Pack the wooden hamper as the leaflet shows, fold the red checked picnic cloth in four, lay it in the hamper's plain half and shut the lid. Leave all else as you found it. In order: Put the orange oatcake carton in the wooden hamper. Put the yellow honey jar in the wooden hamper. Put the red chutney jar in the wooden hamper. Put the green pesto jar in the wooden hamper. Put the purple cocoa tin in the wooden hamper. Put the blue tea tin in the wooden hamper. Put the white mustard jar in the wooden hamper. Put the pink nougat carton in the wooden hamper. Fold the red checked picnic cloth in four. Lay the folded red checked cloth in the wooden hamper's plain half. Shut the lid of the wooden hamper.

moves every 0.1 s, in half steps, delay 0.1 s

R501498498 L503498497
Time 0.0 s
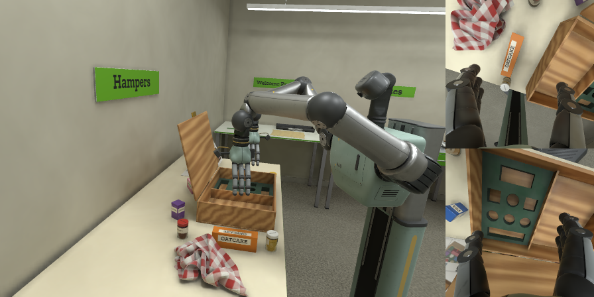C515 R540600597499600500511500401126t500425645i523574647m500574647r477574647e607505627 L519594490501600500487500599126t500576645i523426647m500426647r477426647e572517440

L503502497500494500500t500496500i500504500m500504500r500504500
L503506497500482500500t500492500i500508500m500508500r500508500e502496508
R504498499 L504510499498468500500t500490500i500510500m500510500r500510500e508488508
L504512499499458502500t500489500i500510500m500510500r500510500e505488511
L504516499499452502500t500491500i500510500m500510500r500510500e504490509
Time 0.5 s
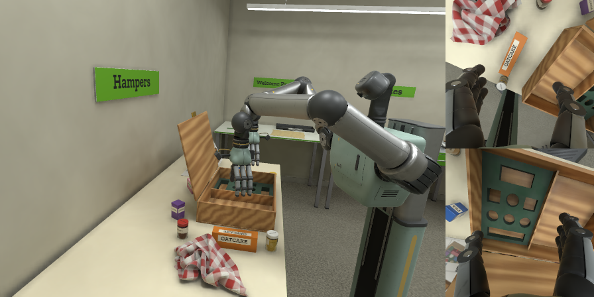C515 R540600597499600500511500401126t500425645i523574647m500574647r477574647e607505627 L519596490500600499470501596115t500567645i523435647m500435647r477435647e573516441

L503518497498450500500t500492500i500511500m500511500r500511500e505492511
L503516497498450500500t500494500i500511500m500511500r500511500e505492511
L503516497499448502500t500494500i500511500m500511500r500511500e502496510
L504516499499448502500t500494500i500511500m500511500r500511500e500500508
L503516497499450502500t500493499i500511500m500511500r500511500e497504507
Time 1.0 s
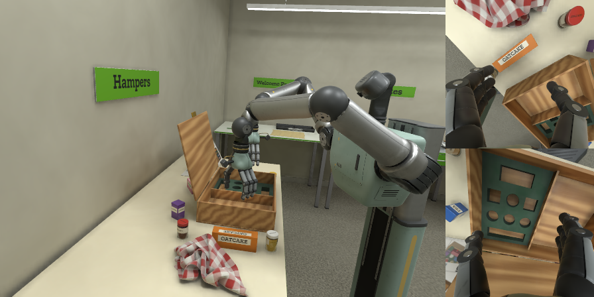C515 R540601597499600500511500401126t500425645i523574647m500574647r477574647e607505627 L519601490500600497430502571090t500557646i523450647m500450647r477450647e574513442

L504516499499450502500t500492499i500512500m500512500r500512500e495510503
L503518497499450502500t500491500i500512500m500512500r500512500
L503518497499450502500t500490500i500512500m500512500r500512500e491514504
L503516497499448504500t500490500i500506500m500506500r500506500e496506507
L506516499499448504500t500490500i500505500m500505500r500505500e495510505
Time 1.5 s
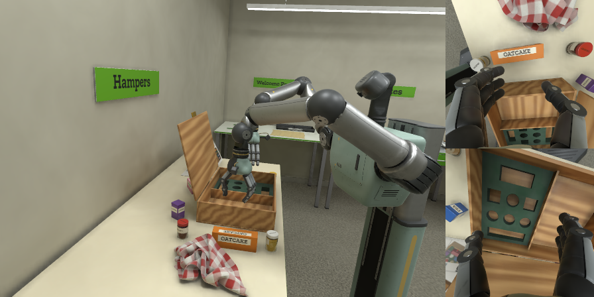C515 R540600597499600500511500401126t500425645i523574647m500574647r477574647e607505627 L519606490500600495405501531062t500547645i523467647m500467647r477467647e573515443

L506516499499450504500t500490500i500504500m500504500r500504500
L503518497499450504500t500489500e489516507
L503518497499450502500t500499500i500501500m500501500r500501500e494508510
L504516499499450504500t500493499i500505499m500505499r500505499e494510510
L504516499499448504500t500498500i500501500m500501500r500501500e491518504
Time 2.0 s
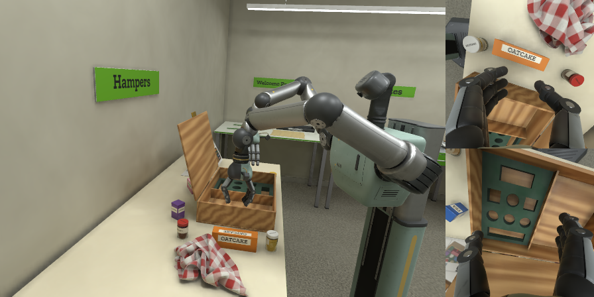C515 R540600597499600500511500401126t500425645i523574647m500574647r477574647e607505627 L520611490499600493401498483047t500536645i523471647m500471647r477471647e571517443

L503516497499450504500t500494500e491514506
L503516497499450504500t500496500i500501500m500501500r500501500e496506509
L504516499499450504500t500490498i500504499m500504499r500504499e496510507
L504516499499450504500t500498500i500499500m500499500r500499500
L503518497499450506500e493514506
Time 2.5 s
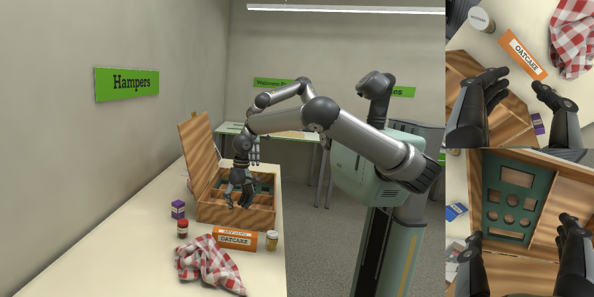C515 R540600597499600500511500401126t500425645i523574647m500574647r477574647e607505627 L520616490499600491420494440036t500528645i523475646m500475646r477475646e570520444

L503518497499450506500e496506509
L503516497499450506500e494510510
L504516499499450506500
L504516499499450506500
L503516497499450506500e494512510
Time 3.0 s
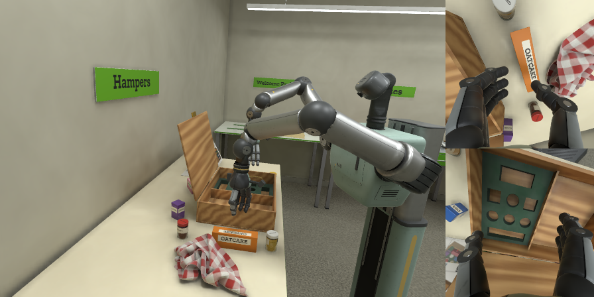C515 R540600597499600500511500401126t500425645i523574647m500574647r477574647e607505627 L520621490498599489457489410040t500529645i523472647m500472647r477472647e568523445

L503514497499458504500e499502513
L504510499499468504500e498506509
L504504499500480502500
hold
hold
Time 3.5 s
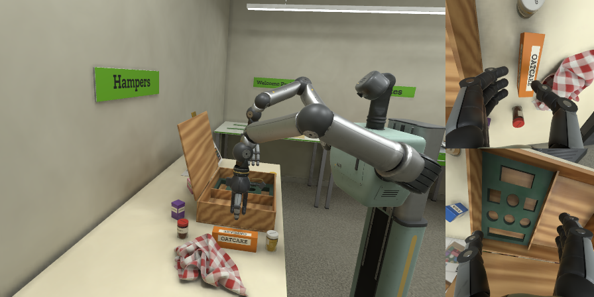C515 R540601597499600500511500401126t500425645i523574647m500574647r477574647e607506627 L521624490498599488486488402040t500529645i523472647m500472647r477472647e567525446

L503500497
hold
hold
L505498497
hold
hold
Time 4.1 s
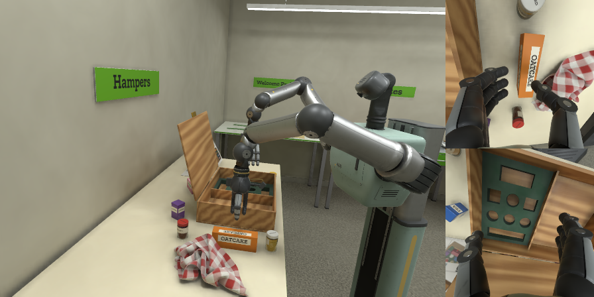C515 R540600597499600500511500401126t500425645i523574647m500574647r477574647e607506627 L521624490499599488486488402040t500529645i523472647m500472647r477472647e567526445

Lt500504500i500502500m500502500r500502500
Lt500523500i500508501m500508501r500508501
hold
Lt500522499i500508500m500508500r500508500
Lt500516499i500510499m500510499r500510499
Lt500512500
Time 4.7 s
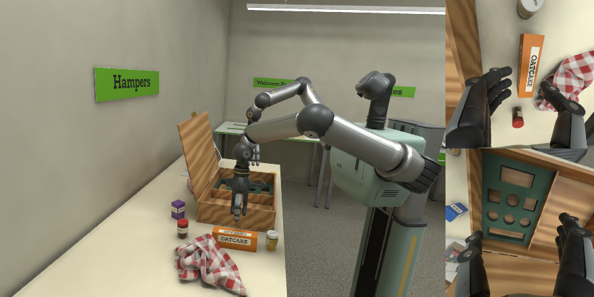C515 R540600597499600500511500401126t500425645i523574647m500574647r477574647e607506627 L521624490499599488486488402052t500548645i523479648m500479648r477479648e568525445

Lt500509500
Lt500508500
Lt500506500
hold
hold
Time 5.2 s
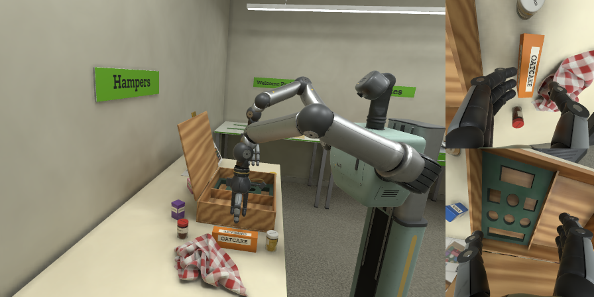C515 R540600597499600500511500401126t500425645i523574647m500574647r477574647e607506627 L521624490499599488486488402058t500562645i523487646m500487646r477487646e568525445

hold
L501522496
L501546494
L501562494
L499562496500500502500
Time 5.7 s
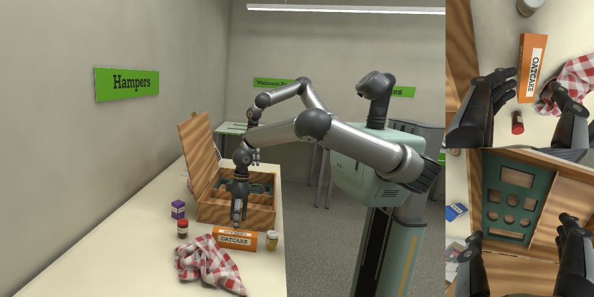C515 R540600597499600500511500401126t500425645i523574647m500574647r477574647e607506627 L521631489499599488486488402060t500564645i523487646m500487646r477487646e566529445

L501556498
L501544498
L502522500
L504506499
hold
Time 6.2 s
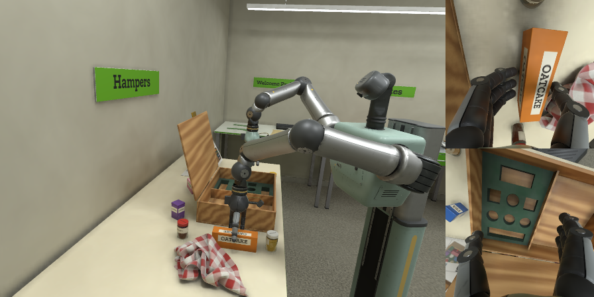C515 R540600597499600500511500401126t500425645i523574647m500574647r477574647e607506627 L520643489498599488486488402060t500564645i523487646m500487646r477487646e564537446

hold
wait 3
L500496498
hold
hold
hold
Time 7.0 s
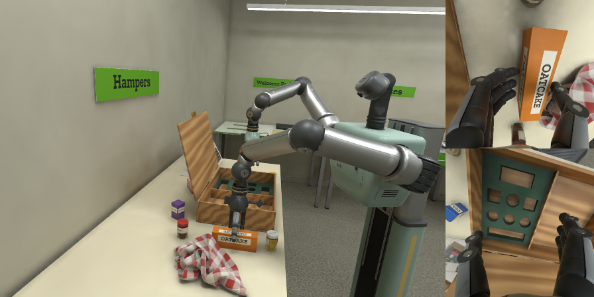C515 R540600597499600500511500401126t500425645i523574647m500574647r477574647e607506627 L520642489498599488486488402060t500564645i523487646m500487646r477487646e564537446

Lt500487500i500514494m500514494r500514494
hold
Li500513494m500513494r500513494
Lt500489499i500513493m500513493r500513493
Lt500485498i500512493m500512493r500512493
Lt500481498
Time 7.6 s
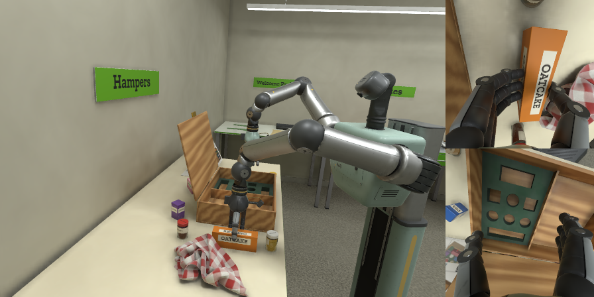C515 R540600597499600500511500401126t500425645i523574647m500574647r477574647e607506627 L520643489498599488486488402040t500557644i523499641m500499641r477499641e564537446

Lt500476498
Lt500473499
Lt500476500
Lt500479501
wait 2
R503496497 L504494499
R503490497e495490497 L504488499e500488508
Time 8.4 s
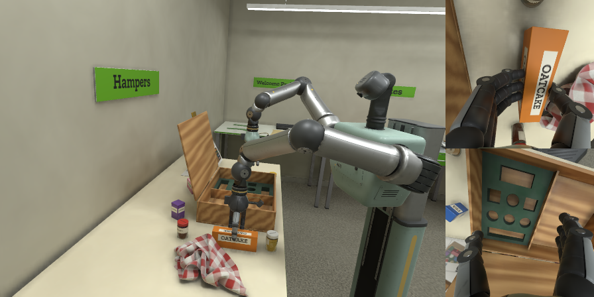C515 R540600597499600500511500401126t500425645i523574647m500574647r477574647e607506627 L520643489498599488486488402039t500556643i523500641m500500641r477499641e563537445

R502480500e493480497 L502480500e500478508
R502470500e494472499 L502472500e499474506
R503464497e494466499 L503464497e499468504
R503456497e495458497 L503454497e501458504
R503448497e497454497 L501446498e501454504
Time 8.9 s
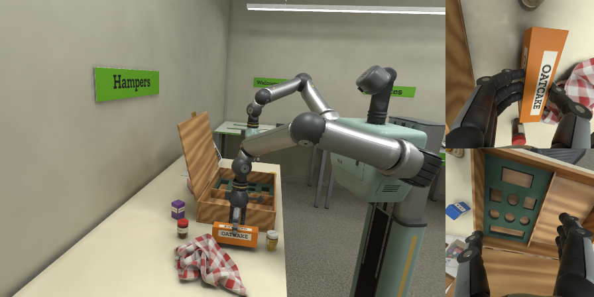C515 R540595597499600500511500401126t500425645i523574647m500574647r477574647e607500627 L520637489498599488486488402039t500556643i523500641m500500641r477499641e564530446

R504444499e499452496 L502442500e501454504
R502446500e497454497 L502446500e501454504
R502454500e495458497 L503454497e499460504
R501456498e493458497 L501456498e499462504
R503456497e493456497 L501456498e499460504
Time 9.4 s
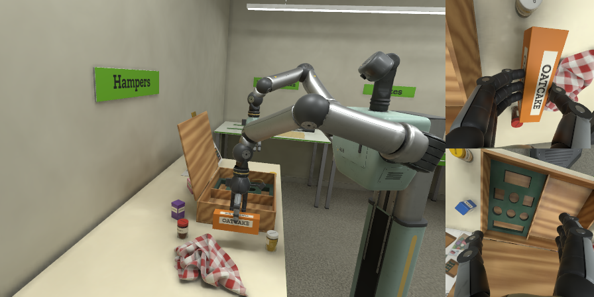C515 R540581597499600500511500401126t500425645i523574647m500574647r477574647e608488626 L520623489498599488486488402039t500556643i523500641m500500641r477499641e564518446

R503456497e495456497 L504454499e499458506
R504458499e495458497 L504456499e499460506
R504460499e493460497 L504458499e499464506
R501458498e493460497 L501456498e499462504
R501458498e493460497 L501458498e499462504
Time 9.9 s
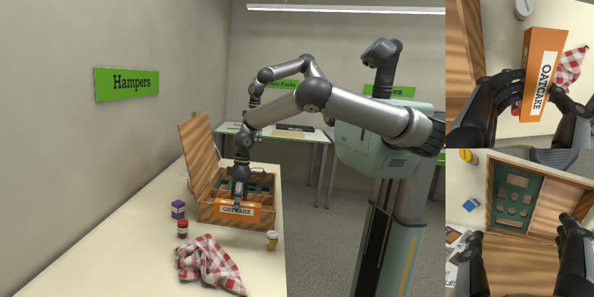C515 R540570597499600500511500401126t500425645i523574647m500574647r477574647e608476626 L520612489498599488486488402039t500556643i523500641m500500641r477499641e564506446

R503456497e495458497 L501456498e499460504
R503458497e496460499 L503458497e499462504
R504456499e495460497 L504456499e499462504
R504458499e493460497 L504458499e499462506
R503458497e493460497 L503458497e499462506
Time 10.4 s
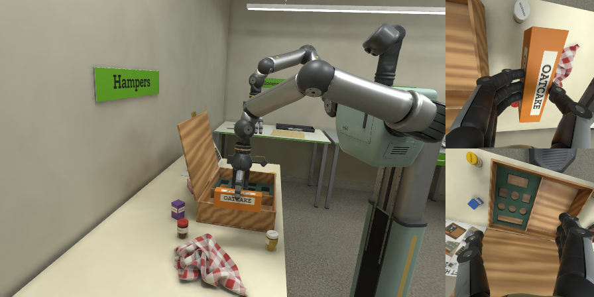C515 R540559597499600500511500401126t500425645i523574647m500574647r477574647e608465626 L520601489498599488486488402039t500556643i523500641m500500641r477499641e564495446

R503458497e493460497 L503456497e499462504
R503458497e493460497 L501456498e499464504
R504456499e495458497 L502456500e499462506
R504458499e495460497 L504458499e499462506
R503460497e493460497 L503458497e499464506
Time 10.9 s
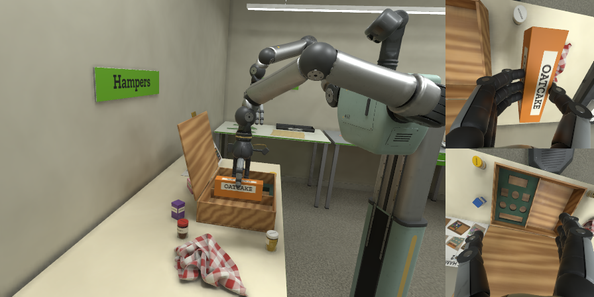C515 R540548597499600500511500401126t500425645i523574647m500574647r477574647e608454626 L520590489498599488486488402039t500556643i523500641m500500641r477499641e564484446

R503458497e493460497 L503458497e499462504
R501458498e493460497 L503458497e499462506
R501462498e491462498 L503462497e499464506
R503470497e490464500 L502468500e497470507
R504480499e492474500 L502480500e497482507
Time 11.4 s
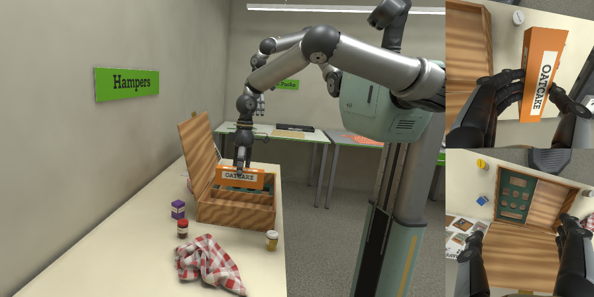C515 R540537597499600500511500401126t500425645i523574647m500574647r477574647e607443626 L520579489498599488486488402039t500556643i523500641m500500641r477499641e564473446

R504488499e494488499 L504488499
hold
R503496497
hold
hold
L503496497
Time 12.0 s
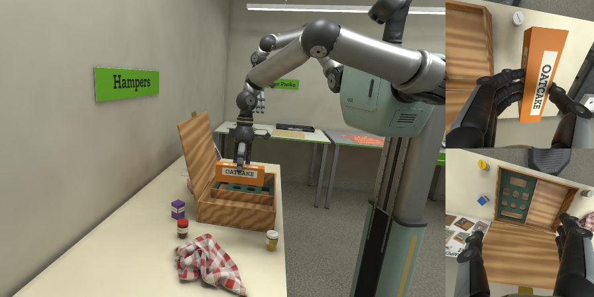C515 R540535597499600500511500401126t500425645i523574647m500574647r477574647e607440627 L520577489498599488486488402039t500556643i523500641m500500641r477499641e564470446

R504496499
R505498503500502502500
R506498509500504502500
R509498514500504502500
R510496518499506502500e512502506
R513498522499508502500e516502507
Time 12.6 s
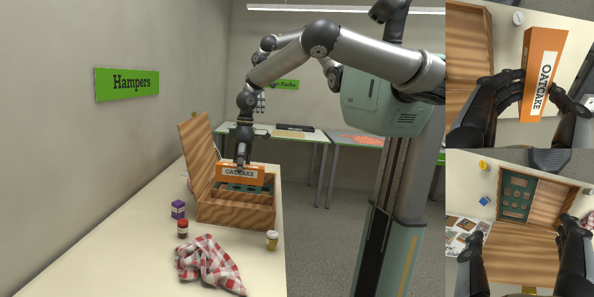C515 R541535599498600500509500400126t500425645i523574647m500574647r477574647e609441628 L520577489498599488486488402039t500556643i523500641m500500641r477499641e564470446

R516500525499508502500e517506510
R518502527499508502500e520510514
R519504528499510502500e522512515
R521506530499512502500e524516517
R523508530497512503500e529520520
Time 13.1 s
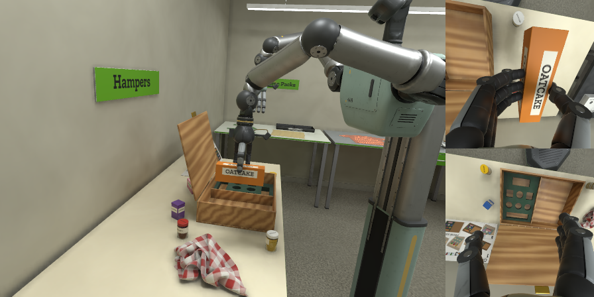C515 R544536607496600498500498400126t500425645i523574647m500574647r477574647e616443632 L520577489498599488486488402039t500556643i523500641m500500641r477499641e564470446

R527512529495510503500e529522520
R529516526494510501500e530526522
R528520522494512501500e526532523
R529524518494512501500e526538525
R527528512492510502500e526540525
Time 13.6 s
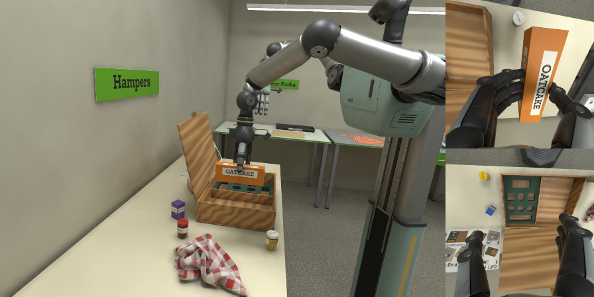C515 R551541615493600493489492401126t500425645i523574647m500574647r477574647e625450639 L520577489498599488486488402039t500556643i523500641m500500641r477499641e564471446

R528532506492508500500e522544524
R527536500490506500500e520548522
R525538492490504500500e518552523
R523540484489502498500e509556522
R521542477489502498500e503560520
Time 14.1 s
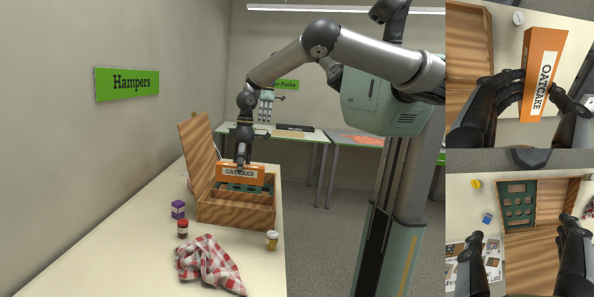C515 R557551616492598484483483403126t500425645i523574647m500574647r477574647e633462645 L520577489498599488486488402039t500556643i523500641m500500641r477499641e564470446

R518542471489500498500e500562518
R514540464489496498500e493560516
R511540458491494498500e487558515
R510538453492492500500e482558510
R507534449492490500500e477554507
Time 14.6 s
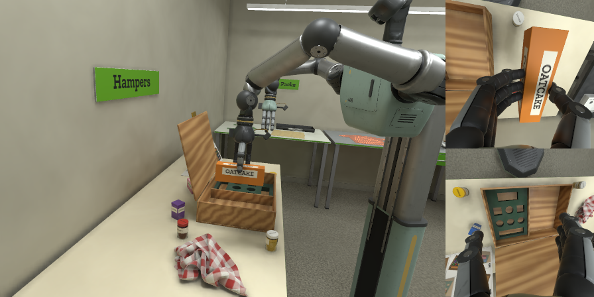C515 R561563607495596474485474405126t500425645i523574647m500574647r477574647e633478649 L520577489498599488486488402039t500556643i523500641m500500641r477499641e564470446

R506530447494488499500e470550505
R504526448496486499500e464544504
R504522448498486499500e459538501
R503520450498484500500e458532497
R503518452500482500500e456526496
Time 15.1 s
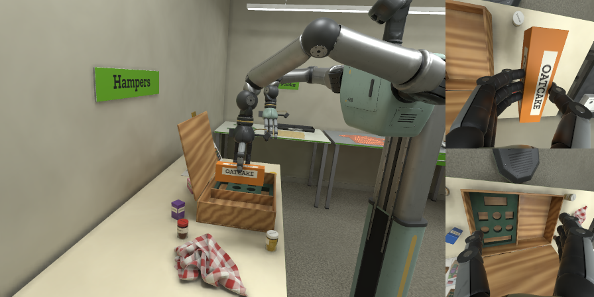C515 R561571593499595469497469405126t500425645i523574647m500574647r477574647e626490651 L520577489498599488486488402039t500556643i523500641m500500641r477499641e564470446

R502514456502482501500e454518494
R503512460504482501500e457516493
R503506467505484503500e461512491
R503506470507484503500e459510491
R501504477509484502500e458496489 Le501500506
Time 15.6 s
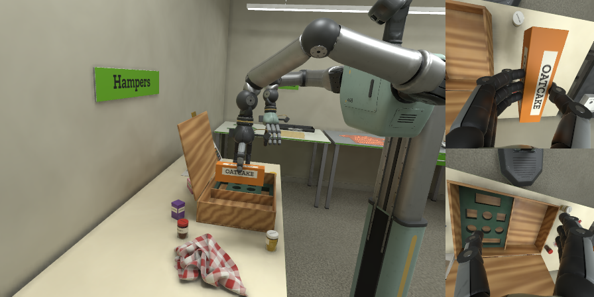C515 R561575582503596473513472405126t500425645i523574647m500574647r477574647e615495649 L520577489498599488486488402039t500556643i523500641m500500641r477499641e564470446

R502502483509484502500e460490489
R499498488511482504500e458482487 Le501500506
R500498492513482505500e460482487
R500498498513484503500e466478487
R500496500513488503500
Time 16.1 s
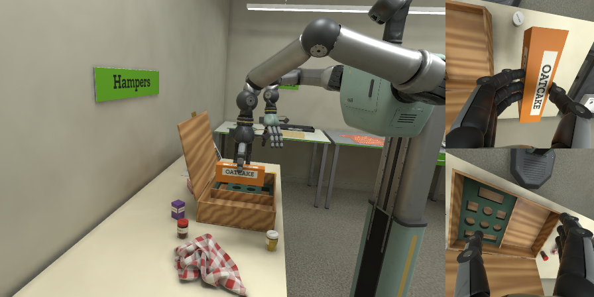C515 R561576580504598482528482406126t500425645i523574647m500574647r477574647e606493647 L520577489498599488486488402039t500556643i523500641m500500641r477499641e564470446

R501494504511490504500e477480489
R501494506511490504500
R500494508511492504500e479480488
R502496508511494502500e479478488
R499494506509494502500e484480491
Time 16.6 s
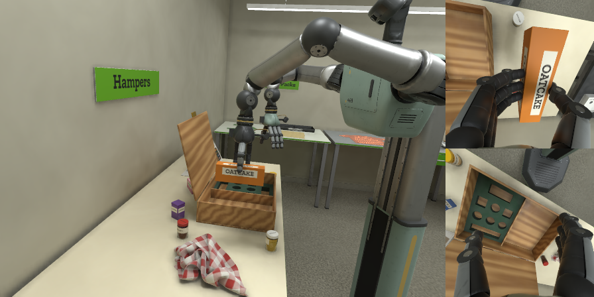C515 R560575582502600493536492407126t500425645i523574647m500574647r477574647e600488644 L520577489498599488486488402039t500556643i523500641m500500641r477499641e564470446

R499494506509494502500
R500494508507496503500
R501494506505498503500e495486495
R503494503504498501500
R502496501
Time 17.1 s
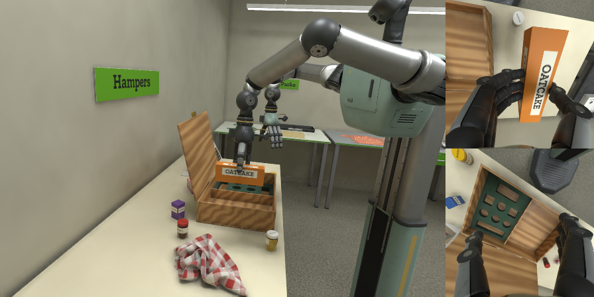C515 R559574584501600499540499408126t500425645i523574647m500574647r477574647e598484643 L520577489498599488486488402039t500556643i523500641m500500641r477499641e564470446

R502498500
hold
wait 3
R503496497
R505496497
R505496497
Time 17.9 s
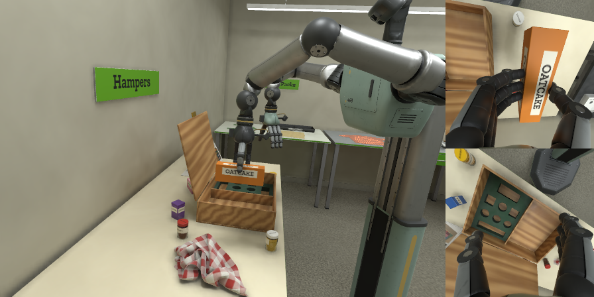C515 R559574584501600500540499409126t500425645i523574647m500574647r477574647e598483643 L520577489498599488486488402039t500556643i523500641m500500641r477499641e564470446

hold
hold
L524492488502500500500
L546488477
L571482463506500499500
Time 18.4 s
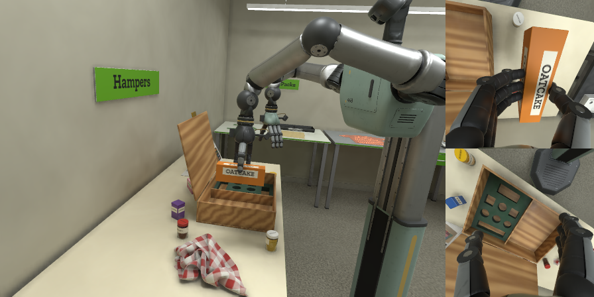C515 R559574584501600499540499409126t500425645i523574647m500574647r477574647e598483643 L522577488498599489486488402039t500556643i523500641m500500641r477499641e564469444

L591480456508500498500
L598478453508500498500
L596478453508500498500
L596478455508500498500
L591480458508500498500e536482426
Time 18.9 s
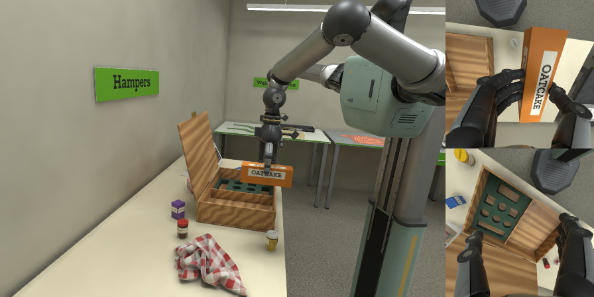C515 R560574584501600500540499409126t500425645i523574647m500574647r477574647e598483643 L544572478499600495486495401039t500556643i523500641m500500641r477499641e570464421

L574484464505500497500
L552488476503500497500
L528494487
L509496496
hold
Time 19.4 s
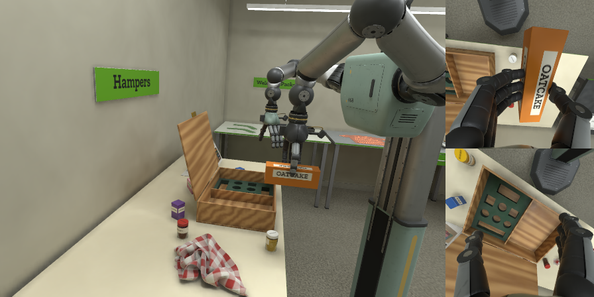C515 R560574584501600500540499409126t500425645i523574647m500574647r477574647e598483643 L561568470499600500486500401039t500556643i523500641m500500641r477499641e577462407

L502498500
hold
hold
L505498497
hold
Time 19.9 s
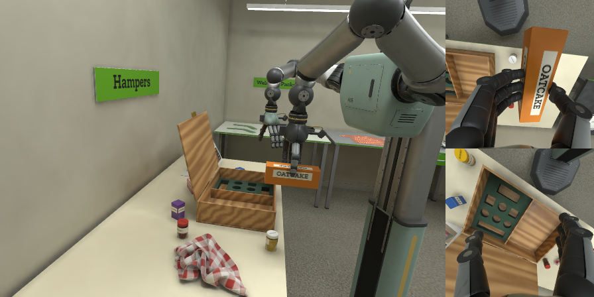C515 R559574584501600500540499409126t500425645i523574647m500574647r477574647e598483643 L561568470500600500486500401039t500556643i523500641m500500641r477499641e577462407

hold
hold
B502498498
L503498497 B506492492
B513483483
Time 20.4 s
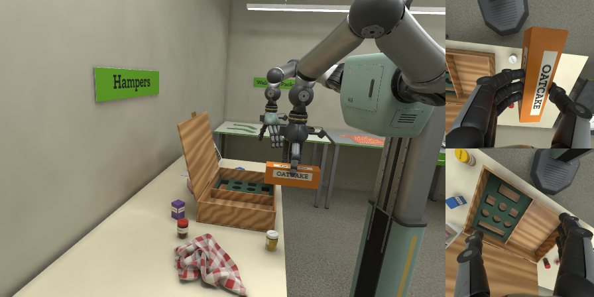C515 R560574585501600500540499408126t500425645i523574647m500574647r477574647e598483643 L561568471500600500485500401039t500556643i523500641m500500641r477499641e577462407

B519474475
B525466467
B530459460
B534453454
B536448450
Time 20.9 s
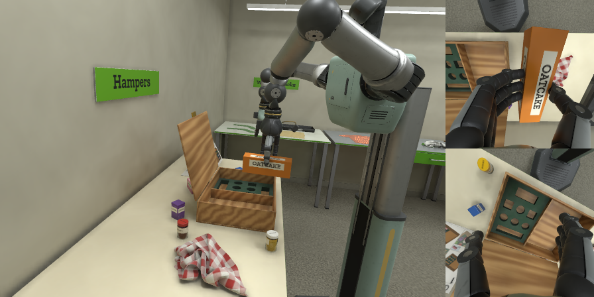C515 R555574612501600500529499404126t500425645i523574647m500574647r477574647e599483662 L542569498500600500474500404039t500556643i523500641m500500641r477499641e554462430

B537446448
R506498501500500502500 B538445447
R506498499 B538446447
B536449450
B534453454
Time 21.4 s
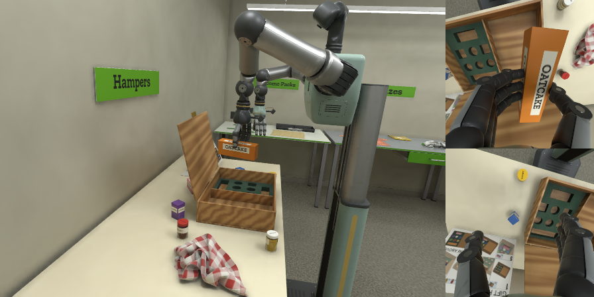C515 R555574658500600499510499400126t500425645i523574647m500574647r477574647e609483698 L521568549500600500455500411039t500556643i523500641m500500641r477499641e519462479

B530458459
B526465465
B521472472
B514481480
B507490490
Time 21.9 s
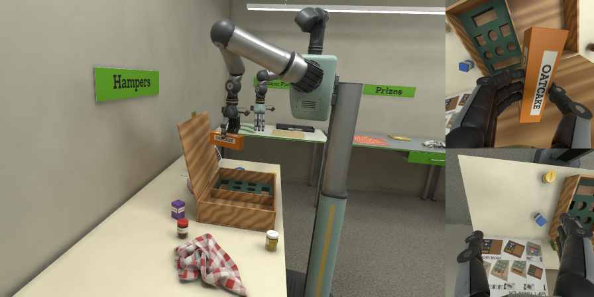C515 R560574689500600499496499400126t500425645i523574647m500574647r477574647e620483723 L512568586500600500444500417039t500556643i523500641m500500641r477499641e499462519

hold
hold
R501496494
hold
hold
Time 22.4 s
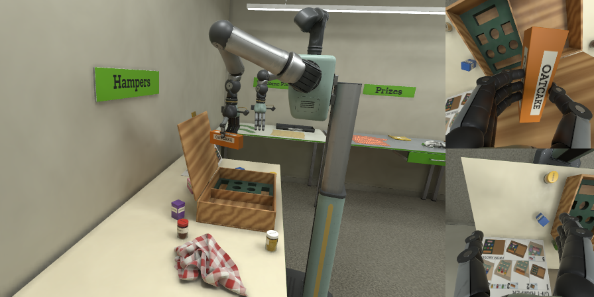C515 R561573690500600500495500400126t500425645i523574647m500574647r477574647e621483726 L512568587500600500443500418039t500556643i523500641m500500641r477499641e497462524

hold
hold
hold
hold
hold
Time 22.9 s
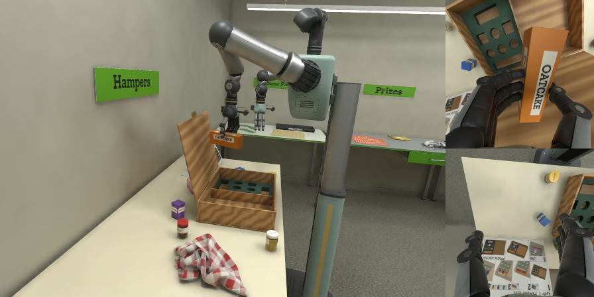C515 R561574691500600499495499400126t500425645i523574647m500574647r477574647e621483726 L511568588500600500443500418039t500556643i523500641m500500641r477499641e497462525

L505518505500512502500
L508540517500524502500
L510562526499536502500
L511570528499546504500
L515572527501552504500e493540559
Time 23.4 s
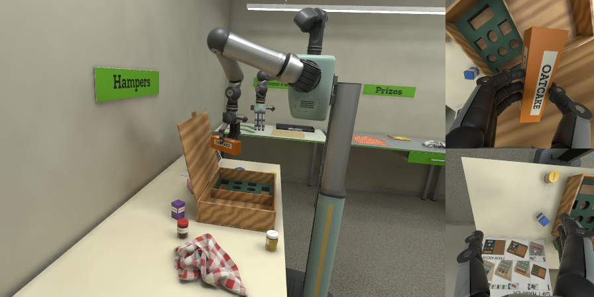C515 R561574691500600500495500400126t500425645i523574647m500574647r477574647e621483726 L513579592499600500427499432039t500556643i523500641m500500641r477499641e495467531

L514568524501550504500e497538556
L515568521501550506500e499542556
L517568521499552506500e500544555
L515570521499552504500e504546554
L512576524499550504500e506554554
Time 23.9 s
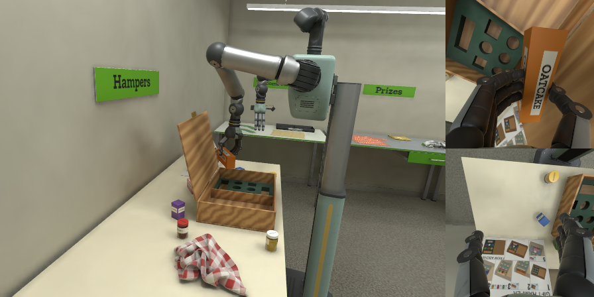C515 R561574691500600500495500400126t500425645i523574647m500574647r477574647e621483726 L516599600495600501403495474039t500556643i523500641m500500641r477499641e494478547

L505578530499550504500e503574538
Re498498500 L497582533499548504500e504590528
L492582527499536504500e506590519
L491578516499522504500
L497564507500510502500e511564510
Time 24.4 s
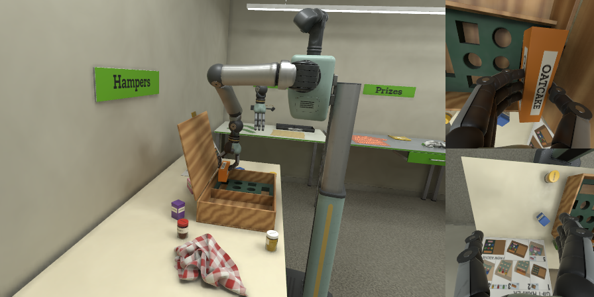C515 R561574691500600500495500400126t500425645i523574647m500574647r477574647e621483726 L516622608493600501401493515039t500556643i523500641m500500641r477499641e496499556

L500548500e507558494
L501526498e502534489
hold
hold
L501496498
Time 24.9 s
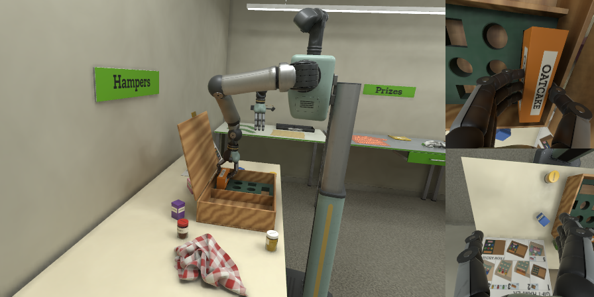C515 R561574691500600500495500400126t500425645i523574647m500574647r477574647e621483726 L515631608492600501402492517039t500556643i523500641m500500641r477499641e497510557

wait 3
L500496500
hold
hold
L501498498
hold
L501504498
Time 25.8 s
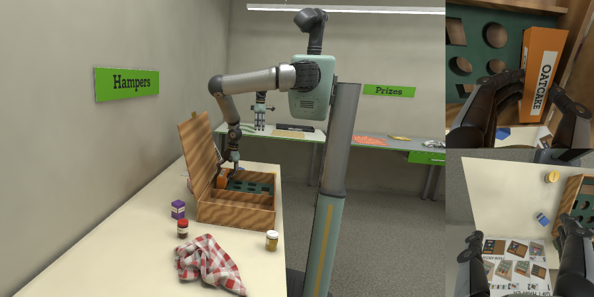C515 R561574691500600500495500400126t500425645i523574647m500574647r477574647e621483726 L515631609492600501402492517039t500556643i523500641m500500641r477499641e497510557

L501514496500502502500
L501514496
L501506498
hold
hold
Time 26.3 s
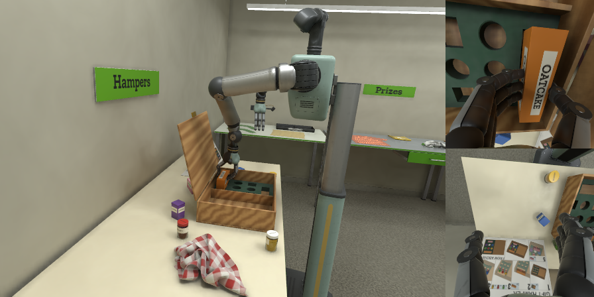C515 R561574691500600500495500400126t500425645i523574647m500574647r477574647e621483726 L515633609492600502402492518039t500556643i523500641m500500641r477499641e498512557

hold
L499496496496498501500
L499496496492498502500
L502500500490498502500
L504504501492500502500
L503504505
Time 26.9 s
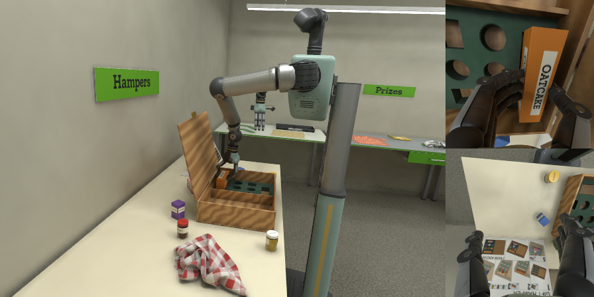C515 R561574691500600500495500400126t500425645i523574647m500574647r477574647e621483726 L515634608491600496402492517039t500556643i523500641m500500641r477499641e499512560

L503504505
L500504502504500501500
L501506496508500500500
L500512492508500500500
L500518492508500498500e496522474
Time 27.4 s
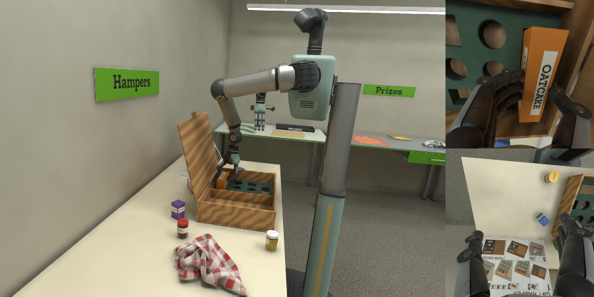C515 R561574691500600500495500400126t500425645i523574647m500574647r477574647e621483726 L515636609491600498402491517039t500556643i523500641m500500641r477499641e499514561

L501520494e498528476
L499518496e503528487
L501510498
L501502498
hold
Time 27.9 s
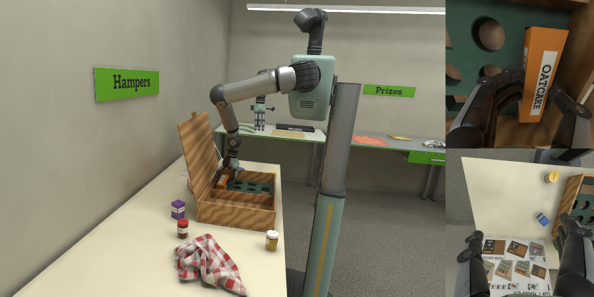C515 R561574691500600500495500400126t500425645i523574647m500574647r477574647e621483726 L515641609492600501402492517039t500556643i523500641m500500641r477499641e499519556

hold
Lt500508499i500490505m500490505r500490505
Lt500513498i500487505m500487505r500487505
Lt500515497i500486506m500486506r500486506
L501500498t500516496i500489503m500488503r500488503
Lt500516495i500491501m500491501r500491501
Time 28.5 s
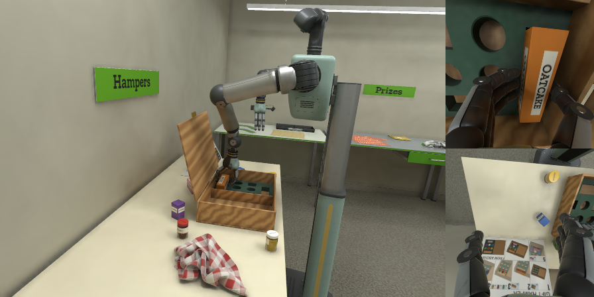C515 R561574691500600500495500400126t500425645i523574647m500574647r477574647e621483726 L516641609492600501402492517055t500561643i523489645m500489646r477489646e499520556

Lt500515496i500495500m500496500r500496500
Li500498499m500499499r500499499
Lt500512497
Lt500509498
Lt500507498
Lt500505499
Lt500504499
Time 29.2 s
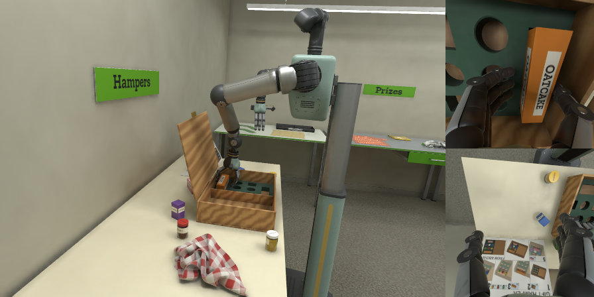C515 R561574691500600500495500400126t500425645i523574647m500574647r477574647e621483726 L516641608492600501402492517064t500564643i523482646m500483646r477483646e500520556

L492494500t500504499
L494474499t500504499
L494450493
L492434465t500506498
L490434441500500500500t500508498
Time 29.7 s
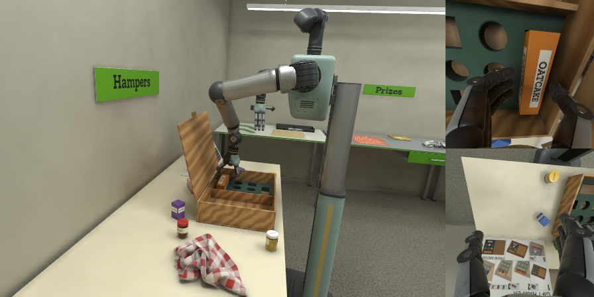C515 R561574691500600500495500400126t500425645i523574647m500574647r477574647e621483726 L516634607492600501402492517062t500562643i523482646m500483646r477483646e498516555

L493456452t500509497
L497484480t500504499
Lt500493502
Lt500488504i500500501m500499501r500499501
Lt500487503
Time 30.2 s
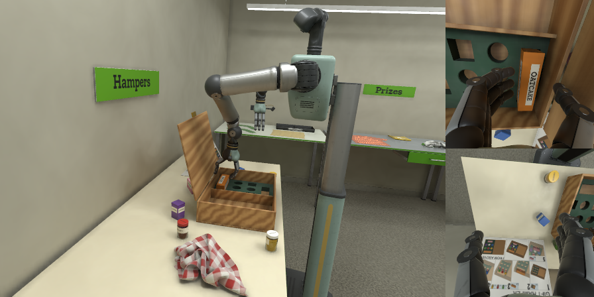C515 R561574691500600500495500400126t500425645i523574647m500574647r477574647e621483726 L514627600492600501402492517066t500566642i523482646m500483646r477483646e494510547

hold
L498492472t500477501i500482500m500482500r500482500
L492480428500500498500e486476440
L486474396499500496500e483464408
L486474386501500496500e491478381
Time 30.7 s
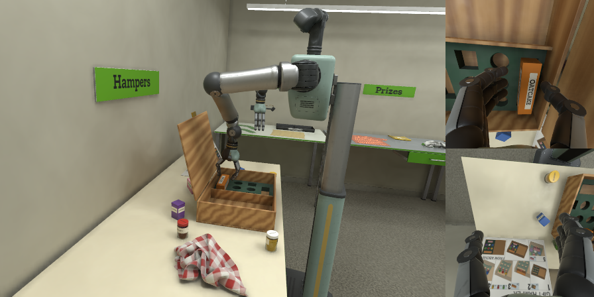C515 R561574691500600499495500400126t500425645i523574647m500574647r477574647e621483726 L513624591493600500402493517057t500543645i523469647m500468647r477468647e493507541

L488476388e502494368
L486476388499500496500e511488370
L487478390499500496500e525494367
L485478391e537492366
L485478391499500496500e548492372
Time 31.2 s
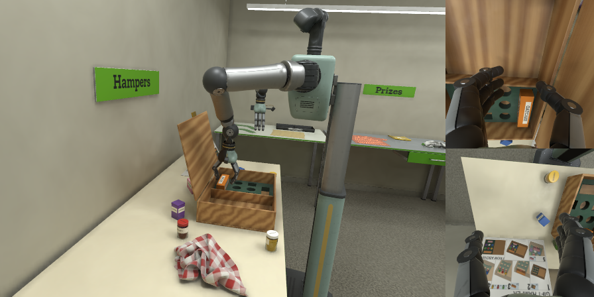C515 R561574691500600500495500400126t500425645i523574647m500574647r477574647e621483726 L510618561496600501402496517056t500538645i523464647m500464647r477464647e495503506

L483474391e560490377
L481476390499500496500
L477476390
L478480406500500498500
L484484432
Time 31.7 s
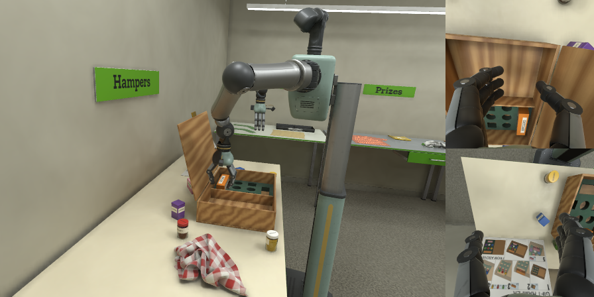C515 R561574691500600500495500400126t500425645i523574647m500574647r477574647e621483726 L504612532499600501401499517056t500538645i523464647m500464647r477464647e512499472

L491488459
L498494484
hold
hold
hold
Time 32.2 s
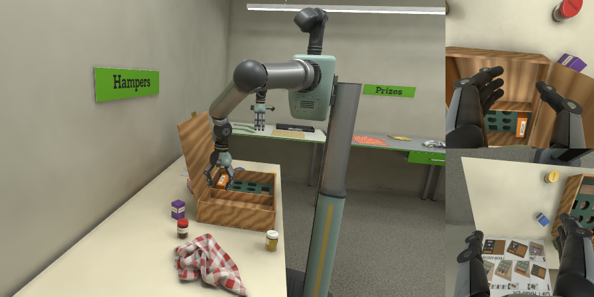C515 R561574691500600500495500400126t500425645i523574647m500574647r477574647e621483726 L502610524500600501402500517056t500538645i523464647m500464647r477464647e520498464

hold
R511514485500494500500t500501500i500499500m500499500r500499500 L501498498
R518534471500486500500t500505500i500495500m500495500r500495500
R525554455500478500500t500508500i500492500m500492500r500492500
R528566444500472502500t500511500i500490500m500490500r500490500
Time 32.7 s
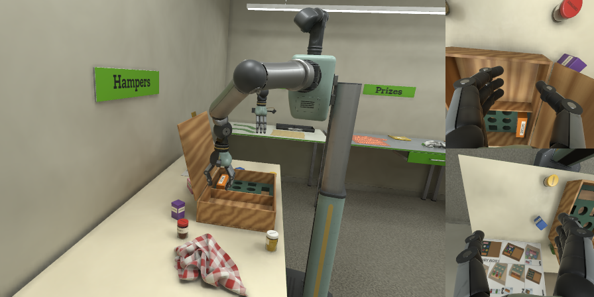C515 R563579687500600500502500400125t500427645i523570647m500570647r477570647e620483726 L502610524500600500401500517056t500538645i523464647m500464647r477464647e520498464

R533572437500470502500t500510500i500489500m500489500r500489500e451530501
R535572437500468500500t500508500i500489500m500489500r500489500e447550500
R537572436498468500500t500507499i500489499m500489499r500489499e451556499
R537570436499470502500t500506499i500489499m500489499r500489499e451560493
R540566435500470502500t500506500i500489500m500489500r500489500e451572491
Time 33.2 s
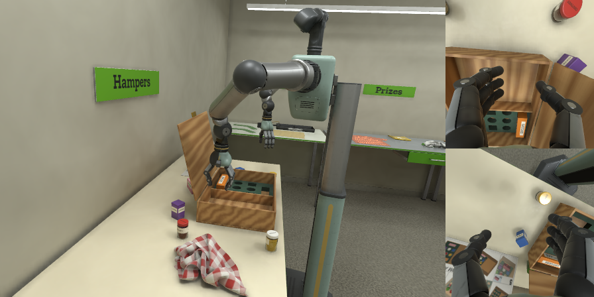C515 R571599670501600500531500405096t500440645i523554647m500554647r477554647e606493726 L502610524500600500401500517056t500538645i523464647m500464647r477464647e520498464

R542564433498470500500t500507499i500489500m500489500r500489500
R544566434498472500500t500508499i500494500m500494500r500494500
R542562441500476502500t500509500i500495500m500495500r500495500e462578476
R537550455500482500500t500510500i500497500m500497500r500497500e481570480
R528534469498488500500t500501500i500498500m500498500r500498500e492542485
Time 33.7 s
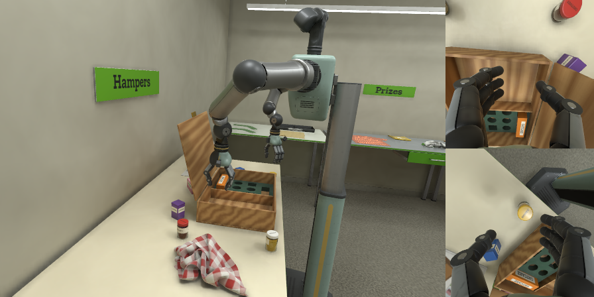C515 R582617653500600501554501416076t500449645i523543646m500543646r477543646e592513721 L502610524500600500401500517056t500538645i523464647m500464647r477464647e520498464

R515518484t500509500i500493500m500493500r500493500
Rt500501500i500499500m500499500r500499500
Rt500504500
Rt500502500
hold
Rt500502500i500501500m500501500r500501500
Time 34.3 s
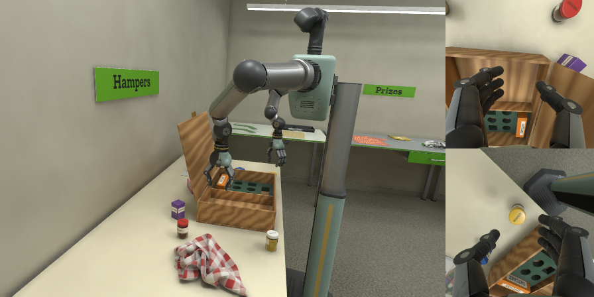C515 R585621650500600500557500418067t500456645i523540646m500540646r477540646e591519719 L502610524500600500401500517056t500538645i523464647m500464647r477464647e520498464

R502498501
R503500503
hold
R502500501
hold
hold
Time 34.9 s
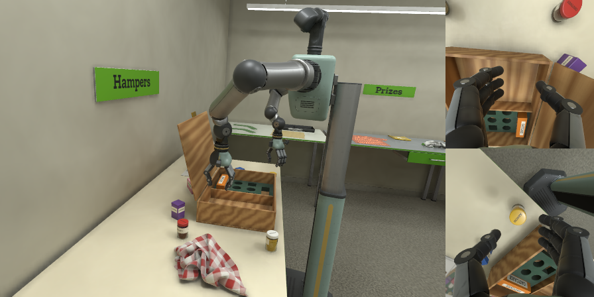C515 R585621650500600500557500418066t500457645i523541646m500541646r477541646e592518719 L502610524500600500401500517056t500538645i523464647m500464647r477464647e520498464

R501522504
R501544506500502500500
R502556508
R502558508500502500500
R501554506
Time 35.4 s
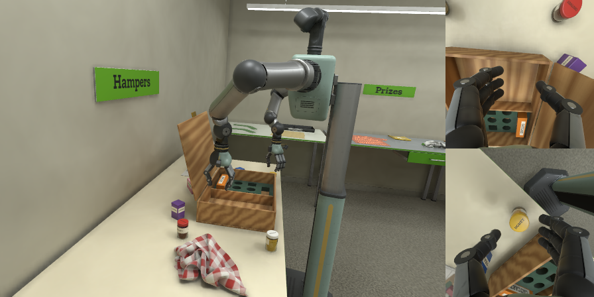C515 R585630652501600500556500417066t500457645i523541646m500541646r477541646e594522719 L502610524500600500401500517056t500538645i523464647m500464647r477464647e520498464

R500542500
R502522500
R502506500
hold
hold
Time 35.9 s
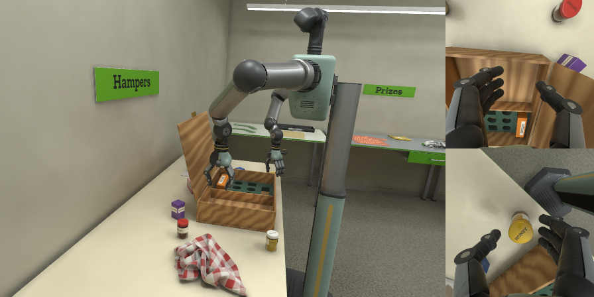C515 R584638652501600500556500417066t500457645i523541646m500541646r477541646e596526718 L502610524500600500401500517056t500538645i523464647m500464647r477464647e520498464

Rt500502500i500498500m500498500r500498500
Rt500505500i500495500m500495500r500495500
Rt500509500i500491500m500491500r500491500
Rt500511500i500489500m500489500r500489500
Rt500512500i500488500m500488500r500488500
Rt500512500i500489500m500489500r500489500
Rt500503499i500499500m500499500r500499500
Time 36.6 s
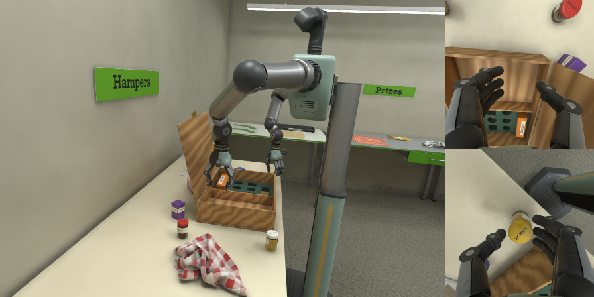C515 R584638652501600500556500417043t500468645i523528647m500529647r477528647e596526718 L502610524500600500401500517056t500538645i523464647m500464647r477464647e520498464

Rt500508498i500497499m500496499r500497499
Rt500512496i500496499m500493498r500496499
hold
Rt500512497i500495499m500490498r500495499
Ri500496499m500488497r500496499
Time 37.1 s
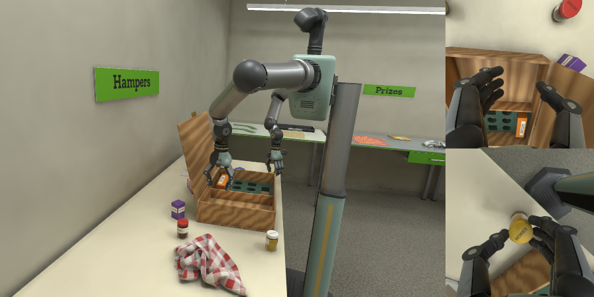C515 R584638652501600500556500417038t500474644i523522646m500529647r477522646e596526718 L502610524500600500401500517056t500538645i523464647m500464647r477464647e520498464

Rm500486497
hold
Ri500497500m500485497r500498500
R502496500
R502476500
R500452498e492476508
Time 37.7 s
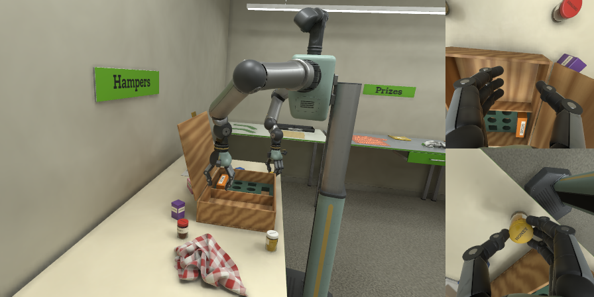C515 R585638652501600500556500417038t500474644i523519645m500529647r477519645e596526718 L502610524500600500401500517056t500538645i523464647m500464647r477464647e520498464

R485428489500496502500e466468502
R466416477500488500500
R449416467500484500500
R442422460502482500500
R435436451502478500500t500509498i500500499e382464443
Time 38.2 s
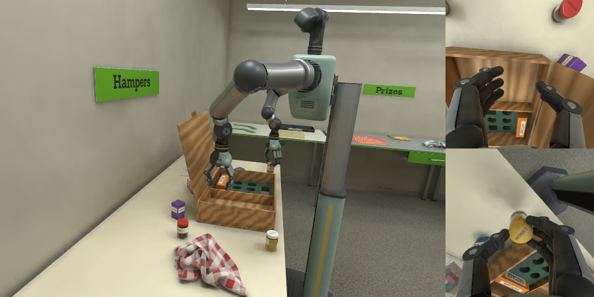C515 R578619648499600499561500421038t500474644i523519645m500529647r477519645e585519716 L502610524500600500401500517056t500538645i523464647m500464647r477464647e520498464

R433452442502476500500e375452430
R431472432502476500500m500486497e385462420
R429488424502476500500r500500499e395468411
R431500424500474500500e413470409
R429504422500472500500e429480414
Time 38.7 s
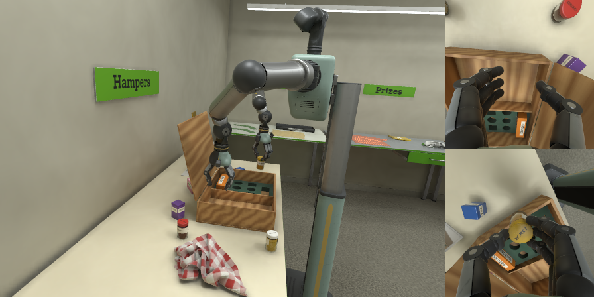C515 R558609630500600501577501436038t500474644i523519645m500529647r477519645e554509697 L502610524500600500401500517056t500538645i523464647m500464647r477464647e520498464

R431508424500472500500t500511497i500498500m500485496r500499500e447500422
R431512424498472500500e458506424
R431514424498472500500
R431514426500472500500
R431520424500472500500i500499500
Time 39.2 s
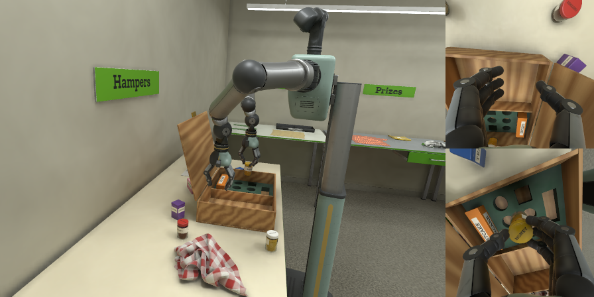C515 R539612609500600500591500458037t500474644i523519645m500529647r477519645e539508674 L502610524500600500401500517056t500538645i523464647m500464647r477464647e520498464

R436526427499472502500
R450538442499478502500
R467548463499484502500t500510498
R486550485
R498544499t500509498m500486496
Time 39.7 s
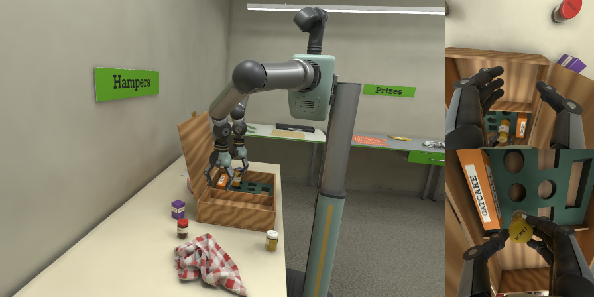C515 R523621591501600501598500480038t500474644i523519645m500529647r477519645e534513655 L502610524500600501401500517056t500538645i523464647m500464647r477464647e520498464

R502526501i500499500r500500501
R502508501i500501500m500488497
Rt500508498r500501500
Rm500490498
Rt500507499
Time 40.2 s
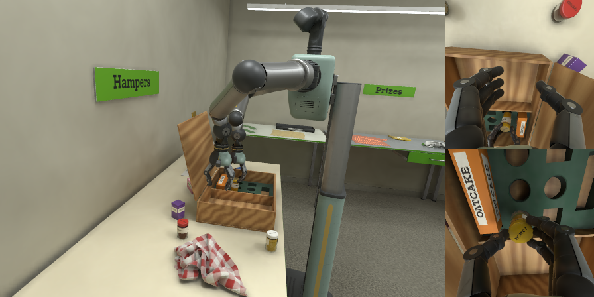C515 R522628591500600500598500480038t500474645i523519645m500529647r477519646e535517653 L502610524500600500401500517056t500538645i523464647m500464647r477464647e520498464

R503502495499500496500t500506498m500488497
R504506491498500492500t500507498
R504504493i500499500m500487497r500499500
hold
hold
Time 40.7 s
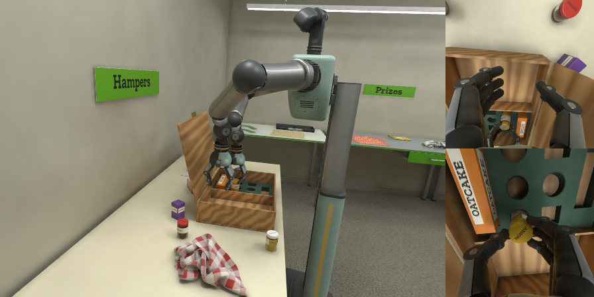C515 R523629590503600500598497480038t500473645i523520645m500529647r477520645e535518651 L502610524500600500401500517056t500538645i523464647m500464647r477464647e520498464

hold
hold
hold
R503498503
hold
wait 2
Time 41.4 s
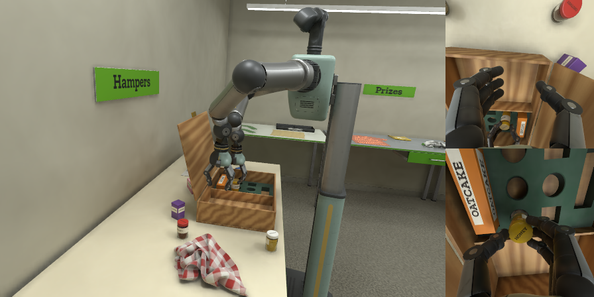C515 R523629590503600500598497480038t500473645i523519645m500529647r477519645e535518652 L502610524500600500401500517056t500538645i523464647m500464647r477464647e520498464

R502498501502500500500
R502500501
R502504500
R502510500
R502516501
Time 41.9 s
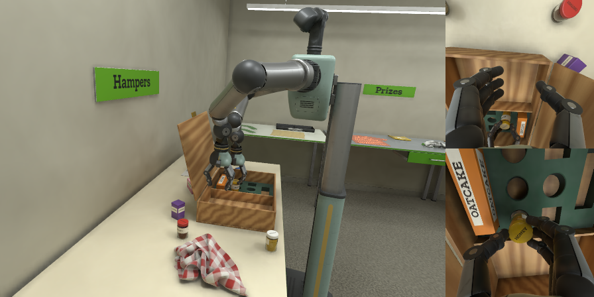C515 R523630590504600501598497480038t500473645i523519645m500529647r477519645e535519651 L502610524500600500401500517056t500538645i523464647m500464647r477464647e520498464

R502520501
R502522501
R502520501
R502512501
hold
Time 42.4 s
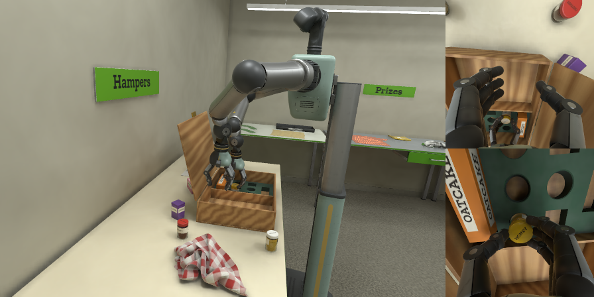C515 R523636590504600501598496480038t500473645i523519645m500529647r477519645e536522649 L502610524500600500401500517056t500538645i523464647m500464647r477464647e520498464

hold
Rt500504499m500493498
Rt500501500m500500501
Rt500499500i500501500m500501500r500501500
hold
Rt500499500i500502500m500500499r500502500
Rt500498500i500502500m500501500r500502500
Rt500494500i500506500m500505500r500506500
Rt500490500i500512501m500509500r500512501
Rt500490500i500514501r500514501
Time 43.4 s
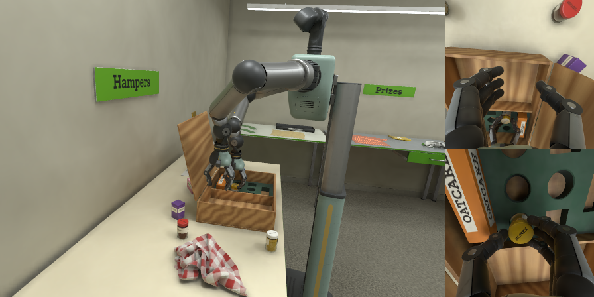C515 R523636590504600501598497480044t500471645i523522645m500532647r477522645e536522649 L502610524500600500401500517056t500538645i523464647m500464647r477464647e520498464

Rt500493500i500512501m500505499r500512501
Rm500500499
hold
R502486501m500498500
R502464501
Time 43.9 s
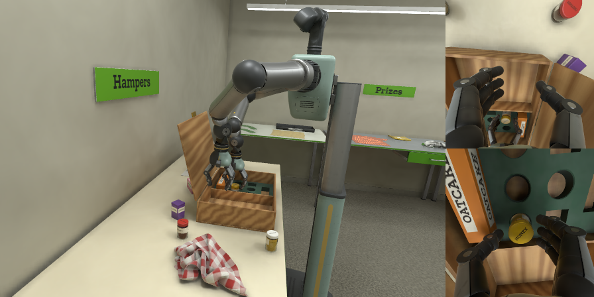C515 R523636590504600501598497480059t500462645i523536646m500538646r477536646e536522649 L502610524500600500401500517056t500538645i523464647m500464647r477464647e520498464

R511450520
R524448552
R533456579
R538470594
R541482597500500500500
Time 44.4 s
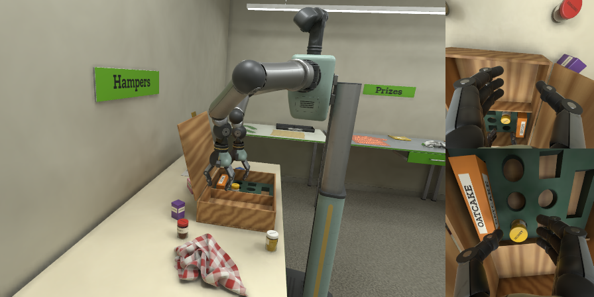C515 R526624600503600501598497480058t500461645i523537646m500537647r477537646e536515662 L502610524500600501401500517056t500538645i523464647m500464647r477464647e520498464

R543486599
R545488598500500500500
R543488597500500502500
R543490597
R545490596e561474585
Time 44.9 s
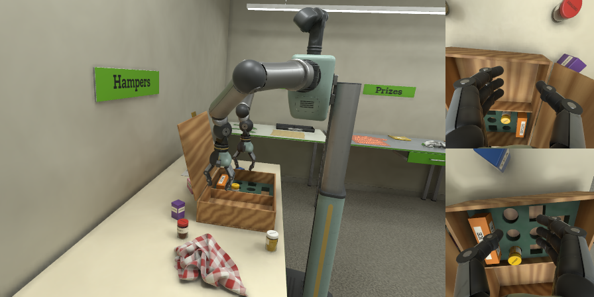C515 R537621626502600501598498480058t500461645i523537646m500537647r477537646e547510688 L502610524500600501401500517056t500538645i523464647m500464647r477464647e520498464

R545494596500500500500e566472579
R545496596
R542498595498500500500e596494578 L502498501
R537502598499500502500e609504573
R536504601e616506566
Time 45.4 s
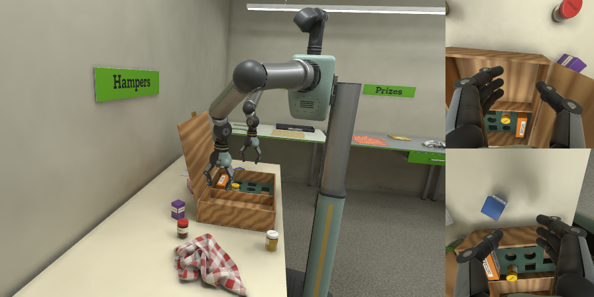C515 R548619653502600500598498480058t500461645i523537646m500537647r477537646e567505710 L502610524500600501401500517056t500538645i523464647m500464647r477464647e520498464

R534502601e615504553
R534498601500500502500
R535498599
R532496583
R522496561
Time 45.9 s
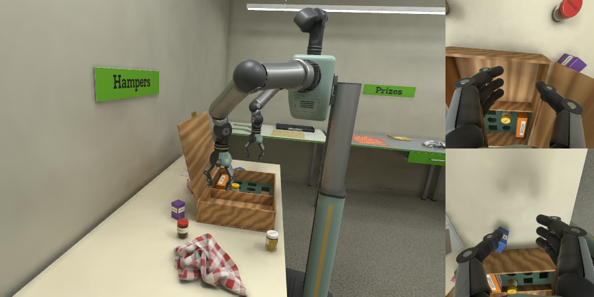C515 R558620681500600500598500480058t500461645i523537646m500537647r477537646e599504724 L502610524500600500401500517056t500538645i523464647m500464647r477464647e520498464

R513496538
R506498515
hold
hold
hold
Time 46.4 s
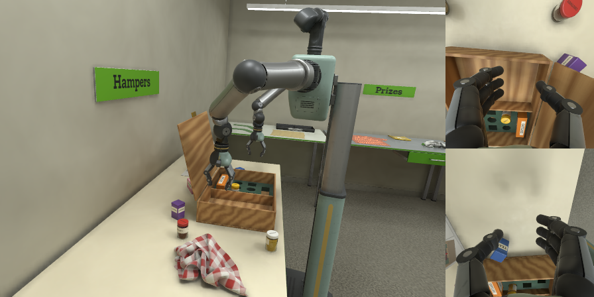C515 R561619690500600500598500480058t500461645i523537646m500537647r477537646e608502726 L502610524500600500401500517056t500538645i523464647m500464647r477464647e520498464

hold
hold
R503500497
hold
R501498498
hold
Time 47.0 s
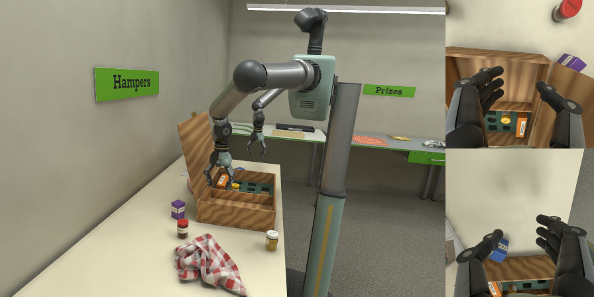C515 R561619689501600500598500480058t500461645i523537646m500537647r477537646e607502726 L502610524500600500401500517056t500538645i523464647m500464647r477464647e520498464

hold
L484504483500488500500t500502500i500498500m500498500r500498500
L465510463500474500500t500505500i500495500m500495500r500495500
L446518443500462500500
L432522427500454500500
L425522423500450500500e503502497
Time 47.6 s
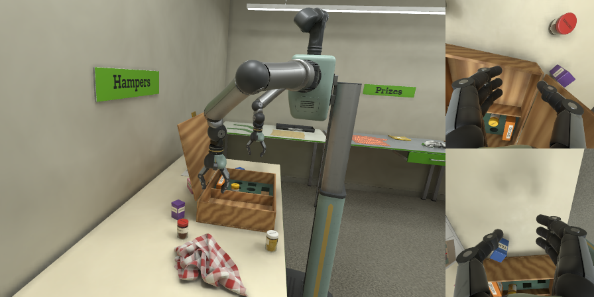C515 R561619689501600500598500480058t500461645i523537646m500537647r477537646e607502726 L495612517500600500400500500063t500541645i523461647m500461647r477461647e522499462

L423522425500448500500e493498506
L426522427500450500500
L428522428500452500500
L443516441500460502500
L462510460500472502500
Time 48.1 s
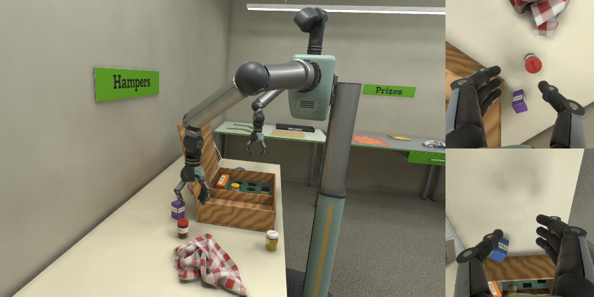C515 R561619689501600500598500480058t500461645i523537646m500537647r477537646e607502726 L475619497501600500411501454065t500542645i523460647m500459647r477459647e521500463

L483504479500486500500
L497500495
L500498500499500502500
hold
hold
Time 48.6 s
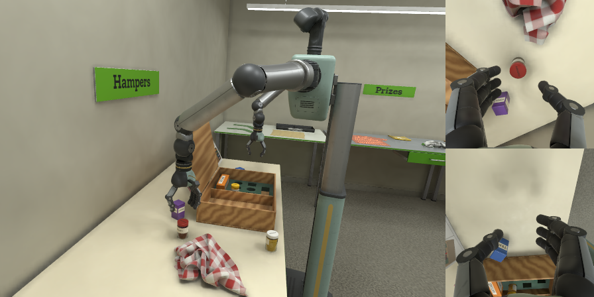C515 R561619689501600500598500480058t500461645i523537646m500537647r477537646e607502726 L469621491500600500418500443066t500542645i523460647m500459647r477459647e520501464

hold
hold
L502498501
hold
hold
L502498501
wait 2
L505520503
L505544505
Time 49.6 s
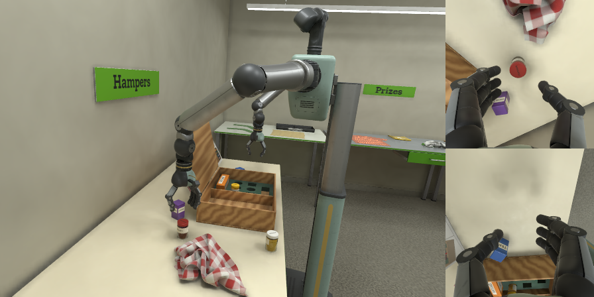C515 R561619689501600500598500480058t500461645i523537646m500537647r477537646e607502726 L469621491500600500418500443066t500542645i523460647m500459647r477459647e520501464

L505558505
L503560505
L503552503
L502540501
L502522501
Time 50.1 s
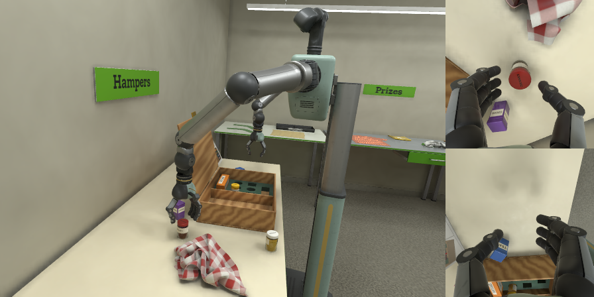C515 R561619689501600500598500480058t500461645i523537646m500537647r477537646e607502726 L469635493500600500418500443066t500542645i523460647m500459647r477459647e515507470

L502506500
hold
hold
Lt500498500i500502500m500502500r500502500
Lt500495500i500505500m500505500r500505500
Lt500491500i500509500m500509500r500509500
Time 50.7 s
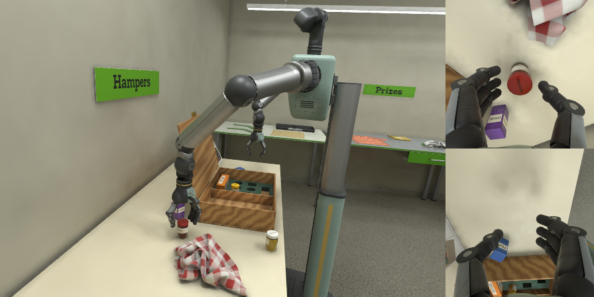C515 R561619689501600500598500480058t500461645i523537646m500537647r477537646e607502726 L469638493500600500418500443065t500542645i523460647m500460647r477459647e514509471

Lt500489500i500511500m500511500r500511500
Lt500488500i500512500m500512500r500512500
Lt500492500i500507500m500507500r500507500
Lt500496499i500502499m500502499r500502499
Lt500493498i500502499m500504499r500502499
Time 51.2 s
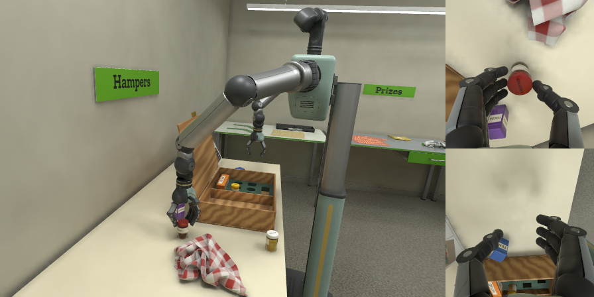C515 R561619689501600500598500480058t500461645i523537646m500537647r477537646e607502726 L469638493500600500418500443041t500530645i523473647m500472647r477473647e514509471

Lt500488497i500504499m500507499r500505499
Li500505499m500507499
Lt500489497i500506499m500510498r500506499
Lt500490497i500505499m500513497r500505499
Lm500514497
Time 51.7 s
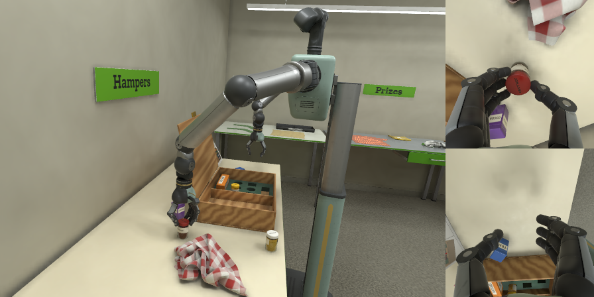C515 R561619689501600500598500480058t500461645i523537646m500537647r477537646e607502726 L469638493500600500418500443039t500526644i523477645m500470647r477477646e514509471

Lt500490498i500503500m500515497
hold
L504494501e497494503
L504474499e499482496
L505448503t500488497i500503499r500502500e509474484
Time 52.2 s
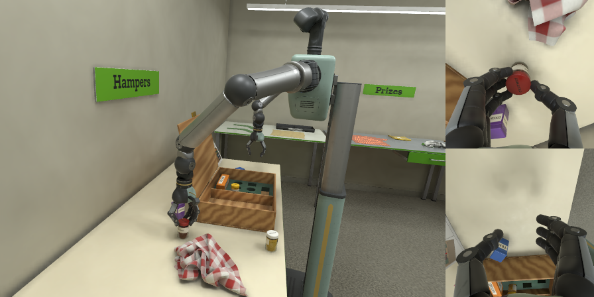C515 R561619689501600500598500480058t500461645i523537646m500537647r477537646e607502726 L470637493500600500418500443038t500526645i523480646m500470647r477481645e514509471

L522426517500506500500e529474465
L541414534500514500500
L553416549500518500500t500490497r500501500
L556426565500520500500m500514497r500499500
L557440577500524500500t500491498i500502500
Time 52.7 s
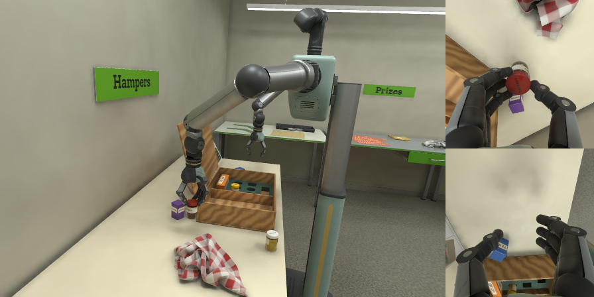C515 R561619689500600501598500480058t500461645i523537646m500537647r477537646e608502726 L478617501499600500412500452038t500526645i523480645m500470647r477481645e522501462

L553452586500524498500
L548464594500524498500t500492498i500501500
L546472600500526500500
L544482603500526500500m500513497e445494554
L542490603500526500500
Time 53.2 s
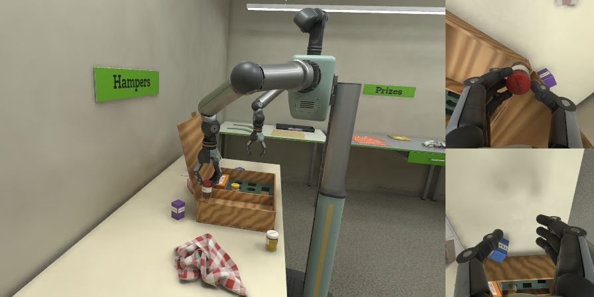C515 R561619689501600500598499480058t500461645i523537646m500537647r477537646e607502726 L491607526499600500403499474039t500526645i523480646m500471647r477480645e518499466

L539496606500528500500t500492498
L540504604501526498500
L540506604501526498500
L541508606500526500500e446514605
L542510603500526500500e454516611
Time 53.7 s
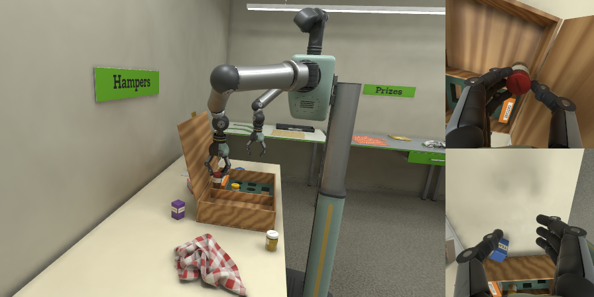C515 R561619689501600500598500480058t500461645i523537646m500537647r477537646e607502726 L501608555500600500400500499039t500527645i523480646m500471647r477480645e502501487

L546510602500526500500e461512616
L548510600500526500500e470510620
L550512599502524500500e480510619
L553512595502524500500
L557512594500524500500
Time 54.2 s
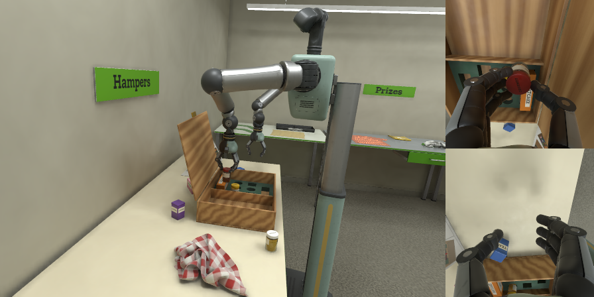C515 R561619690501600500598500480058t500461645i523537646m500537647r477537646e607502726 L513611583500600500403500522039t500527645i523480646m500471647r477480645e492505519

L558514591500524500500
L557518587502522500500
L549534569502518500500
L535550545500512500500
L517554519500506502500
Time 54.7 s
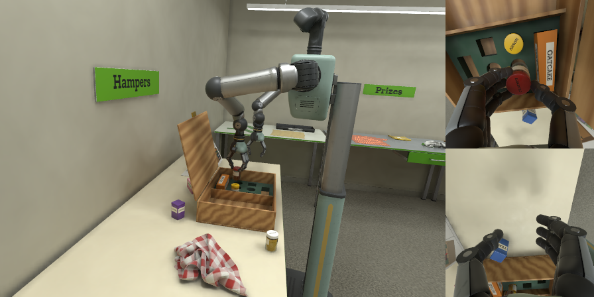C515 R561619690500600500598500480058t500461645i523537646m500537647r477537646e607502726 L527619606501600500409501541039t500527645i523480646m500471647r477480645e495512547

L505546503502502501500
L501526496
hold
L501498498
hold
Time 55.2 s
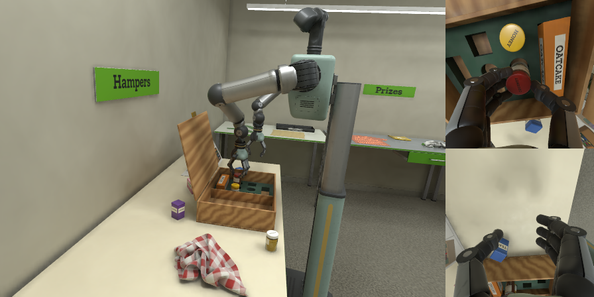C515 R561619689501600500598500480058t500461645i523537646m500537647r477537646e607502726 L528627607500600500410500543039t500527645i523480646m500471647r477480645e498519551

hold
L499504496499500496500
L496510493499500494500
L496508493
hold
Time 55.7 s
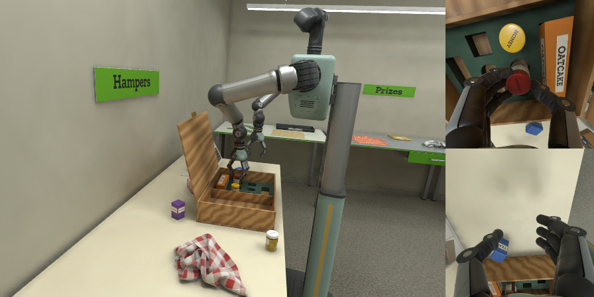C515 R561619690501600500598500480058t500461645i523537646m500537647r477537646e607502726 L527629607503600500409503542039t500527645i523480646m500471647r477480645e498520550

hold
hold
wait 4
L499498496
L499500496500500498500
L501506498
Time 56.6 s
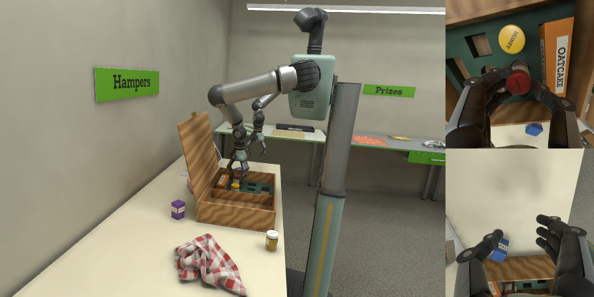C515 R561619690501600500598500480058t500461645i523537646m500537647r477537646e607502726 L527629606503600500410503543039t500527645i523480646m500471647r477480645e498520550

L501510498
L501516498
L501522498
L501524498
L500520498t500493498
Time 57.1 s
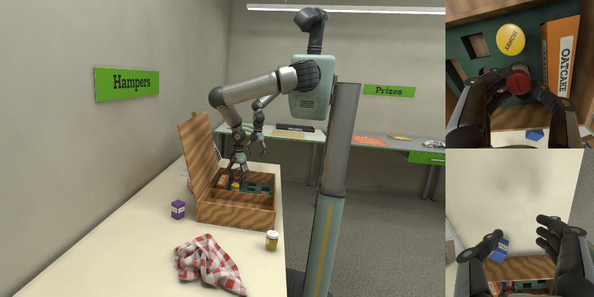C515 R561619690501600500598500480058t500461645i523537646m500537647r477537646e607502726 L527633606504600499410504543039t500527645i523480646m500471647r477480645e498522550

L501510498
hold
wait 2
L501500498t500496499m500507498
Lt500499500i500500501m500500501
Lt500501500i500499500m500499500r500499500
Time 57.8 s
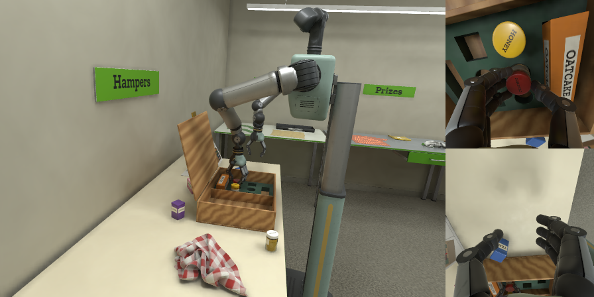C515 R561619690501600500598500480058t500461645i523537646m500537647r477537646e607502726 L527636606504600499410504543039t500527645i523480646m500471647r477480645e499524550

Lt500501500
Lt500501500i500498500m500499500r500498500
Lt500502500i500498500m500499500r500498500
Lt500506500i500494500m500495499r500494500
Lt500510500i500489500m500493499r500488501
Lt500510500i500487500m500492499r500486501
Lt500507500m500495500
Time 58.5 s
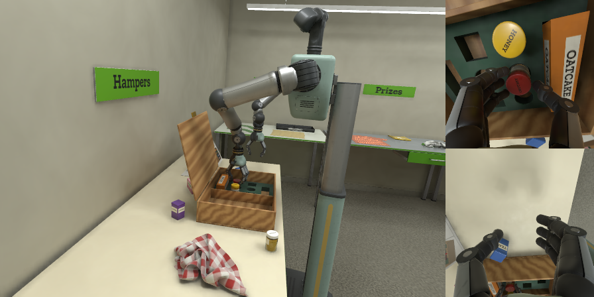C515 R561619690501600500598500480058t500461645i523537646m500537647r477537646e607502726 L527636606504600499410504543052t500534645i523472646m500464647r477472646e499524550

Li500494501m500499500
Lt500501500m500502500
L501486498
L501464498i500499500r500499501
L493450479500504500500
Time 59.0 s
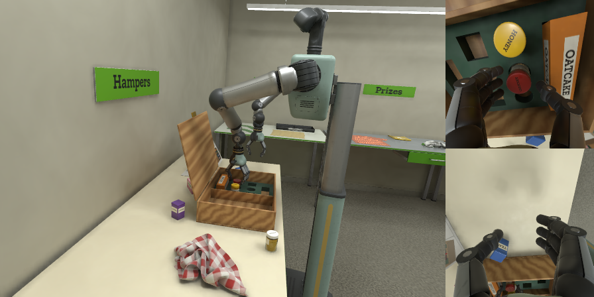C515 R561619690501600500598500480058t500461645i523537646m500537647r477537646e607502726 L527634606504600499410504542059t500538645i523463647m500462647r477464646e499524550

L482448447500508502500
L471456420502512501500
L466470405500514500500
L464482399500514500500
L464486397500516500500
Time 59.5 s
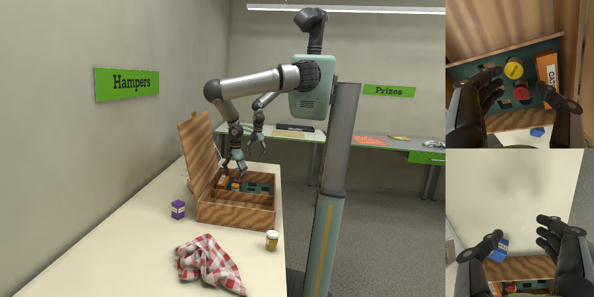C515 R561619689501600500598500480058t500461645i523537646m500537647r477537646e607502726 L521623589503600500414503551058t500538645i523463647m500463647r477463647e494514534

L465486401500516502500
L462486400500516502500
L462486398500514500500
L464488396500514500500e524466398
L464488397500516502500
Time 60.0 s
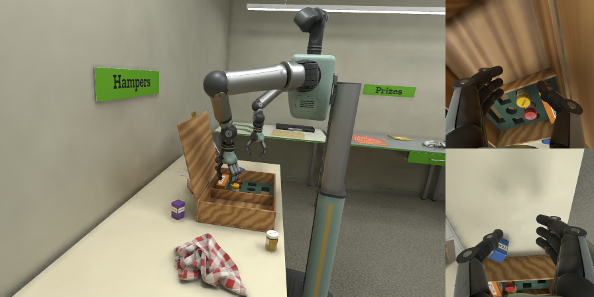C515 R561619690501600500598500480058t500461645i523537646m500537647r477537646e607502726 L510620562502600500422502563058t500538645i523463647m500463647r477463647e495507505

L462486400500516502500e543482402
L462486400500516500500e553490400
L462486398500516500500e557490409
L462484400500516502500
L461482400499516502500
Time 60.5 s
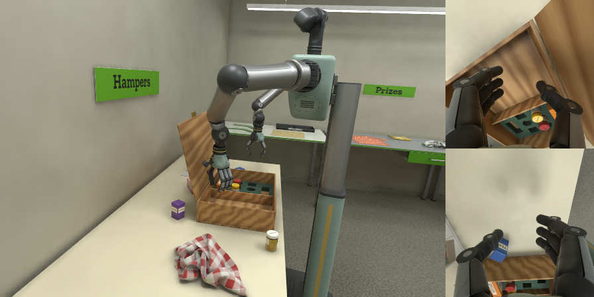C515 R561619689501600500598500480058t500461645i523537646m500537647r477537646e607502726 L500616535501600500432501574058t500538645i523463647m500463647r477463647e508501478

L461484402499516502500e561496435
L461488402500516500500
L462488400500516500500
L461486402500516502500
L466488415499516502500
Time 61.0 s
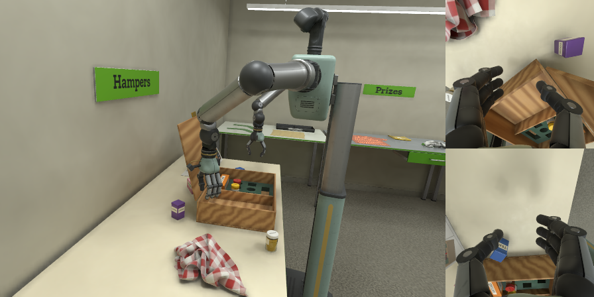C515 R561619689501600500598500480058t500461645i523537646m500537647r477537646e607502726 L489612508501600501444500583058t500538645i523463647m500463647r477463647e524499460

L476488440499512502500
L486490464
L494494485500502500500
L500498498
hold
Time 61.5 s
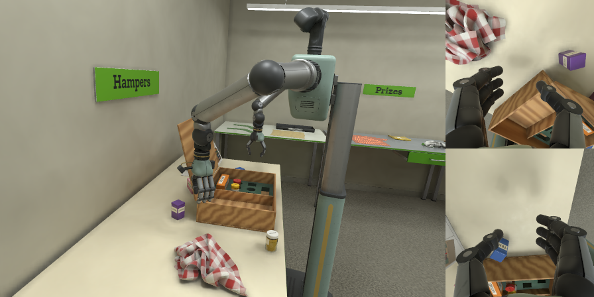C515 R561619689501600500598500480058t500461645i523537646m500537647r477537646e607502726 L485611496500600501451499587058t500538645i523463647m500463647r477463647e531498455

hold
hold
hold
L502498501
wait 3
R486486493500500502500t500504500i500497500m500497500r500497500 Lt500503500i500497500m500497500r500496500
R467470483501500504500t500507500i500493500m500493500r500493500 Lt500504500i500496500m500496500
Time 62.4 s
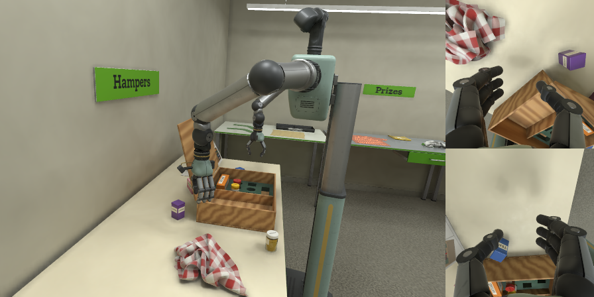C515 R561619689501600500598500480058t500461645i523537646m500537647r477537646e607502726 L485611496500600501451500587058t500538645i523463647m500463647r477463647e531498456

R449452473501500506500t500510500i500490500m500490500r500490500
R435440468501500506500t500503500i500499500m500499500r500499500
R431434467501498506500t500507499i500497500m500497500r500497500e442470491
R431430467501498506500t500502500i500498500m500498500e439466485
R430428465502500508500i500499500m500499500r500499500e439466483 L502498501t500501500
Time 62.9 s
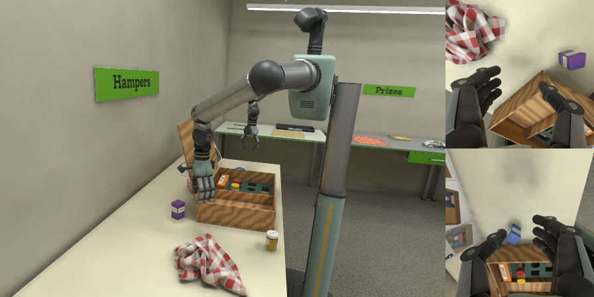C515 R546606682495600501598505481045t500468645i523531647m500531647r477531646e597498724 L485611496500600501451500587065t500542645i523459647m500459647r477460647e531498456

R432428464502500508500t500506499i500497500m500496500r500497500
R434428464501500506500t500501500i500499500m500499500r500499500
R434426462501500506500t500501500
R436428462501498506500t500505499i500496499m500497499r500497499
R438428461502498508500t500500501i500499500m500499500r500499500
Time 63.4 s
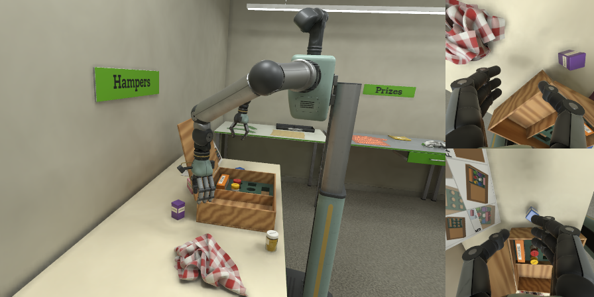C515 R526587672489599502598511481038t500473645i523528647m500528647r477528646e582488719 L485611496500600501451500587066t500542645i523459647m500459647r477460647e531498456

R438428463502500508500t500502500m500499500e448446463
R438426463501500506500t500498501i500500501r500499501e449432456
R438426463501500506500e454432453
R436424463502500508500r500499500e460432450
R437426465502500508500t500499500e464444451
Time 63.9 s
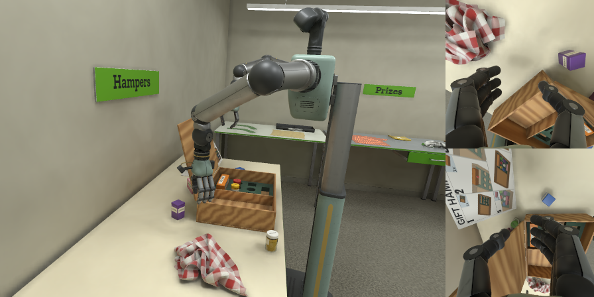C515 R508567661483598504597517482036t500473645i523527647m500527646r477527647e569473709 L485611496500600501451500587066t500542645i523459647m500459647r477460647e531498456

R437430465499500506500e466452450
R433434458499498506500e464448441
R430440455502498508500e460454433
R430452444502500508500e453472431
R432466436502500508500e451486429
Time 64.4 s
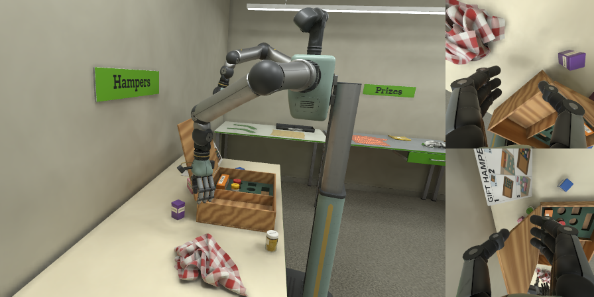C515 R489548650477597505596524483036t500473645i523526647m500527646r477526646e560458694 L485611496500600501451500587066t500542645i523459647m500459647r477460647e531498456

R442490437502500508500
R459512446502500508500
R486530468
R508544490
R516548500
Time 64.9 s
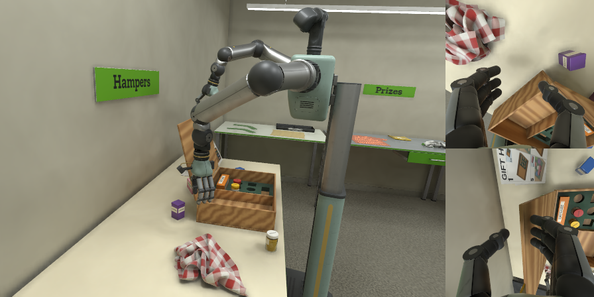C515 R475548635472596506594529483036t500472645i523526647m500527646r477526646e549458679 L484611496500600501451500587066t500542645i523459647m500459647r477460647e531498456

R521540501
R530516497
R545492492498500499500
R565480489499500496500
R582478489499500494500e522476515
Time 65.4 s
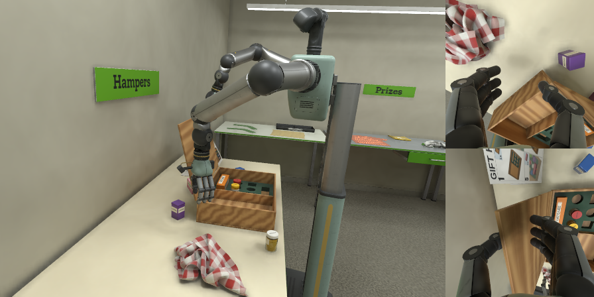C515 R482555634472596505594529483037t500472645i523526647m500527646r477526646e549462682 L484611496500600501451500587066t500542645i523459647m500459647r477460647e531498456

R586480488499500494500
R586486488499500494500
R586492488499500494500e519482510
R583498487499500494500e520468499
R583506487500500492500e514474497
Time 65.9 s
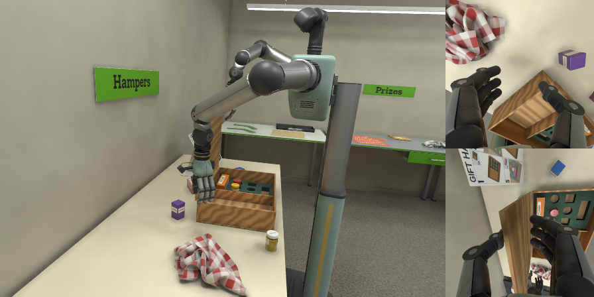C515 R504551630476597504595524483037t500472645i523526647m500527646r477526646e555456687 L485611496500600501451500587066t500542645i523459647m500459647r477460647e531498456

R585514486500500492500e504494501
R581524487499500494500e499506504
R578532490499500494500e494510501 L501498506
R574536491499500494500i500499499m500499500 L493494522499504502500
R571540490499500494500 L484488545499508502500
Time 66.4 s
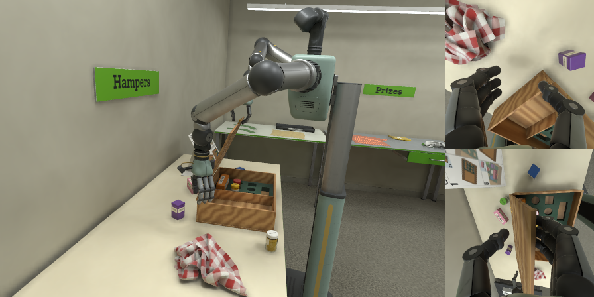C515 R526556626482598504597519483037t500472645i523527647m500527647r477526647e557453687 L485611497500600501451500587066t500542645i523459647m500459647r477460647e531498456

R558536493499500494500 L474482572500512502500
R542526496 L468480592501514504500e438490549
R522514499i500498500 L472480603499516504500
R510504500 L481482605499516504500
Rr500499500 L492488607499516504500
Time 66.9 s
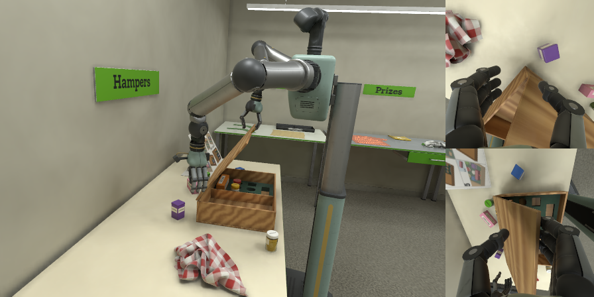C515 R539564623485599503597515482037t500472645i523527647m500527647r477527647e553458685 L477607516497600501461498592066t500542645i523459647m500459647r477460647e517497466

Rm500498500 L498494607501516504500
Ri500498499 L504498608501516504500
L510502606501516504500e449504582
Ri500497499 L515506607499514506500e453506583
L517510607499514506500e457510590
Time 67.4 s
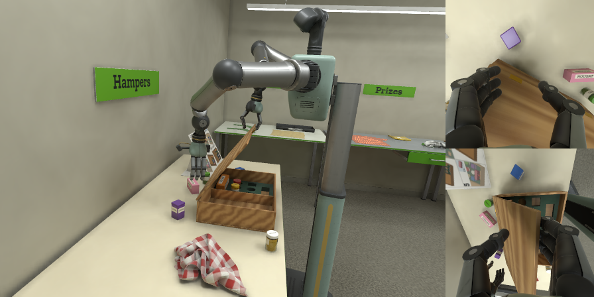C515 R539564623485599503597515482036t500472645i523526647m500526647r477526647e553458685 L476606545494600501475498597066t500542645i523459647m500459647r477460647e503497485

L518516605501516504500e463512591
L518518605501516504500
L516520605499514504500
L514520606499514504500
Ri500498500 L510520604499516504500
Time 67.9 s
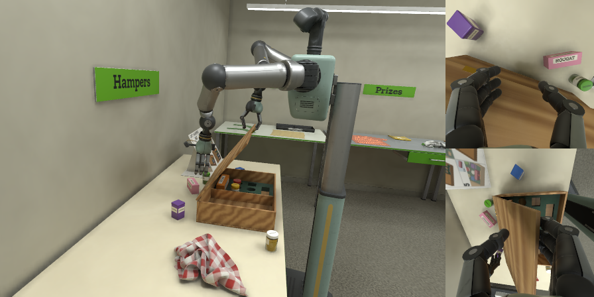C515 R539564623485599503597515482036t500472645i523526646m500526647r477526647e553458685 L479611574490599501489498599066t500542645i523459647m500459647r477460647e493501510

L510520606499516506500
L508516607501514506500
L510516606501514504500
Rm500499499 L510514604499516504500
L512512604499516506500
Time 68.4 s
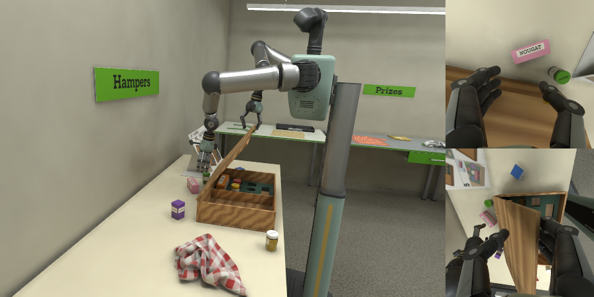C515 R539564624485599503597515482036t500472645i523526647m500526647r477526647e553458685 L481617603487599502503498600066t500542645i523459647m500459647r477460647e492507538

L512510604499514506500
L513510600499514504500
Rm500499500 L512508579499510504500
L510504553501508504500
L506500525
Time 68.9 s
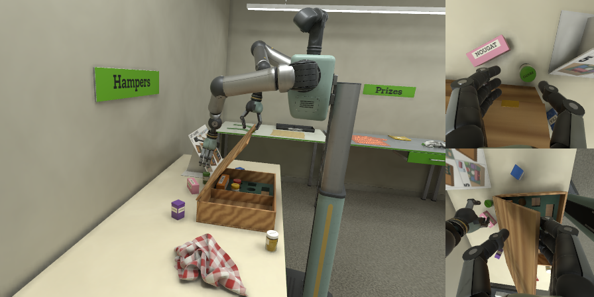C515 R539564624485599503597515482036t500472645i523526647m500526646r477526647e553458685 L483620629483599502516500599066t500542645i523459647m500459647r477460647e500511564

hold
hold
L499498496
Rm500499500 L500502500
L502522500
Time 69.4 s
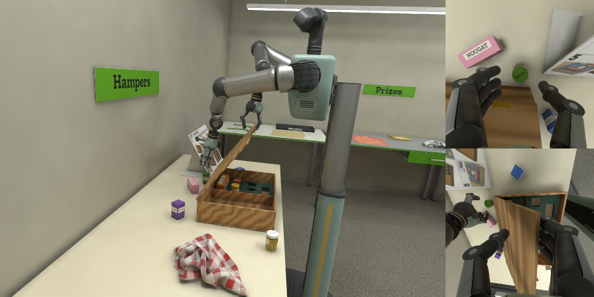C515 R539564624485599503597515482036t500472645i523526647m500526646r477526647e553458685 L484620633482598503518500598066t500542645i523459647m500459647r477460647e502512567

L506544501
L504558501
L504562501
L502554500
L501542498
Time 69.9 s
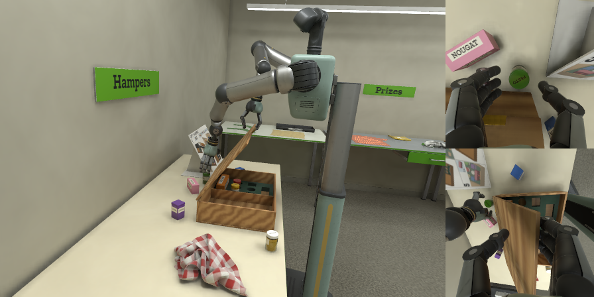C515 R539564624485599503597515482036t500472645i523526647m500526646r477526647e553458685 L484633634483598503518500598066t500542645i523459647m500459647r477460647e506520571

L501522498
hold
hold
hold
hold
hold
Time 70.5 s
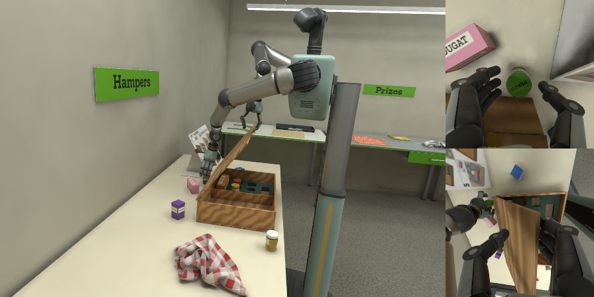C515 R539564624485599503597515482036t500472645i523526647m500526646r477526647e553458685 L484639634482598503518500598066t500542645i523459647m500459647r477460647e509524572

L501498496
L501498494
Ri500499499
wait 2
Lt500497500i500503500m500503500r500503500
Lt500493500i500507500m500507500r500507500
Rm500499501 Lt500490500i500510500m500510500r500510500
Ri500498500 Lt500488500i500512500m500512500r500512500
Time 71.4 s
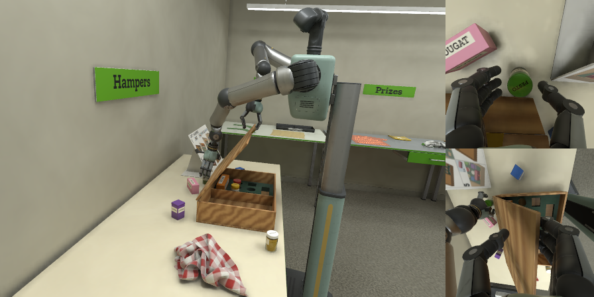C515 R539564624485599503597515482036t500472645i523526646m500526646r477526647e553458685 L484639633482598503518500598062t500541645i523461647m500461647r477462647e508524572

Lt500488500i500512500m500512500r500512500
Lt500498499i500502499m500501499r500502499
Rm500500499 Lt500493498i500504499m500504499r500504499
Lt500489497i500504498m500506498r500505498
Lt500486497i500506499m500508499r500507499
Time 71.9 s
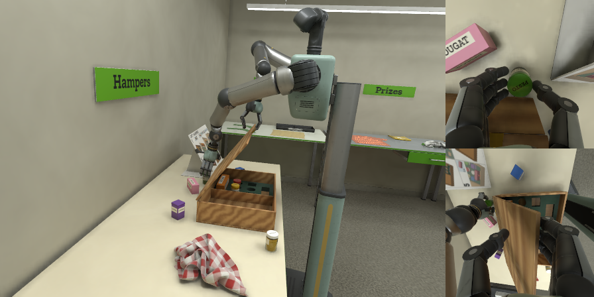C515 R539564624485599503597515482036t500472645i523526647m500526647r477526647e553458685 L484639633482598503518500598042t500531645i523473646m500471646r477473647e508524572

Li500505499r500505499
Li500504499m500511498r500504499
Lt500490497i500504500m500514497r500504499
Lr500505499
Lt500490497
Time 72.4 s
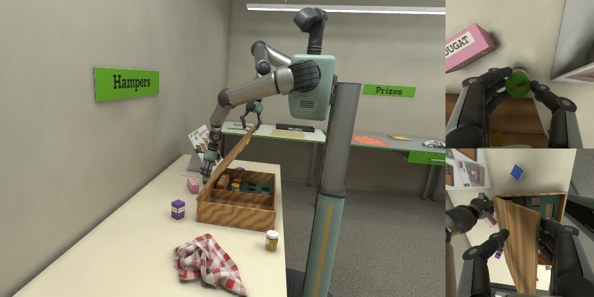C515 R539564624485599503597515482037t500472645i523526647m500526647r477526647e553458685 L484638633482598503518500598039t500526644i523479645m500470647r477478646e508523572

hold
L501486498
L501462498
L497444478500498500500
Ri500497500 L489436445501492498500
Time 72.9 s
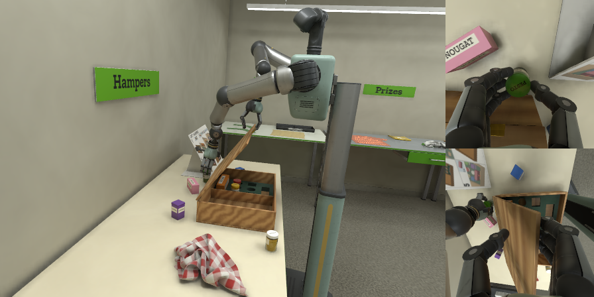C515 R539564624485599503597515482037t500472645i523526647m500526647r477526647e553458685 L484634633482598503518500598038t500526644i523481645m500470647r477479646e507521571

L483440418503490495500
L479450400503488495500
L482460395501488494500
Ri500498499 L482466395501488494500e473468408
L482468395501488494500
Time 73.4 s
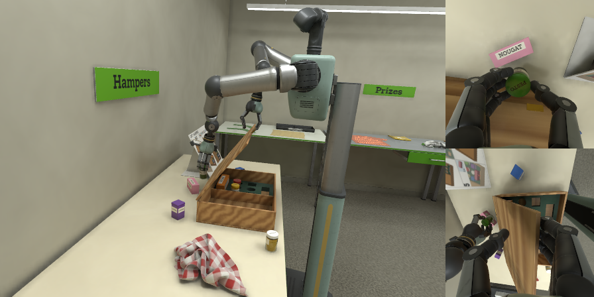C515 R539564624485599503597515482037t500472645i523526647m500526647r477526647e553458685 L480620609486599503508498600038t500526644i523481645m500470647r477479646e495511547

L484470395501488494500
L485472393501488496500
L484474395501488496500
L486476394501488494500
L486476394499488494500
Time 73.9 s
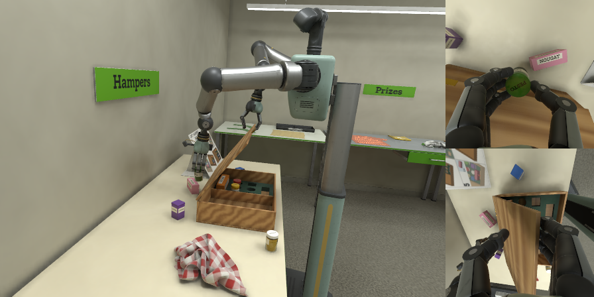C515 R539564623485599503597515482037t500472645i523526647m500526647r477526647e553458685 L475613581490599504496496600038t500526644i523481645m500470647r477479646e492503519

L485478393499488496500
L487478392499488496500
L490478394501486496500e530480417
L490480394501486496500e533480422
L490480394499486496500
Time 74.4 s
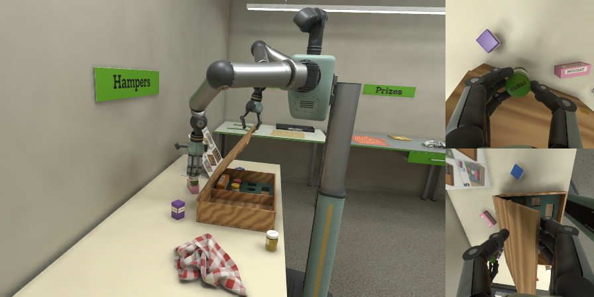C515 R539564623485599503597515482037t500472645i523526647m500526647r477526647e553458685 L471608552493600503484496599038t500526644i523481645m500470647r477479646e499498493

L494482393499486496500
L498482394499484496500
L506486394499484496500
L514492394497484497500
L528502397497484497500
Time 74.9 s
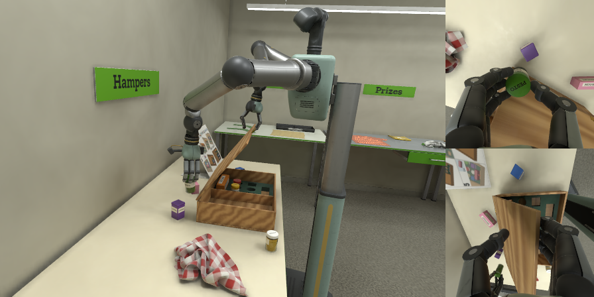C515 R539564623485599503597515482037t500472645i523526647m500526647r477526647e553458685 L471604522497600502470497595038t500526644i523481645m500470647r477479646e512495472

R493492504 L540512405499482496500
R477480507500500502500 L551524410499482496500
R457468510501500504500 L551526427497484497500
R441460512501500504500 L544522449498488499500
R431458514501500506500e515480505 L528512471500492500500
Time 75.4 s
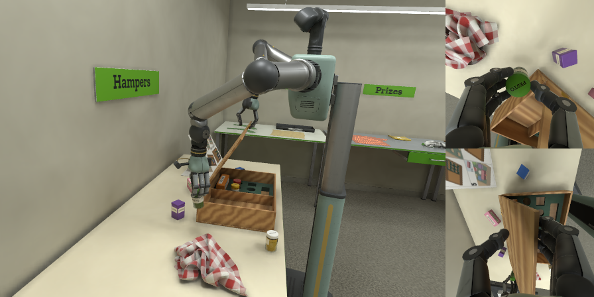C515 R532559625484599504597517483037t500472645i523526647m500526647r477526647e555456687 L482609498500600500456500590038t500526644i523481645m500470647r477479646e527497458

R427462515499500506500e512482499 L514504489
R426468515501500506500 Lm500515496
R426476515501500506500
R422486516501500506500
R421494514499500506500
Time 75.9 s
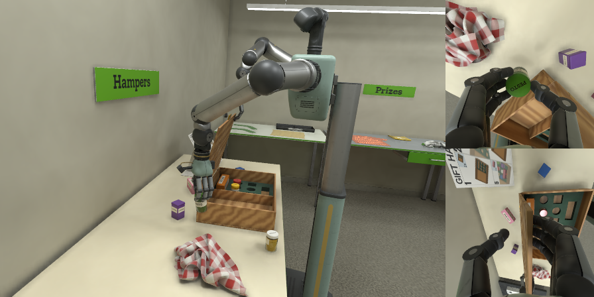C515 R511551628479598504596521483036t500472645i523526646m500526647r477526647e557453687 L485611496500600501453499589038t500526644i523481645m500470647r477479646e531498455

R421502514500500508500
R422508516502500508500i500499500e479512480
R424512516501500506500e476514477 L507496513498498500500
R424516516501500506500i500501500e474520477 L515492531498496500500
R432518516502500508500e475522479 L524488558498492500500e473494518
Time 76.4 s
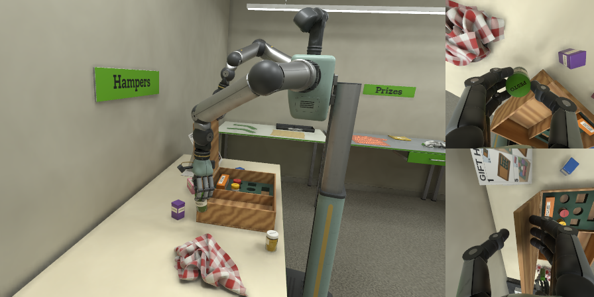C515 R488553632474597505595526483036t500472645i523525646m500526647r477526647e552456683 L485611497500600500453500588038t500526644i523481645m500470647r477479646e531498456

R447516512e479518482 L533484583498488500500e459494528
R469510507499500504500 L539484596496486501500e447494539
R489502505 L544488601496484501500
L542490601499484502500
L541494599499486502500
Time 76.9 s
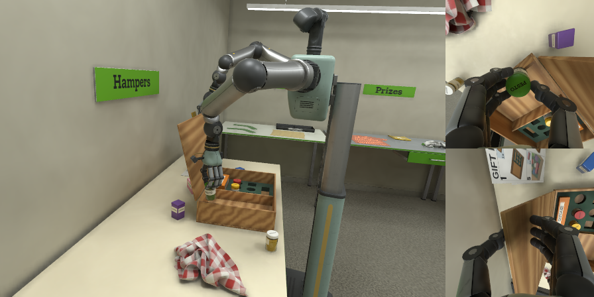C515 R478556635471596506594529483037t500472645i523526646m500526647r477526647e548460679 L494608521499600497442502582038t500526644i523481645m500470647r477479646e520497464

L539498600498486500500
L538500600498486500500e430506596
L538500602497486503500
L539502600497486503500
L541504599496486501500
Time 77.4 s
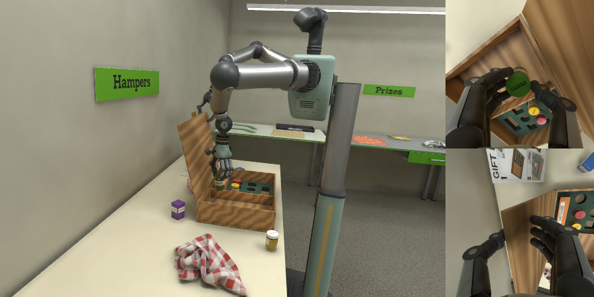C515 R478556634471596506594529483037t500472645i523526646m500526647r477526647e548460679 L503608548497600494432502573038t500526644i523481645m500470647r477479646e502499486

L541502599499486502500
L543500599499486502500e469512624
L543500599497486503500e475494641
L541500597497486503500e487492640
L541498599497486503500e499486640
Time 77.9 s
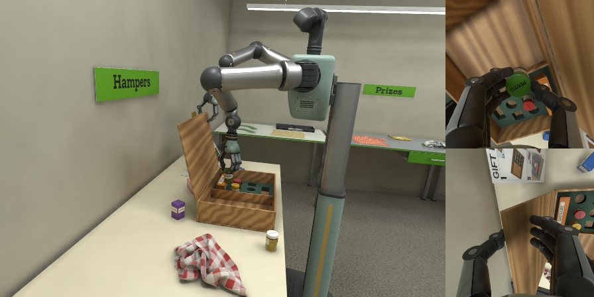C515 R478556634471596506594529483037t500472645i523526646m500526647r477526647e548460679 L514609574496599491423503564038t500526644i523481645m500470647r477479646e492502520

L541500599497486503500e510492631
L539502600499486504500e522490630
L539508598499486504500e530494620
L537510598497486505500e539504614
L537514596497486503500
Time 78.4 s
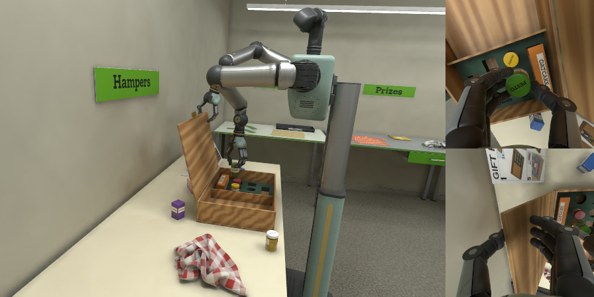C515 R478556635471596505594529483037t500472645i523526646m500526647r477526647e548460679 L523611602494599487415502553038t500526644i523481645m500470647r477479646e495500556

L536518594499486504500
L532530583499488504500t500490498r500503499
L521546557499492502500
L512552532500494502500
L504548509e519546512
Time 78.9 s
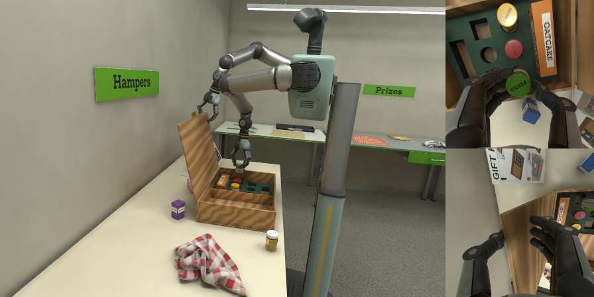C515 R478556635471596505594529483037t500472645i523526646m500526647r477526647e548460679 L531620623493598483410501543038t500527645i523481645m500471647r477479646e508508579

L501534498
L501514496
L500500498t500491498r500502500
Lm500514497
hold
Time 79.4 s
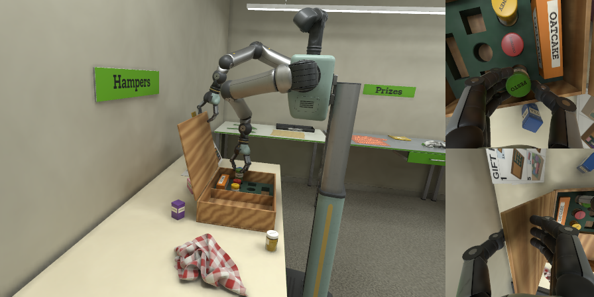C515 R478556635471596505594529483037t500472645i523526646m500526647r477526647e548460679 L531626623492598484410500543039t500527645i523481645m500471647r477479646e511515581

L501504498500500500500t500491498i500499500m500513497
L498514499498500499500t500492498
L498516500497500497500r500501500
L500508498m500512497
hold
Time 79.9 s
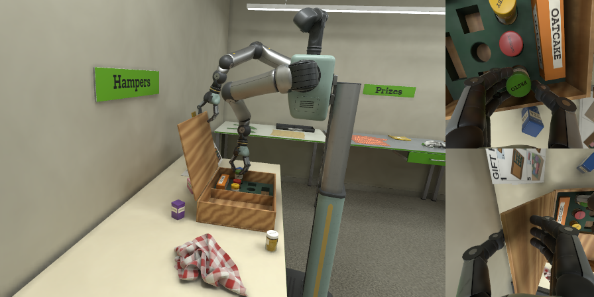C515 R478556635471596505594529483037t500472645i523526646m500526647r477526647e548460679 L530629624494598483410502543039t500527645i523480645m500471647r477479646e512517581

hold
hold
L501498498498500500500
L501500498
L502506500
L502512500
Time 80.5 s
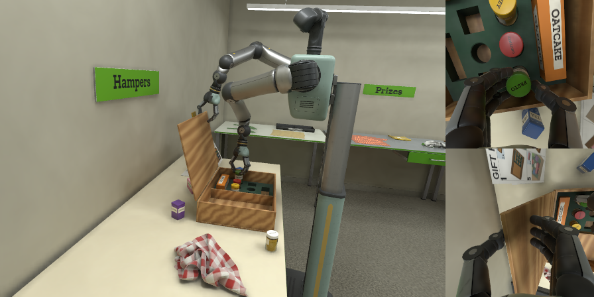C515 R478556635471596505594529483037t500472645i523526646m500526647r477526647e548460679 L530630624494598482410502543039t500527645i523480645m500471647r477479646e513517582

L501518498
L501520498
L501520498
L501520498e508522498
L501512498
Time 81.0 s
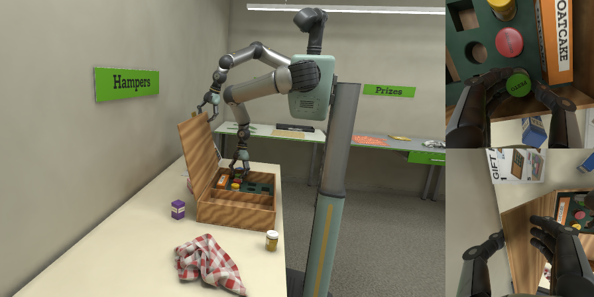C515 R478556635471596505594529483037t500472645i523526646m500526647r477526647e548460679 L530635624494598482410502543039t500527645i523480645m500471647r477479646e514520582

L501502498
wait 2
Lt500496499m500506499r500501500
Lt500501500m500501500r500501500
Li500499500m500499500r500499500
Lt500501500
Lt500501500i500498500m500499500r500498500
L501500498t500501500i500498500m500499500r500498500
Lt500505500i500494500m500495500r500494500
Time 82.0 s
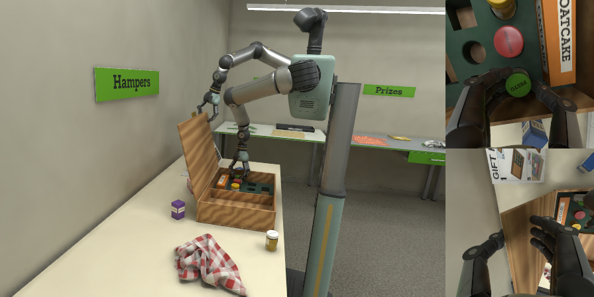C515 R478556635471596505594529483037t500472645i523526646m500526647r477526647e548460679 L530636624494598482410503543043t500529645i523479645m500469647r477478646e515522582

Lt500509500i500488501m500492500r500488500
Lt500510500i500486501m500491500r500487500
Lt500507500m500495500
hold
Li500497500m500501500
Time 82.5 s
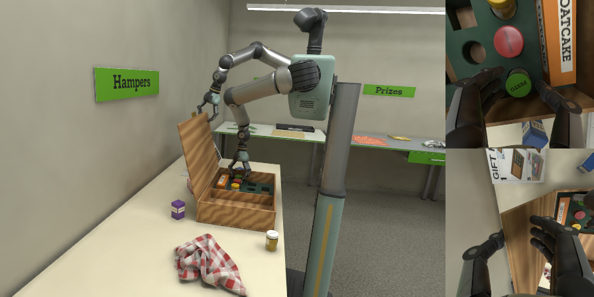C515 R478556635471596505594529483037t500472645i523526646m500526647r477526647e548460679 L530637624494598482410502543060t500538645i523465646m500461647r477465646e515522582

L501486498m500502500
L501464498
L495450481500494502500
L484448450502486501500
L472456422505478503500
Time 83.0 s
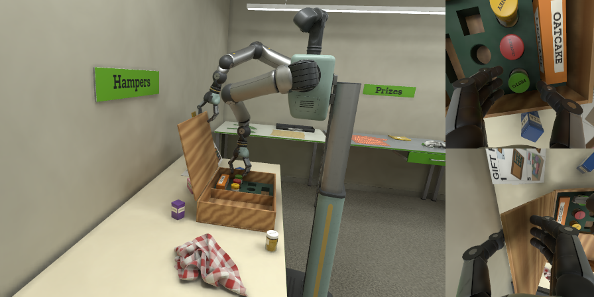C515 R478556635471596505594530483037t500472645i523526646m500526647r477526647e548460679 L529629621494598482408501540059t500538645i523464646m500462647r477464646e512519580

L466468405507474503500
L464478399506472501500
L464482397504472501500
L463484402504474501500
L465486401504474501500e470476390
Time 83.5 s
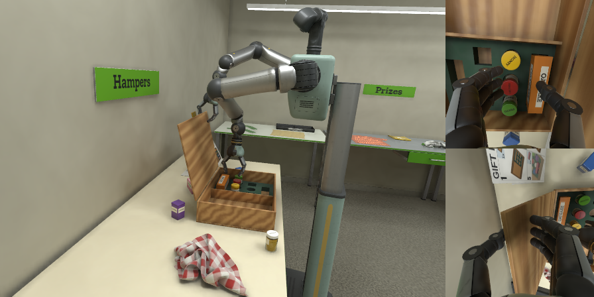C515 R478556634471596505594529483037t500472645i523526646m500526647r477526647e548460679 L520622596496599486401498516059t500538645i523463646m500462647r477464646e497513554

L465486401504476501500e480478388
L462484400504478501500e489478381
L462486400504478501500e498480377
L463486402504478501500e507478381
L465486401504478501500e518478381
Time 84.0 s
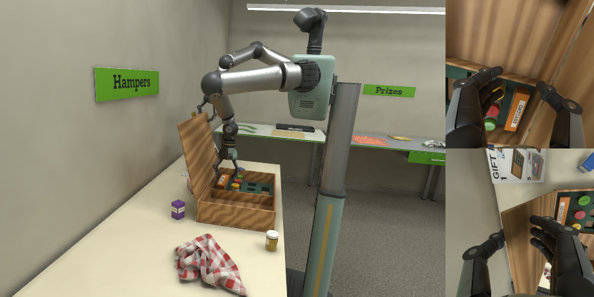C515 R478556634471596505594529483037t500472645i523526646m500526647r477526647e548459679 L509618569497599490400496494059t500538645i523463646m500462647r477464646e492507521

L465484401504478501500e528478383
L465484401504478501500e537478387
L465482401504480499500e545476391
L462480406504480499500
L459478405502480501500
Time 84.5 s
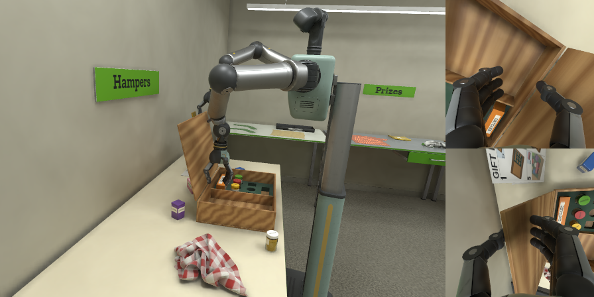C515 R478556634471596505594529483037t500472645i523526646m500526647r477526647e548460679 L500614542499600494403497474059t500538645i523463646m500462647r477464646e501501489

L456476408502480501500
L451478411502480500500
L444482417502480500500
L435486423502480501500
L426490429502478501500e515490484
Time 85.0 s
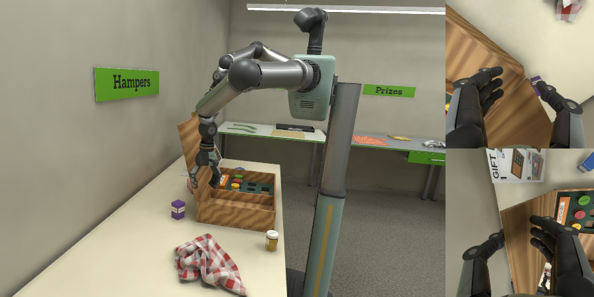C515 R478556634471596505594529483037t500472645i523526646m500526647r477526647e548460679 L486609517499600497410498456059t500538645i523463646m500462647r477464646e516497467

L418496437504478499500
L410500449504478499500
L409506460502478500500
L416508476500480502500
L438508490500484502500
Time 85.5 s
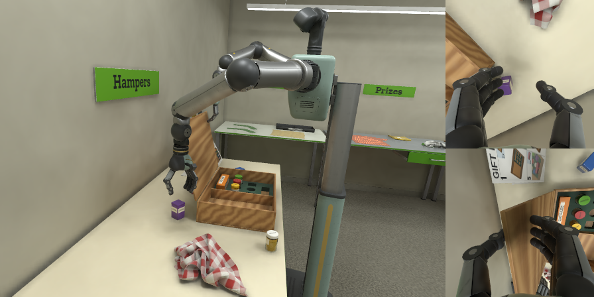C515 R478556634471596506594529483037t500472645i523526646m500526647r477526647e548460679 L462610502501600500421500439059t500538645i523463646m500462647r477464646e515497468

L464504496
L488498501
L500496500500498502500
hold
L504498501500500500500
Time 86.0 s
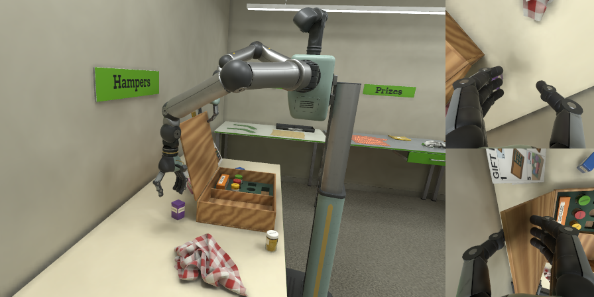C515 R478556634471596505594530483037t500472645i523526646m500526647r477526647e548460679 L455611501500600501425500434059t500538645i523463646m500462647r477464646e511498473

hold
R513496501 Lt500504500i500496501m500498500r500496501
R534490496499500496500 Lt500505500i500495501m500496500r500495501
R557482491499500494500 Li500496500r500495500
R575478489498500492500
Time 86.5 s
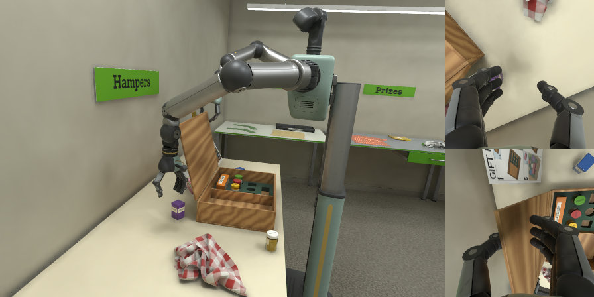C515 R482555633473596505595528483037t500472645i523526646m500526647r477526647e549459680 L455611501500600501425501434064t500541645i523460647m500460647r477460647e511498474

R583478487498500492500 L506500509500498500500
R588482488500500490500 L506506527500494500500i500499500
R586488488500500490500e516482509 L508516552500488500500
R584496489497500488500e514488507 L508524572500482500500
R575500489498500490500 L512528586500480500500
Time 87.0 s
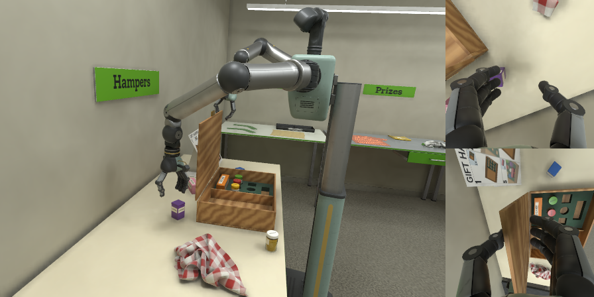C515 R504551630480598504596520483037t500472645i523526646m500526647r477526647e555454685 L456614509500600501429501429067t500543645i523459647m500459647r477458646e509499476

R562506492498500492500 L513526589500480500500e467518553
R542506494499500494500 L511522575500482500500
R520504497 L509516555500486500500
L507510531500492500500
Ri500499500
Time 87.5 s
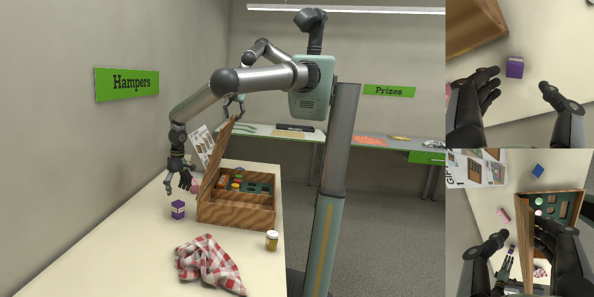C515 R515552628485599503597515482037t500472645i523527646m500526647r477526647e557453687 L458620528501600500441501419067t500543645i523459647m500459647r477458646e502504487

L503498503
L502496501500500502500
hold
hold
L502498501
hold
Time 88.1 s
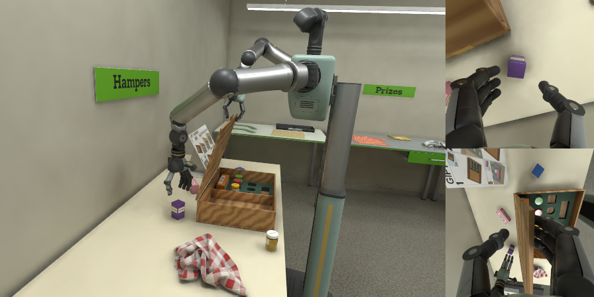C515 R515552628485599503597515482037t500472645i523526646m500526647r477526647e557454687 L457620529500600500442500419067t500543645i523459647m500459647r477458646e502504488

R503498503 L503498503
Ri500499501
L503498503
Ri500498500
hold
L504502501
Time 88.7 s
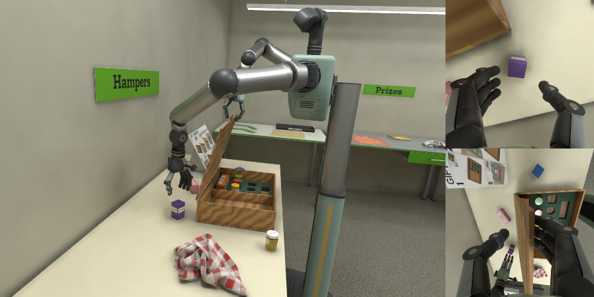C515 R515552628485599503597515482037t500472645i523526647m500526647r477526647e557454687 L458620529500600500442500419067t500543645i523459647m500459647r477458646e502504488

L505520503500504500500
L508542506500508500500
L508556506500508500500
L508560506500506500500
L505552505500504500500
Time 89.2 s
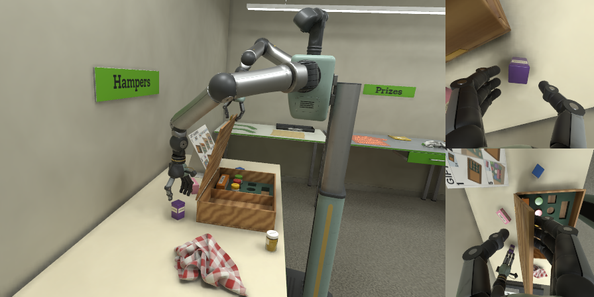C515 R515552628485599503597515482037t500472645i523526647m500526647r477526647e557454687 L458629530500600500439500421067t500543645i523459647m500459647r477458646e501509491

Ri500499499 L505542503
L502522500
hold
hold
hold
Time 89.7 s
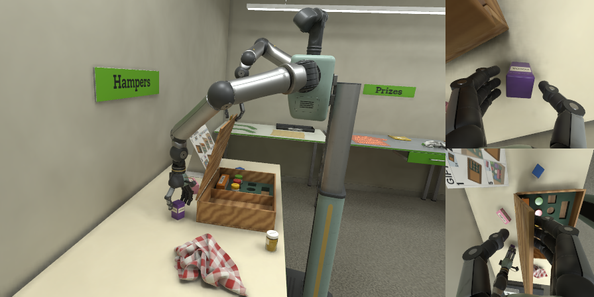C515 R515552628485599503597515482037t500472645i523526646m500526647r477526647e557454687 L459638530501600500437501422067t500543645i523459647m500459647r477458646e500515495

hold
Lt500498500i500502500m500502500r500502500
Lt500495500i500505500m500505500r500505500
Lt500491500i500509500m500509500r500509500
Ri500499500 Lt500489500i500511500m500511500r500511500
Lt500488500i500512500m500512500r500512500
Li500507500m500507500r500507500
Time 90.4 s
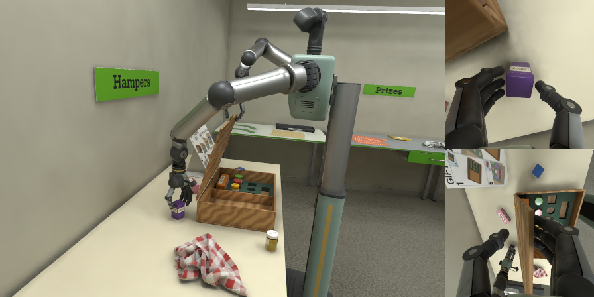C515 R515552628485599503597515482037t500472645i523526646m500526647r477526647e557454687 L459638530500600500437501422050t500535645i523467647m500467647r477467647e500515495

Lt500495499i500503499m500503499r500502500
Lt500492498i500504499m500504499r500503499
Lt500487496i500507498m500507498r500506498
Lr500507498
Lt500487496i500508498m500508498r500507498
Lt500487497r500507499
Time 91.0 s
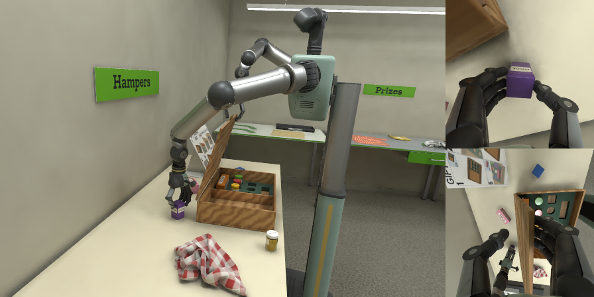C515 R515552628485599503597515482037t500472645i523526646m500526647r477526647e557454687 L459638530500600500437501422040t500529645i523472646m500472647r477472646e500515495

hold
Li500507499
hold
L502494501
L504474499
L503450493e500466484
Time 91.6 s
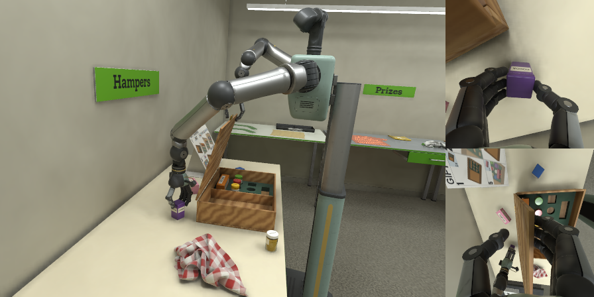C515 R515552628485599503597515482037t500472645i523526646m500526647r477526647e557454687 L459638530501600500437501422040t500530645i523472646m500472646r477472646e500515495

L503432469500506500500
L507424441500514498500
L512430419500516498500
R500498500 L516438410500518498500
R482494504500500502500 L531446411500518498500
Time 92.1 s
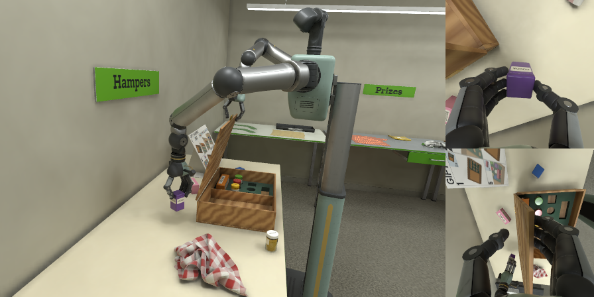C515 R515552628485599503597515482037t500472645i523526647m500526647r477526647e557453687 L460620516501600500430501429040t500530645i523472647m500472646r477472646e505503482

R461490509501500506500 L544454422500518500500
R440492514502500508500 L545466438499516502500
R426498517502500510500 L536478459499512502500
R420506518500500510500e481510482 L520488481
R418512517500500510500 L507494496500502500500
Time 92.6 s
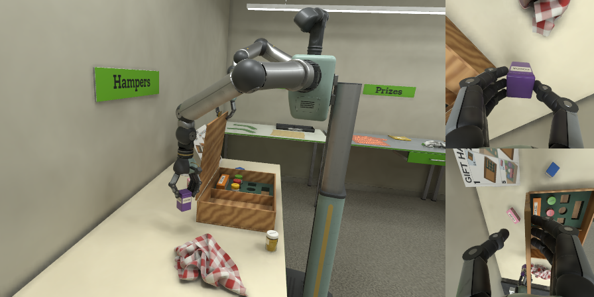C515 R500551630480598504596521483037t500472645i523526647m500526647r477526647e555455685 L470611499500600500421500439040t500530645i523472647m500472646r477472646e519497465

R420516517503500512500
R426518515503500512500i500500501 L505496505500502500500
R439516512500500510500i500501500 L522492515500504500500
R459510508 L542488531500506500500
R477488505 L566484553500510500500e505492495
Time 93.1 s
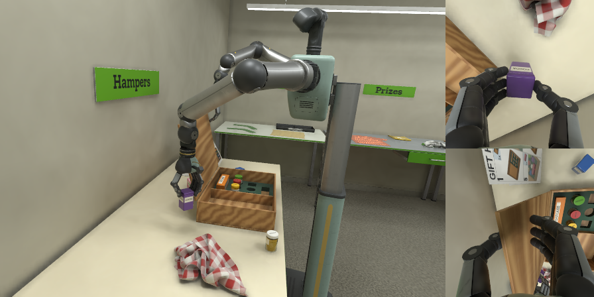C515 R479556634472596505594528483037t500472645i523526647m500526647r477526647e549459680 L472610501500600500419500441040t500530645i523472647m500472646r477472646e521497463

R491464506 L578482570500514500500e497494503
R503444505500500502500 L580482580500516500500e486496511
R517438504 L577486585500518500500
R550460505 L572490588500518500500
R581486506e534480533 L571492592500518498500
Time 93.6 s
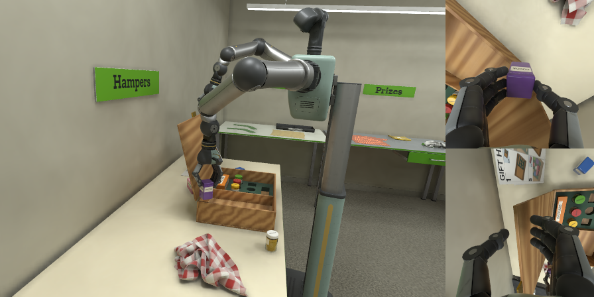C515 R479544635471596505594529483037t500472645i523526647m500526647r477526647e551455680 L492607521500600500411500453040t500530645i523472647m500472646r477472646e520496464

R595500505e535484535 L565494596500518498500
R599502504 L564496598500520500500
R595502505 L563498596500520500500
R591502504 L561500597500520500500e438508596
R572500502 L561502597502520500500e445510607
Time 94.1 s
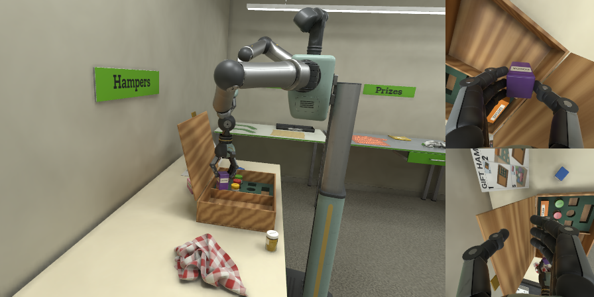C515 R504544636471595505594530483037t500472645i523526647m500526647r477526647e561451690 L508606547500600500405500470040t500530645i523472647m500472646r477472646e505498481

R548500501 L563502594502518500500e454516613
R525500500 L564502592500520500500e461518622
L564504592500520500500e471520630
L562506592500520500500
L563508594500520500500
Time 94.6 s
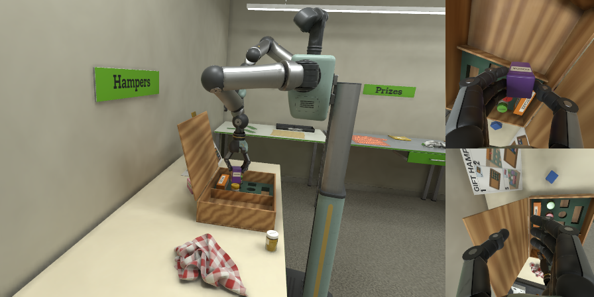C515 R513545636471596505594529483037t500472645i523526647m500526647r477526647e565450693 L524607573500600500401500488040t500530645i523472647m500472646r477472646e493502513

R504498499 L563508594502518500500
L561510597502518500500
L557512596500518500500e522516622
L555514596500518500500
L553516597500518500500
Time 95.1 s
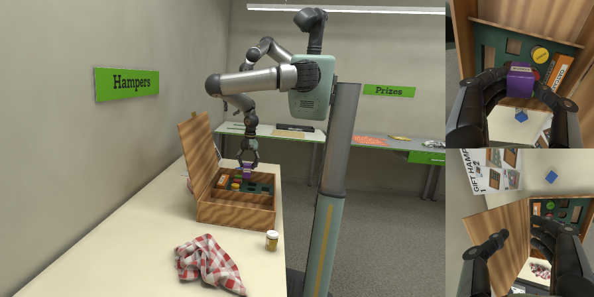C515 R513545636471596505594529483037t500472645i523526647m500526647r477526647e565450693 L540611599500600500400500506040t500530645i523472647m500472646r477472646e494509548

L550522593502516500500
L539536573502512500500
L528550551502510500500
L514554524
L505548505
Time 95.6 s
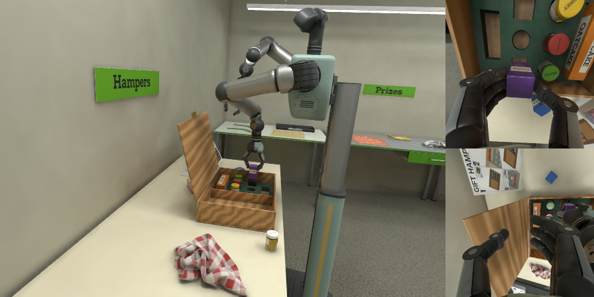C515 R513545637471596505594529483037t500472645i523526647m500526647r477526647e565450693 L550621620501600500402501518040t500530645i523472647m500472646r477472646e505516571

L499526496
L499506496
hold
hold
L501498498500500502500
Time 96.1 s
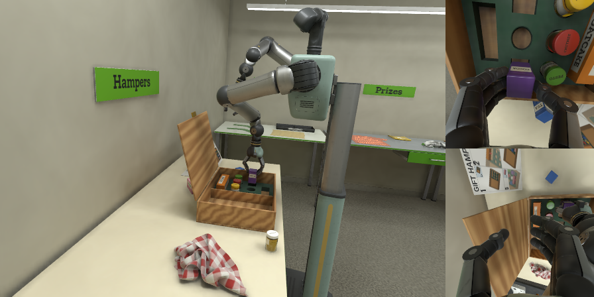C515 R513545636471596505594529483037t500472645i523526647m500526647r477526647e565450693 L550626620501600500402501518040t500530645i523472647m500472646r477472646e507521571

L501498498
R501498496
R501498494
hold
hold
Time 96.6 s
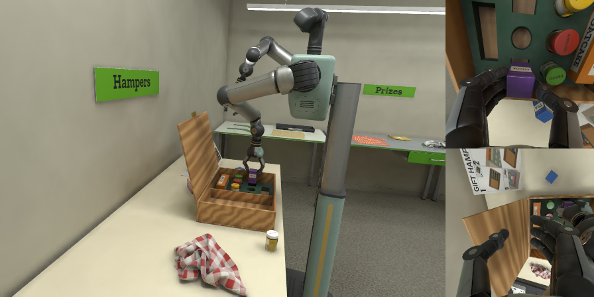C515 R513545636471596505594529483037t500472645i523526647m500526647r477526647e565450693 L550626620500600501402500518040t500530645i523472647m500472646r477472646e507521572

R503498495
hold
L501504498
R501498498 L503514497500498498500
L503516497
L501508498
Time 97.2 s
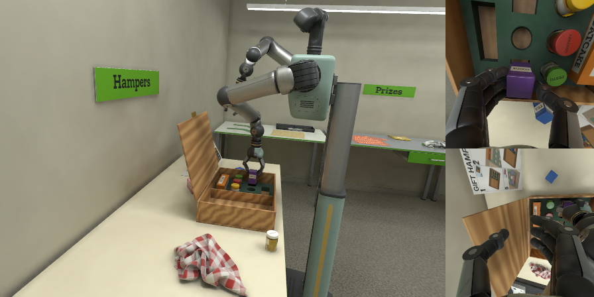C515 R513545636471596505594529483037t500472645i523526647m500526647r477526647e565450693 L551628620500600500402500518040t500530645i523472647m500472646r477472646e507522571

hold
hold
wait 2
L499498496
hold
L501498496
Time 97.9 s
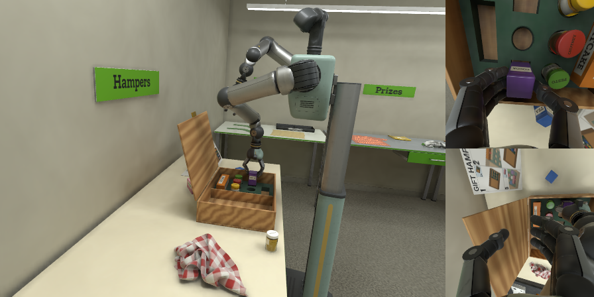C515 R513545636471596505594529483037t500472645i523526647m500526647r477526647e565450693 L550629620501600500402501517040t500530645i523472647m500472646r477472646e508523571

hold
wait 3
L501500498502500501500
L501506498
L501512498
L501518498
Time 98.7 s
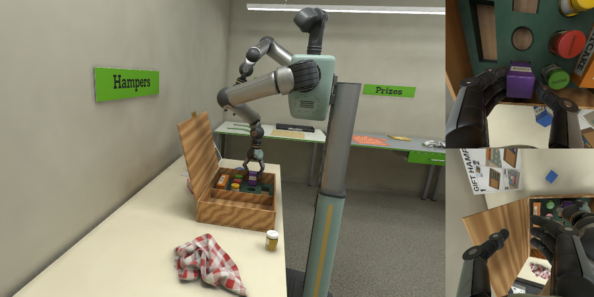C515 R513545636471596505594529483037t500472645i523526647m500526647r477526647e565450693 L550630619500600501402500517040t500530645i523472647m500472646r477472646e507523571

L501522498
L501522498
L501520498
L501512498
hold
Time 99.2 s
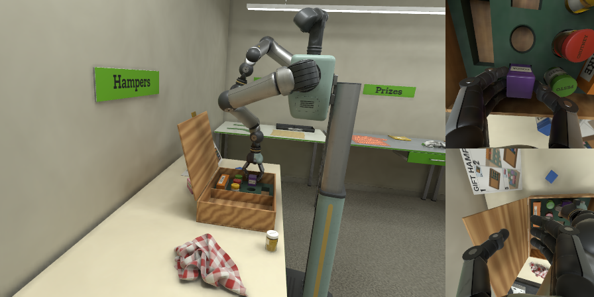C515 R513545636471596505594529483037t500472645i523526647m500526647r477526647e565450693 L550636619500600501402500517040t500530645i523472647m500472646r477472646e509527571

hold
Lt500490498i500505499m500505500r500506499
Lt500497500i500502500m500502500r500502500
Lt500501500i500499500m500499500r500499500
hold
Lt500501500i500499500m500499500r500499500
Li500499500m500499500r500499500
Lt500503500i500497500m500497500r500497500
Lt500507500i500493500m500493500r500493500
Lt500508500i500492500m500493500r500493500
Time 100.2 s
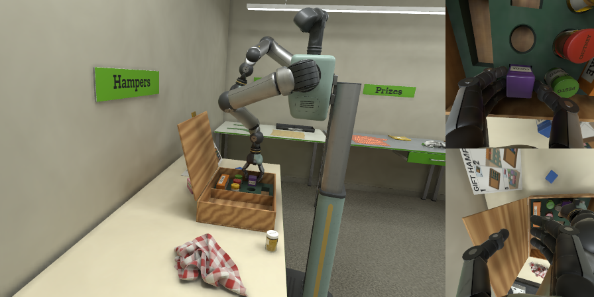C515 R513545636471596505594529483037t500472645i523526646m500526647r477526647e565450693 L550636619500600501402500517045t500532645i523470647m500470647r477470647e509527571

Lt500506500i500494500m500494500
Lr500497500
hold
L501496498
L501476498e495482505
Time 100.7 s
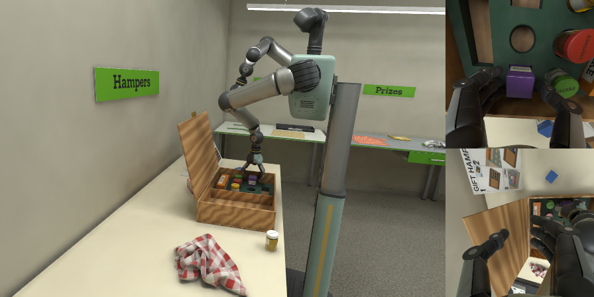C515 R513545636471596505594529483037t500472645i523526647m500526647r477526647e565450693 L550636619500600501402500517059t500539645i523463647m500463647r477463646e509527571

L500456492
L492446465
L480448431
L471460410
L467474401
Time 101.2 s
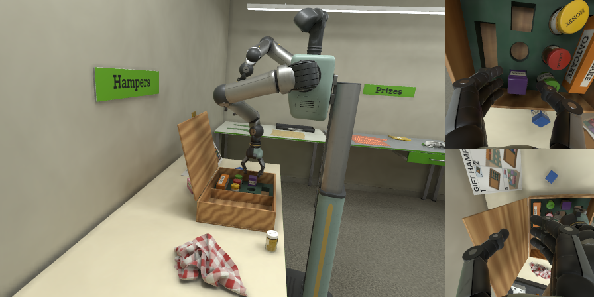C515 R513545636471596505594529483037t500472645i523526647m500526647r477526647e565450693 L547625610500600501402500517059t500539645i523463647m500463647r477463646e503520565

L466482399498500500500e464472414
L466484399
L469484400
L467484401
L467484401
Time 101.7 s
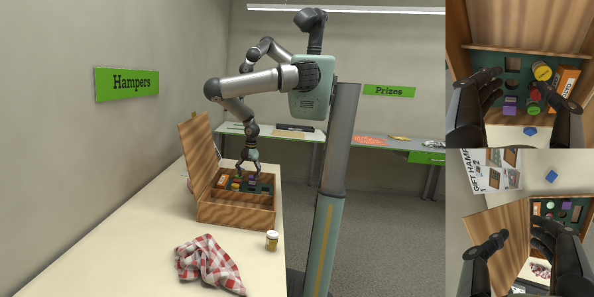C515 R513545636471596505594529483037t500472645i523526647m500526647r477526647e565450693 L538620583500600501402500517059t500539645i523463647m500463647r477463646e494513539

L464484399
L465484401e515484363
L463482402e530484354
L463482404e548492351
L459482405e559484357
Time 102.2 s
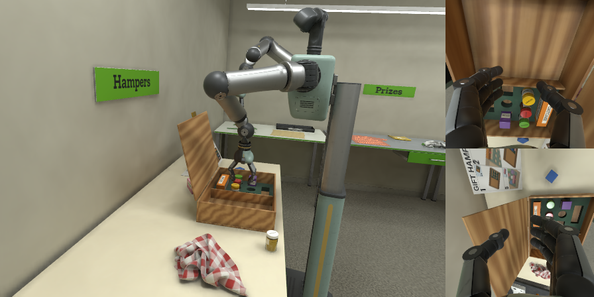C515 R513545636471596505594529483037t500472645i523526647m500526647r477526647e565450693 L528615556500600501402500517059t500539645i523463647m500463647r477463646e496507503

L461484402
L461484402
L463484404e588484391
L467484409498500500500e586490410
L475486426
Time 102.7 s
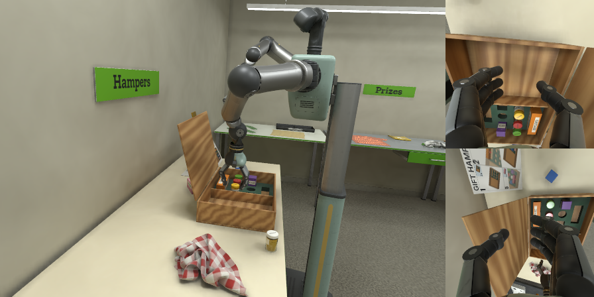C515 R513545635471596505594529483037t500472645i523526647m500526647r477526647e565450693 L517611529500600501401500517059t500539645i523463647m500463647r477463646e516502468

L482488451
L492492475
hold
hold
hold
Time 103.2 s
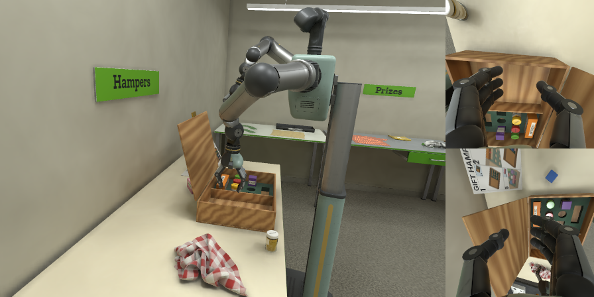C515 R513545635471596505594529483037t500472645i523526646m500526647r477526647e565450693 L514609520500600500402500517059t500539645i523463647m500463647r477463646e528500458

hold
hold
hold
L503500503
hold
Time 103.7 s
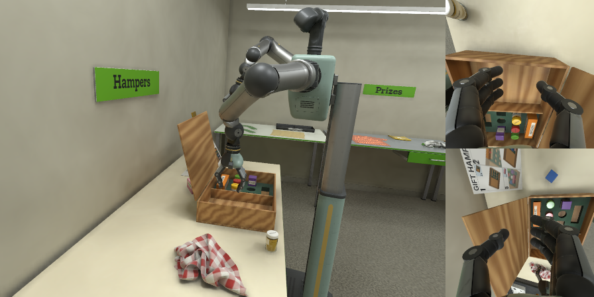C515 R513544635471596505594529483037t500472645i523526646m500526647r477526647e565450693 L514609520500600500402500517059t500539645i523463647m500463647r477463646e528500458

hold
hold
hold
R510520508500504498500t500497500i500503500m500503500r500504500
R516544515497510497500t500493500i500507500m500507500r500507500
R522570524492518494500t500490500i500510500m500510500r500510500
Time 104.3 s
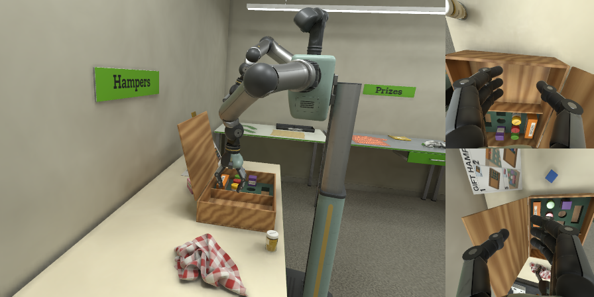C515 R513546636472596506594529482037t500472645i523527647m500526647r477526647e564451693 L514609520500600500402500517059t500539645i523463647m500463647r477463646e527500458

R525588529492522492500t500488500i500512500m500512500r500512500e487552524
R530596530492524492500t500489500i500510500m500510500r500510500e487556522
R530596530492524492500e489564523
R530596530493524489500e491568523
R530596530493524489500t500498500e495568522
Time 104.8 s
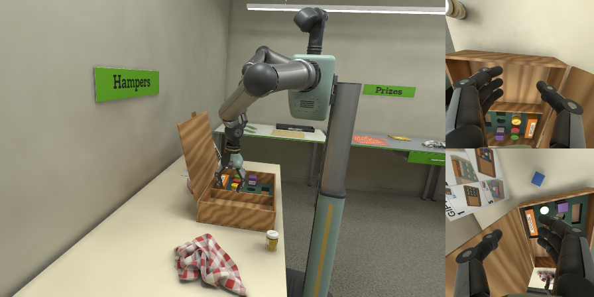C515 R519570643480598504590520462064t500459645i523540647m500540647r477540647e561465699 L514609520500600500402500517059t500539645i523463647m500463647r477463646e527500458

R530596530494524491500e499568521
R530596530494526491500e503568522
R530598530495526489500e502570518
R530596530495526489500e503568514
R527594529496524491500e510576516
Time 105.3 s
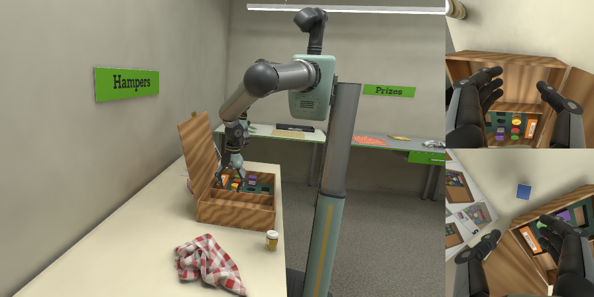C515 R527597651492600502580508440066t500457645i523541647m500541647r477541647e561484705 L514609520500600500401500517059t500539645i523463647m500463647r477463646e527500458

R525590529496522493500e520584516
R524572523498518492500
R516550517499514494500
R510526508
L502498500
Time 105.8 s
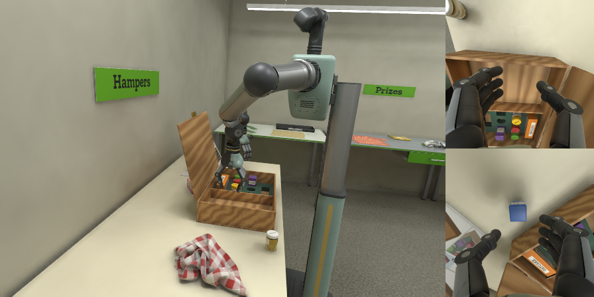C515 R533619658500600500568500426066t500457645i523541647m500541647r477541647e564501708 L514609520500600500402500517059t500539645i523463647m500463647r477463646e527500458

hold
hold
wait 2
R500498502
hold
hold
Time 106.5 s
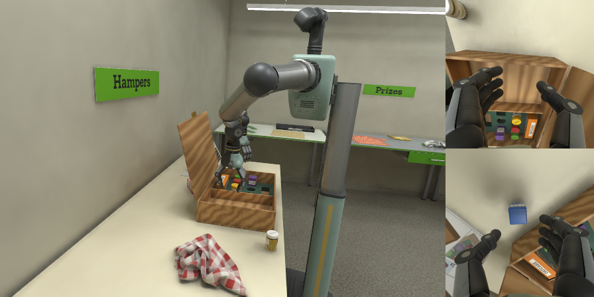C515 R533620658500600500567500426066t500457645i523541647m500541647r477541647e564501708 L514609520500600500402500517059t500539645i523463647m500463647r477463646e527500458

hold
R503522505500502500500
R503546512e509540502
R505560511500502500500e512558499
R504564509500504502500e507552494
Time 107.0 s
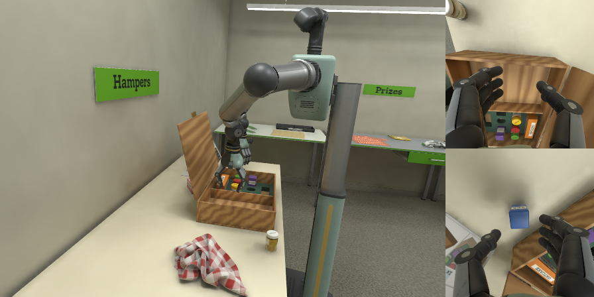C515 R533626660501600500566500425066t500457645i523541647m500541647r477541647e565505708 L514609520500600500402500517059t500539645i523463647m500463647r477463646e527500458

R503558505e497538488
R502544501
R502524500
hold
hold
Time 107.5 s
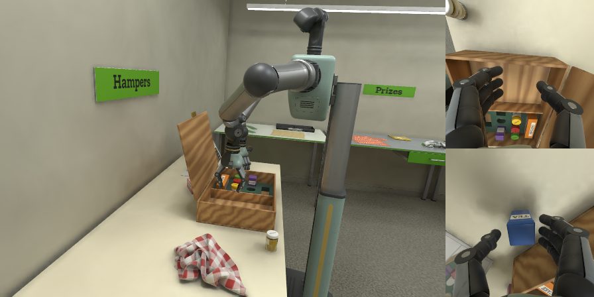C515 R533638661500600501565501424066t500457645i523541647m500541647r477541647e565515706 L514609520500600500402500517059t500539645i523463647m500463647r477463646e528500458

hold
Rt500503500i500496500m500497500r500497500
Rt500507500i500493500m500493500r500493500
Rt500510500i500490500m500490500r500490500
Rt500512500i500489500m500488500r500488500
Rt500512500i500488500m500488500r500488500
Rt500502500i500499500m500499500r500499500
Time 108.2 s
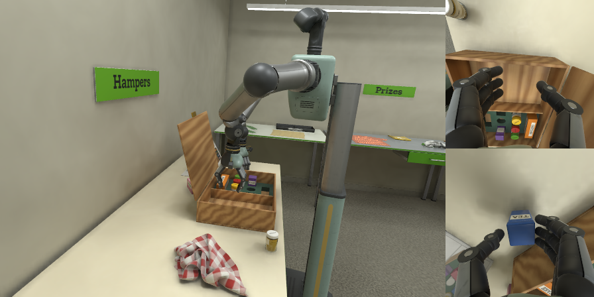C515 R533638661500600501565501424050t500465645i523533647m500533647r477533647e565515706 L514609520500600500401500517059t500539645i523463647m500463647r477463646e527500458

Rt500507498i500497499m500497499r500497499
Rt500511497i500495499m500495499r500496499
Rt500514496i500493498m500493498r500493498
Ri500493499m500493499
Rt500513497i500492499m500492499r500492499
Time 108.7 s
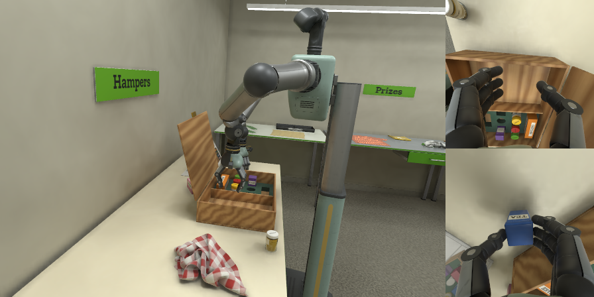C515 R533638661500600501565501424040t500471645i523528646m500528646r477528646e565515706 L514609520500600500402500517059t500539645i523463647m500463647r477463646e527500458

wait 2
R502474501
R504448499500498500500
R513424485500494500500
R523410466500490500500
R528408452500486500500e487452499
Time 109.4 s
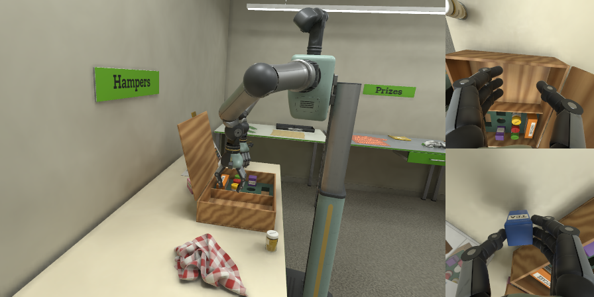C515 R534628659500600500567500426040t500470645i523528647m500528647r477527647e566510708 L514609520500600500402500517059t500539645i523463647m500463647r477463646e527500458

R531416439500482500500e474456485
R528434424502478500500e454468468
R520454409502474500500e436486445
R511480399500472498500e428504426
R504498394500472498500e424510413
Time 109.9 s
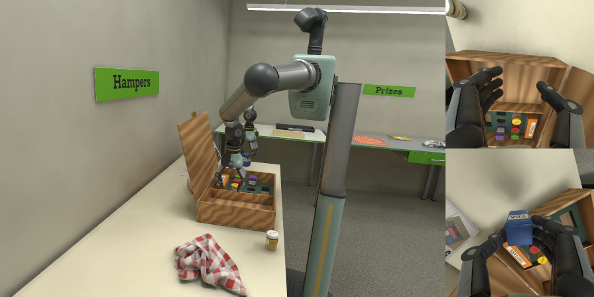C515 R541608641499600501579501439040t500470645i523528647m500528647r477527647e557500702 L514609520500600500401500517059t500539645i523463647m500463647r477463646e527500458

R502510393500470500500
R502512393500470500500
R506516394500472500500
R505518396500474500500
R505520396498476500500
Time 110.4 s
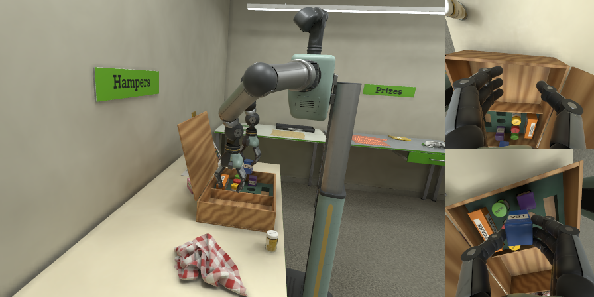C515 R541611611500600501593501463040t500470645i523528647m500528647r477527647e539506676 L514609520500600500401500517059t500539645i523463647m500463647r477463646e527500458

R505524398498478500500
R506538419498482500500e485528415
R504550446500488500500
R502552475
R503546495
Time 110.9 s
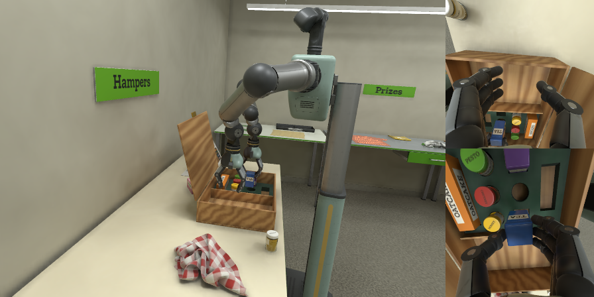C515 R542620587500600501598500480040t500470645i523528647m500528647r477527647e534514651 L514609520500600500402500517059t500539645i523463647m500463647r477463646e527500458

R503528503498500500500
hold
hold
hold
R507504496498500500500
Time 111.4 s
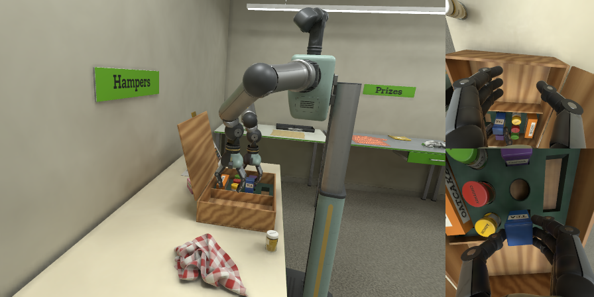C515 R542627587500600500598500480040t500470645i523528647m500528647r477527647e535519650 L514609520500600500402500517059t500539645i523463647m500463647r477463646e527500458

R510510491498502500500
R509508496498502500500
hold
hold
hold
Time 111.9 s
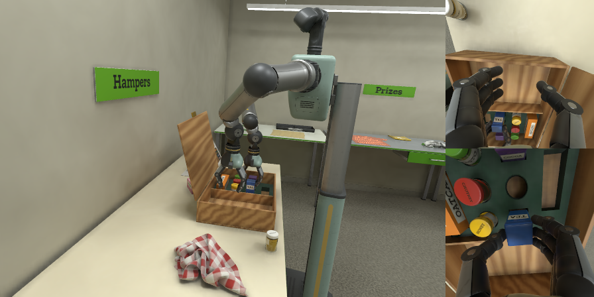C515 R543629585500600499598500480040t500470645i523528647m500528647r477527647e535520650 L514609520500600500401500517059t500539645i523463647m500463647r477463646e527500458

R502498500
R502500500500500498500
R502506500
R502512501
R502518501
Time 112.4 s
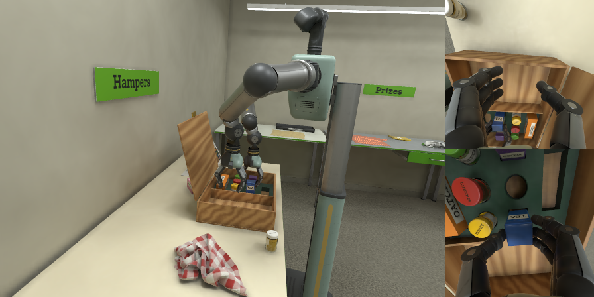C515 R543630585501600499598498480040t500470645i523528647m500528647r477527647e535521650 L514609520500600500402500517059t500539645i523463647m500463647r477463646e527500458

R502522501
R502524500
R502520500
R502512501
hold
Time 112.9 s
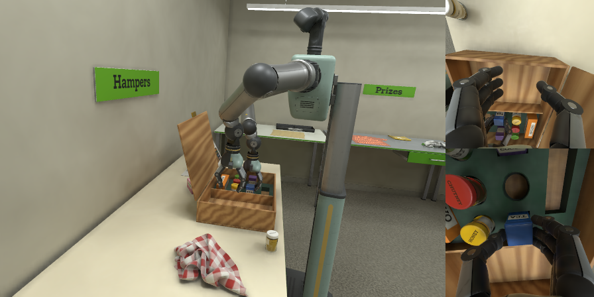C515 R543636585501600499598498480040t500470645i523528647m500528647r477527647e537524649 L514609520500600500402500517059t500539645i523463647m500463647r477463646e527500458

hold
Rt500509498i500495499m500495499r500495499
Rt500503500i500498500m500498500r500498500
Rt500499500i500501500m500501500r500501500
hold
Rt500499500i500501500m500501500r500501500
Ri500501500m500501500r500501500
Rt500497500i500503500m500503500r500503500
Rt500493500i500507500m500507500r500508500
Rt500491500i500508500m500508500r500508500
Rt500494500
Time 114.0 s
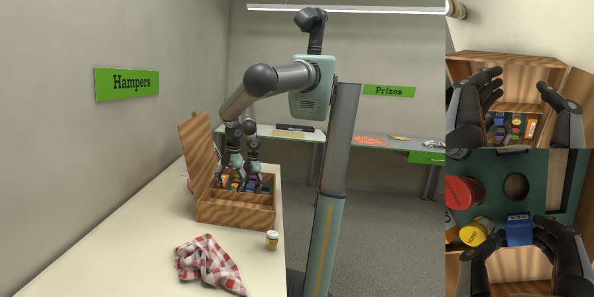C515 R543636585501600499598499480047t500466645i523531647m500531647r477531647e537525649 L514609520500600500402500517059t500539645i523463647m500463647r477463646e527500458

Rt500497500
hold
R502494501
R502476501
R500452502
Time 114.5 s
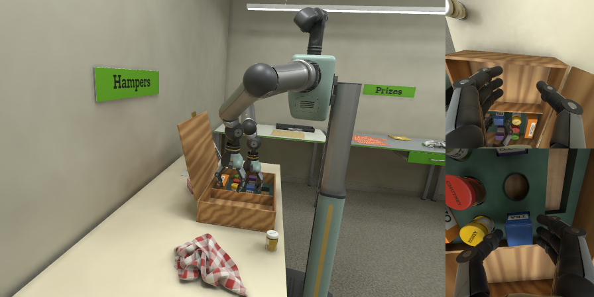C515 R543635585501600499598499480059t500461645i523537647m500537647r477537647e537525649 L514609520500600500402500517059t500539645i523463647m500463647r477463646e527500458

R492424510500500502500
R484414518503500503500
R487442515503500503500
R497480507
hold
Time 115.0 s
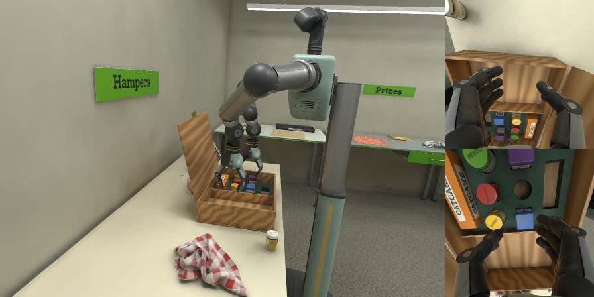C515 R540619588499600500598501479059t500461645i523537647m500537647r477537647e534514653 L514609520500600500402500517059t500539645i523463647m500463647r477463646e527500458

R502500500
R499494502t500502500i500498500m500498500r500498500 L504498499500498500500t500502500i500498500m500498500r500498500
R483462516500500502500t500505500i500495500m500494500r500494500 L514502489500490498500t500504500i500496500m500496500r500496500
R466426532501500506500t500509500i500491500m500491500r500491500e495438530 L526506478498478499500
R458410541502500508500t500510500i500495500m500495500r500494500e496420536 L539510462497466497500
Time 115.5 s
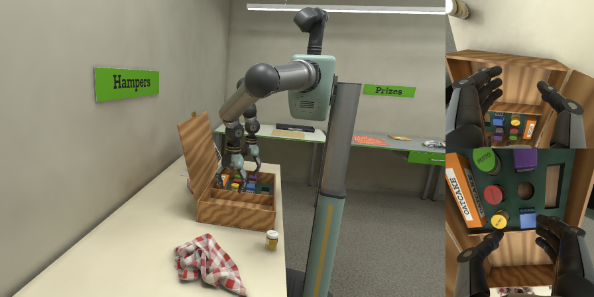C515 R537613590498600500598502480054t500463645i523535647m500535647r477534647e534511654 L516610518501600500401501512063t500541645i523461647m500461647r477461647e528500458

R457412543502500508500t500505500i500494500m500494500r500494500e499402529 L546512452497458495500m500499500
R453414544503500505500t500505500i500495500m500495500r500496500e505404530 L549512446495452495500
R449414545503500505500t500503499i500496499m500496499r500496499e512418534 L551514445495450495500
R451418546501500506500t500502500i500498500 L551516447495452495500
R450418549502500508500t500502500i500499500m500499500e523422536 L549514447495452495500
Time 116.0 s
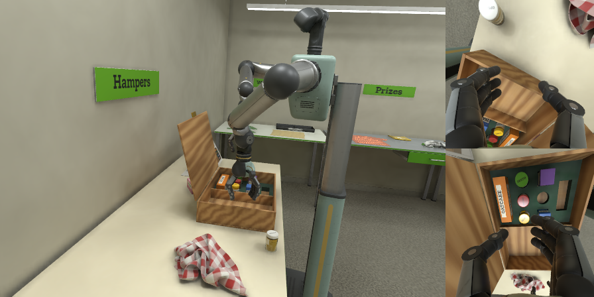C515 R524590602492600502598509480038t500471645i523527647m500527647r477527647e534488664 L528614505506600497405505470066t500543645i523459647m500459647r477459646e541500450

R450418549502500508500t500501500e526412525 L549512447493450496500
R449416547502500508500e531420526 L551514445493452496500
R451418546502500508500e531440528 L551516445491452496500
R451416546502500508500e531450528 L551514445491452496500e540484489
R451418544501500506500e533440517 L549514447491452498500e533478492
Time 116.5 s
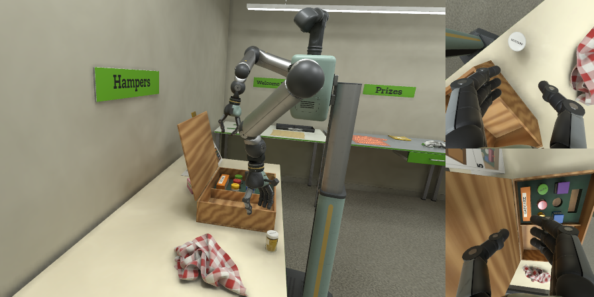C515 R509567614484599504597516480036t500472645i523526647m500526647r477526646e542467674 L541618490512599494428505430066t500543645i523459647m500459647r477459646e556497445

R449418545502500508500e537432508 L546514450491456498500e527478494
R445420546502500508500e532446507 L536510461493466497500
R439426545502500508500 L528506471494474499500
R427444548502500510500 L515502486
R420464551503500512500
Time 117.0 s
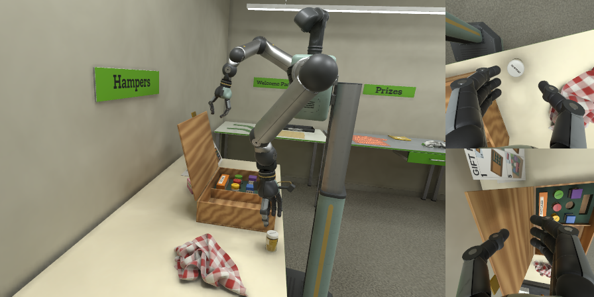C515 R493546626478597505595523481036t500472645i523526647m500526647r477526646e551453678 L551621479516598492455500411066t500543645i523459647m500459647r477459646e563493443

R426492546502500510500 L500498502500500500500
R439514537500500508500
R470536519
R501546506501500504500
R516548500
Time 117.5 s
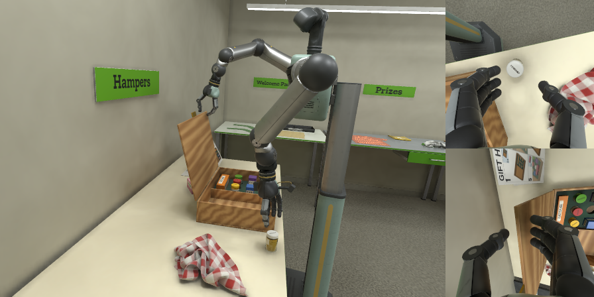C515 R477549635472596506594529481036t500472645i523526647m500526647r477526646e550456679 L551621479516598492455500411066t500543645i523459647m500459647r477459646e564493443

R518540498
R512524499
hold
hold
hold
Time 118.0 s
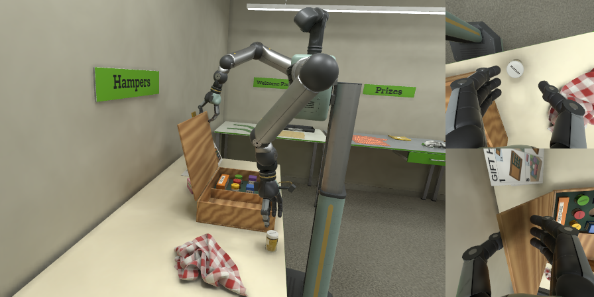C515 R479556635471595506594530481036t500472645i523526647m500526647r477526646e548460680 L551621479516598492455500411066t500543645i523459647m500459647r477459646e564493443

hold
hold
R504498501
hold
R504498501
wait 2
L511520504500498500500
L520542506
L520556506500498500500e436524515
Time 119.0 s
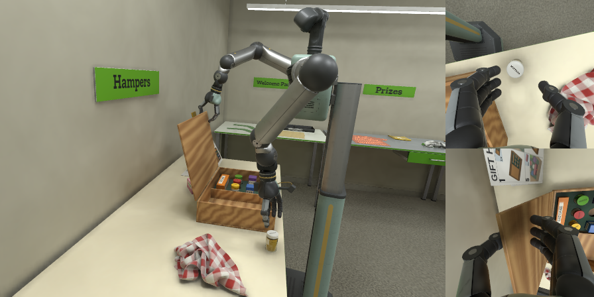C515 R479556635471595506594530481036t500472645i523526647m500526647r477526646e548460680 L552623479516598492456500410066t500543645i523459647m500459647r477459646e562493443

L514560507500498500500e433530520
L510554506500498500500e447534518
L505542503
L506522501
L502506501
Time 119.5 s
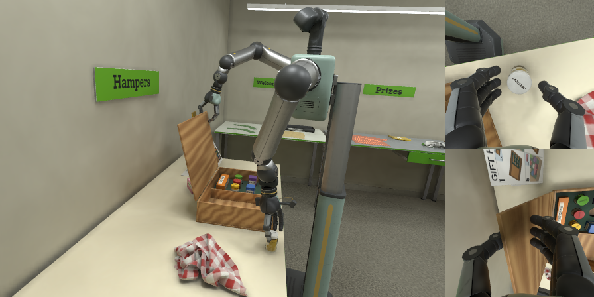C515 R479556635471596506594530481036t500472645i523526647m500526647r477526646e548460680 L554637480517598492457500410066t500543645i523459647m500459647r477459646e548501447

hold
L502498501
Lt500498500i500502500m500502500r500502500
Lt500495500i500505500m500505500r500505500
Lt500491500i500509500m500509500r500509500
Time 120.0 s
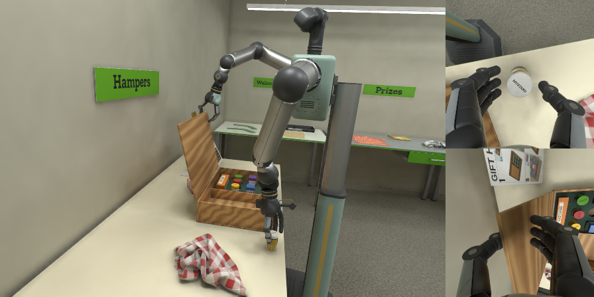C515 R479556635471595506594530481036t500472645i523526647m500526647r477526646e548460680 L555638480516598492457500410066t500543645i523459647m500459647r477459646e547501448

Lt500489500i500511500m500511500r500511500
Lt500488500i500512500m500512500r500512500
Li500507500m500507500r500507500
Lt500495499i500502499m500503499r500502499
Lt500493498i500503499m500504499r500502499
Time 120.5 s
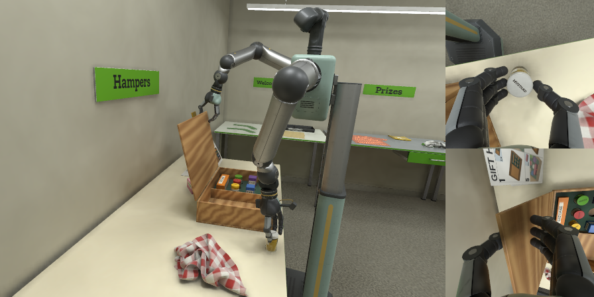C515 R479556635471596506594530481036t500472645i523526647m500526647r477526646e548460680 L555638480516598492457500410042t500531645i523473647m500472647r477473647e547501448

Lt500488497i500505499m500507498r500504499
Lt500489497i500505499
Lt500488497i500506499m500510498r500506499
Lm500513497r500505499
hold
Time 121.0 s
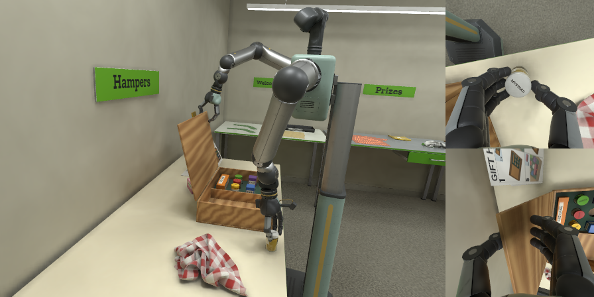C515 R479556635471596506594530481036t500472645i523526647m500526647r477526646e548460680 L555638480516598492457500410039t500526644i523478645m500470647r477477645e547501448

Li500503499m500515497r500503500
Lt500490497
L502494501
L502474501
L499448504500502500500
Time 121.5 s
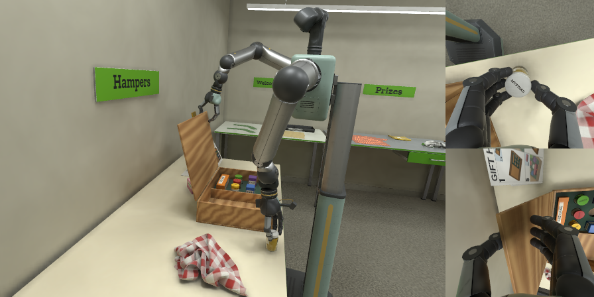C515 R479556635471596506594530481036t500472645i523526647m500526647r477526646e548460680 L555638480516598492457500410039t500526644i523479645m500470647r477481645e547501448

R505498503 L488426521501512498500
L477416544505524495500
L468418565506534492500
L463426578506540490500
L463438587506544490500
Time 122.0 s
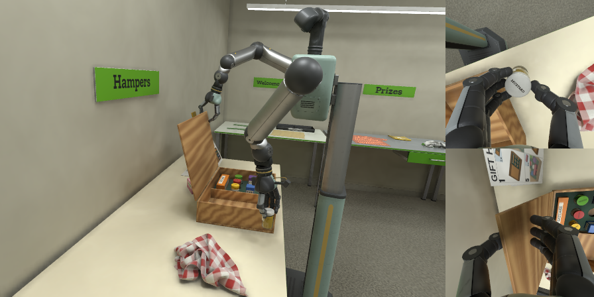C515 R480556635471595506594530481036t500472645i523526647m500526647r477526646e549460680 L549618490519598493440506420039t500526644i523479645m500470647r477481645e554495445

L466444594506546492500
L475452598507548494500
L485458602507548494500
L494468606507548496500
L498476613507548496500e383534597
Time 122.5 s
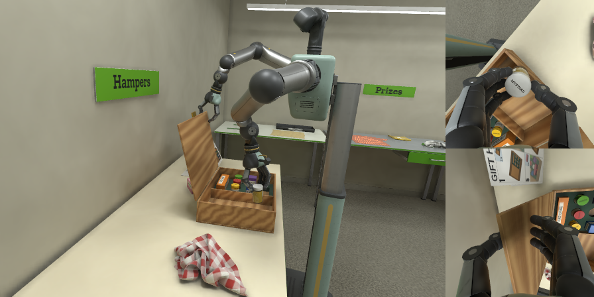C515 R479556635471596507594530481036t500472645i523526647m500526647r477526646e548460680 L541605516521597491413515454039t500526644i523479645m500470647r477481645e532504456

L501484613508546498500e382514620
L505490612508546500500e386492639
L509496611506544501500e397478659
L513500610504542501500e415474676
L516504611505542503500e437472681
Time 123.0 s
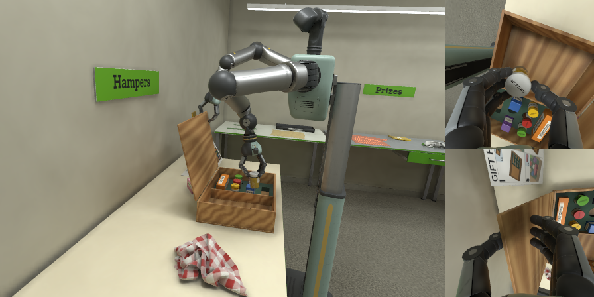C515 R479556635471596507594530481036t500472645i523526647m500526647r477526646e549460680 L541603546517598489402517496039t500526644i523479645m500470647r477481645e501506490

L516510611503538505500e461480679
L517514611502534508500
L522516612502532508500e503500664
L521520608500528510500e519492660
L519524609501524512500e532498649
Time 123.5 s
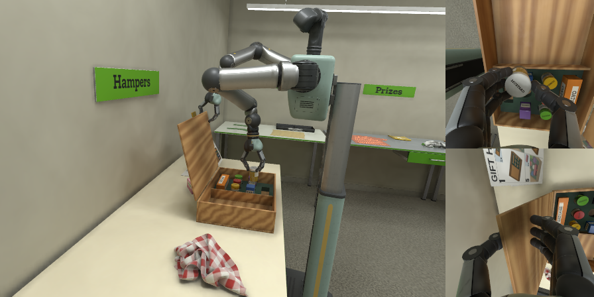C515 R479556635471596506594530481036t500472645i523526647m500526647r477526646e549460680 L544607576507599486405511529039t500526644i523479645m500470647r477481645e492503538

L519530607499520513500e544520629
L517536599499516513500e551540607
L514548577499510513500e547550577
L509560549500506510500e541550554
L503562522e527542527
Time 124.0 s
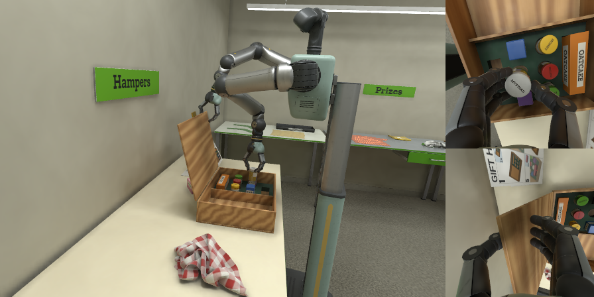C515 R480556636471596506594530481036t500472645i523526647m500526647r477526646e549460680 L547618601494598483409502542039t500526644i523479645m500470647r477481645e504510571

L501550504
L501526498
L501508498t500490498i500502500m500515496r500502499
hold
hold
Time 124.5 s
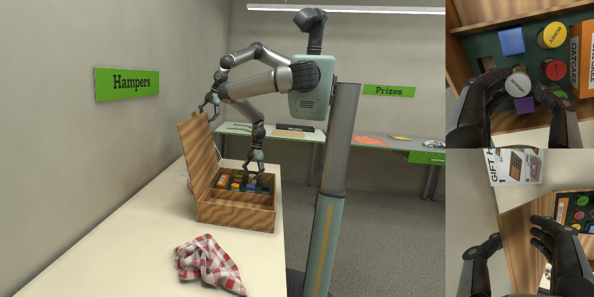C515 R479556635471596506594530481036t500472645i523526647m500526647r477526646e549460680 L547627603493598484410500543039t500526644i523479645m500470647r477481645e508517575

hold
hold
L499498496
hold
hold
hold
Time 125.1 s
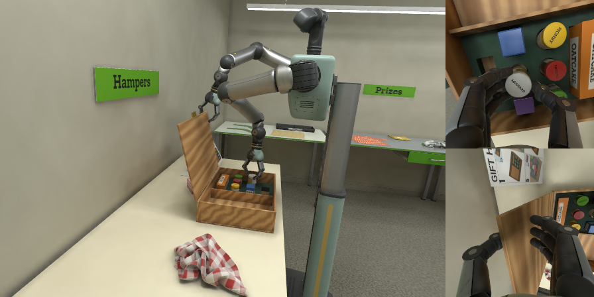C515 R480556635471596506594530481036t500472645i523526647m500526647r477526646e549460680 L547627603493598484410500543039t500527645i523480645m500471647r477481645e507517574

L500508498498500500500
L498516499496500499500
L500512498
hold
hold
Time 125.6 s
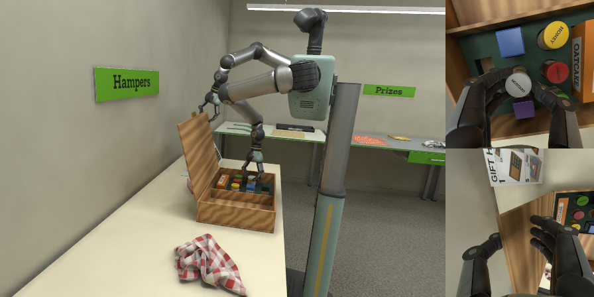C515 R480556635471596506594530481036t500472645i523526647m500526647r477526646e549460680 L547630603493598482410502543039t500527645i523480645m500471647r477481645e508518575

hold
L502500500502500500500t500490497m500514497r500500501
L502502500
L502506500
L502512500
L504518499t500491498i500501500r500501499
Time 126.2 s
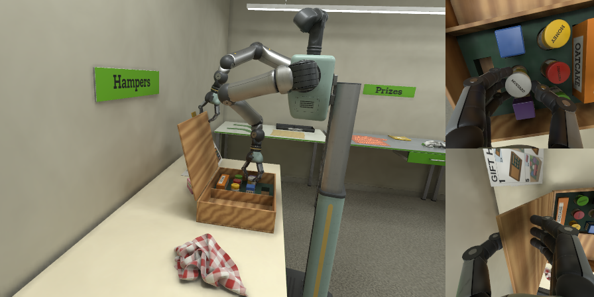C515 R480556635471596506594530481036t500472645i523526647m500526647r477526646e549460680 L547631603494598483410502543039t500527645i523480645m500471647r477481646e508519575

L504522499
L502522500
L500520498
L501512498
hold
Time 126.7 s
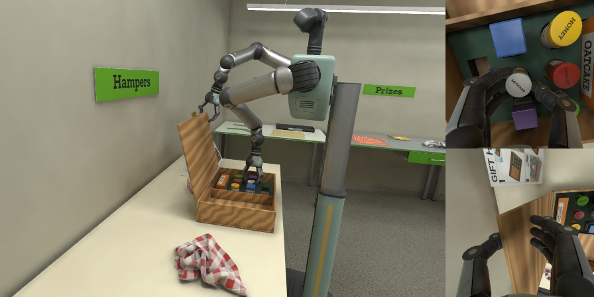C515 R480556635471596506594530481036t500472645i523526647m500526647r477526646e549460680 L547637603494598483410502543039t500527645i523480645m500471647r477481645e510523575

hold
Lt500496499m500507499
Lt500499500i500500501m500501500
Lt500501500i500499500m500499500r500499500
hold
Lt500501500i500498500m500499500r500498500
Lt500501500i500498500m500499500r500498500
Lt500505500i500494500m500495500r500494500
Lt500510499i500488500m500492499r500487501
Lt500511500i500487501m500492500r500485502
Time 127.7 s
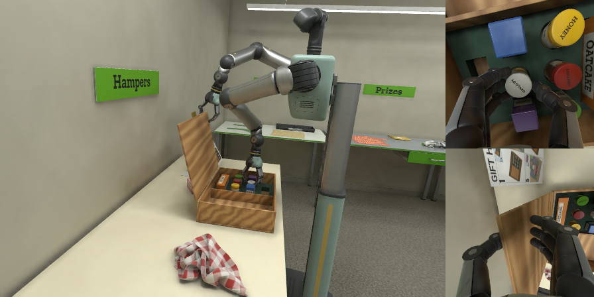C515 R480556635471596506594530481036t500472645i523526647m500526647r477526646e549460680 L547637603494598483410502543044t500529645i523477646m500468647r477479645e510523575

Lt500507500i500490501m500495500
Li500494501m500499500r500493501
Li500497500m500501500
L500486498m500502500
L501462498
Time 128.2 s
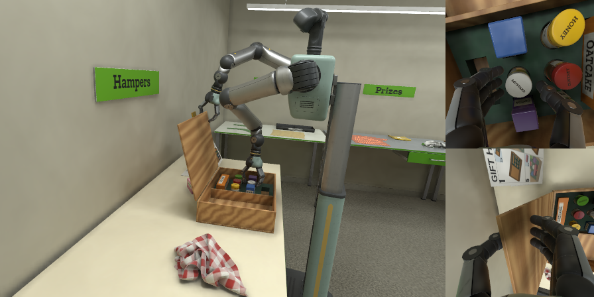C515 R480556635471595506594530481036t500472645i523526647m500526647r477526646e549460680 L547637603494598483410502543060t500538645i523464647m500461647r477464647e510523575

L491446479r500499500
L473446447501504498500
L457454422503506497500
L450468409503508497500e445454406
L446478402503508497500e451454396
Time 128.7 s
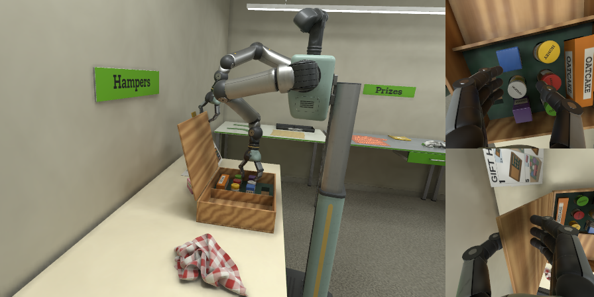C515 R480556636471595506594530481036t500472645i523526647m500526647r477526646e549460680 L542625594494599485411502545058t500539645i523463647m500463647r477463647e501514564

L447482403503508497500e458462382
L447482405503510497500e471486359
L445482404503510497500e482488342
L444486402503510497500e499492336
L443486402504510499500e518498330
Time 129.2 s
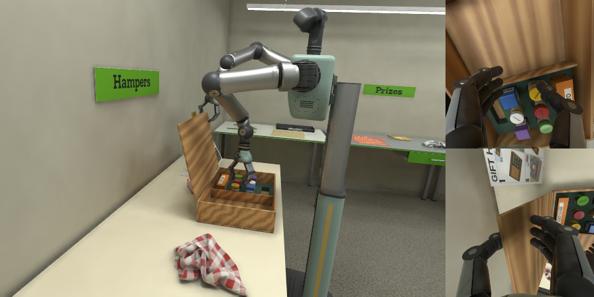C515 R479556635471595506594530481036t500472645i523526647m500526647r477526646e549460680 L527620568496599489415503553058t500539645i523463647m500463647r477463647e492506530

L445488404504510499500e534496338
L445486406504510499500e546484352
L443486406503510497500e560488361
L442488409503512497500
L441488407504512499500
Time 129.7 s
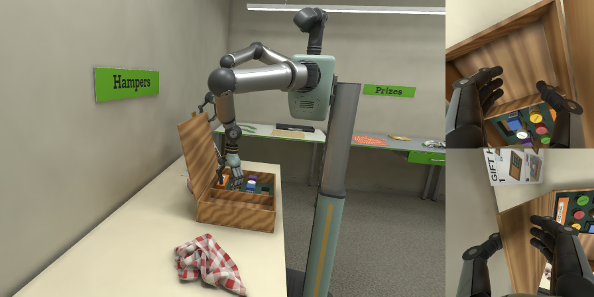C515 R479556635471595506594530481036t500472645i523526647m500526647r477526646e549460680 L511617542497600493421502561058t500539645i523463647m500463647r477463647e502504487

L440486409504512499500
L444486408504512499500
L445484406504512499500
L445484406504512499500
L448484407502510500500
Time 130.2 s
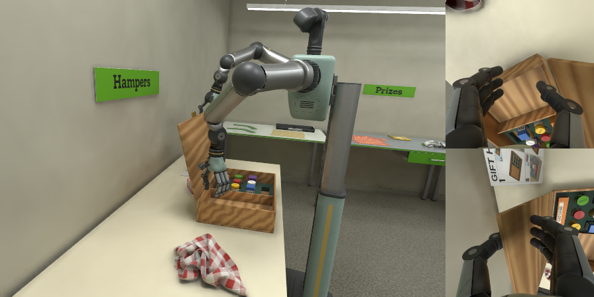C515 R479556635471596506594530481036t500472645i523526647m500526647r477526646e549460680 L495614516499600498428501569058t500539645i523463647m500463647r477463647e521499463

L456484418502510500500
L468486440502508500500
L481492463
L492496485500502500500
hold
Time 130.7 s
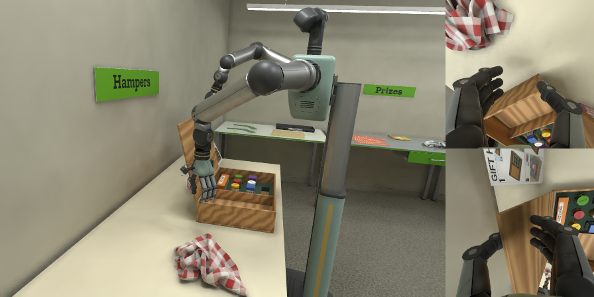C515 R479556635471595506594530481036t500472645i523526647m500526647r477526646e549460680 L485611497500600500433500574058t500539645i523463647m500463647r477463647e531498456

hold
hold
hold
hold
L505498505
hold
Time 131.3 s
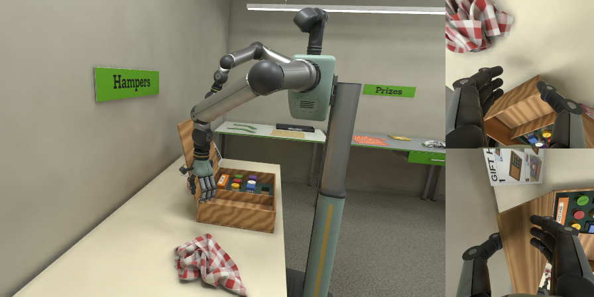C515 R479556635471596506594530481036t500472645i523526647m500526647r477526646e549460680 L484611496500600500434500575058t500539645i523463647m500463647r477463647e531498456

hold
hold
R520492497500498498500 Lt500503500i500497500m500497500r500496500
R541484492499496496500 Lt500507500i500493500m500494500r500493500
R563480489499496496500 Lt500510500i500490500m500490500r500490500
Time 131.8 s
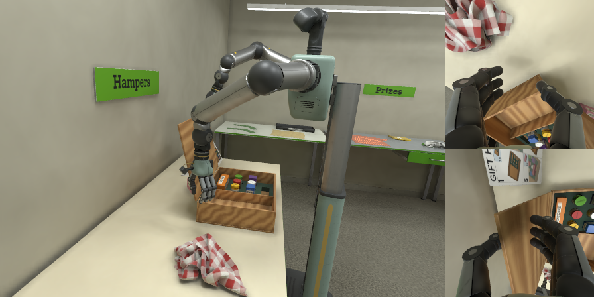C515 R482555634472596506594529482036t500472645i523526647m500526647r477526646e549460681 L484611497500600500434500575060t500539645i523462647m500462647r477462647e531498456

R578478490499498496500 Lt500512500i500488500m500488500r500489500
R586480488499500494500 Lt500513500i500488500m500488500r500488500
R585486486499500494500 Lt500513500i500488500m500488500r500488500
R585492486499500494500 Lt500513500i500488500m500488500r500488500
R585500486499500494500 Lt500512500i500488500m500488500r500488500
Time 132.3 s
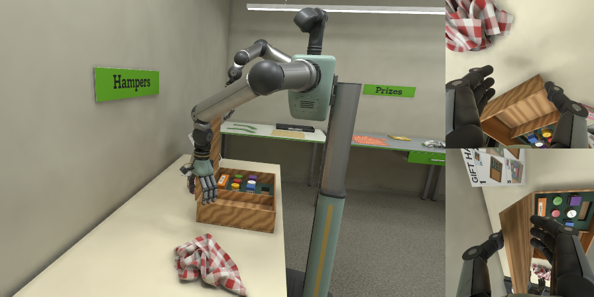C515 R502551631476597504595525483036t500472645i523526647m500526647r477526646e555456686 L485611497500600500434500575092t500555645i523446647m500445647r477446647e531498456

R585508486499500494500e510492506 Lt500511500i500488500m500488500r500488500
R585514486500500492500 Lt500513500i500488500m500488500r500490500
R581522487 Lt500509501m500491500r500491500
R579532488499500494500 L501498504t500505500i500495499m500495499
R575536489499500494500 L491494523500502500500t500504500i500498500r500497500
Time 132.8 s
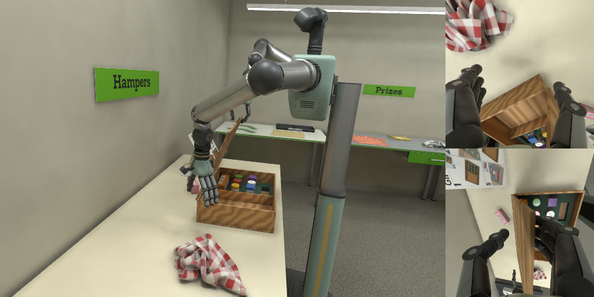C515 R525555626481598504596520483037t500472645i523527647m500527647r477526646e557455688 L484611497500600500434500575126t500571646i523428647m500428647r477429647e530498456

R572540492498500492500 L477492544500504500500t500503499e456494531
R556536493i500499499 L462490568498506500500e436490550
R540526497499500496500 L452486587498510500500
R524514498i500498499 L453488599500510500500
Rm500499499r500499501 L457492598500510500500
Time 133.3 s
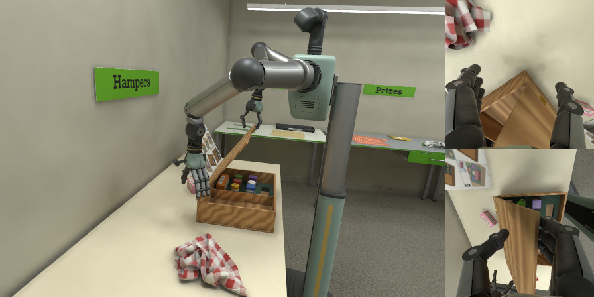C515 R540564624485599503597515482037t500472645i523527646m500527647r477526646e553459687 L475609513500600500438500579126t500574645i523427647m500427646r477427647e518496466

Ri500498500 L461496599500510500500
L468500602500510500500
Rm500499500 L477504606500510500500
Ri500498500r500500499 L486508608500510502500e453504591
L496510608500510502500e461508589
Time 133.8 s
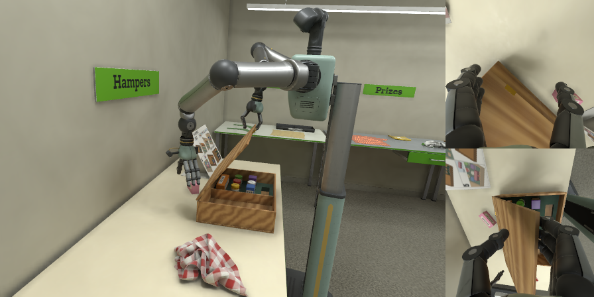C515 R540564624485599503597515483037t500472645i523527647m500527647r477526647e553460686 L465609541501600500446501584126t500574645i523427647m500427646r477427647e501498487

Ri500497500 L502512608500510502500e466512592
L508516607500510500500e472520593
Re503498503 L510516606500510500500
L513518608500510500500
L512522606500510502500
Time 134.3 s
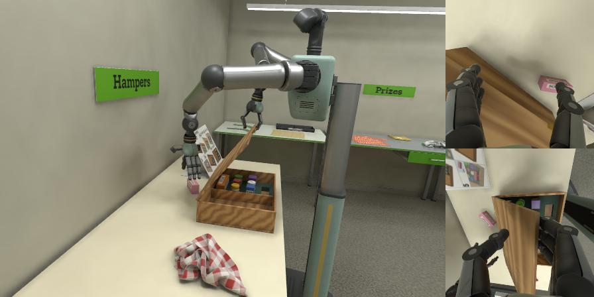C515 R540564624485599503597515483037t500472645i523526647m500526647r477526646e553460686 L466614570501600500454501589126t500574645i523427647m500427646r477427647e493501512

Ri500498499 L514528606500508502500
L512528604502508501500
L509528603502508500500
L504528598500508502500
Rm500499500 L502522578500506502500
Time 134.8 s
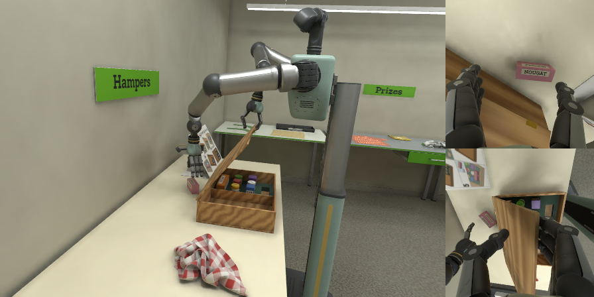C515 R540564624485599503597515483037t500472645i523526647m500526647r477526646e553459686 L468622598501600500461500592126t500574645i523427647m500427646r477427647e493509539

L500514553500506502500
L500506527
L501500506
hold
hold
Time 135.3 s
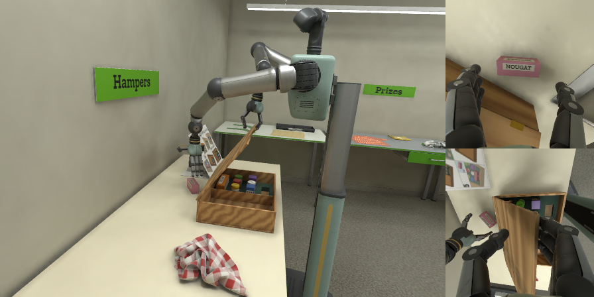C515 R540564624485599503597515483036t500472645i523526647m500526647r477526646e553459686 L467625609500600500464500593126t500574645i523427647m500427646r477427647e497513553

hold
hold
Rm500499499 L501498498
L501498496
hold
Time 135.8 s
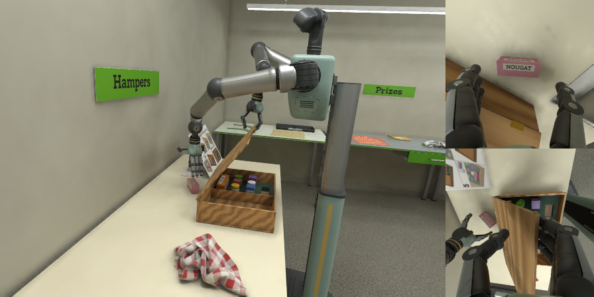C515 R540564624485599503597515483036t500472645i523526647m500526647r477526646e553459686 L467625608500600500464500593126t500574645i523427647m500427646r477427647e496513553

hold
Rm500499500
hold
L501510498
L501534498
L503554497500498500500
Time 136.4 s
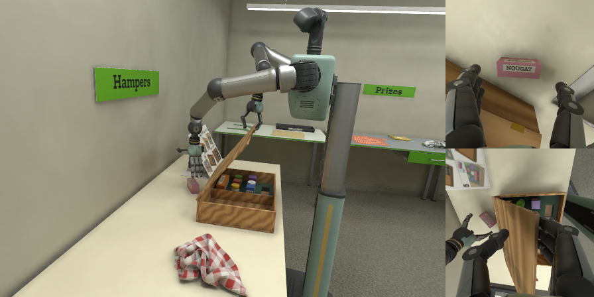C515 R540564624485599503597515483036t500472645i523526647m500526646r477526646e553459686 L467627608500600500464500593126t500574645i523427647m500427646r477427647e497513553

L504560499
L504558499
Rm500499500 L502550500
L502532500
L502512500
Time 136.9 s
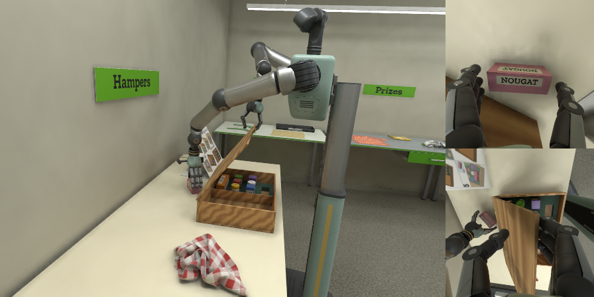C515 R540564624485599503597515483036t500472645i523526647m500526646r477526646e553459686 L467642608500600500464500593126t500574645i523427647m500427646r477427647e502524560

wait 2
Lt500499500i500501500m500502500r500501500
Lt500495500i500505500m500506500r500504500
Lt500492500i500508500m500509500r500508500
Lt500489500i500510500m500511500r500510500
L503498497t500490499i500511499m500511500r500510499
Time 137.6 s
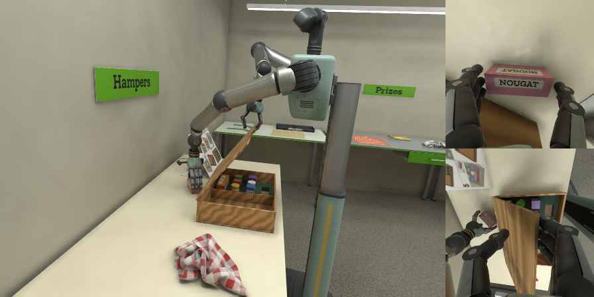C515 R540564624485599503597515483036t500472645i523526647m500526646r477526646e553459686 L467643608500600500464500593120t500570645i523432647m500433647r477431647e503525560

Lt500492499i500509499m500501500r500509499
Lt500498500i500504499m500498500r500503499
Lt500502501i500500501m500502500r500499500
Rm500499500 Lt500496503i500503502m500507501r500502501
Rm500499501 Lt500489503i500506502m500510501r500505502
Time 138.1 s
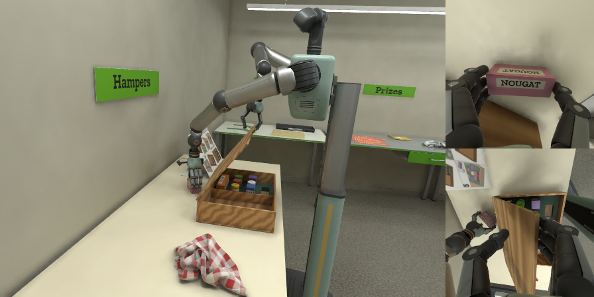C515 R540564624485599503597515483036t500472645i523526647m500526646r477526646e553459686 L467643608500600500464500593110t500565645i523440646m500438646r477440646e503525560

Lt500487502i500508501r500507501
Lt500486502i500509501m500510501r500508501
hold
Rm500500499 Lm500510501
hold
L501494498
L501474498
L502454489
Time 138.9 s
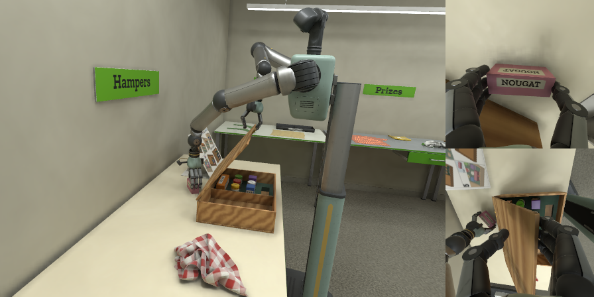C515 R540564624485599503597515483036t500472645i523526647m500526647r477526646e553459686 L467643608500600500464500593106t500564646i523441647m500441647r477442647e503525560

L498446457500502500500
L494450421500506500500
L491460397500508498500
L492470393500508498500
L492476393500506500500
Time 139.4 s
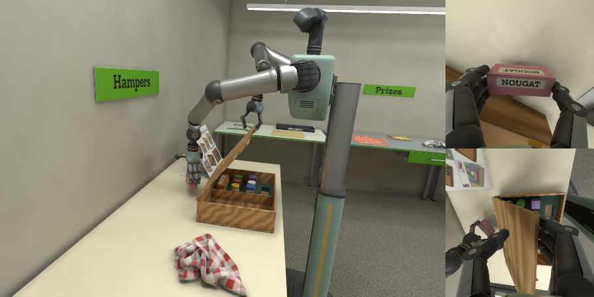C515 R540564624485599503597515483037t500472645i523526647m500526647r477526646e553459686 L466631594500600500467500594106t500564646i523441647m500441647r477442647e494514541

L492476393500506500500
L490478396500508498500
L490478396500508498500
L490478394500506500500e507472422
R500496500 L492478393500506500500e511468425
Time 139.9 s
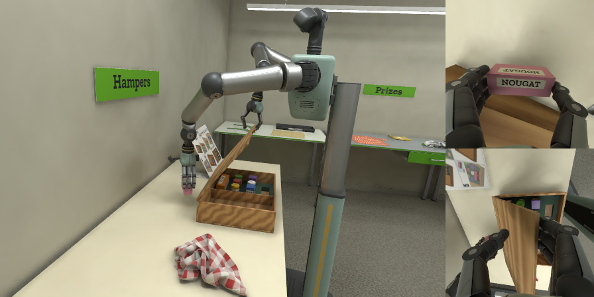C515 R540564624485599503597515483037t500472645i523526647m500526647r477526646e553459686 L463626566500600500474500596106t500564646i523441647m500441647r477442647e493507515

R484486504500500502500 L490476396500506500500e514476429
R466474506 L488474396500506500500e522478427
R449464510501500504500 L488476396500506500500e526486428
R435458513501500506500 L487472398500508500500e529490432
R431460514501500506500 L487472398498508499500e531494439
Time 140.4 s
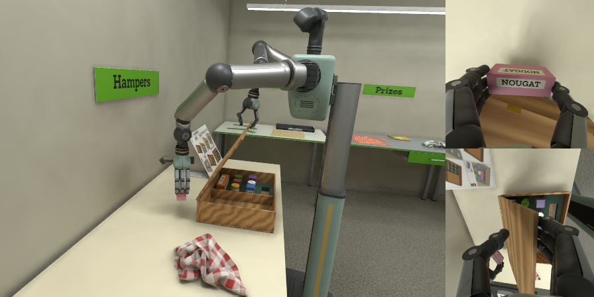C515 R533559625484599503597517483037t500472645i523526647m500526647r477526646e555457688 L460620537500600501479499598106t500564646i523441647m500441647r477442647e499500494

R426464515499500506500 L483466399498506500500e531486446
R424472516499500506500 L485468399500504500500
R424480516501500506500 L488474404500506500500e531494456
R422490516501500506500 L492480422e523500468
R419498515502500508500 L498482445498502500500e515502478
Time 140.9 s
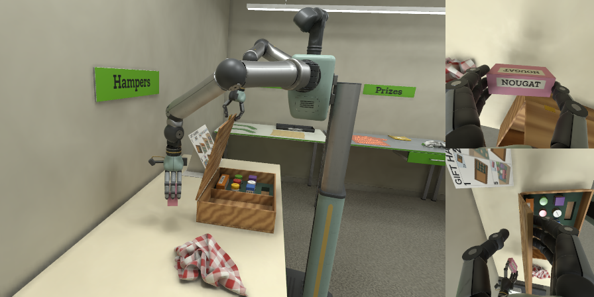C515 R512551629479598504596521483037t500472645i523526646m500526647r477526646e557455688 L456613509500600501485499599106t500564646i523441647m500441647r477442647e508497478

R422506516502500508500i500499500e482512484 L519486469498504500500e519498475
R422510518499500506500e478514483 L551492480e530496462
R424512518499500506500i500501500e475518481 L581494487500506500500e544494451
R427518515502500508500e475524479 L603496495500506500500
R443516511502500508500e477520479 L608494514500506500500
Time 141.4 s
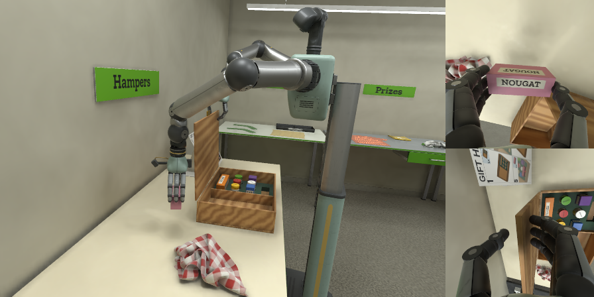C515 R489553633475597505595526483036t500472645i523525646m500526647r477526646e552458684 L465610500500600500489500599106t500564646i523441647m500441647r477442647e517496467

R457508508 L607496537500508500500
R475488506 L596496558500508500500
R487466507 L588496572500508498500
R499444506 L581496582500508498500
R516438507 L576496587502506500500
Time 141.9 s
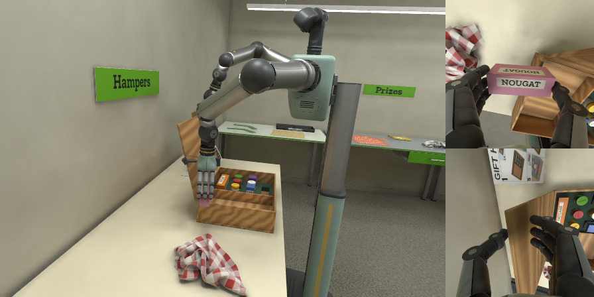C515 R478552635472596506594529483037t500472645i523526646m500526647r477526646e549459680 L491610511500600500496500600106t500564646i523441647m500441647r477442647e525497460

R550458503 L575498585502506500500
R583486503 L577498583500506498500
R597500504 L579498584500508498500
R598500506e535488535 L579496584500508500500
R595502505e535486529 L581498584502506500500
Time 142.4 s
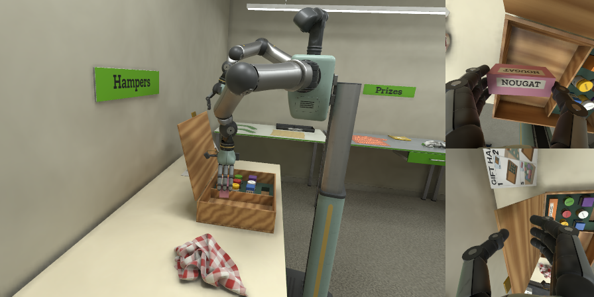C515 R492544636471595506594530483037t500472645i523526646m500526647r477526646e557454687 L511610533501600500502500600106t500564646i523441647m500441647r477442647e513500471

R589502502 L580502580502506500500
R570500500 L580504578500506500500
R548498501 L580504580500506500500
R525500502 L580506580500506500500e456530646
L579508582500506500500e467526660
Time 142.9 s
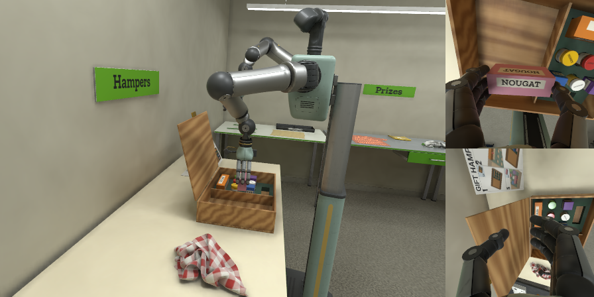C515 R512544636471595505594530483037t500472645i523526646m500526647r477526646e565451694 L532611555500600500508500600106t500564646i523441647m500441647r477442647e498508498

R502500501500500500500 L574508581500506500500
L575510583500506500500e502534649
L577512585500506500500e515516661
L573516584500506500500t500487501i500508500m500511501e528510649
L569520587500506500500e540522626
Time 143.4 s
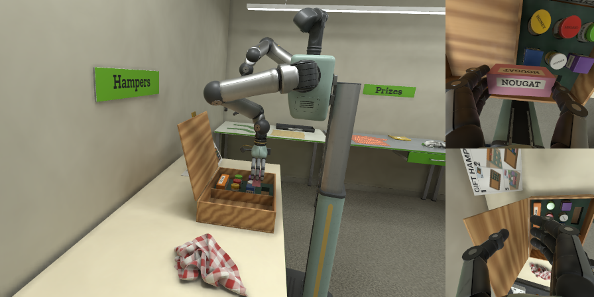C515 R513545637471596506594529483037t500472645i523526646m500526647r477526646e565451694 L551614578500600500514500599106t500564646i523441647m500441647r477442647e495516542

L562526582502504500500e547522606
L548540567502504500500e543522578
L533554546e535534543
L516556523e524540513
L503546503
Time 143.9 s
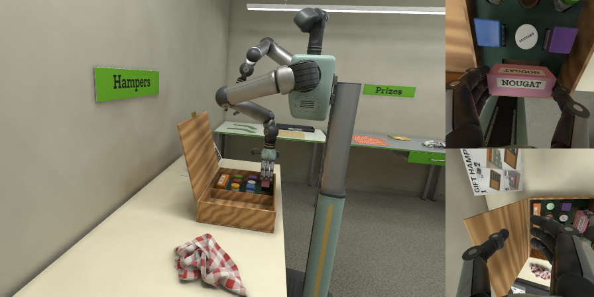C515 R513544637471596505594530483037t500472645i523526646m500526647r477526646e565451694 L566624599500600500518500598106t500564645i523442646m500441646r477442647e506523569

L501526498
L501508496
R503498497
hold
hold
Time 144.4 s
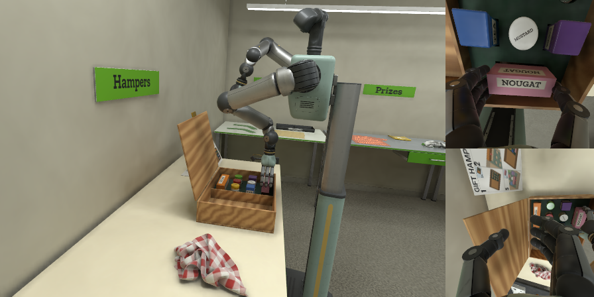C515 R513544637471596505594529483037t500472645i523526646m500526647r477526646e565451694 L566631599500600500518500598106t500564645i523442646m500441646r477442647e508527568

hold
R501498496
R501498494
R501500494
hold
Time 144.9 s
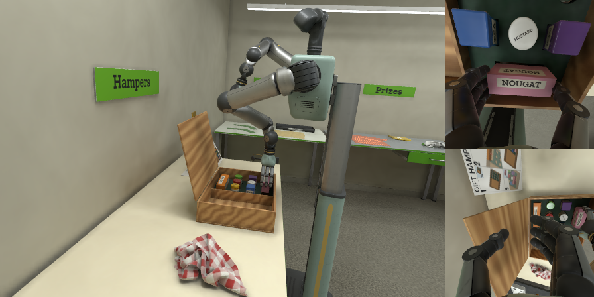C515 R513544636471596505594529483037t500472645i523526646m500526647r477526646e565451694 L566631599500600500518500598106t500564645i523442646m500441646r477442647e508527568

hold
R501498498
L501502498
L501510494498502499500
L503514493
L501508496
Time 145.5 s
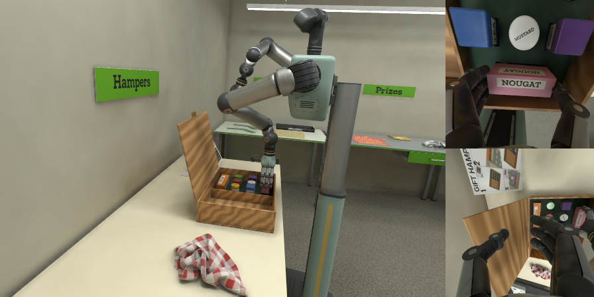C515 R513545636471596505594529483037t500472645i523526646m500526647r477526646e565451694 L566633599501600499518501598106t500564645i523442646m500441646r477442647e508528568

hold
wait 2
L501498498
L501500498501500498500
L501506498
L501512498
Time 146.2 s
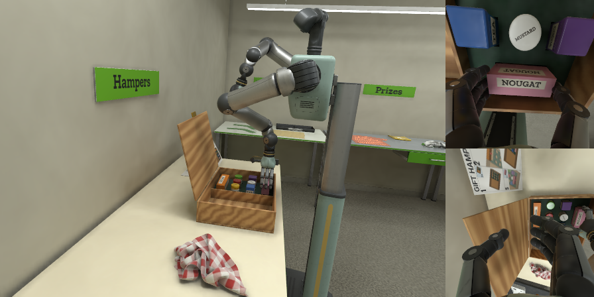C515 R513545636471596505594529483037t500472645i523526646m500526647r477526646e565451694 L566634598502600499519500598106t500564645i523442646m500441646r477442647e508529567

L501518498
L501520498
L501522498
L502520500
L502512500
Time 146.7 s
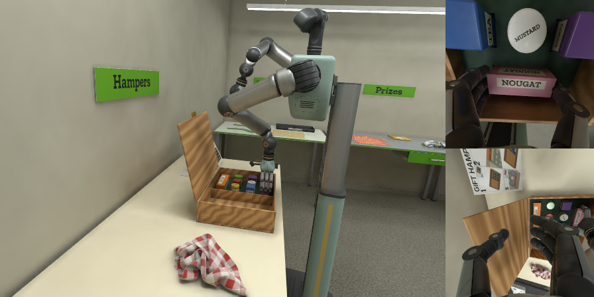C515 R513545636471596505594529483037t500472645i523526646m500526647r477526646e565451694 L566639598502600499519500598106t500564645i523442646m500441646r477442647e509532566

hold
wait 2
Lt500493502i500504501m500505501r500503501
Lt500501500i500500501m500500501r500500501
Li500499500m500499500r500499500
hold
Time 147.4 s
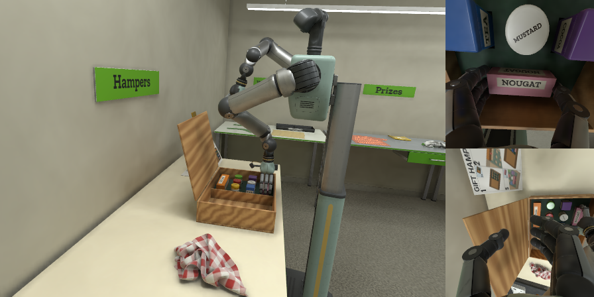C515 R513545636471596505594529483037t500472645i523526646m500526647r477526646e565451694 L566641598502600500519500598108t500566645i523441647m500440647r477441648e509533566

Lt500501500i500499500m500499500r500499500
Li500499500m500499500r500498500
Lt500505500i500495500m500495500r500494500
Lt500507500i500491500m500492500r500491500
L501500498t500505500i500491500m500492500r500492499
Lt500502500r500495499
Lm500498500
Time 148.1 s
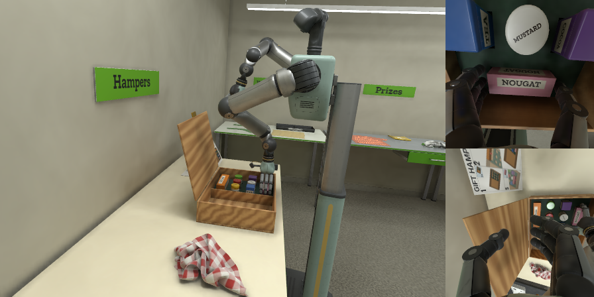C515 R513545636471596505594529483037t500472645i523526646m500526647r477526646e565451694 L566641598502600500519500598123t500572645i523432647m500432647r477432647e509533566

Lt500499500
L501486498r500499500
L501462498
L494440499500490500500
L478430501498472500500
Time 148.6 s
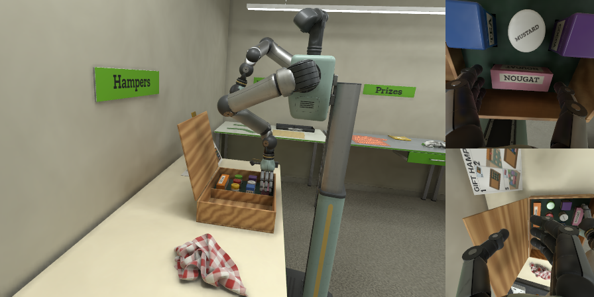C515 R513545636471596505594529483037t500472645i523526646m500526647r477526646e565451694 L566635598502600500518500598124t500572645i523430647m500430647r477430646e508531566

L477444499498470500500
L489474498500484500500
L498492499
hold
hold
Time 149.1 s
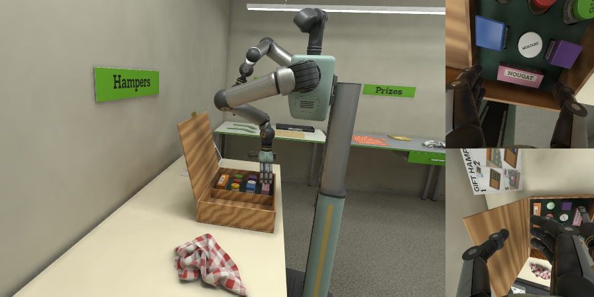C515 R513545636471596505594529483037t500472645i523526646m500526647r477526646e565451694 L562626599502600500502500600124t500572645i523430647m500430647r477430646e504525564

R509500504498510499500t500496500i500504500m500504500r500504500 L486482501499478502500t500496500i500504500m500504500r500504500
R517504512497522497500t500493500i500507500m500507500r500507500e509490502 L467462501499456502500t500492500i500507500m500507500r500507500
R526508523495534495500e516480500 L461458501500448500500t500489500i500510500m500510500r500510500e476462475
R531510528493544496500e519490510 L461460499500448500500t500489500i500510500m500511500r500511500e476446485
R536510531492548494500t500498500 L463460500498448500500t500492500i500511500m500511500r500511500e480450486
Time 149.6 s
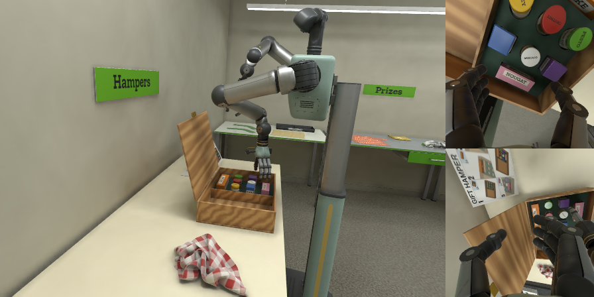C515 R517546640475597507590526464047t500467645i523532646m500532647r477532646e567449694 L556619599502600500471501596108t500563645i523438647m500438647r477438647e501520561

R537512535492548494500 L466462502498448500500t500494500i500511500m500511500r500511500e482466477
R537512535492548494500 L467464499500448500500t500495500i500512500m500512500r500512500e484466475
R536512533492550494500 L467464497500448502500t500494500i500512500m500512500r500512500e484450483
R534512531492548494500 L465464498500448502500t500493500i500512500m500512500r500512500e488454484
R536512533492548492500 L467464497500448500500t500492500i500512500m500512500r500512500e488468474
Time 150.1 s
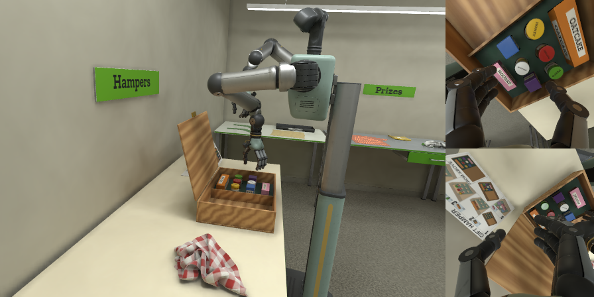C515 R526550650484598509565517426049t500466645i523533646m500533647r477533646e572451701 L545609599501600500429501570082t500555645i523455647m500455647r477455647e497508556

R536512533492548492500e532504523 L468464495500448500500t500491500i500505500m500505500r500505500e487468472
R534510531492548494500e536496522 L468464495500448500500t500490500i500505500m500505500r500505500e492452481
R536510531492548494500e535508527 L468462493498448500500t500490500i500504500m500503500r500504500e491452479
R536512533492548494500e536522533 L468462495498448500500t500490500e492466473
R534512533492548494500e538526532 L468464495500448500500t500500499i500501500r500501500
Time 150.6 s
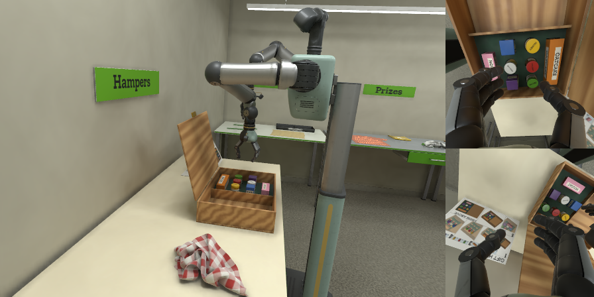C515 R535553659494600505526507404049t500466645i523533646m500533647r477533646e582454708 L536599599501600500404501528061t500543645i523464647m500464647r477465647e494496550

R532510530492546494500e538524530 L466464496500448500500t500496499i500504499m500504499r500504499
R526508523495536495500 L464464496500450500500t500498500i500501500m500501500r500501500e497456476
R520506514495526497500 L464466496500450500500t500495500e500450482
R512502506498512499500 L464466496500448500500t500498500i500501500m500501500
L462466494500448500500t500493500i500503500m500503500r500503500
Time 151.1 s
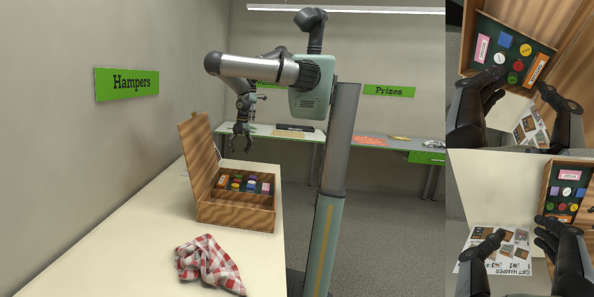C515 R542556667500600500492500400049t500466645i523533646m500533647r477533646e591459715 L527590598501600500402501480055t500538645i523466647m500466647r477467646e492487543

L460464495500448502500t500498500i500499500m500499500r500499500
L462468494500450502500i500499500m500499500r500499500e501468479
L468474495500460500500e506456488
L477478497500472500500
L489488498500486500500
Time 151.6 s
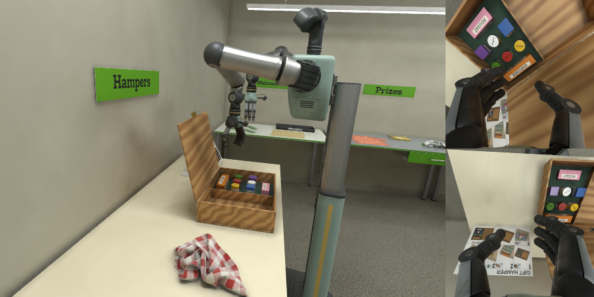C515 R542556667500600500493500400049t500466645i523533646m500533647r477533646e592460716 L516582598500600500420500440052t500536645i523466647m500467646r477466647e493479537

hold
hold
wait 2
R501498498 L503498495
hold
hold
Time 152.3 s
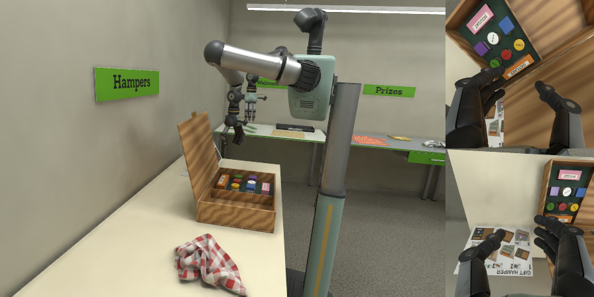C515 R542556667500600500493500400049t500466645i523533646m500533647r477533646e592460716 L516581597500600500422500437052t500536645i523466647m500466646r477466647e493478536

L501500498
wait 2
B500501500
B498506501
B496513502
B494520503
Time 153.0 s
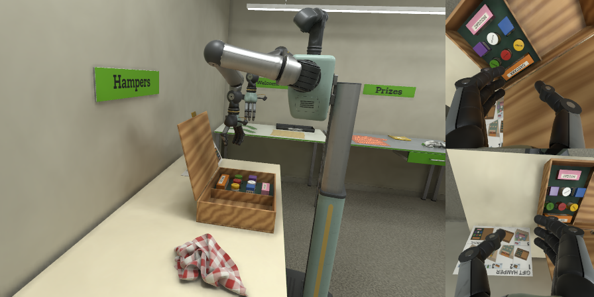C515 R542556666500600500493500400049t500466645i523533646m500533647r477533646e592460715 L515581596500600500422500437052t500536645i523466647m500466646r477466647e493478534

B492526504
B489533505
B487539505
B486545506
B485550507
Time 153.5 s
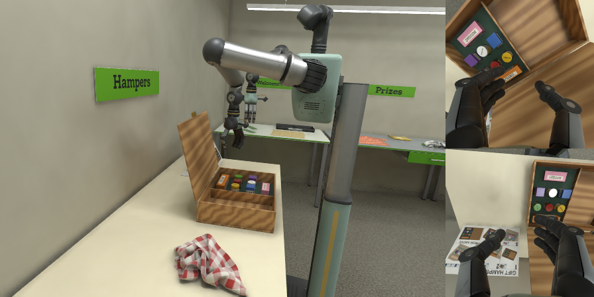C515 R540556646500600500495500400049t500466645i523533646m500533647r477533646e589460698 L515581576500600500423500436052t500536645i523466647m500466646r477466647e493478516

B483554508
B481558509
B480561510
B479564510
B479566510
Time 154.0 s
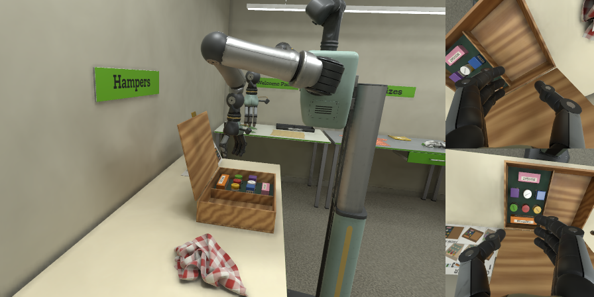C515 R537556611500600500498500400049t500466645i523533646m500533647r477533646e584460666 L514581540500600500426500433052t500536645i523466647m500466646r477466647e494478481

B478568510
B479568510
B478569510
B478568510
B479566510
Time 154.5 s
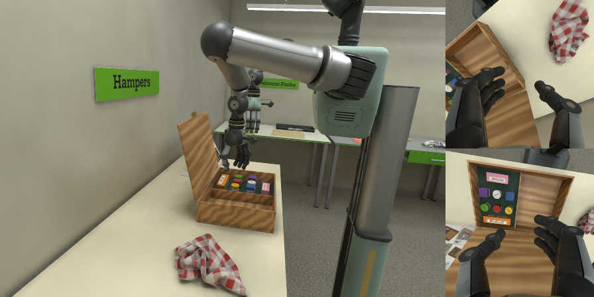C515 R535556569500600500502500400049t500466645i523533646m500533647r477533646e580460626 L514581497500600500428500430052t500536645i523466647m500466646r477466647e497478438

B479565510
B480562509
B481560509
B483555508
B484550508
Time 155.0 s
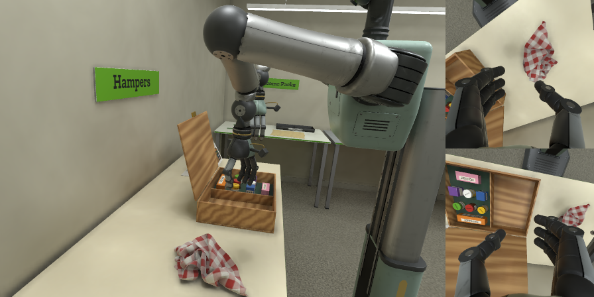C515 R534556530500600500505500400049t500466645i523533646m500533647r477533646e578460588 L516581457500600500431500428052t500536645i523466647m500466646r477466647e501478397

B485547507
B487542506
B489535505
B490529505
B493522504
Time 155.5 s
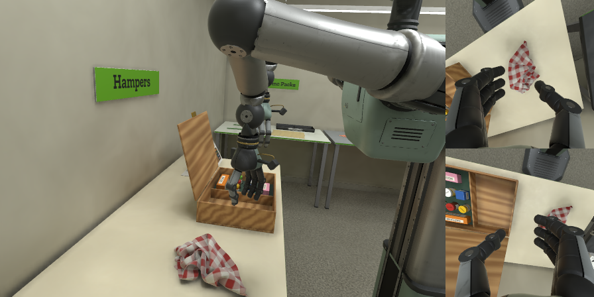C515 R535556504500600500508500400049t500466645i523533646m500533647r477533646e576460562 L519581431500600501432501426052t500536645i523466647m500466646r477466647e505478369

B495516502
B497509501
hold
hold
hold
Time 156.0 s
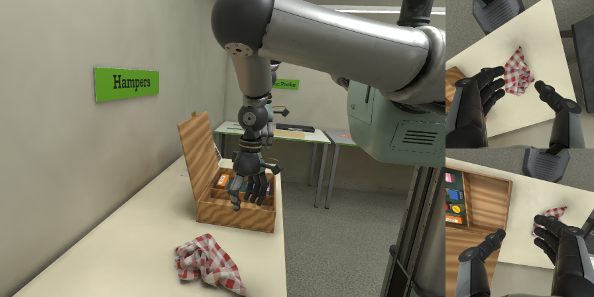C515 R535556497500600500508500400049t500466645i523533646m500533647r477533646e576460553 L519581424500600500433500426052t500536645i523466647m500466646r477466647e507478360

hold
hold
hold
R503500495 L501502496
R501512498e496514499 L501512498e500514500
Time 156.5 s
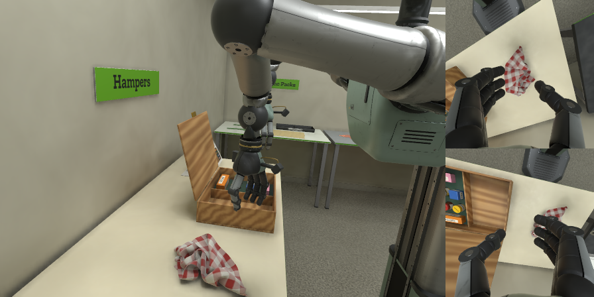C515 R535556498500600500508500400049t500466645i523533646m500533647r477533646e576460554 L519581425500600500433500426052t500536645i523466647m500466646r477466647e506478360

R502528500e498530499 L502526500e500530500
R502542500e498542499 L502542500e500544500
R501550498e494548499 L501552498e498550500
R501548498e494546499 L501548498e498548500
R501542498e496542499 L501542498e500544500
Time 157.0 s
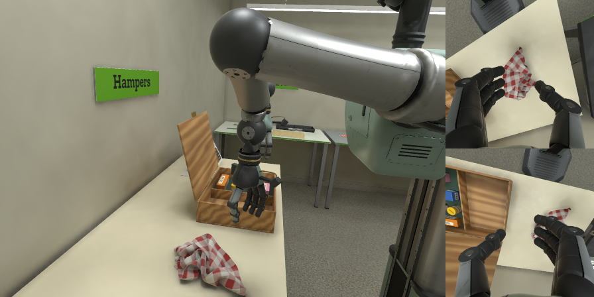C515 R535567498500600500508500400049t500466645i523533646m500533647r477533646e576468554 L519592425500600500433500426052t500536645i523466647m500466646r477466647e506486360

R503538497e498542499 L501538498e500542500
R503538497e498542499 L503540497e500542500
R503538497e498542499 L502538500e500542500
R501532498e500538498 L502532500e502538500
R501520498e501528498 L501520498e501526498
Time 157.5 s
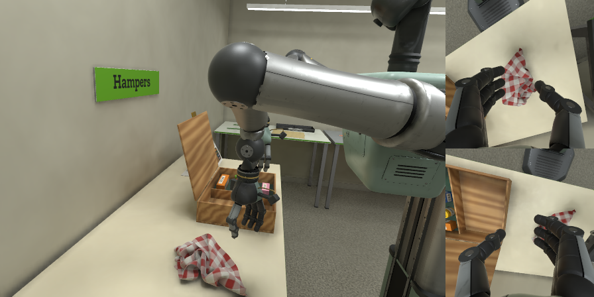C515 R535578498500600500508500400049t500466645i523533646m500533647r477533646e576480554 L519603425500600500433500426052t500536645i523466647m500466646r477466647e506498361

hold
hold
hold
hold
hold
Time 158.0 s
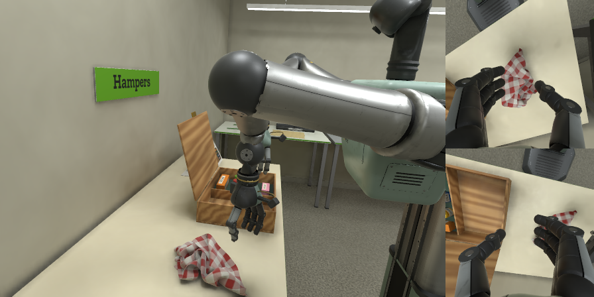C515 R535579498500600500508500400049t500466645i523533646m500533647r477533646e576483554 L519604425500600500433500426052t500536645i523466647m500466646r477466647e507501360

L500524500
R501498498 L499552502
L495580505
L494600508
L495608505e494572526
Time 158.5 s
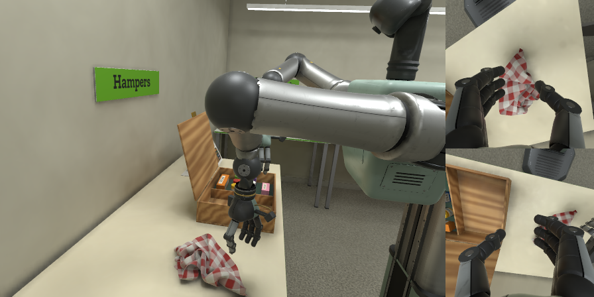C515 R535579498500600500508500400049t500466645i523533646m500533647r477533646e576483554 L518618426501600500433500426052t500536645i523466647m500466646r477466647e505508363

L495606505e500568525
L495590505e503562520
L497574503e504552518
L500560500
L502552500
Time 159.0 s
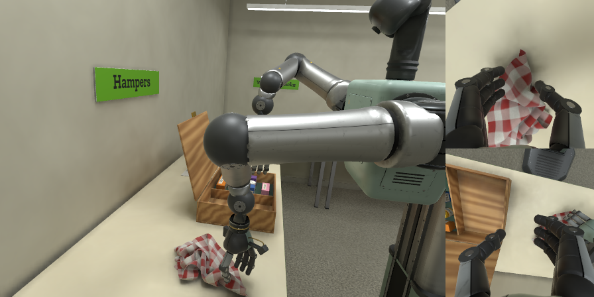C515 R535579498500600500508500400049t500466645i523533646m500533647r477533646e576483554 L517643428500600500433500426052t500536645i523466647m500466646r477466647e505526369

L501544498
L501538498
L500522498
L501508498
hold
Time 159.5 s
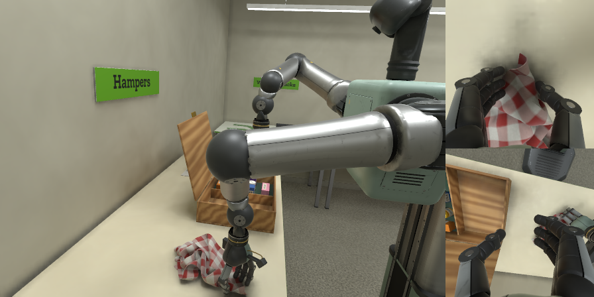C515 R535579498500600500508500400049t500466645i523533646m500533647r477533646e576483554 L517651428500600500433501426051t500536645i523466646m500467646r477467646e506533371

Lm500498501
Lt500498500i500501500m500500501r500500501
Lt500495500i500505500m500504501r500504501
hold
Li500505500
Lt500495500i500505500m500504500r500505500
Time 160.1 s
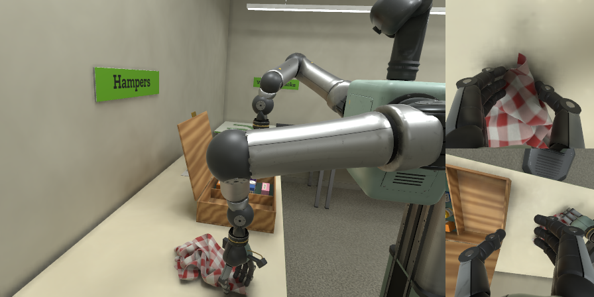C515 R535579498500600500508500400049t500466645i523533646m500533647r477533646e576483553 L517651428500600501433501426048t500534645i523469646m500469646r477469646e506533370

Lt500495500i500505500m500504500
Lt500495500i500505500m500504500r500505500
Lt500495500i500505500m500504500
Lt500495500i500505500m500504501r500504501
Lt500495500i500505500r500504501
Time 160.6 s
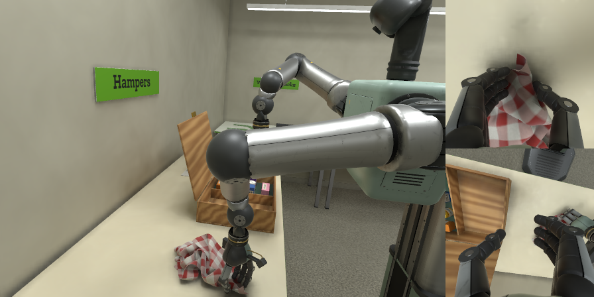C515 R535579498500600500508500400049t500466645i523533646m500533647r477533646e576483553 L517651428500600501433500426040t500530645i523476646m500473646r477474646e506533371

Lt500495500i500505500m500504501r500504501
Lt500495500i500505500m500504500r500505500
Lt500495500i500505500m500504500r500505500
Lt500495500i500505500m500504500r500505500
Lt500495500i500505500m500504500r500504500
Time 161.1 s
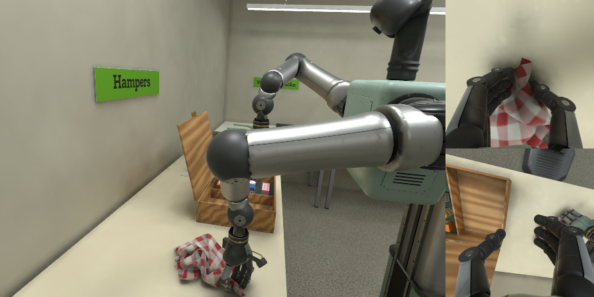C515 R535579498500600500508500400049t500466645i523533646m500533647r477533646e576483554 L517651428500600501433501426031t500526645i523483646m500477646r477479646e506533370

Lt500495500i500505500m500504501r500504501
Lt500495500i500505500r500504501
Lt500494500i500505500m500504501r500504501
Lt500494500i500505500m500504500r500505500
Lt500494500i500505500m500504500r500505500
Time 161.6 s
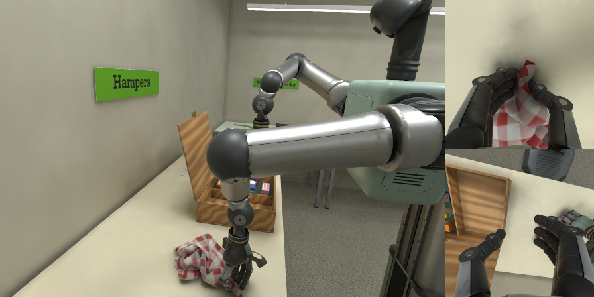C515 R535579498500600500508500400049t500466645i523533646m500533647r477533646e576483553 L517651428500600500433500426022t500522645i523489647m500482646r477485647e506533371

Lt500494500i500505500m500504500r500505500
Lt500494500i500506500m500504501r500504501
Lt500494499i500506499m500504500r500505500
Lt500493499i500506499m500505500r500505500
Lt500495499i500506499m500505500r500506500
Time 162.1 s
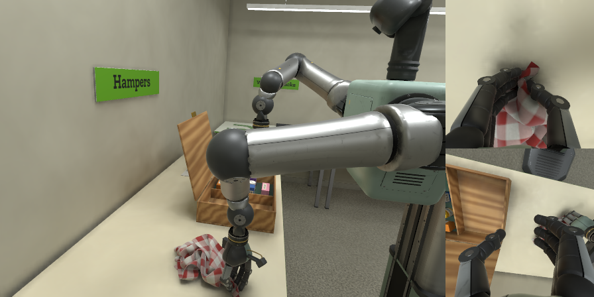C515 R535579498500600500508500400049t500466645i523533646m500533647r477533646e576483553 L517651428500600500433500426014t500518646i523494647m500487647r477491647e506533371

Lt500498499m500505500r500505500
Lt500498499m500505500r500505500
Lm500505500r500505500
Lm500505500
Lt500498499m500505500
Lt500493498i500504498m500502499r500502499
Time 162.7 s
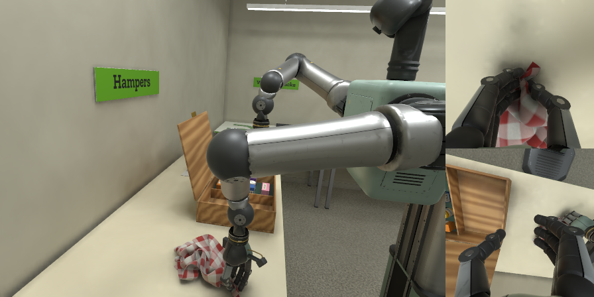C515 R535579498500600500508500400049t500466645i523533646m500533647r477533646e576483554 L517651428500600500433500426008t500519646i523498647m500493647r477498647e506533371

Lt500484494i500508496m500506497r500507497
Lt500475489i500512494m500510495r500511494
Lt500474487i500513493m500512494r500512493
Lr500509495
Li500506497
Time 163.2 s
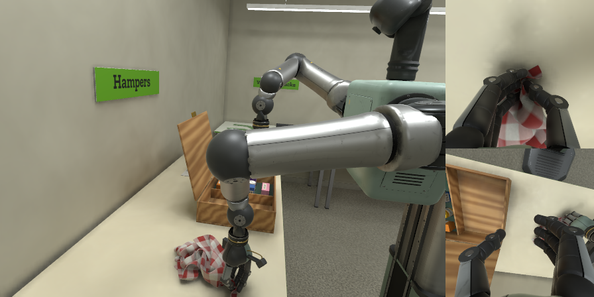C515 R535579498500600500508500400049t500466645i523533646m500533647r477533646e576483553 L517652428500600500433500426000t500513644i523506643m500495645r477505644e506533371

Lt500479489
hold
hold
R499500496499498504500 L500482498502494500500
R499504494496494509500 L496454501503488497500
R498506490491490514500 L488420503503480497500e492450475
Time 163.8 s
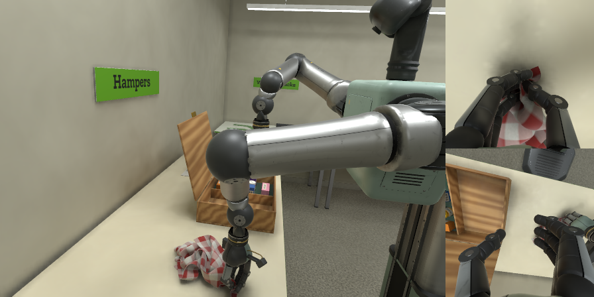C515 R535580498499600500509500400049t500466645i523533646m500533647r477533646e577483554 L517650428500600500434500425000t500511643i523511641m500493646r477506643e506533370

R497508488490488517500 L488398501505476497500m500515494e493436471
R497508488488486521500 L486386503506474499500m500516494
R497510486487484524500 L484388504505474497500
R495512487485484524500 L484390504505474497500r500504498
R493512487485484524500 L484390504505474497500e505438470
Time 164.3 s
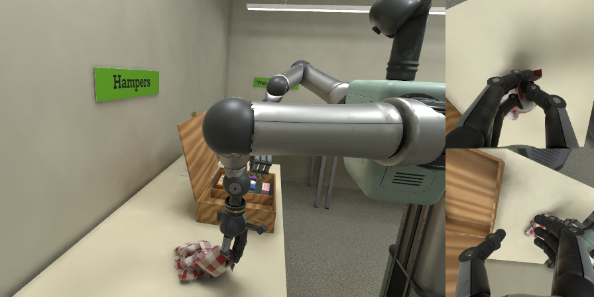C515 R533582495483598489521493403049t500466645i523533646m500533647r477533646e586491561 L513624429502600506452506413000t500508642i523512640m500491647r477509642e505517361

R492512485485482524500 L484388504505472497500t500484491m500518492e508438473
R492512485485482524500e560566527 L484388504505472497500e510442473
R492512485484482526500 L484386504505474497500e512446473
R495512487485484526500 L484388504505474497500e518432479
R492510485485484526500 L482388504507472496500e525420482
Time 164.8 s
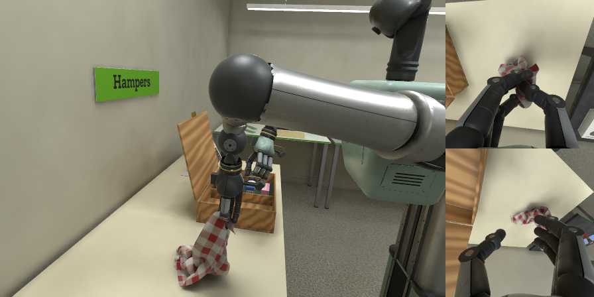C515 R530586492465589472539486409049t500466645i523533646m500533647r477533646e602506568 L508594431502599512476512404000t500507642i523512640m500490648r477511641e507501353

R492510485485484524500 L484390504507472496500e525432482
R492510485485484524500 L484388502507470496500e527436483
R491512486485484524500 L482390502505470495500m500519492e530432489
R491512488485482526500 L482388504507470496500e533436492
R491512488485482526500 L482388504507470496500e537434493
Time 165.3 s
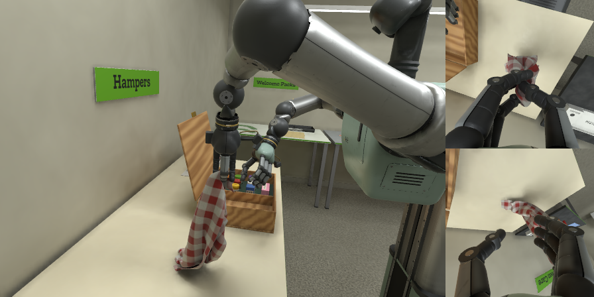C515 R527589488452575455555485418049t500466645i523533646m500533647r477533646e617517570 L503564432501598518503518402000t500507642i523512640m500490648r477511641e515481347

R493510487483484524500 L482388504507470496500e536438498
R493512487483484524500 L482386504505470497500e540438503
R491512488485484526500 L484392504505470497500e541442509
R491512488485484526500 L482390504507470496500e546440512
R491512488485484524500e480510501 L482390504507470496500e547442516
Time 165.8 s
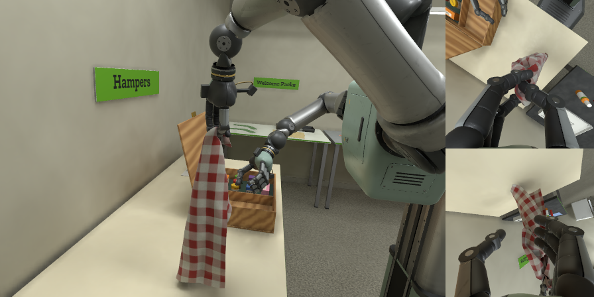C515 R524593486446556437570490430049t500466645i523533646m500533647r477533646e622521569 L497533435498597524531524408000t500506641i523512640m500490648r477511641e526464346

R491512488487484524500 L482386504506468499500e551442523
R493514487487484524500 L484390504506470499500e550446529
R494510491488486521500 L486396503505472497500e551450533
R496506493491490514500 L488418501505478497500e544460531
R498504492494494510500 L492440500504484499500e531474526
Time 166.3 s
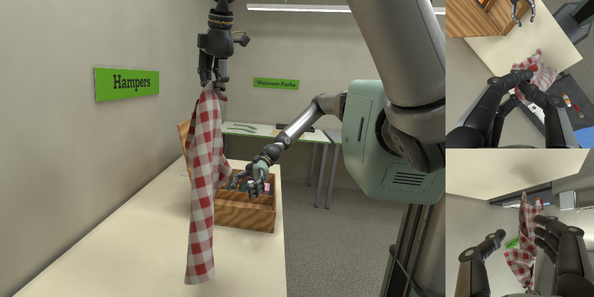C515 R522596483446536424581498442049t500466645i523533646m500533647r477533646e615524570 L492504436494595529556528422000t500506641i523512640m500490648r477511641e540449352

R499502494497498505500 L497470497
L501490496
hold
hold
hold
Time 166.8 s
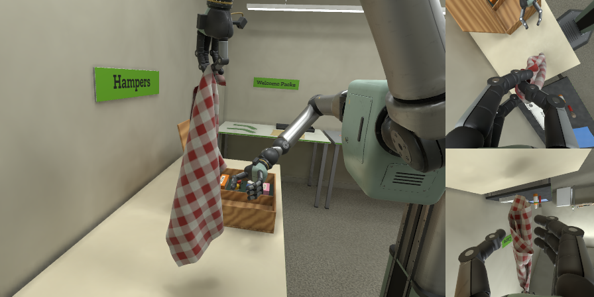C515 R521597482447532421583500444049t500466645i523533646m500533647r477533646e612525570 L491496437492595530562529427000t500506641i523512640m500490648r477511641e544445355

L503500497500498500500
hold
hold
L501498496
hold
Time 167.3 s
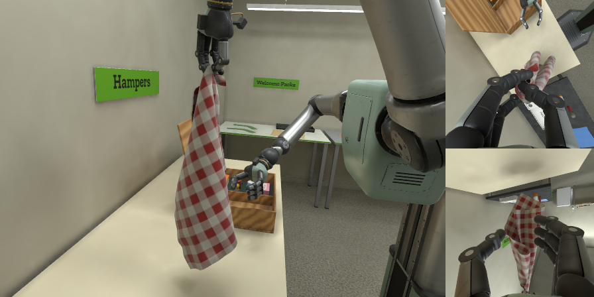C515 R521597482447532422583500444049t500466645i523533646m500533647r477533646e612525570 L491496437492595530563528427000t500506641i523512640m500490648r477511641e544445355

hold
hold
hold
hold
hold
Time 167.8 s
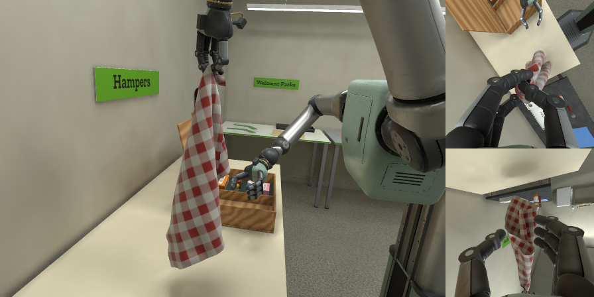C515 R521597482447532422583500444049t500466645i523533646m500533647r477533646e612525570 L491496437492595530563528427000t500506641i523512640m500490648r477511641e544445356

hold
hold
hold
hold
hold
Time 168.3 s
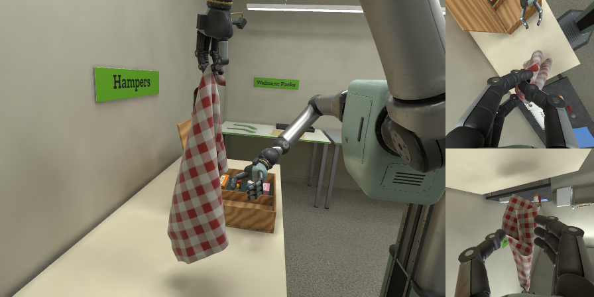C515 R521597482447532422583500444049t500466645i523533646m500533647r477533646e612525570 L491496437492595530563528427000t500506641i523512640m500490648r477511641e544445356

hold
hold
hold
hold
hold
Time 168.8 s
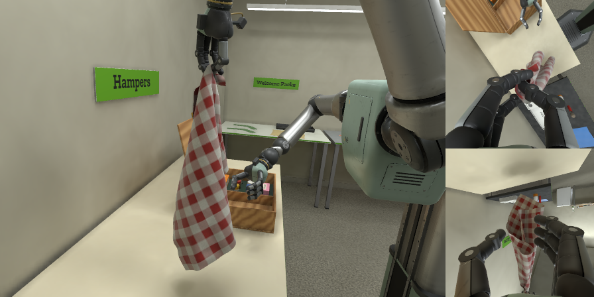C515 R521597482447532422583500444049t500466645i523533646m500533647r477533646e612525570 L491496437492595530563528427000t500506641i523512640m500490648r477511641e544445356

hold
hold
hold
hold
hold
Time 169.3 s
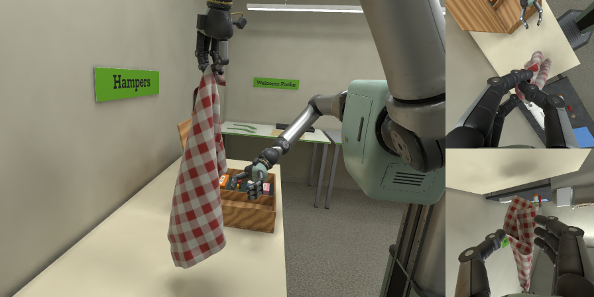C515 R521597482447532422583500444049t500466645i523533646m500533647r477533646e612525570 L491496437492595530563528427000t500506641i523512640m500490648r477511641e544445356

hold
hold
hold
hold
hold
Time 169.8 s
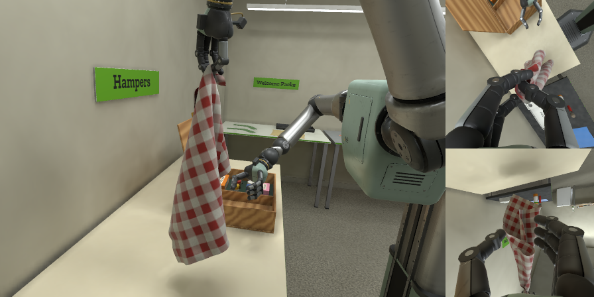C515 R521597482447532422583500444049t500466645i523533646m500533647r477533646e612525570 L491496437492595530563528427000t500506641i523512640m500490648r477511641e544445356

hold
hold
hold
hold
hold
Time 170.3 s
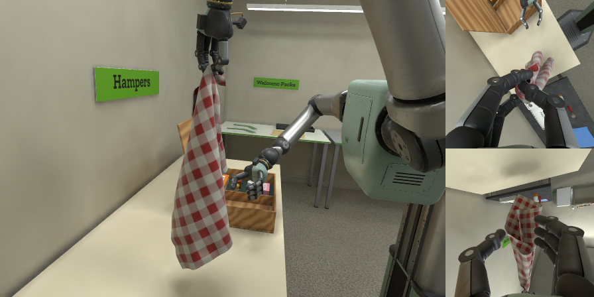C515 R521597482447532422583500444049t500466645i523533646m500533647r477533646e612525570 L491496437492595530563528427000t500506641i523512640m500490648r477511641e544445356

hold
hold
hold
hold
hold
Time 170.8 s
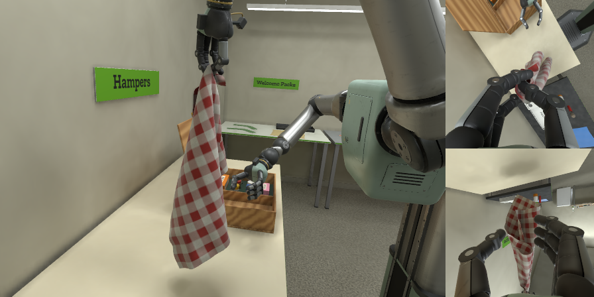C515 R521597482447532422583500444049t500466645i523533646m500533647r477533646e612525570 L491496437492595530563528427000t500506641i523512640m500490648r477511641e544445356

hold
hold
hold
hold
hold
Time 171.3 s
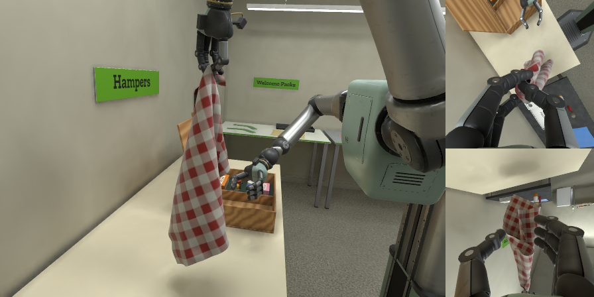C515 R521597482447532422583500444049t500466645i523533646m500533647r477533646e612525570 L491496437492595530563528427000t500506641i523512640m500490648r477511641e544445356

hold
hold
hold
hold
hold
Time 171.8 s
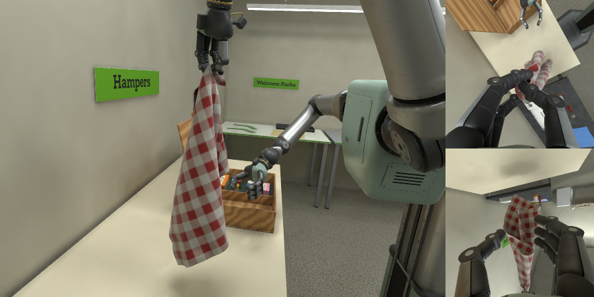C515 R521597482447532422583500444049t500466645i523533646m500533647r477533646e612525570 L491496437492595530563528427000t500506641i523512640m500490648r477511641e544445356

hold
hold
hold
hold
hold
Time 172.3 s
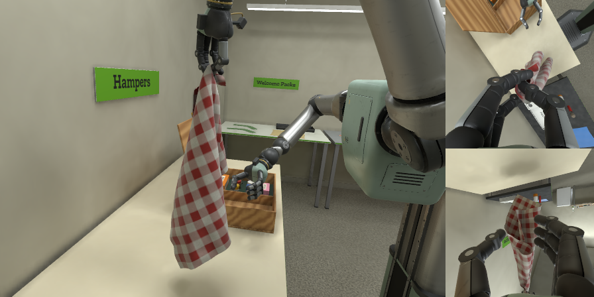C515 R521597482447532422583500444049t500466645i523533646m500533647r477533646e612525570 L491496437492595530563528427000t500506641i523512640m500490648r477511641e544445356

hold
hold
hold
hold
hold
hold
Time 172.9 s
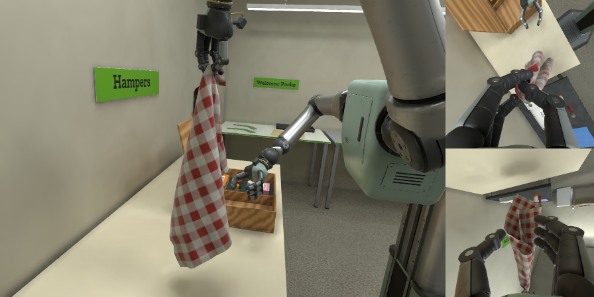C515 R521597482447532422583500444049t500466645i523533646m500533647r477533646e612525570 L491496437492595530563528427000t500506641i523512640m500490648r477511641e544445356

hold
hold
hold
hold
hold
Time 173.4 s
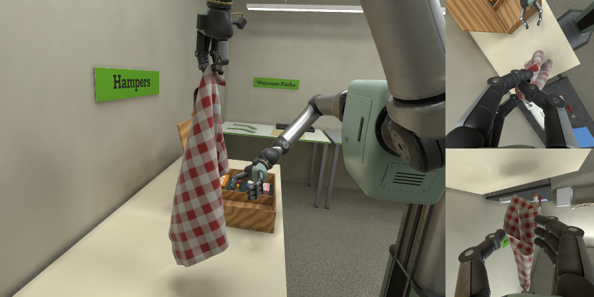C515 R521597482447532422583500444049t500466645i523533646m500533647r477533646e612525570 L491496437492595530563528427000t500506641i523512640m500490648r477511641e544445356

hold
R489502480499500502500
R472508459495502503500
R455514439493504506500
R444516427491504506500
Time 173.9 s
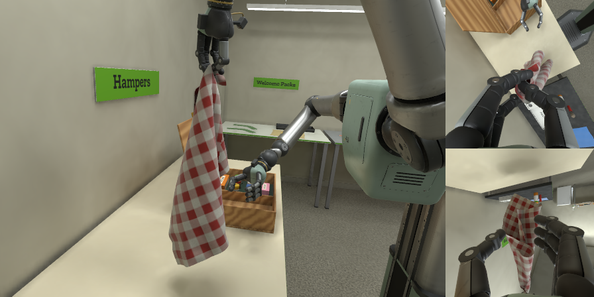C515 R518597478446529421583500444049t500466645i523533646m500533647r477533646e606527569 L491496437492595530563528427000t500506641i523512640m500490648r477511641e544445356

R437518416489504507500
R437518416491506506500
R440514417494506508500
R445510420493504506500
R456506434
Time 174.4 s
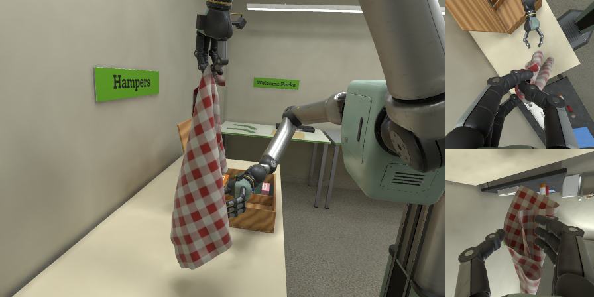C515 R501602457442520421580500441050t500466645i523533646m500533647r477533646e581540560 L491496437492595530563528427000t500506641i523512640m500490648r477511641e544445356

R466502452
R484500477500502502500
R496498493
hold
hold
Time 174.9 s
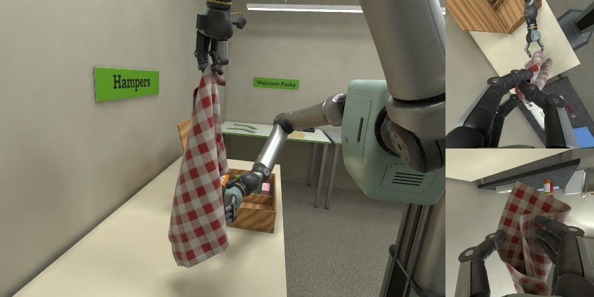C515 R494603447440517421580500440050t500466645i523533646m500533647r477533646e572546554 L491496437492595530563528427000t500506641i523512640m500490648r477511641e544445355

hold
hold
hold
hold
hold
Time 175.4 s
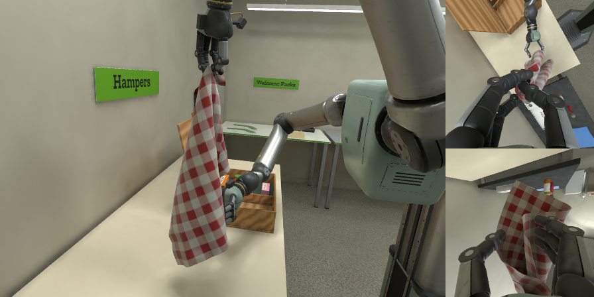C515 R494603447440517422580500439050t500466645i523533646m500533647r477533646e572546554 L491496437492595530563528427000t500506641i523512640m500490648r477511641e544445355

hold
hold
hold
hold
hold
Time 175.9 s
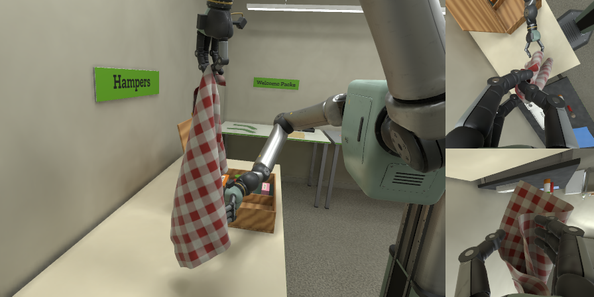C515 R494603447440517422580500439050t500466645i523533646m500533647r477533646e572546554 L491496437492595530563528427000t500506641i523512640m500490648r477511641e544445356

hold
hold
hold
hold
hold
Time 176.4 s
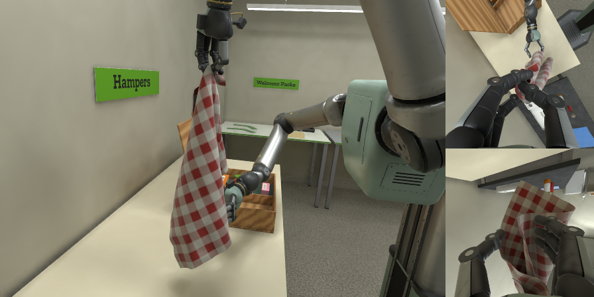C515 R494603447440517422580500439050t500466645i523533646m500533647r477533646e572546554 L491496437492595530563528427000t500506641i523512640m500490648r477511641e544445356

hold
hold
hold
hold
hold
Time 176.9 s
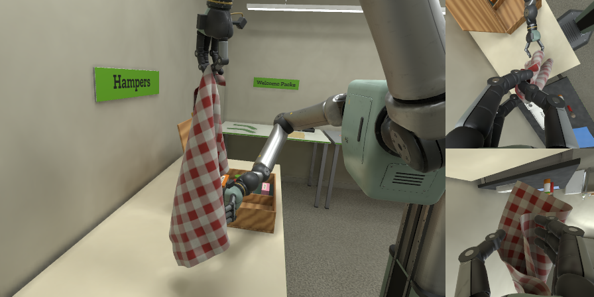C515 R494603447440517422580500439050t500466645i523533646m500533647r477533646e572546554 L491496437492595530563528427000t500506641i523512640m500490648r477511641e544445356

hold
hold
hold
R501498496
R494498485t500504500i500497500m500496500r500497500
R488496474500498500500i500495500m500495500r500495500
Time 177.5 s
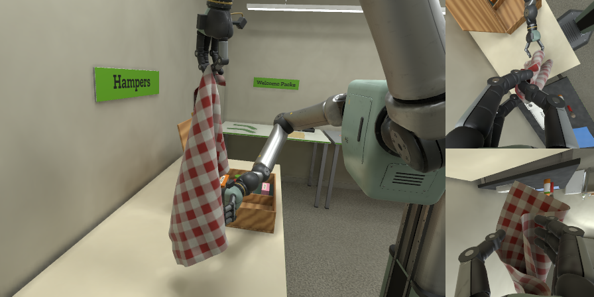C515 R494603447440517422580500439050t500466645i523533646m500533647r477533646e572546554 L491496437492595530563528427000t500506641i523512640m500490648r477511641e544445356

R482494465t500504500
R477494462502498500500i500499500m500499500r500499500
R479494464502496500500t500507499i500497500m500497500r500497500e466500477
R485494471t500501500i500499500m500499500r500499500e471498480
R494496483t500505499i500497500m500497500r500497500
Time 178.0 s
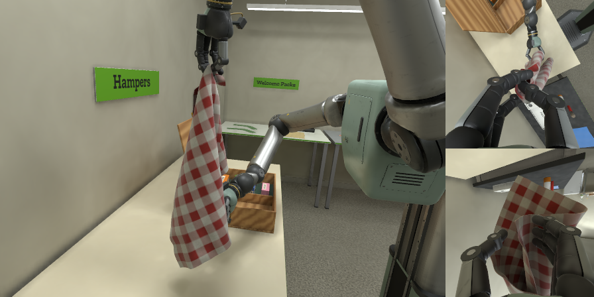C515 R488602438442517420581500441041t500470645i523529646m500529647r477529646e565547548 L491496437492595530563528427000t500506641i523512640m500490648r477511641e544446356

Rt500498500i500500501m500501500r500500501
Ri500501500m500501500
Ri500501500m500501500r500501500
hold
hold
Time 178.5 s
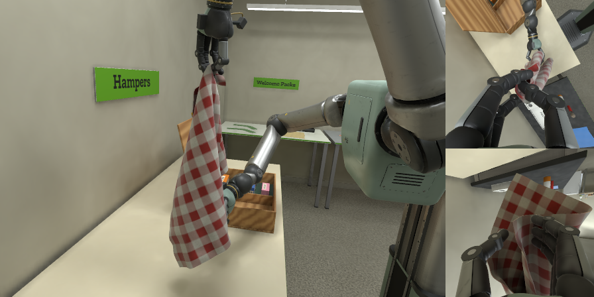C515 R487602436442517420581500442039t500471644i523528647m500528647r477528647e563547547 L491496437492595530563528427000t500506641i523512640m500490648r477511641e544446356

hold
hold
hold
hold
hold
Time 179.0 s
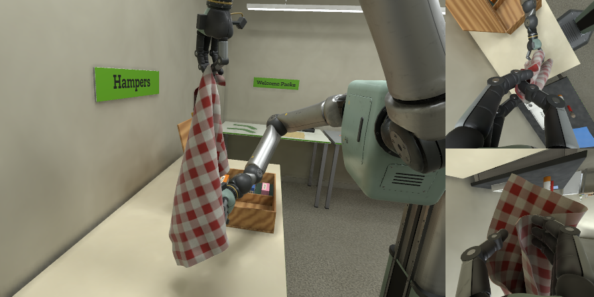C515 R487602436442517420581500442040t500470644i523528647m500528647r477528647e563547547 L491496437492595530563528427000t500506641i523512640m500490648r477511641e544446356

hold
hold
hold
hold
hold
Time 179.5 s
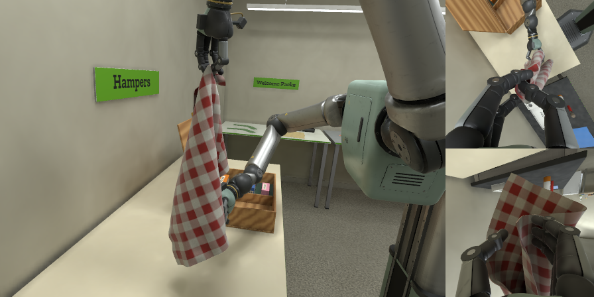C515 R487602436442517420581500442040t500470644i523528647m500528647r477528647e563547547 L491496437492595530563528427000t500506641i523512640m500490648r477511641e544446356

hold
hold
hold
hold
hold
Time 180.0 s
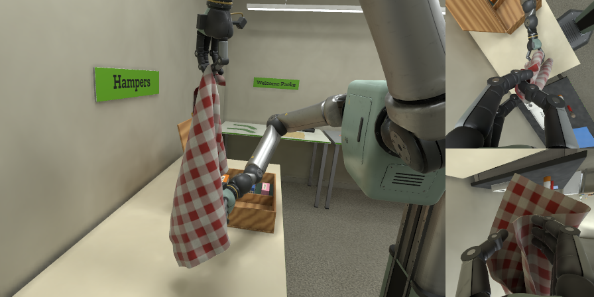C515 R487602436442517420581500442040t500470644i523528647m500528647r477528647e563547547 L491496437492595530563528427000t500506641i523512640m500490648r477511641e544446356

hold
hold
hold
R505502505i500499500m500499500r500499500
R511504512t500504500i500495500m500496500r500496500
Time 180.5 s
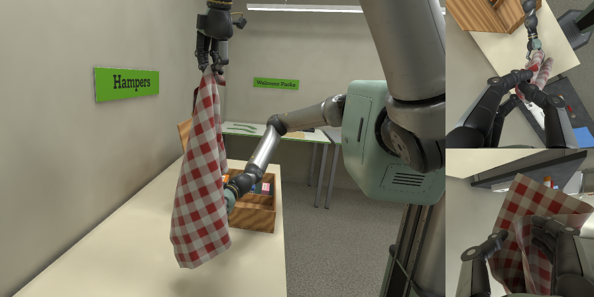C515 R487602436442517420581500442040t500470644i523528647m500528647r477528647e563547547 L491496437492595530563528427000t500506641i523512640m500490648r477511641e544446356

R513504513m500495500r500495500
R511504512i500495500m500495500r500495500
R508502506t500504500i500495500m500495500r500495500
Rt500504500i500495500m500495500r500495500
Ri500495500m500495500r500495500
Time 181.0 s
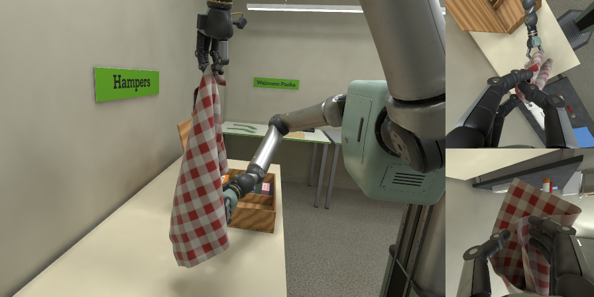C515 R490603439442517420581500442030t500475644i523522647m500522647r477522647e566547549 L491496437492595530563528427000t500506641i523512640m500490648r477511641e544446356

Rt500504500i500495500m500495500r500495500
Rt500504501i500495500m500495500r500495500
Ri500495500m500495500r500495500
Rt500504500i500495500m500495500r500495500
Rt500505500i500495500m500495500r500495500
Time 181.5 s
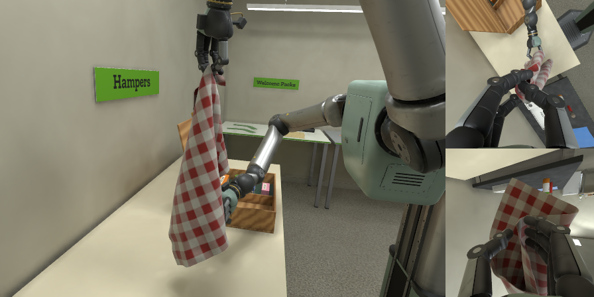C515 R490603439442517420581500442018t500480645i523515647m500515647r477515647e566547549 L491496437492595530563528427000t500506641i523512640m500490648r477511641e544446356

Rt500505500i500495500m500495500r500495500
Rt500505500i500495500m500495500r500495500
Rt500505500i500495500m500495500r500495500
Rt500505500i500495500m500495500r500495500
Rt500505500i500495500m500495500r500495500
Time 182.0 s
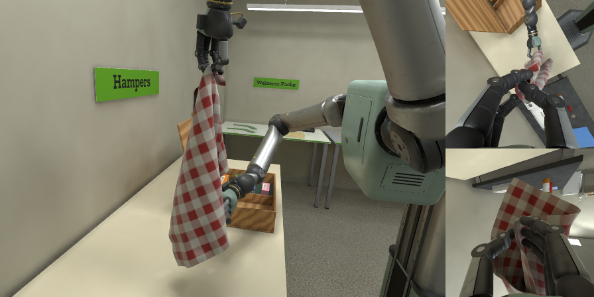C515 R489603439442517420581500442005t500486645i523508647m500508647r477508647e566547549 L491496437492595530563528427000t500506641i523512640m500490648r477511641e544446356

Rt500505500i500495500m500495500r500495500
Rt500505500i500494500m500494500r500495500
Rt500506500r500495500
Rt500507499
Rt500509496i500496498m500493497r500496498
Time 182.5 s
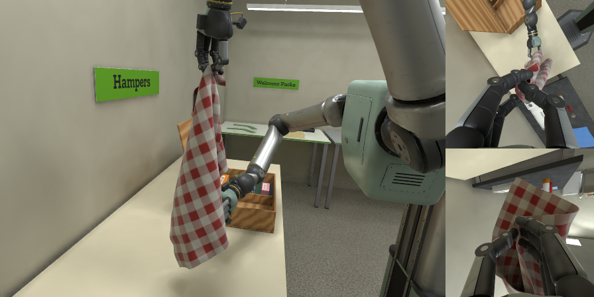C515 R490603439442517420581500442000t500489647i523501647m500506649r477502647e566547549 L491496437492595530563528427000t500506641i523512640m500490648r477511641e544446356

Rt500519491i500492496m500486494r500491496
Rt500527484i500488493m500481491r500487493
Rt500527484i500489494m500480491r500488494
hold
Ri500497499m500479490r500496498
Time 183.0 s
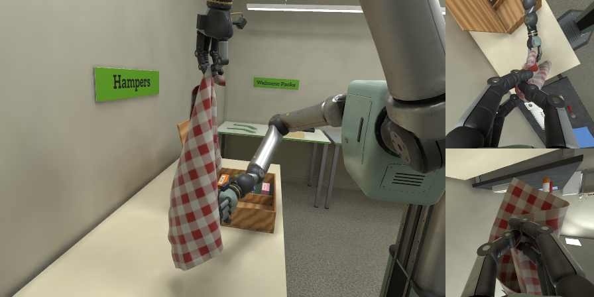C515 R489603439442517420581500442000t500493645i523490641m500508649r477491642e566547549 L491496437492595530563528427000t500506641i523512640m500490648r477511641e544446356

hold
hold
hold
hold
hold
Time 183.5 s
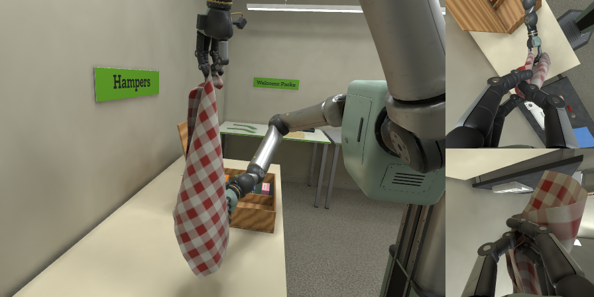C515 R490603439442517420581500442000t500495644i523488641m500509649r477491642e566547549 L491496437492595530563528427000t500506641i523512640m500490648r477512641e544446356

hold
hold
hold
hold
hold
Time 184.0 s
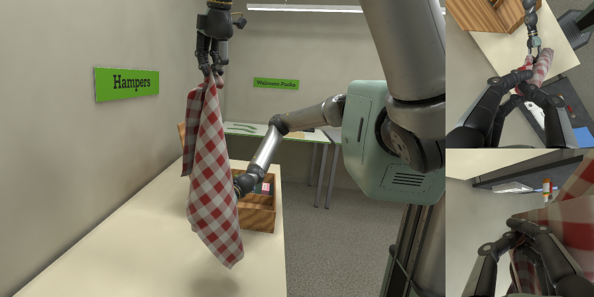C515 R490603439442517420581500442000t500495644i523488641m500509649r477490642e566547549 L491496437492595530563528427000t500506641i523512640m500490648r477512641e544446356

hold
hold
hold
hold
hold
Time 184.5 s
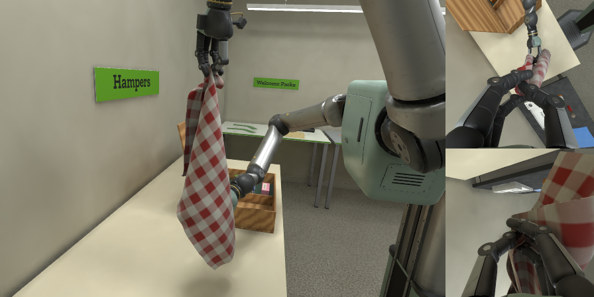C515 R490603439442517420581500442000t500495644i523488641m500509649r477490642e566547549 L491496437492595530563528427000t500506641i523512640m500490648r477512641e544446356

hold
hold
hold
hold
hold
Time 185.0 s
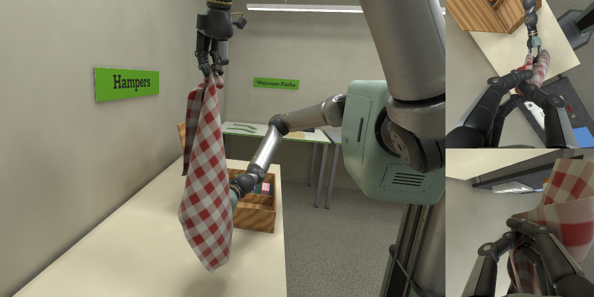C515 R490603439442517420581500442000t500495644i523488641m500509649r477490642e566547549 L491496437492595530563528427000t500506641i523512640m500490648r477512641e544446356

hold
hold
hold
hold
hold
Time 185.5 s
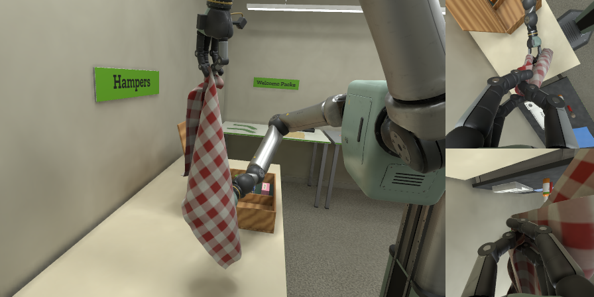C515 R490603439442517420581500442000t500495644i523488641m500509649r477490642e566547549 L491496437492595530563528427000t500506641i523512640m500490648r477512641e544446356

hold
hold
hold
hold
hold
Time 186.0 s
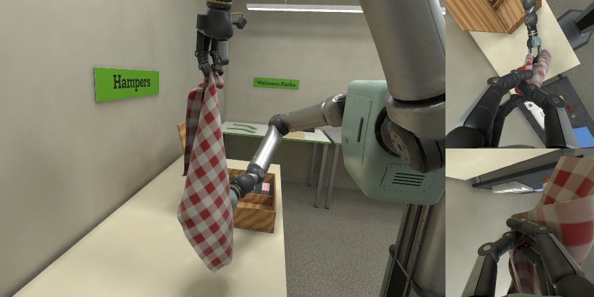C515 R490603439442517420581500442000t500495644i523488641m500509649r477490642e566547549 L491496437492595530563528427000t500506641i523512640m500490648r477512641e544446356

hold
hold
hold
hold
hold
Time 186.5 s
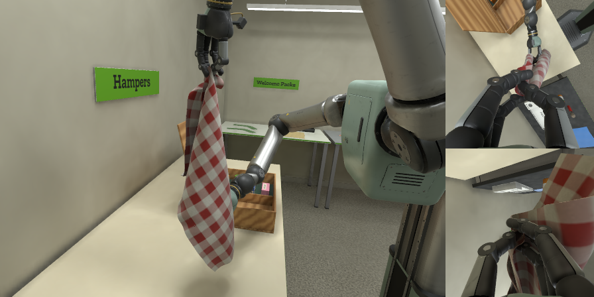C515 R490603439442517420581500442000t500495644i523488641m500509649r477490642e566547549 L491496437492595530563528427000t500506641i523512640m500490648r477512640e544446356

hold
hold
hold
hold
hold
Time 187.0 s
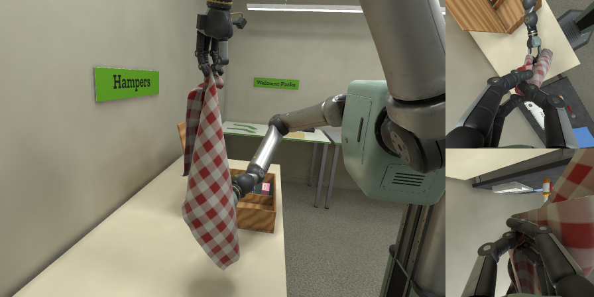C515 R490603439442517420581500442000t500495644i523488641m500509649r477490642e566547549 L491496437492595530563528427000t500506641i523512640m500490648r477512641e544446356

hold
hold
hold
hold
hold
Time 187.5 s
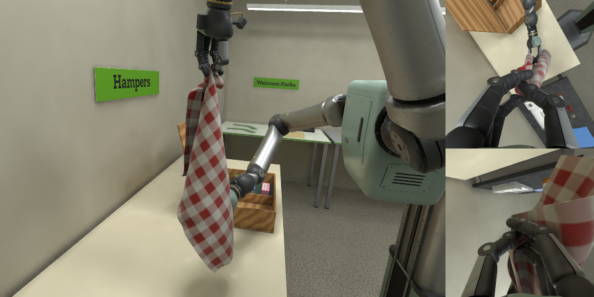C515 R490603439442517420581500442000t500495644i523488641m500509649r477490642e566547549 L491496437492595530563528427000t500506641i523512640m500490648r477512640e544446356

hold
hold
hold
hold
hold
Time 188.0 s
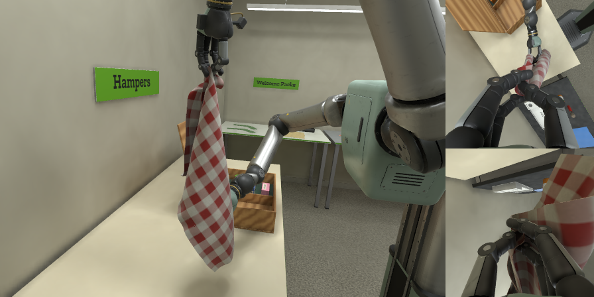C515 R490603439442517420581500442000t500495644i523488641m500509649r477490642e566547549 L491496437492595530563528427000t500506641i523512640m500490648r477512641e544446356

hold
hold
hold
hold
hold
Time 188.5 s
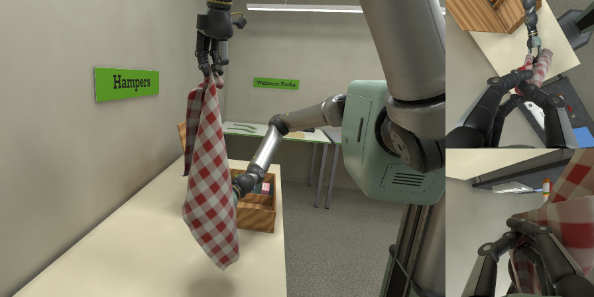C515 R490603439442517420581500442000t500495644i523488641m500509649r477490642e566547549 L491496437492595530563528427000t500506641i523512640m500490648r477512640e544446356

hold
hold
hold
hold
hold
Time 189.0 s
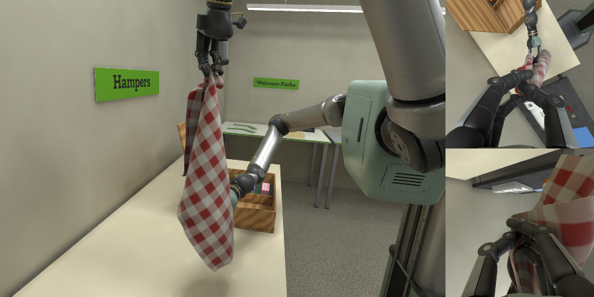C515 R490603439442517420581500442000t500495644i523488641m500509649r477490642e566547549 L491496437492595530563528427000t500506641i523512640m500490648r477512640e544446356

hold
hold
R503486512504500499500 L501514487501510504500
R504470526510498498500 L498534474502522508500
R505452540518496496500 L492554459503534512500
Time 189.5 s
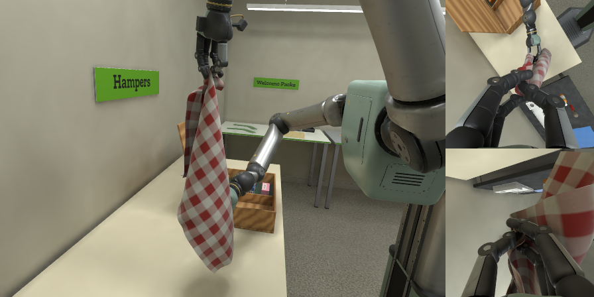C515 R490601441443519420581501442000t500496644i523488641m500510650r477489641e566546550 L490498435492595531558530424000t500506641i523512640m500490648r477512640e544446354

R505440548523496495500 L490566449503542514500
R507434556527496494500t500520487 L491572445504544516500e487536427
R508430560527496494500 L491576445504546516500e490536430
R508430562527494494500 L492574448502546516500e490538439
R506432562527494494500 L494574454502546516500e490540449
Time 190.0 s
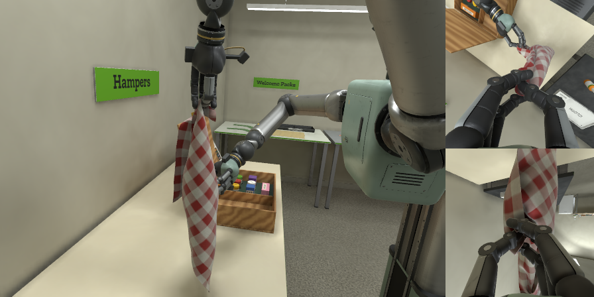C515 R491585456447539425583509445000t500497643i523488641m500510650r477488641e575526560 L488518422493593537520538409000t500506641i523512640m500489648r477512640e540455335

R504430561529496493500 L495576462504546516500e492538455
R505428558529496491500 L497574468504546516500
R506424554529494491500 L498574474502546518500
R505420548531494493500e509432494 L502574481502546518500
R503414540535494492500 L506574488507542521500e483550469
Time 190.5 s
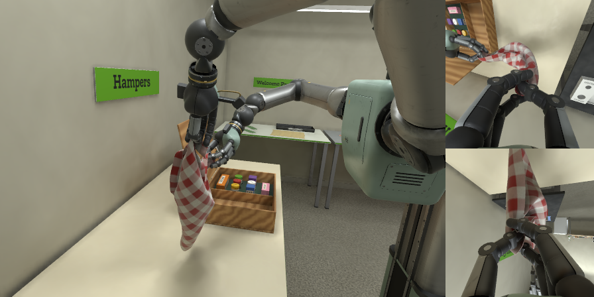C515 R492566472453560436586517453000t500497643i523488641m500511650r477488641e585509565 L486538414495591542474539412000t500506641i523512640m500489648r477512640e538465323

R503410530535494492500 L507572494512534526500e485560460
R504408516533496492500 L508572500518526533500e494566448
R505404505533496492500 L514572507523518538500e501580442
R504402493531496491500 L518570514526516539500e503594440
R504406481527496492500t500519488 L519566520526514539500
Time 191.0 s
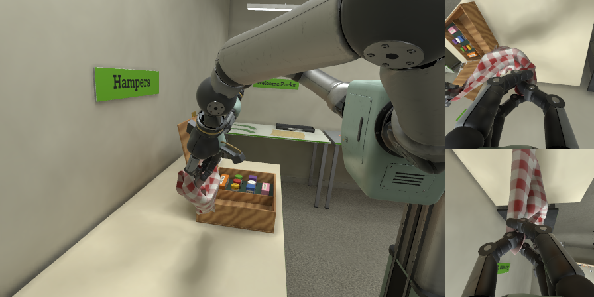C515 R493542479460580455590524463000t500498643i523488641m500511650r477489641e583488559 L488559415483581556441538429000t500505641i523512640m500489648r477512640e536482310

R501410471525496494500 L519568528526514541500e501596461
R502412463525496494500 L521570536528516541500e501600467
R502416454523496495500 L522570542528516541500e492590485
R502418448523496495500 L525570546528514541500
R502420448521496495500 L526572549528514541500
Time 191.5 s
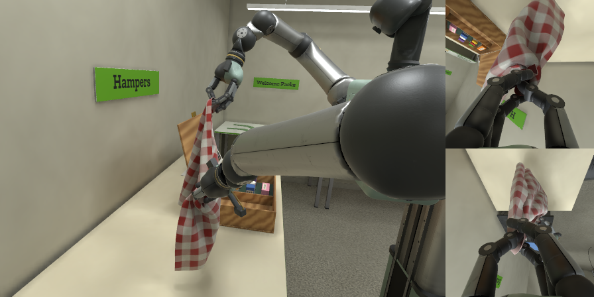C515 R494519469466590473592526472000t500498643i523488641m500511650r477489641e575465541 L493577425467555577419526447000t500505641i523512640m500489648r477512640e535506301

R502422448521498495500e491424391 L523572548527514539500
R503424450519498495500e507422381 L522570550526514539500
R504430454518498496500e510436383 L523566548526514539500
R504444464514498497500e510454403 L521554538522512532500e485598542
R503462477510498498500e512468427 L515538527516508523500e497574530
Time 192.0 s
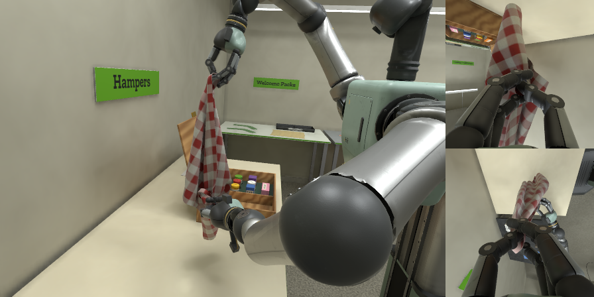C515 R494500456471595489594526479000t500498643i523488641m500511650r477490642e575445513 L498595437464525590408505462000t500504641i523512640m500489649r477513639e527531310

R504480491e509482461 L510518518509504512500
R504492501e501496487 L506506509
hold
hold
hold
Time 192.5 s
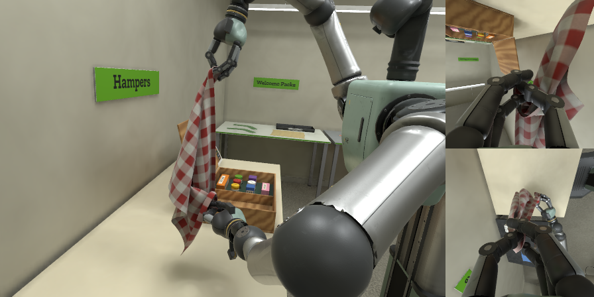C515 R494496454472596492595526481000t500498643i523488641m500511650r477491642e577441503 L499598440465517592407500464000t500504641i523512640m500489649r477513639e527541314

hold
hold
hold
hold
hold
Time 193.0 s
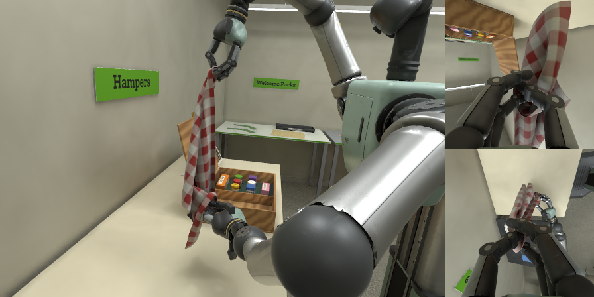C515 R494496453472596492595526481000t500498643i523488641m500511650r477491642e577441503 L499598440465517592407500464000t500504641i523512640m500489649r477513639e527541314

hold
hold
hold
hold
hold
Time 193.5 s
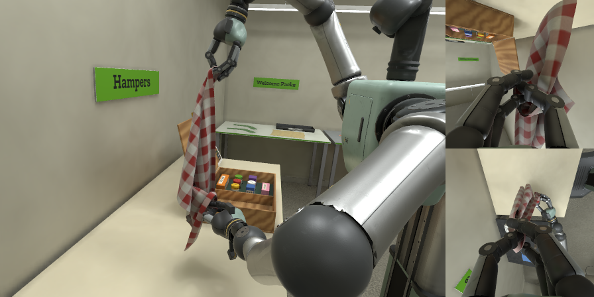C515 R494496454472596492595526481000t500498643i523488641m500511650r477491642e577441503 L499598440465517592407500464000t500504641i523512640m500489649r477513639e527541314

hold
hold
hold
hold
hold
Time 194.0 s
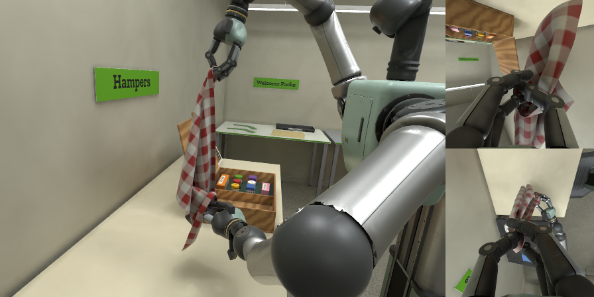C515 R494496454472596492595526481000t500498643i523488641m500511650r477491642e577441503 L499598440465517592407500464000t500504641i523512640m500489649r477513639e527541314

hold
hold
hold
hold
hold
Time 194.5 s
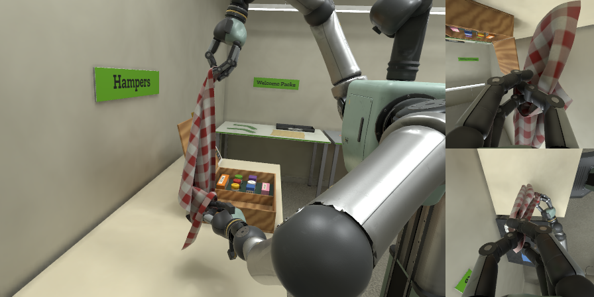C515 R494496454472596492595526481000t500498643i523488641m500511650r477491642e577441503 L499598440465517592407500464000t500504641i523512640m500489649r477513639e527541314

hold
hold
hold
hold
hold
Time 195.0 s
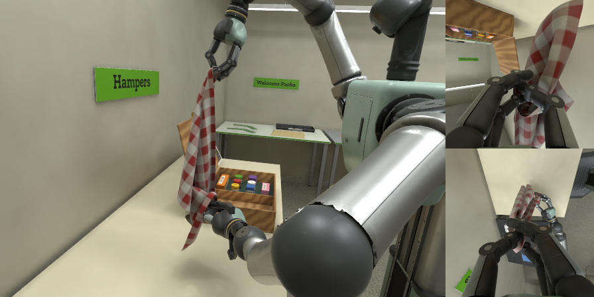C515 R494496454472596492595526481000t500498643i523488641m500511650r477491642e577441503 L499598440465517592407500464000t500504641i523512640m500489649r477513639e527541314

hold
hold
hold
hold
hold
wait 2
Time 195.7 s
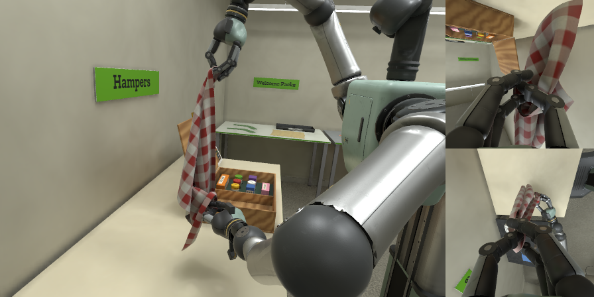C515 R494496454472596492595526481000t500498643i523488641m500511650r477491642e577441503 L499598440465517592407500464000t500504641i523512640m500489649r477513639e527541314

hold
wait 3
Lt500489494i500498501m500519492r500496502
Lt500502500i500484505m500505496r500483506
Lt500522504i500466507m500487498r500463508
Lt500528504i500463505m500478498r500458506
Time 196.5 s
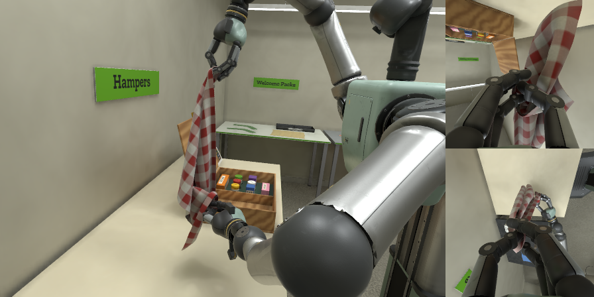C515 R494496454472596492595526481000t500498643i523488641m500511650r477491642e577441503 L499598440465517592407500464000t500505641i523505643m500488648r477507642e527541314

Lt500531504m500476499r500465503
Lt500520502i500483500m500484500r500480500
Lt500510501i500488500m500494500r500490500
Lt500504500m500499500
hold
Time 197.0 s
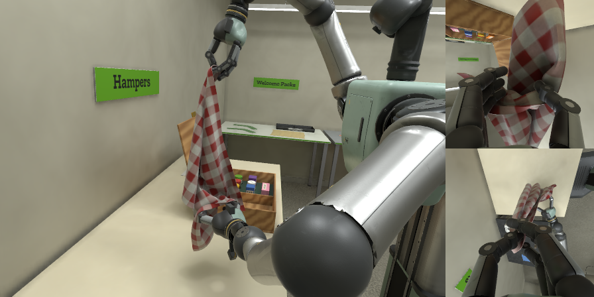C515 R494496454472596492595526481000t500498643i523488641m500511650r477490642e577441503 L499599440465517592407500464052t500535645i523470647m500466647r477467647e527541314

hold
hold
hold
hold
hold
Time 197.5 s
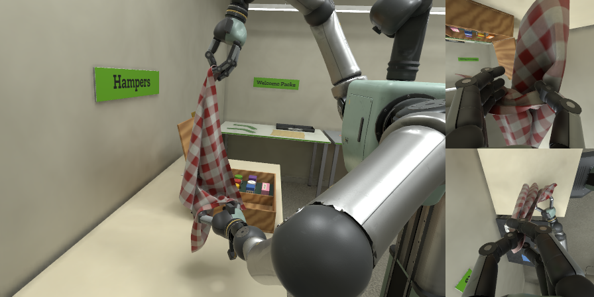C515 R494496454472596492595526481000t500498643i523488641m500511650r477490642e577441503 L499599440465517592407500464053t500536645i523466647m500466647r477466647e527541314

hold
hold
hold
hold
L505504497
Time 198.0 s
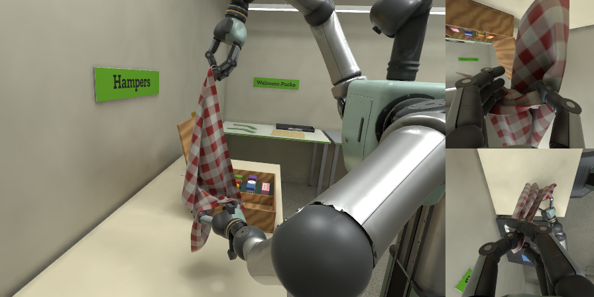C515 R494496454472596492595526481000t500498643i523488641m500511650r477490642e577441503 L499599440465517592407500464053t500536645i523466647m500466647r477466647e527541314

L509520486e516516488
L512534473e527524482
L516540461e528522479
L520536454e529514475
L523528449e537510467
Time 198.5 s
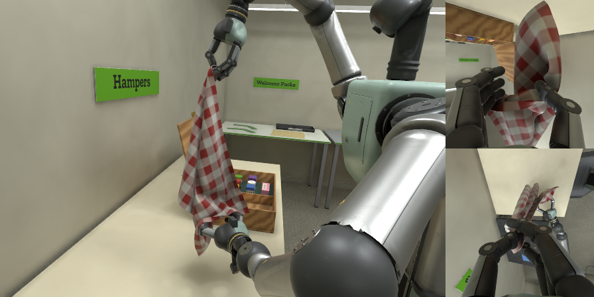C515 R494496454472596492595526481000t500498643i523488641m500511650r477490642e577441503 L502606433465517592407500464053t500536645i523466647m500466647r477466647e532545310

L522520446e540500462
L524514443
L522510446
L521508450
L516506463
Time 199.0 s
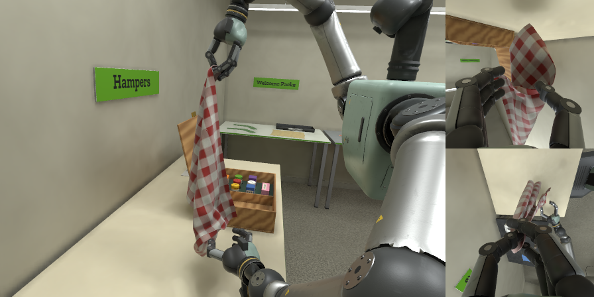C515 R494496453472596492595526481000t500498643i523488641m500511650r477490642e577441503 L508611418465517592407500464053t500536645i523466647m500466647r477466647e542545301

L510502483
hold
hold
hold
hold
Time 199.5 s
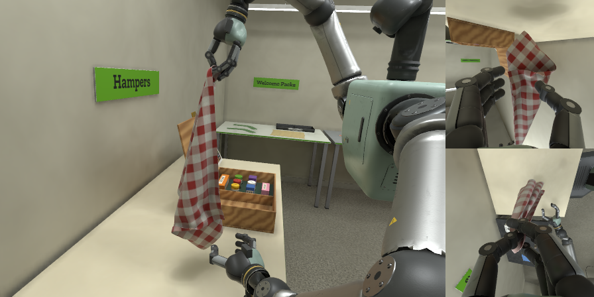C515 R494496454472596492595526481000t500498643i523488641m500511650r477490641e577441503 L509611415465517592407500464053t500536645i523466647m500466647r477466647e545544298

hold
L501498504
L501498506
hold
hold
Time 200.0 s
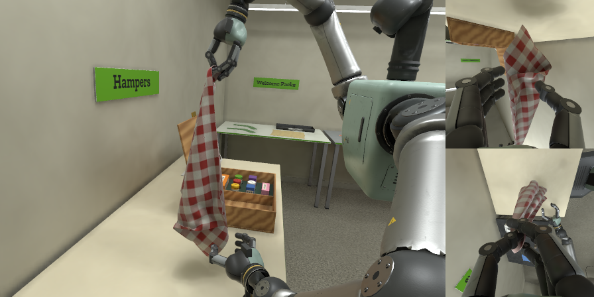C515 R494496453472596492595526481000t500498643i523488641m500511650r477490641e577441503 L509611415465517592407500464053t500536645i523466647m500466647r477466647e545544298

hold
hold
hold
hold
hold
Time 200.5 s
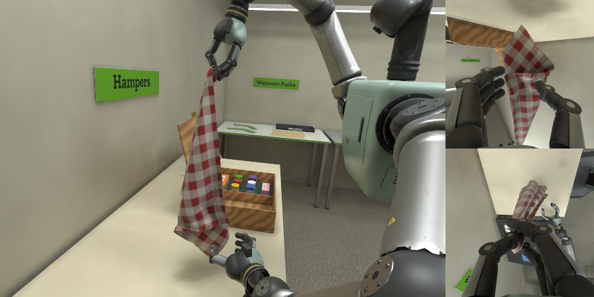C515 R494496453472596492595526481000t500498643i523488641m500511650r477490641e577441503 L509611415465517592407500464053t500536645i523466647m500466647r477466647e545544298

hold
hold
hold
hold
hold
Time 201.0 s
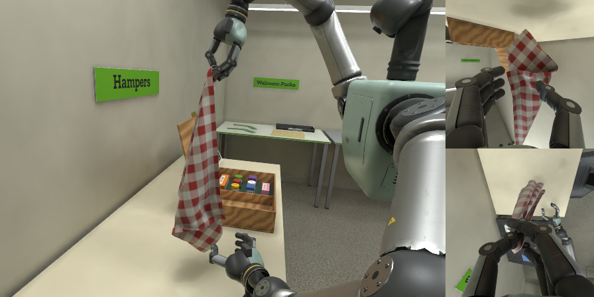C515 R494496453472596492595526481000t500498643i523488641m500511650r477490641e577441503 L509611415465517592407500464053t500536645i523466647m500466647r477466647e545544298

hold
hold
hold
hold
hold
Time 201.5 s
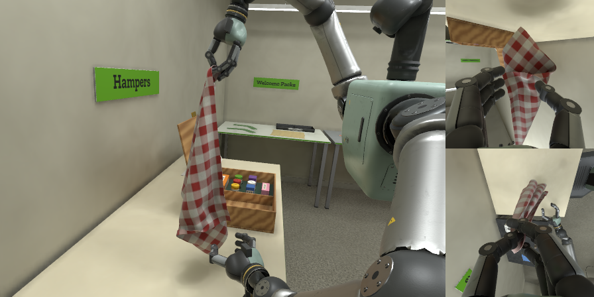C515 R494496453472596492595526481000t500498643i523488641m500511650r477490641e577441503 L509611415465517592407500464053t500536645i523466647m500466647r477466647e545544298

hold
hold
hold
hold
hold
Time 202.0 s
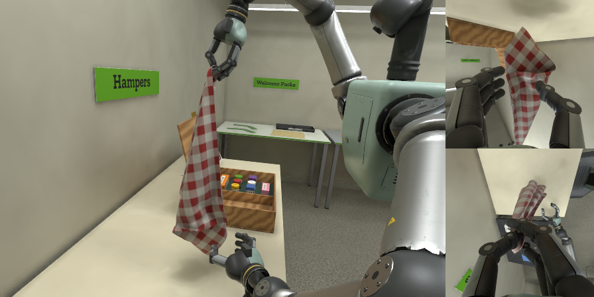C515 R494496453472596492595526481000t500498643i523488641m500511650r477490641e577441503 L509611415465517592407500464053t500536645i523466647m500466647r477466647e545544298

hold
hold
hold
hold
hold
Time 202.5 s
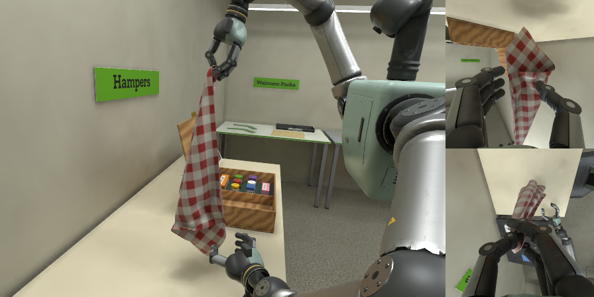C515 R494496454472596492595526481000t500498643i523488641m500511650r477490641e577441503 L509611415465517592407500464053t500536645i523466647m500466647r477466647e545544298

hold
hold
hold
hold
hold
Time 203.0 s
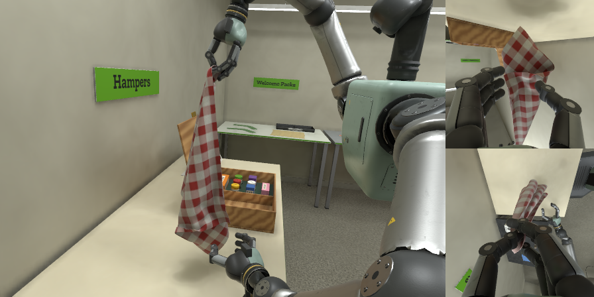C515 R494496453472596492595526481000t500498643i523488641m500511650r477490641e577441503 L509611415465517592407500464053t500536645i523466647m500466647r477466647e545544298

hold
hold
hold
hold
hold
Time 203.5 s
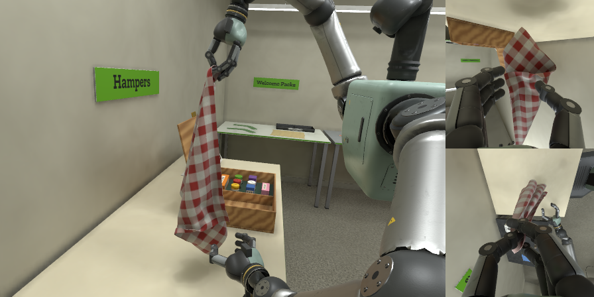C515 R494496453472596492595526481000t500498643i523488641m500511650r477490641e577441503 L509611415465517592407500464053t500536645i523466647m500466647r477466647e545544298

hold
hold
hold
hold
hold
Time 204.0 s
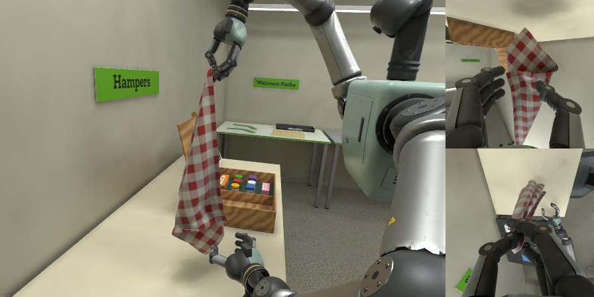C515 R494496453472596492595526481000t500498643i523488641m500511650r477490641e577441503 L509611415465517592407500464053t500536645i523466647m500466647r477466647e545544298

L512496507500490500500t500496500i500504500m500504500r500504500
L522494517500478500500t500493500i500505500m500505500r500505500
L535490529500464500500t500495500i500505500m500505500r500505500
L541488534500454502500t500495500i500505500m500506500r500505500
L540488538500450502500t500494500i500505500m500506500r500505500e504606563
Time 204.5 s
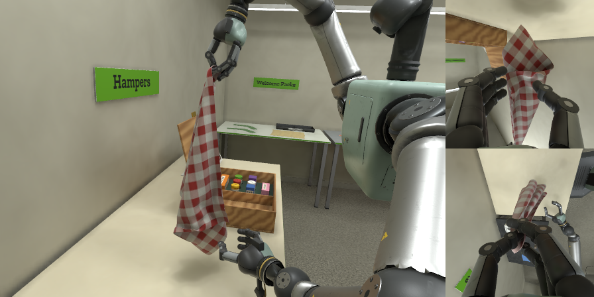C515 R494496453472596492595526481000t500498643i523488641m500511650r477490641e577441503 L514610419448517584415500447044t500531645i523471647m500470647r477470647e546550300

L534486541500448500500t500497500i500501500m500502500r500502500e521630583
L527484547502446500500t500493498i500504499m500503499r500504499e556650600
L522482550502446500500t500498500i500502500m500502500r500501500e591654617
L514478550500450500500t500496499m500503499r500502499e617636625
L505478550500452498500t500501500i500500501m500501500r500500501e645614629
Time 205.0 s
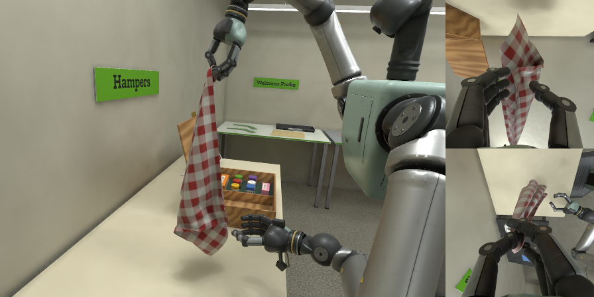C515 R494496454472596492595526481000t500498643i523488641m500511650r477490641e577441503 L520606431416516552448501415033t500526644i523475646m500475647r477475646e557584323

L501482539500458498500t500501500r500501500e636580618
L498488527498468500500t500501500i500501500e602546595
L497492515499482502500e556522557
L499496506
hold
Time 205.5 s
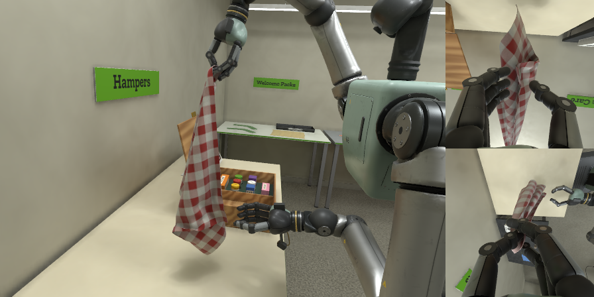C515 R494496454472596492595526480000t500498643i523488641m500511650r477490641e577441503 L519603438405517526473500404033t500526644i523476647m500476646r477475646e585602349

hold
hold
hold
hold
hold
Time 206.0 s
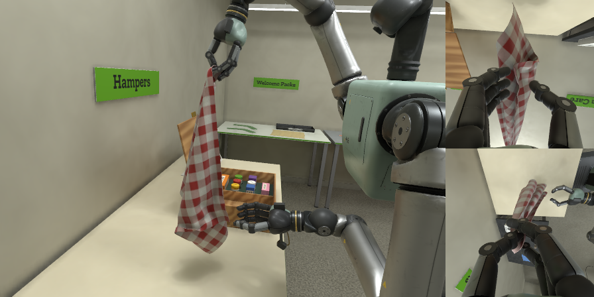C515 R494496454472596492595526481000t500498643i523488641m500511650r477490641e577441503 L519603438405517526473500404033t500526644i523476647m500476646r477475646e586603350

hold
hold
hold
hold
hold
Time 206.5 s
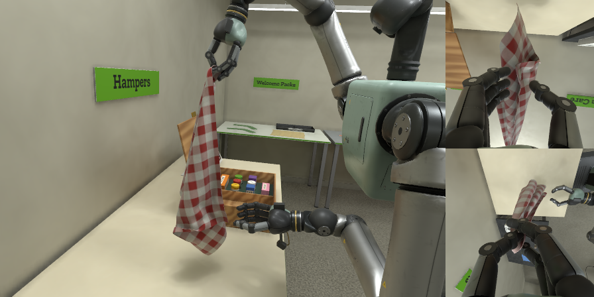C515 R494496454472596492595526481000t500498643i523488641m500511650r477490641e577441503 L519603438405517526473500404033t500526644i523476647m500476646r477475646e586603350

hold
hold
hold
hold
hold
hold
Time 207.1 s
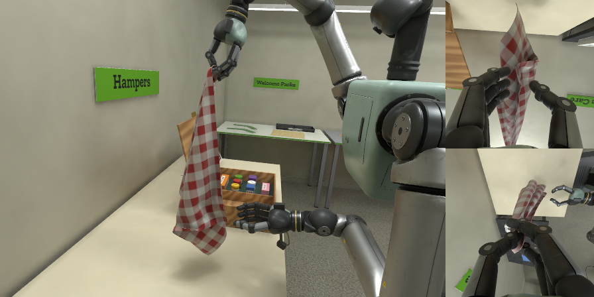C515 R494496454472596492595526481000t500498643i523488641m500511650r477490641e577441503 L519603438405517526473500404033t500526644i523476647m500476646r477475646e586603350

hold
hold
hold
hold
hold
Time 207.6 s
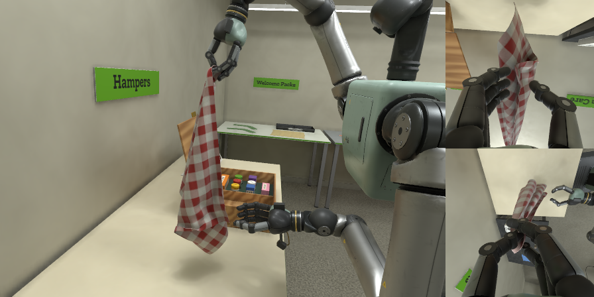C515 R494496454472596492595526481000t500498643i523488641m500511650r477490641e577441503 L519603438405517526473500404033t500526644i523476647m500476646r477475646e586603350

hold
hold
hold
hold
hold
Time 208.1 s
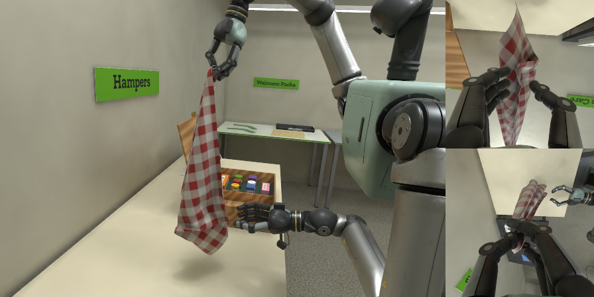C515 R494496454472596492595526481000t500498643i523488641m500511650r477490641e577441503 L519603438405517526473500404033t500526644i523476647m500476646r477475646e586603350

L483496506e503500503
L464496512e507502511
L451496518e512504516
L449494518e517506521
L453494517e513504520
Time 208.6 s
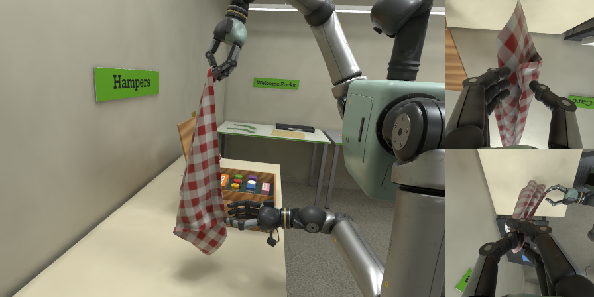C515 R494496454472596492595526481000t500498643i523488641m500511650r477490641e577441503 L511602441405517526473500404033t500526644i523476647m500476646r477475646e587603352

L462496513e498502517
L479496507
hold
L502498500
hold
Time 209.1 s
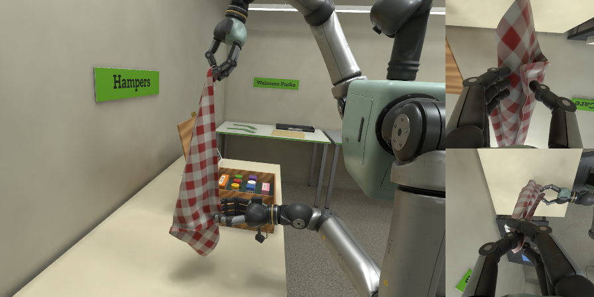C515 R494496454472596492595526481000t500498643i523488641m500511650r477490641e577441503 L504602444405517526473500404033t500526644i523476647m500476646r477475646e588604356

hold
hold
hold
L501498498
hold
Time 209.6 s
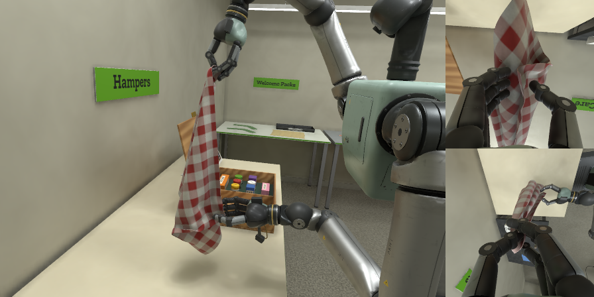C515 R494496454472596492595526481000t500498643i523488641m500511650r477490641e577441503 L504602444405517526473500404033t500526644i523476647m500476646r477475646e588604356

hold
hold
hold
hold
hold
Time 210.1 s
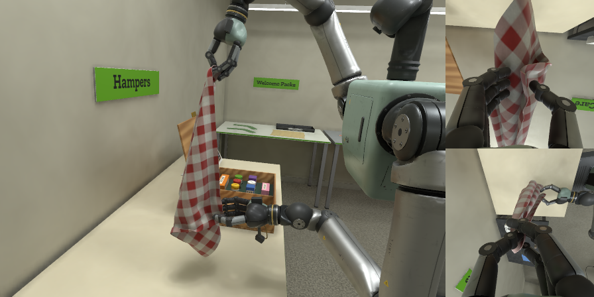C515 R494496454472596492595526481000t500498643i523488641m500511650r477490641e577441503 L504602443405517526473500404033t500526644i523476647m500476646r477475646e588604355

hold
hold
hold
hold
hold
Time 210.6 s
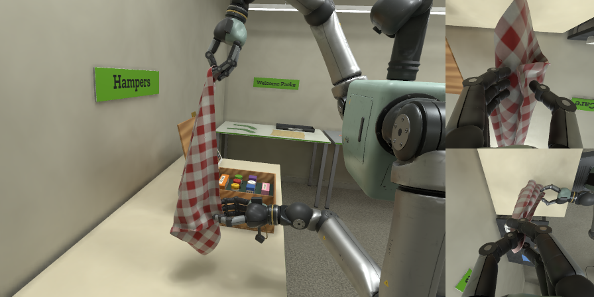C515 R494496454472596492595526481000t500498643i523488641m500511650r477490641e577441503 L504602443405517526473500404033t500526644i523476647m500476646r477475646e588604355

hold
hold
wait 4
Lt500498500i500504500m500503500r500503500
Lt500496500i500505500m500505500r500505500
Li500505500
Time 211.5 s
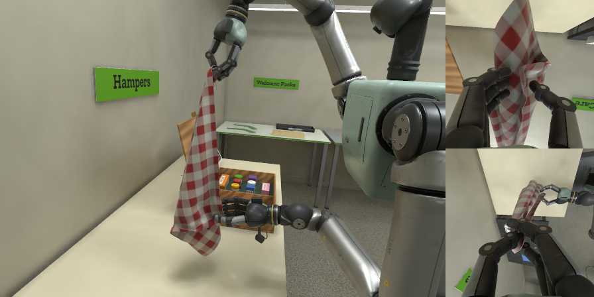C515 R494496454472596492595526481000t500498643i523488641m500511650r477490641e577441503 L504602443405517526473500404032t500526644i523477647m500476646r477476646e588604355

Lt500496501i500505500m500505500r500505500
Lt500496501i500505500m500505500r500505500
Lt500496500i500505500
Lt500495500i500506500m500505500r500505500
Lt500495500i500506500m500505500r500505500
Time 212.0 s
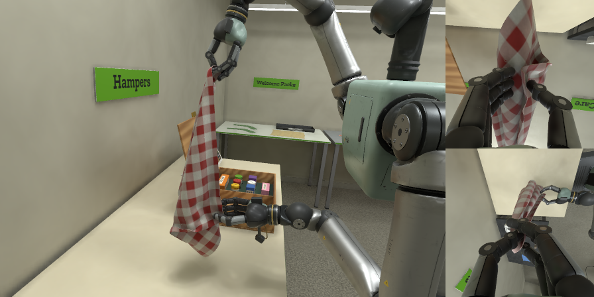C515 R494496454472596492595526481000t500498643i523488641m500511650r477490641e577441503 L504602443405517526473500404020t500520645i523484647m500483646r477483646e588604355

Lt500495500i500506500m500505500
Lt500495500i500506500m500505500r500505500
Lt500495500i500506500m500505500r500505500
Lt500495500i500506500m500505500r500505500
Lt500495500i500506500m500505500r500505500
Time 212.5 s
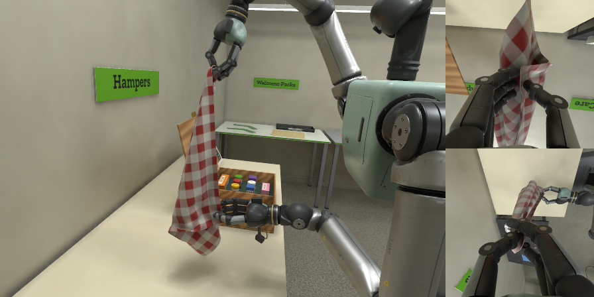C515 R494496454472596492595526481000t500498643i523488641m500511650r477490641e577441503 L504602443405517526473500404007t500514645i523492647m500490647r477489647e588604355

Lt500495500i500506500m500505500r500505500
Lt500495500m500505500r500505500
Lt500494500m500506500r500505500
Lt500493499m500507499r500505500
Lt500489495i500505497m500507496r500504498
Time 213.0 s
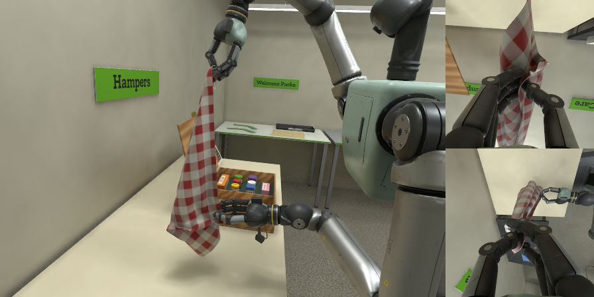C515 R494496454472596492595526481000t500498643i523488641m500511650r477490641e577441503 L504602443405517526473500404000t500511646i523499647m500493648r477496647e588604355

Lt500479489i500510495m500514494r500509496
Lt500471483i500513493m500519491r500512493
hold
hold
Li500502499r500506497
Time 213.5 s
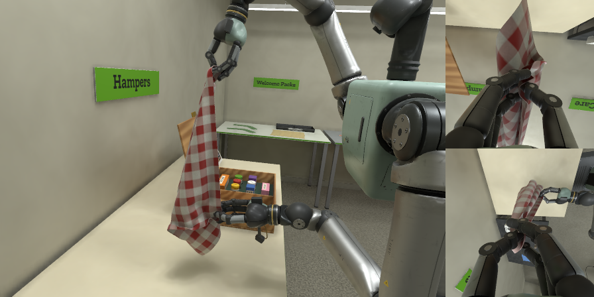C515 R494496454472596492595526481000t500498643i523488641m500511650r477490642e577441503 L504602443405517526473500404000t500507645i523510641m500491649r477505643e588604355

Lt500477485
Lt500480487m500524489
L502500500
hold
hold
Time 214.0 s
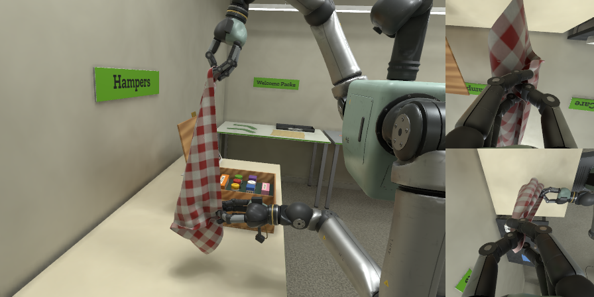C515 R494496454472596492595526481000t500498643i523488641m500511650r477490642e577441503 L504602444405517526473500404000t500500642i523512640m500487650r477505643e588604356

hold
hold
hold
hold
hold
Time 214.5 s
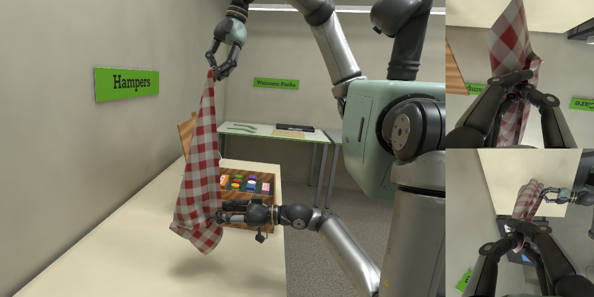C515 R494496454472596492595526481000t500498643i523488641m500511650r477490642e577441503 L504602444405517526473500404000t500500642i523512640m500487650r477505643e588604356

hold
hold
hold
hold
hold
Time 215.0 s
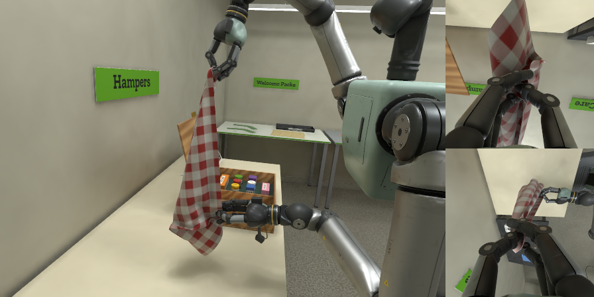C515 R494496454472596492595526481000t500498643i523488641m500511650r477490642e577441503 L504602444405517526473500404000t500500642i523512640m500487650r477505643e588604356

hold
hold
hold
hold
hold
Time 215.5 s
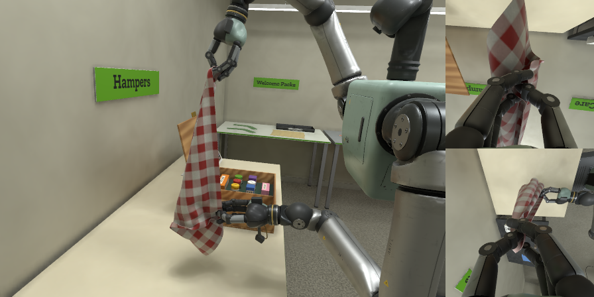C515 R494496454472596492595526481000t500498643i523488641m500511650r477490642e577441503 L504602444405517526473500404000t500500642i523512640m500487650r477505643e588604356

hold
R509508510 L497490486494508493500
R515520521500500498500 L489480472486518485500
R524534531501500496500 L484472458479528480500
R527542539501500496500 L481468453475532479500
R527540535501500496500 L484470457477528481500r500502499
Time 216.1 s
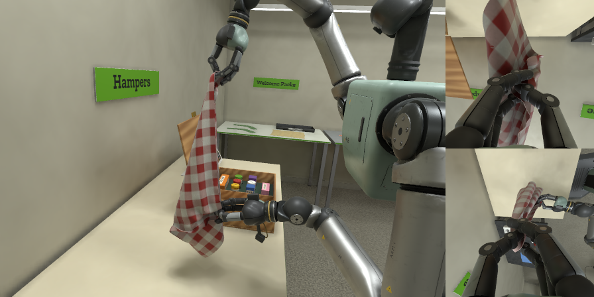C515 R497500458473596492595525480000t500498643i523488641m500511650r477490641e578443509 L502599439411529535461494408000t500499642i523512640m500487650r477508641e583601345

R523532530 L488474468482524484500
R522528526499500496500 L490476476484522485500e420434410
R520524522 L491474479487518487500e418420404
R514516517 L495480487491514490500
R511512514501500498500 L499490486492510492500
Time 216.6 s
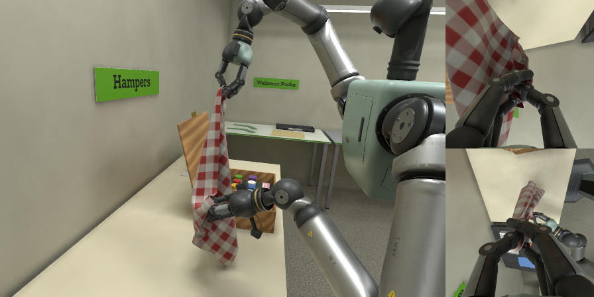C515 R502510466476597492596522480000t500498643i523488641m500511650r477490641e579446520 L498592430426548547441486420000t500498641i523512640m500487650r477509641e564587323

R513510511 L503498487492508494500t500485490
R513510511 L506502490
R513512511 L505502495497504497500
R511512512500498498500
R511512512
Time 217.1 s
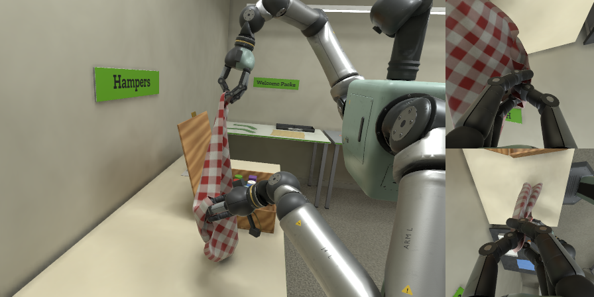C515 R505513469477597493596521480000t500498643i523488641m500511650r477490641e580448523 L497591426431554548436485425000t500498641i523512640m500487650r477509641e559578314

R509510510500500498500
hold
hold
hold
hold
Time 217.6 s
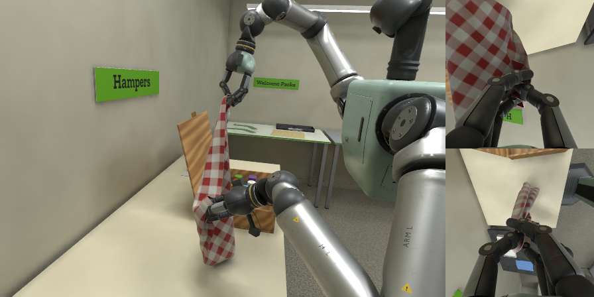C515 R506516472478597492596520481000t500498643i523488641m500511650r477490641e581449526 L497591427431555548436485425000t500498641i523512640m500487650r477509641e558578314

hold
R503498503
hold
hold
hold
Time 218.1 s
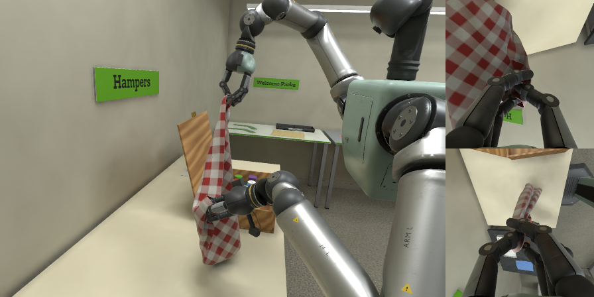C515 R506516472478597492596520481000t500498643i523488641m500511650r477490641e581449526 L497591427431555548436485425000t500498641i523512640m500487650r477509641e558578314

hold
hold
hold
hold
hold
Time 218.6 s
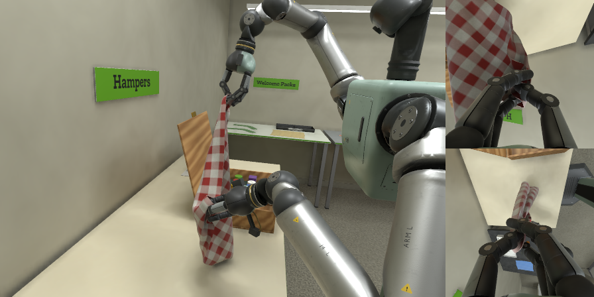C515 R506515472478597492596520481000t500498643i523488641m500511650r477490641e581449526 L497591427431555548436485425000t500498641i523512640m500487650r477509641e558578314

hold
hold
hold
hold
hold
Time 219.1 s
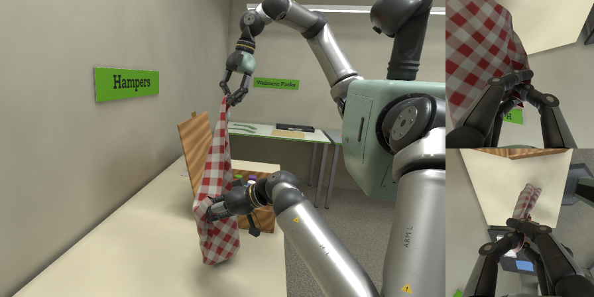C515 R506515472478597492596520481000t500498643i523488641m500511650r477490641e581449526 L497591427431555548436485425000t500498641i523512640m500487650r477509641e558578314

hold
hold
hold
hold
hold
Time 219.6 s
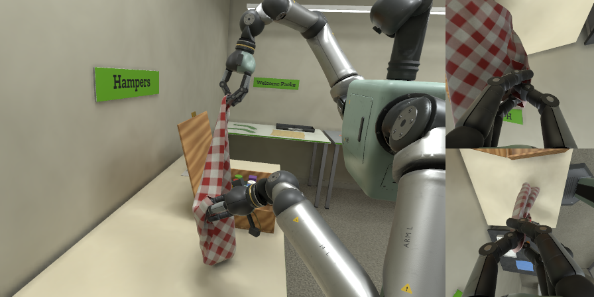C515 R506515472478597492596520481000t500498643i523488641m500511650r477490641e581449526 L497591427431555548436485425000t500498641i523512640m500487650r477509641e558578314

hold
hold
hold
hold
hold
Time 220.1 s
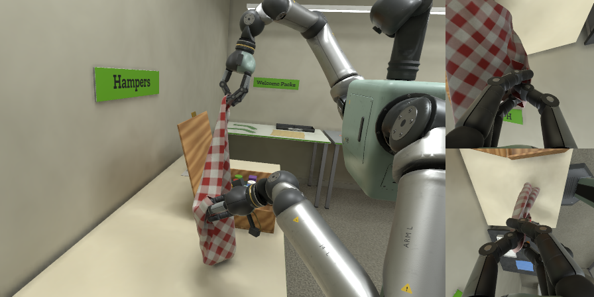C515 R506515472478597492596520481000t500498643i523488641m500511650r477490641e581449526 L497591427431555548436485425000t500498641i523512640m500487650r477509641e558578314

hold
hold
hold
hold
hold
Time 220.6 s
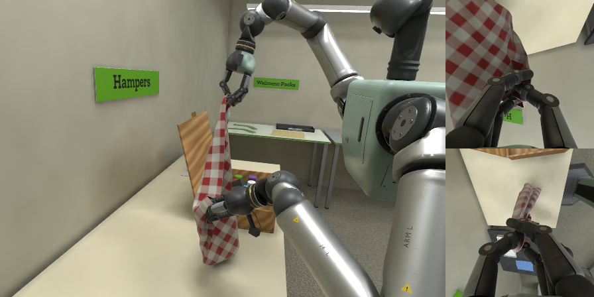C515 R506515472478597492596520481000t500498643i523488641m500511650r477490641e581449526 L497591427431555548436485425000t500498641i523512640m500487650r477509641e558578314

hold
hold
hold
hold
hold
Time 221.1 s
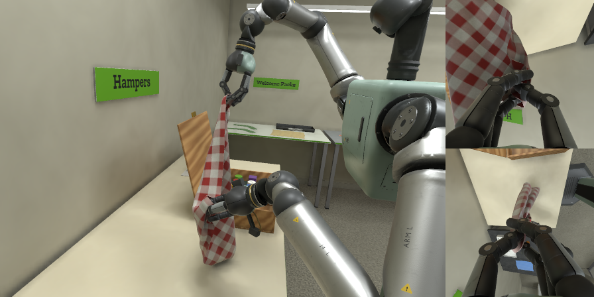C515 R506515472478597492596520481000t500498643i523488641m500511650r477490641e581449526 L497591427431555548436485425000t500498641i523512640m500487650r477509641e558578314

hold
hold
hold
hold
hold
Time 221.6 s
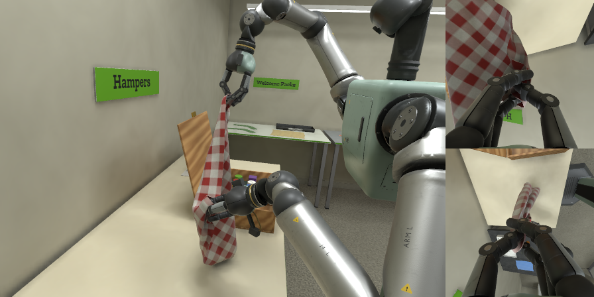C515 R506515472478597492596520481000t500498643i523488641m500511650r477490641e581449526 L497591427431555548436485425000t500498641i523512640m500487650r477509641e558578314

hold
hold
hold
Le491492496
Le473474490
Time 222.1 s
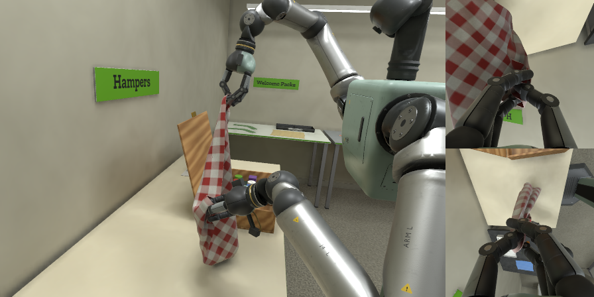C515 R506515472478597492596520481000t500498643i523488641m500511650r477490641e581449526 L497591427431555548436485425000t500498641i523512640m500487650r477509641e558578314

Le460460485
Le455454484
Le456452486
L504500501e458452489
Le461454493
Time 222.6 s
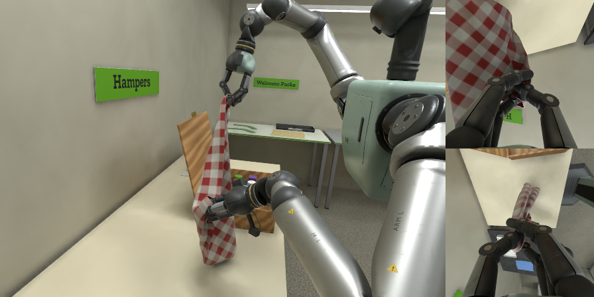C515 R506516472478597492596520481000t500498643i523488641m500511650r477490641e581449526 L497591427431555548436485425000t500498641i523512640m500487650r477509641e549568311

L504500501500502500500e462454494
Le464454496
Le467456499
Le467456501
Le468456503
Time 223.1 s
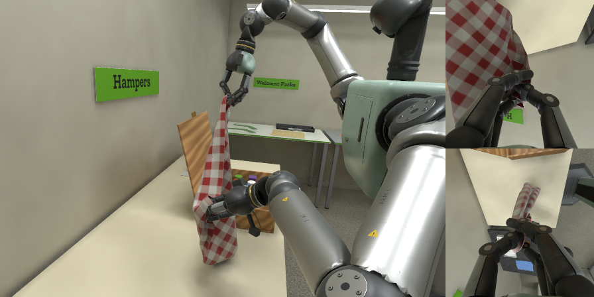C515 R506515472478597492596520481000t500498643i523488641m500511650r477490641e581449526 L497591427431555548435485425000t500498641i523512640m500487650r477509641e539556309

Le468454505
Le471456507
Le471454509
L504502501e470454513
Le470452513
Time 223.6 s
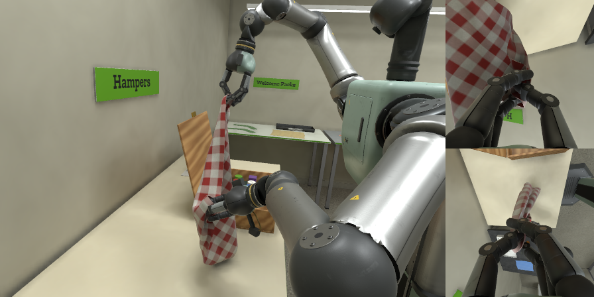C515 R506515472478597492596520481000t500498643i523488641m500511650r477490641e581449526 L497591427431555548435485425000t500498641i523512640m500487650r477509641e531544310

Le473454515
L504500499e475454516
Le475454518
hold
hold
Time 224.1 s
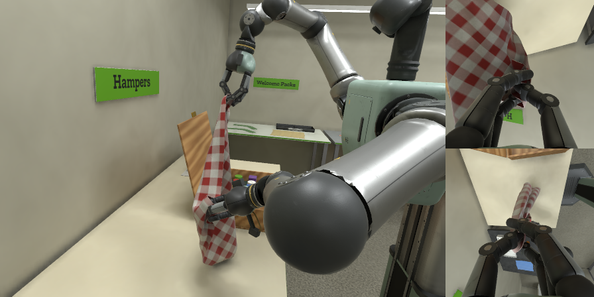C515 R506515472478597492596520481000t500498643i523488641m500511650r477490641e581449526 L497591427431554548435485425000t500498641i523512640m500487650r477509641e524531314

hold
hold
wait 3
R504500501
R507502503 L501494498498504499500
R508506506500500498500 L498490492493508496500
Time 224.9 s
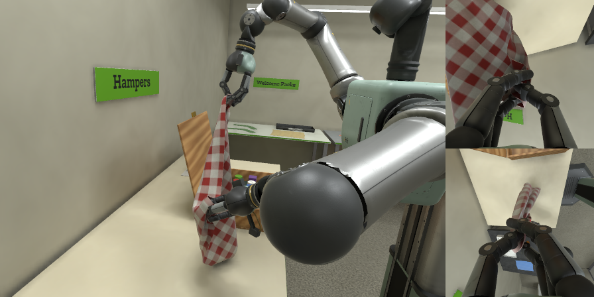C515 R506516472478597492596520481000t500498643i523488641m500511650r477490641e581449526 L497591427432555548435485425000t500498641i523512640m500487650r477509641e523530315

R510508508 L497490488492508494500
R511510510500500498500 L499492486492508492500
R513512511501500496500 L498490484490510492500
R515514513501500496500 L496486482488512491500
R516516515501500496500 L496486482487514489500
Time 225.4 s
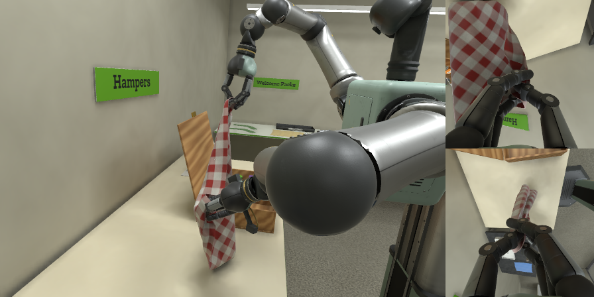C515 R508519474481598492597517481000t500498643i523488641m500511650r477489641e581450528 L496588423440562550428484432000t500498641i523512640m500487650r477509641e524521313

R518520516501500494500e504504509 L495484481487514489500
R523526521500500492500 L494480475484518485500
R531534526500500492500 L493474471479524482500
R534538525500498490500 L497472470477526481500
R537538526500500490500 L499472469475526481500
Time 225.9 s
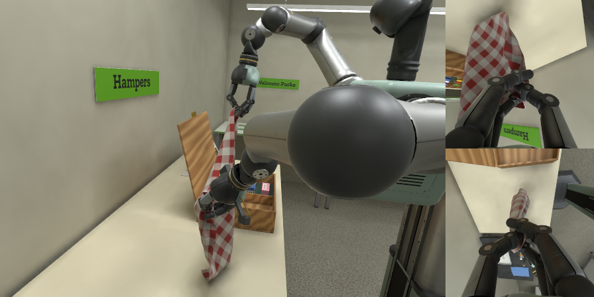C515 R514526480488599493598511481000t500498643i523488641m500511650r477489641e583453532 L494583416458577549415486449000t500498641i523512640m500487650r477510641e527510309

R536538524500500490500 L501472471477528481500
R536538522502500489500 L504472472477528479500
R537538520501500487500 L507472470477528479500
R541538517500500484500 L511470469477528481500
R540538515500498484500 L522466462477526481500
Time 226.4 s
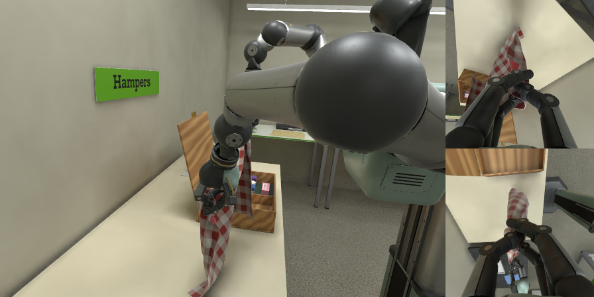C515 R523537486499600493598500481000t500499642i523488641m500511650r477489641e584458539 L496576407485591538404495474000t500498641i523512640m500487650r477510641e528500310

R540538513500498484500e493508506 L533460455477526481500
R544536512502500481500 L546456452477528479500e502452518
R545536510502500481500 L555458454477528479500e508434525
R545536508500500484500 L562462457477528481500e515422529
R545536508500500484500 L567466460477528481500e520418532
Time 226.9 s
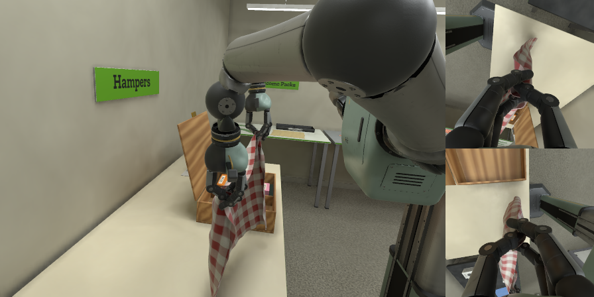C515 R534548489515599494597484482000t500499642i523488641m500511650r477489641e582461541 L507566395510598519401511498000t500498641i523512640m500487650r477510641e529488314

R543534507500500484500 L570468463477526481500e521420536
R540532505501498485500 L568468464478524483500e519432537
R531524503500498490500 L557474470482522486500e516444533
R523516501500500492500 L544482477487516489500e515454529
R512508499 L525490486492510492500
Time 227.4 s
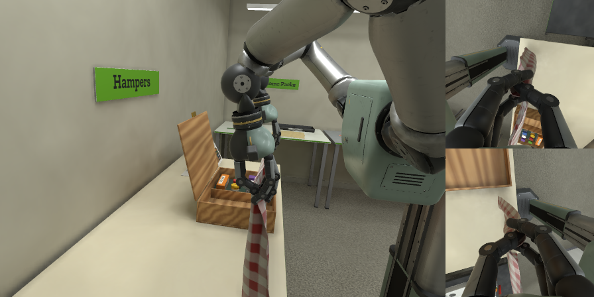C515 R544556491527596494594472483000t500499642i523488641m500511650r477489641e580465543 L524558386527596497405527515000t500498641i523512640m500487650r477510641e535469321

R506502499 L509496494
hold
hold
hold
hold
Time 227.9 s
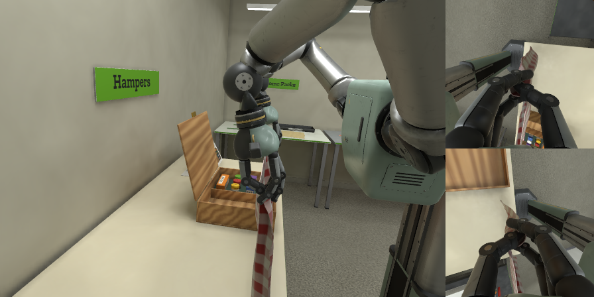C515 R545557491529596495594471482000t500499642i523488641m500511650r477489641e579465543 L525557384529595494406530517000t500498641i523512640m500487650r477510641e537466323

hold
hold
hold
hold
hold
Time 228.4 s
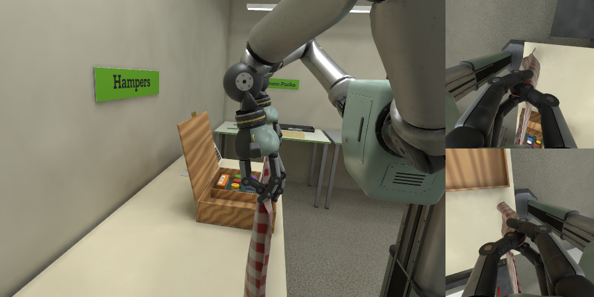C515 R545557491529596495594471482000t500499642i523488641m500511650r477489641e579465543 L525557385529595494406530517000t500498641i523512640m500487650r477510641e537466323

hold
hold
hold
hold
hold
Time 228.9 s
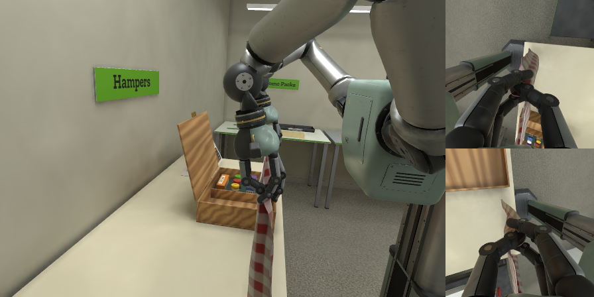C515 R545557491529596495594471482000t500499642i523488641m500511650r477489641e579465543 L525557385529595494406530517000t500498641i523512640m500487650r477510641e537466323

hold
hold
hold
hold
hold
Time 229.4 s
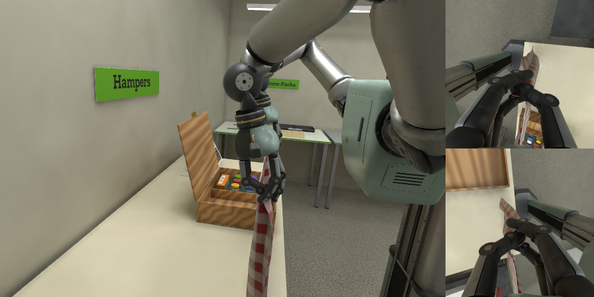C515 R545557491529596495594471482000t500499642i523488641m500511650r477489641e579465543 L525557385529595494406530517000t500498641i523512640m500487650r477510641e537466323

hold
hold
hold
hold
hold
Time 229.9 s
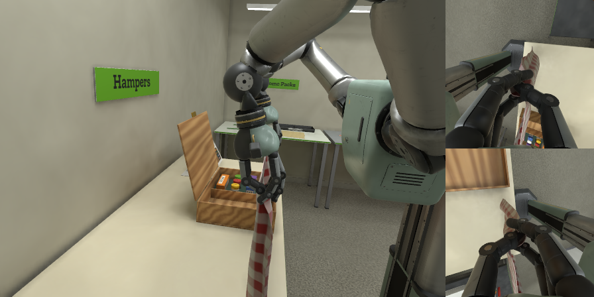C515 R545557491529596495594471482000t500499642i523488641m500511650r477489641e579465543 L525557385529595494406530517000t500498641i523512640m500487650r477510641e537466323

hold
hold
hold
hold
hold
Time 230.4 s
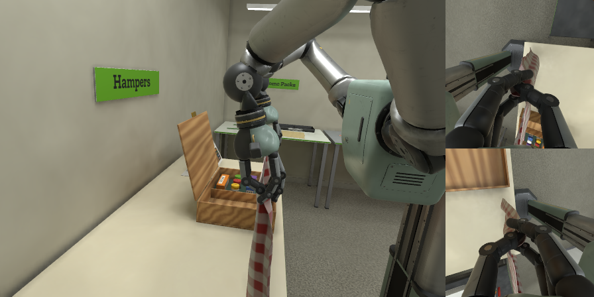C515 R545557491529596495594471482000t500499642i523488641m500511650r477489641e579465543 L525557385529595494406530517000t500498641i523512640m500487650r477510641e537466323

hold
hold
hold
hold
hold
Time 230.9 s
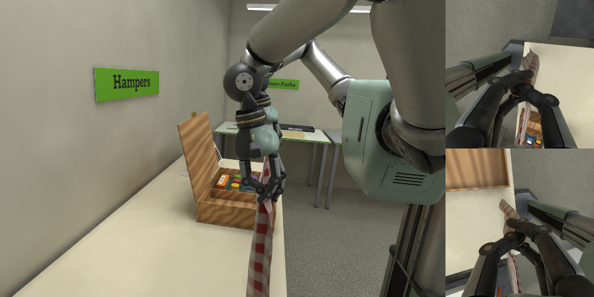C515 R545557491529596495594471482000t500499642i523488641m500511650r477489641e579465543 L525557385529595494406530517000t500498641i523512640m500487650r477510641e537466323

hold
hold
hold
hold
hold
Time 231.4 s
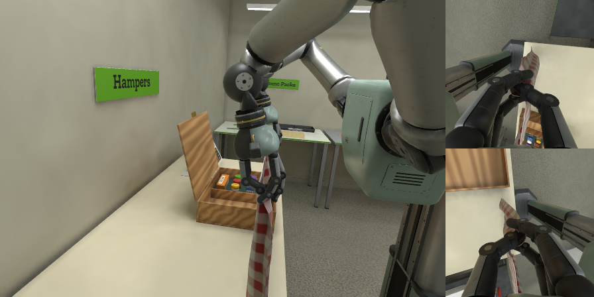C515 R545557491529596495594471482000t500499642i523488641m500511650r477489641e579465543 L525557385529595494406530517000t500498641i523512640m500487650r477510641e537466323

hold
hold
hold
hold
hold
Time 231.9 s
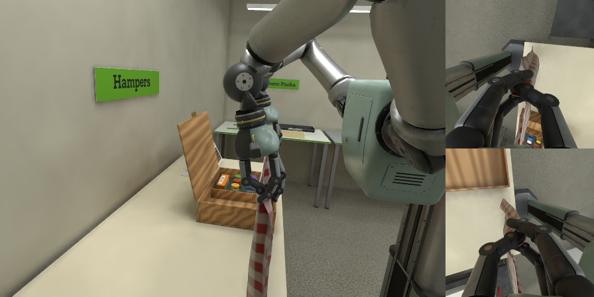C515 R545557491529596495594471482000t500499642i523488641m500511650r477489641e579465543 L525557385529595494406530517000t500498641i523512640m500487650r477510641e537466323

hold
R489502507502500510500 L488502503503500512500
R475506514505500521500 L473506506505500521500
R467506518504500528500 L464506506504500528500
R466508520505500530500 L462508505505500530500
R468508520504500528500 L464508506504500528500
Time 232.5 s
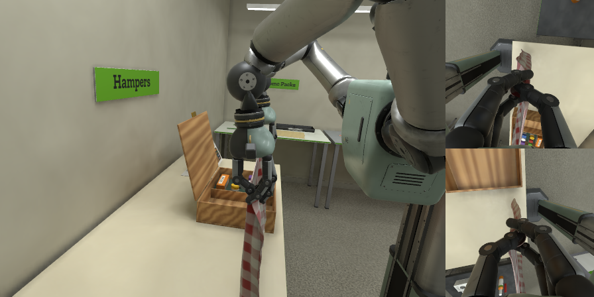C515 R539559494514599497597486482000t500499642i523488640m500511650r477489641e582466545 L519559386514599497403514518000t500498641i523512640m500487650r477510641e537466322

R473506517505500523500 L470506505505500523500
R484504510504500516500 L484504502504500516500
hold
R502498500 L501498498
hold
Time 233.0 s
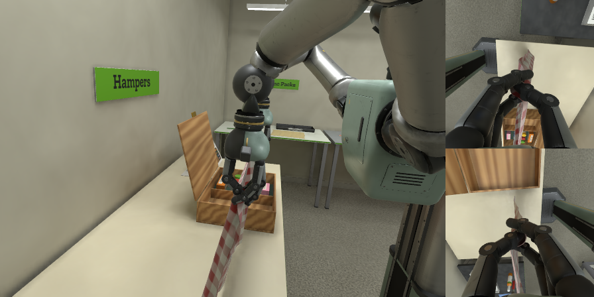C515 R533560497500600500598500482000t500499642i523488640m500511650r477489641e585468548 L513560387500600500402500518000t500498641i523512640m500487650r477510641e538468320

hold
hold
hold
hold
hold
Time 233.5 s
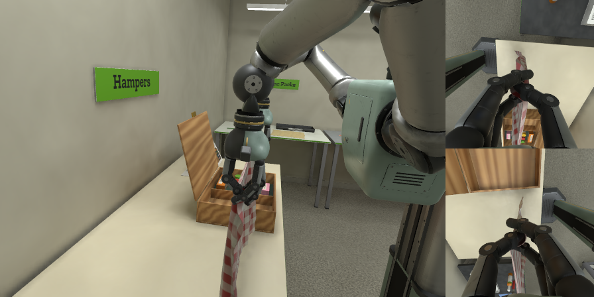C515 R533560497499600500598501482000t500499642i523488640m500511650r477489641e585468548 L513560387500600500402500518000t500498641i523512640m500487650r477510641e538467320

hold
hold
hold
hold
hold
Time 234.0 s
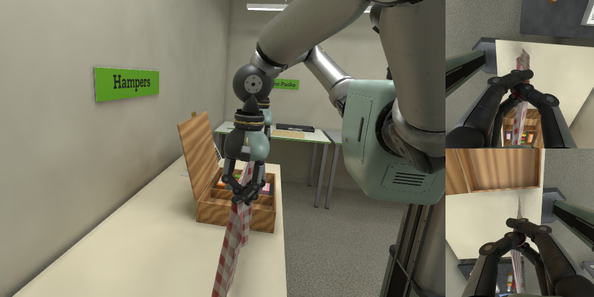C515 R533560497499600500598501482000t500499642i523488640m500511650r477489641e585468548 L513560387500600500402500518000t500498641i523512640m500487650r477510641e538467320

hold
hold
hold
hold
hold
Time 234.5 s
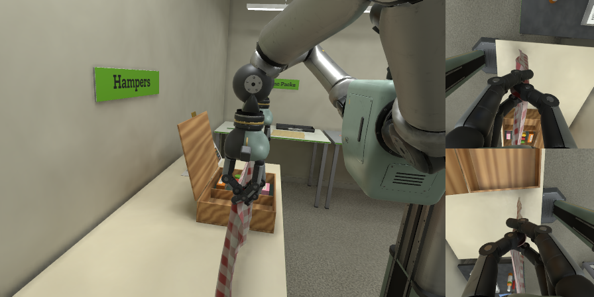C515 R533560497499600500598501482000t500499642i523488640m500511650r477489641e585468548 L513560387500600500402500518000t500498641i523512640m500487650r477510641e538467320

hold
hold
hold
hold
hold
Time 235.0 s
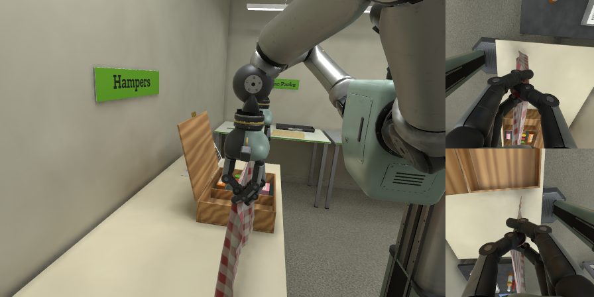C515 R533560497499600500598501482000t500499642i523488640m500511650r477489641e585468548 L513560387500600500402500518000t500498641i523512640m500487650r477510641e538467320

hold
hold
hold
hold
hold
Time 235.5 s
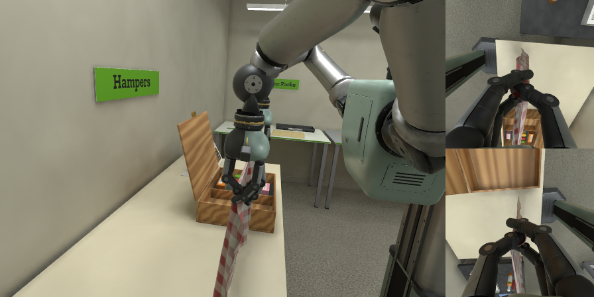C515 R533560497499600500598501482000t500499642i523488640m500511650r477489641e585468548 L513560387500600500402500518000t500498641i523512640m500487650r477510641e538467320

hold
hold
hold
hold
hold
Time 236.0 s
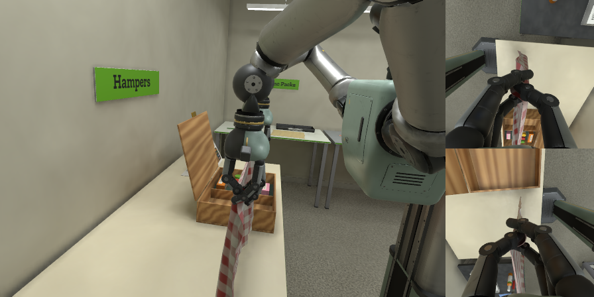C515 R533560497499600500598501482000t500499642i523488640m500511650r477489641e585468548 L513560387500600500402500518000t500498641i523512640m500487650r477510641e538467320

hold
hold
hold
hold
hold
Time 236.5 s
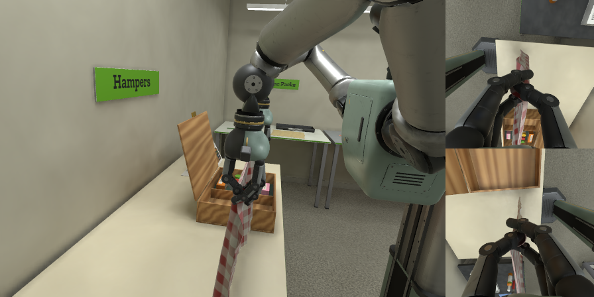C515 R533560497499600500598501482000t500499642i523488640m500511650r477489641e585468548 L513560387500600500402500518000t500498641i523512640m500487650r477510641e538467320

hold
R491516504 L491516498e492502508
R477534507500500502500 L478534501500500502500
R467546508 L464546502
R461552511501500504500 L458552504500500502500
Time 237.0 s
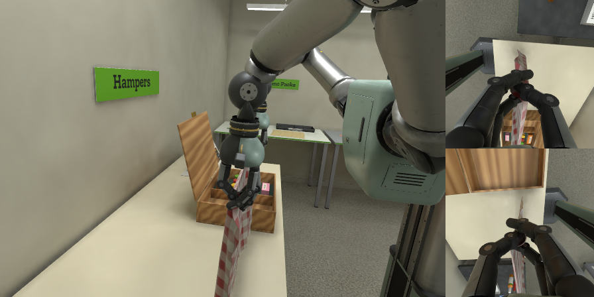C515 R530565498498600500598502482000t500499642i523488640m500511650r477489641e582469548 L509565387499600500402499519000t500498641i523512640m500487650r477510641e536468321

R458554512e459534501 L456554504501500504500
R459554509501502504500e457540502 L458554504501500506500e465536516
R459552509501502504500 L458554504e460546513
R457550510501500506500e461540499 L458552506501500504500
R453550511501500506500e461550501 L454552506501498506500e467540518
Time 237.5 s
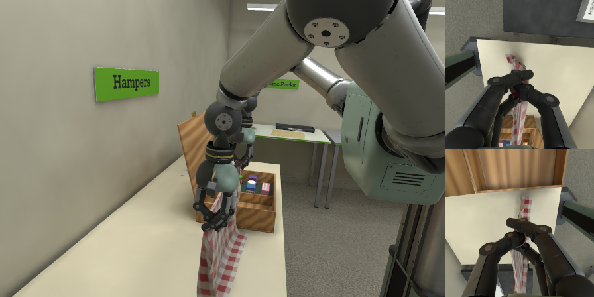C515 R517579500496600501598504482000t500499642i523488640m500511650r477489641e571477547 L497580389496600501402496519000t500498641i523512640m500487650r477510641e527477325

R455552510 L454550506e466552514
R455550508501500504500 L454550506501500504500
R453550509501500506500e466542494 L454552505501500506500
R453550509499500506500e469552497 L454552505
R455552510499500506500 L454552506501500504500
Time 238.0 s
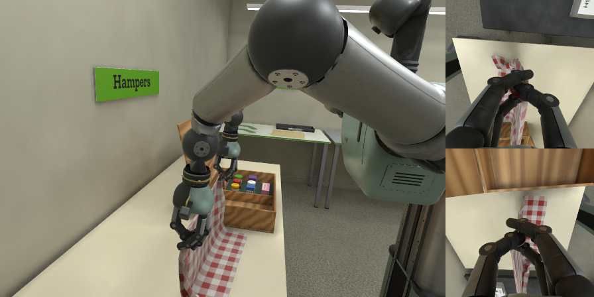C515 R504594503492600502598508482000t500499642i523488640m500511650r477489641e561488546 L484594392492600501402492518000t500498641i523512640m500487650r477510641e519488330

R455552510 L452552507501500506500
R453550511501502504500 L454550506
R453550509501502506500 L454552506501500504500e477550524
R453552509501500506500 L454552506501500506500e478558521
R453552509501500504500 L454552506
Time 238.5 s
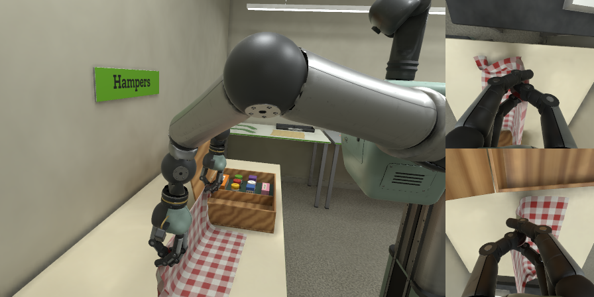C515 R491608505488599502598512482000t500499642i523488640m500511650r477489641e553498542 L470608394489599502402489519000t500498641i523512640m500487650r477510641e512497337

R455550508501500504500 L454550506501500504500
R463542509501500506500 L460542505501500504500
R473532506 L470532505501500504500
R486518503 L486518501
R496504501
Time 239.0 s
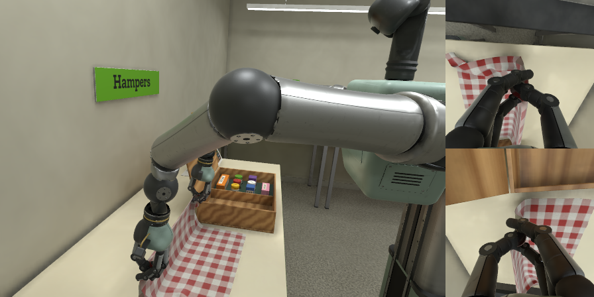C515 R480619507485599503597515482000t500499642i523488640m500511650r477489641e546507537 L460619396486599502403486519000t500498641i523512640m500487650r477510641e508507344

L503498495500498502500
hold
L501498498
hold
hold
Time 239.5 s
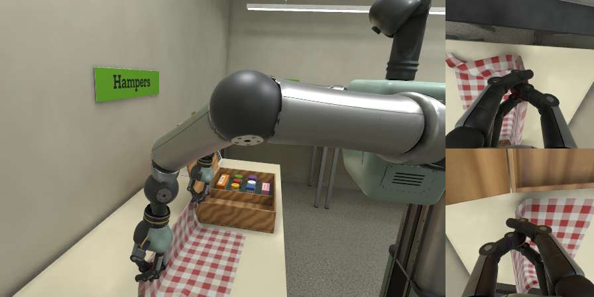C515 R480619507485599503597515482000t500499642i523488640m500511650r477489641e546507536 L459620396485599502403485518000t500498641i523512640m500487650r477510641e508508344

hold
hold
hold
R525510494507504504500e504526509 L519512492501502506500
R548522487516508509500e505536511 L538528487501506512500e509530461
R568534482523512511500 L557540481502506516500
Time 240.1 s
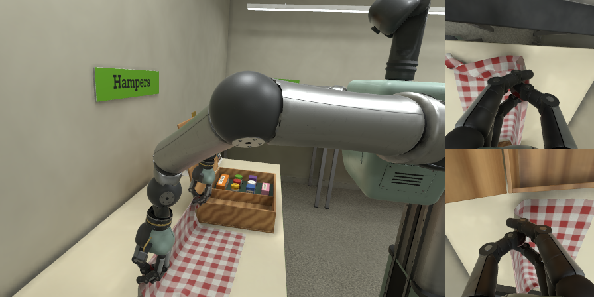C515 R483621507483598507597518481000t500499642i523488640m500511650r477489641e547509537 L461622395482598503403482519000t500498641i523512640m500487650r477510641e509508342

R575538479524512513500 L567546478502504518500
R581544477518508514500 L573550477505504519500
R579546480508502517500e507544511 L573548479504502518500e524552445
R580550483505500519500e519560520 L576548480504500518500e526558451
R579550486503500520500 L576548482504500518500e528558454
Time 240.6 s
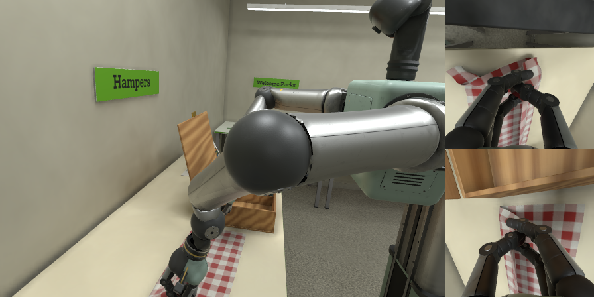C515 R502632501471593522592534479000t500499642i523488640m500511650r477489641e547518538 L479634390467594506408466522000t500497641i523512640m500487650r477510641e514519328

R578550484502500518500e516566509 L576548482504500518500e535562455
R576548482504502516500e520574508 L574546481504500516500e539566454
R564542485503502514500 L561538482503498512500e538556458
R549532491502500510500e517548504 L546528485502498510500e528540471
R528518496501500506500e513532505 L525514492501500506500
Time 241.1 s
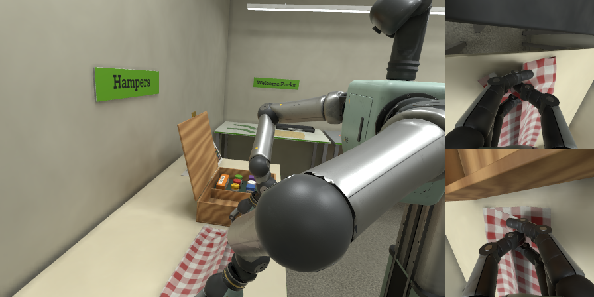C515 R521645497457587525586548480000t500500642i523488640m500511650r477489641e551535541 L496645386454589508414454520000t500497641i523512640m500487650r477510641e522534317

R510506500e505512503 L510504498
hold
hold
hold
Rt500516490i500501500 Li500499500r500499500
Rt500504496i500512504m500487493r500511504 Lt500499497i500488504m500513493r500489503
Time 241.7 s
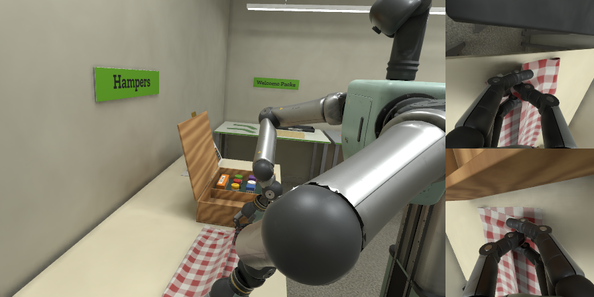C515 R523646496456586525585549480000t500500642i523488640m500511650r477489641e553539541 L498646386453588508415452521000t500497641i523512640m500487650r477510641e524536315

Rt500480502i500534507m500511497r500527506 Lt500523504i500466507m500490497r500468506
Rt500463503i500546506m500523498r500546506 Lt500540504i500454506m500481497r500456505
Rt500462503m500522497r500542503 Lt500541505m500474497r500463503
Rt500471501m500518498r500527500 Lt500530502r500478501
Rt500485500i500512499m500511498r500513499 Lt500515500i500488499m500488499r500489500
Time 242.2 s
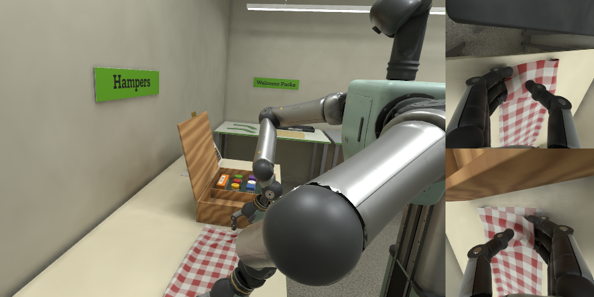C515 R523646497456586526585549480035t500475645i523526647m500527648r477525647e553539541 L498646386453588508415452520035t500525645i523474647m500473647r477473647e525536315

Lm500496500
Rt500498500 Lt500502500
hold
hold
hold
Rr500502500
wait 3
R504496499500500498500 L504496501500500498500
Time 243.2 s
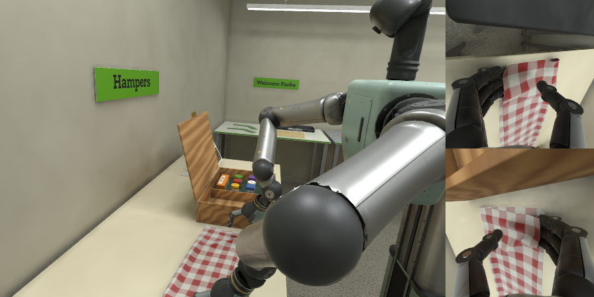C515 R523646497456586526585549480060t500460645i523538646m500538646r477537646e553539541 L498646386453588509415452520060t500540645i523462646m500462647r477462647e525536315

R512480497498500490500 L512480499498500490500
R520462497495500481500 L518460498495500481500
R518444498496500472500r500500501 L518444496495500470500
R514432499494500464500r500499500 L513432495492500465500
R504428501494500458500r500499500e484420500 L503426497491500461500
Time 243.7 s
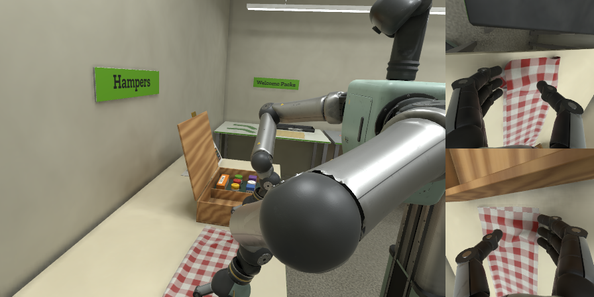C515 R526639496468592523590537479060t500460645i523538646m500538646r477539647e553534543 L501639386465593507409464522060t500540645i523462646m500462647r477462647e523532315

R497428503494500458500e477406489 L494426499491500459500
R490436502494500464500e482418484 L490436500491500463500
R492448502495500470500e489444488 L492448502493498471500
R498470500496500482500e494472491 L499470502496498482500
R502488500499500494500e497490497
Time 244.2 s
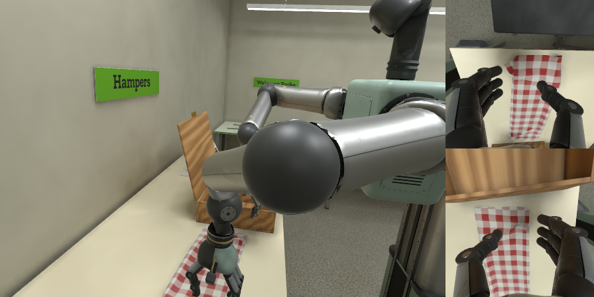C515 R526622496500598517597504477060t500460645i523538646m500538646r477538647e550514542 L500622385497600501403497523060t500540645i523462646m500462647r477462647e518519321

R502498500e498500499
hold
hold
R502500500 Le499510502
L502498501e502528500
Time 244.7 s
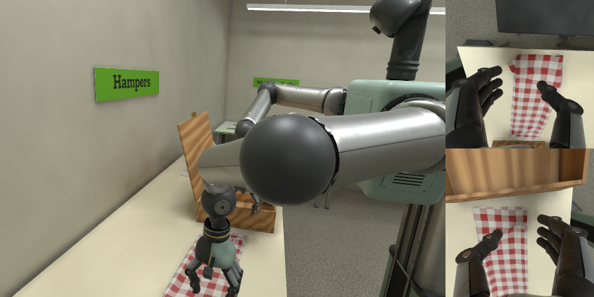C515 R526621496503599517597501477060t500460645i523538646m500538646r477538647e549513541 L500621385500600500403500522060t500540645i523462646m500462647r477462647e518519321

Le506538492
Le507538494
R501500498500502500500 L502500500500502500500e504536501
R497500488499510502500 L495500513500512500500e493512514
R495502479499522502500 L490502529500522500500e478488536
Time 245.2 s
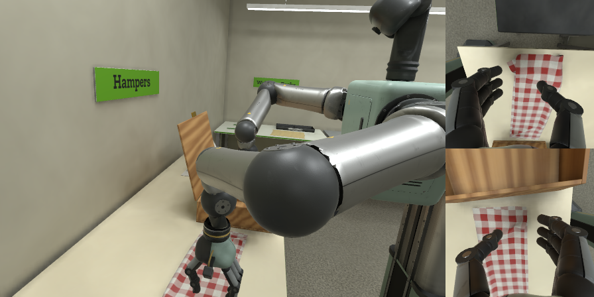C515 R526621496503599517597501477060t500460645i523538646m500538646r477538647e549513541 L500621385500600500403500523060t500540645i523462646m500462647r477462647e519527320

R490502465497534505500e481504480 L486502544500534500500e470478548
R488504456496542507500e474494467 L480502556500542500500e467486561
R486504450496548507500e474498467 L477502561500548500500
R486502448496548507500e477506470 L477502561500550500500
R488502447496548507500 L479504560500548500500
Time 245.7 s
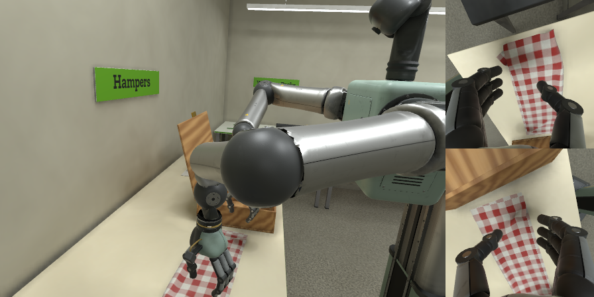C515 R522622486503599513585505447060t500460645i523538646m500538646r477538647e544513535 L495622398501600500415501553060t500540645i523462646m500462647r477462647e512524332

R486504448496550507500 L478504563500548500500
R486506448494550508500 L478504563502550500500
R486504448494548508500 L478502563502548500500
R486504450496546507500 L477504561500548500500
R486504448496548507500 L479504560500548500500
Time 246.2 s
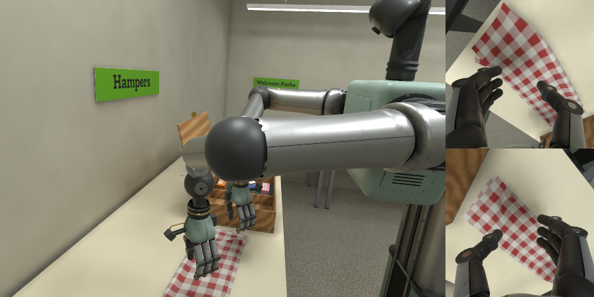C515 R518623471501600507551506414060t500460645i523538646m500538646r477538647e539518527 L488624414502600500448501585060t500540645i523462646m500462647r477462647e507524350

R486504448496548507500 L479504560500548500500
R488502447496548507500 L477502561502548500500
R488504449496548509500e484512465 L477502561502548500500
R486506450496548509500 L479504558500550502500
R487510452494548508500e486512464 L482510555500550502500
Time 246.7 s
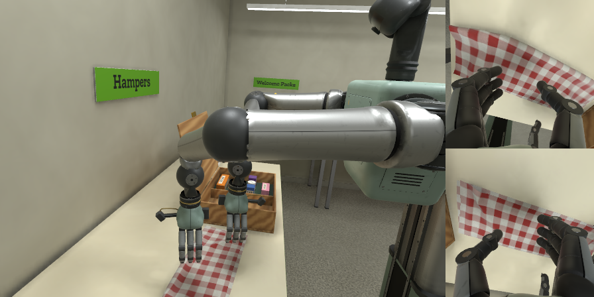C515 R514625457496600503508504400060t500460645i523538646m500538646r477538647e534523518 L481625431503600499492501600060t500540645i523462646m500462647r477462647e505523370

R490520455494544508500e487510462 L485520553502544500500
R489544453497528505500e484520450 L493546551502528500500
R489568451 L501570549
R494572464 L506574534
R495558479e503550477 L505558519
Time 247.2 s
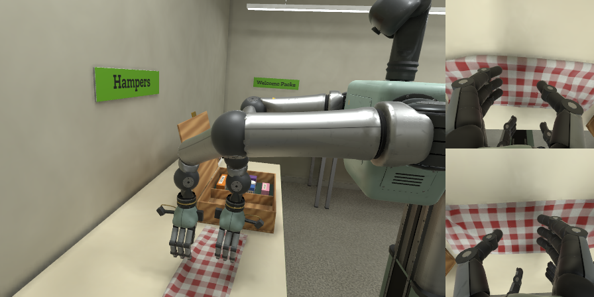C515 R510635444493600502477500403060t500460645i523538646m500538646r477538647e530529505 L478636446504600499523500597060t500540645i523462646m500462647r477462647e508529390

R500550492 L504550507
R503546495 L504546501
R501542498 L504540501e519542518
R500536500 L501534498e518544516
R502520500 L501520498
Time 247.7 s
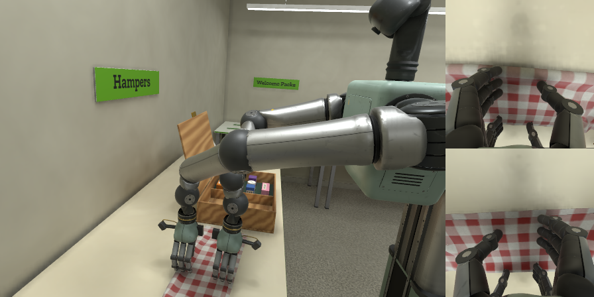C515 R509650441493600502477500403060t500460645i523538646m500538646r477538647e531539500 L478650449503600499523500597060t500540645i523462646m500462647r477462647e513539397

R503510503
Rm500500501
Ri500502502
Rt500502500i500499502m500498501r500498500 Lt500498500i500502501m500501501r500502500
Rt500505500i500496502m500495500r500495500 Lt500495500i500505500m500505500r500505500
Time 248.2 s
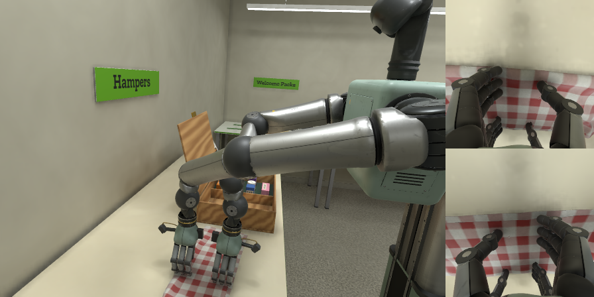C515 R509651441492600500477499403060t500460645i523537645m500538647r477538647e532540501 L478651448503600499523501597060t500540645i523462646m500462646r477462647e514542398

hold
Rt500505500i500496501m500495500r500495500 Lt500495500i500505500m500505500r500505500
Rt500505500i500496501m500495500r500495500 L503508497t500495500i500505500m500505500r500505500
Rt500505500i500496501m500495500r500495500 Lt500495500i500505500r500505500
Rt500505500i500496501m500495500r500495500 Lt500495500m500505500r500505500
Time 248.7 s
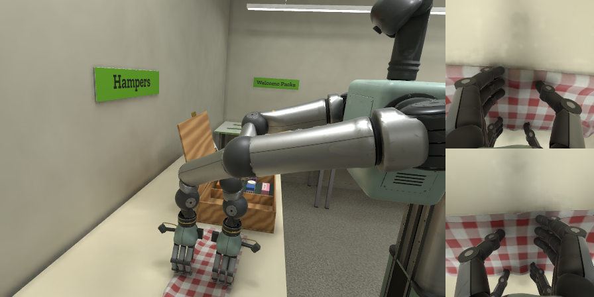C515 R509651441492600500477498403050t500465645i523535646m500533647r477532647e532540501 L478651448503600499523500597052t500536645i523467646m500467646r477467647e514542398

Rt500505500i500496501m500495500r500495500 Lt500495500i500504500r500505500
Rt500505500i500496501m500495500r500495500 Lt500495500i500504501m500504501r500505500
Rt500505500i500496501m500495500r500495500 Lt500495500i500504501m500504501r500505500
Rt500505500i500496501m500494500r500495500 Lt500495500i500504500m500504500r500505500
Rt500505500r500495500 L504508499t500494500i500505500m500505500r500505500
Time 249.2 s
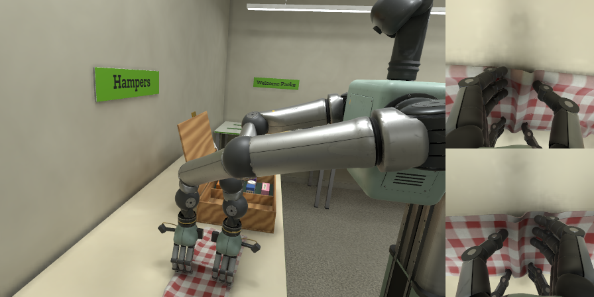C515 R509651441492600500477498403041t500471645i523532646m500529647r477525647e532540501 L478651448502600499523500597042t500532645i523471647m500472647r477473647e514542398

Rt500505500i500496501m500494500r500495500 Li500505500m500505500r500505500
Rt500505500i500496501m500494500r500495500 Lt500495500i500505500r500505500
Rt500505500i500496501m500494500r500495500 Lt500494500i500505500m500504500r500505500
Rt500505500i500496501m500494499r500495500 Li500505500m500504500r500505500
Rt500505500i500496501m500493499r500495500 Lt500495500m500504500r500505500
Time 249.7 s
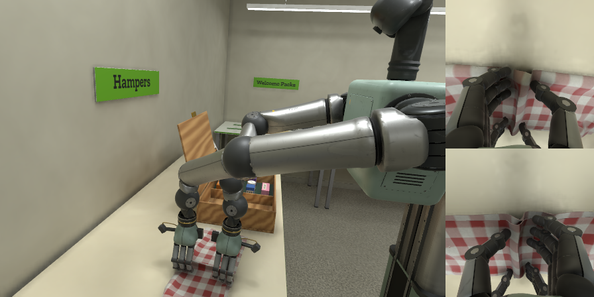C515 R509651441492600500477499403031t500476645i523529646m500525647r477518647e532540501 L478651449503600500523500597031t500526645i523477646m500478646r477478647e514542398

Rt500505500i500496501r500495500 Lt500495500i500504500m500504500r500505500
Rt500505500m500494500r500495500 Lt500495500i500504500m500504500r500505500
Rt500505500i500496501m500495500r500495500 Lt500495500i500504501m500504501r500505500
Rt500505500i500501501m500495500r500495500 Lt500495500i500504501r500505500
Rt500505500m500495500r500495500 Lt500495500i500504500m500504500r500505500
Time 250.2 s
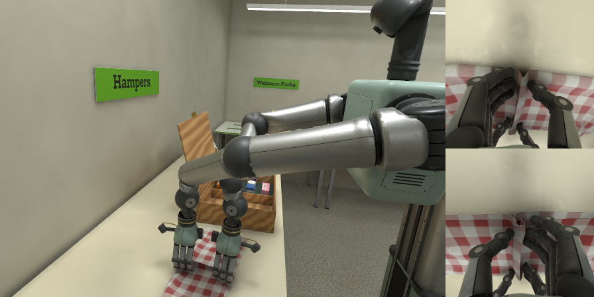C515 R509651441492600500477499403018t500482645i523526646m500518647r477511647e532540501 L478651449503600500523500597021t500521645i523483646m500483646r477484647e514542398

Rt500505500m500495500r500494500 Lt500495500i500505500m500505500r500505500
Rt500505500m500494500r500494500 Lt500495500i500505500m500505500r500505500
Rt500505500r500494500 Lt500499500i500505500m500505500r500506500
Rt500506499m500499499r500494499 Li500505500m500505500r500506500
Rt500506497i500499500m500495498r500496498 Lt500501500i500505500m500505500r500506500
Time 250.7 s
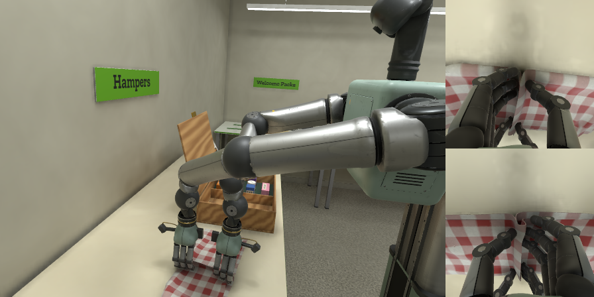C515 R509651441492600501477499403012t500486646i523526646m500516648r477505648e532540501 L478651449503600500523500597013t500519645i523489647m500488647r477490647e514542398

Rt500516492i500493499m500489496r500491495 Li500505500m500505500r500506500
Rt500523488i500488498m500485495r500487494 Li500505500m500505500r500507499
Rt500524487i500487498m500485495r500487494 Li500505500m500505500r500507499
Rm500487495r500488494 Li500505500m500505500r500501499
Li500505500m500505500
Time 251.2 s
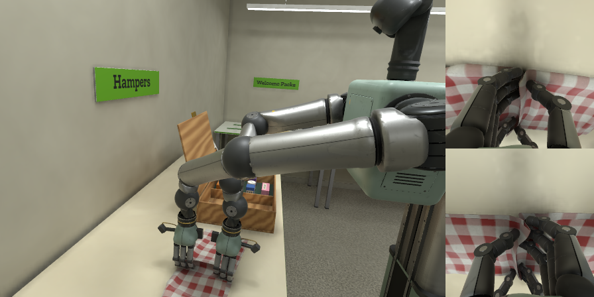C515 R508651441492600501477499403004t500491643i523518644m500513646r477501646e532540500 L478651449503600500523500597008t500520645i523496647m500494647r477497647e514542398

Rm500486495 Lm500505500
Lt500494498i500502499m500502499r500504499
Lt500484494i500506496m500507496r500509497
Lt500476489i500510494m500511494r500514494
Lt500476488i500511494m500511494r500512494
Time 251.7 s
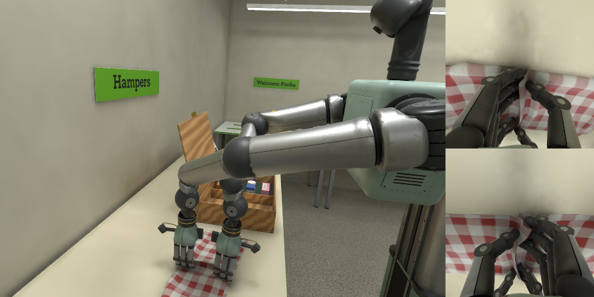C515 R508651441492600501477499403004t500491643i523516644m500513646r477501646e532540500 L478652449503600500523500597002t500517644i523500645m500497646r477500645e514542398

Lt500478489
Li500508496
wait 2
R507498503 L503494497
R507484503 L503480497
R504468501 L501466498r500508496
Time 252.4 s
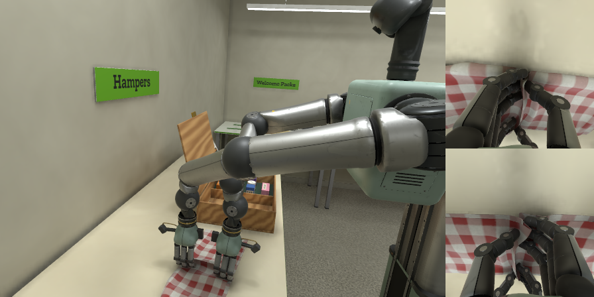C515 R509651441492600502478500403003t500492643i523516644m500513646r477501646e532540500 L479651449503600499523500597001t500515643i523504643m500496645r477503644e514542397

R506452499t500520489r500488494 L501450498i500505497m500512495
R506426499 L501422498
R506404499i500496499 L501400496
R506392499500498500500m500485494e493430514 L503388493500498500500e480426476
R510390500500496500500e491406504 L506386490500494500500e482416477
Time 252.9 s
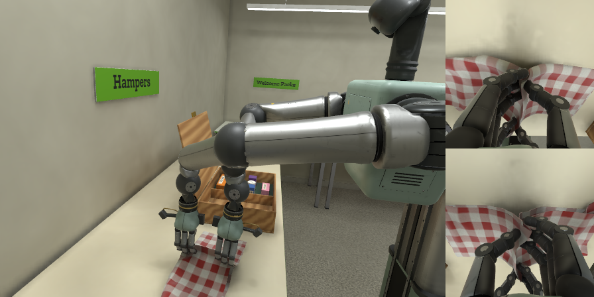C515 R509635441492600502478500403002t500493643i523516644m500513647r477501646e530531504 L479636448503600499523500597001t500514643i523505643m500496646r477503644e509531391

R514392497502490500500e495392497 L509386486498488500500e491410478
R516390496501486498500e504392499 L510386479500484500500e493406471
R520394497501484498500e512396499 L514390472500482500500e498410466
R520394497501482498500e519400502 L515392468500480500500e504410466
R522404499501472496500e522420507 L520400463498470499500m500513494e509414461
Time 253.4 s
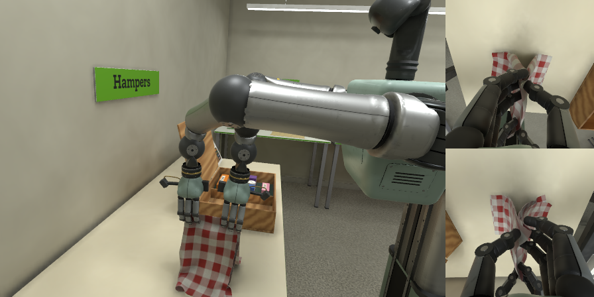C515 R512605441492600501488500401002t500493643i523515644m500513647r477502646e531503505 L481606445502600500513500599001t500514643i523505643m500496646r477503644e507507382

R522414499501460496500e522438513 L525408455498458499500i500505497e514422454
R521422503501452496500e524446515 L529414448500450500500e516426445
R521424503501448498500e526446515 L532420443500446500500e518436436
R519434502501448498500e530438507 L534432445500446500500r500508496e521444442
R515444503501448496500e531438501 L537440446498446500500e524450445
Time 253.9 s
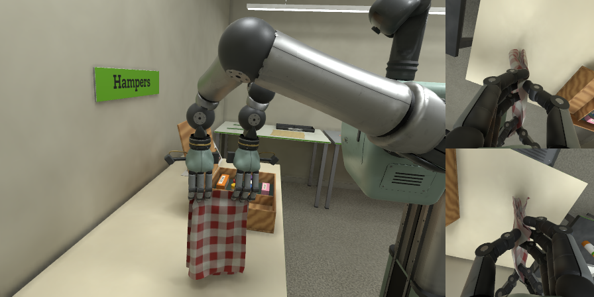C515 R517582441494600499526500403002t500494643i523515644m500513647r477501646e538484509 L487582433502600501475500597000t500514643i523505643m500496646r477503644e510486367

R509454504501448496500e525454500 L538448450498446500500e526454451
R505462505501448498500 L539456454498444500500t500480490e524464453
R501466504501448498500t500519489r500487494 L541464456498444500500e523470456
R497468503503448497500 L543468457498446500500e527466459
R495474503503448497500m500484494 L541472464500446498500e524474464
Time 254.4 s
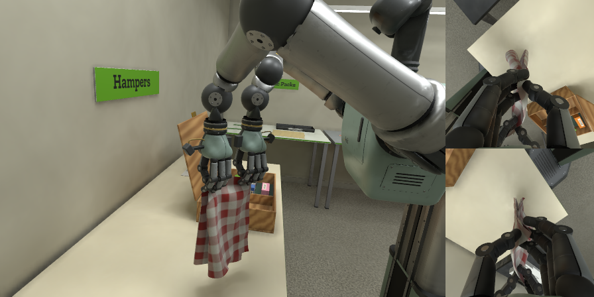C515 R519569442497600498569500428001t500494643i523515644m500513647r477501646e545472510 L497570421500600501432500573000t500513643i523506643m500495646r477503644e517475353

R495480503501448498500i500497499 L540476468500446498500r500508496
R492482502501448498500t500519489 L537480473498446500500e513490475
R488484503502450500500 L536484477498448500500e520478481
R490488502502458500500r500486493 L529486483498458500500e517480486
R497490503502470500500m500483493 L524490486500470500500i500503499e510492489
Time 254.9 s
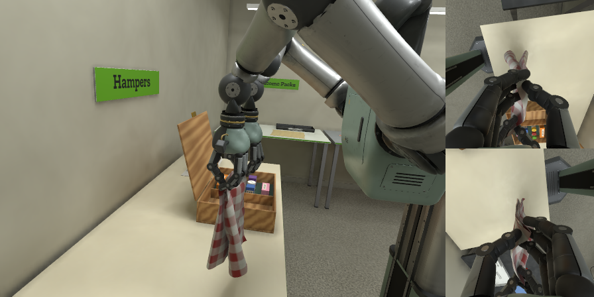C515 R516564442499600499595500468001t500495642i523514644m500514647r477501646e547467507 L507564413500600500405500532000t500512643i523508642m500494647r477503644e523469344

R499496502502486500500 L513494493500484498500
L505498497m500515493
R503500503
hold
hold
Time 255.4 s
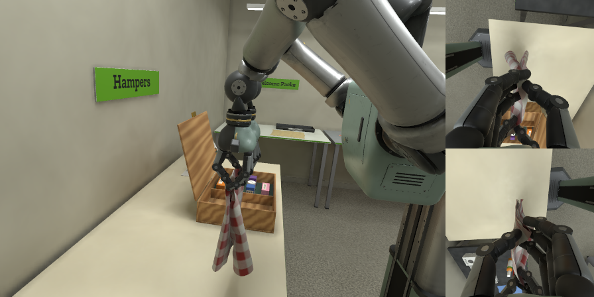C515 R515563442500600500598500482001t500495642i523514644m500513647r477501646e548466506 L509563411500600500402500518000t500512643i523509642m500494647r477503645e524468342

hold
hold
hold
hold
hold
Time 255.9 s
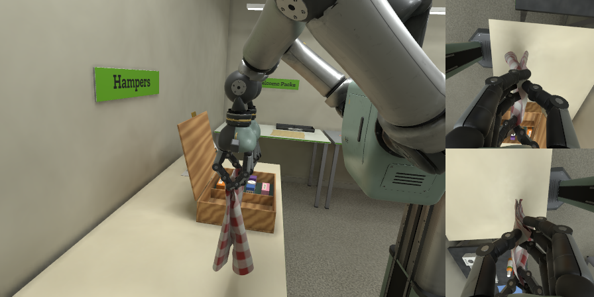C515 R515563442500600500598500482001t500495642i523514644m500513647r477501646e548466506 L510563411500600500402500518000t500512643i523509642m500494647r477503645e524468342

hold
hold
hold
hold
hold
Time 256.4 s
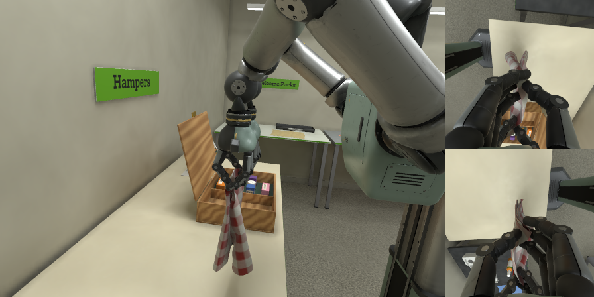C515 R515563442500600500598500482001t500495642i523514644m500513647r477501646e548466506 L509563411501600500402500518000t500512643i523509642m500494647r477503645e524468342

hold
hold
hold
hold
hold
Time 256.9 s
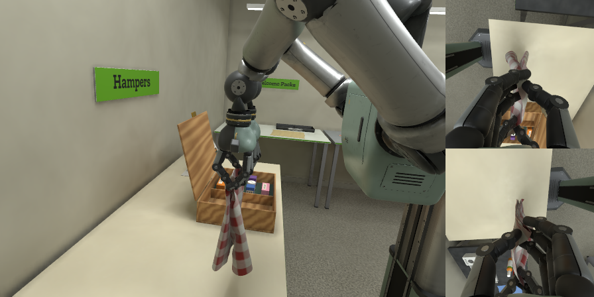C515 R515563442500600500598500482001t500495642i523514644m500513647r477501646e548466506 L509563411501600500402501518000t500512643i523509642m500494647r477503645e524468342

hold
hold
hold
hold
hold
R503494503 L501494498
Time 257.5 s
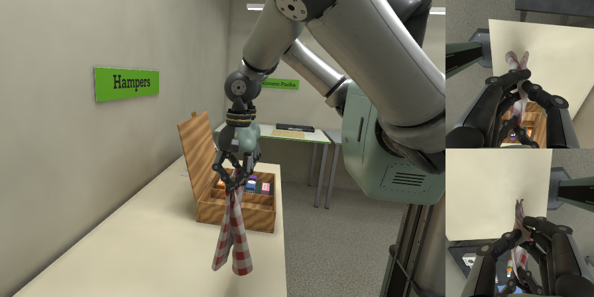C515 R515563442500600500598500482001t500495642i523514644m500513647r477501646e548466506 L509563411501600500402501518000t500512643i523509642m500494647r477503645e524468342

R503480503e500482498 L501480498e499482502
R504462501e500464498 L502462500e499464502
R504452501e500456498 L504450499r500509495e499456502
R505452503e500458500 L503450497e500458502
R503458503e498462500 L501458498e499460502
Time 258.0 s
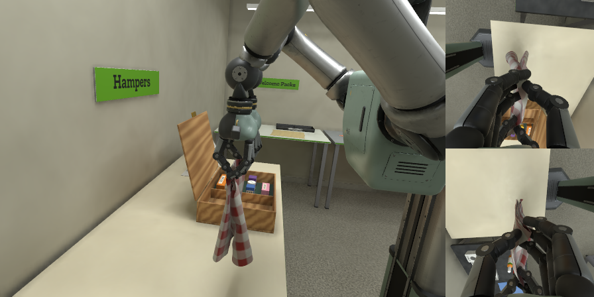C515 R515554442500600500598500482001t500495642i523514644m500513647r477501646e548459506 L510554411500600500402500518000t500512643i523509642m500494647r477503645e525461342

R503472503e494468499 L502472500e495468503
R503490503
hold
hold
L501496498
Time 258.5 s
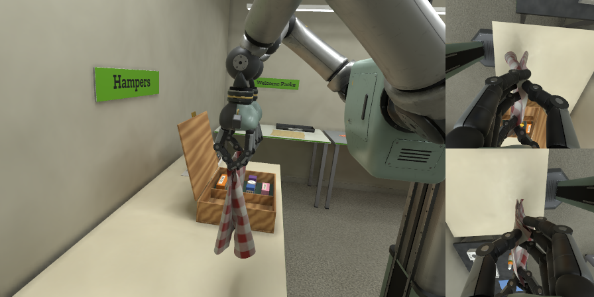C515 R515550442500600500598500482001t500495642i523514644m500513647r477502646e548452506 L509550411501600500402501518000t500512643i523509642m500494647r477503645e524455342

hold
hold
hold
hold
hold
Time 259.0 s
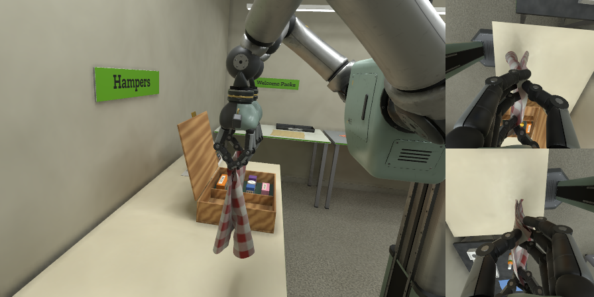C515 R515549442500600500598500482001t500495642i523514644m500513647r477502646e548452506 L510550411500600500402500518000t500512643i523509642m500494647r477503645e524455342

B500498500
B499493500
B497485500
B496476500
B495467500
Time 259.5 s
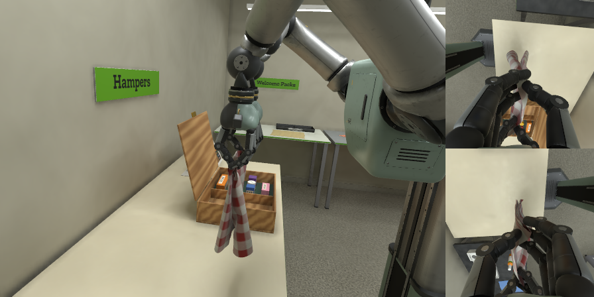C515 R516550445500600500598500482001t500495642i523514644m500513647r477502646e549452509 L511550414501600500402501518000t500512643i523509642m500494647r477503645e526455345

R507498513 B494460500
B492452500
B491446500
B491442500
B491438500
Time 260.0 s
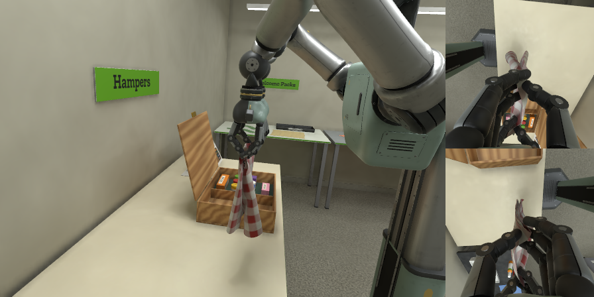C515 R525549470500600500598500482001t500495642i523514644m500513647r477502646e557452531 L520550439501600500402501518000t500512643i523509642m500494647r477503645e533455367

B490435500
B489433500
B488430500
B489431500
B489432500
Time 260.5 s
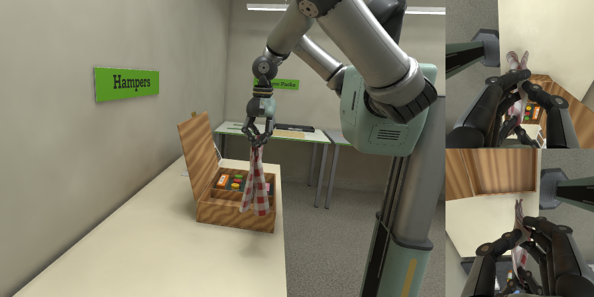C515 R537549504500600500598500482001t500495642i523514644m500513647r477502646e569452565 L532550474501600500402501518000t500512643i523509642m500494647r477503645e546455401

B490434500
B490437500
B491441500
B491447500
B492453500
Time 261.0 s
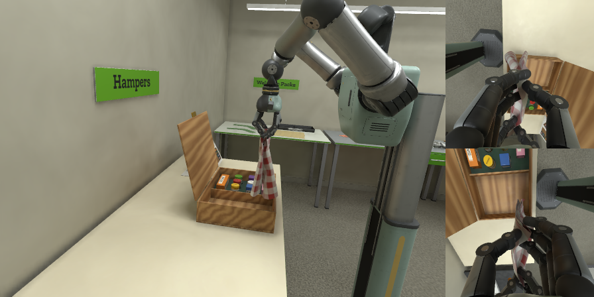C515 R549549538500600500598500482001t500495642i523514644m500513647r477502646e581452598 L544550507500600500402501518000t500512643i523509642m500494647r477503645e558455434

B494461500
B495468500
B496476500
B497484500
B499492500
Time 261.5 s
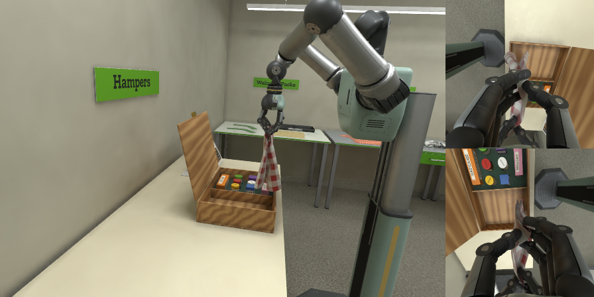C515 R556549555500600499598500482001t500495642i523514644m500513647r477502646e588452617 L550550524500600500402500518000t500512643i523509642m500494647r477503645e565455453

hold
hold
hold
hold
hold
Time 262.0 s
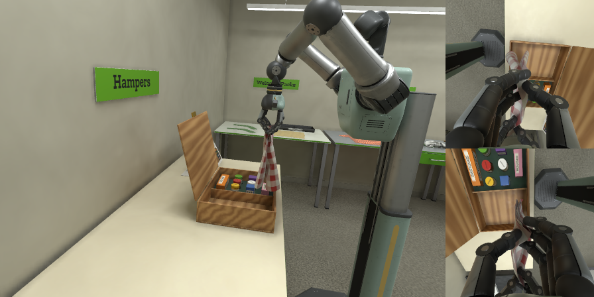C515 R556549555500600500598500482001t500495642i523514644m500513647r477502646e589452619 L550550524501600500402501518000t500512643i523509642m500494647r477503645e565455455

hold
hold
hold
hold
R502498500500500500500 L502498500
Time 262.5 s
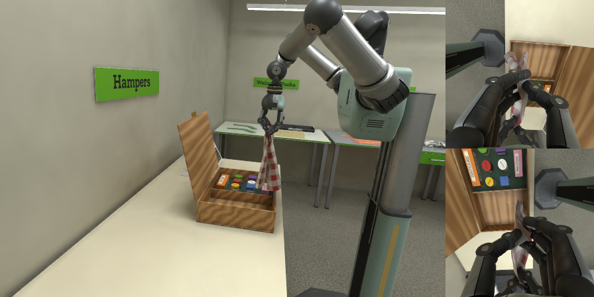C515 R556549555500600500598500482001t500495642i523514644m500513647r477502646e589452619 L550550525501600500402500518000t500512643i523509642m500494647r477503645e565455455

hold
hold
hold
hold
hold
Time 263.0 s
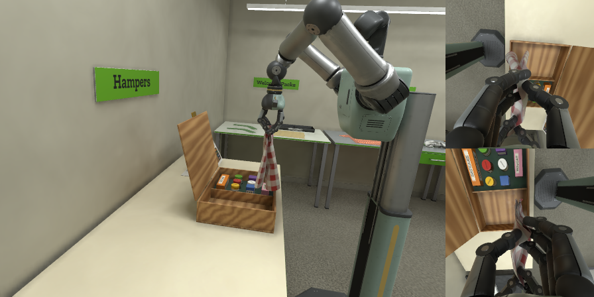C515 R556549555500600500598500483001t500495642i523514644m500513647r477501646e589452619 L550550525500600500402500518000t500512643i523509642m500494647r477503644e565455455

hold
hold
hold
hold
hold
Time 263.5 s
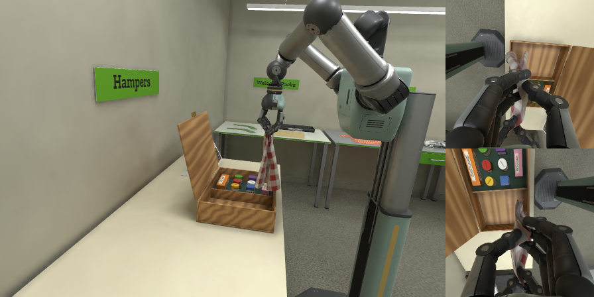C515 R556549555500600500598500483001t500495642i523514644m500513647r477501646e589452619 L550550525500600500402500518000t500512643i523509642m500494647r477503644e565455455

hold
hold
hold
R489516505500502498500 L488516503500500498500
R475534508499502496500 L473532506499500496500
R465548510501500494500 L463546511499500494500
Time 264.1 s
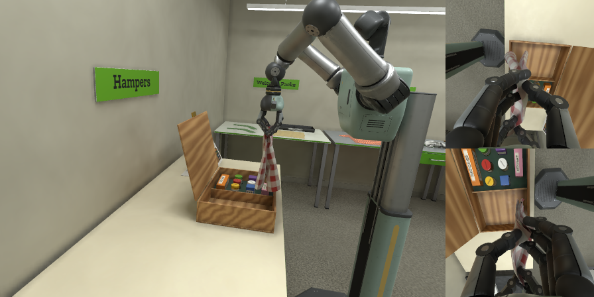C515 R554551555501600499598499482001t500495642i523514644m500513647r477501646e588453619 L549552525502600500402502518000t500512643i523509642m500494647r477503644e564456456

R463556511500500492500 L463556511499500494500
R479566507498502492500 L479566507499500494500
R501570504499502494500 L500568502499500494500
R524566498499500496500 L524566497e479536509
R542560494500500498500i500497499 L539560493501502498500e486528501
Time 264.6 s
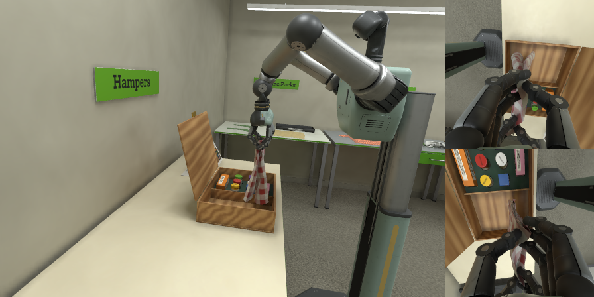C515 R548568557508600499598492482001t500495642i523514644m500514647r477501646e580464617 L543568527508600498402508517000t500512643i523509642m500494647r477503644e557465462

R552556492500500498500 L551556490e487528499
R550554493500500498500 L547552491500500498500e485534499
R528558496e484534493 L525558494e481540508
R500562502e483536488 L498562500e481542515
R477562507e482540486 L475562506e480540521
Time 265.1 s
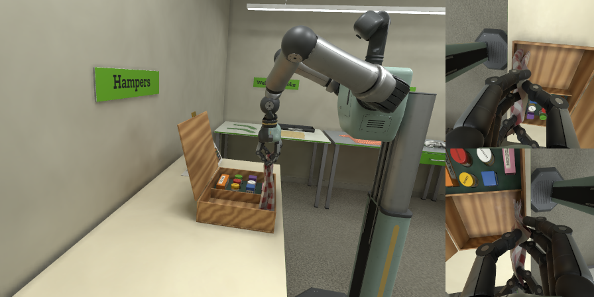C515 R558584555509600498598491482001t500495642i523514644m500514647r477501646e576473617 L552584525509600498402510518000t500512643i523509642m500494647r477503644e553473462

R461558509500502502500e482540486 L463558509500500502500
R455554510501500506500 L455552510501500506500
R455554510502500508500 L455552508502500508500
R455552510502500508500 L455552510502500508500
R455552510500500508500 L453552509502500508500
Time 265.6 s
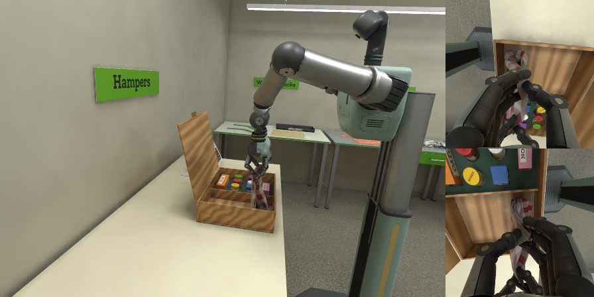C515 R546600557506600499598494482001t500495642i523514644m500514647r477501646e572483612 L541600527506600499402507518000t500512643i523509642m500494647r477503644e549483468

R453554511500502510500 L453552509502500510500
R453554511502502510500 L451552511502500510500
R453554511502500510500 L453552511502500510500e491558516
R453552509500500510500 L455552508502500510500
R452554507500500510500e493562489 L455554508502500510500
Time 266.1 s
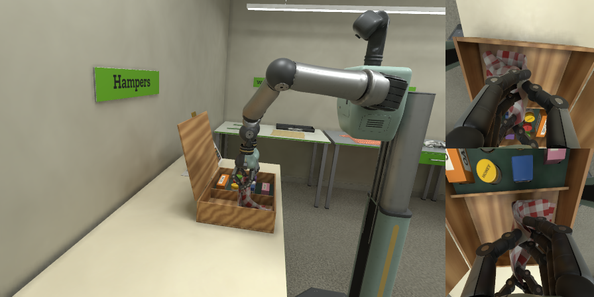C515 R533614560499600500598501482001t500495642i523514644m500514647r477501646e569493608 L528614529499600500402499518000t500512643i523509642m500494647r477503644e546495473

R455554508503500512500e494570491 L455552510503500512500
R457554510503500514500e498568490 L458552512503500514500e499556515
R457556510501500514500e501562485 L457554510503500514500e499572506
R457556508501500514500e503564485 L459554508503500514500e505572503
R459556508503500514500e506566482 L459554508504500516500
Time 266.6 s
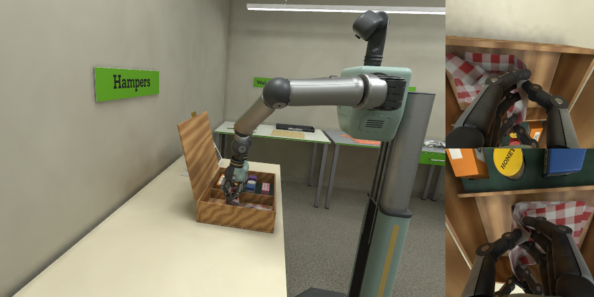C515 R520629562489599502598511482001t500495642i523514644m500514647r477500646e568509605 L515629532489599502402489518000t500512643i523509641m500494647r477503644e546509477

R459556508504502516500e510570483 L459556508502500516500m500516493
R459552508502500518500e513570485 L459552509502500516500e507554523
R465544508502500516500e513562487 L465544510504500516500e511556510
R473536506501500514500 L473534506503500514500
R484518504 L484518504
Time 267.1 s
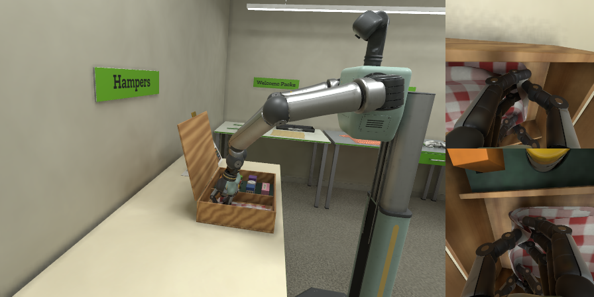C515 R509643564476597504595524482001t500495642i523513643m500514647r477500646e570526602 L504644534476597504404476517000t500512643i523509641m500494647r477504644e548524480

R496504501501500504500 L496504501501500504500
hold
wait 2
Rr500488494 Lm500516493r500508496
Rt500509494i500501500m500490495r500497497 Lt500489495i500493502m500507496r500499499
Rt500492500i500508502m500503498r500514500 Lt500504500i500481504m500492499r500485502
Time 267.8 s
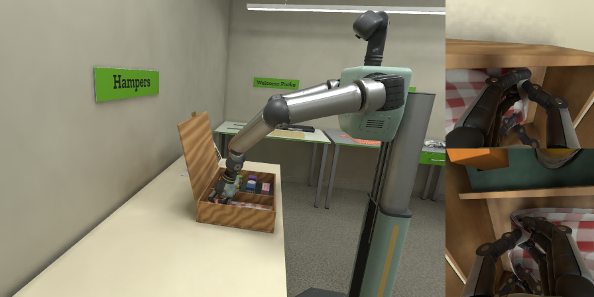C515 R507645565474596505595527483001t500495642i523513643m500514647r477500646e571529600 L502645534474596505405474517000t500512643i523509641m500494647r477504644e548526481

Rt500479502i500512503m500511499r500523500 Lt500514502i500468505m500482500r500472502
Rt500476503i500512503m500513500r500522501 Lt500517503m500480500r500474502
Ri500507502r500518501 Li500482502
Rt500490501m500505500 Lt500508501i500490500m500493500r500491500
Ri500501500r500504500
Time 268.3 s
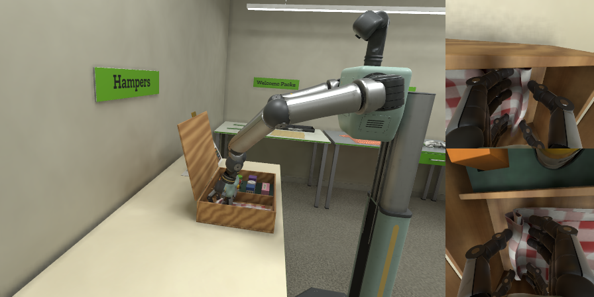C515 R507645565474596505595527483031t500476644i523525647m500525647r477522646e571529600 L502645534474596505405473517031t500524645i523479647m500476647r477478646e548526481

hold
Li500498500
hold
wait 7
R502494501 L502494501
R500476502 L499474502
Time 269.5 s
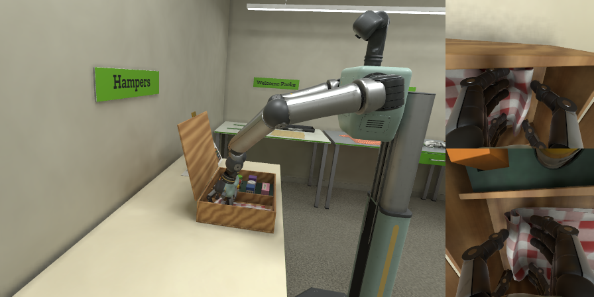C515 R507645565474596505595527483036t500472645i523526647m500526646r477526646e571529600 L502645534474596505405473517036t500528645i523474646m500474647r477474646e548526481

R499454502 L498448500
R503424503 L506420492
R511404504 L523402482
R522394507 L539398473
R532392507 L552402459
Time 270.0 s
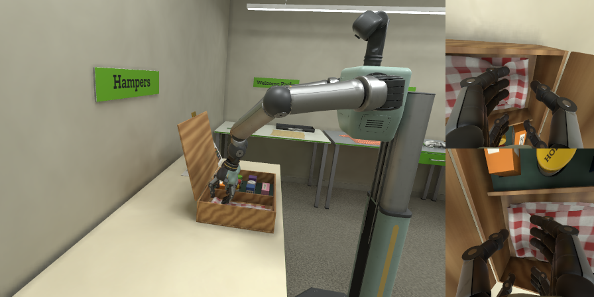C515 R508627565473596505595527483036t500472645i523526647m500526646r477526646e569518607 L504627532474596505405473517036t500528645i523474646m500474647r477474646e547516474

R533392509500500500500 L563418444499500494500
R527394512500500502500e501466520 L567434435497500488500e515450431
R520392516501500504500e510428533 L571444426496500484500e519456430
R517394521501500506500 L572450422496500484500e526462426
R513392522501500506500 L576452419497500486500
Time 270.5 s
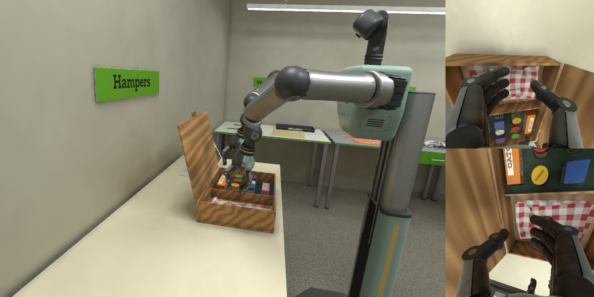C515 R514598568471595505594530483036t500472645i523526647m500526646r477526646e571500620 L521607516481598504404480518037t500528645i523474646m500474647r477474646e550500453

R513390520501500506500 L576452419497500486500
R513390522501502506500 L574452421496500484500
R512392524501502506500 L574454421496500484500
R511396522501500506500e530424516 L572454422496500484500
R511402520503500505500e532418507 L569456426497500486500
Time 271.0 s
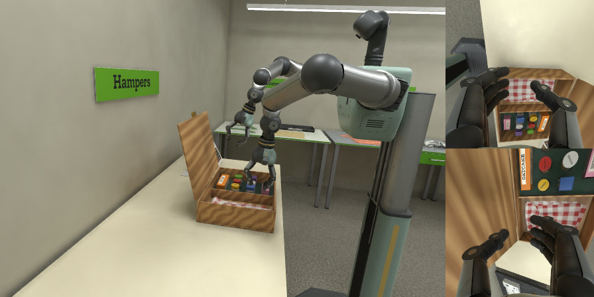C515 R517569574465593506592536483036t500472645i523526647m500526646r477526646e577482629 L541595494492600502402492518037t500528645i523474646m500474647r477474646e562493431

R510422516503500505500e528440504 L556466442497500488500
R509448510e521460501 L538476460498500490500
R504474507e512476499 L518488481
L505496497
R499500504
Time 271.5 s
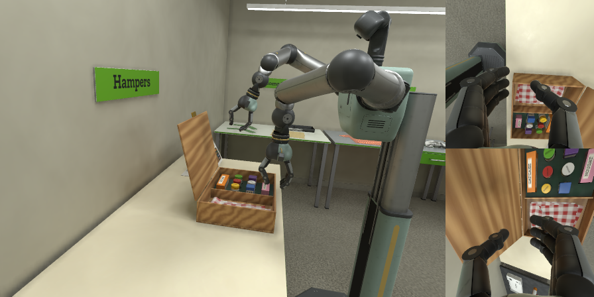C515 R519554576462592507591539484036t500472645i523526647m500526646r477526646e584466630 L552588483500600501402500518037t500528645i523474646m500474647r477474646e573492418

hold
R500496502
R486486503499500504500
R465476508499500506500
R442464514502500508500
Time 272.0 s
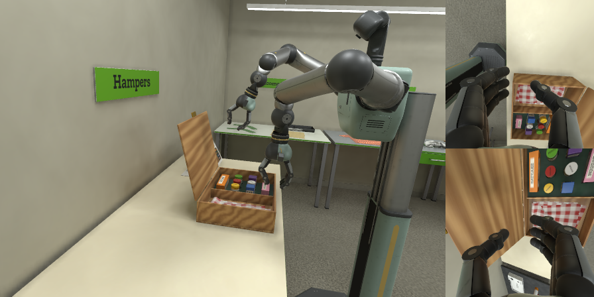C515 R516552577460592507590540483036t500472645i523526647m500526646r477526646e584466630 L552588483500600501402500518037t500528645i523474646m500474647r477474646e573491418

R422456518502500510500
R416450517502500510500
R414448520501500512500
R414450520501500512500e488494464
R412458520503500512500
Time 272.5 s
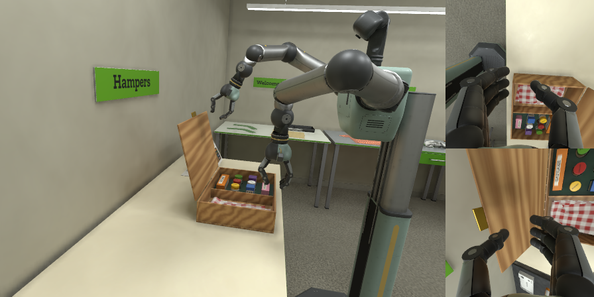C515 R493540581453588509586548484036t500472645i523526647m500526646r477526646e582465625 L551588483500600501402500518037t500528645i523474646m500474647r477474646e573491418

R408472519502500510500
R406490520
R412508518
R426522515500500500500
R461536509499500496500
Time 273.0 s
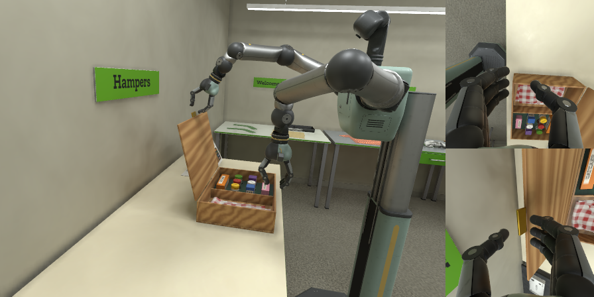C515 R468537586450586510584551484036t500472645i523526647m500526646r477526646e575470609 L551588483500600501402500518037t500528645i523474646m500474647r477474646e573491418

R495544503498500490500
R511544504497500488500
R515538501498500492500
R511526502499500496500
hold
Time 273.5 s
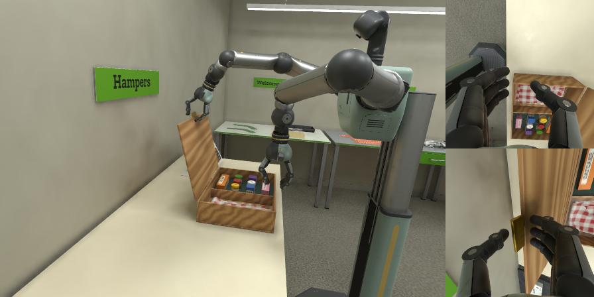C515 R466548586457590508588544484036t500472645i523526647m500526646r477526646e571480599 L552588483500600501402500518037t500528645i523474646m500474647r477474646e573491418

hold
hold
R528494498
R552486494
R572478494
R586478490t500501500
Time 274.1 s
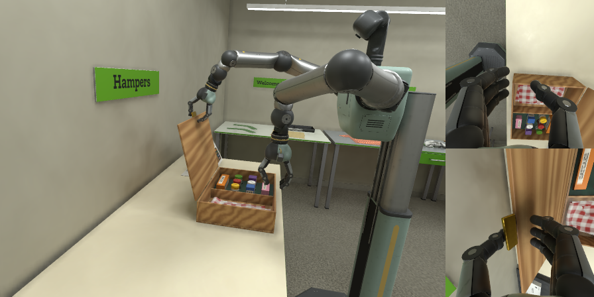C515 R471547585457590508588544484037t500472645i523526647m500526646r477526646e573476606 L551588482500600501402500518037t500528645i523474646m500474647r477474646e573491418

R591480487e530462557
R591486483500500500500
R591494483 L502498500
R591496485
R589502487e522484534
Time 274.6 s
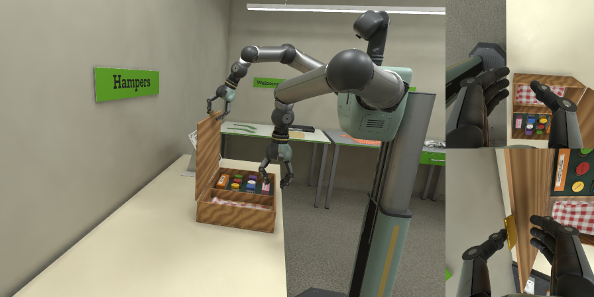C515 R494543581456589508588545484036t500472645i523526647m500526646r477526646e581466623 L552588483500600501402500518037t500528645i523474646m500474647r477474646e573491418

R588506488500500500500e525472521
R589512487e524472515
R589516486e518484514
R585522486
R581528487
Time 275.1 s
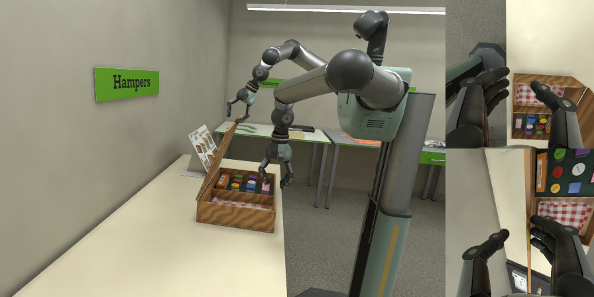C515 R517546577455589508588545484036t500472645i523527647m500526646r477526646e588460630 L552588483500600501402500518037t500528645i523474646m500474647r477474646e573491418

R577536488500500500500
R575542489e495504497
R573548489i500499500e498488482
R570554490e492492475
R566558491e482510477
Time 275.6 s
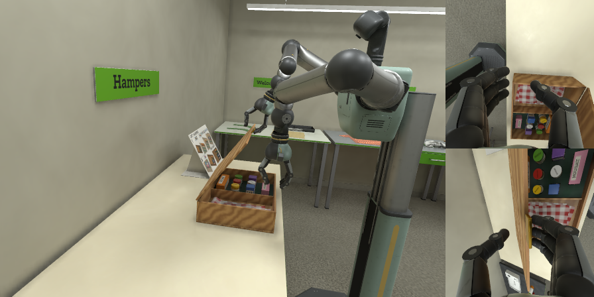C515 R538556573455589508587546484036t500472645i523527647m500526646r477526646e588460630 L552588483500600501402500518037t500528645i523474646m500474647r477474646e573491418

R562560492500500500500
R556564493
R554568494
R550570495i500498499m500499500
R548572493500500502500
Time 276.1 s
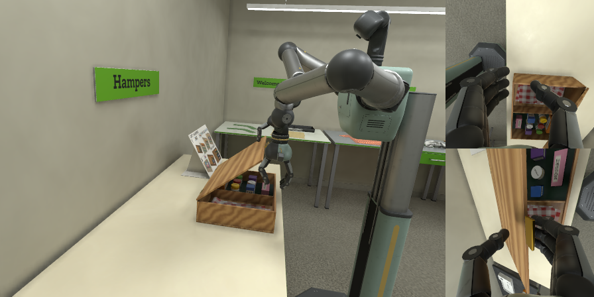C515 R554574570455589508587546484037t500472645i523527647m500527646r477526646e581466622 L552588483500600501402500518037t500528645i523474646m500474647r477474646e573491418

R546574494501500506500m500498500e461554437
R542574494502500508500i500498500e464558424
R538576495502500510500
R534580496503500512500i500497500m500498500e472572406
R526580498501500512500e483576399
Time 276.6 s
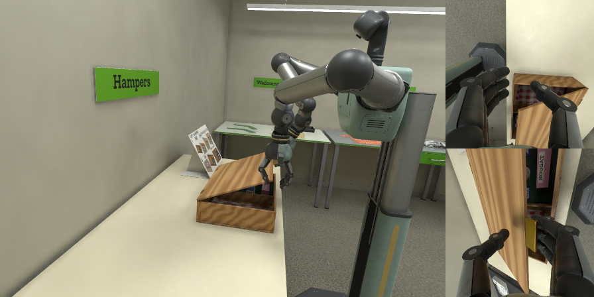C515 R565595568450586510585551484036t500472645i523527647m500526647r477526646e571482604 L552588483500600501402500518037t500528645i523474646m500474647r477474646e573491418

R524580498501500512500
R518572500502500510500m500498500r500499500
R515562501502500508500
R510548500501500506500
R508540500
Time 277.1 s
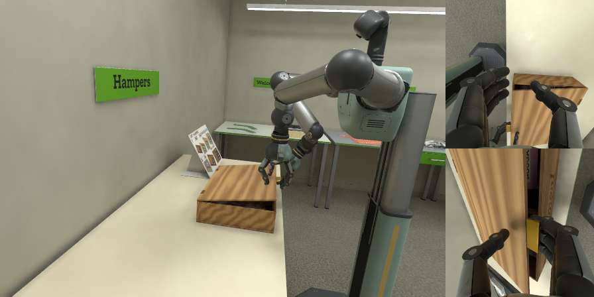C515 R570616567442581511579559485036t500472645i523526647m500526647r477526646e568504582 L552588483500600501402500518037t500528645i523474646m500474647r477474646e573491418

R506536501r500499501e499540513
R504532501e499544531
R504530501500500500500m500499500e502540524
R504524501r500499500
R504514501r500499499
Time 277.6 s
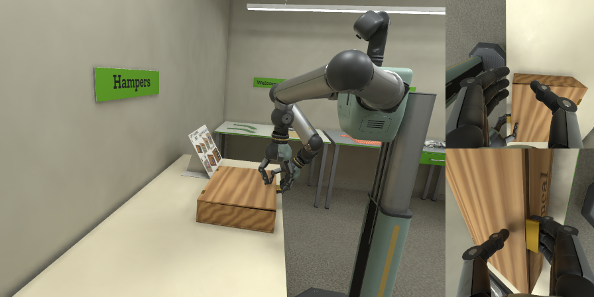C515 R571626567441580511578560485036t500472645i523526647m500526647r477526647e569516583 L552588483500600501402500518037t500528645i523474646m500474647r477474646e573492418

Ri500499500r500500499
Ri500501500m500501499
Rm500501500
R506498501m500501500
R520494499499500496500i500501500
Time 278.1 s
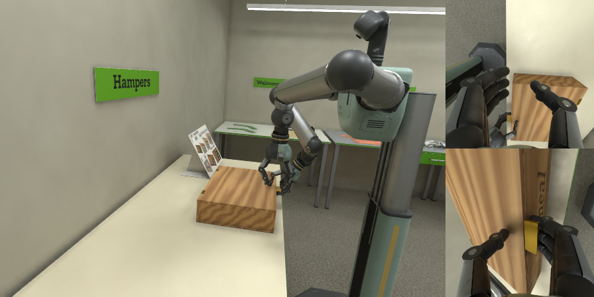C515 R571628567441580511578560485036t500472645i523525647m500526647r477526647e569518584 L552588483500600501402500518037t500528645i523474646m500474647r477474646e573492418

R536486498498500490500
R535462502497500478500
R523436511494500466500
R511418528492500459500
R500408543490500457500e530370684
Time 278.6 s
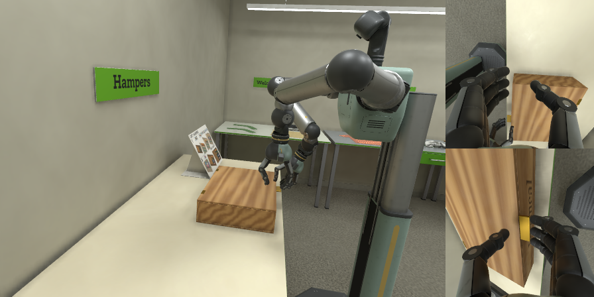C515 R578618568457590509588544484036t500472645i523526647m500526647r477526647e567507594 L552588482500600501402500518037t500528645i523474646m500474647r477474646e573491418

R490408556489500461500
R482414564490498465500e580420677
R479420569492498467500e589452656
R479424569493500469500e587462619
R482438557495500477500
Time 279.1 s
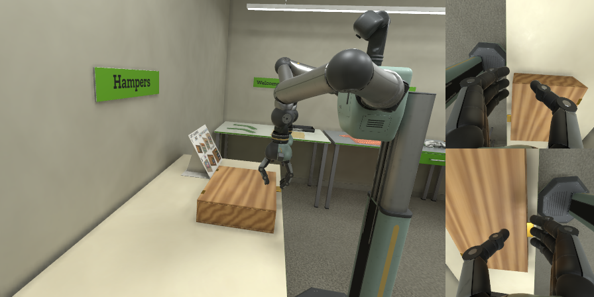C515 R573596585489599502598511482036t500472645i523526647m500526647r477526647e583482640 L552588483500600501402500518037t500528645i523474646m500474647r477474646e573491418

R487456540496500484500
R495476522500500490500
R499492506
hold
hold
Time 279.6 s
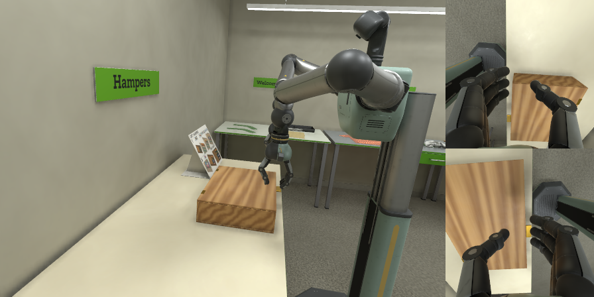C515 R571588593500600500598500482036t500472645i523526647m500526647r477526647e594476652 L552588483500600501402500518037t500528645i523474646m500474647r477474646e573491418

hold
hold
hold
hold
hold
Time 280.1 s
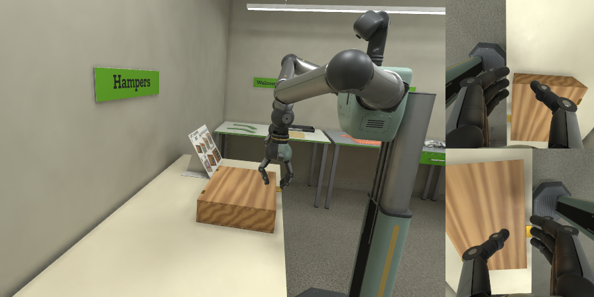C515 R571588593500600500598500482036t500472645i523526647m500526647r477526647e593476651 L552588483500600501402500518037t500528645i523474646m500474647r477474646e573491418

hold
R502498501
hold
hold
hold
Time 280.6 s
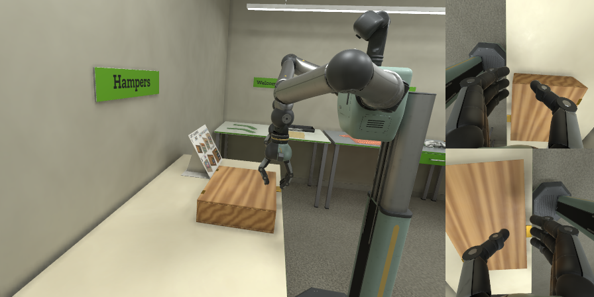C515 R571588593500600500598500482036t500472645i523526647m500526647r477526647e593476651 L552588483500600501402500518037t500528645i523474646m500474647r477474646e573491418

done
